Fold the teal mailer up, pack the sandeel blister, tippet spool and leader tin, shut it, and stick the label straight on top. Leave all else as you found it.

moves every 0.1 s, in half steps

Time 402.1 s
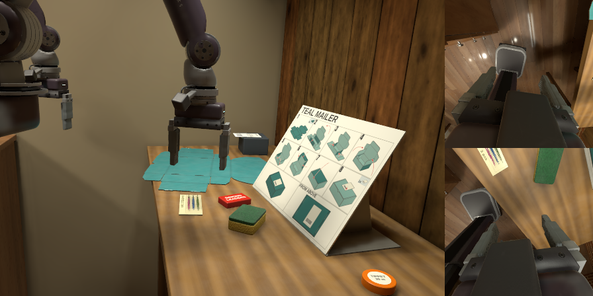C513 R491552430499600500598501483094e454435425 L384548493500600500598500483094e353433467

R497498499500500500493 L497498499500500500493
R486498524502492499500 L493500495502516499500
R464498562504482500492 L484504488504540495494
R451500586505476501500 L478506485507556492500
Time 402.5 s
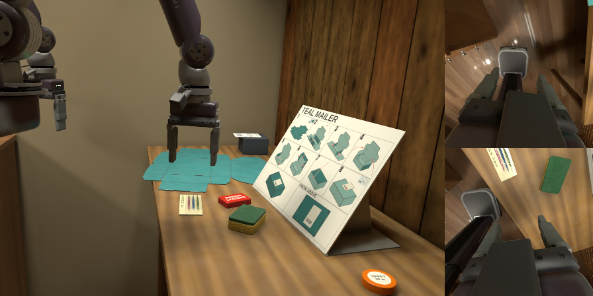C513 R486552439499600501600501491079e452434428 L383549491502600502593499463081e352432467

R447500593505474501493 L475508484507558492493
R447500593507472500500 L478508485508558493500
R447500593507472500493 L479506484508560493493
R447500593508472502500 L478506482506560494500
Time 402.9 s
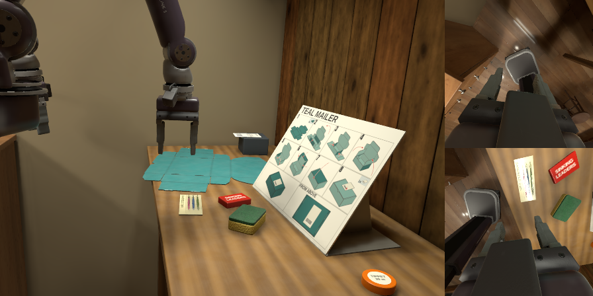C513 R475552459499600505599501512065e447434439 L378551488509599505567497426067e349431465

R447498593508474502492 L477506481506558494493
R445498589508474502500 L480506481507558492500
R437500587508472502493 L477506481507560492494
R432500583508472502500 L477504481508560493500
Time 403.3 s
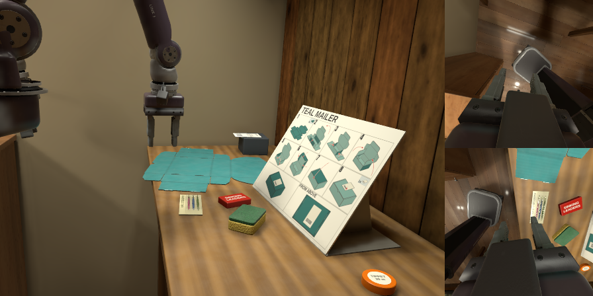C513 R463553479496600509595501532050e440434450 L374552484517599504528499404054e344431463

R430498579508472502492 L477504481508560493493
R425498574508472502500 L477506481508560493500
R417500564508472502493 L477506481506560494493
R412500555508472502500e478502517 L476506479506560494500e467516482
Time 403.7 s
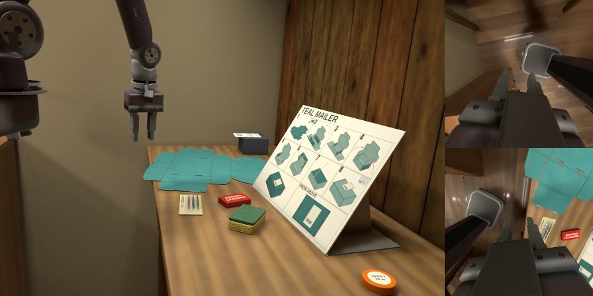C513 R446553494493599512586500551035e432435458 L369554480523597500483504402040e334436457

R406498550508472502493e452500525 L476506479507560492500e476510491
R399498542507472500500e447502519 L484504484506544494500e489504502
R398498536507472500493
R400498530506474503500 L496500498500504500500
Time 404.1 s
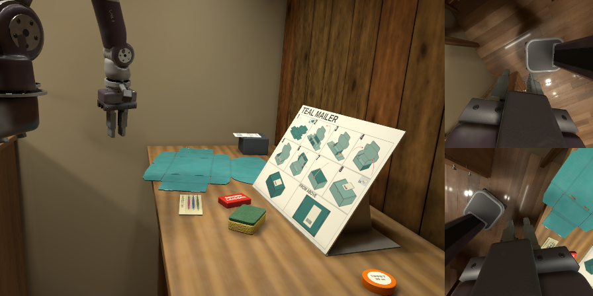C513 R425553503491598515573497568021e421435463 L367555478525597497459508409040e331437456

R396500528506474503493
R395498526506474503500
R395498526506474503494
R397498525506474503500
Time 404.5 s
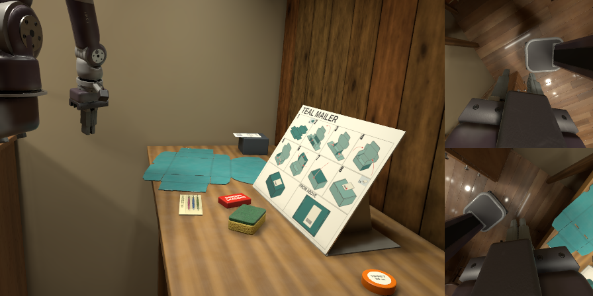C513 R403554509487598516559494581006e408436466 L367555478525597497459508409040e331437456

R396498523506474503494
R396498523506474503500
R397498525506474503500
R423498519504482502500
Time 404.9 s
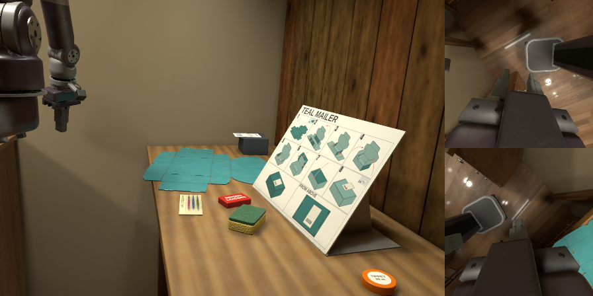C513 R381554514483597517543492590000e397438468 L366555478525597497459508409040e331437456

R463498508
hold
hold
hold
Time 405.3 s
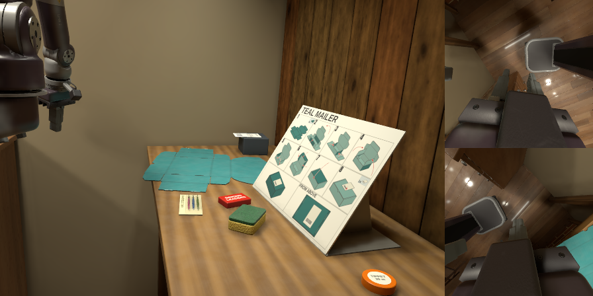C513 R379554514482597517542492591000e394439468 L367555478525597497459508409040e331437456

hold
R499496498 L498498497
hold
L500498496
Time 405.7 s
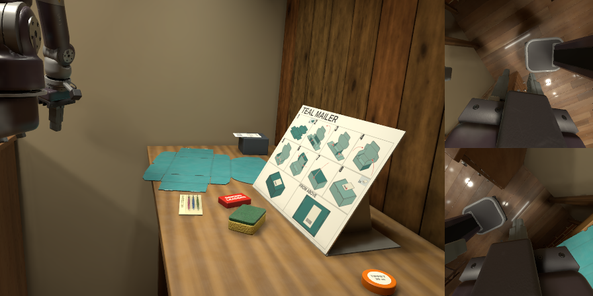C513 R379554515482597517542492591000e395439468 L366555478525597497459508409040e331437456

hold
hold
hold
B501500498
B504500491
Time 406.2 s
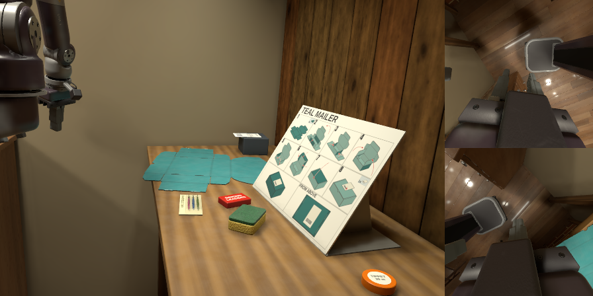C513 R379554515482597517542492590000e395439468 L367555477525597497458508409040e331437456

R499498498 B508500482
B512500474
B515500465
B519500457
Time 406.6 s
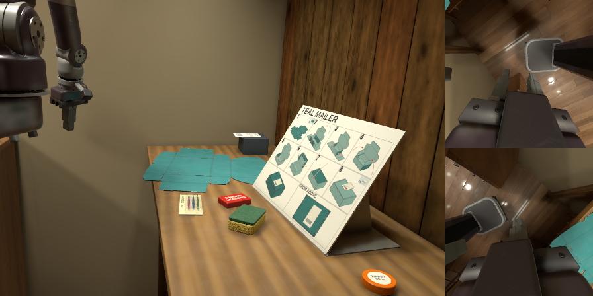C513 R389553517484597519550492586000e400439470 L374555482525597495450508414040e335437462

B523499450
B525499444
B528499436
B531499431
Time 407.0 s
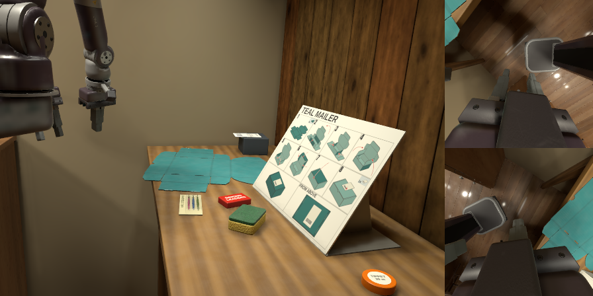C513 R411553520487597522565492576000e412439471 L389555488524597490436508424040e347437475

B533498427
B533498424
B534498422
B535498421
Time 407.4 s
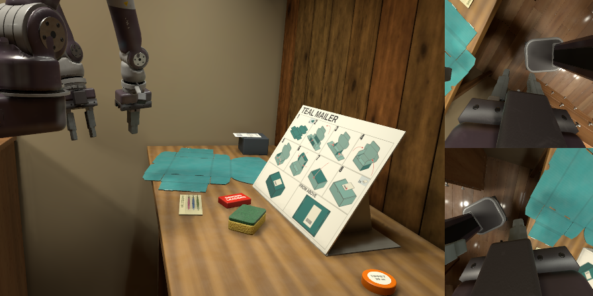C513 R439554519493597524581492558000e428439471 L410555492521597485420508441040e366437489

B536498419
B537498418
B535498422
B534499424
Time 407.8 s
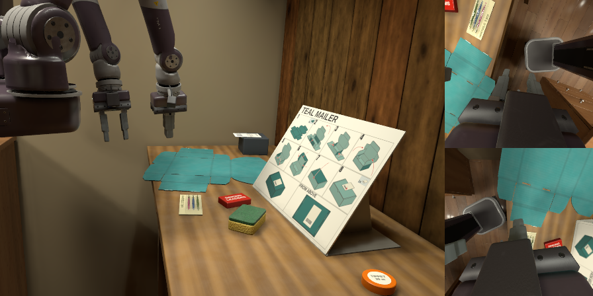C513 R467554510499597525593492537000e445439466 L433555491516597480408508462040e389437499

B533499425
B531498429
B529498435
B527499441
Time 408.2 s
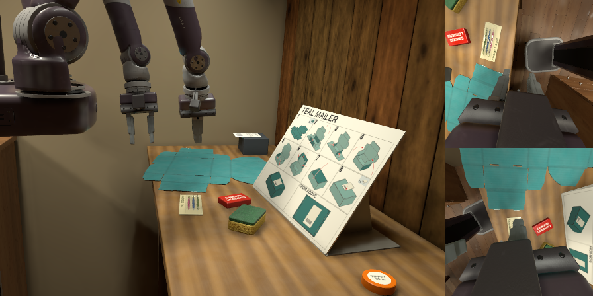C513 R489554496504597525598492517000e458439458 L452555485512597477402508483040e411437503

B523500448
B519500455
B517500462
B513500471
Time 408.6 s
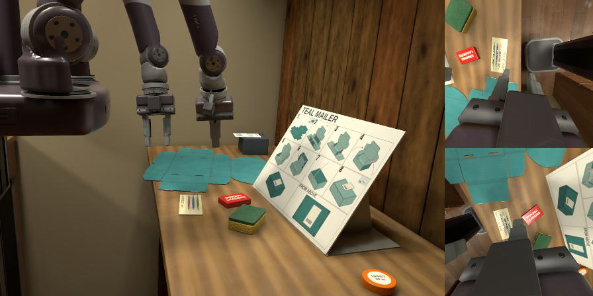C513 R500553486507597524600492504000e466438451 L462555480509597476400508496040e425436503

B509500480
B505500488
B502501496
B500508499
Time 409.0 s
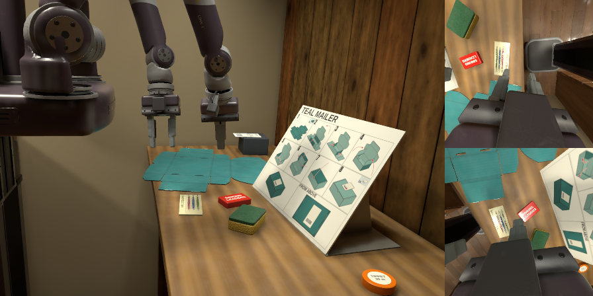C513 R503554484508597524600492501000e468439450 L464555479508597476400508499040e430436502

B500518499
B500529499
R499498510499498498500 B500538499
R498498508 B500547498
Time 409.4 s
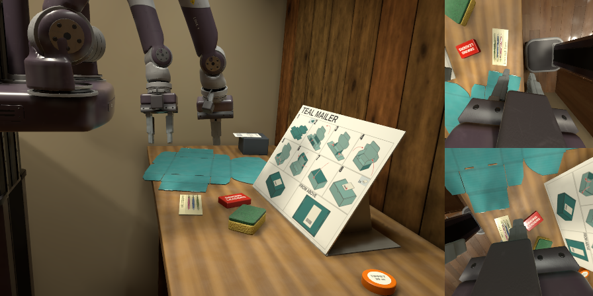C513 R500554497508597524600491501000e465439461 L461555492508597476400508499040e427437514

B500554497
B500560496
B500563496
B500565496
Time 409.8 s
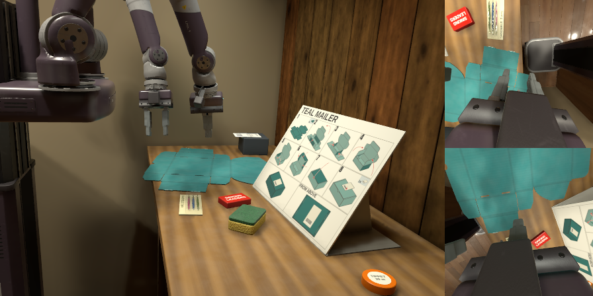C513 R493553522509597524600491500000e458439484 L454555517508597476400508500040e421437538

B500567496
B500565496
B500561497
B500556497
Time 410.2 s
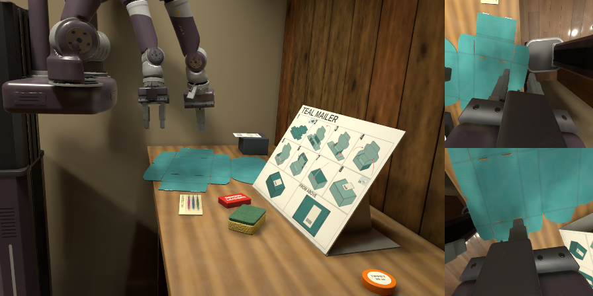C513 R486553548509597524600491499000e451439511 L447555544507597475400508501040e414437565

B500551497
B500543498
B500534498
B500524498
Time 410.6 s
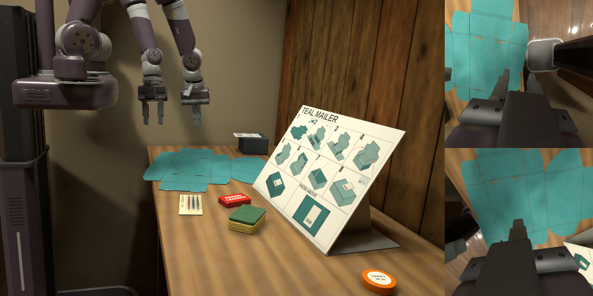C513 R482553565509597523600491498000e446439530 L443555561507597475400508502040e410437584

B500513499
hold
hold
hold
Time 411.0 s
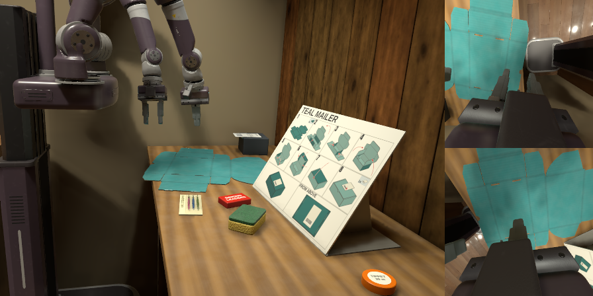C513 R482553565509597524600491498000e445439533 L443555562507597476400508502040e409437587

hold
hold
hold
R497506499e500508500 L497506499e500508500
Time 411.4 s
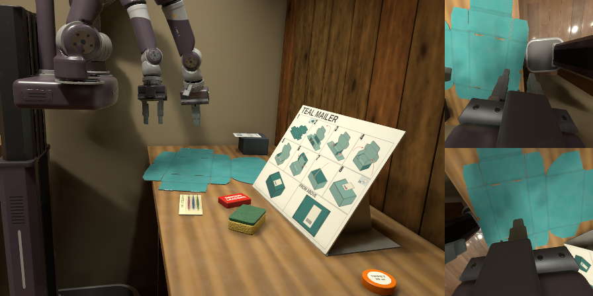C513 R482554566509597524600491498000e445439533 L443555562507597475400508502040e409437587

R499518498e500520500 L499518498e500520500
R499532498e500534500 L499534498e500534500
R497544499e501544502 L497546499e502546499
R497556499e504554502 L497554499e502554499
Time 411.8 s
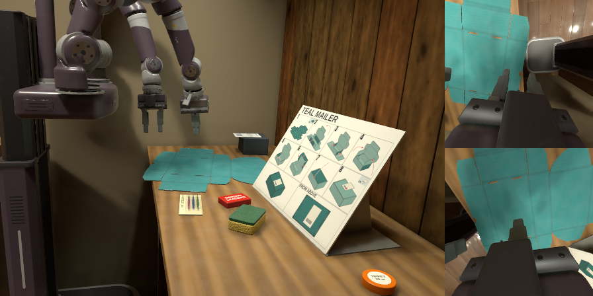C513 R482562566509597524600491498000e446446533 L443564562507597476400508502040e410444587

R498550501e503550501 L498548501e500550500
R497544499e500546500 L498544501e500546500
R499540498e499542498 L497542499e500544500
R499538498e499540498 L499538498e500542500
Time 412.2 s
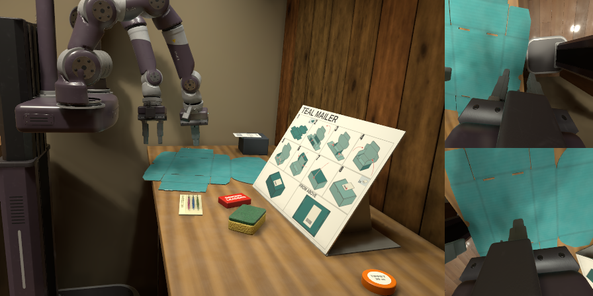C513 R482573566509597524600491498000e446456533 L443574562507597476400508502040e410454587

R498538501e500540500 L499538498e498540501
R498538501e500540500 L498540501e500540500
R497532499e497536499 L498534501e498536501
R497520499e495526496 L497520499e497524502
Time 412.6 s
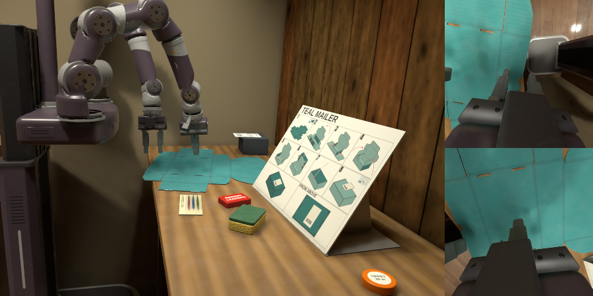C513 R482581566509597524600491498000e446465533 L443582562507597475400508502040e409463587

hold
hold
hold
hold
hold
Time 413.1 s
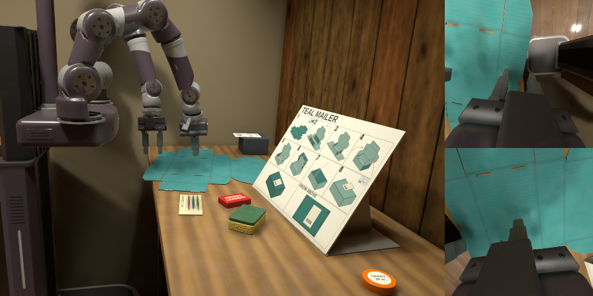C513 R482581566509597524600491498000e445466533 L443582562507597475400508502040e409464587

R499534478 L498534469498500489500
R498564460500502500500e511526496 L499564445500502479500e484566472
R498550469 L497550463501502486500
R499524487 L497522488
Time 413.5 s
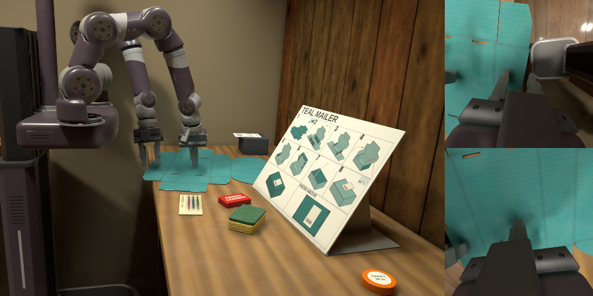C513 R482590560509597524600491497000e449473531 L443592555515596476401517503040e408474583

R497510499 L499506498
R497508502e502506503 L497506502e500508500
R496508500e503504505 L497508499499500498500e502508499
R496512500e505506504 L499508498e503508498
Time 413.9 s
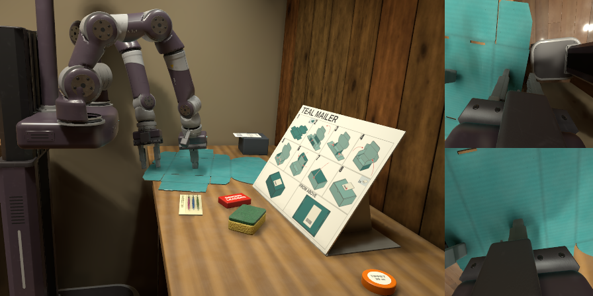C513 R482592560510597524600490497000e449474532 L443593555516596476402518503040e407475583

hold
hold
R497514499 L501506502
R497518499 L505504504
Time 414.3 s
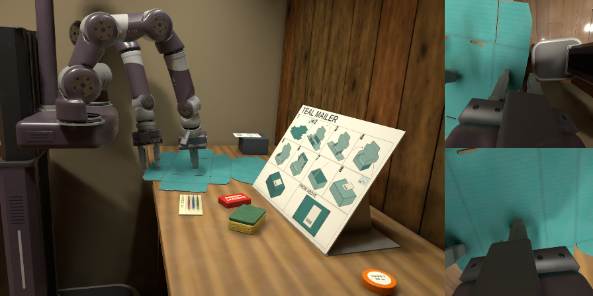C513 R482592560510597524599490497000e450474532 L443593555517595476402518503040e407475583

R497520499 L507502508
R499522498 L508500509
L510500506
R497524499 L510500501
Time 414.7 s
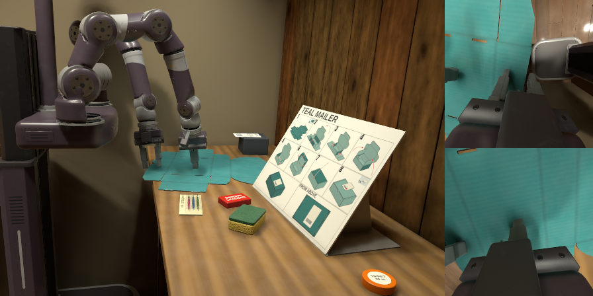C513 R482592560510597524599490497000e450474532 L444593556517595475402518503040e409475583

L511500498500498500500
R495524499 L511500498
hold
hold
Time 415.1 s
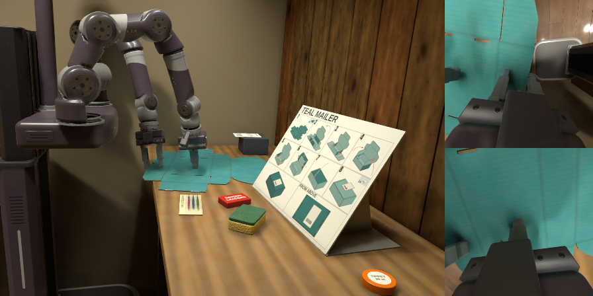C513 R482592560511596524599490497000e449474532 L445593556517595475402518502040e409475583

L509500499
R493524500 L512496500
L516482500
L519468501
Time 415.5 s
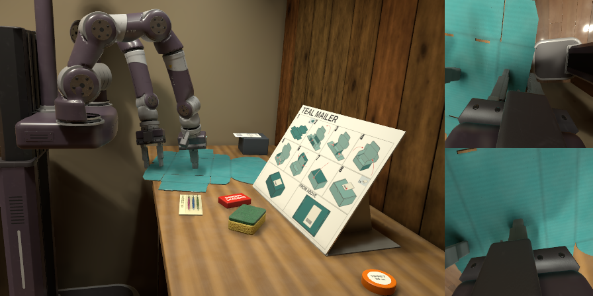C513 R482592560511596524599489497000e449474532 L445592556516596475401517502042e410474583

L521464500
L523466500
L525466499
L527466498
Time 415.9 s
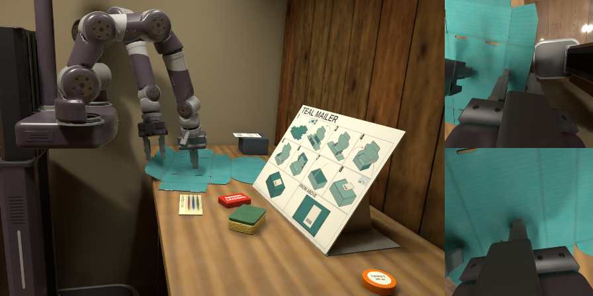C513 R482592560511596524599489497000e449474532 L447585556515596476401516502041e412467583

L531468498500500496500
L531470498
L524480498500500496500
hold
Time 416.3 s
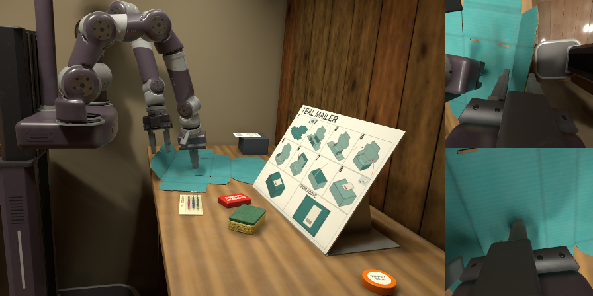C513 R482592560511596524599489497000e449474532 L452579556517596476402518502041e413462583

hold
hold
L472498507498500504500
L439496519496500509491
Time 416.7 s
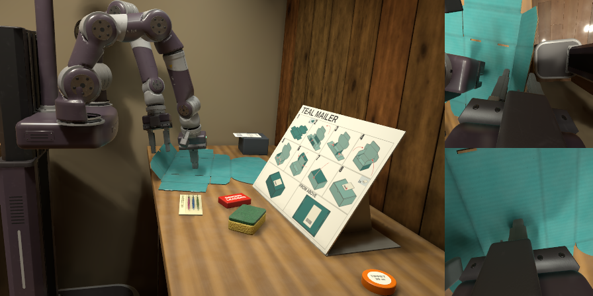C513 R482592560511596524599489497000e449474532 L449579557516596475401517502040e412462583

R493526500 L445494548496500509500e468488532
L468494576499500505487e485486541
R492526498 L483500591e489492545
L488506595501500502489e493498543
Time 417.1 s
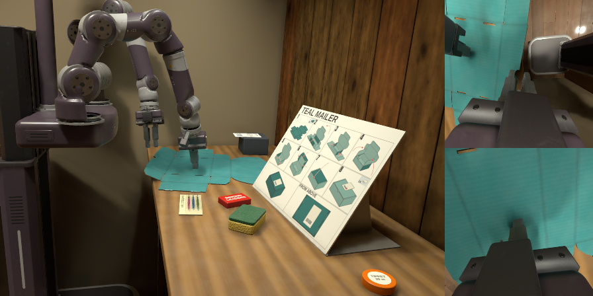C513 R482592560511596524599489497000e449474532 L440578571512596473401513502018e406459592

L488508595503500501500e497502543
L488512590503500501495e501504541
L490524570
L495536551
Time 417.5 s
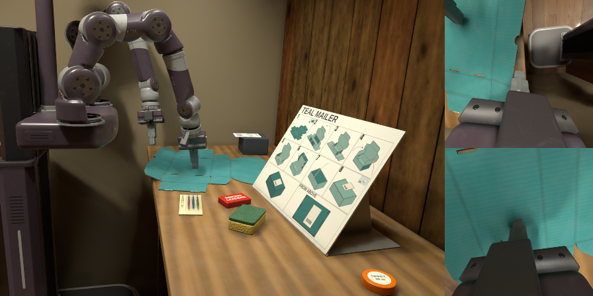C513 R482592560511596524599489497000e449474531 L437581589512595472401513502000e405461601

L502546527
L506550510
L513530499503500498500
L521504492501500495500
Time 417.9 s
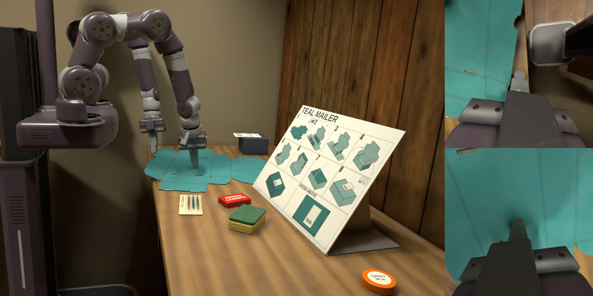C513 R482592560511596524599489497000e449474531 L438590593511596473401513502000e409469603

L522482494500500493500
L522470499500500493500
L527466498500500493500
L534464499
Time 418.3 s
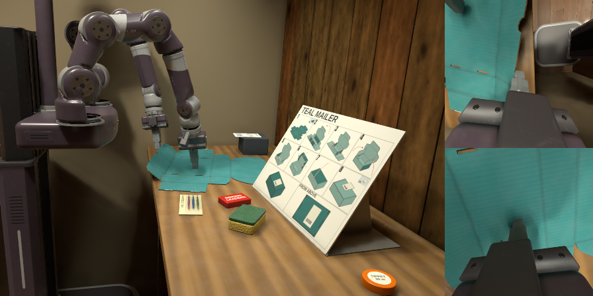C513 R482592560511596524599489497000e449474531 L442585592516595474402517502000e407466602

L543466498499500503500
L549470497501500509500
L556484500501500513500
L560496500501500513500
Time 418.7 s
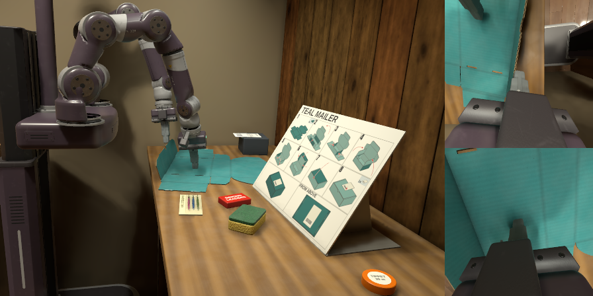C513 R482592560511596524599489497000e449474531 L451578592511596474401512502000e415461602

L560504500501500509500e560510504
Re506520503 L555508499e548514503
L550516499
L546522499
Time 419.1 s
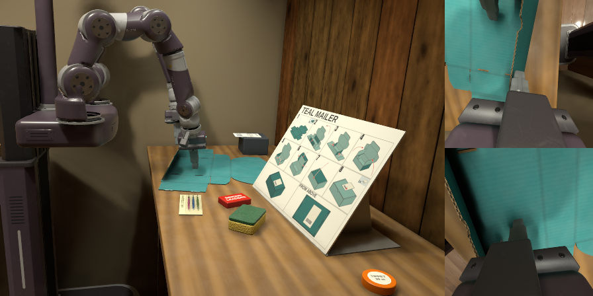C513 R482592560511596524599489497000e449474531 L463580592506596474400507502000e426464603

L534522499
L525520499
L521518500
L521520500
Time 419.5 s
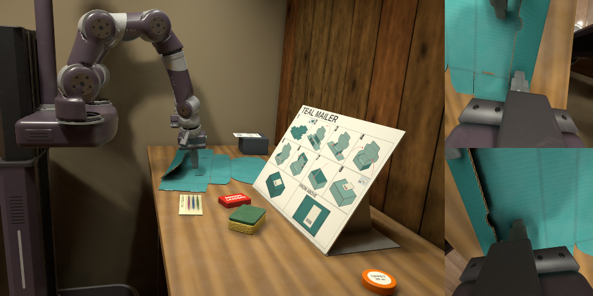C513 R482592560512596524599489497000e449474531 L467584592506596474400507502000e431468603

L521524500
L521526500
L521528500
L519530501
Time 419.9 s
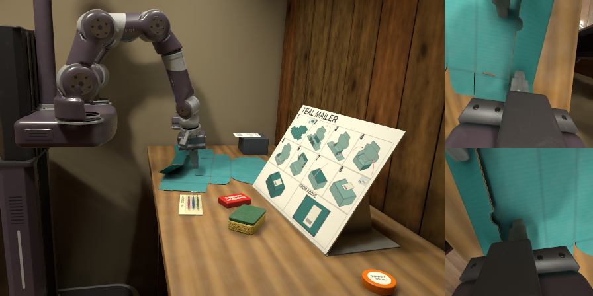C513 R482592560512596524599488497000e449474531 L469586592506596474400507502000e433470603

hold
L516526500
hold
hold
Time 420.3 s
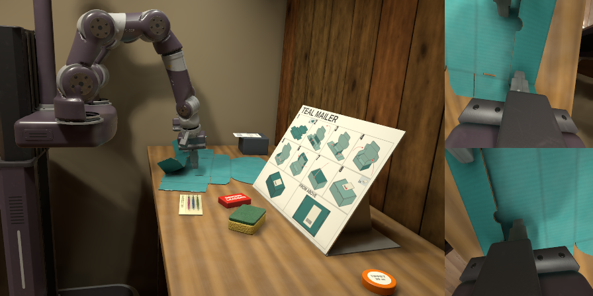C513 R482592560512596524599488497000e449474531 L469587592506596474400507502000e434471603

hold
L509510499
L509512499
L512514500
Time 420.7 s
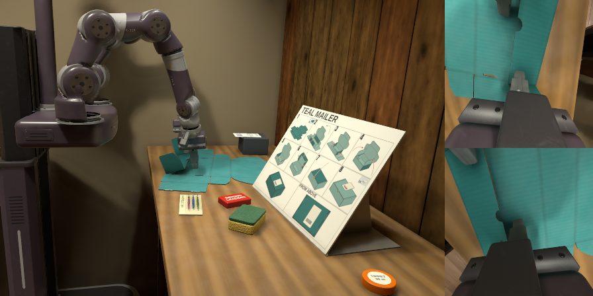C513 R482592560512596524599489497000e449474531 L470588592507596474400507502000e434472603

L512516500
hold
L505510501
L483476503
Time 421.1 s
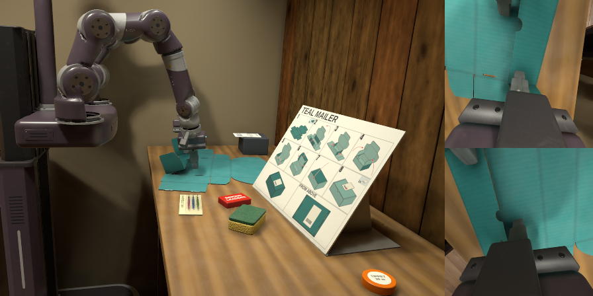C513 R482592560512596524599489497000e449474531 L470588592507596474400508502000e434472603

L459440505
L456424512501494502500
L472426516502486503510
L500456516501476506508
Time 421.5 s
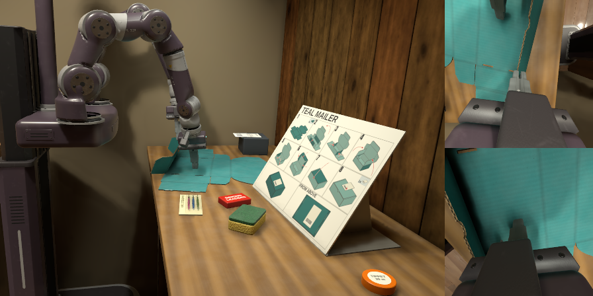C513 R482592560511596524599489497000e449474531 L463574595508596475400508497010e422459603

L523488517501466509500
L534504515502462511504
L536506514502462511507
L535506512502464508500
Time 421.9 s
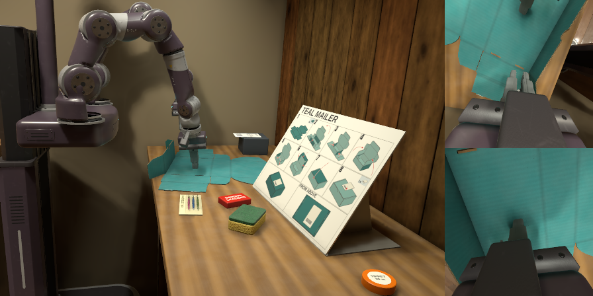C513 R482592560511596524599489497000e449474531 L469573598508597478405501470013e425459604

L533506513502464508503
L536506514504462507500
L537506516504462507504
L536506514502462508500
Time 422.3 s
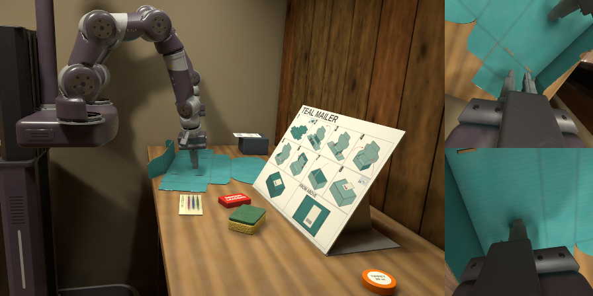C513 R482592560511596524599489497000e449474531 L476574602508598482417497444020e430462605

L534506515502462508504
L533506513502462508500
L535506512502464508504
L535506512504464507500
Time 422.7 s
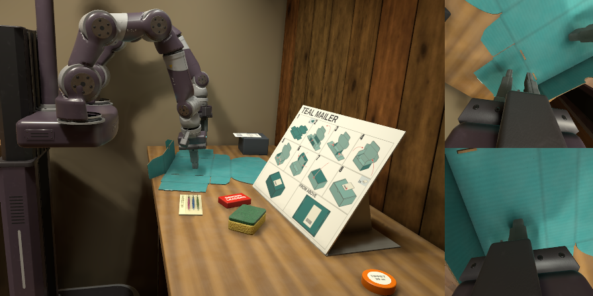C513 R482592560511596524599489497000e449474531 L484575605506599486436493423028e436466606

L536506514504462507503
L535506512502462508500
L536506514501462506504
L536508514503462505500
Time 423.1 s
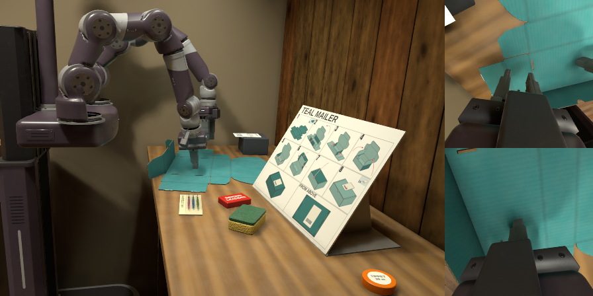C513 R482592560511596524599489497000e449474531 L492577608504599489462491408035e441471607

L535510512504464507504
L538514513502464508500
L539524512502464508500
L544554512503472505500
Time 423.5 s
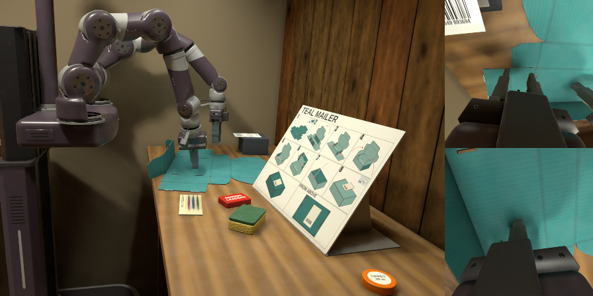C513 R482592560511596524599489497000e449474531 L500580612500600492489492401039e447479608

L545576506501482502500
L529558502
L510528501
L502510499
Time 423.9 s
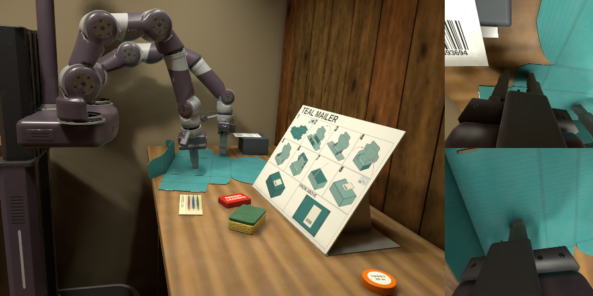C513 R482592560511597524599490497000e449474531 L506592613500600492498492400039e453491608

L499510498
L500510500
L500508500
L502506499
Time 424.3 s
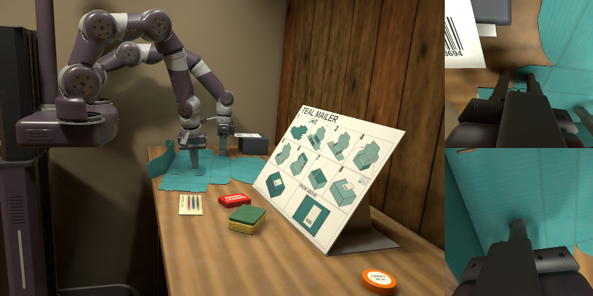C513 R482592560511596524599489497000e449474531 L506593613500600492498492400039e453492608

hold
L502506499500500500500
hold
hold
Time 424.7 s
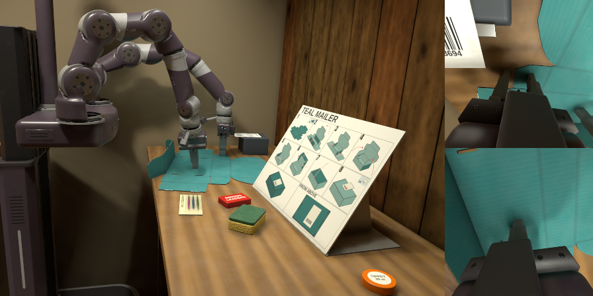C513 R482592560511596524599489497000e449474531 L506594613500600493498493400039e454492608

R494526501 L500506496
R497524502 L499504491
L500504488
L500504488
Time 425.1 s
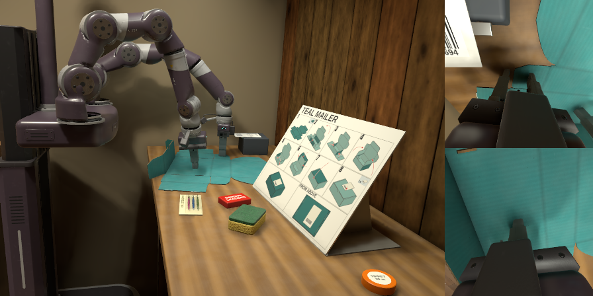C513 R482592560510597523599490497000e450474532 L506594612500600493498493400039e453492608

L499502487
L499502487
L500502488
L501500490
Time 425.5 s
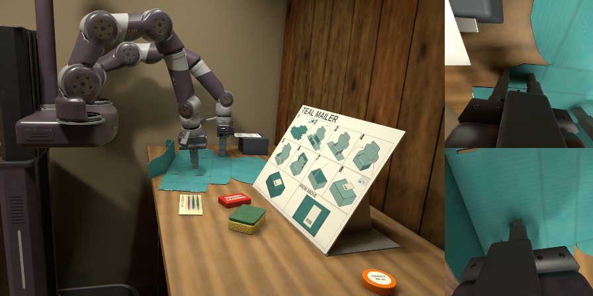C513 R482592560510597523599490497000e450474532 L506593610500600493498493400040e453492606

hold
L500496493
L500486493
L501478490
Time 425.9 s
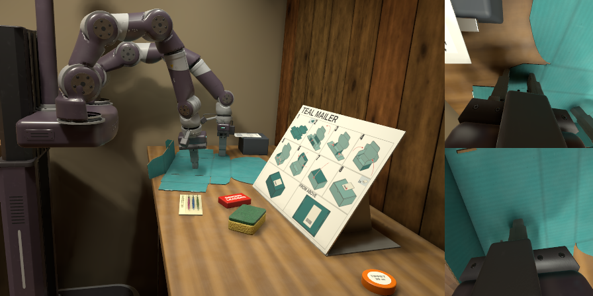C513 R482592560510597523599490497000e450474532 L506592610500600493498493400040e453490606

L500474488
L500470484
L500468479
L499468475
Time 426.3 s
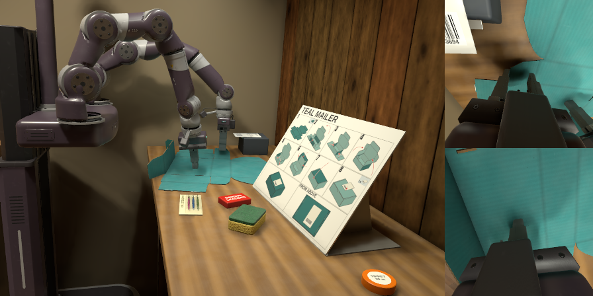C513 R482592560510597523599490497000e450474532 L506586608500600493498493400040e451486605

L498470469
L499476470496500500520
L501498497492500502500
L503524529489500502522
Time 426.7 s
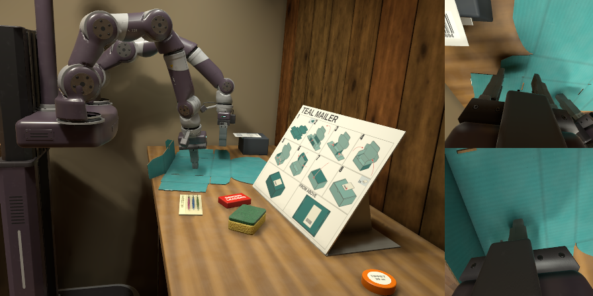C513 R482592560510597524599490497000e450474532 L506581604500600491498491400060e450483604

L502548524488500500500
L502562499490500499500
L501542486
L499514482497500499500
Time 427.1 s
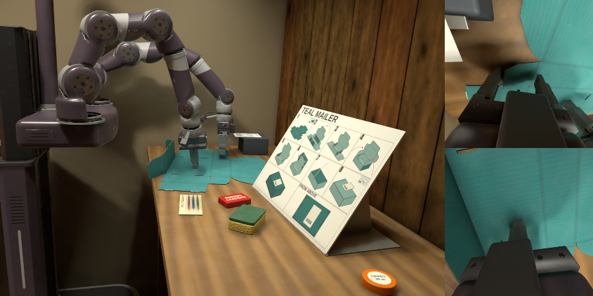C513 R482592560510597523599490497000e450474532 L506591606500599485498485401074e453491607

L500492484
L500484488500500500496
L501476490
L501474490500500500492
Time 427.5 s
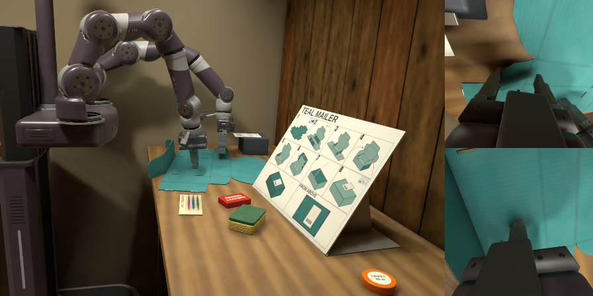C513 R482592560510597523599490497000e450474532 L506588604500599485498485401070e452488606

L501472490
L500470488500500500492
L501470486
L501474481498500501491
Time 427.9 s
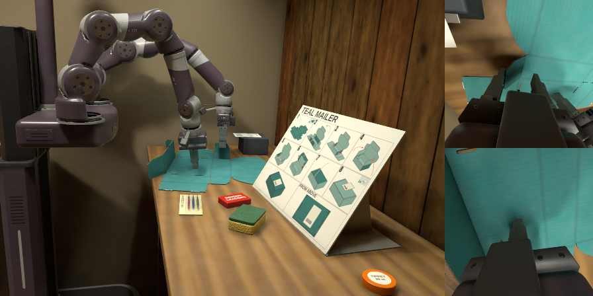C513 R482592560510597523599490497000e450474532 L506582601500599485498485401057e450483604

L501478474
L500486468501502502488
L498496464506508499500
L496506461510516497500
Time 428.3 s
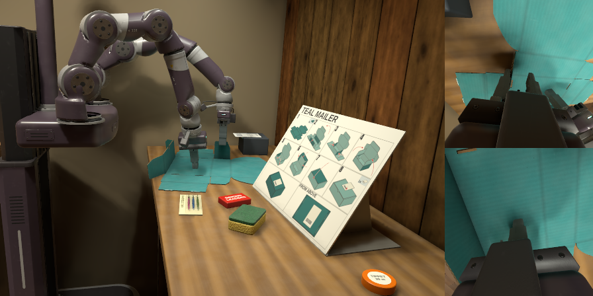C513 R482592560510597523599490497000e450474532 L505579594500599486496486401036e450481600

L496512454503522498500
L497516451495526499500
L497522455491526496500
L496530461491526496500
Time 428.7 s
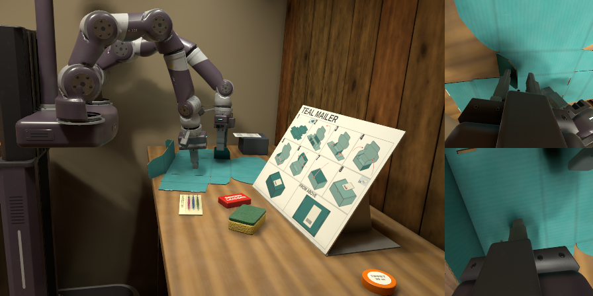C513 R482592560510597524599490497000e450474532 L505582584500599485477486404036e450483594

L495538471494518497500
L502534483498508497500
L523504508503494494500
L548476535506480490490
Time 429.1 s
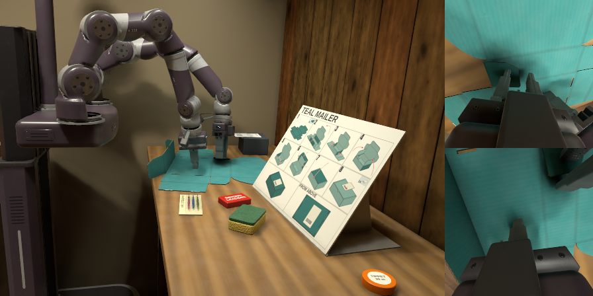C513 R482592560510597524599490497000e450474532 L506587581502599484471486406036e452486593

L564470555508472486500
L567484563508468486494
L546494559506470487500
L520504551504476491500
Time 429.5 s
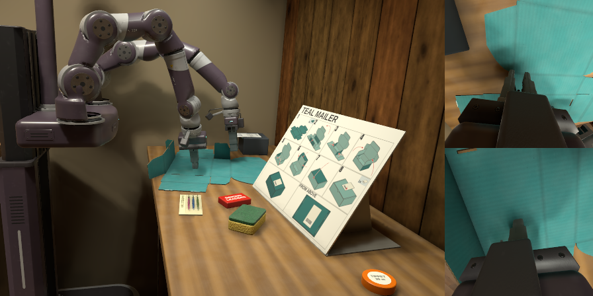C513 R482592560510597524599490497000e450474532 L518583593514599491491492401020e453487598

L506500531501486495500
hold
hold
L500502500500500500480
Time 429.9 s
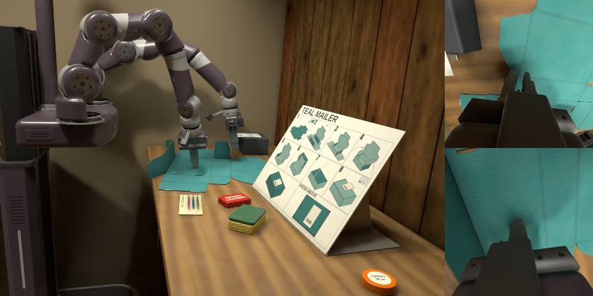C513 R482592560510597524599490497000e450474532 L519583597517598493497493400020e452487599

hold
hold
hold
L500500500
L488498500
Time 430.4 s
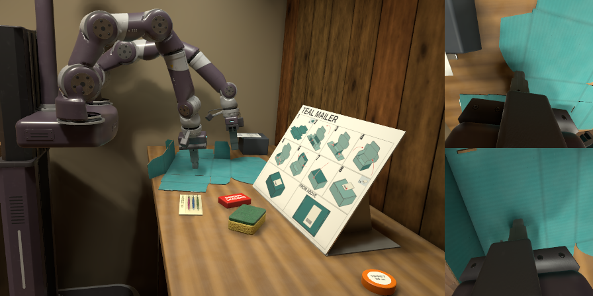C513 R482592560510597524599490497000e450474532 L518583597517598493497493400000e452486599

L475496501
L471486503500500496500
L467478503500500493500
L457476502500500493500
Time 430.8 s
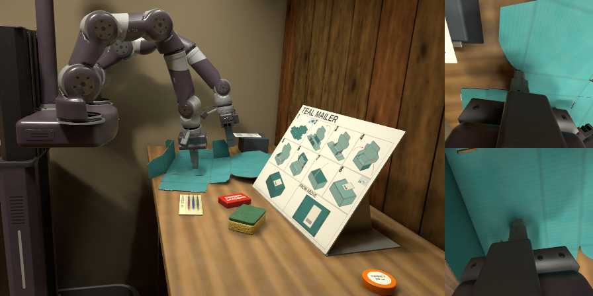C513 R482592560510597524600490497000e450474532 L514579597522597493497493400000e448479599

L450476501499500491500
L444482502499500491500
L439490503499500494500
L441498502499500494500
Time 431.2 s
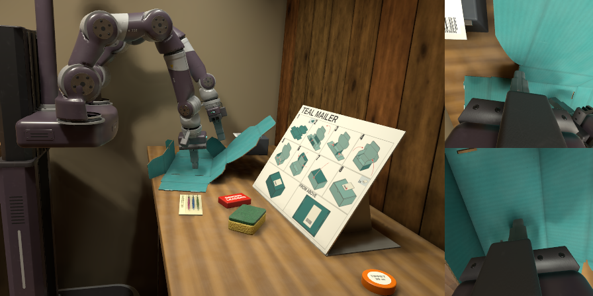C513 R482592560510597524599490497000e450474532 L503574597532594493496494400000e438468599

L443506501499500494500
L448514502500500496500
L457518502500500496500
L466520501
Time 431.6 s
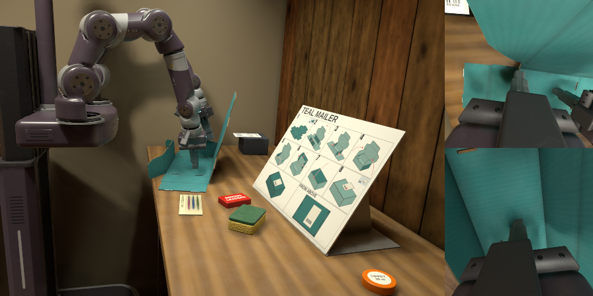C513 R482592560510597524599490497000e450474532 L493574598538592493496494400000e429465600

L475520501
L487518501
L496516500
L500514500
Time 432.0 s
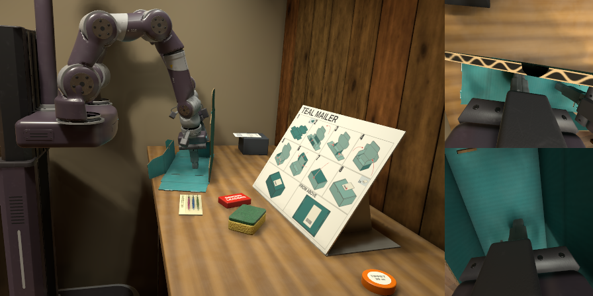C513 R482592560511597524599490497000e450474532 L489576598538592493496494400000e427467600

L500516500
L500518500
L500520500
hold
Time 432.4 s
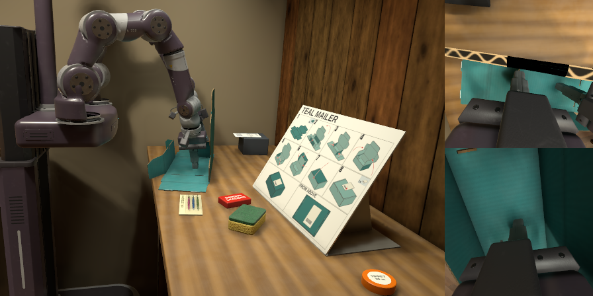C513 R482592560511597524599489497000e450474532 L488577598538592493496494400000e427467600

hold
hold
L502522499
L500526500
hold
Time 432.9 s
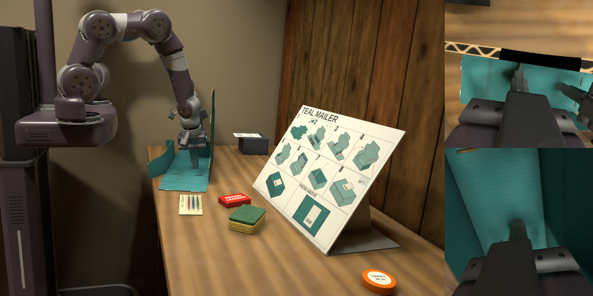C513 R482592560511596524599489497000e450474532 L488577598539592493496494400000e426467600

hold
hold
R479484500
R466446497500502504510
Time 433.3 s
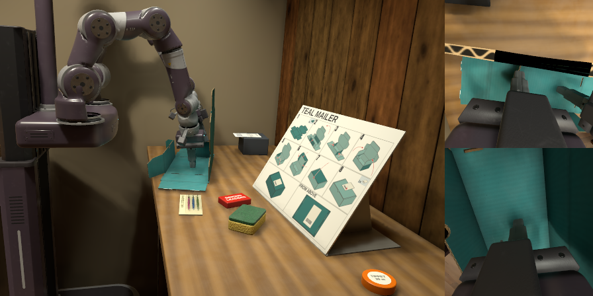C513 R479589560510597524600491497000e448472532 L488577598539592493496494400000e426467600

R474430487503518505507
R480444473504536511500
R488462463504548514506
R496480461505554516511
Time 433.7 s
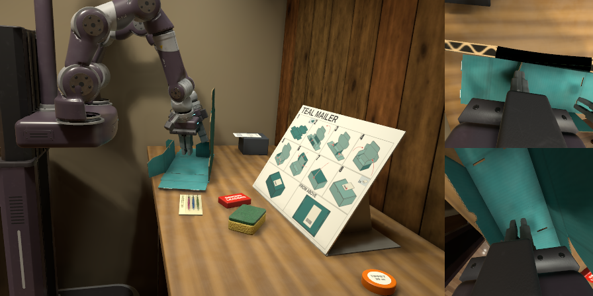C513 R475577553510597524595498469015e442460526 L488577598539592493496494400000e426467600

R499488459505558516500
R501488458505558516506
R499488459503556517500
R498488457502556515505
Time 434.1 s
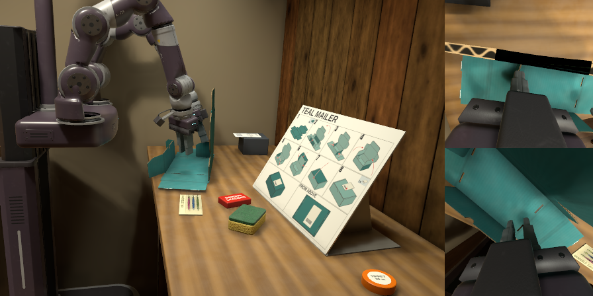C513 R474574544509597523573510432026e442456521 L488577598539592493496494400000e426467600

R499490459504556514500
R499490459504556514506
R499488459504556514500
R500488461504556514507
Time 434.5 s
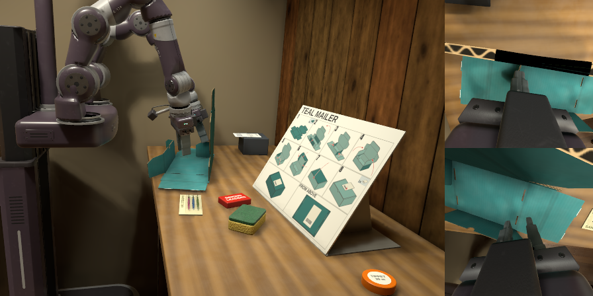C513 R474571534509597523536519409039e442452515 L488577598539592493496494400000e426467600

R503490457504556514500
R509494451505556513515
R525502439507552508500
R542512429507550500514
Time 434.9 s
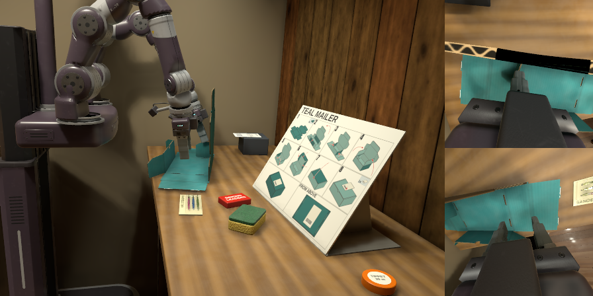C513 R477570522511596524494525403067e442451508 L488577598539592493496494400000e426467600

R557520428508538493500
R570526437506524490500
R585524460502512492500
R593524485500504496500
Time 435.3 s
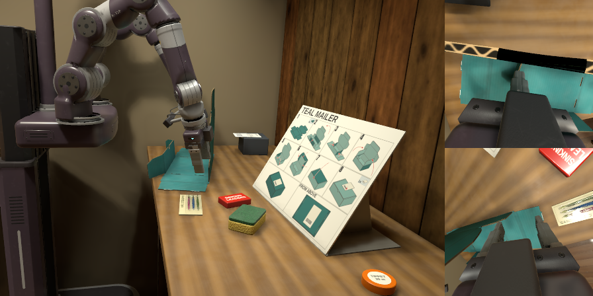C513 R493575510520594526480530407068e450458500 L488577598539592493496494400000e426467600

R573544515
R539560535499500498503
R485542530499506494500e503528517
R437512515501510490500 L498522501
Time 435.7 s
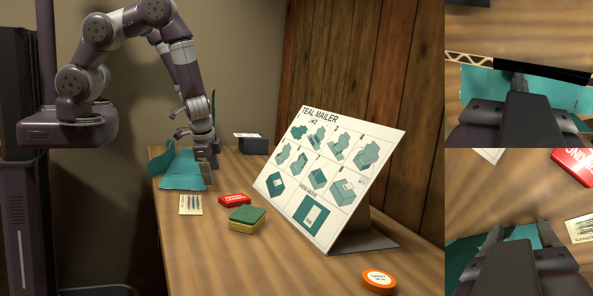C513 R496585515523594526477531408071e458467502 L489577598538592493496494400000e426467600

R416500523502512492500 L496514500
R418500543503516494500 L497506499
R439502554505516497500
R460502558507516500500 L499508498
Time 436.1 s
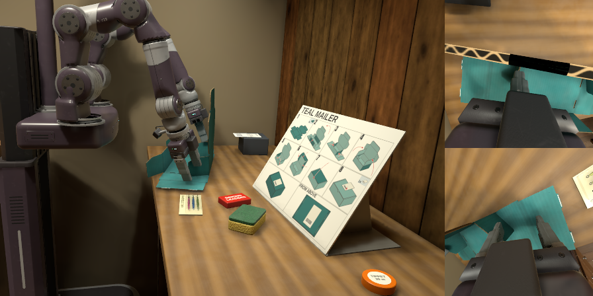C513 R481585524530592525468535412071e440467507 L488576598538592493496494400000e426466600

R479502556505514501500
R491502552504512500500
R499502542504508500500 L501512497
R506500534504504500500 L502518499
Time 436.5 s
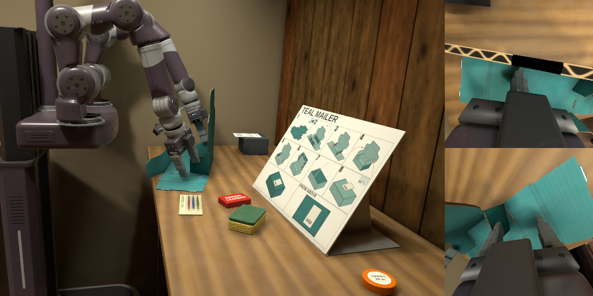C513 R480585534533591525461537416071e434469513 L488577598538592493496494400000e426466600

R510500529503502501500 L502522499
R513502530502502499500 L501524497
R524502534502502499500 L501526497
R533502534
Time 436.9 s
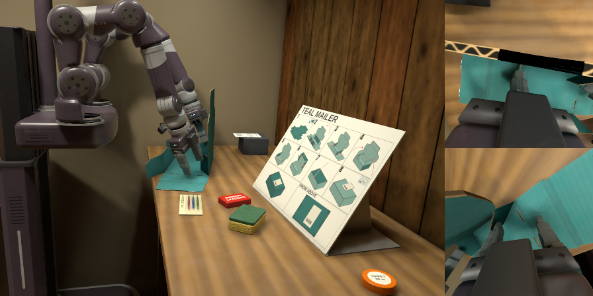C513 R483585540534591525459538417071e435470516 L488577598539592493496495400000e426467599

R525500523 L500524500
hold
hold
hold
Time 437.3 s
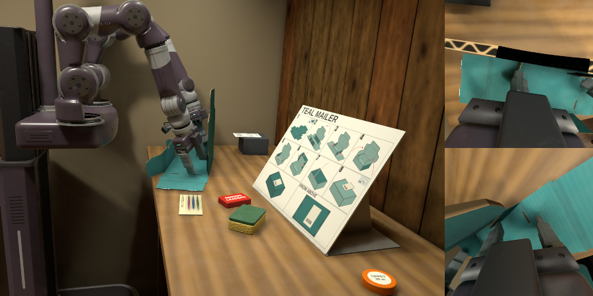C513 R485585542534591525459538417071e437471518 L488577598539592493496494400000e426467600

hold
hold
R505502501
R507504500
R507502500
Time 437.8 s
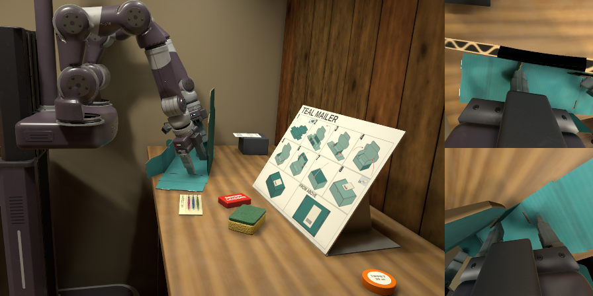C513 R485586542534591526459538417071e438471518 L488577598539592493496494400000e426467600

hold
hold
R486462504497498502495 L502524496
R472428507495494503482
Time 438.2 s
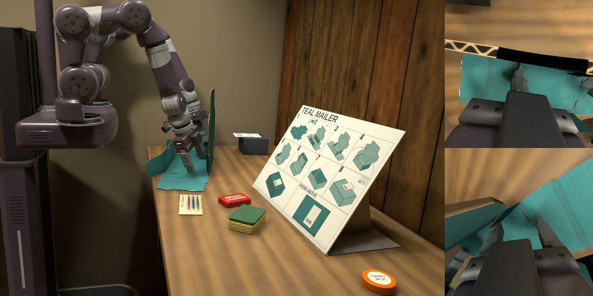C513 R484582542533591525460537416071e437468518 L488577598539592493496494400000e426467600

R468436509490484506500
R472464512485476511486
R481484511485476511500
R483492507487480510500
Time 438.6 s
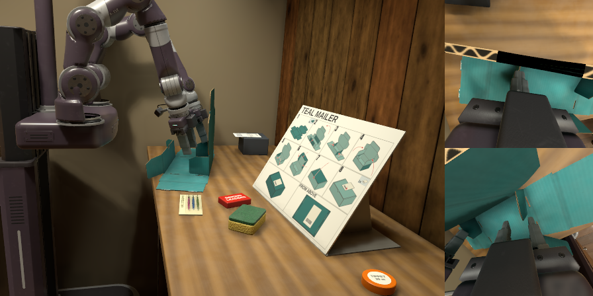C513 R478572544525595521471528408039e438454521 L488577598539592493496494400000e426467599

R484492505489482509500
R480492505492484509483
R470496501494486510500
R464496498495486512500
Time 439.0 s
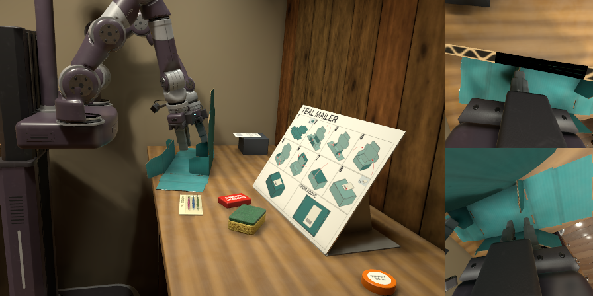C513 R473570544517597518481521404022e440450524 L488577598539592493496494400000e426467599

R463494496494488513500
R453498490493492516487
R425506479499496522500
R407514471503500526492
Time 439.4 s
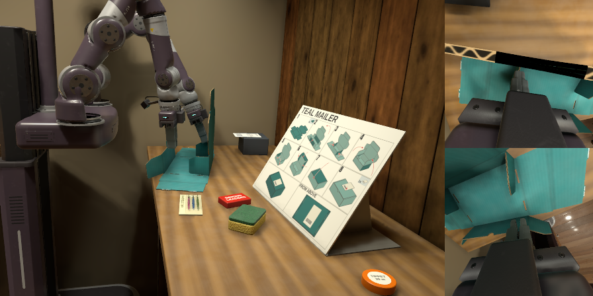C513 R460570541504599515485516402008e437448522 L488577598539592493496494400000e426467599

R403526473504504523500
R419540480503502517500
R457552490
R489558497
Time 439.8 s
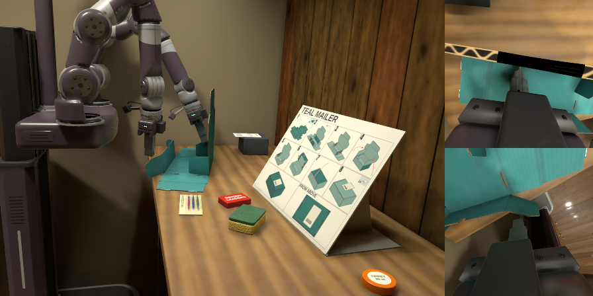C513 R444578537493598518482516403000e438453522 L488577598539592493496495400000e426467599

R500560500
R507548492
R521526469500496496500
R538506457500490488500
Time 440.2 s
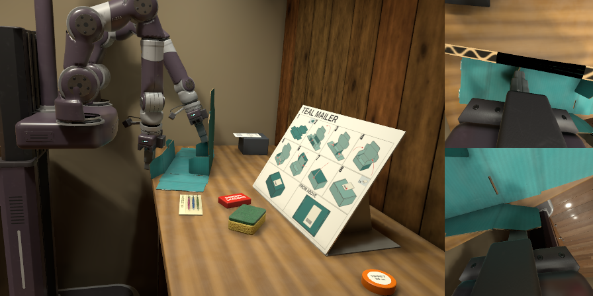C513 R446588534493598518483516403000e442462520 L488577598539592493496494400000e426467599

R553498460499486487500
R561498474498486489500
R566500490499488491500e511508487 Le509516499
R566500506499492494500e519508501
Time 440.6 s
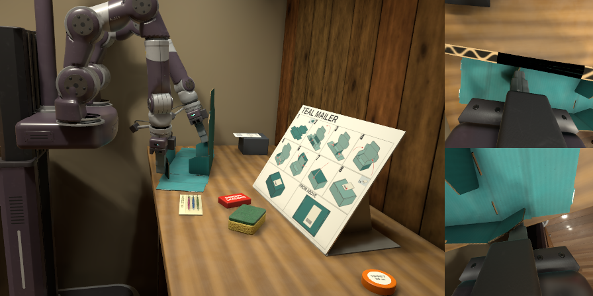C513 R458588528500598518495518402000e444463514 L488577598539592493496495400000e426467599

R561498525498496501500
R552500542499498505500
R539502551500500504500
R525500555500500504500
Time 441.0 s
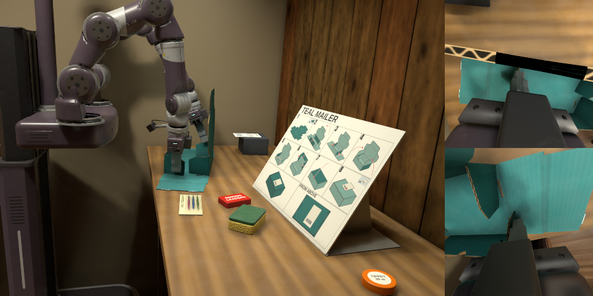C513 R468588535497598517496517402000e453464520 L488577598539592493496495400000e426467599

R512498553500500504500
R503498549501500506500
R492498546
R482500545502502503500
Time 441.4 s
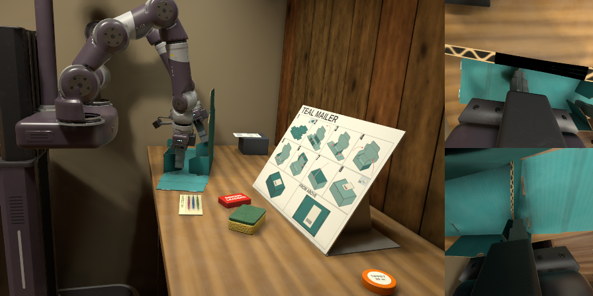C513 R468588546493598517496517401000e454464528 L488577598539592493496495400000e426467599

R472500539503502505500
R475482528
R493440516
R507416492500500500511
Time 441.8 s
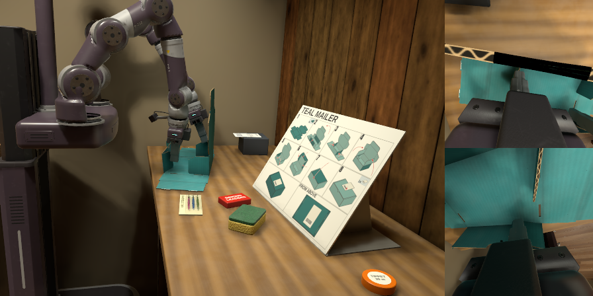C513 R464581552492598518495518402000e449460531 L488577598539592493496494400000e426467599

R511432452496500498500
R516458419494500494513
R516480400492498491500
R519498392492498491509
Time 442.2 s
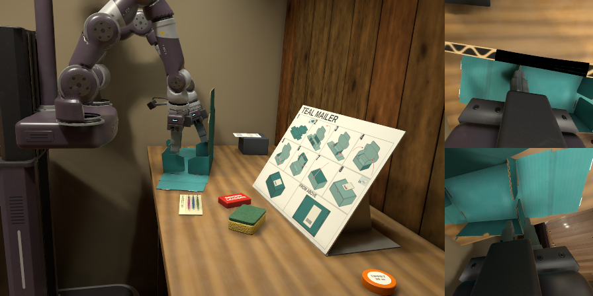C513 R466571537496599516496515401024e442451519 L488577598539592493496494400000e426467599

R520518394491500492500
R522536397490500494504
R523552404490500499500
R522566414491500501503
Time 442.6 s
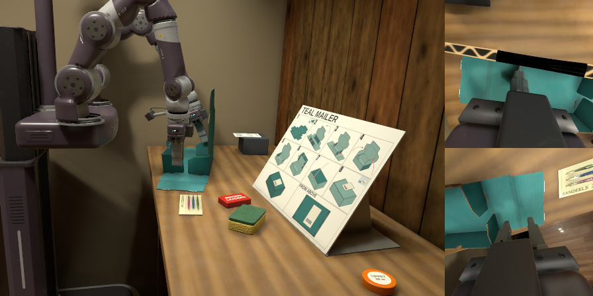C513 R471577515500599511497511401037e449454508 L488577598539592493496495400000e426467599

R519578433
R512574456
R504548479
R500522493
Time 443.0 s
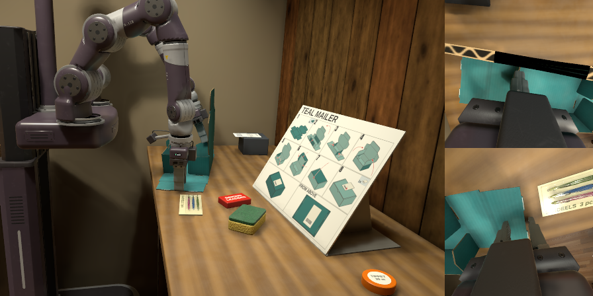C513 R474591505500600509497509400040e458466501 L488577598538592493496495400000e426467599

R500510500
R503508501497500499500
R503510501
R503510501
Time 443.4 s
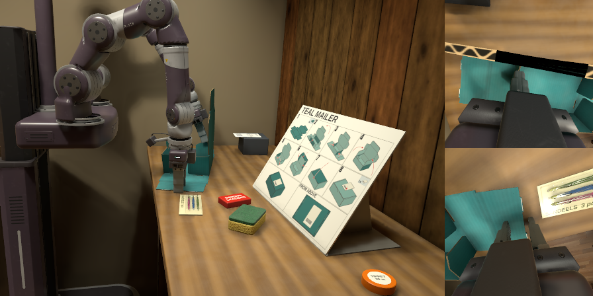C513 R474593504501600508497508400040e459468501 L488577598539592493496495400000e427467599

hold
hold
L501514497
L499506498
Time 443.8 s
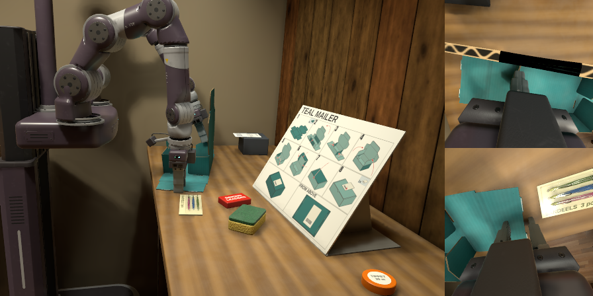C513 R474593504501600507497507400040e459467502 L488577598538592493496494400000e427467599

L499506498
hold
hold
L501504497
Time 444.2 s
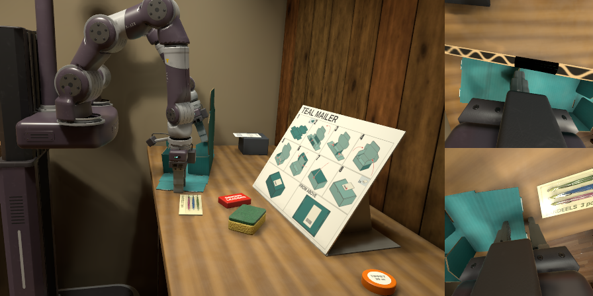C513 R474593504501600506497506400040e459467502 L488576598538592493496494400000e426466599

L501502497
hold
hold
R503508505 L501510497
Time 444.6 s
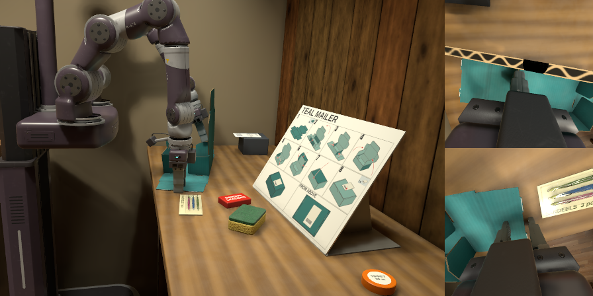C513 R474593504501600506497506400041e459467502 L488576598538592493496494400000e427466599

R502506508 L501516497
R503506512503502501500 L501522497
R502504515 L501526497
R501504518 L501526497
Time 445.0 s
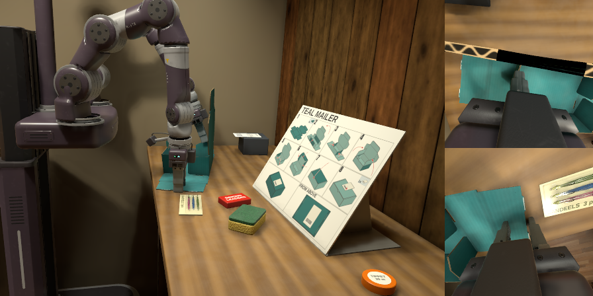C513 R473593506501600506497506400042e460467503 L488577598539592494496495400000e427467599

R504502514
R505500513
R505498509
R506488506
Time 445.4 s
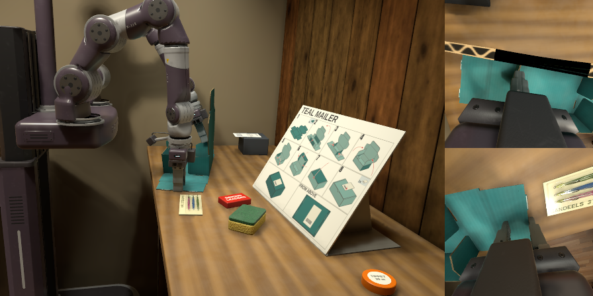C513 R473592507500600507496507400041e459467504 L488577598539592494496495400000e426467599

R507478508
R506472510
R506470515
R505468520
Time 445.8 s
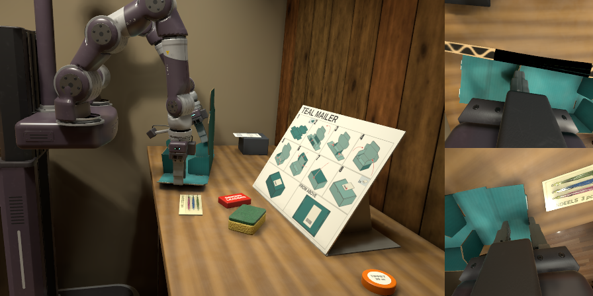C513 R473586508500600507496507400042e457462505 L488577598539592494496495400000e427467599

R505466525
R506466531
R508468537
R505478541
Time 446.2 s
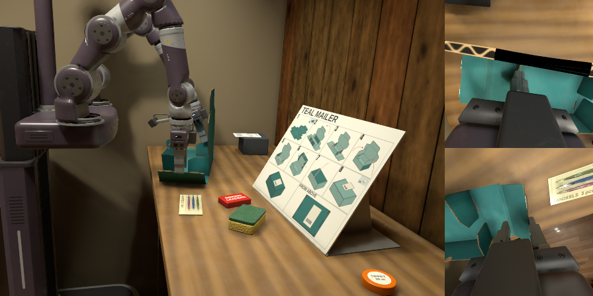C513 R473579513501600506496506400042e453456508 L488577598539592494496495400000e427467599

R503488542504500500500
R499494547
R495498544505500501488
R494498506509500504500
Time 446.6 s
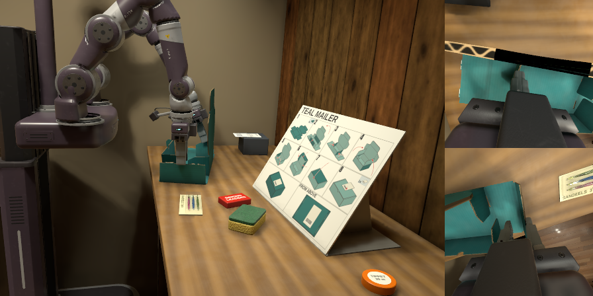C513 R473576519501600506497506400030e449453513 L488577598539592494496495400000e427467599

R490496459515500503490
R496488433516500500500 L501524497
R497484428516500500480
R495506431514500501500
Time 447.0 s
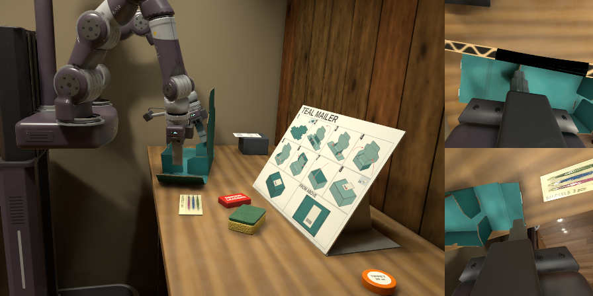C513 R471574505501598518497519402000e446453501 L488577598539592493496495400000e426467600

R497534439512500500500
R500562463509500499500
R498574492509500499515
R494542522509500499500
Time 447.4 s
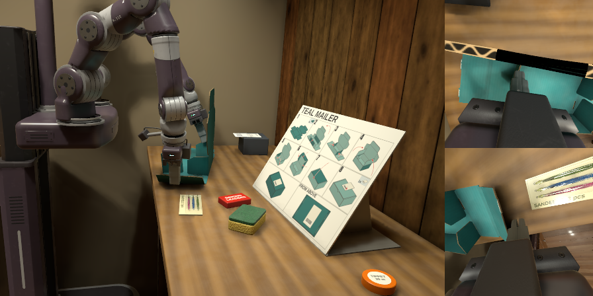C513 R470587500501596527497527404015e453463490 L488577598538592494496495400000e426467599

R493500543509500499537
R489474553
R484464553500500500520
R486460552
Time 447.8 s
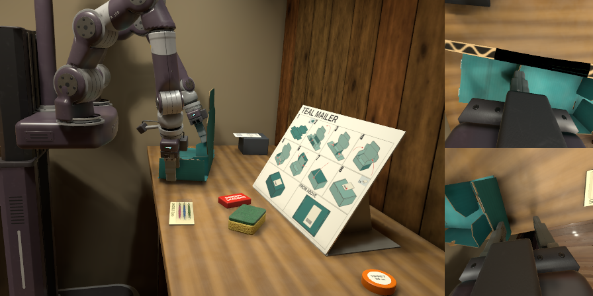C513 R468581510502596529497529404060e450460496 L488577598539592494496495400000e426467599

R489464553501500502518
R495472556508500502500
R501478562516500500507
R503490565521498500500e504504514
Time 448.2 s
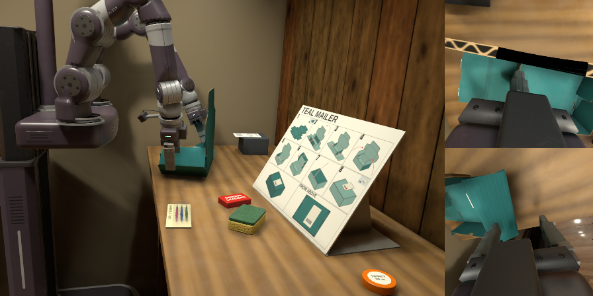C513 R466575522502593536496536407085e445455502 L488577598539592494496495400000e426467599

R505502569523498500485e518516515
R506510566521498500500e522522518
R505510557515498498488
R503506542509500499500
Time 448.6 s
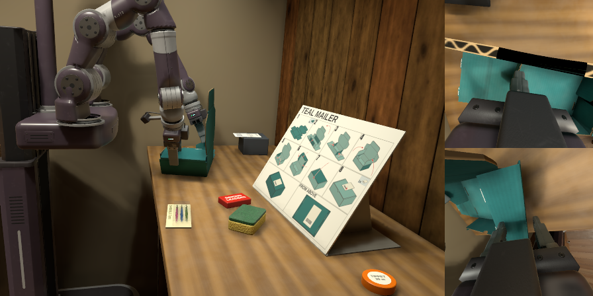C513 R467576535502588547497547412059e448458507 L488577598539592494496495400000e426467599

R503502526503500501489
R502498520
R502498520500500500488
R502500520
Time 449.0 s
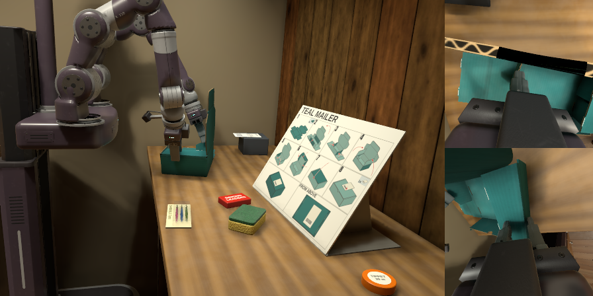C513 R467576539502588547496548412036e448458510 L488577598539592494496495400000e426467599

R502500520497500502506
R502510520482498506500
R503518517473498509500
R503520510473498509500
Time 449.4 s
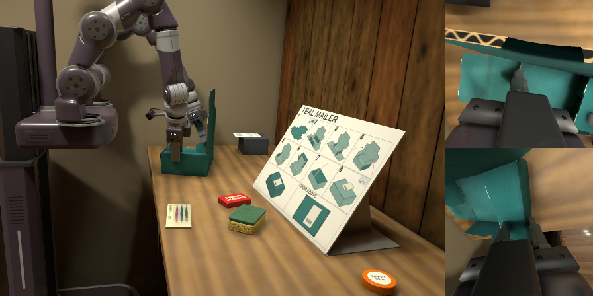C513 R467577542498594535495534406043e448457516 L488577598539592494496495400000e426467599

R503518505478498510496
R502518503481498511500
R499518503481498511490
R496522500478498515490
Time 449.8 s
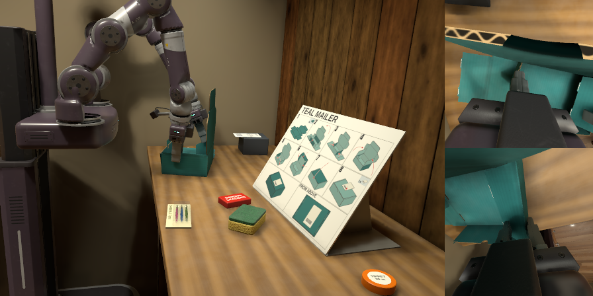C513 R467579542491597520495520402036e451458522 L488577598539592493496495400000e426467599

R492530498473496520490
R487540494472496523500
R483548491473494525500
R504502500500500500500 L504502500500500500500
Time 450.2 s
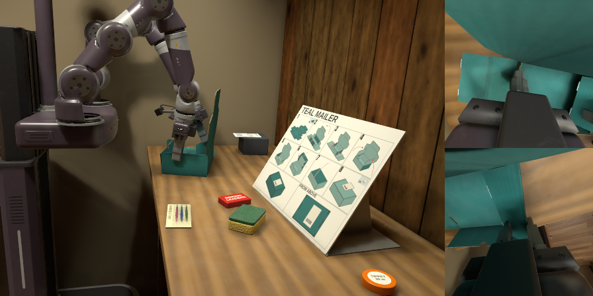C513 R467579542484598511495510401034e452459526 L488577598539592493496495400000e426467599

R504502500500500500490
hold
hold
L500508500
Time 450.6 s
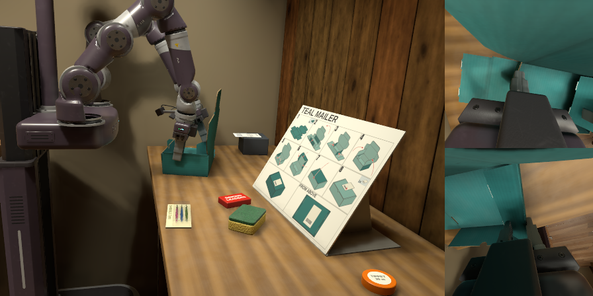C513 R467579542484598511495511401032e452458526 L489576598539592494496495400000e426467599

hold
hold
hold
hold
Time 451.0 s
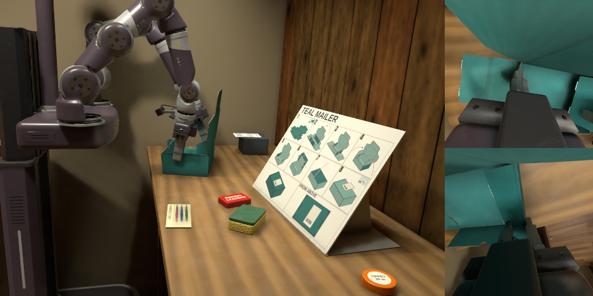C513 R467579542484598511495510401024e452458526 L489576598539592493496495400000e426467599

hold
R500500500500500500514
R499504503499502503500
R498508504499502505500
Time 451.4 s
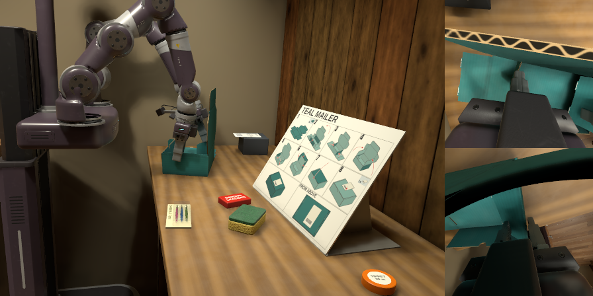C513 R467579543483598510494509401039e452459526 L489576598539592493496495400000e426467599

R496510505497504506500
R496510505497504506507
R496512505496500505500
R498512504495498503500
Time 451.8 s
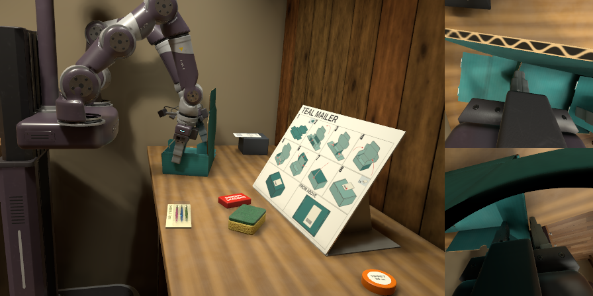C513 R467581544479597508492506401046e454461528 L489576598539592493496495400000e426467599

R498512504493500504500
R498510504492500502497
R498510501
R497512499496498500497
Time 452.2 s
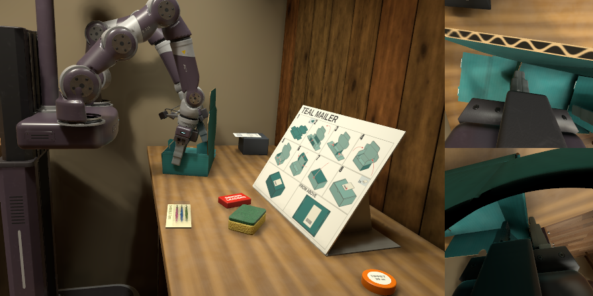C513 R467584544478597504492502400040e455463530 L489576598539592493496495400000e426467599

R497512499
R498512501
R500514500498500501500
R499514498496500500490
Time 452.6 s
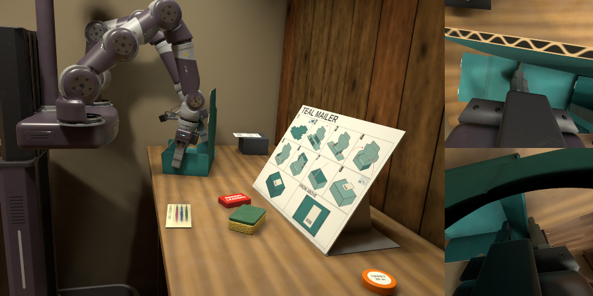C513 R467586544477597501493500400033e456465532 L489576598540592494496495400000e426467599

R498512497497500499493
R499510494500500500490
R497510490498500501492
R498504489498500501497
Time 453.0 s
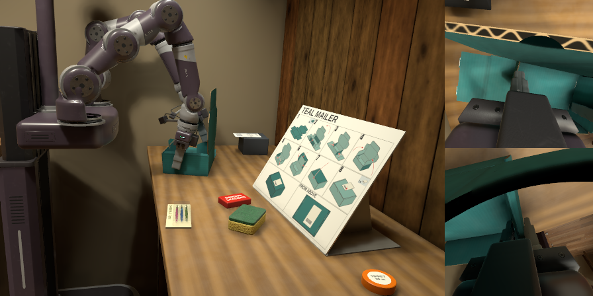C513 R467587543478597501493500400024e457466532 L489576598540592493496495400000e426467599

R498502492
hold
hold
hold
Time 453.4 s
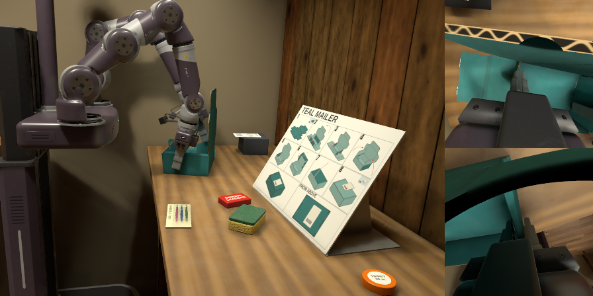C513 R467587542477597501493499400024e457466531 L489576598539592493496495400000e426467599

hold
hold
R487504494498498508496
R476506491495498519500
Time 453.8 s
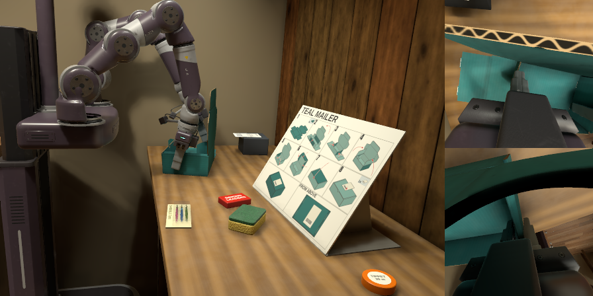C513 R466588542474596500494499400022e458467531 L489576598539592493496495400000e426467599

R471506489492498523496
R473508490494498522500
R477506492495500519500
R485504495497500515496
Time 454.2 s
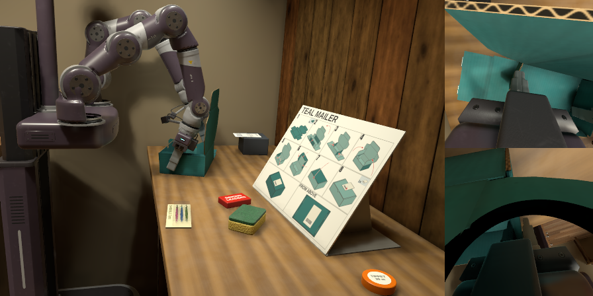C513 R462588541461592499494496400019e461470532 L489576598539592493496495400000e426467599

R489502497501498513500
R489502497500498512500
R489500497500498512496
R490500499500498512500
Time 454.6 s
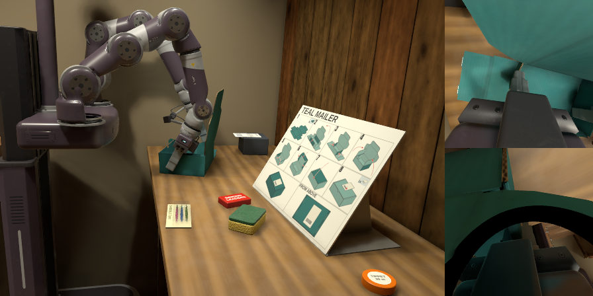C513 R461588541455589501493498400017e462472531 L489576598539592493496495400000e426467599

R492506498502498511496
R492514498501500509500
R493520500500498507500
R495522499501498506500
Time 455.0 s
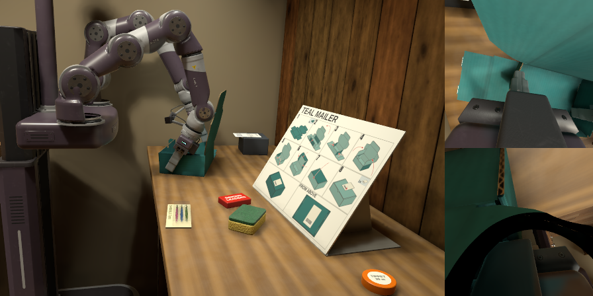C513 R461589541453588503492499400016e464474530 L489576598540591494496495400000e426467599

R493520500 L499508498499500503500
R492518498501500509496
R492518498499500510500
hold
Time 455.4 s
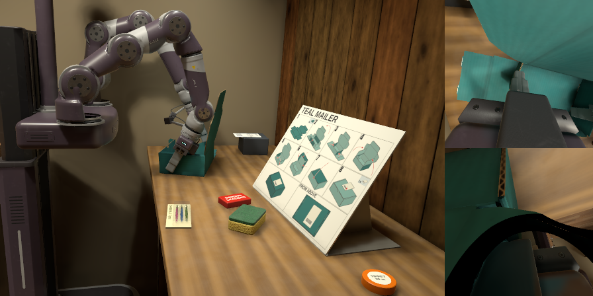C513 R461589541454589503493500400015e464474530 L489576598540592493496495400000e426467599

hold
R492516498499500510496
R492516498502500511509
R491518501
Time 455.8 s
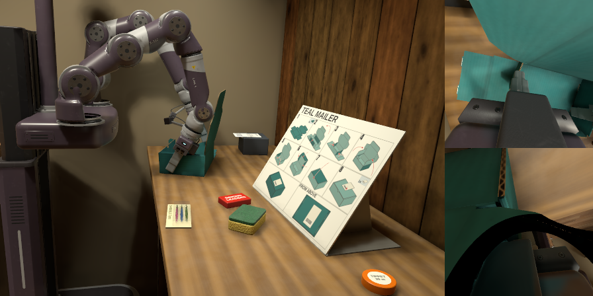C513 R461589541454589504493500400015e464474530 L489576598540592493496495400000e426467599

R491520501502502511500
R491520501
R490520499503504512500
R491520501
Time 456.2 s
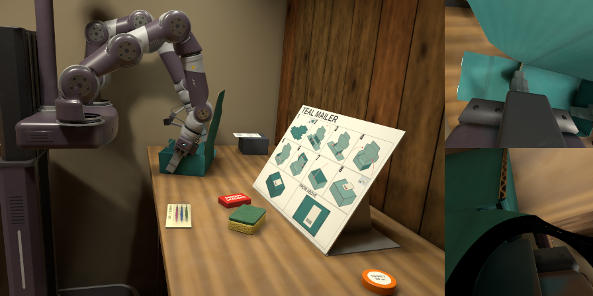C513 R461590542455589504493501400015e464474530 L489576598540592493496495400000e426467599

R490520499504504514500
R490520499
hold
hold
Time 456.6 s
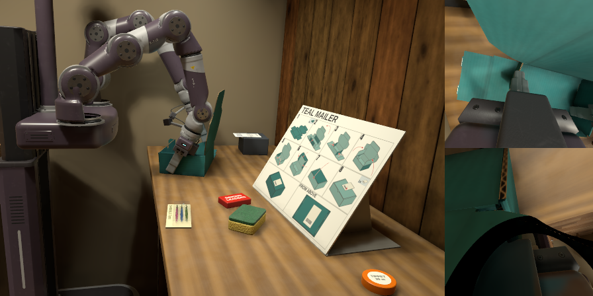C513 R461590542456590505493502400015e464474530 L489576598540592493496495400000e426467599

R490514499501502513505
R490510499498502513500
R490506499497502511500
R492502498496500509500
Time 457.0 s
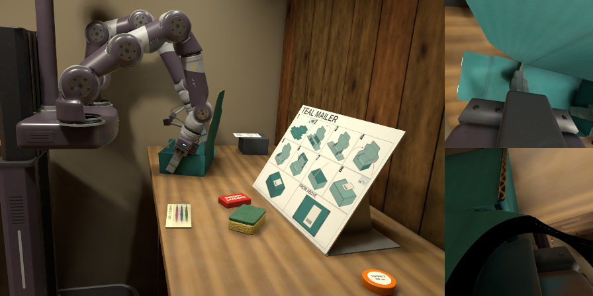C513 R461590541456590504493501400014e464474530 L489576598539592493496495400000e426467599

R492496498496500509500
R492494498495498507500
R492502498495498507500
R490508499499498510500
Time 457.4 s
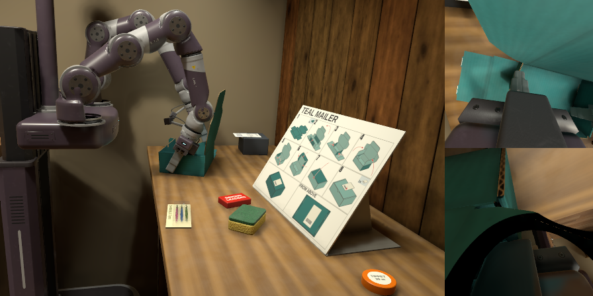C513 R461590541455589503492499400015e464474530 L489576598539592493496495400000e426466599

R490512499
R490516499501498513500
hold
hold
R492518498499498514509
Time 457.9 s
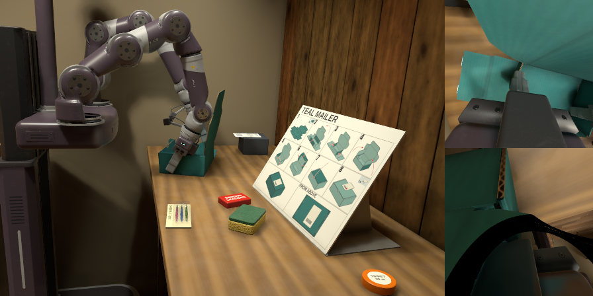C513 R461590541455589504492500400014e464474530 L489576598540592493496495400000e426467599

R492520498501500513500
R492522498
R490524499502500515500
R490526499503502517500
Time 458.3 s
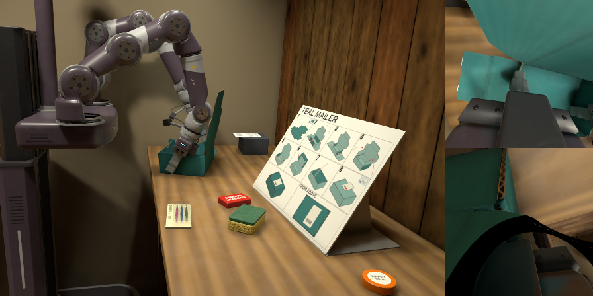C513 R461590542456590504492501400015e464474530 L489576598540592493496495400000e426467599

R490526499505502516500
R490526499
hold
hold
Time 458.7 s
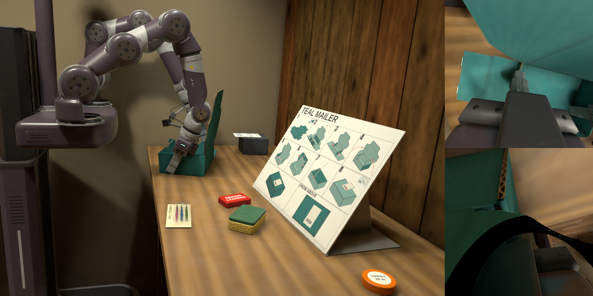C513 R462591542458591505492502400015e464474530 L489576598540591493496495400000e426467599

hold
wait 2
R488524500503504521500
R488524500505504520500
hold
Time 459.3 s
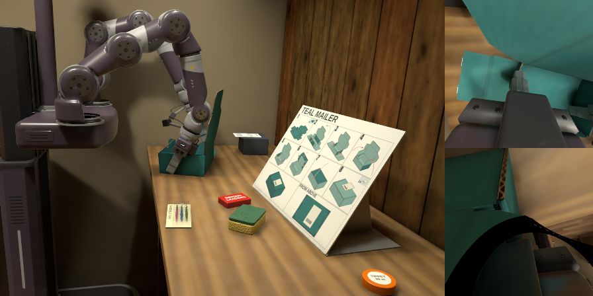C513 R462591542458591506492503400015e464474530 L489576598540591493496495400000e426467599

hold
hold
R488516500505504520506
R487506498505504520510
R488498500503504521507
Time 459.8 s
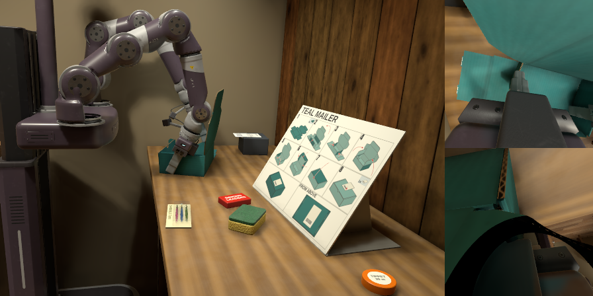C513 R461590542456590506492503400025e464474530 L489576598539592493496495400000e426467599

R488492500504504519500
R486494499499504510500
R484496500494504501500
R482496501492504498500
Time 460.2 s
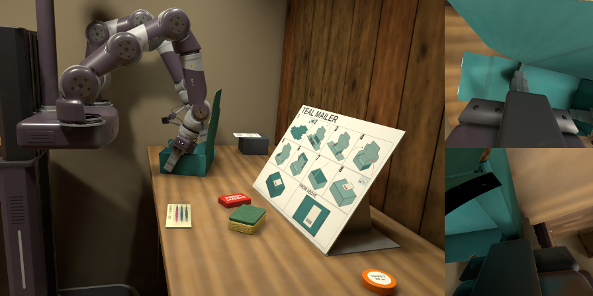C513 R459589542456589504490500400022e463472530 L489576598539592493496495400000e426466599

R485496502493504495496
R491496501495502499500
R495498499498500504496
R497500499500500504500
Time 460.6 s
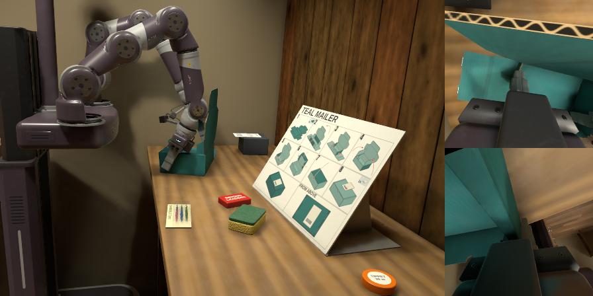C513 R457588542456590502489497401015e461471531 L489576598539592493496495400000e426466599

R498500501500500504496
R498498501500500504500
R498500501500500504500
hold
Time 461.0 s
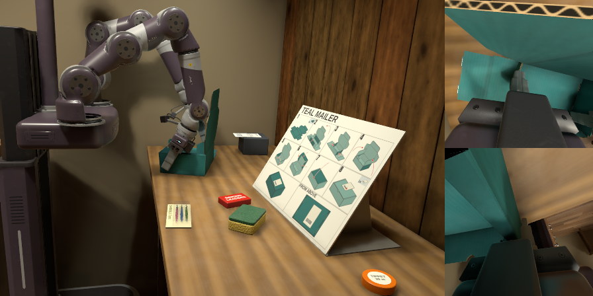C513 R457588542454589503488498401013e462472531 L489576598539592494496495400000e426466599

R498500501498498504497
R498500501498498504497
hold
R498502501498500501497
R498506501499500503497
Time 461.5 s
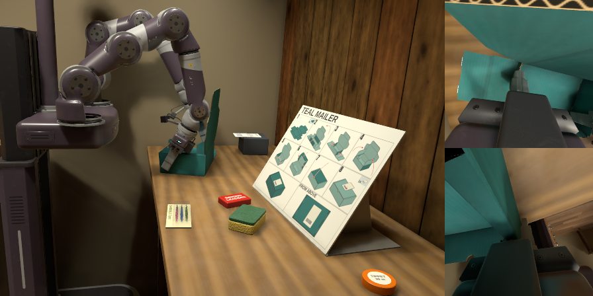C513 R457588542453588503489498401013e462472531 L489576598539592494496495400000e426466599

R498512501500500504497
R498516501501502506500
R498520501502502508500
R498520501
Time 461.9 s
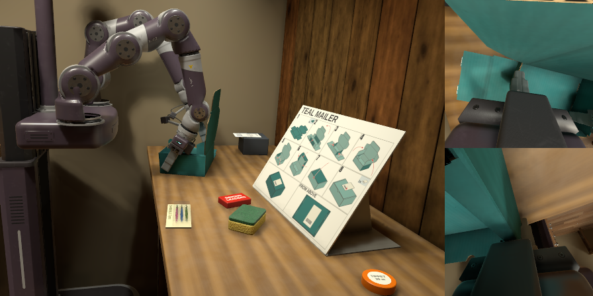C513 R457589542453588505489499401014e463473531 L489576598540592493496495400000e426467599

hold
hold
R497518502502504508509
R497520502
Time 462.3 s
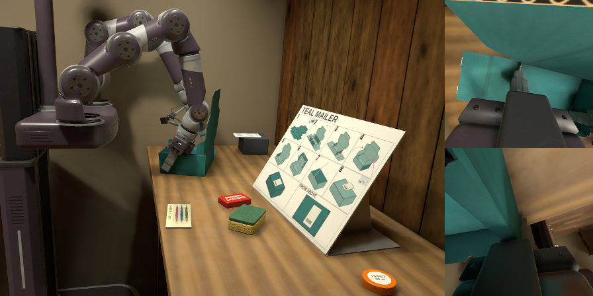C513 R457589542454588505489500401014e463473531 L489576598540592493496495400000e426467599

R497520502503504510500
R495520503
R495520503504506511500
R495520503504506511500
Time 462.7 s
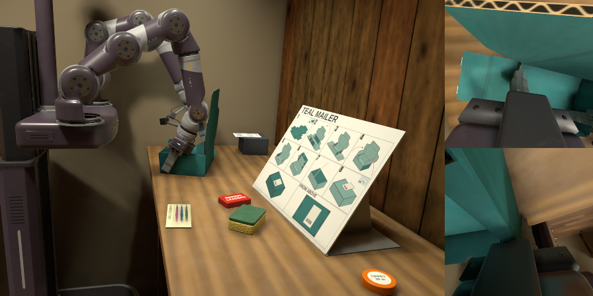C513 R458590542455589506489501401015e463473530 L489576598540592493496495400000e426467599

hold
hold
R494520501
R494522501
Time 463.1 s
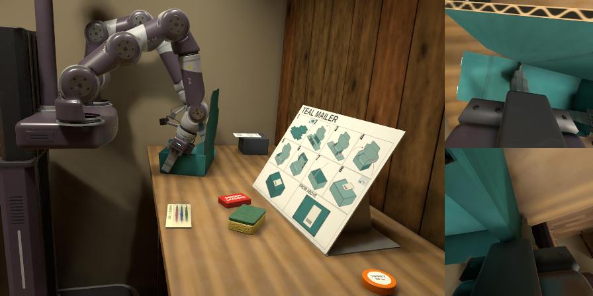C513 R458590542456589506489501401015e463473530 L489576598540592493496495400000e426467599

hold
R494524501
hold
R492524502505506516500
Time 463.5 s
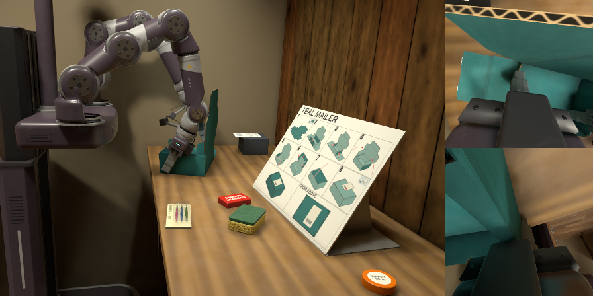C513 R458590542457590506489501401015e463473530 L489576598540592493496495400000e426467599

hold
hold
R492518502503504517505
R491514501500504516500
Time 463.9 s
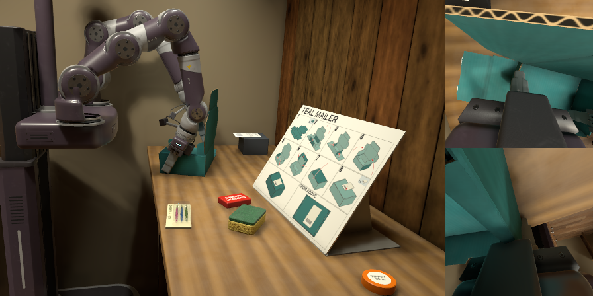C513 R458590542457590506489501401014e463473530 L489576598540592493496495400000e426467599

R492510502499504514500
R492504502499502514505
R494500501497502515500
R494498501498502513500
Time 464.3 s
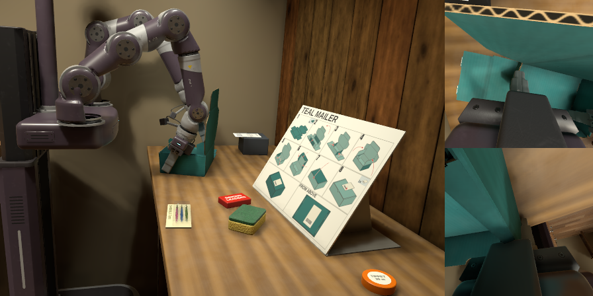C513 R458590542456589505488500401013e463473531 L489576598539592494496495400000e426467599

R494498501497500511505
hold
hold
hold
R494506501499500510500
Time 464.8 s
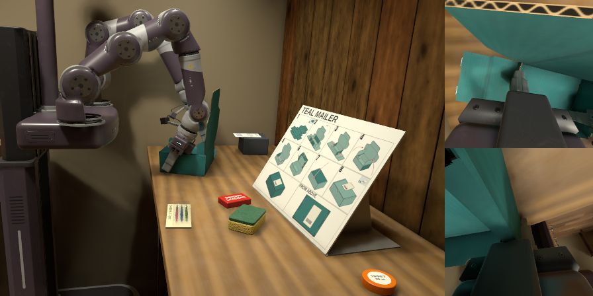C513 R458589542455589505488499401013e463473531 L489576598540592493496495400000e426467599

R494510501
R494512501500500512500
R494514501
R494516501500500516500
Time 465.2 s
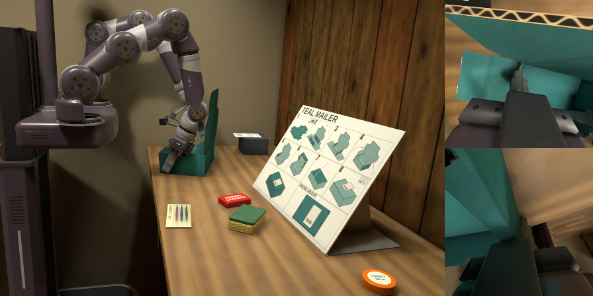C513 R458590542457590505488500401013e463473531 L489576598540592493496495400000e426467599

R494518501
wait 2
R494520501501502518508
hold
R494522501503502517500
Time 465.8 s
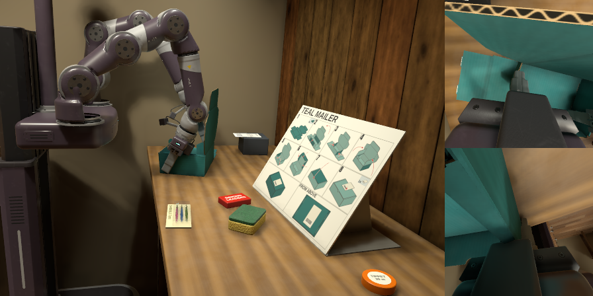C513 R458590542456590505488500401014e463473531 L489576598540591493496495400000e426467599

hold
R494524501
hold
R494524501503504517500
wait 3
R494524501503504517500
hold
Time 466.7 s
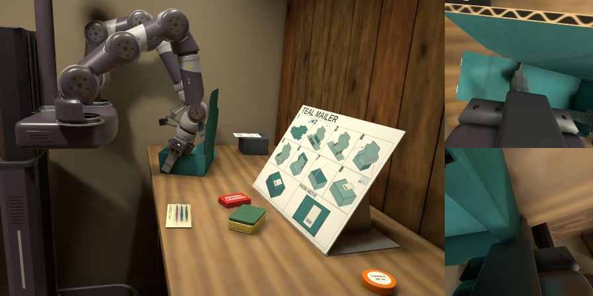C513 R458590542457590506488501401014e463473531 L489576598540591493496495400000e426467599

R494524501503504517510
R494524501503504517503
R494524501504504519497
hold
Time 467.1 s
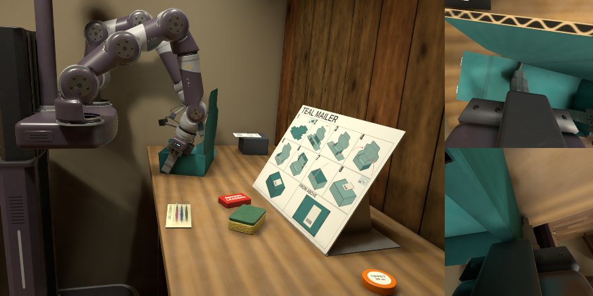C513 R458591543458590507487502401021e463473530 L489576598540591493496495400000e426467599

hold
R492522498500500521497
hold
hold
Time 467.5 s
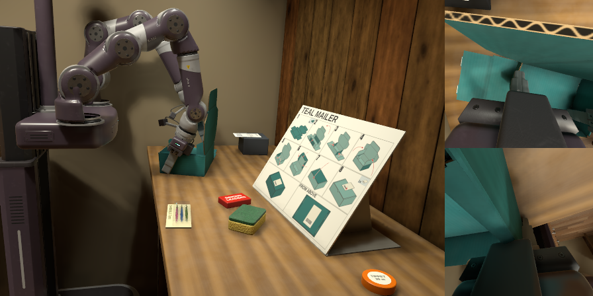C513 R458591543458591507487502401018e463473531 L489576598540591493496495400000e426467599

R489520497500500523500
R488520495498498524500
R487520494496496525500
R487520494496496525500
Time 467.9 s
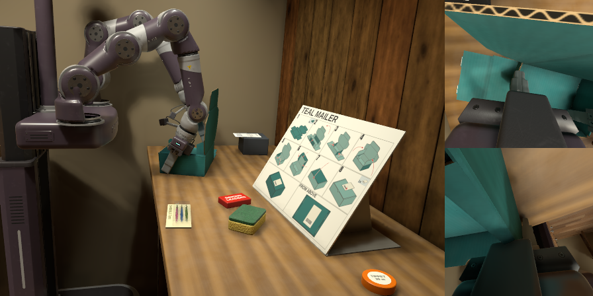C513 R458590542456590504488499401018e463473531 L489576598540592493496495400000e426467599

R486520492494496526500
R486520492494496526500
R486520492494494526500
R484520493495494528497
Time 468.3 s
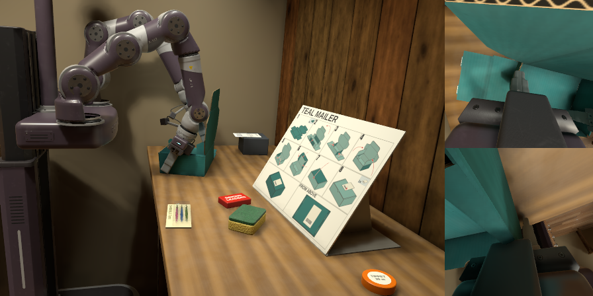C513 R457590541454589501489495401019e463474532 L489576598540592493496495400000e426467599

hold
R487520494
hold
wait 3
L497488499495506503500
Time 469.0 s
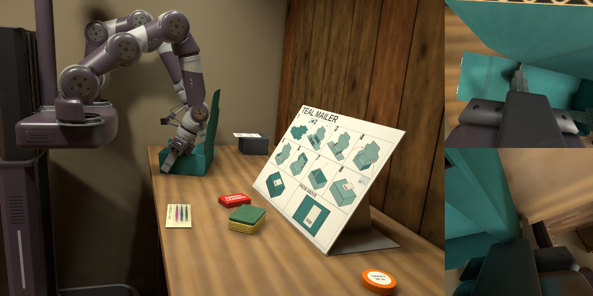C513 R457590541453588500489494401017e463474532 L489576598540592493496495400000e426467599

L495472499488512507500
L495470499483514507500
L495480499482516508500
L495482499481518507500
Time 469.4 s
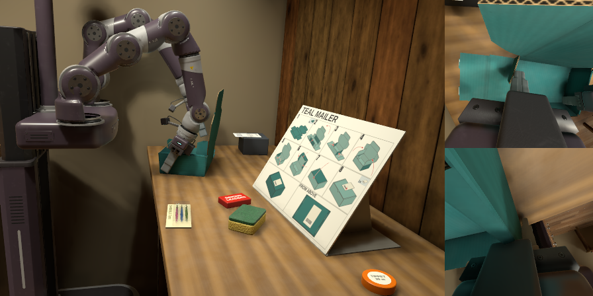C513 R457590541453588500490494401017e463474532 L486571598534592479486483402000e423465603

L495484499481516507500
L499490498489510504500
L502498499497504502500
hold
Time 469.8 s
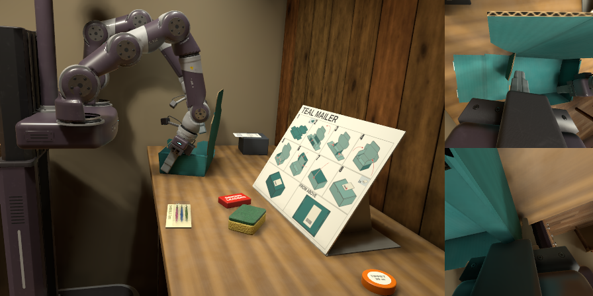C513 R457590541452588500490494401017e463474532 L485568598529590468479474406000e422465606

hold
hold
hold
L506502499
L510504497
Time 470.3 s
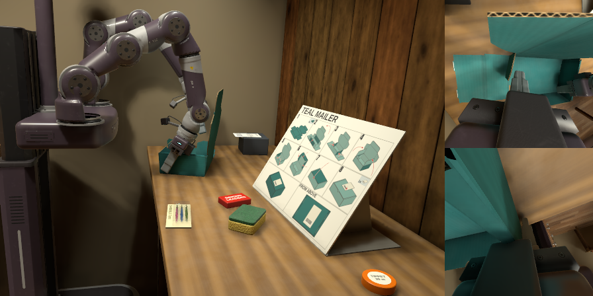C513 R457590541452588500490494401017e463474532 L485568598529590468479474406000e423466606

hold
L505504497
L503502498
hold
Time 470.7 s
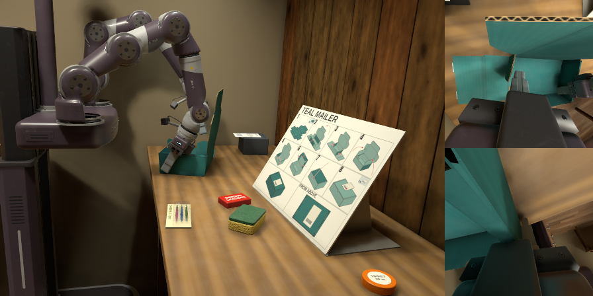C513 R457590541452588500490494401017e463474532 L486569598529590468479474406000e423466606

hold
R489518497501498518495
R491514501504500514500
R494510501504500511500
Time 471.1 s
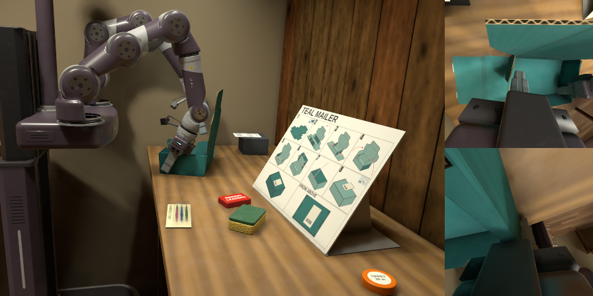C513 R457590541454589501490496401015e463474532 L486569598529590468479474406000e423466606

R495506503502502508495
R498502504503504505495
R499500503502504503500 L499500503500498500500
R507500496501494502504 L494502513503490501500
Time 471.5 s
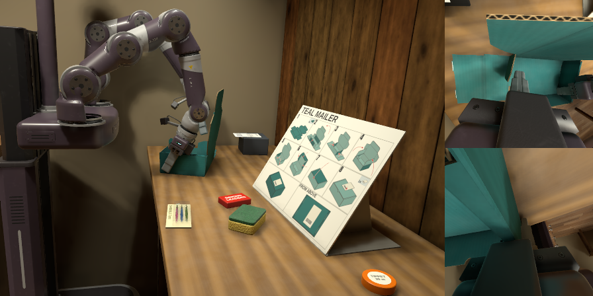C513 R458590542454589504489499401014e463473531 L487569598529590469480474406000e423466606

R515500489501484502500 L487504521508480502500
R518502487501478502500 L483506526510476501500
R519502489499478503500 L483506526508474502500
R519502489499478503500 L481506527509474504500
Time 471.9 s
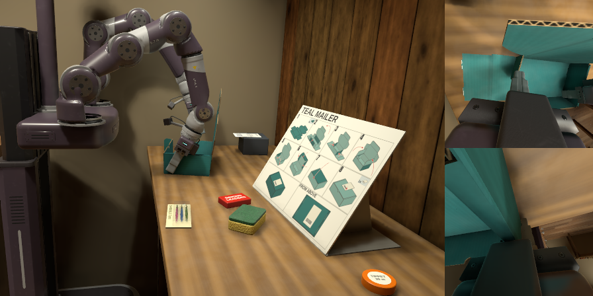C513 R462590540454589498502500400014e464474531 L484570603532592479496479402000e421464606

R522502490498476501500 L479508528509476504500
R523502491499476503500 L476508526509476504500
R519502493499478503500 L475506524509476504500
R509502495 L485502513505486501500
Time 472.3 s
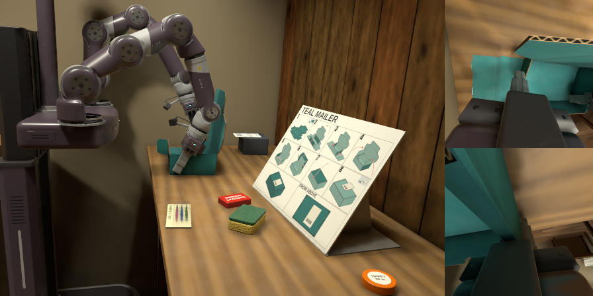C513 R467590538455589491519500402014e465476532 L479571609533594491515486402000e419461605

hold
R499502498499498503500
hold
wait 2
L497500499
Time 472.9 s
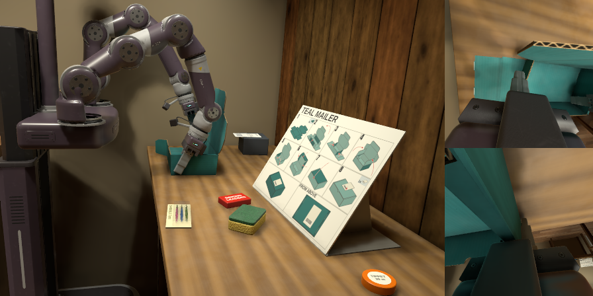C513 R467590538455589490520499402014e465476532 L478572610533594492517486402000e419461605

L494498501
hold
L497498499
hold
hold
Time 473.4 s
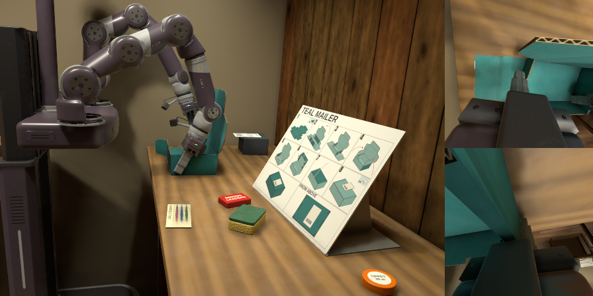C513 R467590538456589490520499402014e465476532 L478572610533594492517486402000e419461605

B500499500
B502491500
B506477500
B509463500
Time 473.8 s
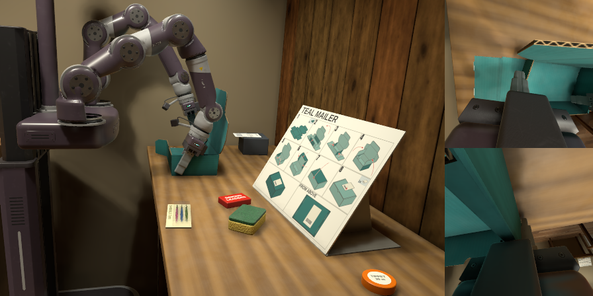C513 R469590535455589489521499402014e467477528 L479572607533594492517486402000e421461601

R502502487 B511454500
B511452500
B509460500
B507473500
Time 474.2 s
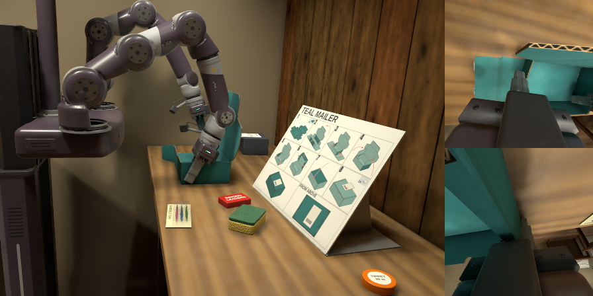C513 R479590515456589491521500402014e476476510 L489572586532594493517487402000e430461583

B503488500
hold
hold
hold
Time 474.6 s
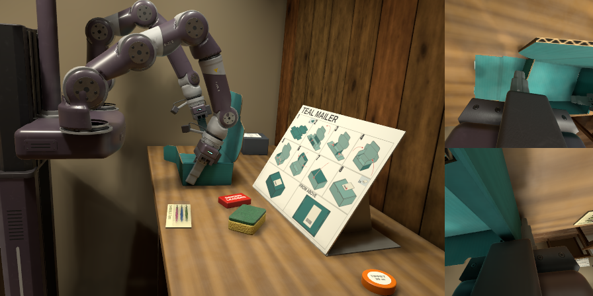C513 R480590514455589490520499402014e477476507 L490571586533594492517486402000e431461581

L500500496501500502500
hold
L499498498
hold
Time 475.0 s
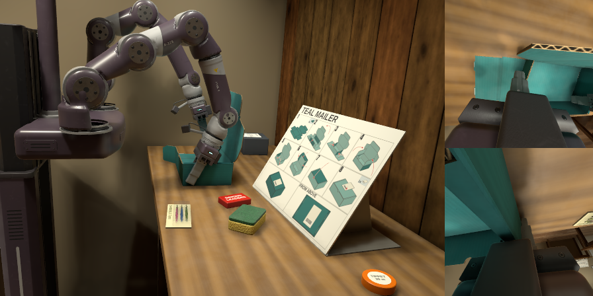C513 R480590513456589490521500402014e477476507 L490571585532594493517487402000e431460581

hold
hold
R499502498500500500500 L501524502
R499506498 L500548504500498500500
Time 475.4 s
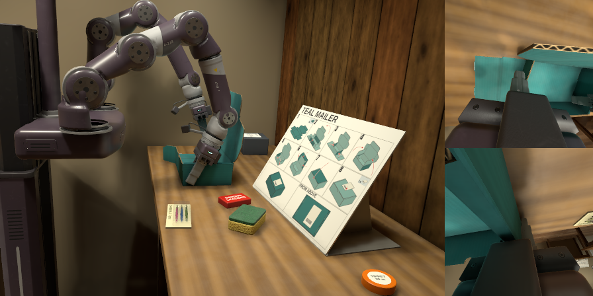C513 R480590513456589490521500402014e477476507 L490574585532594493517487402000e432462581

R499510498 L501556506501498497500
R497512499 L499552503501498497500
L492532482
L485510458
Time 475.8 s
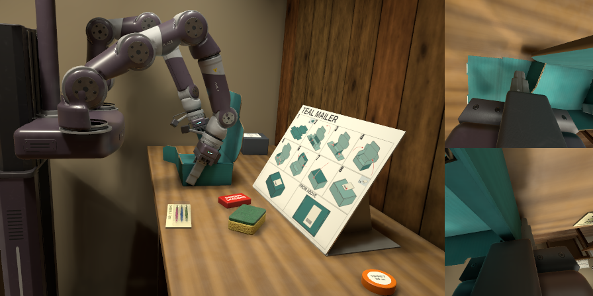C513 R480590513457590490521499402014e477476507 L489584585533594493518487403000e435470581

L487500450
R497512499 L496498449
L505498453
L514500457
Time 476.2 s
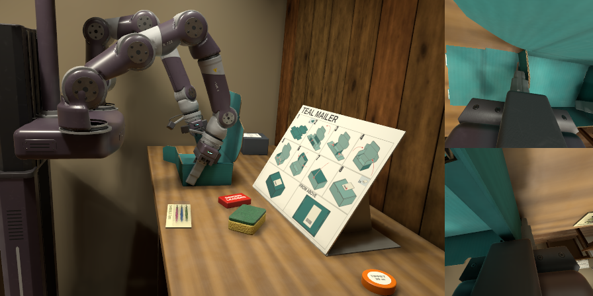C513 R480590513457590490521500402014e477476507 L488584574533594494518487402000e435469575

L524500461
L531498466
L538498474
L540498481
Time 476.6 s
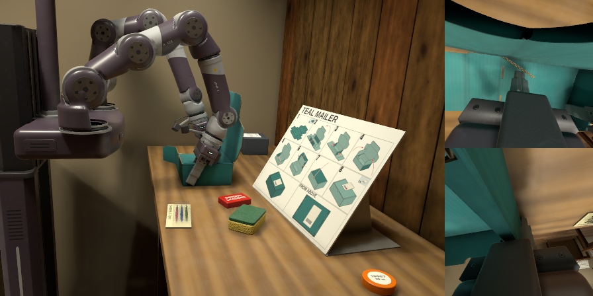C513 R480590513457590490521500402014e477476507 L495584567533594494518487403000e442469571

L528498488
R497512499 L510490494
L496452498
L480420498498500501500
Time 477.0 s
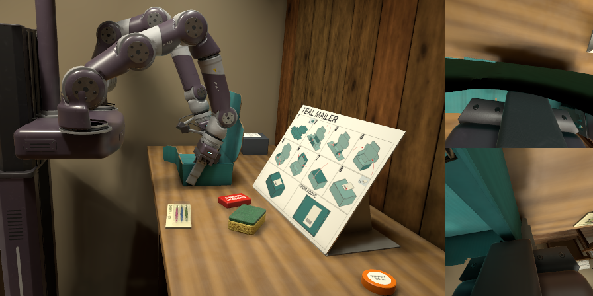C513 R480590513457590490521500402014e477476507 L498580565533594493518487403000e444465570

L444436502498500508500
L411468510495500515500
L397488513495500519500
L388500514494500522500e461476516
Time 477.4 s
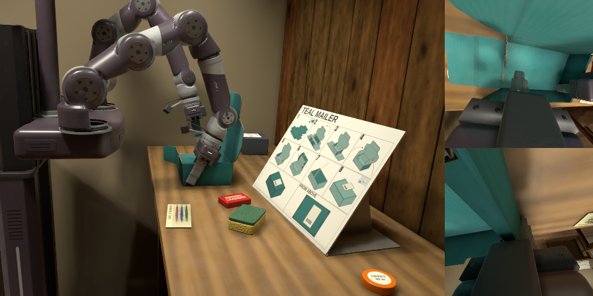C513 R480590513457590490521500402014e477476507 L481570567525596490519485403000e434454572

L386504515492502523500e463478517
L388506514493502520500e463484517
L392518509494500517500
L405534504495500515500
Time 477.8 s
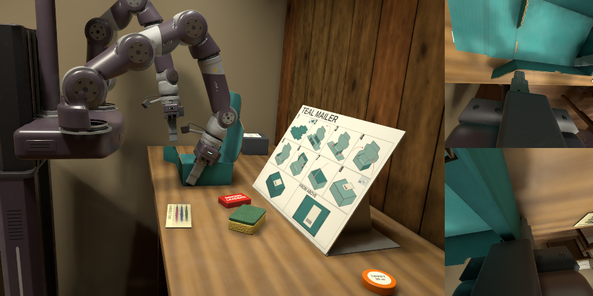C513 R480590513457590490521500402014e477476507 L457572569512598485521483404000e425451575

L444548500499500510500
L481556499
L497560499
L500554504500500500500
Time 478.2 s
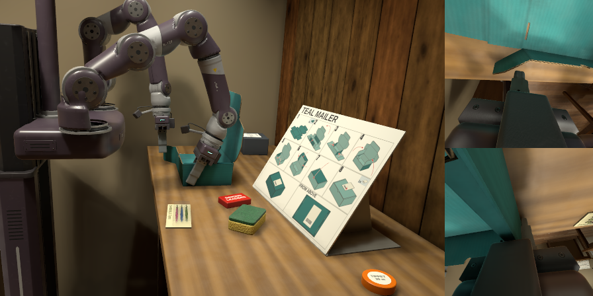C513 R480590513457590490521500402014e477476507 L450584569507598484522483404000e427460576

L506532531
L517508557
L534498559
L551500549501500502500
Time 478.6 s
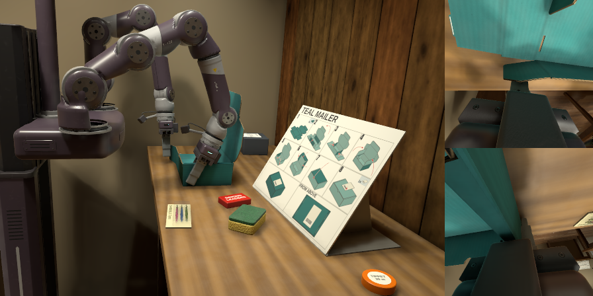C513 R480590513457590490521500402014e477476507 L454588578507598483521482404000e431464583

L562500531500500504500
L564500511500500507500
L561500490500500507500
L558498473500500504500
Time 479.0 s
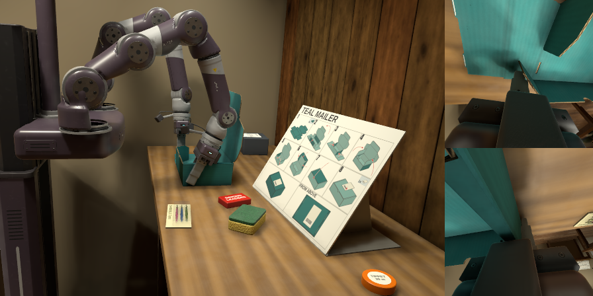C513 R480590514457590490521499402014e477476507 L467588582502598482522482404000e443466585

L549498458500500504500
L535498449499500505500
L520498451499500505500
L511498455498498504500
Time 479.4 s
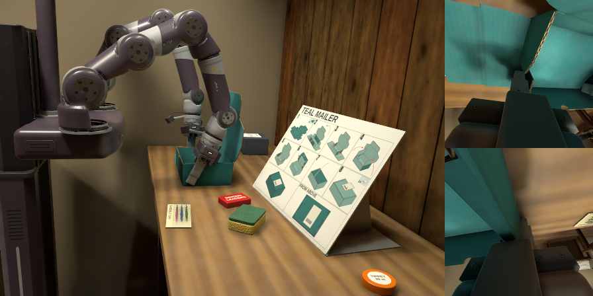C513 R480590514457590490521500402014e477476507 L475588572498598483523483404000e449467579

L499498454498498504500
L489498453498500504500
L478500455498500504500
L471500461498500504500
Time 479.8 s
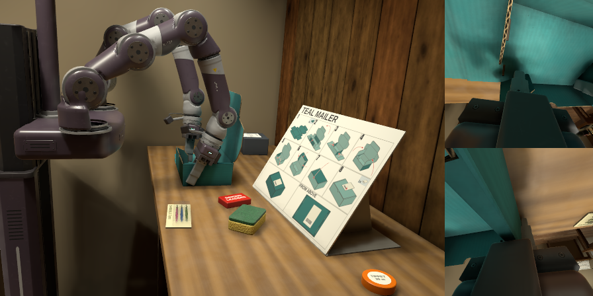C513 R480590514457590490521500402014e477476507 L473588562495598481524483404000e449467573

L480498477498500504500
L493490492
L502454499
L504418507500500500511
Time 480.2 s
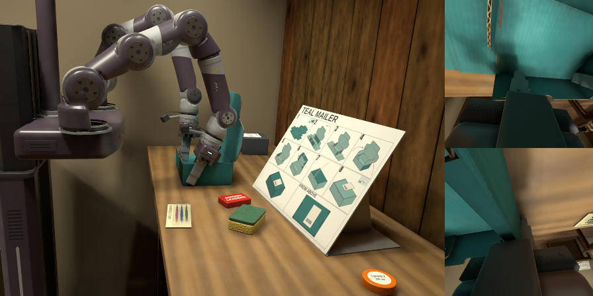C513 R480590513458590491521500402014e477476507 L471584559494598481524483405000e446464571

L504422539502500496500
L504448574506502494524
L501472598509502492500
L500492608511500491509
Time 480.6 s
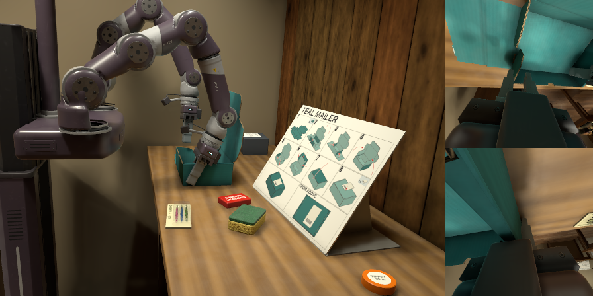C513 R480590513457590491521500402014e477476507 L472571573498599484523485404024e437455578

L500512608509500492500
L504528606509500495505
L505542601509500499500
L508556594509500499500
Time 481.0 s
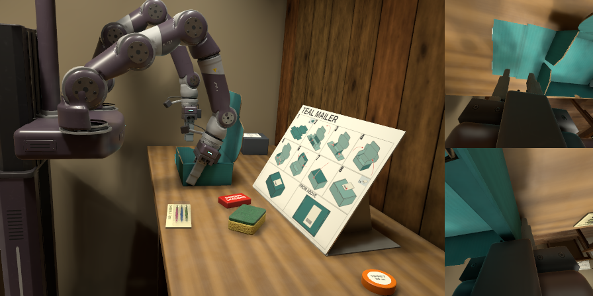C513 R480590513458590490521500402014e477476507 L472577596502599489522488403038e439459590

L506572575507500500500
L503578554507500500500
L503554529
L501524509503500498503
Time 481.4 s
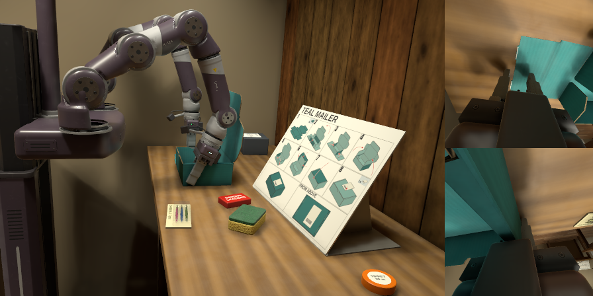C513 R480590514458590490521499402014e477476507 L473591608501600492522491403038e446470599

L501512502502500499500
L500510500
L500508500
L499508498
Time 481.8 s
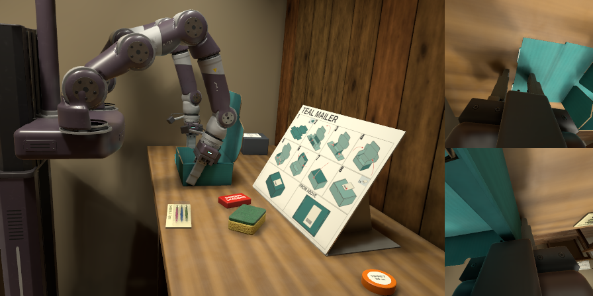C513 R480590514458590490521500402014e477476507 L473593608502600492522492403041e447472600

hold
hold
L500506496
L502506492
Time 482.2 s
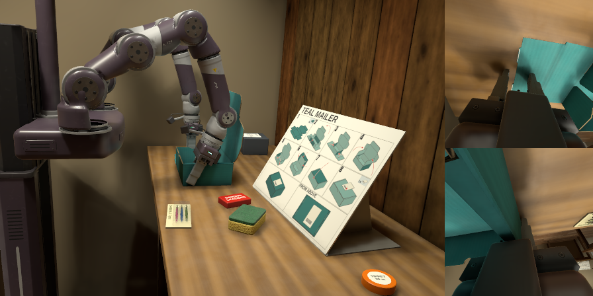C513 R480590514458590491521500402014e477476507 L473593608502600493522493403041e447472599

L502506487
L503504485497502499497
L504504484
L505502485497502499500
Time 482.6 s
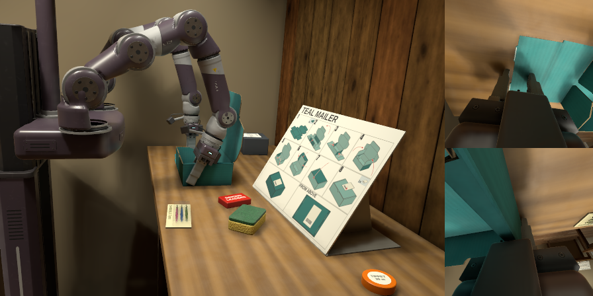C513 R480590514458590490521499402014e477476507 L473593606501600494522493403039e448472598

L506500487
L505500488497502499500
L502498492
L503494494
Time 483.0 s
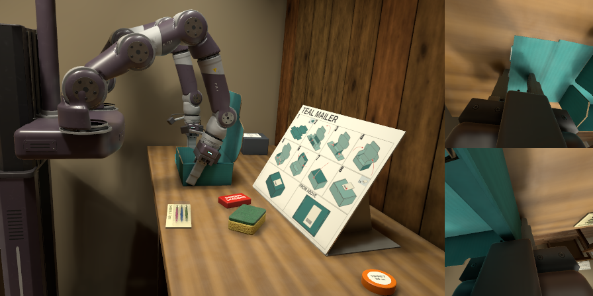C513 R480590514458590491521499402014e477476507 L474593605501600493521493402040e448472597

L502486492
L501478490
L502472487
L503470485
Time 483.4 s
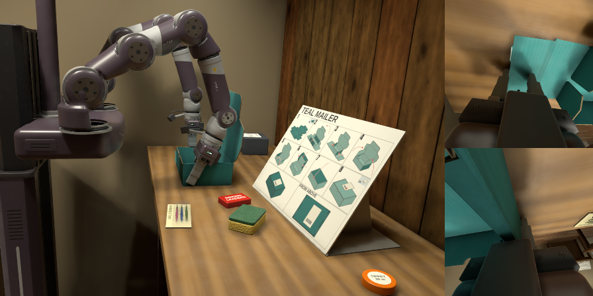C513 R480590514458590491521500402014e477476507 L474589605501600493521493402040e446469596

L502468480
L504466475
L504468467
L504472463
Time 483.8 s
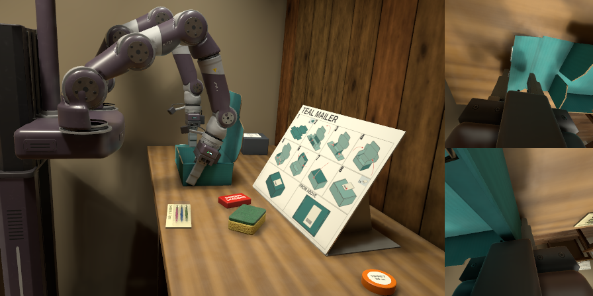C513 R480590514458590491521499402014e477476507 L475582601502600494521494402040e443463592

L503480461
L502490460
L499496454
L494500457496500500490
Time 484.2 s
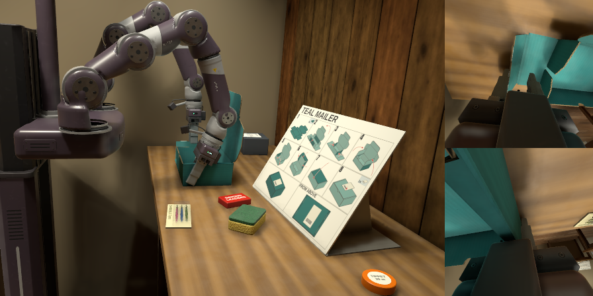C513 R480590514458590491521499402014e477476507 L476577594502600494520494402040e441460586

L485498497489500502500
L478496543484500500490
L483488567485500497500
L484484572486500496480
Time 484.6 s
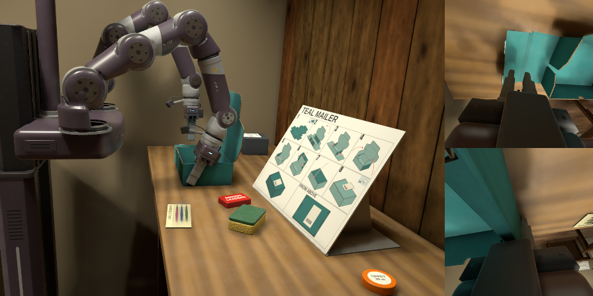C513 R480590513458590490522499402014e477476507 L473575600503599486520486403020e438459592

L483504567487500498500
L484532560487500498500
L491560537490500499500
L498570508492500498515
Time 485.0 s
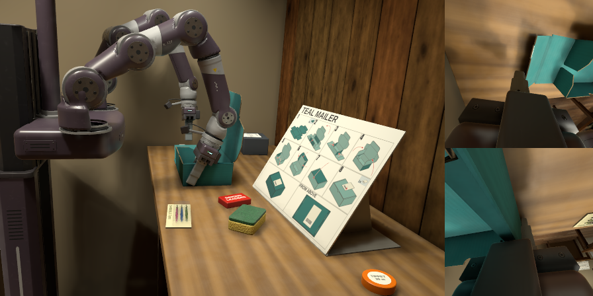C513 R480590513458590490521499402014e477476507 L470582612505597476520476405000e438466605

L498540476490500499500
L495502455489500497540
L492474447
L489464442500500500520
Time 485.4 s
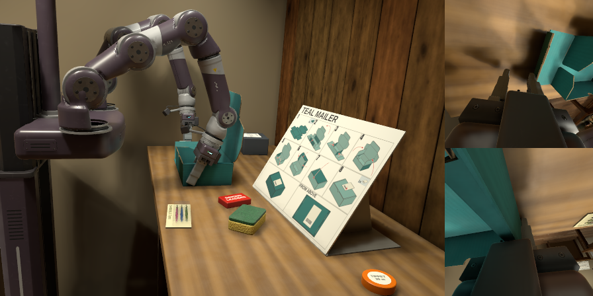C513 R480590513458590490521499402014e477476507 L469585605506595470519469407040e439468604

L491458445503500501500
L492462447500500500518
L500470444491500501500e494474473
L507476440483502498507e502488483
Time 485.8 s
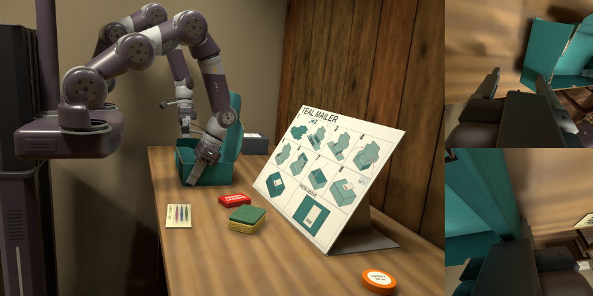C513 R480590513458590490521499402014e477476507 L468576593507595470520469407078e436460595

L511490436479502496500e509504488
L512502433476500495486e515516489
L512508437479500496500e518516492
L512508445485502497486
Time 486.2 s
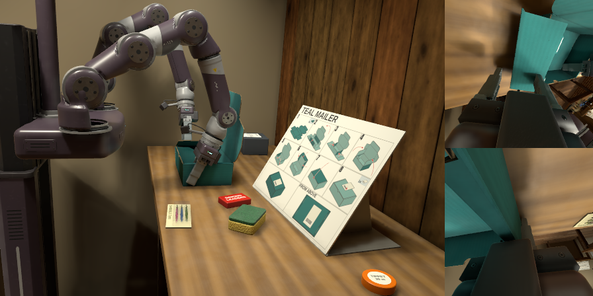C513 R480590513458590490521499402014e477476507 L471576580509589456519455413070e439462593

L508504458
L506500474497500499489
L503498482
L502498483502500499488
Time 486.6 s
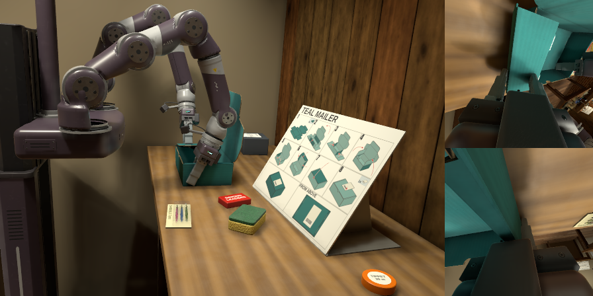C513 R480590513458590490521499402014e477476507 L473576573510588453518452414048e440462590

L503498482
L502496483
L500498488
hold
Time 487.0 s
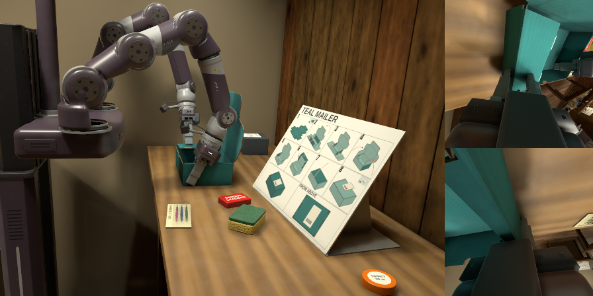C513 R480590513458590490521500402014e477476507 L473576570510588454518453414036e440461588

hold
L499508494512502505514
L500514488522502510500
L501514490522500510500
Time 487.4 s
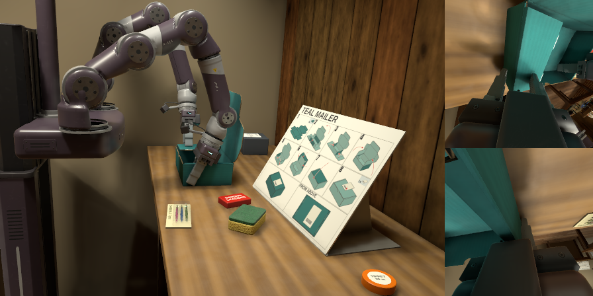C513 R480590513458590490521499402014e477476507 L473577569506592461519461410050e441461584

L501514495519500510500
L500516496518500511500
L500516496518500511500
L499514498516502512497
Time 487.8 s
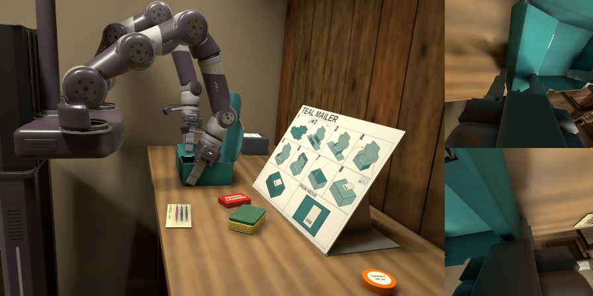C513 R480590513458590490521500402014e477476507 L473580568499597474522475406050e445462579

L498514501516502512500
L498514501514502513500
L498514501514502513495
L497512502513502511500
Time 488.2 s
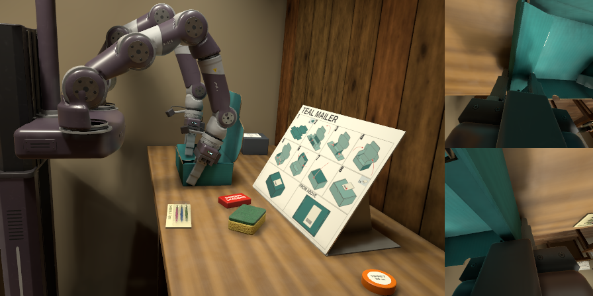C513 R480590513458590490521500402014e477476507 L473583568489598484522487403042e449464575

L496514500509502508497
L496514500509502508500
L497512502509502508495
L495508503508500507500
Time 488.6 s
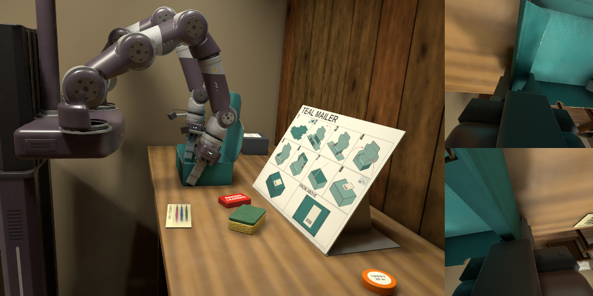C513 R480590513458590490521499402014e477476507 L473586569483598492521496402035e452467573

L495508503506500506496
L495506503503502505497
L495508503503502505490
L491506505502500508490
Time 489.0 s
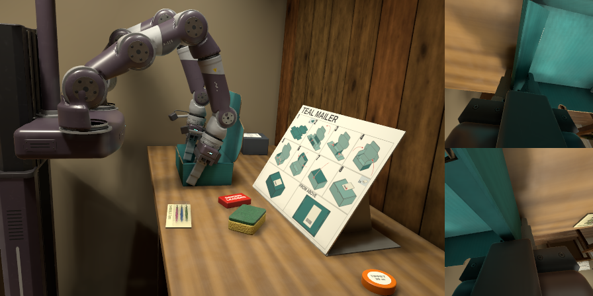C513 R480590513458590490521500402014e477476507 L472587570479598495520500402027e453468572

L490506503499500510500
hold
hold
hold
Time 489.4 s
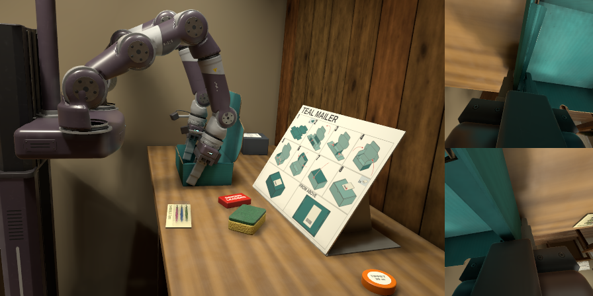C513 R480590513458590490521500402014e477476507 L472587570475597494520499402024e454469573

hold
hold
hold
L483508503505502516496
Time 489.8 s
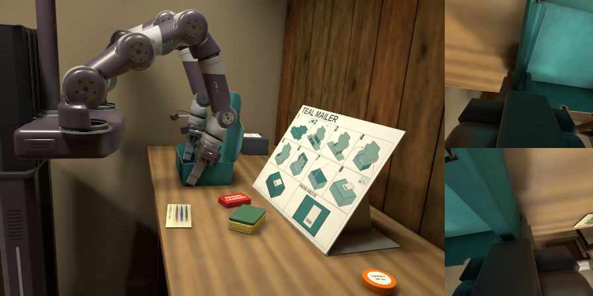C513 R480590513458590490521499402014e477476507 L472587570475597494520500402024e454469573

L476512507505504529500
L480510505503502526500
L487508501500502516496
L491504501497500511500
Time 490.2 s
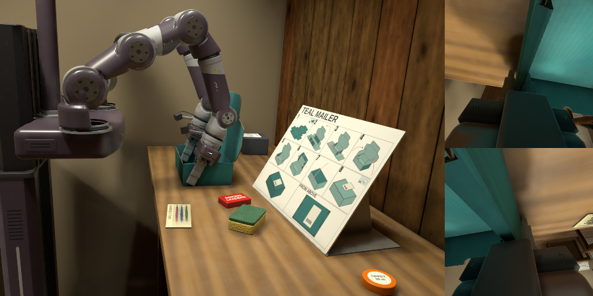C513 R480590513458590490522500402014e477476507 L469588571461592496519503402020e458474573

L490502499498500513500
L490502499498500513496
L492502498497500511500
L492508498499500510496
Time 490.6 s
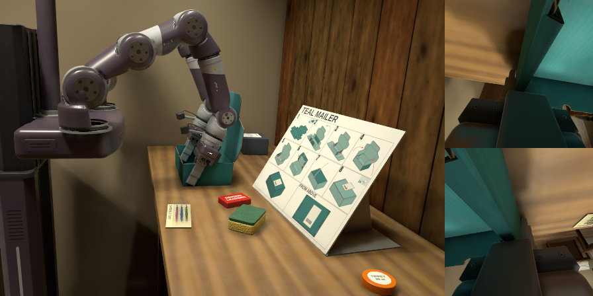C513 R480590513458590490522499402014e477476507 L468588570455589492520501402017e460476574

L492514498498500508500
L494518497
L494520497499502505500
L494518497499500505496
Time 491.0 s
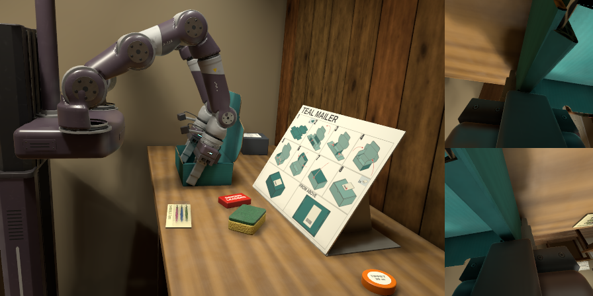C513 R480590513458590490522499402014e477476508 L468589570453588490520500402016e461478574

hold
hold
L494516497498500508496
L494518497498500508509
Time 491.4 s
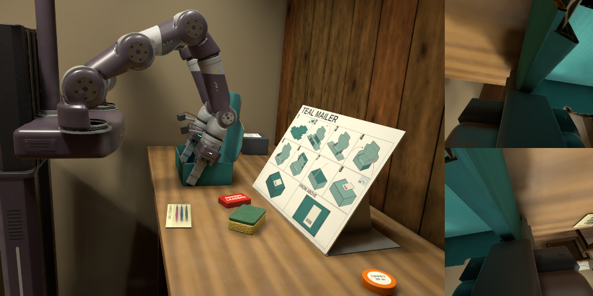C513 R480590513458590490522499402014e477476508 L468589570454588491520500402014e461478574

L495520496
L495522496
L493520495496498509500
L493520495494498510509
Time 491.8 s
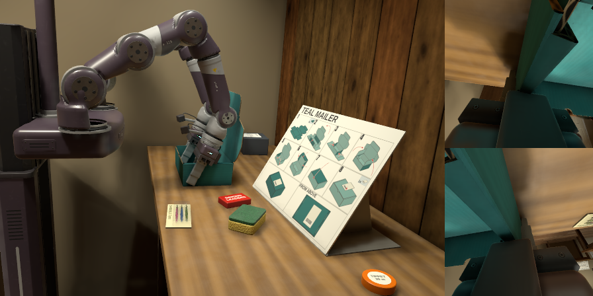C513 R480590513458590490522499402014e477476508 L468590570455589491520500402016e461478574

hold
hold
L491518496
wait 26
L491514496498498513505
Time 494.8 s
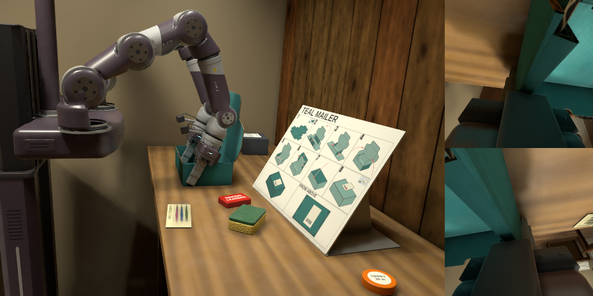C513 R480590513458590490522499402014e477476507 L468591570457590491520499402016e461478574

L490510499
L490508499500498512505
L490504499
L490502499502496511500
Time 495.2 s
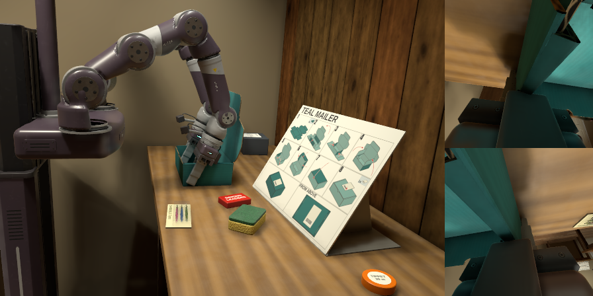C513 R480590513458590490522499402014e477476507 L468591571457590491520500402014e461478574

L490500499501498509505
L493498500501498509500
L491496501502498508505
L491498501501498509500
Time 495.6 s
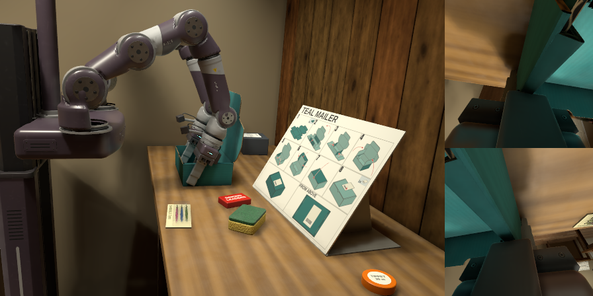C513 R480590513458590490522500402014e477476507 L468590571456590492521502402013e460478574

L491504501
L490508499499498510500
L490510499498498513500
L490514499
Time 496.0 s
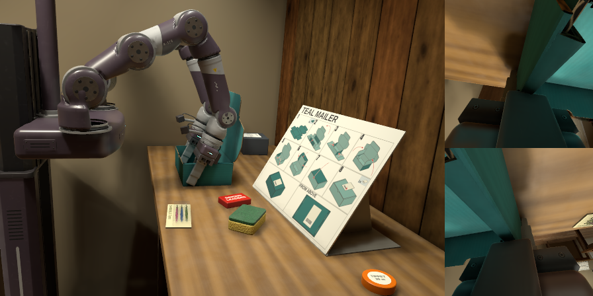C513 R480590513458590490522499402014e477476508 L468591571456589492521501402013e461478574

L490518499498498513500
hold
L488518500
hold
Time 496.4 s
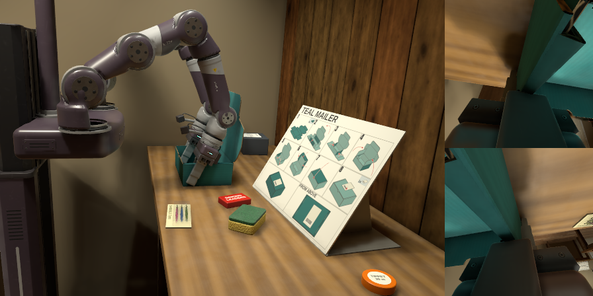C513 R480590513458590490522500402014e477476508 L468591571456589492521501402013e461478574

hold
L488518500497500515509
L487518501498500517500
L487518501499500519500
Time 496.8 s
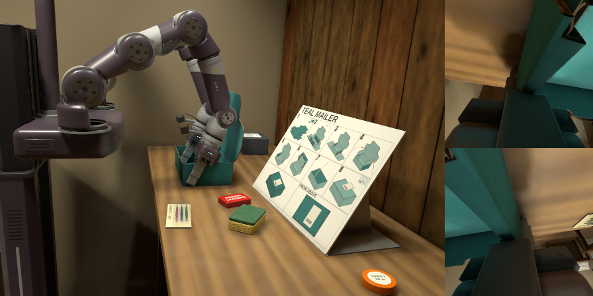C513 R480590513458590490522500402014e477476508 L468591571455589492521502402014e461479574

L487518501499500522500
L485518502499500522500
L485520502499502522500
hold
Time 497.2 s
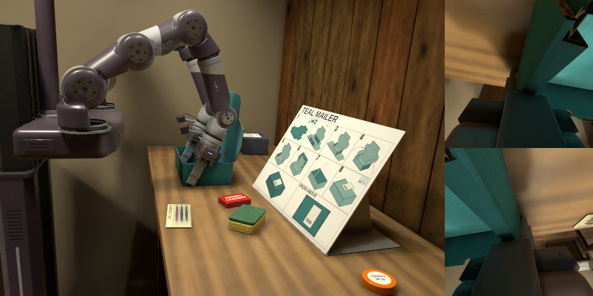C513 R480590513458590490522500402014e477476508 L468591571454589492521503402014e461479574

hold
R496506500499502505510 L488514500498502517510
R496502500499500503519 L491508501499500510518
R497498499 L494500501499500505500
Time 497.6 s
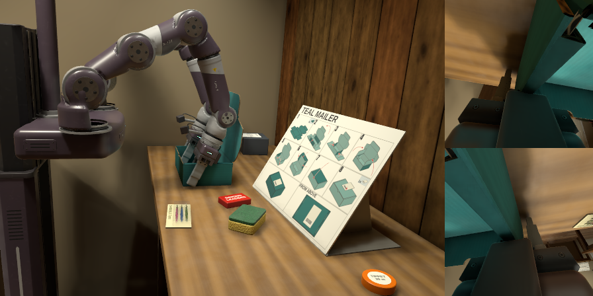C513 R480590513459590490522500402033e477476507 L468591571456589493522503402032e461478574

R499490498501500497504 L497488499500500500504
R503454498508500482500 L500456500499500482500
R505416497515500466506 L504420502499500462505
R503408485515492461500 L500406512498502453500
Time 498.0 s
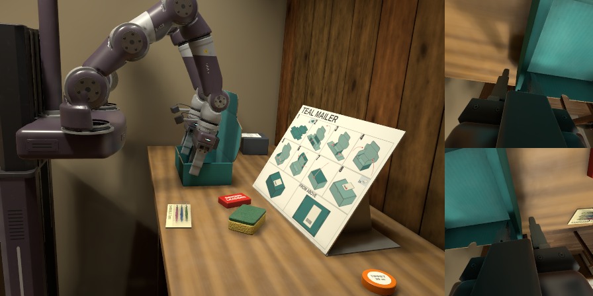C513 R482578513475597497523503403043e469464503 L469579572475596493521498402041e451466574

R501420469512480465507 L496412525496508454506
R501456449507462480500 L492438553494524466500
R499488431499448494506 L487460577491540477507
R497504423494442501500 L482474589491548484500
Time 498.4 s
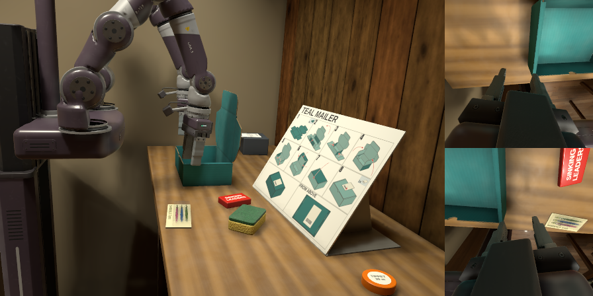C513 R482570500489599497552503415056e457452494 L466566584497599489498489401054e433451580

R493506421492438502506 L478476594491550484506
R490508418491438501500 L474476591493550483500
R490506418493440500506 L475478584494546485500
R491506420494442501500 L483486551498528492500
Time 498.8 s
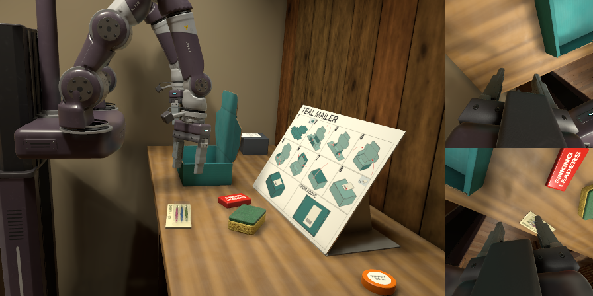C513 R480572483492599489584501446068e458451487 L461561603504598483464485408060e424448590

R493508421491440501507
R495508420491440501500 L501500502
R495504420491440501506e492502463
R492504419491440501500e486506460 Le506496503
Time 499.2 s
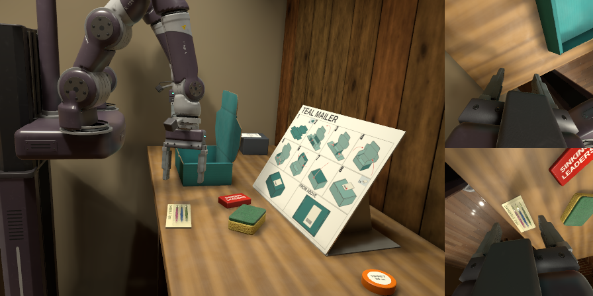C513 R479573466498598482599500489081e457451479 L462561603504599483462486409060e423449591

R495504427493444500500
R497500455496466500500
R499498482496488500500
hold
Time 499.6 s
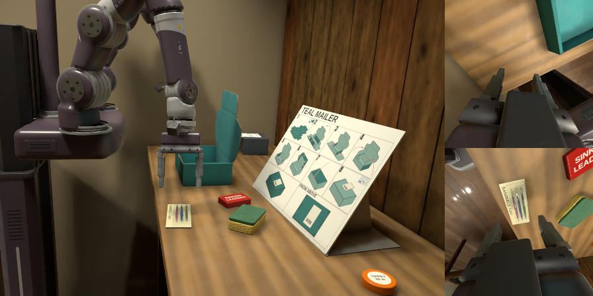C513 R479574458502598480599500510081e455452473 L461561603504599483462486409060e424448592

hold
hold
hold
R496500498
R494498497
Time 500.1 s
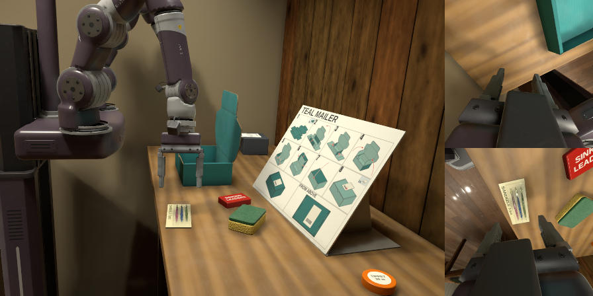C513 R479574458502598479600500510081e455452474 L461561603504599483462486409060e424448592

hold
hold
R497504499
R496534498500498500500
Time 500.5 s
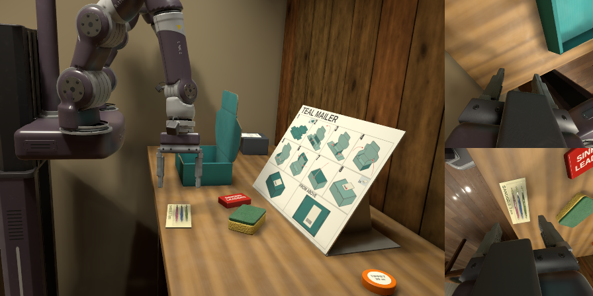C513 R478574457502598479599500510081e455452473 L461561603504599483462486409060e424448592

R495564496
R495576496
R496572498
R496548500
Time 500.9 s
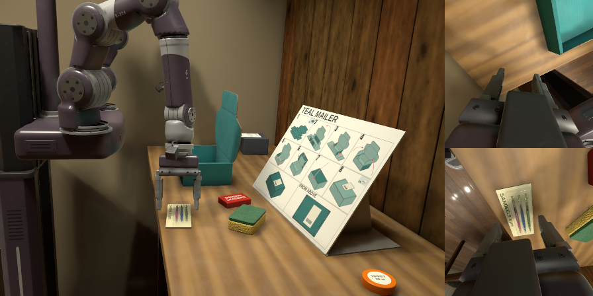C513 R478590456502598479599500511081e461466472 L461561603504599483462486409060e424448592

R497522502
R498506501
hold
hold
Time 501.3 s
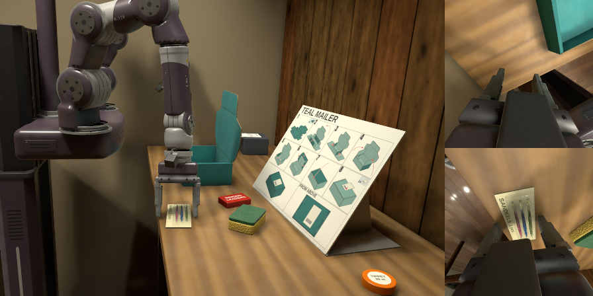C513 R477592456502598479599500511081e461468472 L461561604504599483462486409060e424448592

R500502500502500499497
hold
R500502500499500498497
hold
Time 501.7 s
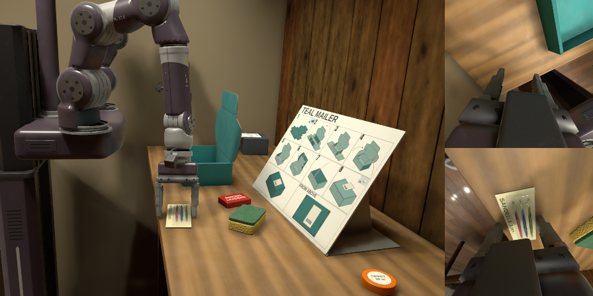C513 R477592457502598479599500511075e461468472 L461561604504599483462486409060e424448592

R502502499500500500497
R502502499502500499500
R502502499502500499497
hold
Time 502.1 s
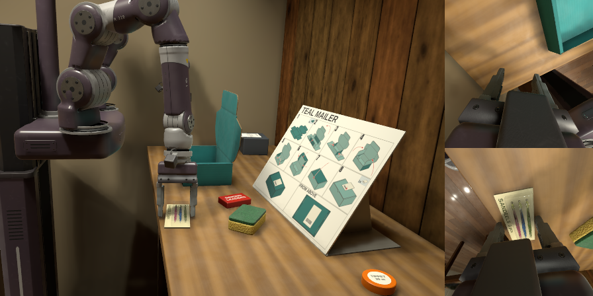C513 R477592457502598480599500511069e462468471 L461561604504599483462486409060e424448592

R502502499499500498497
hold
R502502499499500498497
hold
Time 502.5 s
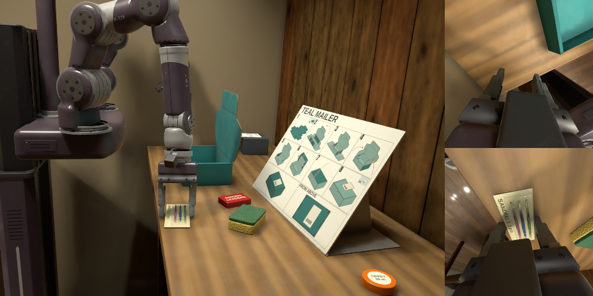C513 R477592457502598479599500511063e461468472 L461561604504599483462486409060e424448592

R502502499500500500497
hold
R502502499501500497497
hold
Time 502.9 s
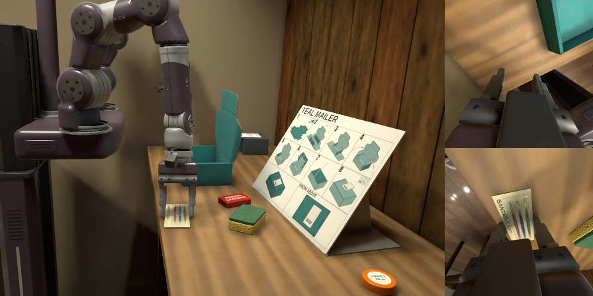C513 R477592457502598479599500511060e461468472 L461561604504599483462486409060e424448592

R500494500500500500497
R502458499
R501424497500500500497
R497442499
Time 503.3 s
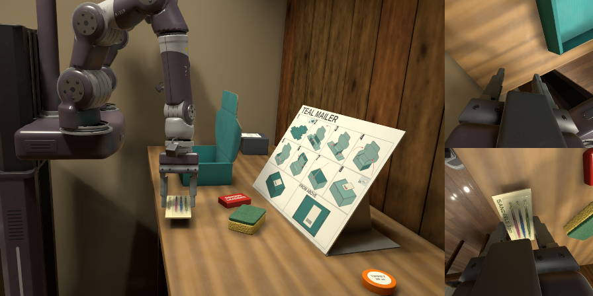C513 R478584456503598479599500511060e459460472 L462561603504599483462486409060e424448592

R496482500
hold
hold
R496458514
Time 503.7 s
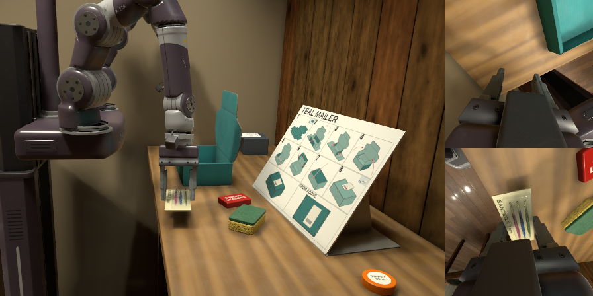C513 R478582457502598479599500511059e459458472 L461561603504599483462486409060e424448592

R494424534499498498500
R488438567500496500500e451452547
R486464596501496502500e455480558 Le500500500
R488480606503496501500e467492558
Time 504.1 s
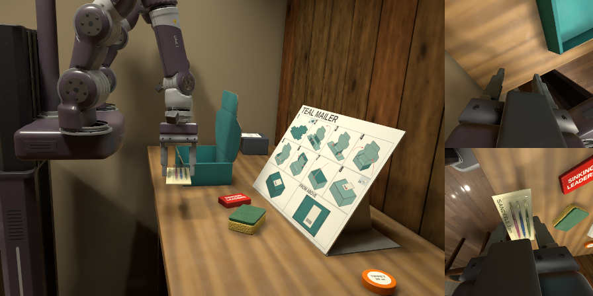C513 R476569470503598478599500513060e448448482 L461561603504599484462486409060e424448591

R489488608503496501500e481496555
R494490610503496501500e490498554
R500492608504496502500e496502553
R506496607504496502500
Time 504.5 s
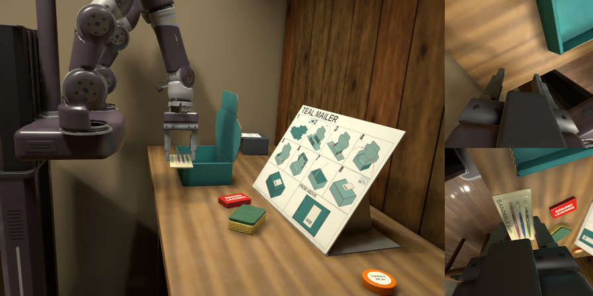C513 R475566494504597478599500516060e445448494 L461561604504599483462486409060e424448592

R510498610503496501500
R516500611504496500500
R516500608
R516500608503498501500
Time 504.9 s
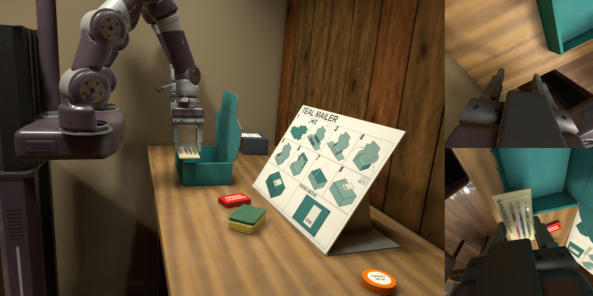C513 R479566517504598479598500519060e447451507 L461561604504599483462486409060e424448592

R517500610503496501500
R518498607503496501500
R514502605503496501500
R513526590
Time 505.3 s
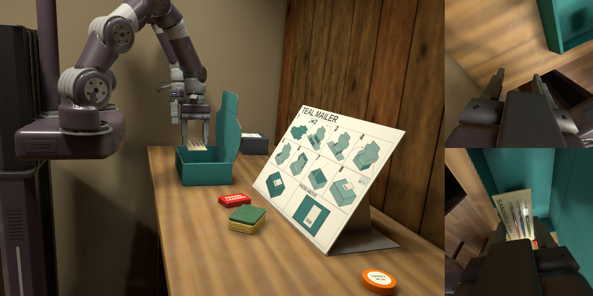C513 R482566541504598479598500521059e449458519 L461561604504599483462486409060e424448592

R511554572
R508582542
R503596512503498498500
R499584498
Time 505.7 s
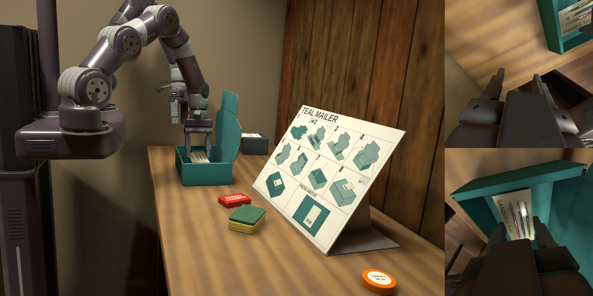C513 R484583551504598479598501522059e454472530 L461561604504599483462486409060e424448592

R496562498
R497532499502500499500
hold
hold
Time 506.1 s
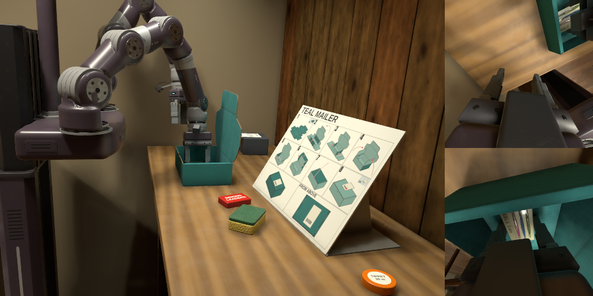C513 R484591551505598480597500522059e456478533 L461561604504599483462486409060e424448592

hold
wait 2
R499500498
hold
R499500498500500500515
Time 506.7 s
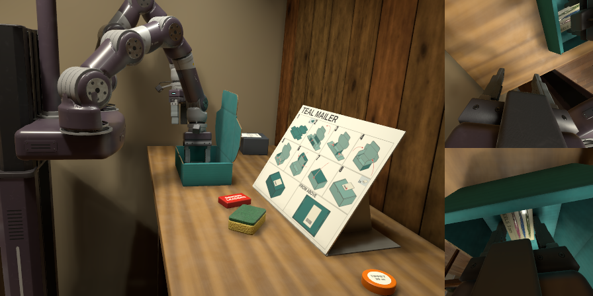C513 R484592551505598480597500522059e457478533 L461561604504599483462486409060e424448592

hold
hold
R498498497
R498474497
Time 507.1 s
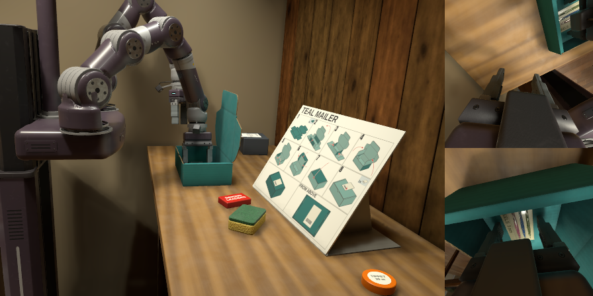C513 R484592551505598480597500522074e457478533 L461561604504599483462486409060e424448592

R499430498
R498400497
R497394490
R503414468500504500500
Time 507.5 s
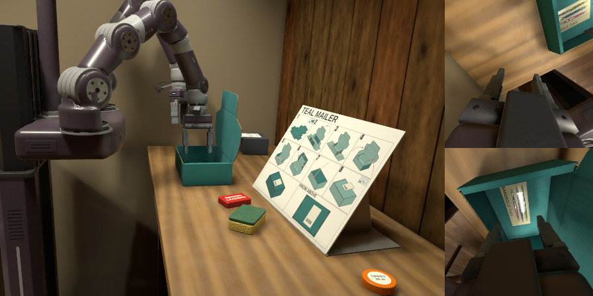C513 R484573551505598480597499522074e451465526 L461561604504599483462486409060e424448592

R507448432503508501500
R509478404503512501503
R510492393503514501500
R510498390502514499500
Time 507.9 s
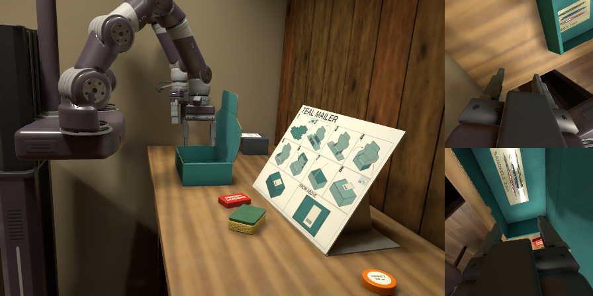C513 R486566533504598483599499514077e451457513 L461561604504599483462486409060e424448592

R509500391502514499500
R510498393502514499500
R509500391502512499500
R509500391502512499503
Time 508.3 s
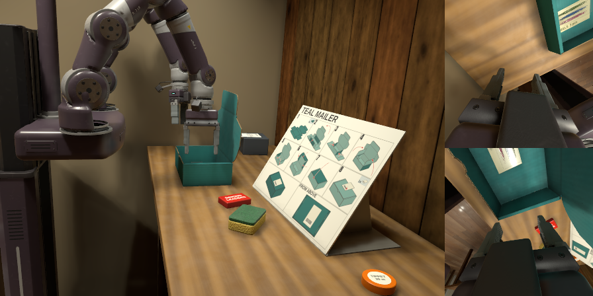C513 R489567510502599485600498505077e452453500 L461561604504599483462486409060e424448592

R509500391502514499500
R507500392502514499500
R506502390502514499500
R507504392502514499500
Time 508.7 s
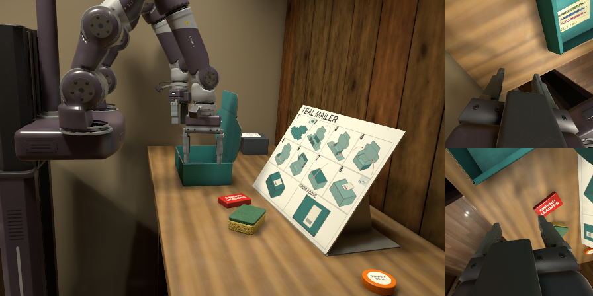C513 R491567486501599489600498494080e454451487 L461561604504599483462486409060e424448592

R505504393500514500500
R502504392500514500500
R503504390502514499503
R504504391502514499500
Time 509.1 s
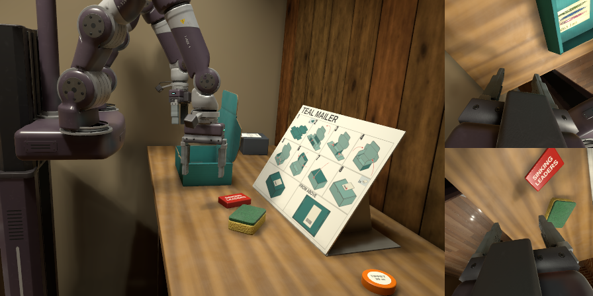C513 R492568463500600492599499484083e456452474 L461561604504599483462486409060e424448592

R503504394502514499500
R502504392500514500500
R502504392499514498500
R502504392501514497500
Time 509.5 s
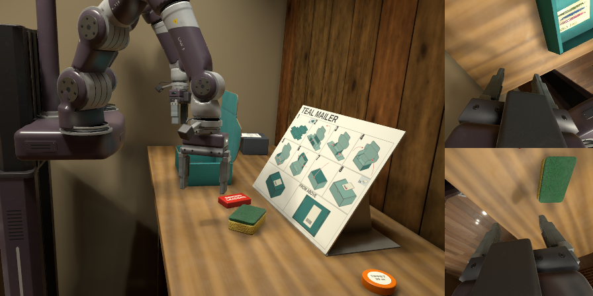C513 R494570440500600494596499473083e457456461 L461561603504599483462486409060e424448592

R503504394502514499503
R504504391502514499500
R502504392502514499500
R502504392502514499500
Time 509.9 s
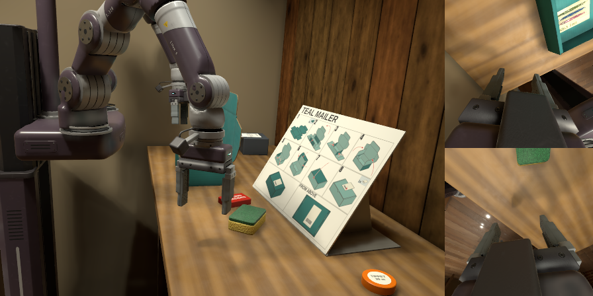C513 R495571417500600498593499463086e458462447 L461561603504599483462486409060e424448592

R503504394502514499500
R502504392502514499500
R502504392502514499503
R501504418500512500500
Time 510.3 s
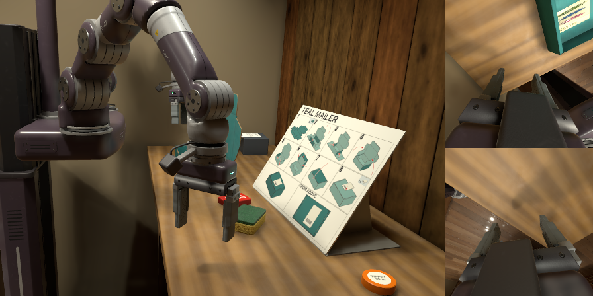C513 R496572394500600501589500454089e459472433 L461561603504599483462486409060e424448592

R499502462
hold
hold
hold
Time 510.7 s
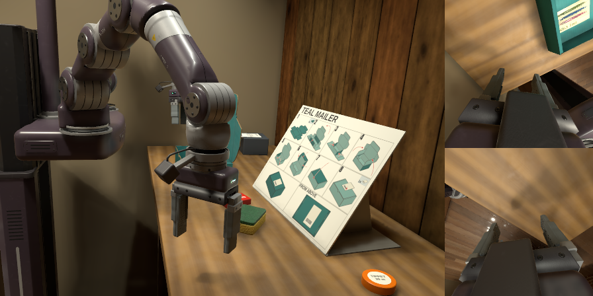C513 R497572389500600500587500452089e459475431 L461561603504599483462486409060e424448592

hold
hold
hold
hold
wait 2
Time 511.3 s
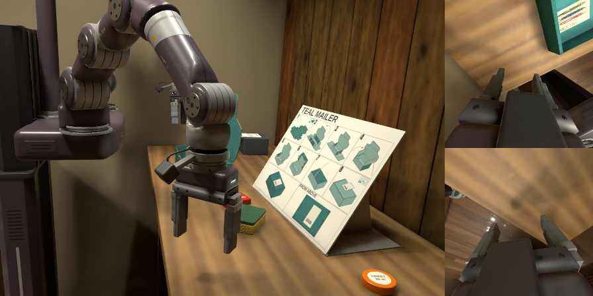C513 R497572389500600500588500452089e459475431 L461561603504599483462486409060e424448592

R499496503
hold
R498496504
hold
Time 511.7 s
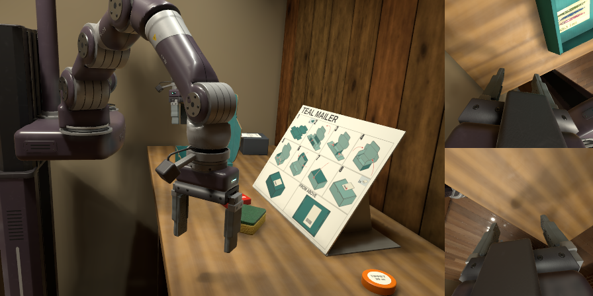C513 R497572389500600500588500452089e459475431 L461561603504599483462486409060e424448592

hold
hold
B500497503
B499489511
B499477522
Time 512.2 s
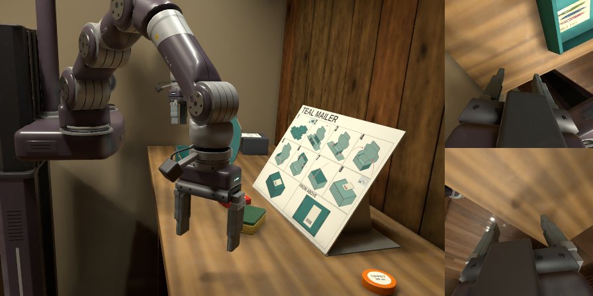C513 R499572389500600500588500453089e461475430 L460561603504598483463486408060e424448590

B499465533
B499455543
B499447550
B500440557
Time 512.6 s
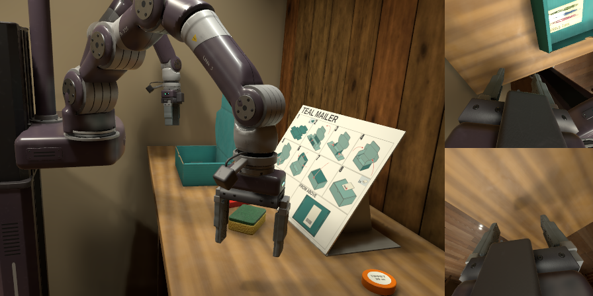C513 R519572385500600500593500464089e476475422 L454561593506599484475486404060e419448576

B500437561
B500438560
B500439559
B500443556
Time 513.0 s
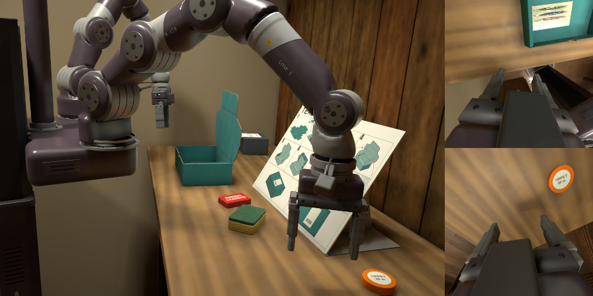C513 R550572385500600500598500482089e501475413 L448561576509599486493486401060e416448554

B499450548
B499458540
B499468531
B499480520
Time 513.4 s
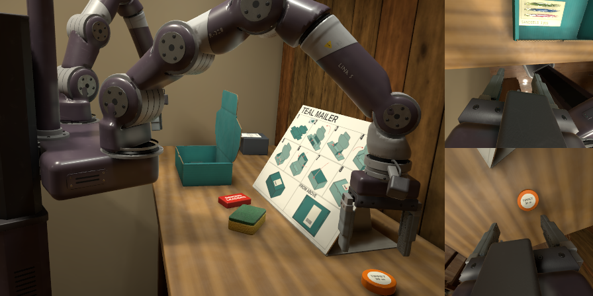C513 R570573388500600500600500495089e518474410 L445561565510599487506486401060e417448539

hold
hold
hold
hold
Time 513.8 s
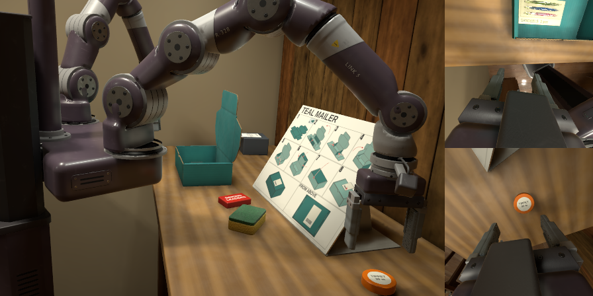C513 R572572389500600500600500496089e519474410 L444561565511599487507486401060e417448538

hold
R513536511
R523570524
R522586522
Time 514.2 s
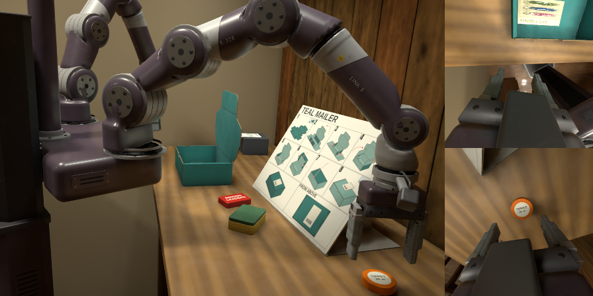C513 R575580391499600500600501496089e523480410 L445561564511599487507486401060e417448537

R513582515 L497500502
R505554509
R499524503
R496506500
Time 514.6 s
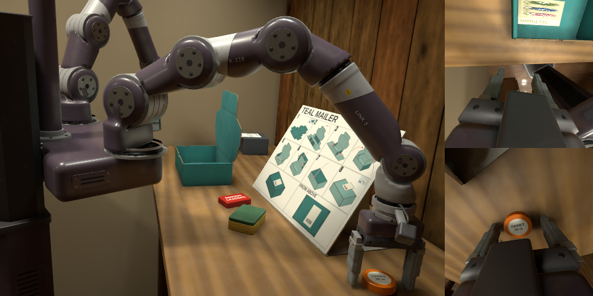C513 R577593393499600500600501496089e528489410 L445561564511599487507486401060e417448537

hold
R498498501
R500498500500500500497
hold
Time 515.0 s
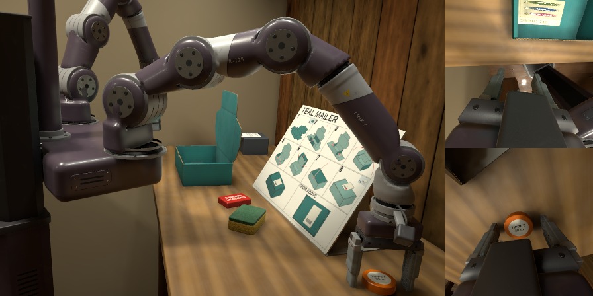C513 R577593393500600500600500496086e528490410 L445561564511599487507486401060e417448537

R497498499500500500497
hold
R497496502502500499497
hold
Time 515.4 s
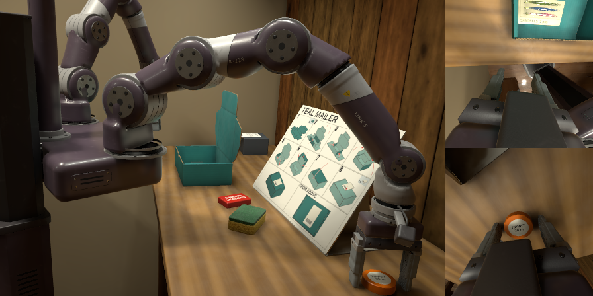C513 R577593393500600500600500496080e528490410 L445561564511599487507486401060e417448537

R497498499500500500497
hold
R498498501499500498497
hold
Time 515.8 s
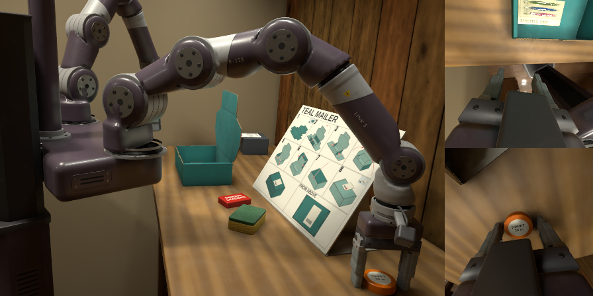C513 R577593393500600500600500496074e528489410 L445561564511599487507486401060e417448537

R498496501500500500497
R497496499
R497498499500500500497
hold
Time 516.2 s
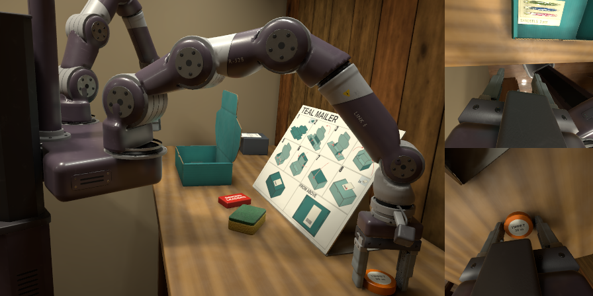C513 R577593393500600500600500496068e528489410 L445561564511599487507486401060e417448537

R498498501500500500497
hold
R497496499500500500497
hold
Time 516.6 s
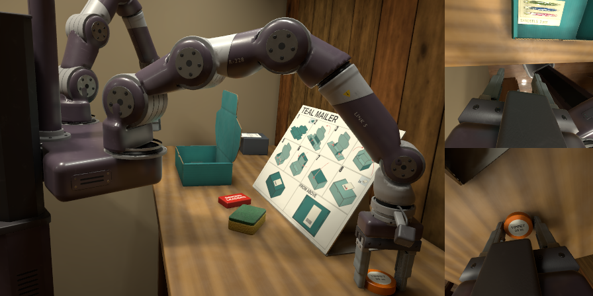C513 R577593393500600500600500496062e528490410 L445561564511599487507486401060e417448537

R498498501500500500497
R498498501
R497498499500500500497
hold
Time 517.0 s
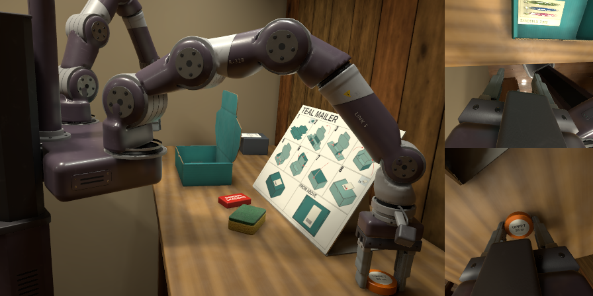C513 R577593393499600500600501496058e528490410 L445561564511599487507486401060e417448537

R496498500499500498497
hold
R498490501500500500497
R498454501
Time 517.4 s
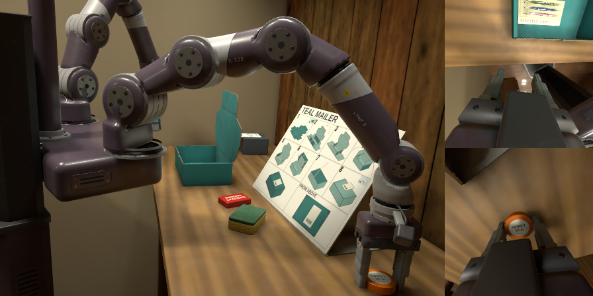C513 R577592393500600500600500496057e528489410 L445561564511599487507486401060e417448537

R498422501
R496438500
R496476500
hold
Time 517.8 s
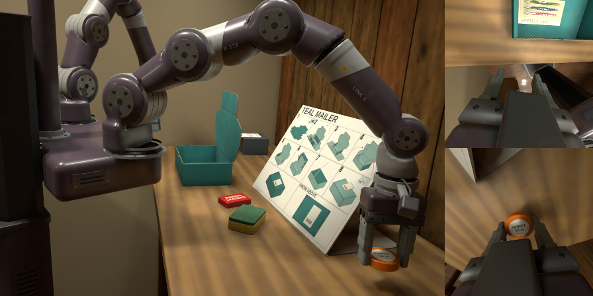C513 R577581393500600500600500496057e525482411 L444561564511599487507486401060e417448537

hold
hold
R491452501
R481414499
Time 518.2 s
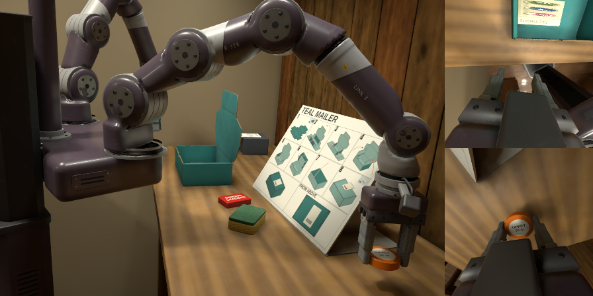C513 R577578393500600500600500496057e523480411 L445561564511599487507486401060e417448537

R449424495
R417456492
R400480491
R394494492
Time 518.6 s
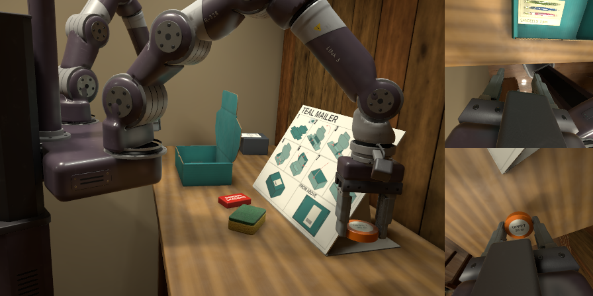C513 R561567391501600500600499496057e512465411 L444561564511599487507486401060e417448537

R394498504
R398496520
R409496546
R424498572
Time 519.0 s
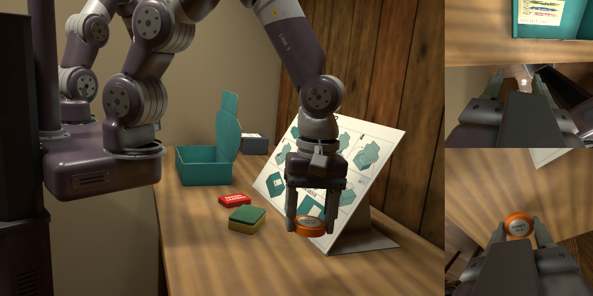C513 R540567396501600500600499496057e500456414 L444561564511599487507486401060e417448537

R437498587
R447498596
R451498595
R450498598
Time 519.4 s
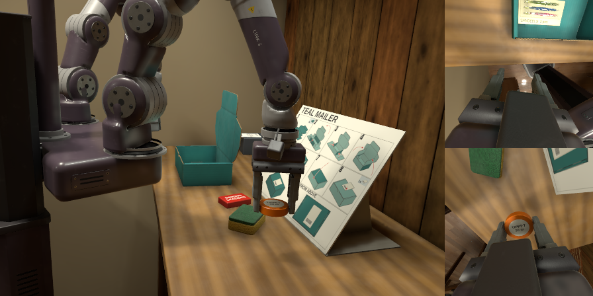C513 R528567416500600499600500496057e493450425 L444561564511599487507486401060e417448537

R451498595
R451498595
R452498597
R452498597
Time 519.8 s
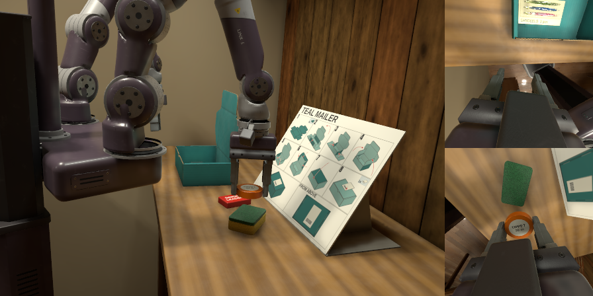C513 R518567436500600498600500496057e487447435 L444561564511599487507486401060e417448537

R453500599
R454500600
R454498600
R456498599
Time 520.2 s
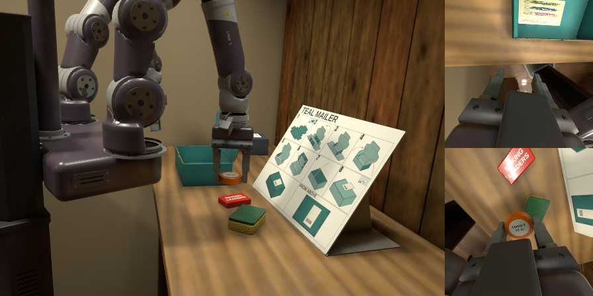C513 R508567457501600498600499496057e482446446 L444561565511599487507486401060e417448537

R456498599505500501500
R459498597
R460498599
R462500603
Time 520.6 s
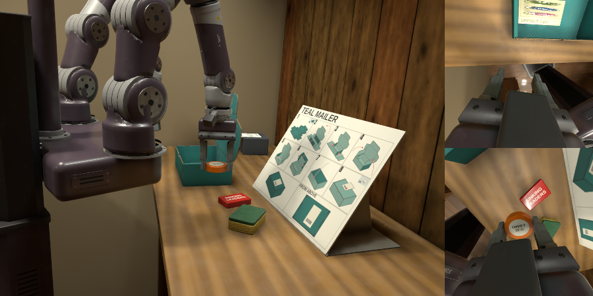C513 R500567479501600499600499496057e478448456 L444561565511599487507486401060e417448537

R468498604
R470498605
R475498605
R479498604
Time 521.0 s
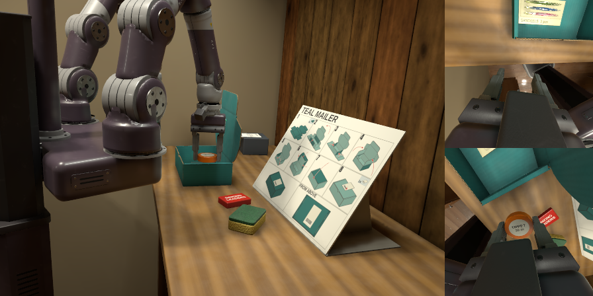C513 R494567502501600499600499496057e475451468 L444561565511599487507486401060e417448537

R481498603
R483504602
R486528587
R491554568
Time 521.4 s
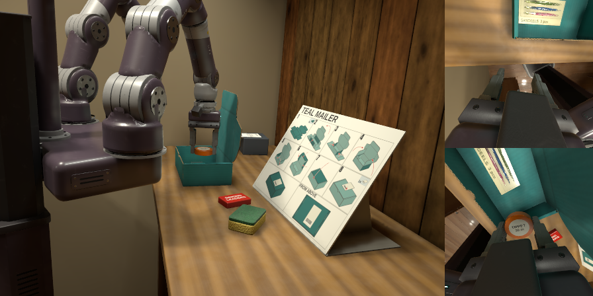C513 R490570523500600499600500496057e475459481 L444561565511599487507486401060e417448537

R493580536
R497592511
R500580500
R499558498
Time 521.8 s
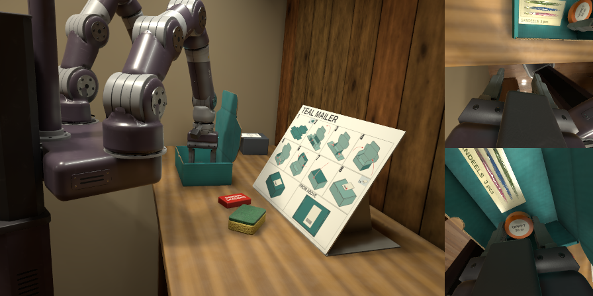C513 R489588528500600499600500496057e477472492 L444561565511599487507486401060e417448537

R498530497
hold
hold
hold
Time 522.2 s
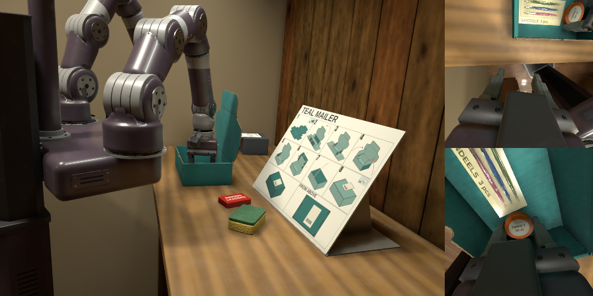C513 R489592528500600500600500496057e478474494 L444561565511599487507486401060e417448537

hold
hold
R502500499
R502500496
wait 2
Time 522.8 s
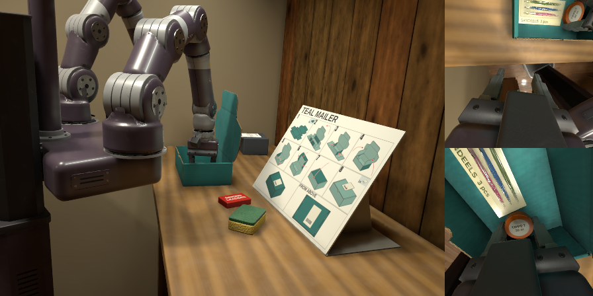C513 R490592528500600500600500496057e478475494 L444561565511599487507486401060e417448537

hold
R499498498500500500515
hold
hold
hold
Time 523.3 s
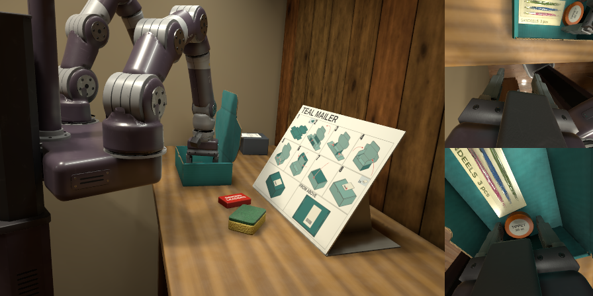C513 R490592528500600500600500496072e478475494 L444561565511599487507486401060e417448537

R501474497
R501432497
R500404496
R499396491
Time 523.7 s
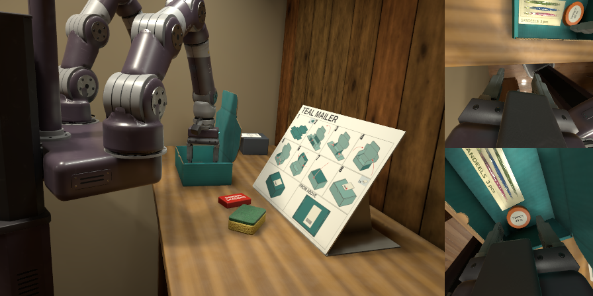C513 R490579528500600500600500496072e476466488 L444561565511599487507486401060e417448537

R504416467498504501500
R510454430498510501500
R514484404500516500500
R513498395500518500500
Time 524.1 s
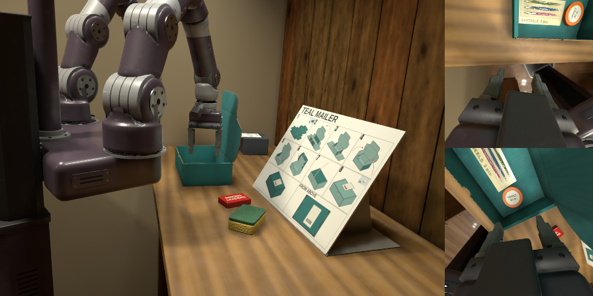C513 R492568515500600501599500489072e475455475 L444561565511599487507486401060e417448537

R512502394498518501500
R514504393498516501500
R517506393497520499503
R520506394497526499500
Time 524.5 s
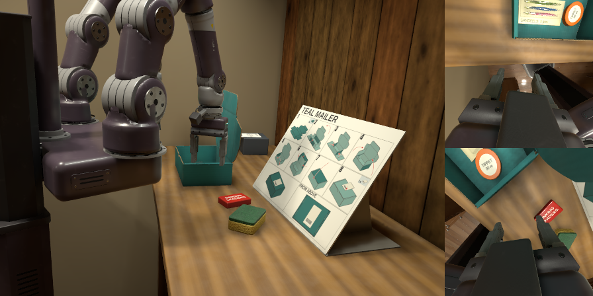C513 R495569493500600501597500475074e477450463 L444561565511599487507486401060e417448537

R529508410497536499503
R539512440497548499500
R546514471497554499500
R549516493498558501500
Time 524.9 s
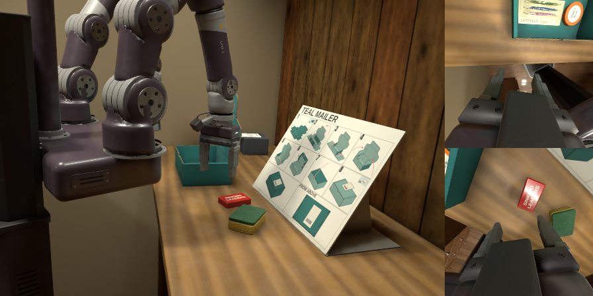C513 R503571479500600501584501445077e482451458 L444561564511599487507486401060e417448537

R551516508498560501504
R550514515499560498500
R538512513499546498500
R516506504499524498500
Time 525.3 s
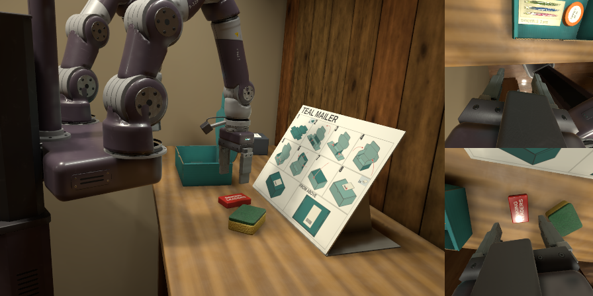C513 R514575482499600500554500416081e490455461 L444561565511599487507486401060e417448537

R503500498
hold
hold
hold
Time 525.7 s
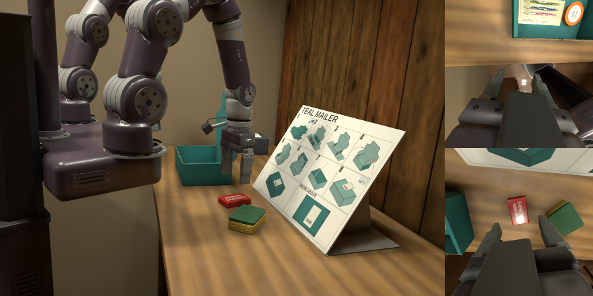C513 R514575482500600500552500414081e490455462 L444561565511599487507486401060e417448537

R502530499
R504562495
R504574495
R502570496
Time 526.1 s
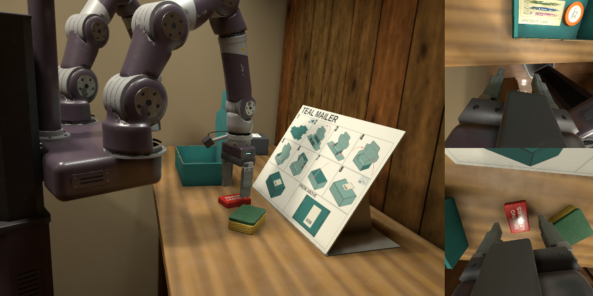C513 R515586482500600499552500414081e497463467 L444561565511599487507486401060e417448537

R498546497502502499500
R496524498
hold
hold
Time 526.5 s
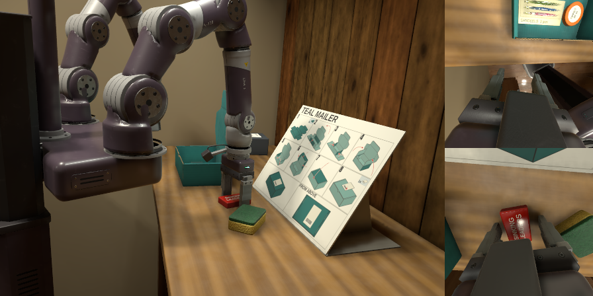C513 R515593482500600500551500414081e500468469 L444561565511599487507486401060e417448537

hold
R502500499500500500497
hold
R499498498500500500497
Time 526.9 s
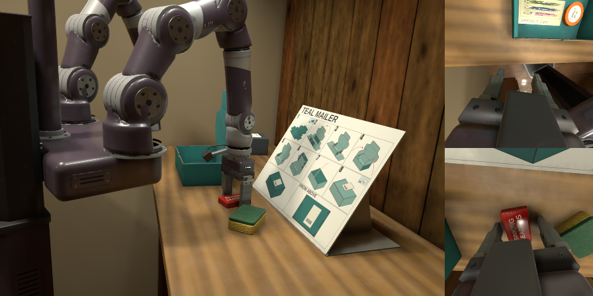C513 R515593482500600500551500414078e500468469 L444561565511599487507486401060e417448537

hold
R497498499500500500497
hold
R499498498500498500497
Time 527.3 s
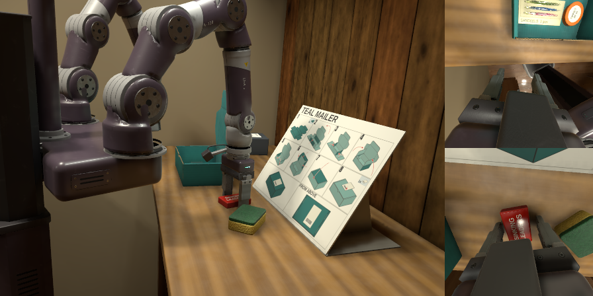C513 R515593482500600500551500414072e500468469 L444561565511599487507486401060e417448537

hold
R499498498500500500497
hold
R499500498500500500497
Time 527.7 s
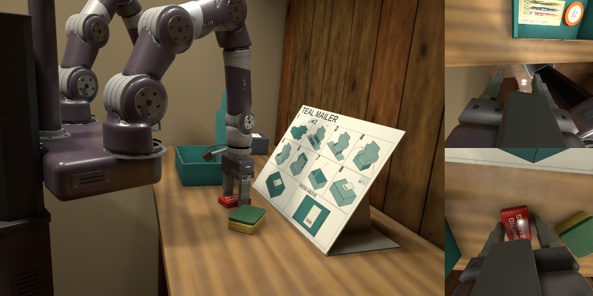C513 R515593482500600500552500414066e500468469 L444561565511599487507486401060e417448537

hold
R499498498502500499497
hold
R499498498500500500497
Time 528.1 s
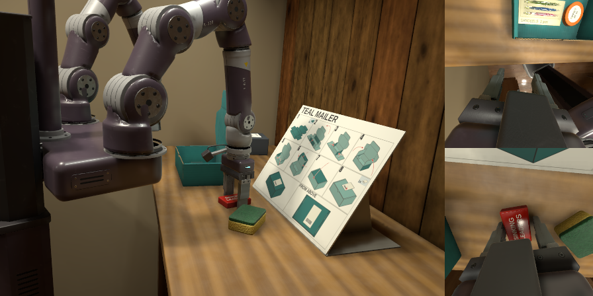C513 R515593482500600500552500414060e500468469 L444561565511599487507486401060e417448537

hold
R500500500500500500497
hold
R499498498500500500497
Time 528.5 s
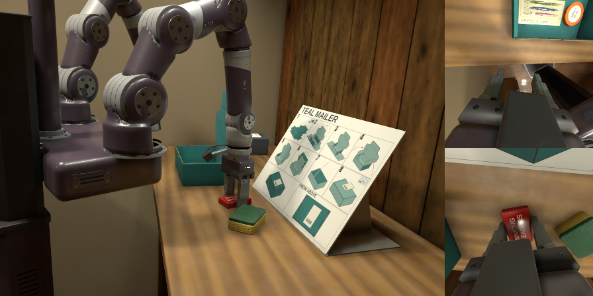C513 R515593482500600500552500414054e500468469 L444561565511599487507486401060e417448537

hold
R499498498500500500497
hold
R499498498500500500497
hold
R499476498
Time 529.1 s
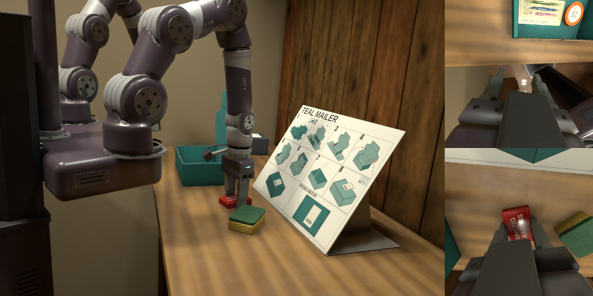C513 R515593482500600500552500414050e500468469 L444561565511599487507486401060e417448537

R499434498500500500497
R497428499
R496460498
hold
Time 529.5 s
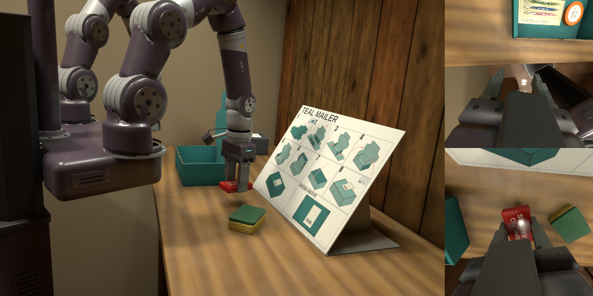C513 R515582482500600500552500414050e494460464 L444561564511599487507486401060e417448537

hold
hold
R482460492
R460424486
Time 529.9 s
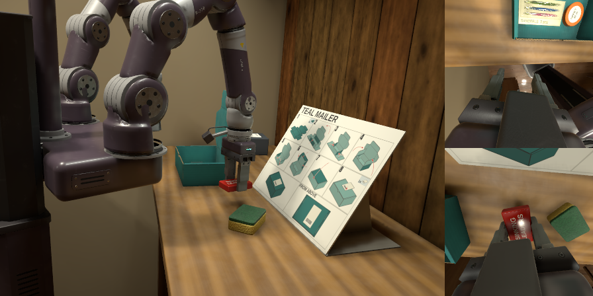C513 R514578481500600500551500414050e492457463 L445561565511599487507486401060e417448537

R432432486
R410456496
R424476537
R448488578
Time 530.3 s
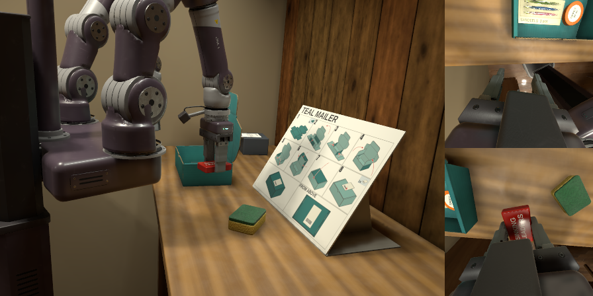C513 R498568483501600500551499414050e477449458 L444561564511599487507486401060e417448537

R468496601
R478498610
R481498610
R480498609
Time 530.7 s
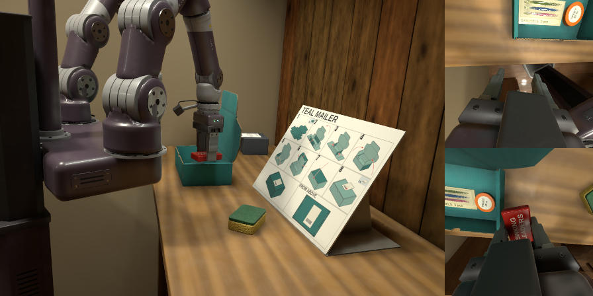C513 R493567506500600499551499414050e475453470 L444561565511599487507486401060e417448537

R481498608
R482500609
R481500608
R482500609
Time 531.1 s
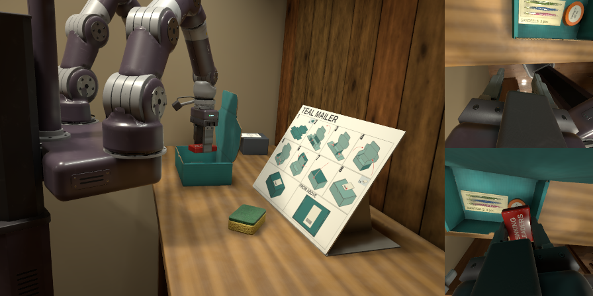C513 R489567530500600499551499414050e473461484 L444561565511599487507486401060e417448537

R482508605
R483522595
R489558562
R494588526
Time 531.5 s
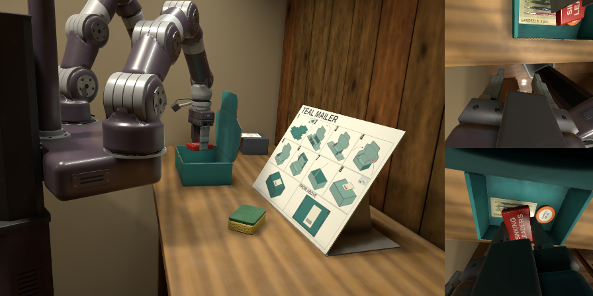C513 R486574549500600498552499414050e473474496 L444561565511599487507486401060e417448537

R500584507
R500562500
R499532498
R498510497
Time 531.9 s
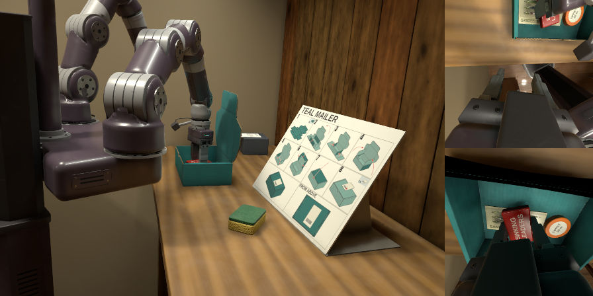C513 R486588550500600499552499414050e474483501 L444561565511599487507486401060e417448537

hold
hold
R501500497502500499490
R501502497502500499515
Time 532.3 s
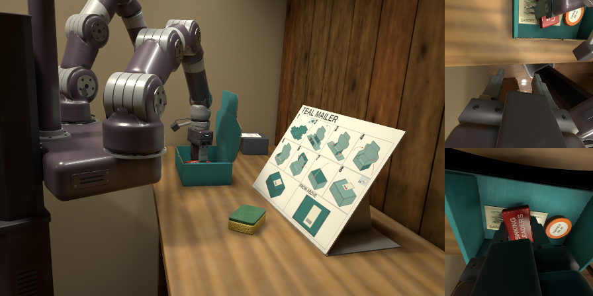C513 R486588550500600500552500414049e473483501 L444561565511599487507486401060e417448537

hold
R499500498
hold
hold
hold
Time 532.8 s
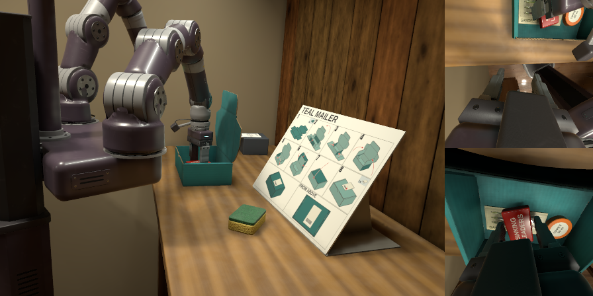C513 R485588550500600500552500414065e473483501 L444561565511599487507486401060e417448537

hold
hold
R501490497
R501454497
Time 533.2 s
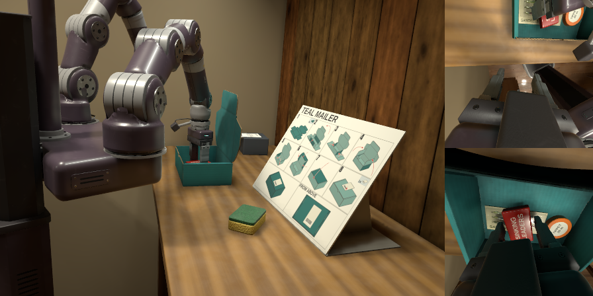C513 R486587550500600500552500414065e473482501 L444561565511599487507486401060e417448537

R500416496
R502406483500492500500
R504414467502482499497
R511444443506464499500
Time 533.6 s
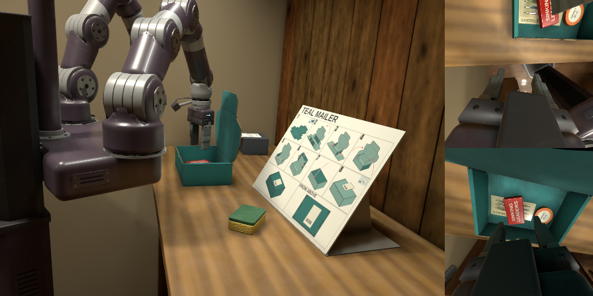C513 R486568546501600503560502420062e472469493 L444561565511599487507486401060e417448537

R513476419508450498500
R515490406510444497500
R514494404509442495495
R515496406509442495500
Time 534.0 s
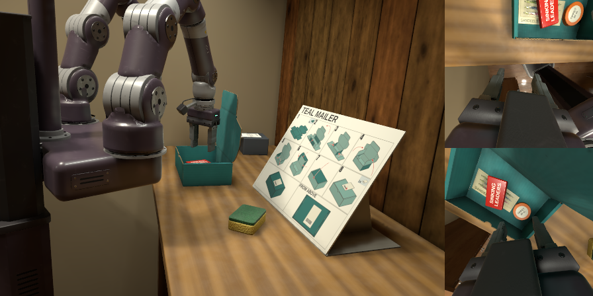C513 R490566527501599511588505452057e473458479 L444561565511599487507486401060e417448537

R514496404509440495500
R514496404509440495500e510470441
R514496404509442495496e510474441
R513496407507442496500
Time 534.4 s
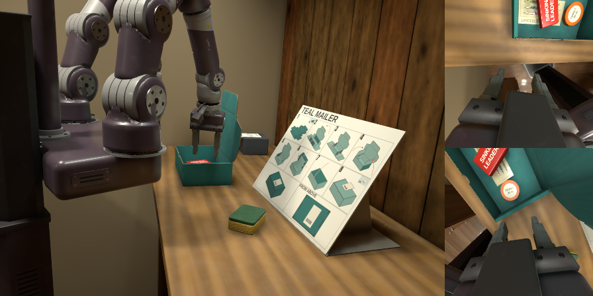C513 R493566507497598519600504495053e475451465 L444561565511599486507486401060e417448538

R512496405507442496500
R511496403509442495500
R510498409509446495500
R506498446504466495500
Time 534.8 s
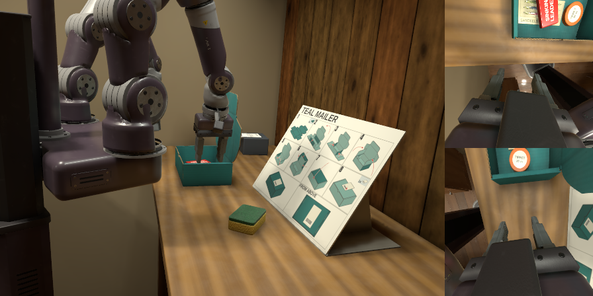C513 R495565488491597524594500534053e474450450 L444561564511599487507486401060e417448538

R501500478499488498497e504496495 Le499500498
hold
hold
hold
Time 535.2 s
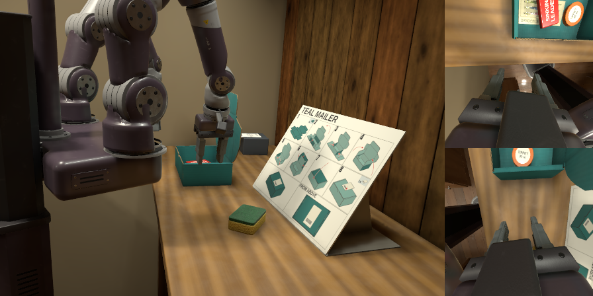C513 R496565487491597523593500537050e475449450 L444561565511599487507486401060e417448537

hold
hold
hold
B500503497
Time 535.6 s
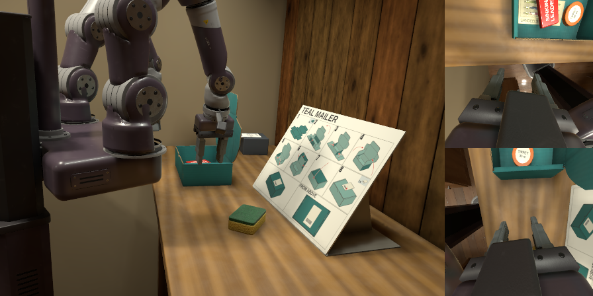C513 R496565487491597522593500537050e475449450 L444561565511599487507486401060e417448537

B501513486
B504528471
B506541458
B507550448
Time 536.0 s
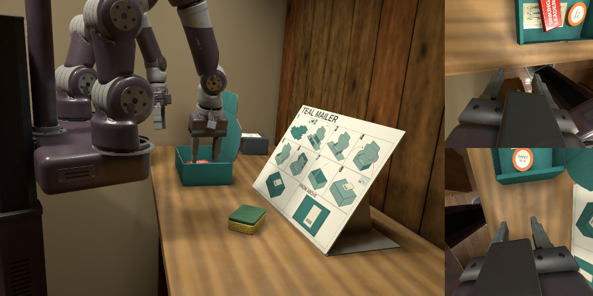C513 R491565490493597523596500527050e468449455 L448561573509599486497486401060e417448547

B508556441
B509559438
B508557440
B507551446
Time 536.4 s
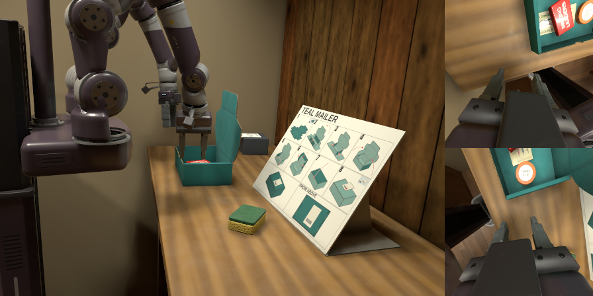C513 R482565499498597524600500509050e454449467 L455561588507599484479486403060e420448567

B506542455
B504530468
B502516483
B498509491
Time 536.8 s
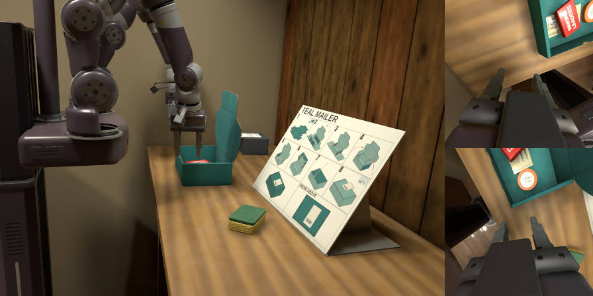C513 R480565503500597524600500501050e447449475 L460561594505598484471486405060e424448577

B492515487
B485528477
B482536471
B482536471
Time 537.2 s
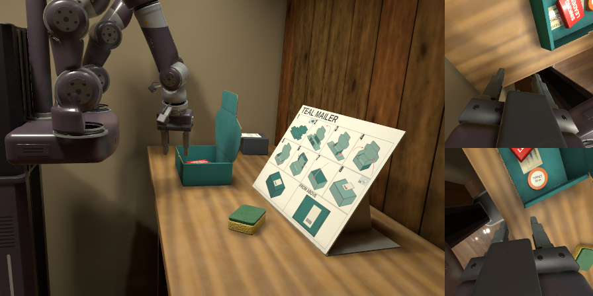C513 R468565506502597524600500494050e436449480 L455561598504599483464486408060e419448584

B486527478
B493513489
hold
hold
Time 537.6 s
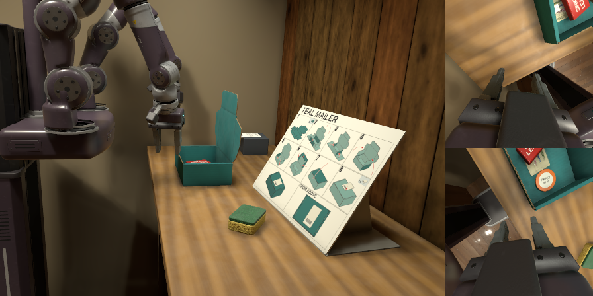C513 R465565508502597524600500490050e429449484 L454561600504599484462486409060e417448588

hold
hold
hold
hold
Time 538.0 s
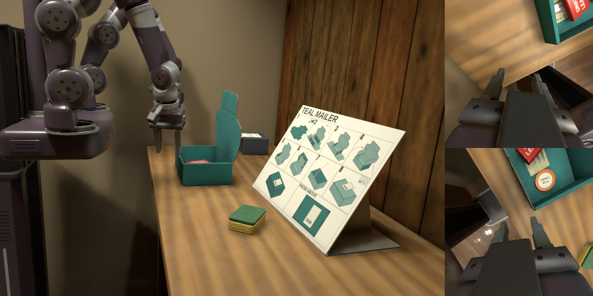C513 R465565508502597524600500491050e429449484 L454561601504599483462486409060e417448589

hold
hold
hold
hold
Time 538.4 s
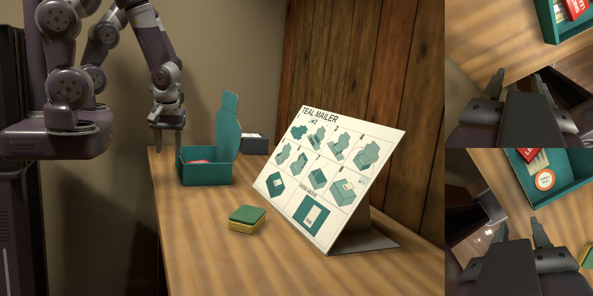C513 R465565508502597524600500491050e429449484 L454561600504599483462486409060e417448589

R497494499 L497494499
R497484499e500486500 L497484499e500486500
R499474498e503474501 L499474498e503474501
R499466498e503466501 L499466498e504466502
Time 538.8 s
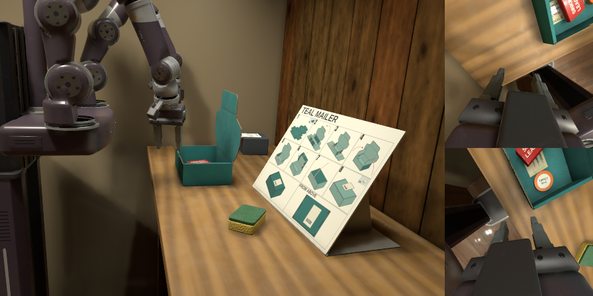C513 R465561508502597524600500491050e429446484 L454557600504599483462486409060e417445588

R497458499e497460499 L497458499e499460498
R498448501e493452500 L497446499e494454497
R497448499e495454499 L497446499e494454497
R499452498e497456499 L499452498e499456498
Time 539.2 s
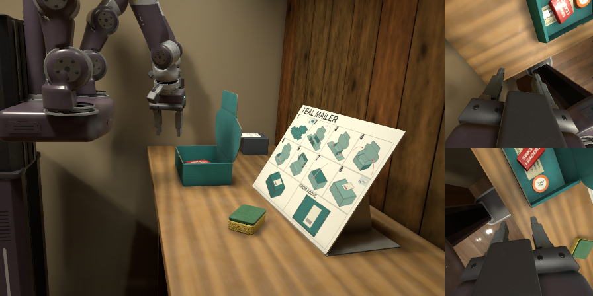C513 R465550508502597524600500491050e428437484 L454546600504599483462486409060e416435588

R499456498e502458499 L499458498e503458501
R499456498e500456500 L500456500e500458500
R500458500e500458500 L500458500e500458500
R497458499e501460502 L497458499e500460500
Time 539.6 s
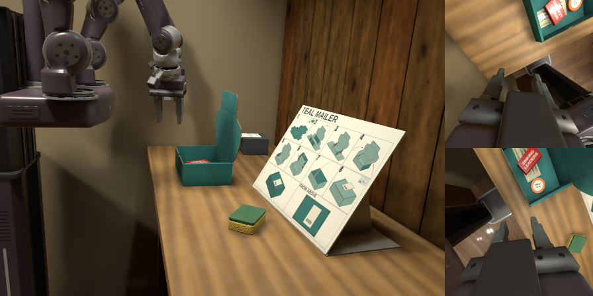C513 R465541508502597524600500491050e428427484 L454537600504599483462486409060e416426588

R497458499e501458502 L497458499e500460500
R497458499e500460500 L497458499e500460500
R497462499e501462502 L499460498e503462501
R499460498e503462501 L499460498e501460502
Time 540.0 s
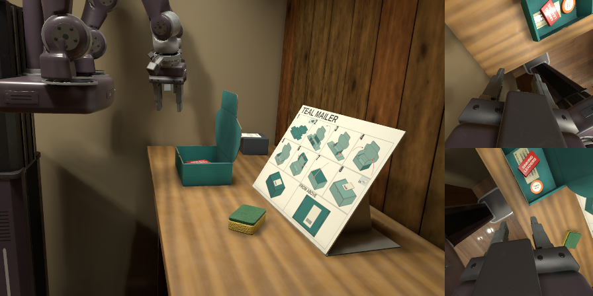C513 R465532508502597524600500491050e428418484 L454528600504599483462486409060e416417588

R499458498e500458500 L499458498e500458500
R499458498e500458500 L497458499e500458500
R497458499e500458500 L497456499e500458500
R497458499e500458500 L497458499e500458500
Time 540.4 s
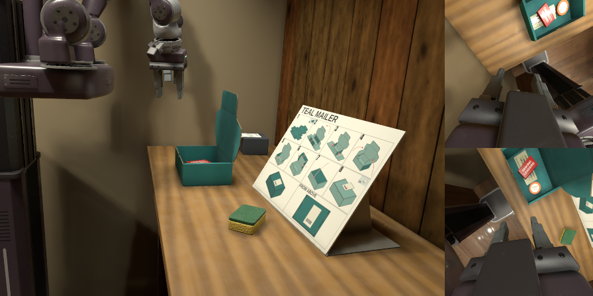C513 R465523508502597524600500491050e428409484 L454519600504599483462486409060e416408588

R497456499e500458500 L499458498e500458500
R499456498e500458500 L499456498e500458500
R499458498e503460501 L497458499e500458500
R497464499e505462501 L497464499e504462502
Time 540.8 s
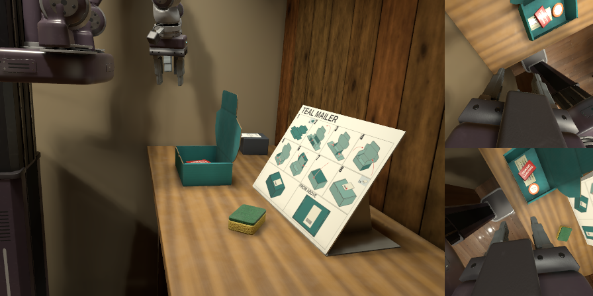C513 R465514508502597524600500491050e428400484 L454510600504599483462486409060e416399588

R497474499e508470502 L497474499e507468505
R497486499e505482501 L499484498e506480503
R500494500
hold
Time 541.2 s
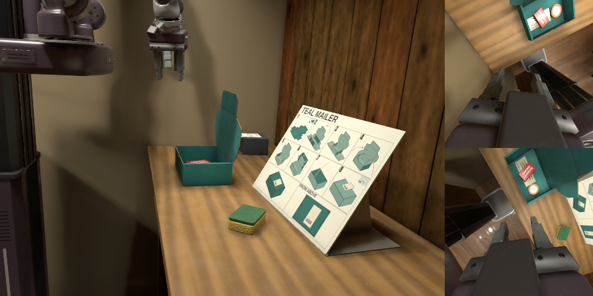C513 R465512508502597524600500491050e430396484 L454508600504599483462486409060e418394589

hold
hold
R525534490 L510536481501488502497
R553570481 L522574462500478504500
R568584477 L531586457500474504497
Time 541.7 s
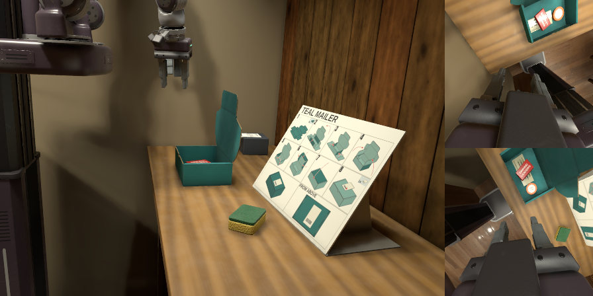C513 R470519507502597524600500491050e439402485 L456515596503599484469485406057e424398589

R569586476 L531588454499472503500
R567584475 L527588454499472503497
R560580477 L523586456501472502500
R559580478 L522584455501472502497
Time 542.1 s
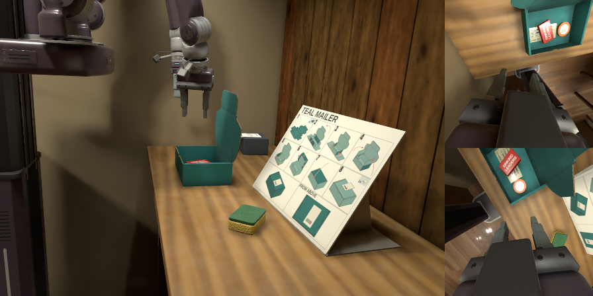C513 R485538502501597524600501491050e456419484 L463536587503599485490485402051e440412588

R560582477500500496500 L524584454501474502500
R565584476 L527586454499474503497
R561578478499500498500 L530586455499472503500
R539546487 L530586455501472502497
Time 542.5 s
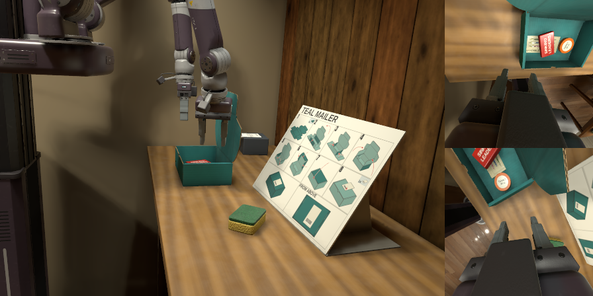C513 R499557497501597524600501492050e469437481 L469555577502599486511486402045e452430582

R511512496 L525578460500476500500
R497496499500500496500 L511546475499484498497
R496496500 L500512493499494498500
L500498500499498498497
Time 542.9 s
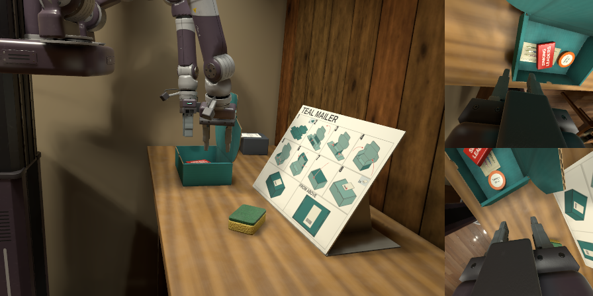C513 R500558497502597524600500492050e470439481 L472566572503599487523487404039e456441577

hold
L500498500500500500497
hold
R498498501 L497500499499500498497
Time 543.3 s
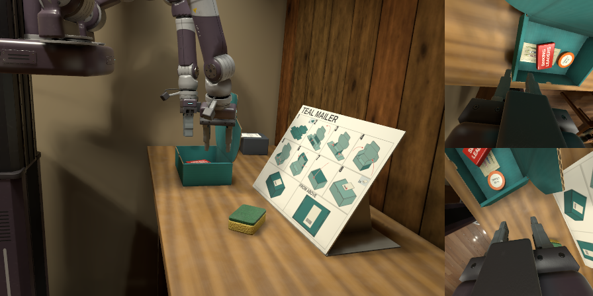C513 R501559497502597524600500492050e470439481 L472566572503599487523486404033e456440577

R497496502
L496498500500500500497
hold
L498498501500500500497
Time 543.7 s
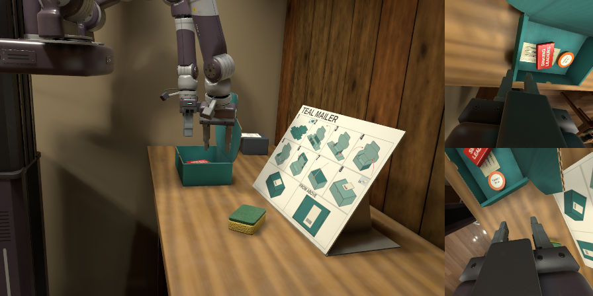C513 R501558497502597524600500492050e470439481 L472566572503599486523486404027e456441577

L500498500
L497498499500500500497
hold
L497500499500500500497
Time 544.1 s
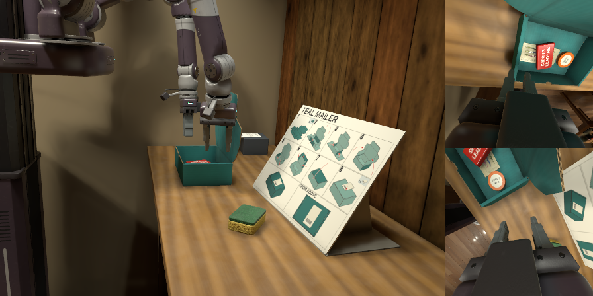C513 R501558497502597524600500492050e470439481 L472566572503599486523486404021e456440577

L498500501
L498498501500500500497
hold
L497498499500500500497
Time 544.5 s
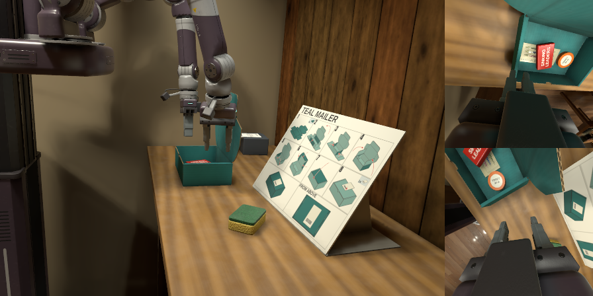C513 R501558497502597524600500492050e470439481 L472566572503599486523486404015e456441578

hold
L496498500499500498497
hold
L498500501500500500497
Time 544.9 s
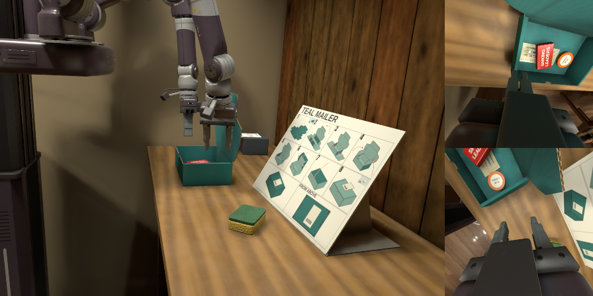C513 R501558497502597524600500492050e470439481 L472566572504599486523486404008e456440578

L498508501
L498532501500502500500
L499548503
L499534503
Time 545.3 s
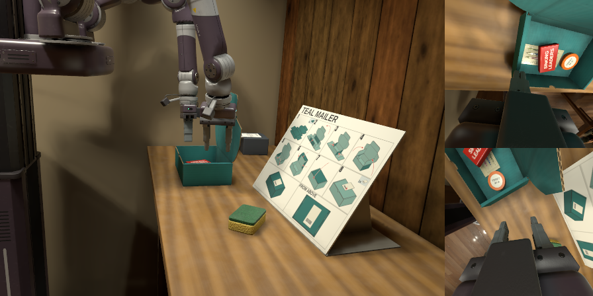C513 R501558497502597524600500492050e470439481 L472573572503599486522486404001e457447578

L498516501
L497510499
L497508499
L498510501
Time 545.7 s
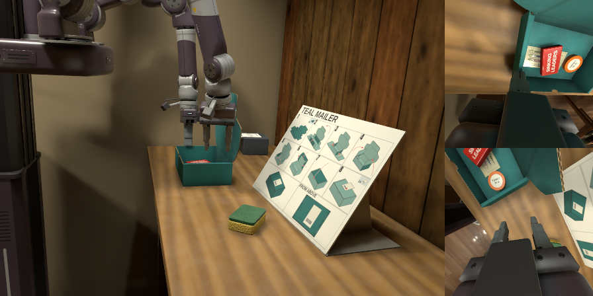C513 R501558497502597524600500492050e470439481 L473575572503599486522486404001e457450578

L498514501
L498520501
L497522502
L497524502
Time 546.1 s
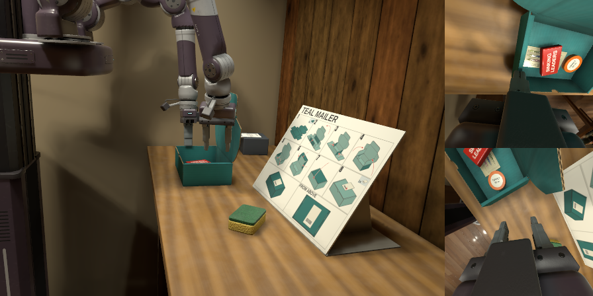C513 R500558497503597524600500492050e470439481 L473575572504599486522485404001e457450578

hold
hold
R535500508503486501500
R569500511505474501500
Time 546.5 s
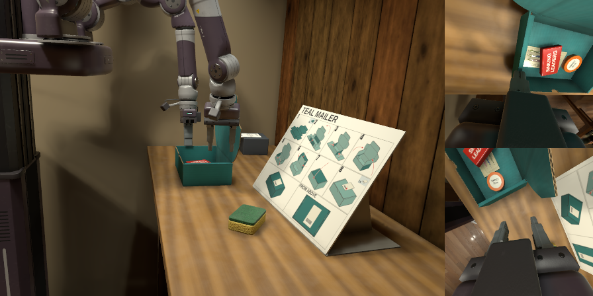C513 R505558498500597526600500499050e472441481 L473575572504599485522485404001e457450578

R580500511507470500500
R575498514506472499500
R540498533503482498500
R504498551502494499497
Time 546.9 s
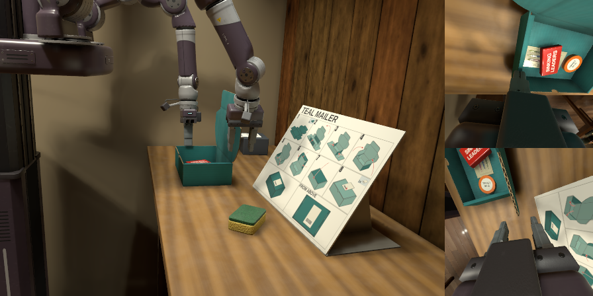C513 R517559503495596529599500516047e478448482 L473575572503599486522485404001e457450579

R488498560
R486498556500500500485
R493498536
R501498513500502500485
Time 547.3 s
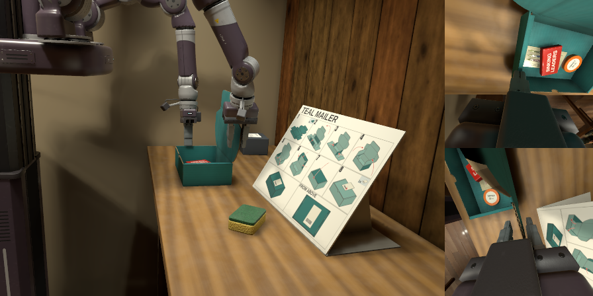C513 R515558512495596529599500515018e477448489 L473575572503599485522485404001e457450578

R502498503
R501498502500504500500
R498500504500522500500
R495500503500542500496
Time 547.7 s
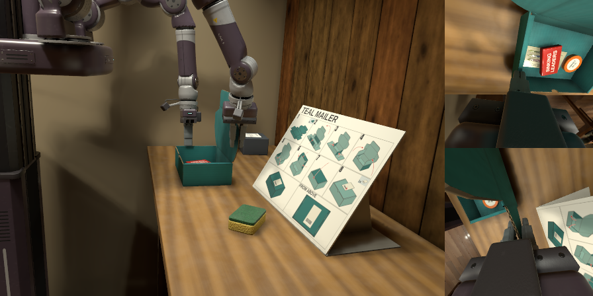C513 R514558512499596529600500503013e476447489 L473575572503599485522485404001e457450578

R492500502500550500500
R492498502500552500500
R487498505500556500497
R483498507498558501500
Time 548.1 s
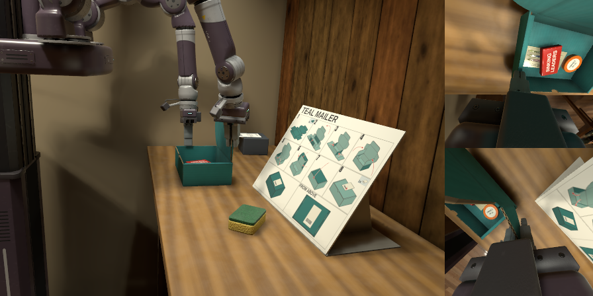C513 R512558512511596527593500463011e473443490 L473575572504599485522485404001e457450578

R481500507498558501500
R481500507498560501500
R480500509497558502500
R482500513498558504503
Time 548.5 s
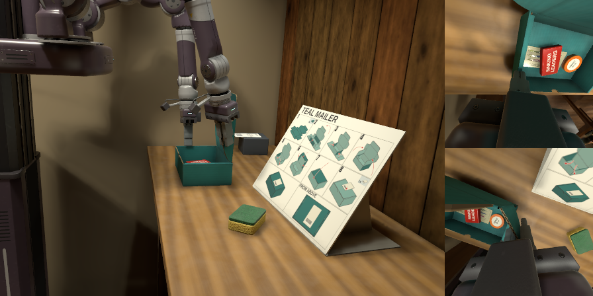C513 R507558514520596518568500426013e468440495 L473575572504599485522485404001e457450578

R481500515498556504500
R478500522500556507525
R471498542513548511500
R466494566528538512515
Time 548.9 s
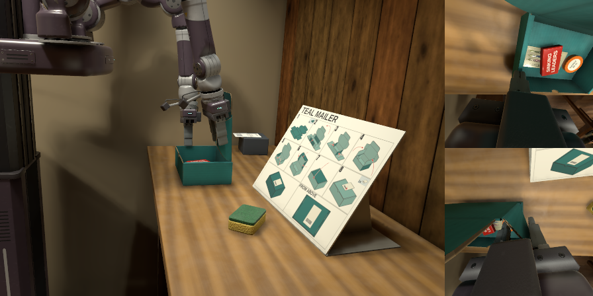C513 R502558521520597516534508406054e466438501 L473575572503599486522485404001e457450578

R475490572538528510500
R489490564544520505500
R504492555537512497500e472526484
R516494548527506494500
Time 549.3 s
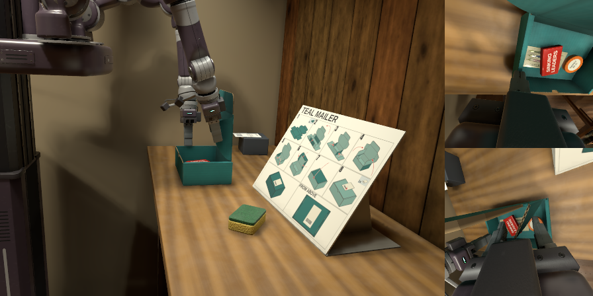C513 R500556533523590538520534408056e458442499 L473575572504599486522485404001e457450579

R528498544514502492500
R537500541507502492500
R542500533
R544498523
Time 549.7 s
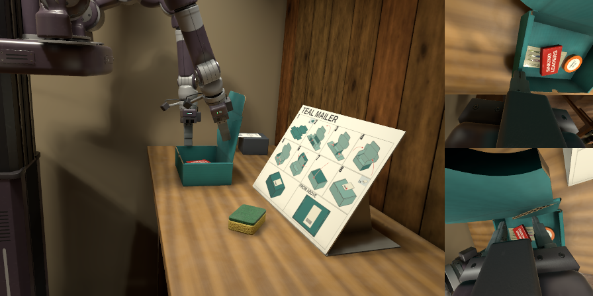C513 R508556541527587542520537409055e460446502 L473575572504599485522485404001e457450578

R530500513
hold
R504500502501500497500
hold
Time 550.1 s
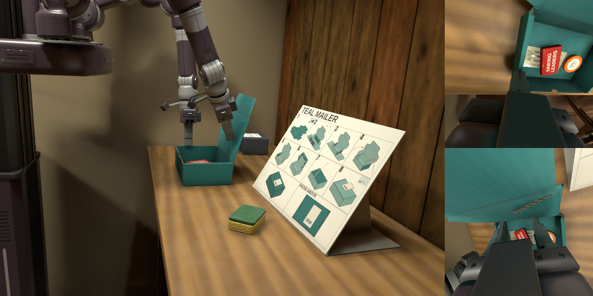C513 R510556542527587542520537409055e462447503 L473575572504599486522485404001e457450578

hold
hold
R467500487497496506500
R430500471494494510500
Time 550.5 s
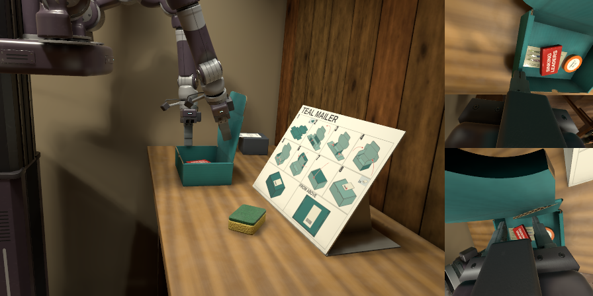C513 R505556540524588541521537409055e461445502 L473575572503599485522485404001e457450578

R414502464492494514500
R412506460488494516486
R423514450482490522500
R433528437474488527475
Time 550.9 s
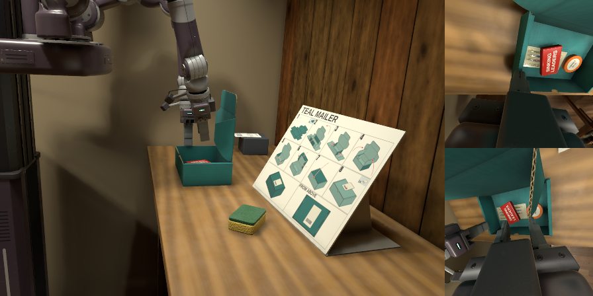C513 R488557529511594532522530407026e458439501 L473575572504599486522485404001e457450578

R458540432473490525500
R484550436474494519484
R499564445477498513500
R502568460483500507500
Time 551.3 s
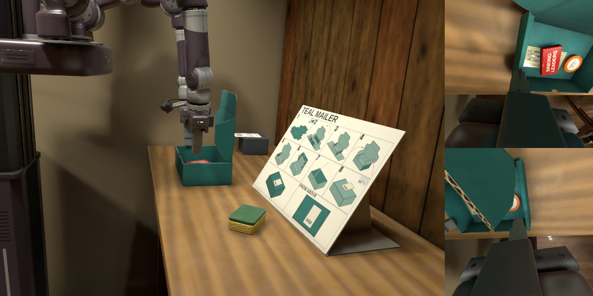C513 R485569517498599516522516404000e470443502 L473575572503599485522485404001e457450578

R501548478
R500522493
R499512498
R501510502
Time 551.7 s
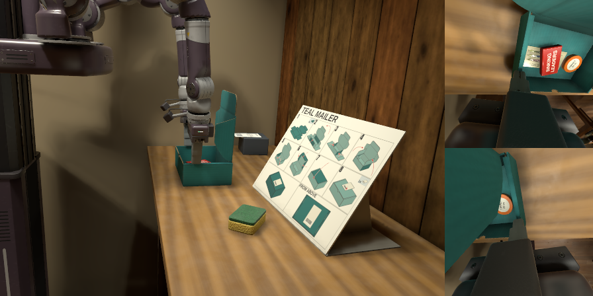C513 R485574515497599514522514404000e473450502 L473575572504599485522485404001e457450578

R501510502
R501514502
R501520502
R501524502
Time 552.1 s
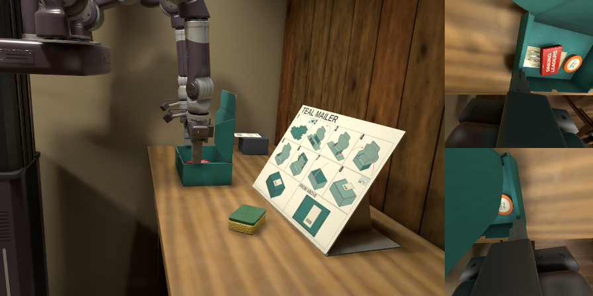C513 R485575515497599514522514404000e473450502 L473575572504599486522485404001e457450578

R501524502498500501500
hold
hold
hold
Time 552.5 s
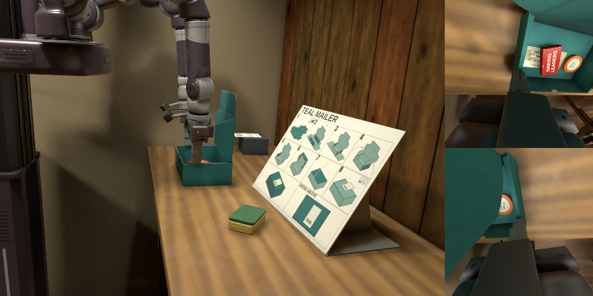C513 R485575515497599514522514403000e473450502 L473575572504599486522485404001e457450578

L498482504503504501500
L498444508502512499509
L509434520502530492500
L509456532503546489518
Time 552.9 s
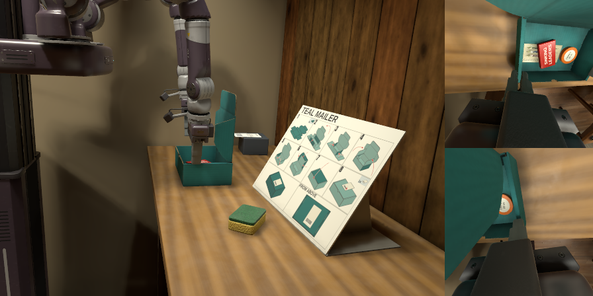C513 R485575515497599514522514403000e473450502 L473565575505599486506486401019e455441580

L512474537502554487500
L510486538502556487509
L510490538504558486500
L510490538504558486509e485496530
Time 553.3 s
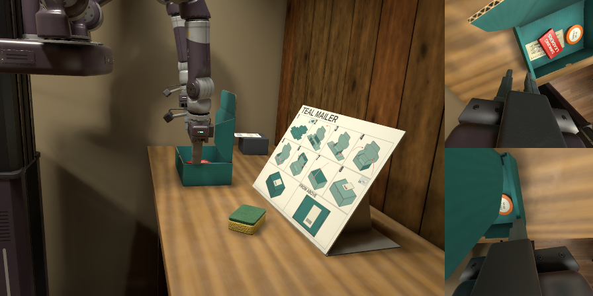C513 R485575515497599514522514403000e473450502 L475562583509598484462489408037e450439586

L510490538504558486500e489496534
L512492537502556487508
L514492536502556487500
L519492537501556486505
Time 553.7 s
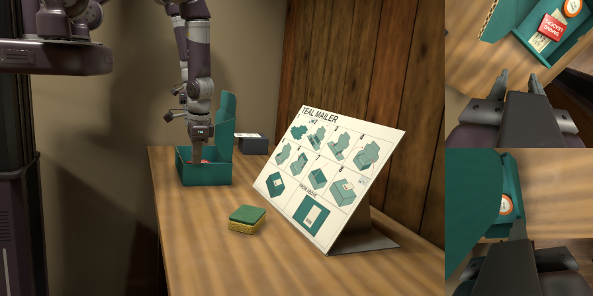C513 R485575515497599513522514403000e473450502 L477560592512597481426495433050e447438592

L535492537499554487500
L555494535498552489500
L576498532496546493500
L581500525495538496500
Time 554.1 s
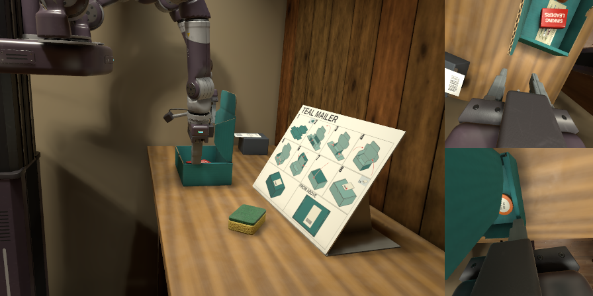C513 R485575515497599513522514403000e473450502 L490559599509596474406500465050e449444598

L558500492496522498500
L528500456499506498496
L514500441
L513500442500498500497
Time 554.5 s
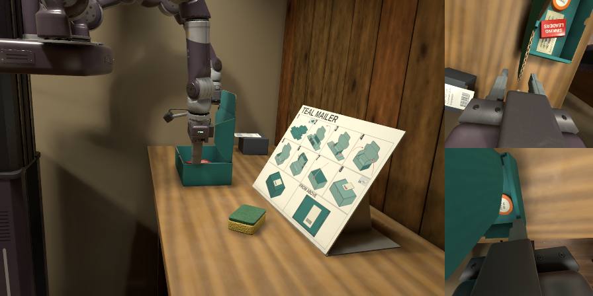C513 R485575515497599513522514403000e473450502 L496559591509596472404500471043e453447594

L510500464
L505500488500500500497
hold
L502502499500500500497
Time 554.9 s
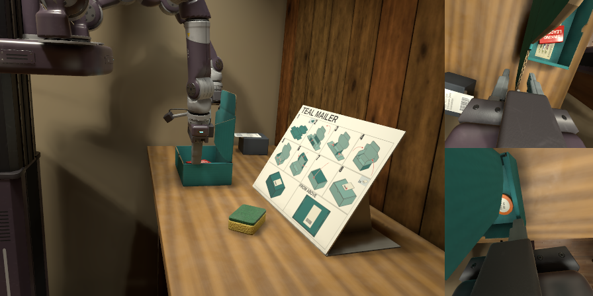C513 R485575515497599513522514403000e473450502 L497559588509596472404500471037e454447591

hold
L502500499498500501497
hold
L503500501500500500497
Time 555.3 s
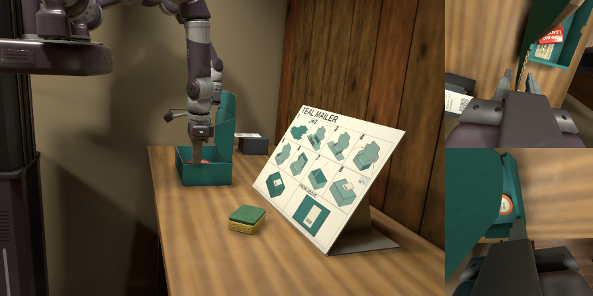C513 R485575515497599513522514403000e473450502 L497559588508596472404500471031e454447591

hold
L502500499500500500497
hold
L502500499500500500497
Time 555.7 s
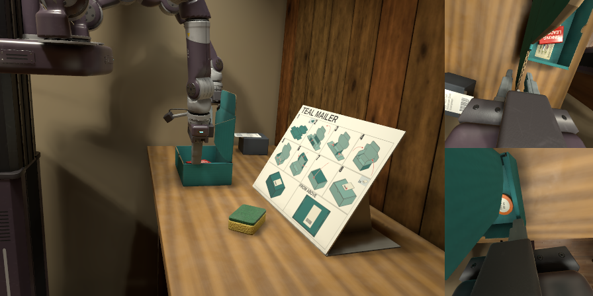C513 R485575515497599513522514403000e473450502 L497559588508596472404500471025e454447591

hold
L502502499500500500497
hold
L503500501500500500497
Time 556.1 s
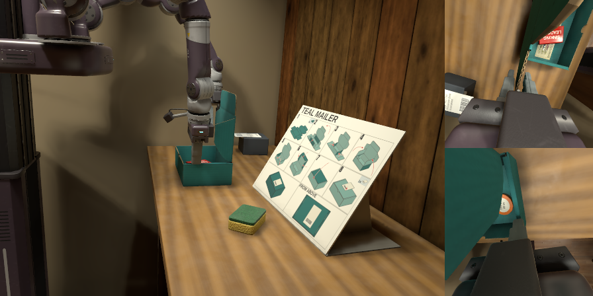C513 R485575515497599513522514403000e473450502 L497559588509596472404500471019e454447591

L503500501
L502500499500496500497
L501500497500476500500
L498500497500458500496
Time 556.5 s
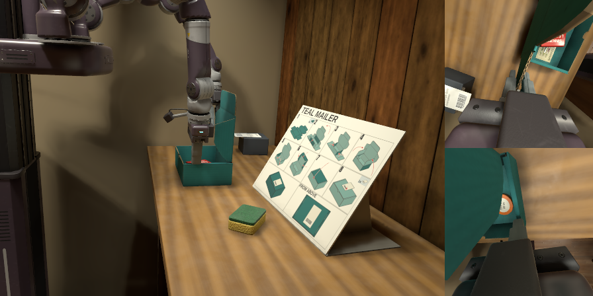C513 R485575515497599513522514403000e473450502 L497559588512596473408500460012e454446591

L495502496498450501500
L494502494498448501500
L491500492501444502500
L486500487502442503500
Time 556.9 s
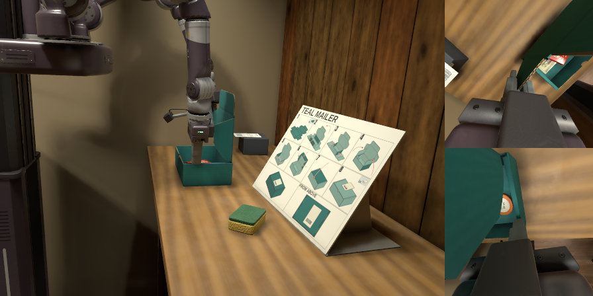C513 R485575515497599513522514403000e473450502 L494559587521596481433500426013e451443589

L487500485501442502500
L487502485501442502500
L489502481500442504500
L491500477500444504500
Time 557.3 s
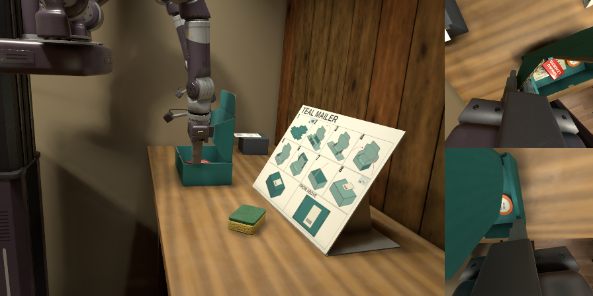C513 R485575515497599513522514403000e473450502 L491558583526596492471500404013e449440583

L493502476500444504500
L493502472499446505527
L496498449484452505500
L501496426468460500537
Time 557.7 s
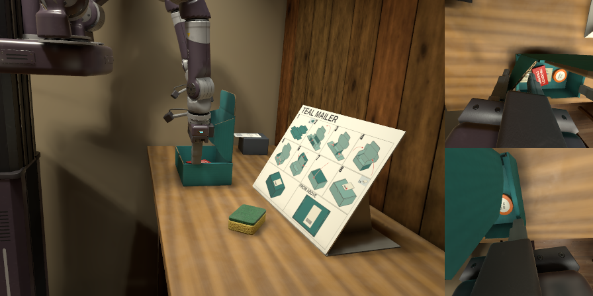C513 R485575515497599513522514403000e473450502 L489558575525597495510492401054e449438576

L510490425461472492500
L519488436459480485500
L529490451467488482500e474524503
L537494465478494482500
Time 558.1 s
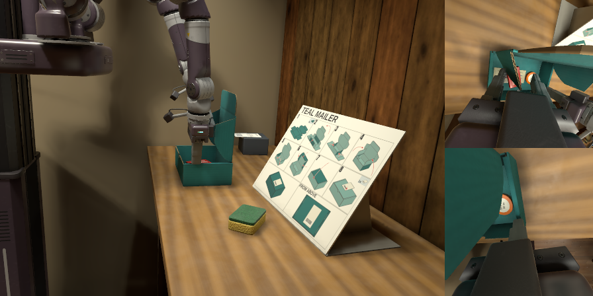C513 R485575515497599513522514403000e473450502 L493556562537590476522466408055e442441574

L546498471489498485500
L550498478497498490500
L553500488
L552500498501500497500
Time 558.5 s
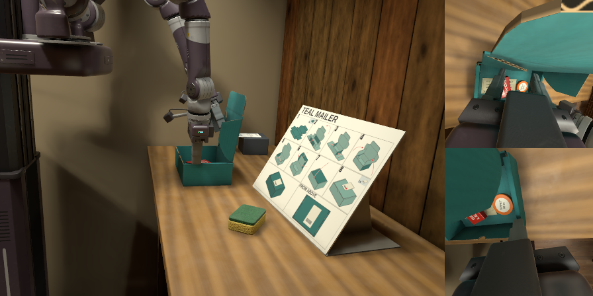C513 R485575515497599514522514403000e473450502 L503556559542587474521463410055e445445572

L533500502
L513500502
hold
hold
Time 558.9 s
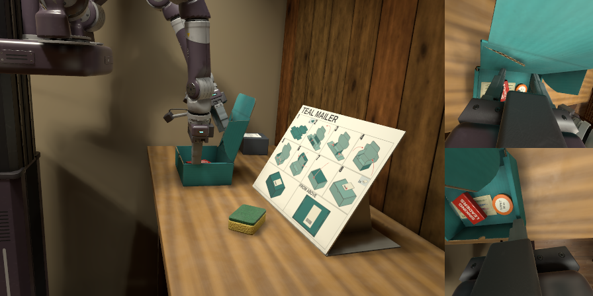C513 R485575515497599514522514403000e473450502 L506556559543587474521463410055e447446572

hold
L458502499500504507500
L412500495500504516500
R500524500 L400494495500496521500
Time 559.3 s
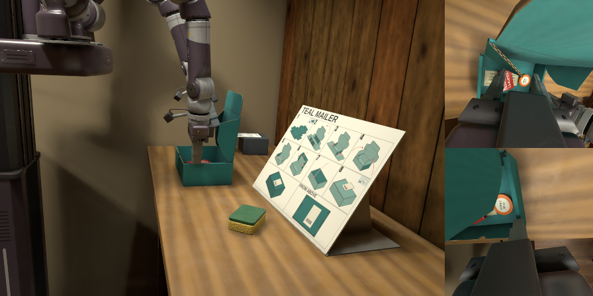C513 R485575515497599514522514403000e473450502 L494555558536589474523464409055e443442572

L408486497499486526503
L433474500496470530500
L455464503496454533500
L468458505497448532500
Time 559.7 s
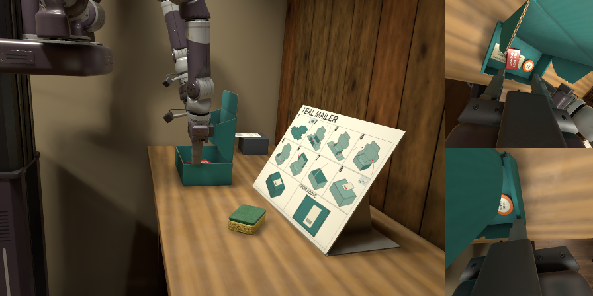C513 R485575515497599514522514403000e473450502 L480548558524595479552470420058e442430570

L477456504496448530504
L485454502497448527500
L489456502500450523503
L494458501502452520500
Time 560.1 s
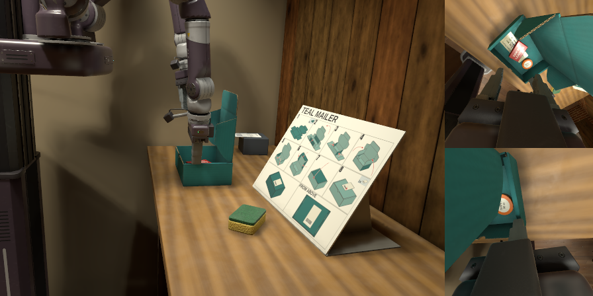C513 R485575515497599514522514403000e473450502 L478537559514598485583480448065e447416568

L497460502503456517500
L499462503502460515500
L502456503504454514500
L505446504505446516505
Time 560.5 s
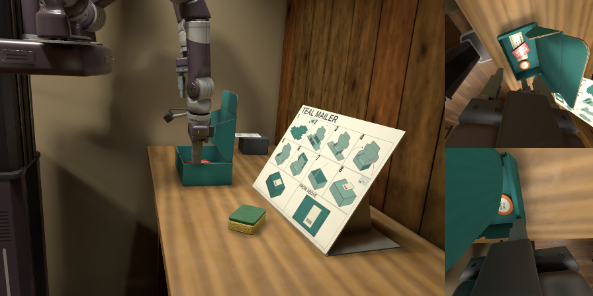C513 R485575515497599514522514403000e473450502 L478528559509599491597490479070e443409566

L514442504505442516500
L525444504505444516500
L556464505504458511500
L586484506504474507500
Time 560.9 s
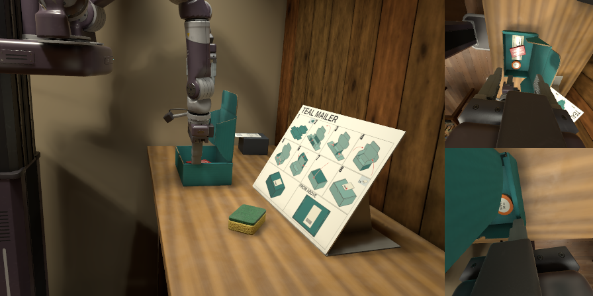C513 R485575515497599514522514403000e473450502 L486518560502600496599499514070e440406565

L603498507502482503500
L604502509501488502500
L570504506500494500500
L529504502
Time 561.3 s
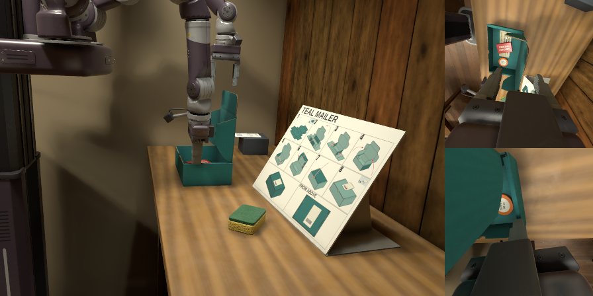C513 R485575515497599514522514403000e473450502 L504518562500600496597501522070e450417566

L506500499501500497500
hold
hold
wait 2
L504502500
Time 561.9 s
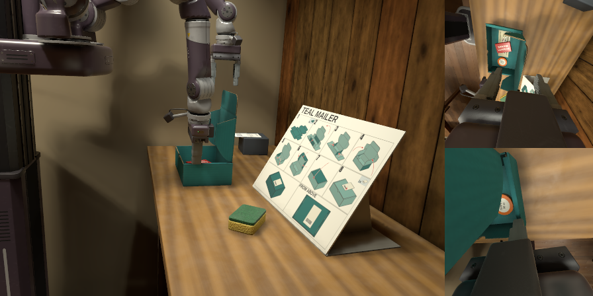C513 R485575515497599514522514403000e473450502 L504518562501600497597500522070e450417566

hold
L504502500
hold
hold
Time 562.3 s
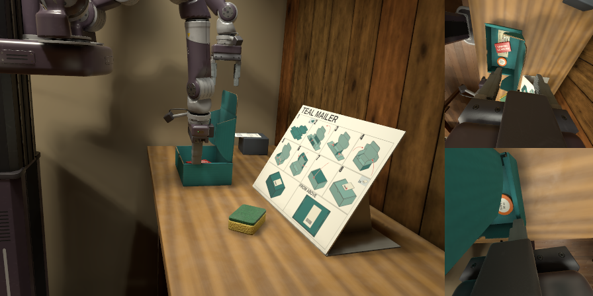C513 R485575515497599514522514403000e473450502 L504518562501600497597500522070e450417566

L507538492500500500497
L512574484
L522574490502500492497
L528560500503498485500
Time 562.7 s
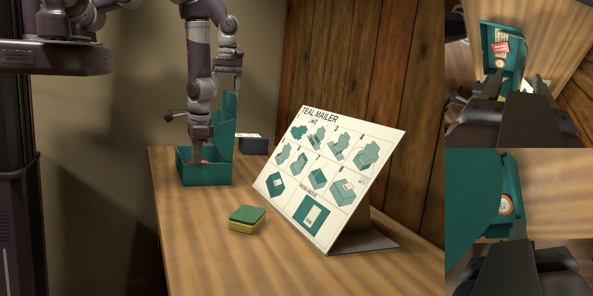C513 R485575515497599514522514403000e473450502 L507530560502600498597498522064e455425564

L528552505502500480497
L527550507504500479500
L527530507505500476497
L527512507506500474500
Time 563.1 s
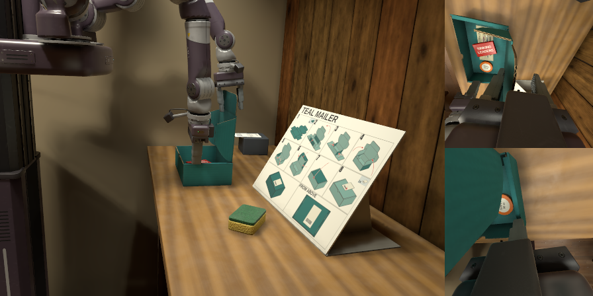C513 R485575515497599514522514403000e473450502 L512539561517599500596483522058e458430564

L527502507508498470497
L524502505507498475500
L509508499501500495500
L496514498497500515515
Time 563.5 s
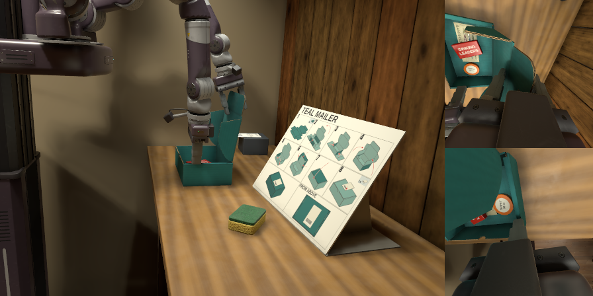C513 R485575515497599514522514403000e473450502 L516540562530595504593470522055e457429563

L491522496493500525500
L488528495492502526539
L483536494495502519500
L475550493495500512500
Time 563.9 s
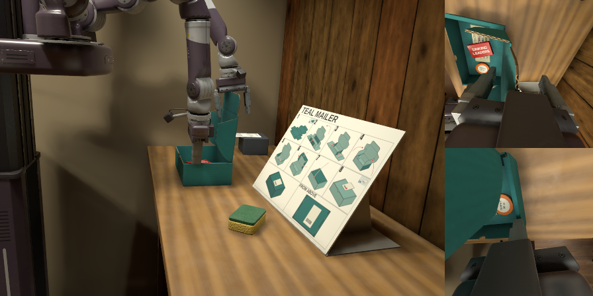C513 R485575515497599514522514403000e473450502 L513544562514599500597486522094e460435564

L467562491497500506500
L464576490
R507502500 L514504501499500498500
hold
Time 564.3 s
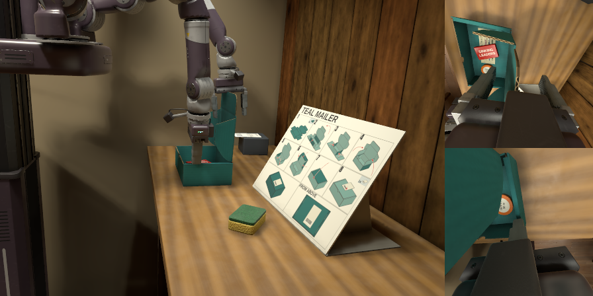C513 R485575515497599513522514403000e474450502 L511544562510599502597490522094e460435564

R505504501
hold
hold
hold
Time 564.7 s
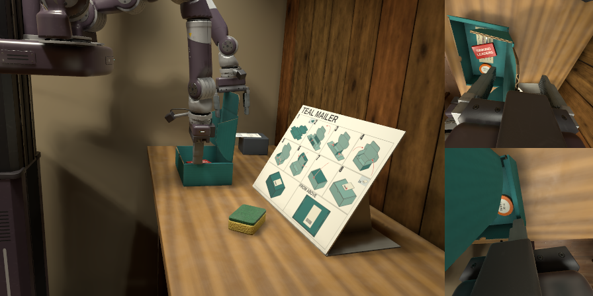C513 R486575515497599513522514403000e474450502 L512544561511599501597489522094e460434564

L497508499498500501497
R498508501 L489498497496500505500
R498512501 L480486498494500510497
R500516500 L478476499494500513500
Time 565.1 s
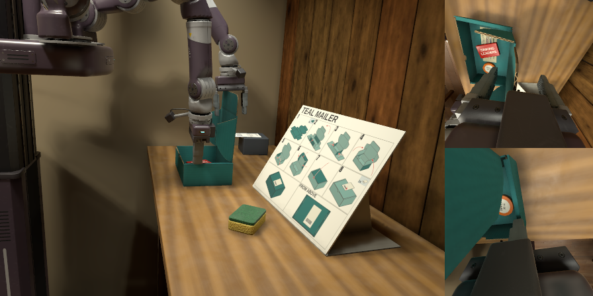C513 R486575515497599514522514403000e474450502 L510542561507600499597494522088e459433564

R500520500 L483474498494498510497
L490484499497498506500
L497496499498500504497
hold
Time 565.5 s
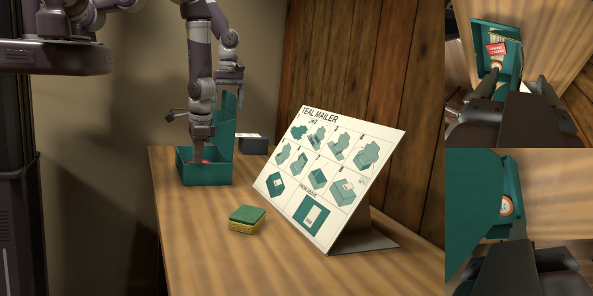C513 R486575515497599514522514403000e474450502 L507539561502600496597499523082e458431565

L503500501500500500497
hold
L500500500500500500497
hold
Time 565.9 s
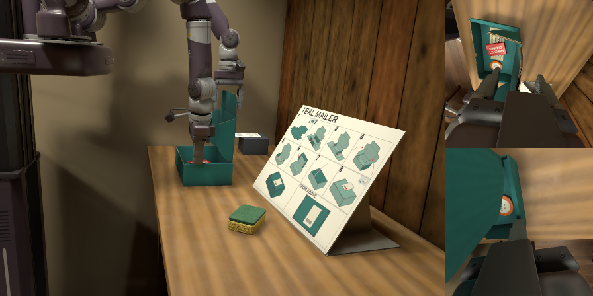C513 R486575515497599514522514403000e474450502 L508539561502600496597499523076e458431565

L502500499501500502497
L502500499
L500500500500500500497
hold
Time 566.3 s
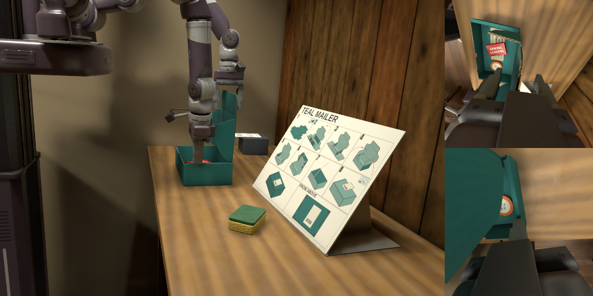C513 R486575515497599514522514403000e474450502 L508539561501600496597500523070e459431565

L502500499500500500497
hold
L500500500500500500497
L500500500
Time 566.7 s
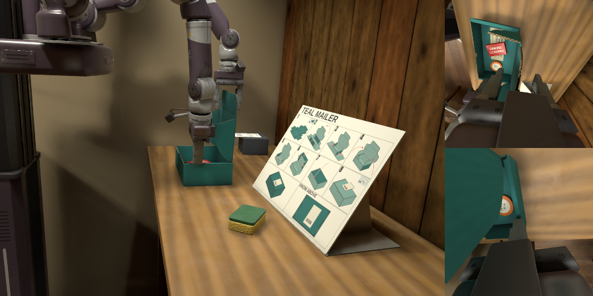C513 R486575515497599514522514403000e474450502 L508539561501600496597500523064e458431565

L502500499500500500497
hold
L500500500500500500497
hold
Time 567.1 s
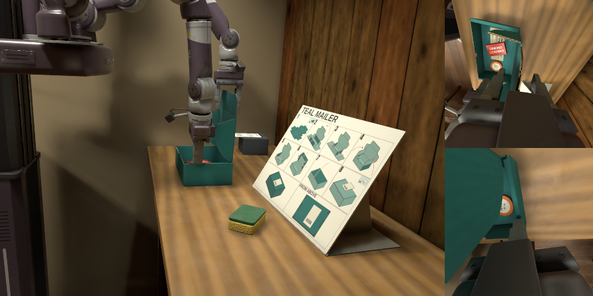C513 R486575515497599514522514403000e474450502 L507539561502600496597499523058e458431565

L503500501500500500497
hold
L500502500500500500497
hold
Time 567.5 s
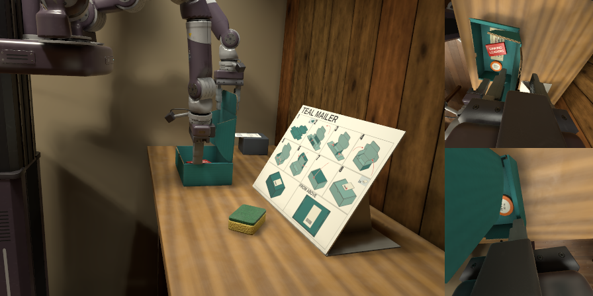C513 R486575515497599514522514403000e474450502 L508539561502600496597499523052e459431565

L502500499500500500497
hold
L502500499500500500497
hold
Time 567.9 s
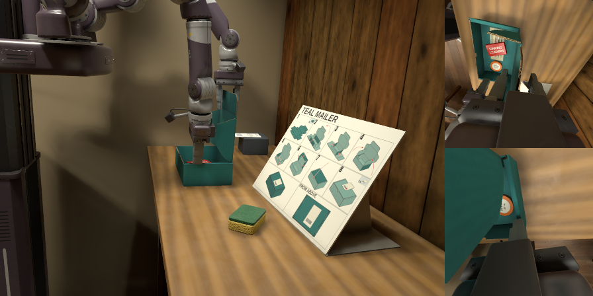C513 R486575515497599514522514403000e474450502 L508539561502600496597499523046e459431565

L500500500500500500497
hold
L500500500500500500497
L502500499
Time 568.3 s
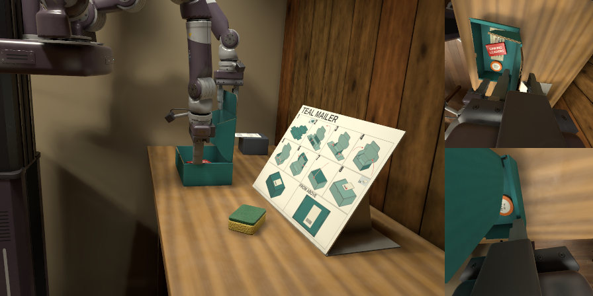C513 R486575515497599514522514403000e474450502 L507539561502600496597499523040e458431565

L502500499500500500497
hold
L500500500500500500497
hold
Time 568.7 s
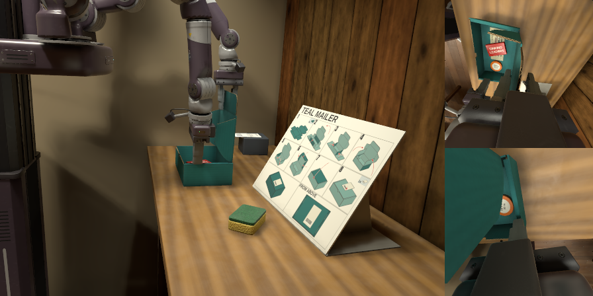C513 R486575515497599514522514403000e474450502 L507539561502600496597499523034e458431565

L502500499501500502497
hold
L502500499500500500497
hold
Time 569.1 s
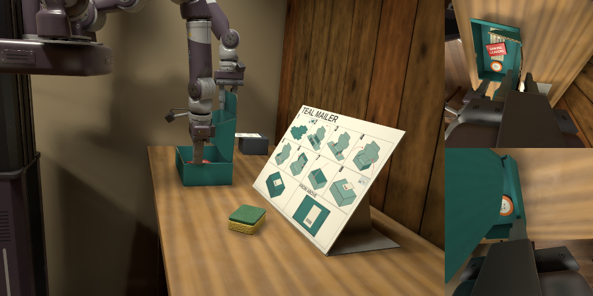C513 R486575515497599514522514403000e474450502 L508539561501600496597500523028e459431565

L501500502500500500497
hold
L502500499500500500497
hold
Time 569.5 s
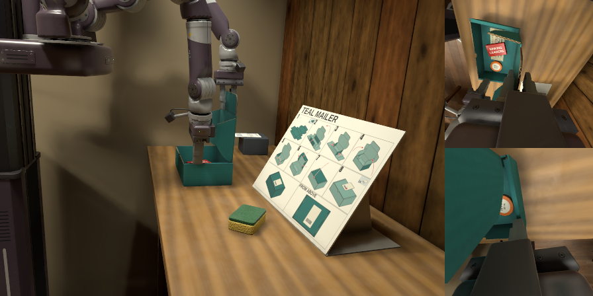C513 R486575515497599514522514403000e474450502 L508539561502600496597499523022e459431565

L500500500500500500497
L500500500
L502500499500500500497
hold
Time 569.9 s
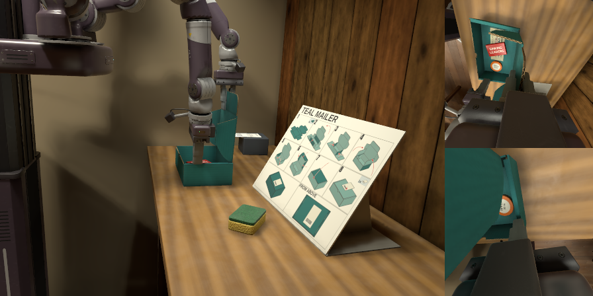C513 R486575515497599514522514403000e474450502 L508539561502600496597499523016e458431565

L502500499500500500497
hold
L500500500500500500497
hold
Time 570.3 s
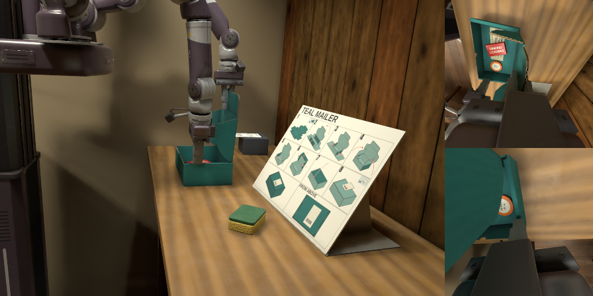C513 R486575515497599514522514403000e474450502 L508539561502600496597499523010e458431565

L501500502500500500497
hold
L503500501
hold
hold
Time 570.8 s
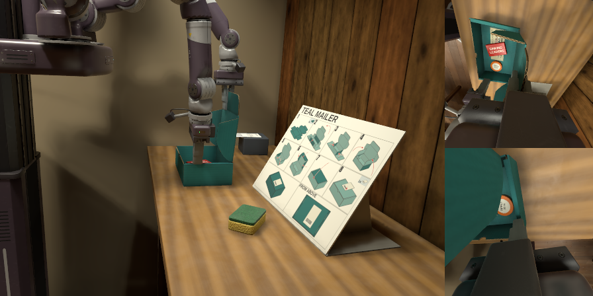C513 R486575515497599514522514403000e474450502 L508539561502600496597499523007e459431565

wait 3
Le485518502
Le479524500
Le473532502
Le466540501
L505500501501500495500
L510502501504500486500
L511502503505500481500
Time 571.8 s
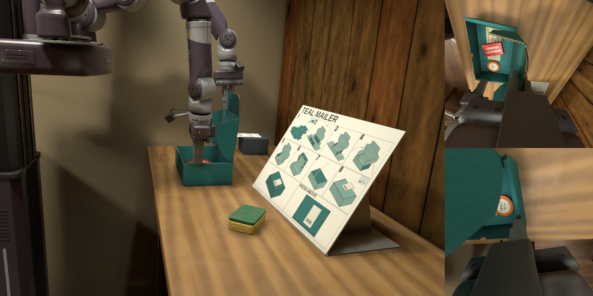C513 R486575515497599514522514403000e474450502 L509539561508600497597493523007e458430565

L513502502504500479500
L514504504504500479500
L514504504506500478500
L515504505506500478500
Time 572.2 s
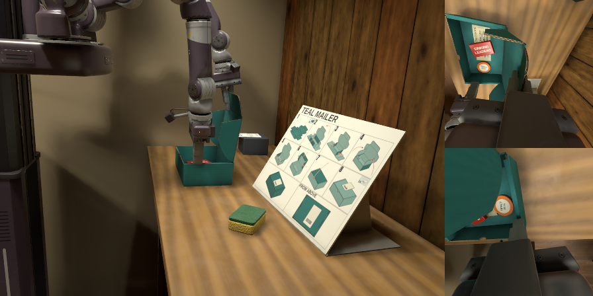C513 R486575515497599514522514403000e474450502 L511539561523597501595478522007e456427564

L515506505506498478500
L518508508507498473500
L521508509509498467500
L516508504506500474500
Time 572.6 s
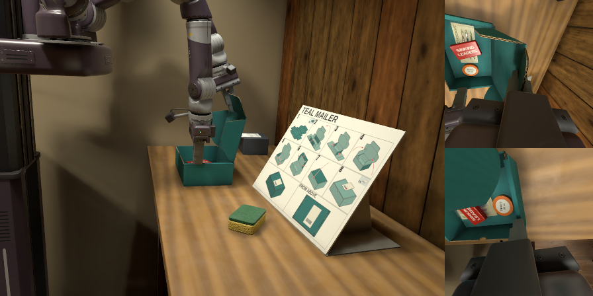C513 R486575515497599514522514403000e474450502 L514540562539592505590461521007e455427563

hold
hold
hold
hold
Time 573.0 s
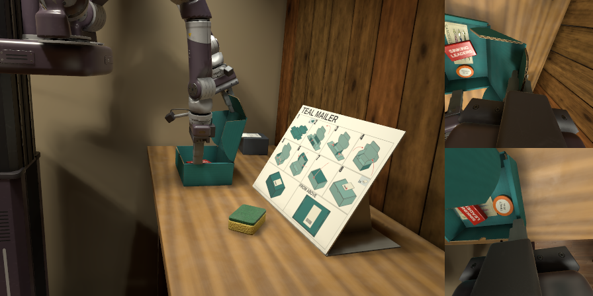C513 R486575515497599514522514403000e474450502 L514540562543590506588456521007e450431562

L503502501
hold
hold
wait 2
L503500501500500500500
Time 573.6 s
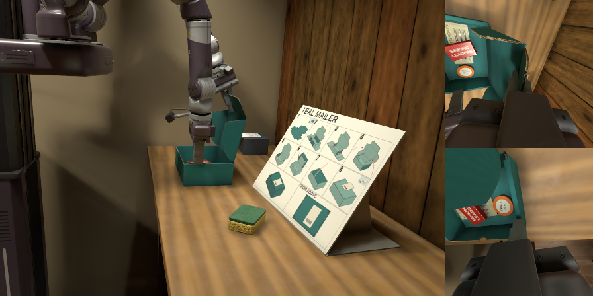C513 R486575515497599514522514403000e474450502 L514540562543590506588457521007e449431562

hold
hold
hold
L502500499500500500500
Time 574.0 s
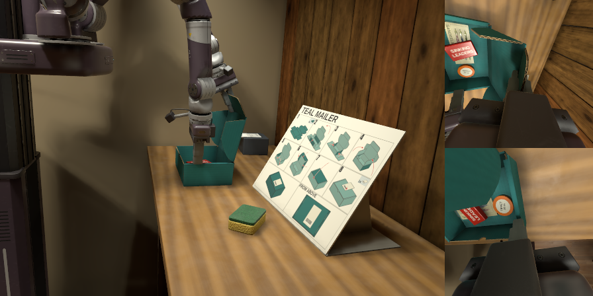C513 R486575515497599514522514403000e474450502 L513540562543590506588457521007e450430562

hold
hold
hold
L504500500500500500519
hold
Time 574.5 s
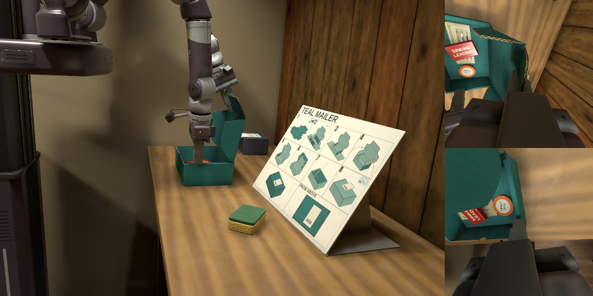C513 R486575515497599514522514403000e474450502 L513540562542591505588458521009e450430562

hold
L503502501
L504502500500500500507
L507506500499500503500
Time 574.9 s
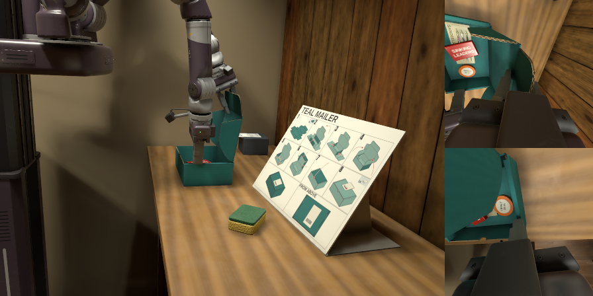C513 R486575515497599514522514403000e474450502 L513540562542591505588458521033e450430562

L507508500498500508500
L506508499496500514500
L502510499497500515507
L497514499495500519500
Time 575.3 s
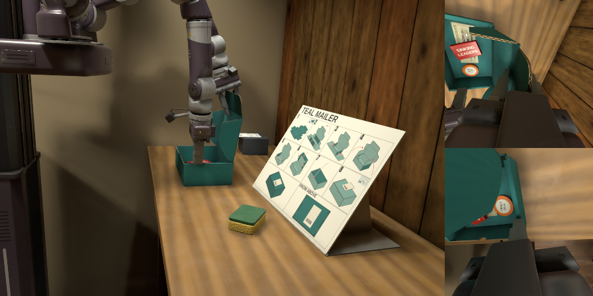C513 R486575515497599514522514403000e474450502 L514541562534594504591466522040e457429562

L497514495492500523530
R497520499 L493520492492502526500
L488530491493502525524
L481544490495502519500
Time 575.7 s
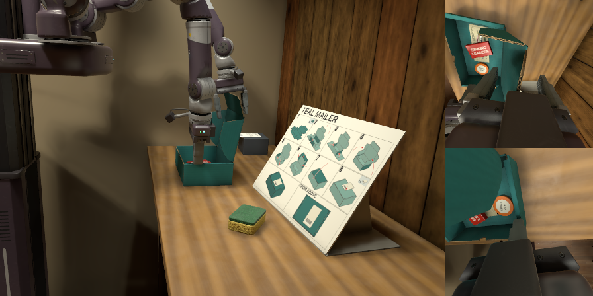C513 R486575515497599514522514403000e474450502 L512545561517599499596484523094e460434564

L476552491497500511500
L472552491499500505500
L473546490
L482544492
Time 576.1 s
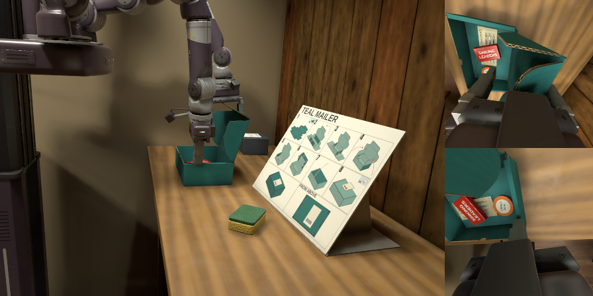C513 R486575515497599514522514403000e474450502 L507554560511599498597489523094e461439563

L490542494
L499522498
L500508500
hold
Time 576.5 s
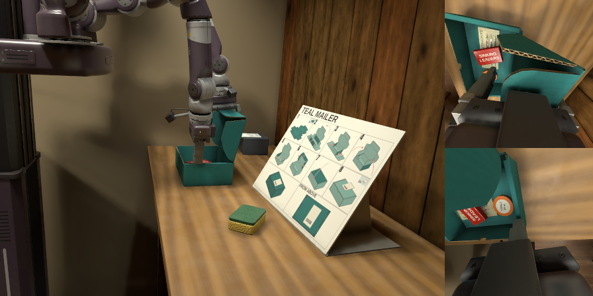C513 R486575515497599514522514403000e474450502 L505559559511599498597490523094e462443563

hold
L500466500
L500430500
L498416501
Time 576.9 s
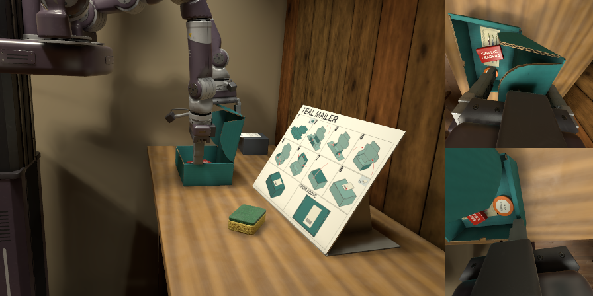C513 R486575515497599514522514403000e474450502 L505552559511599498597489522094e460437563

L497416499
L497416499
L497414499
L498412501
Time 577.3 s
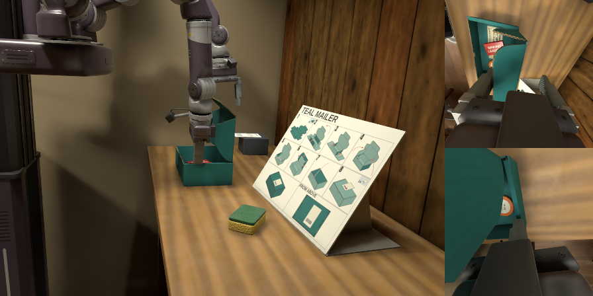C513 R486575515497599514522514403000e474450502 L504534559512599498597489522094e454423564

L498420501
L500450500
hold
hold
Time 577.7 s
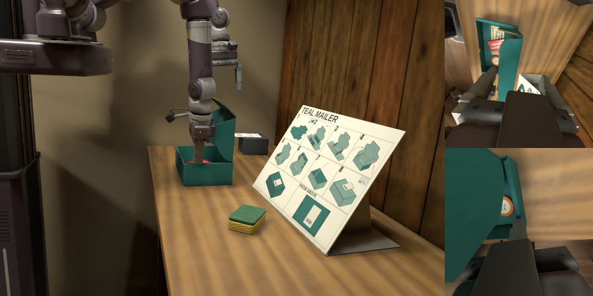C513 R486575515497599514522514403000e474450502 L504523559511599498597489522094e449416564

hold
hold
hold
L499498498
L497498499
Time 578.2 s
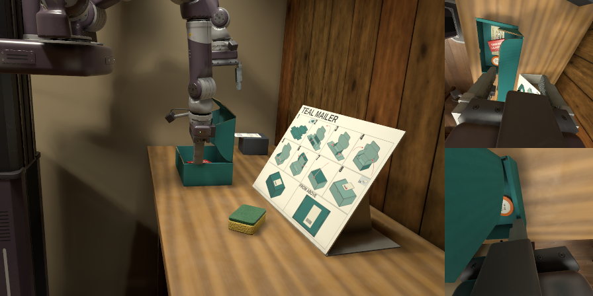C513 R486575515497599514522514403000e474450502 L504522559511599498597490522094e449416564

hold
hold
hold
R499498475502500503500 L540498502501500497482
R506478450503500505500 L573498502503500494478
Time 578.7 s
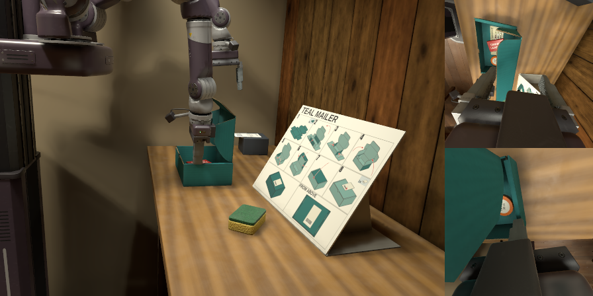C513 R486574513496599514522515404000e475449500 L508522560512599498597489522082e450417564

R519476429506496506500 L545518481
R525490419509486508500 L500538461
R538502441510468501500 L485528467501500497500
R553504472508452493500
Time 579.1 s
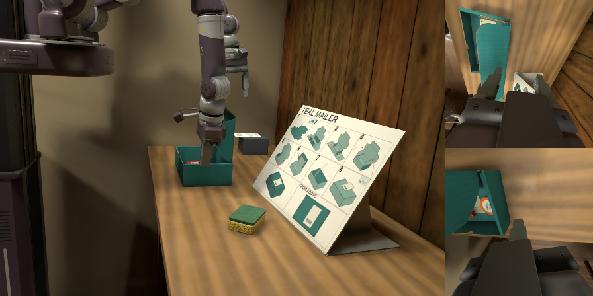C513 R493572499490597520533522408000e480448486 L513528554514599500597487522072e453423561

R561504495507444489500
R566506506507442489500 L497502506
R562506508507444489500
R560506507508444486500
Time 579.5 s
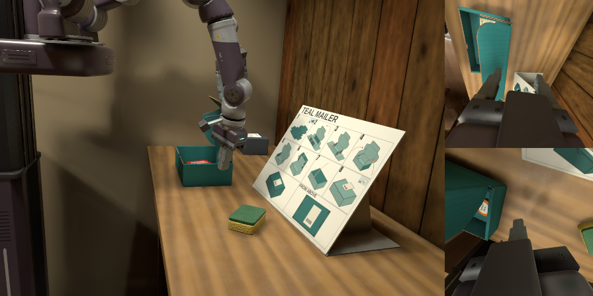C513 R507573499488597522570524432000e483455484 L513528555514599499597486522072e453423560

R556504509510444485500
R549504513510446485500
R546506515510444485500
R545506518510444485500
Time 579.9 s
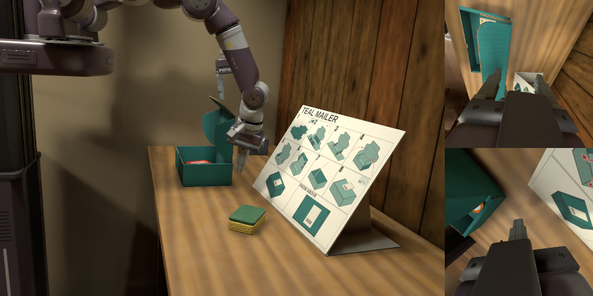C513 R519575501488596524593519470000e485463484 L512528554514599500597486522072e453423560

R542506520510444485500
R536506518508450486500
R520504511506470490500
R505500504502490496500
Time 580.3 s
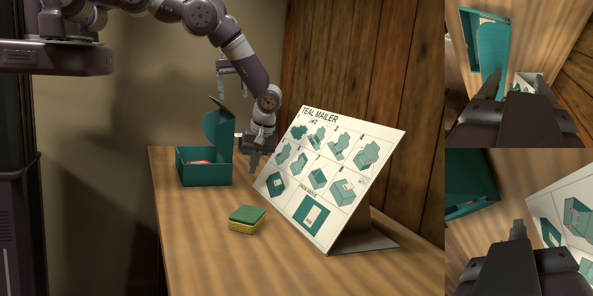C513 R527576505487596526599512505000e485471485 L513528554514599499597486522072e453423560

hold
hold
hold
L498498501
hold
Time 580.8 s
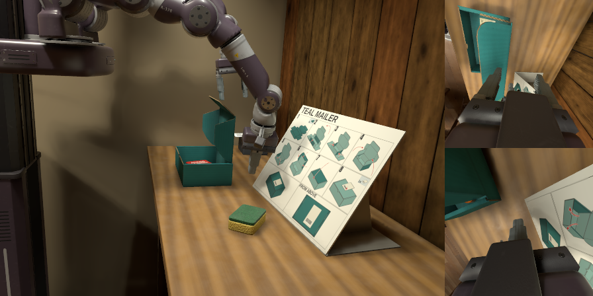C513 R527576505488596526599511506000e485472485 L513528554514599499597486522072e453423560

R497498502
hold
R497498502
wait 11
L472518491499500503500
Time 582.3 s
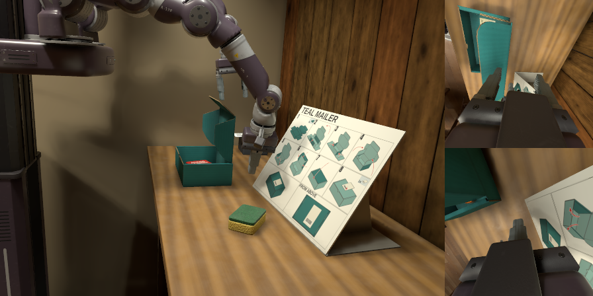C513 R527576505488596526599511505000e485472485 L512528554514599499597486522072e453423560

L445536481500500507500
L439540482497502511500
L445538488496502514500
L440542488496500514500
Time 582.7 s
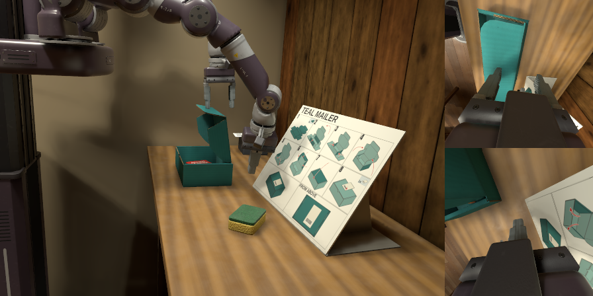C513 R527576505488596526599511505000e485472485 L499537550505600497598496522072e454424558

L433546488498500513500
L436542489
R495498507 L444536491
R484502540 L458530494
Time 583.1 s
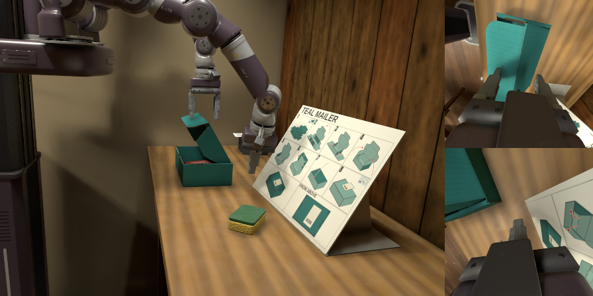C513 R526576506488596526599511505000e485472486 L487546547501600497598500522072e454426555

R472508576 L470526496
R468512592 L477524497
R467512595 L477522497
R465510592 L480522498
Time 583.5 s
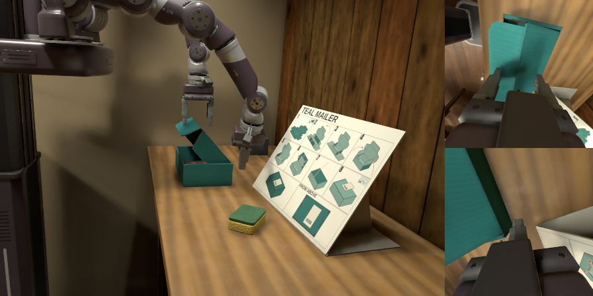C513 R520579526488596525599511505000e482472497 L482551546501600497598500522072e455429554

R460508590 L480524498
R458506587 L483524498501500497500
R456506581 L485524497500500496500
R471502549 L490524499501500490500
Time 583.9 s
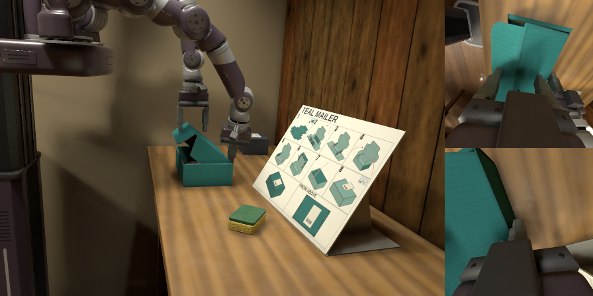C513 R511581544488596525599511505000e478473509 L479557546503600497598498522072e456432552

L498526501504500484500
L506524503505500481500
L513520502504500479500
L515512503508500477500
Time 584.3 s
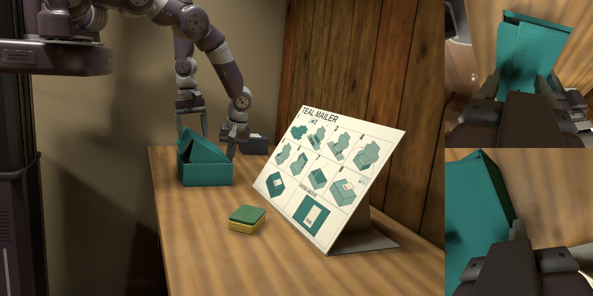C513 R511581544488596526599511505000e477472511 L480562546516599497596485522072e456436551

L517506506511498475500e342572527
L516504504508498477500e367554526
L509504499502500476500e372552530
L494514494e409548518
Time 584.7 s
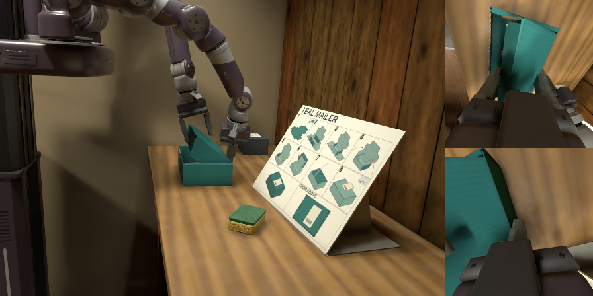C513 R511581544488596526599511505000e477472511 L484563548527596506594472521072e447441551

L488524495e456540507
L489530497499500498500
L491536496497500506500
L491532496495500519500
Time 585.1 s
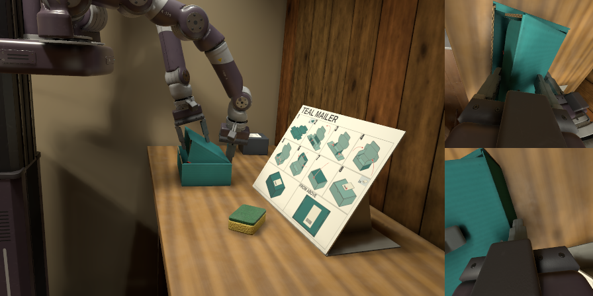C513 R511581544488596526599511505000e477473511 L482569547526596504594473521072e442448551

R497500499 L491526496493500527518
L486522496492500530500
L481518499491500533510
L477514497491500533500e491532524
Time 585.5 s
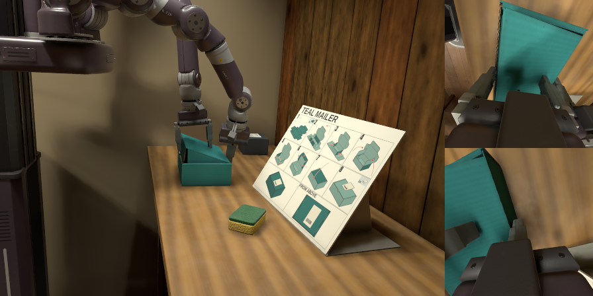C513 R511581544488596526599511505000e477473511 L481571546509600499597492522094e459446550

L476520498492500535500e523528517
L481514499497500534500
L490506510504500530500
L491508517505500520500
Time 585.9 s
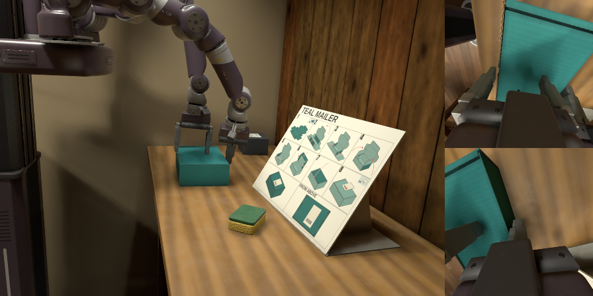C513 R511581544488596526599511505000e477472511 L479574545491599494597510521094e463450552

Le453534518
Le451530515
Le451530515
Le451530515
Le451530515
Le451530515
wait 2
R500492500 L496500505499498503495
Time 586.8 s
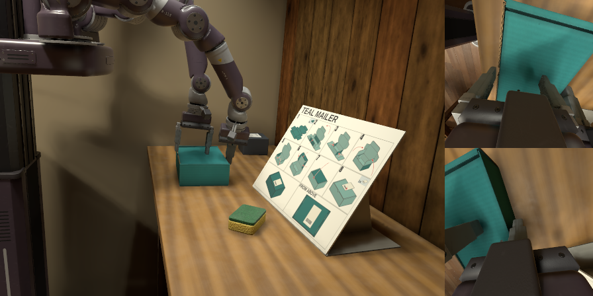C513 R511581544488596526599511505000e477473511 L479574545491599494597510521094e463451553

R509464492 L500470516501496495500
R519438485 L503440526501496486486
R512444484500502500500 L506448522500496484500
R500466488501504502500 L504476519501496486500
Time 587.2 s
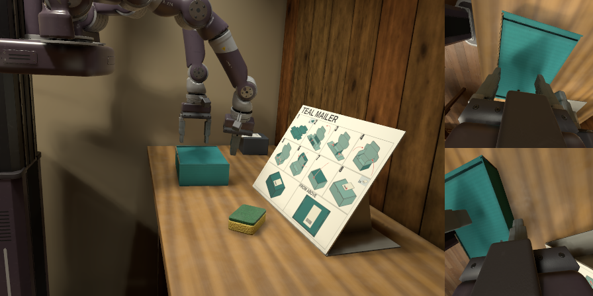C513 R514572542488596526599511505000e478464509 L480566549499600494597502524075e461441555

R499478491 L508490514498496485500
R499482491501502502500 L509494516501498486500
R499482491501502502500 L509492520504498486500
R499480491501502502500 L506492522501496486500
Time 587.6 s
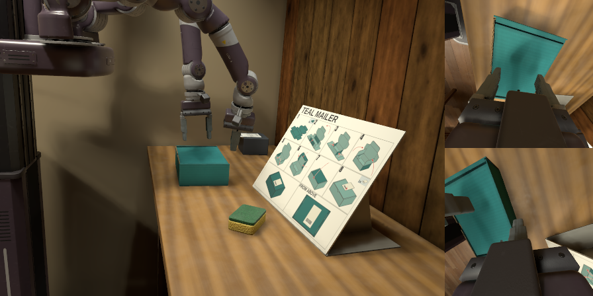C513 R514568540488595527599512503000e479460507 L483564553509600496596492526075e460439557

R497480490501502502500 L499494522500496484500
R498478492501502502500 L496494521499498482500
R497484495501502502500e508486498 L493496516498500485500
hold
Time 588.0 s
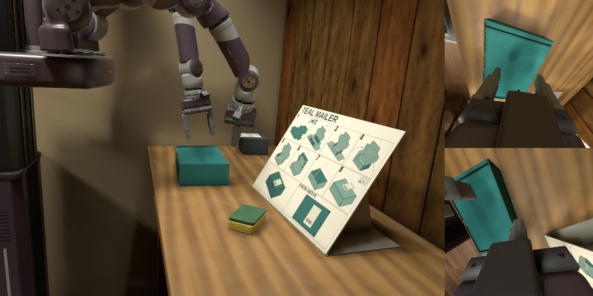C513 R514564538487595528599513501000e479457505 L485562557519598497595483527075e452439561

R497500499 L485506506
hold
hold
L496500500
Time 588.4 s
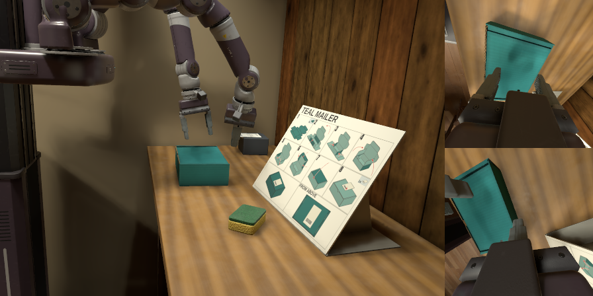C513 R514564538487595528599513501000e479457505 L484563557520598497594482527075e449440561

L494500501
Le504500500
R494498497501502502500 L498498508501498497487
R477494476505514509500 L511492535503494477500
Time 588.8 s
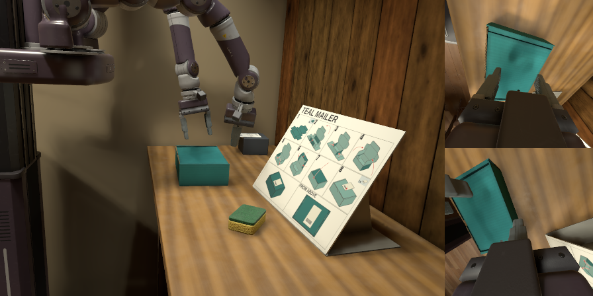C513 R514564538487595529599514501000e479456505 L483563558520598497594481528062e448440562

R456490452512528516500 L524484565506492458494e443510537
R444486442515536519500 L525482587509496451500
R443490441515536522500 L542492601506502446496
R460496459510526517500 L547498605503508450500
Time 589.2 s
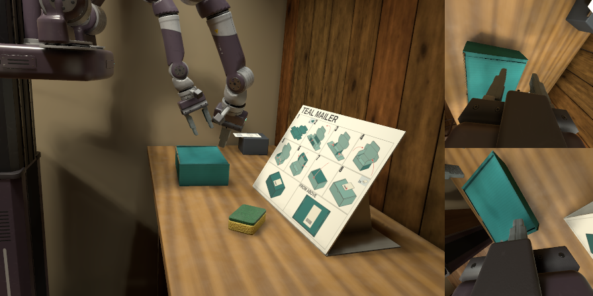C513 R503562526482589542594528479000e480450495 L489561575547588505584454528052e440443571

L537498604509506463496
R496498500 L533498606513506467500
L530498605513506467496
L529498603514506469500
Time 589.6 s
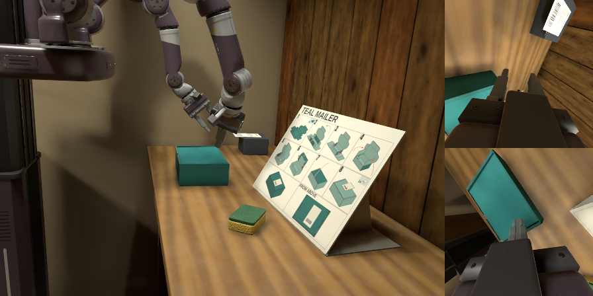C513 R502562524482588544591532475000e480449492 L497560597568573507571432519044e439451587

L528498601514506469497
L530500600514504469500
L532504599514504471500
L537522587510504481500
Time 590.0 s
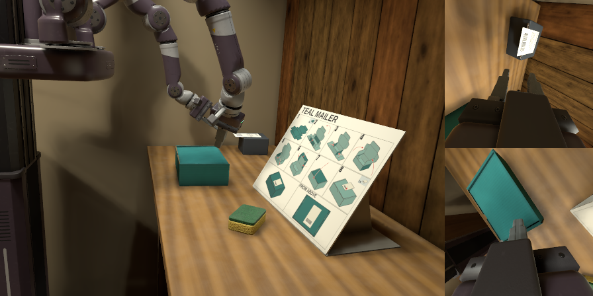C513 R501562524482588544592532475000e480449492 L504561619583555510554416509041e437463601

L540542574505502488500
L526536545
L506512515
hold
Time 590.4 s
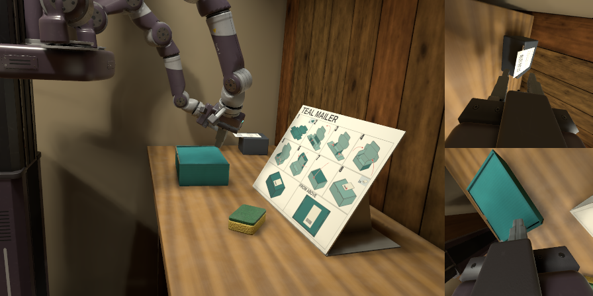C513 R502562525481588544591532475000e480449492 L510568630586550510550414507041e437475607

hold
L498498497502500499500
hold
R499500498
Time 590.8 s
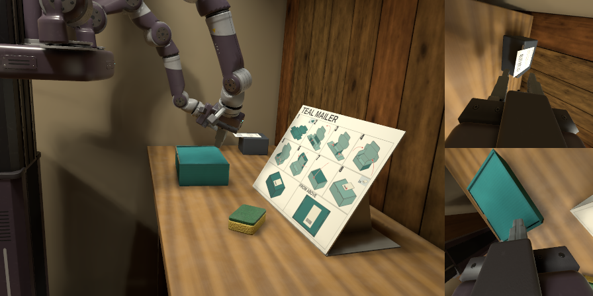C513 R501562524481588544592532475000e480449492 L510568630586550510550413506041e437475607

R500500496
hold
hold
hold
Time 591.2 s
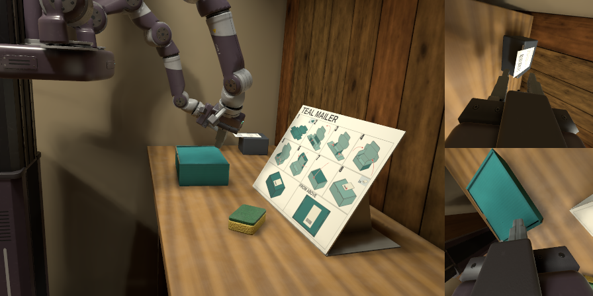C513 R502562524481588544591532475000e481450492 L510568630586550510550413506041e437475607

L523524500
L546546504500498500495
L550534503
L543510503500500500479
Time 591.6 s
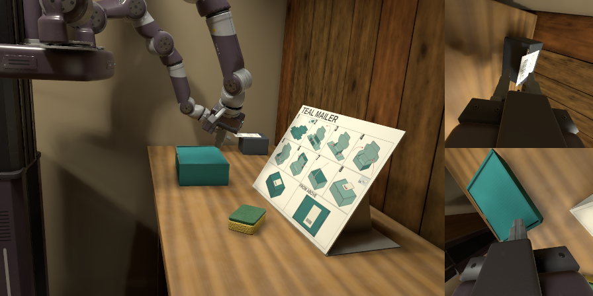C513 R502562524481588544592532475000e481450492 L518575631586550511550413507036e441484606

L526494501
L508486498500500500482
L499484498
L495498499
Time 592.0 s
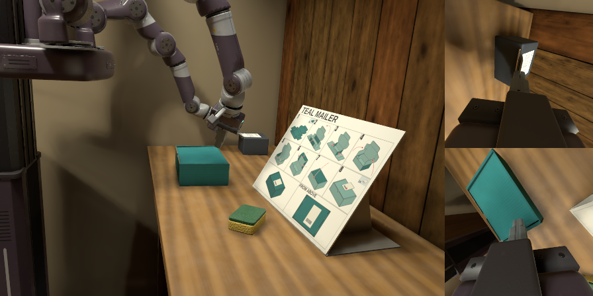C513 R502562524481588544592532475000e481450492 L522572631586549511549413506000e442484606

hold
L497490499
L495458499
L494424497
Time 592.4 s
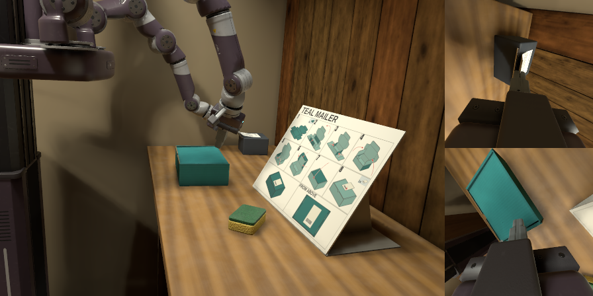C513 R502562524481588544591532475000e481450492 L521569631586550511550413507000e442479606

L484412496
L476416495
L482446497
hold
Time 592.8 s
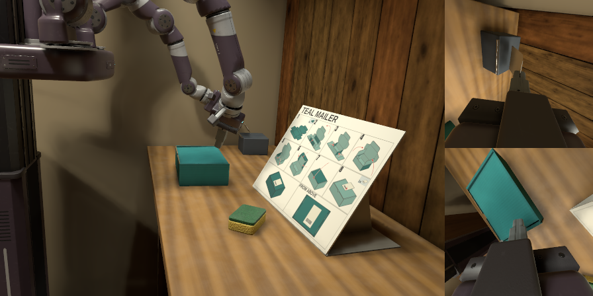C513 R501562524481588544592532475000e481450492 L518553631586550511550413507000e440463606

hold
hold
L499496498
hold
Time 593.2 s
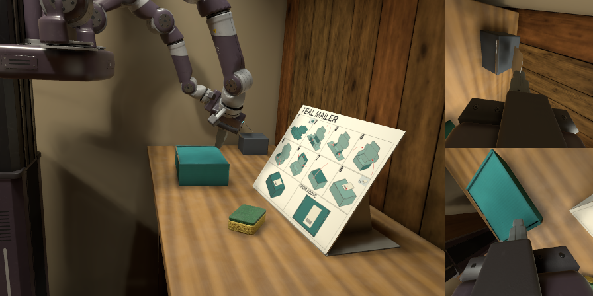C513 R502562524481588544591532475000e481450492 L518553631586550511550414507000e440463606

L496494498
L496494498
L496494498
hold
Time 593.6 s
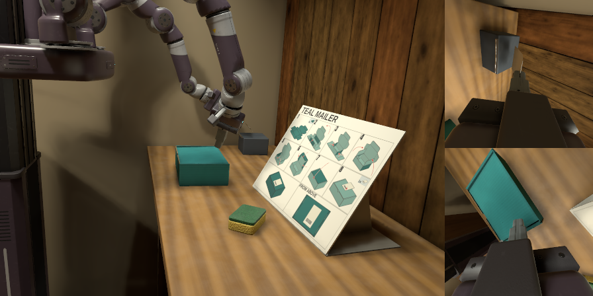C513 R502562524481588544592532475000e481450492 L518552630586550511550413507000e440462605

hold
L475498457
L454498416
L447496401502498499500
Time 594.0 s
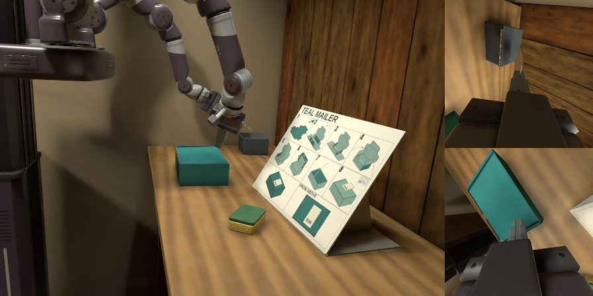C513 R502562524481588544591532475000e481450492 L513552622586550511550414507000e439459601

L448496398
L448498398
L450498402
L448498403
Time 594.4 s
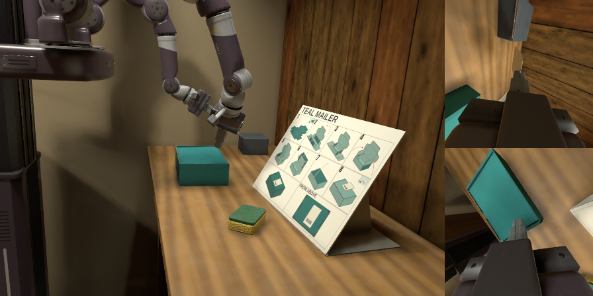C513 R502562524481588544591532475000e481450492 L502551600586550512550413507000e438455588

L447498401497498499500
L447498401
L446498399
L449498400e504500407
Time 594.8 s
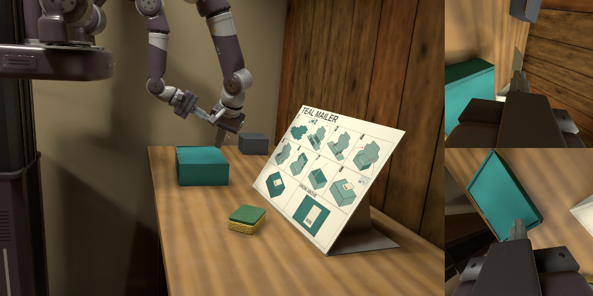C513 R502562524481588544591532475000e481450492 L491551579585550513550414508000e437453571

L450502397500500500500
L459510397
L466516397
L477522396
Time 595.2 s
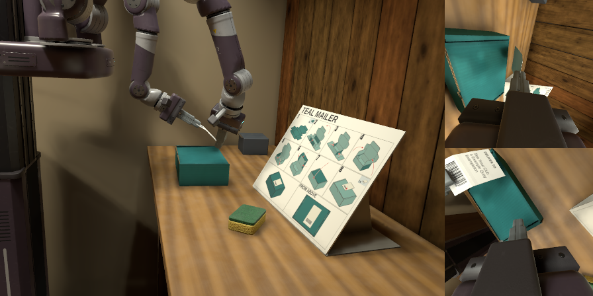C513 R502562524481588544591532475000e481450492 L483553557585550513550413508000e434455548

L483532403
L480544438
L477550476
L477546497
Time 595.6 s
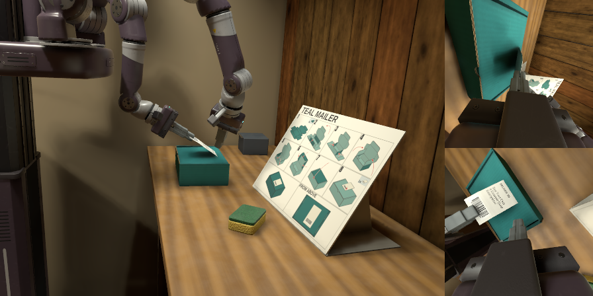C513 R502562523481588544591532475000e481450492 L479562543586550514549413507000e429464534

L480542502498500501500
L487538501
R495500507 L490530499
R485512541502504499500 L493516500
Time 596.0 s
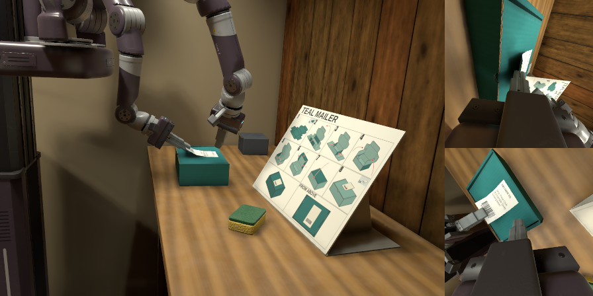C513 R501562524481588544592532475000e481450493 L477571543586550514549413508000e428473532

R477528576502508499500
R476542583500510500500
R479552572500508500500
R486544540 L498500501
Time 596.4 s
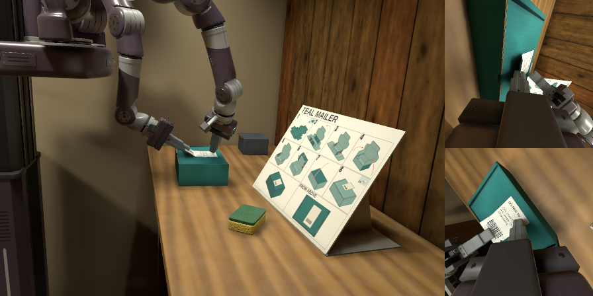C513 R497571540484588545590532470000e478458504 L476571543585550513550414508000e428473533

R494528513
R498514501
R498514501500502500500
hold
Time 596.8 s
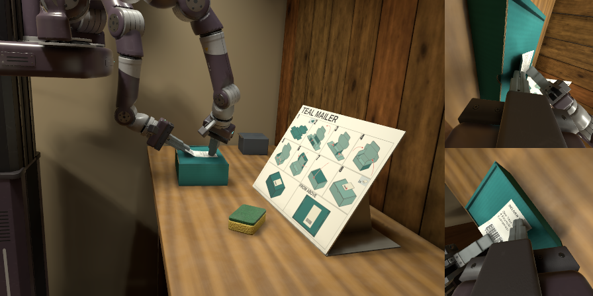C513 R496573542484588545590532470000e478460505 L476572543585550514549413508000e428474533

hold
L500498500500502500510
L500496500500502500511
hold
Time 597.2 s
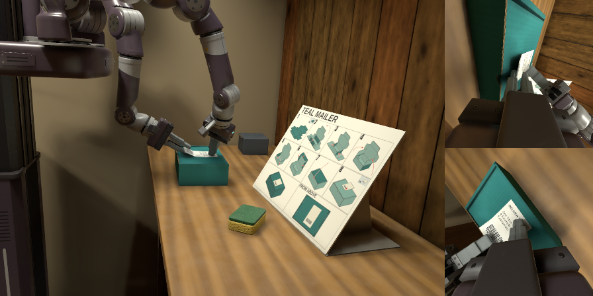C513 R497573542484588545590532469000e478460505 L476571543586550514549413507011e428474533

L500496500
Le512498489
Le524500477
Le527502475
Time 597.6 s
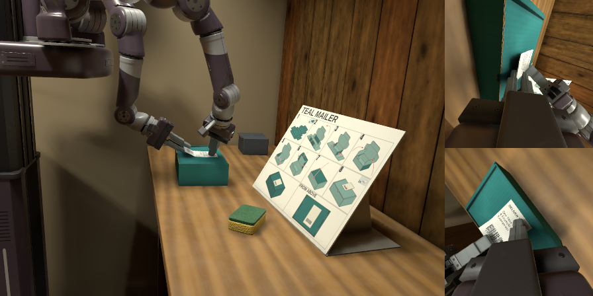C513 R497573542484588545590532469000e478460505 L476571543586550513550413507011e431473531

Le527504475
Re502512503 Le525506476
L498498504
L483490514e509500488
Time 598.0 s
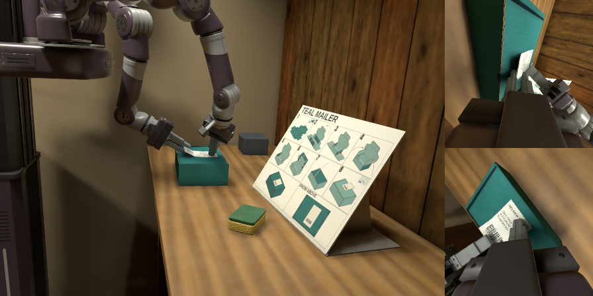C513 R497573542484588546590532469000e479460505 L476571543586550513550414507011e436474526

L462482531500498500503e506496490
Re500512500 L465484548e508500514
R497512502 L480490565500500500511
R483502498 L498486580498500508500
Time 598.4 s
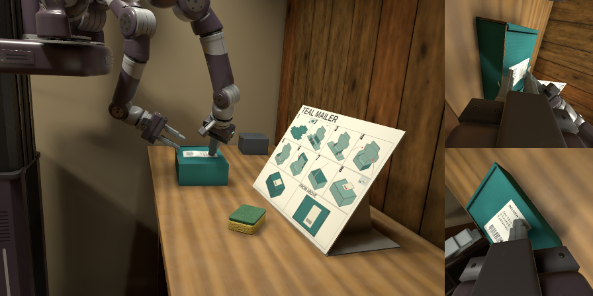C513 R497573542484588546590532469000e478460505 L469568552585551513550414508025e439474530

R466488497 L510478589498500520512
R457488497 L515472593497500527500
R456496495 L512470592497500527511
R467508496 L509470592497500527500
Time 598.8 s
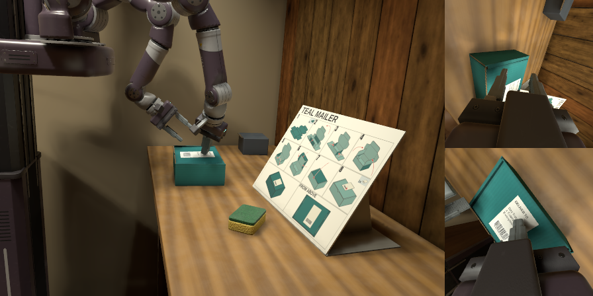C513 R489572541485588545590532469000e476456506 L472563571575566512565424510048e452460561

R485518497 L510470593495500528512
R482504497 L514470591495500528500
R464488493 L515472590495500528500
R457488493 L507480560498500520500
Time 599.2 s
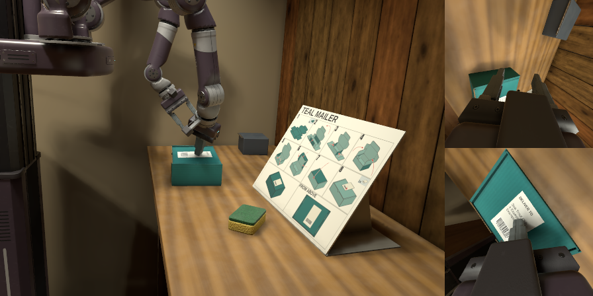C513 R484573540485588545590532469000e474455506 L475557591560580509579440512060e449441589

R457496493 L500490523
R468510493
R488518495500500500510 L500498496
R498486489500500500507
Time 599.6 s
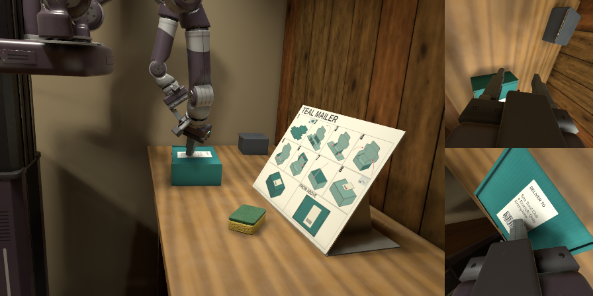C513 R478573539485588546590532469005e472455506 L475555594557582508581443513060e448439591

R503448477497500499512
R506440455492498498500
R509454423487498498522
R509468404486498496500
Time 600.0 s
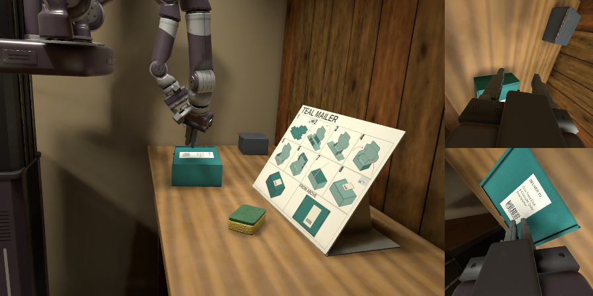C513 R480563529486590541590529468022e472444500 L475556595557582508581443513060e448439591

R511474399485498495524
R511474399484500496500
R512474401483500498514
R512474401482498497500
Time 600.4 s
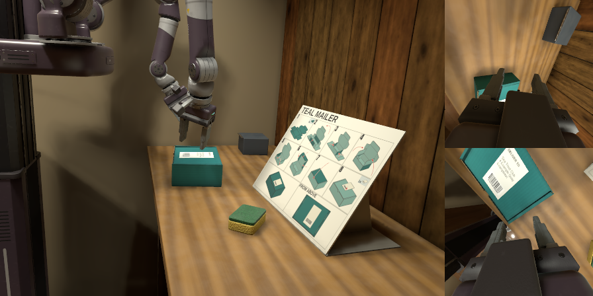C513 R483557507489594531591522466060e473435487 L475555594557582509581443513060e448439591

R509476404484498496500
R506482434489500497500
R502492471
hold
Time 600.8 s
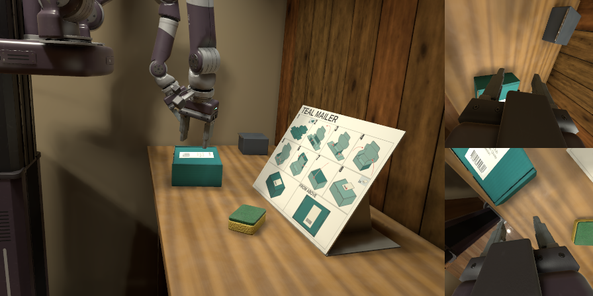C513 R484554494491597524592518465060e473431479 L475555594557582509581443513060e448439591

hold
hold
hold
L497500499
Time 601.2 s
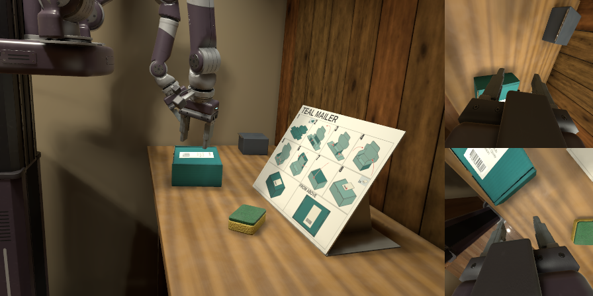C513 R485554494490597523592518465060e473431480 L475555594557582509581443513060e448439591

R496498500 L498502501
hold
hold
hold
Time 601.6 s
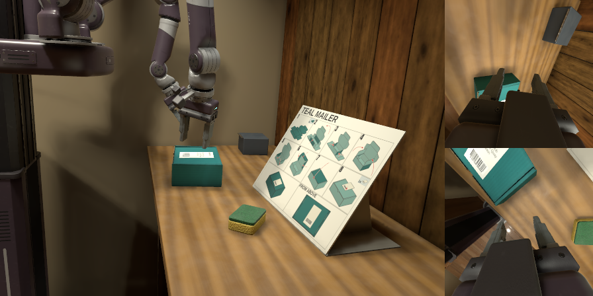C513 R484554494490597523592518465060e473431480 L475556594557582509581443513060e448439591

hold
hold
hold
hold
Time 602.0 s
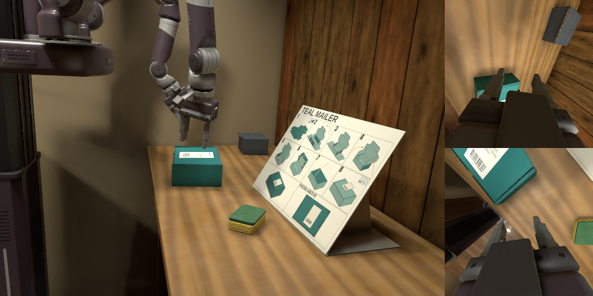C513 R484554494490597523592518465060e473431480 L475556594557582509581443513060e448439591

hold
hold
hold
hold
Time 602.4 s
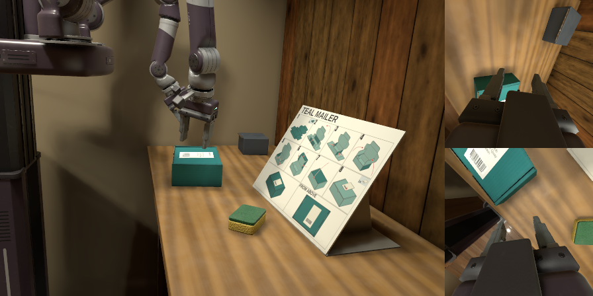C513 R484554494490597523592518465060e473431480 L475556594557582509581443513060e448439591

done
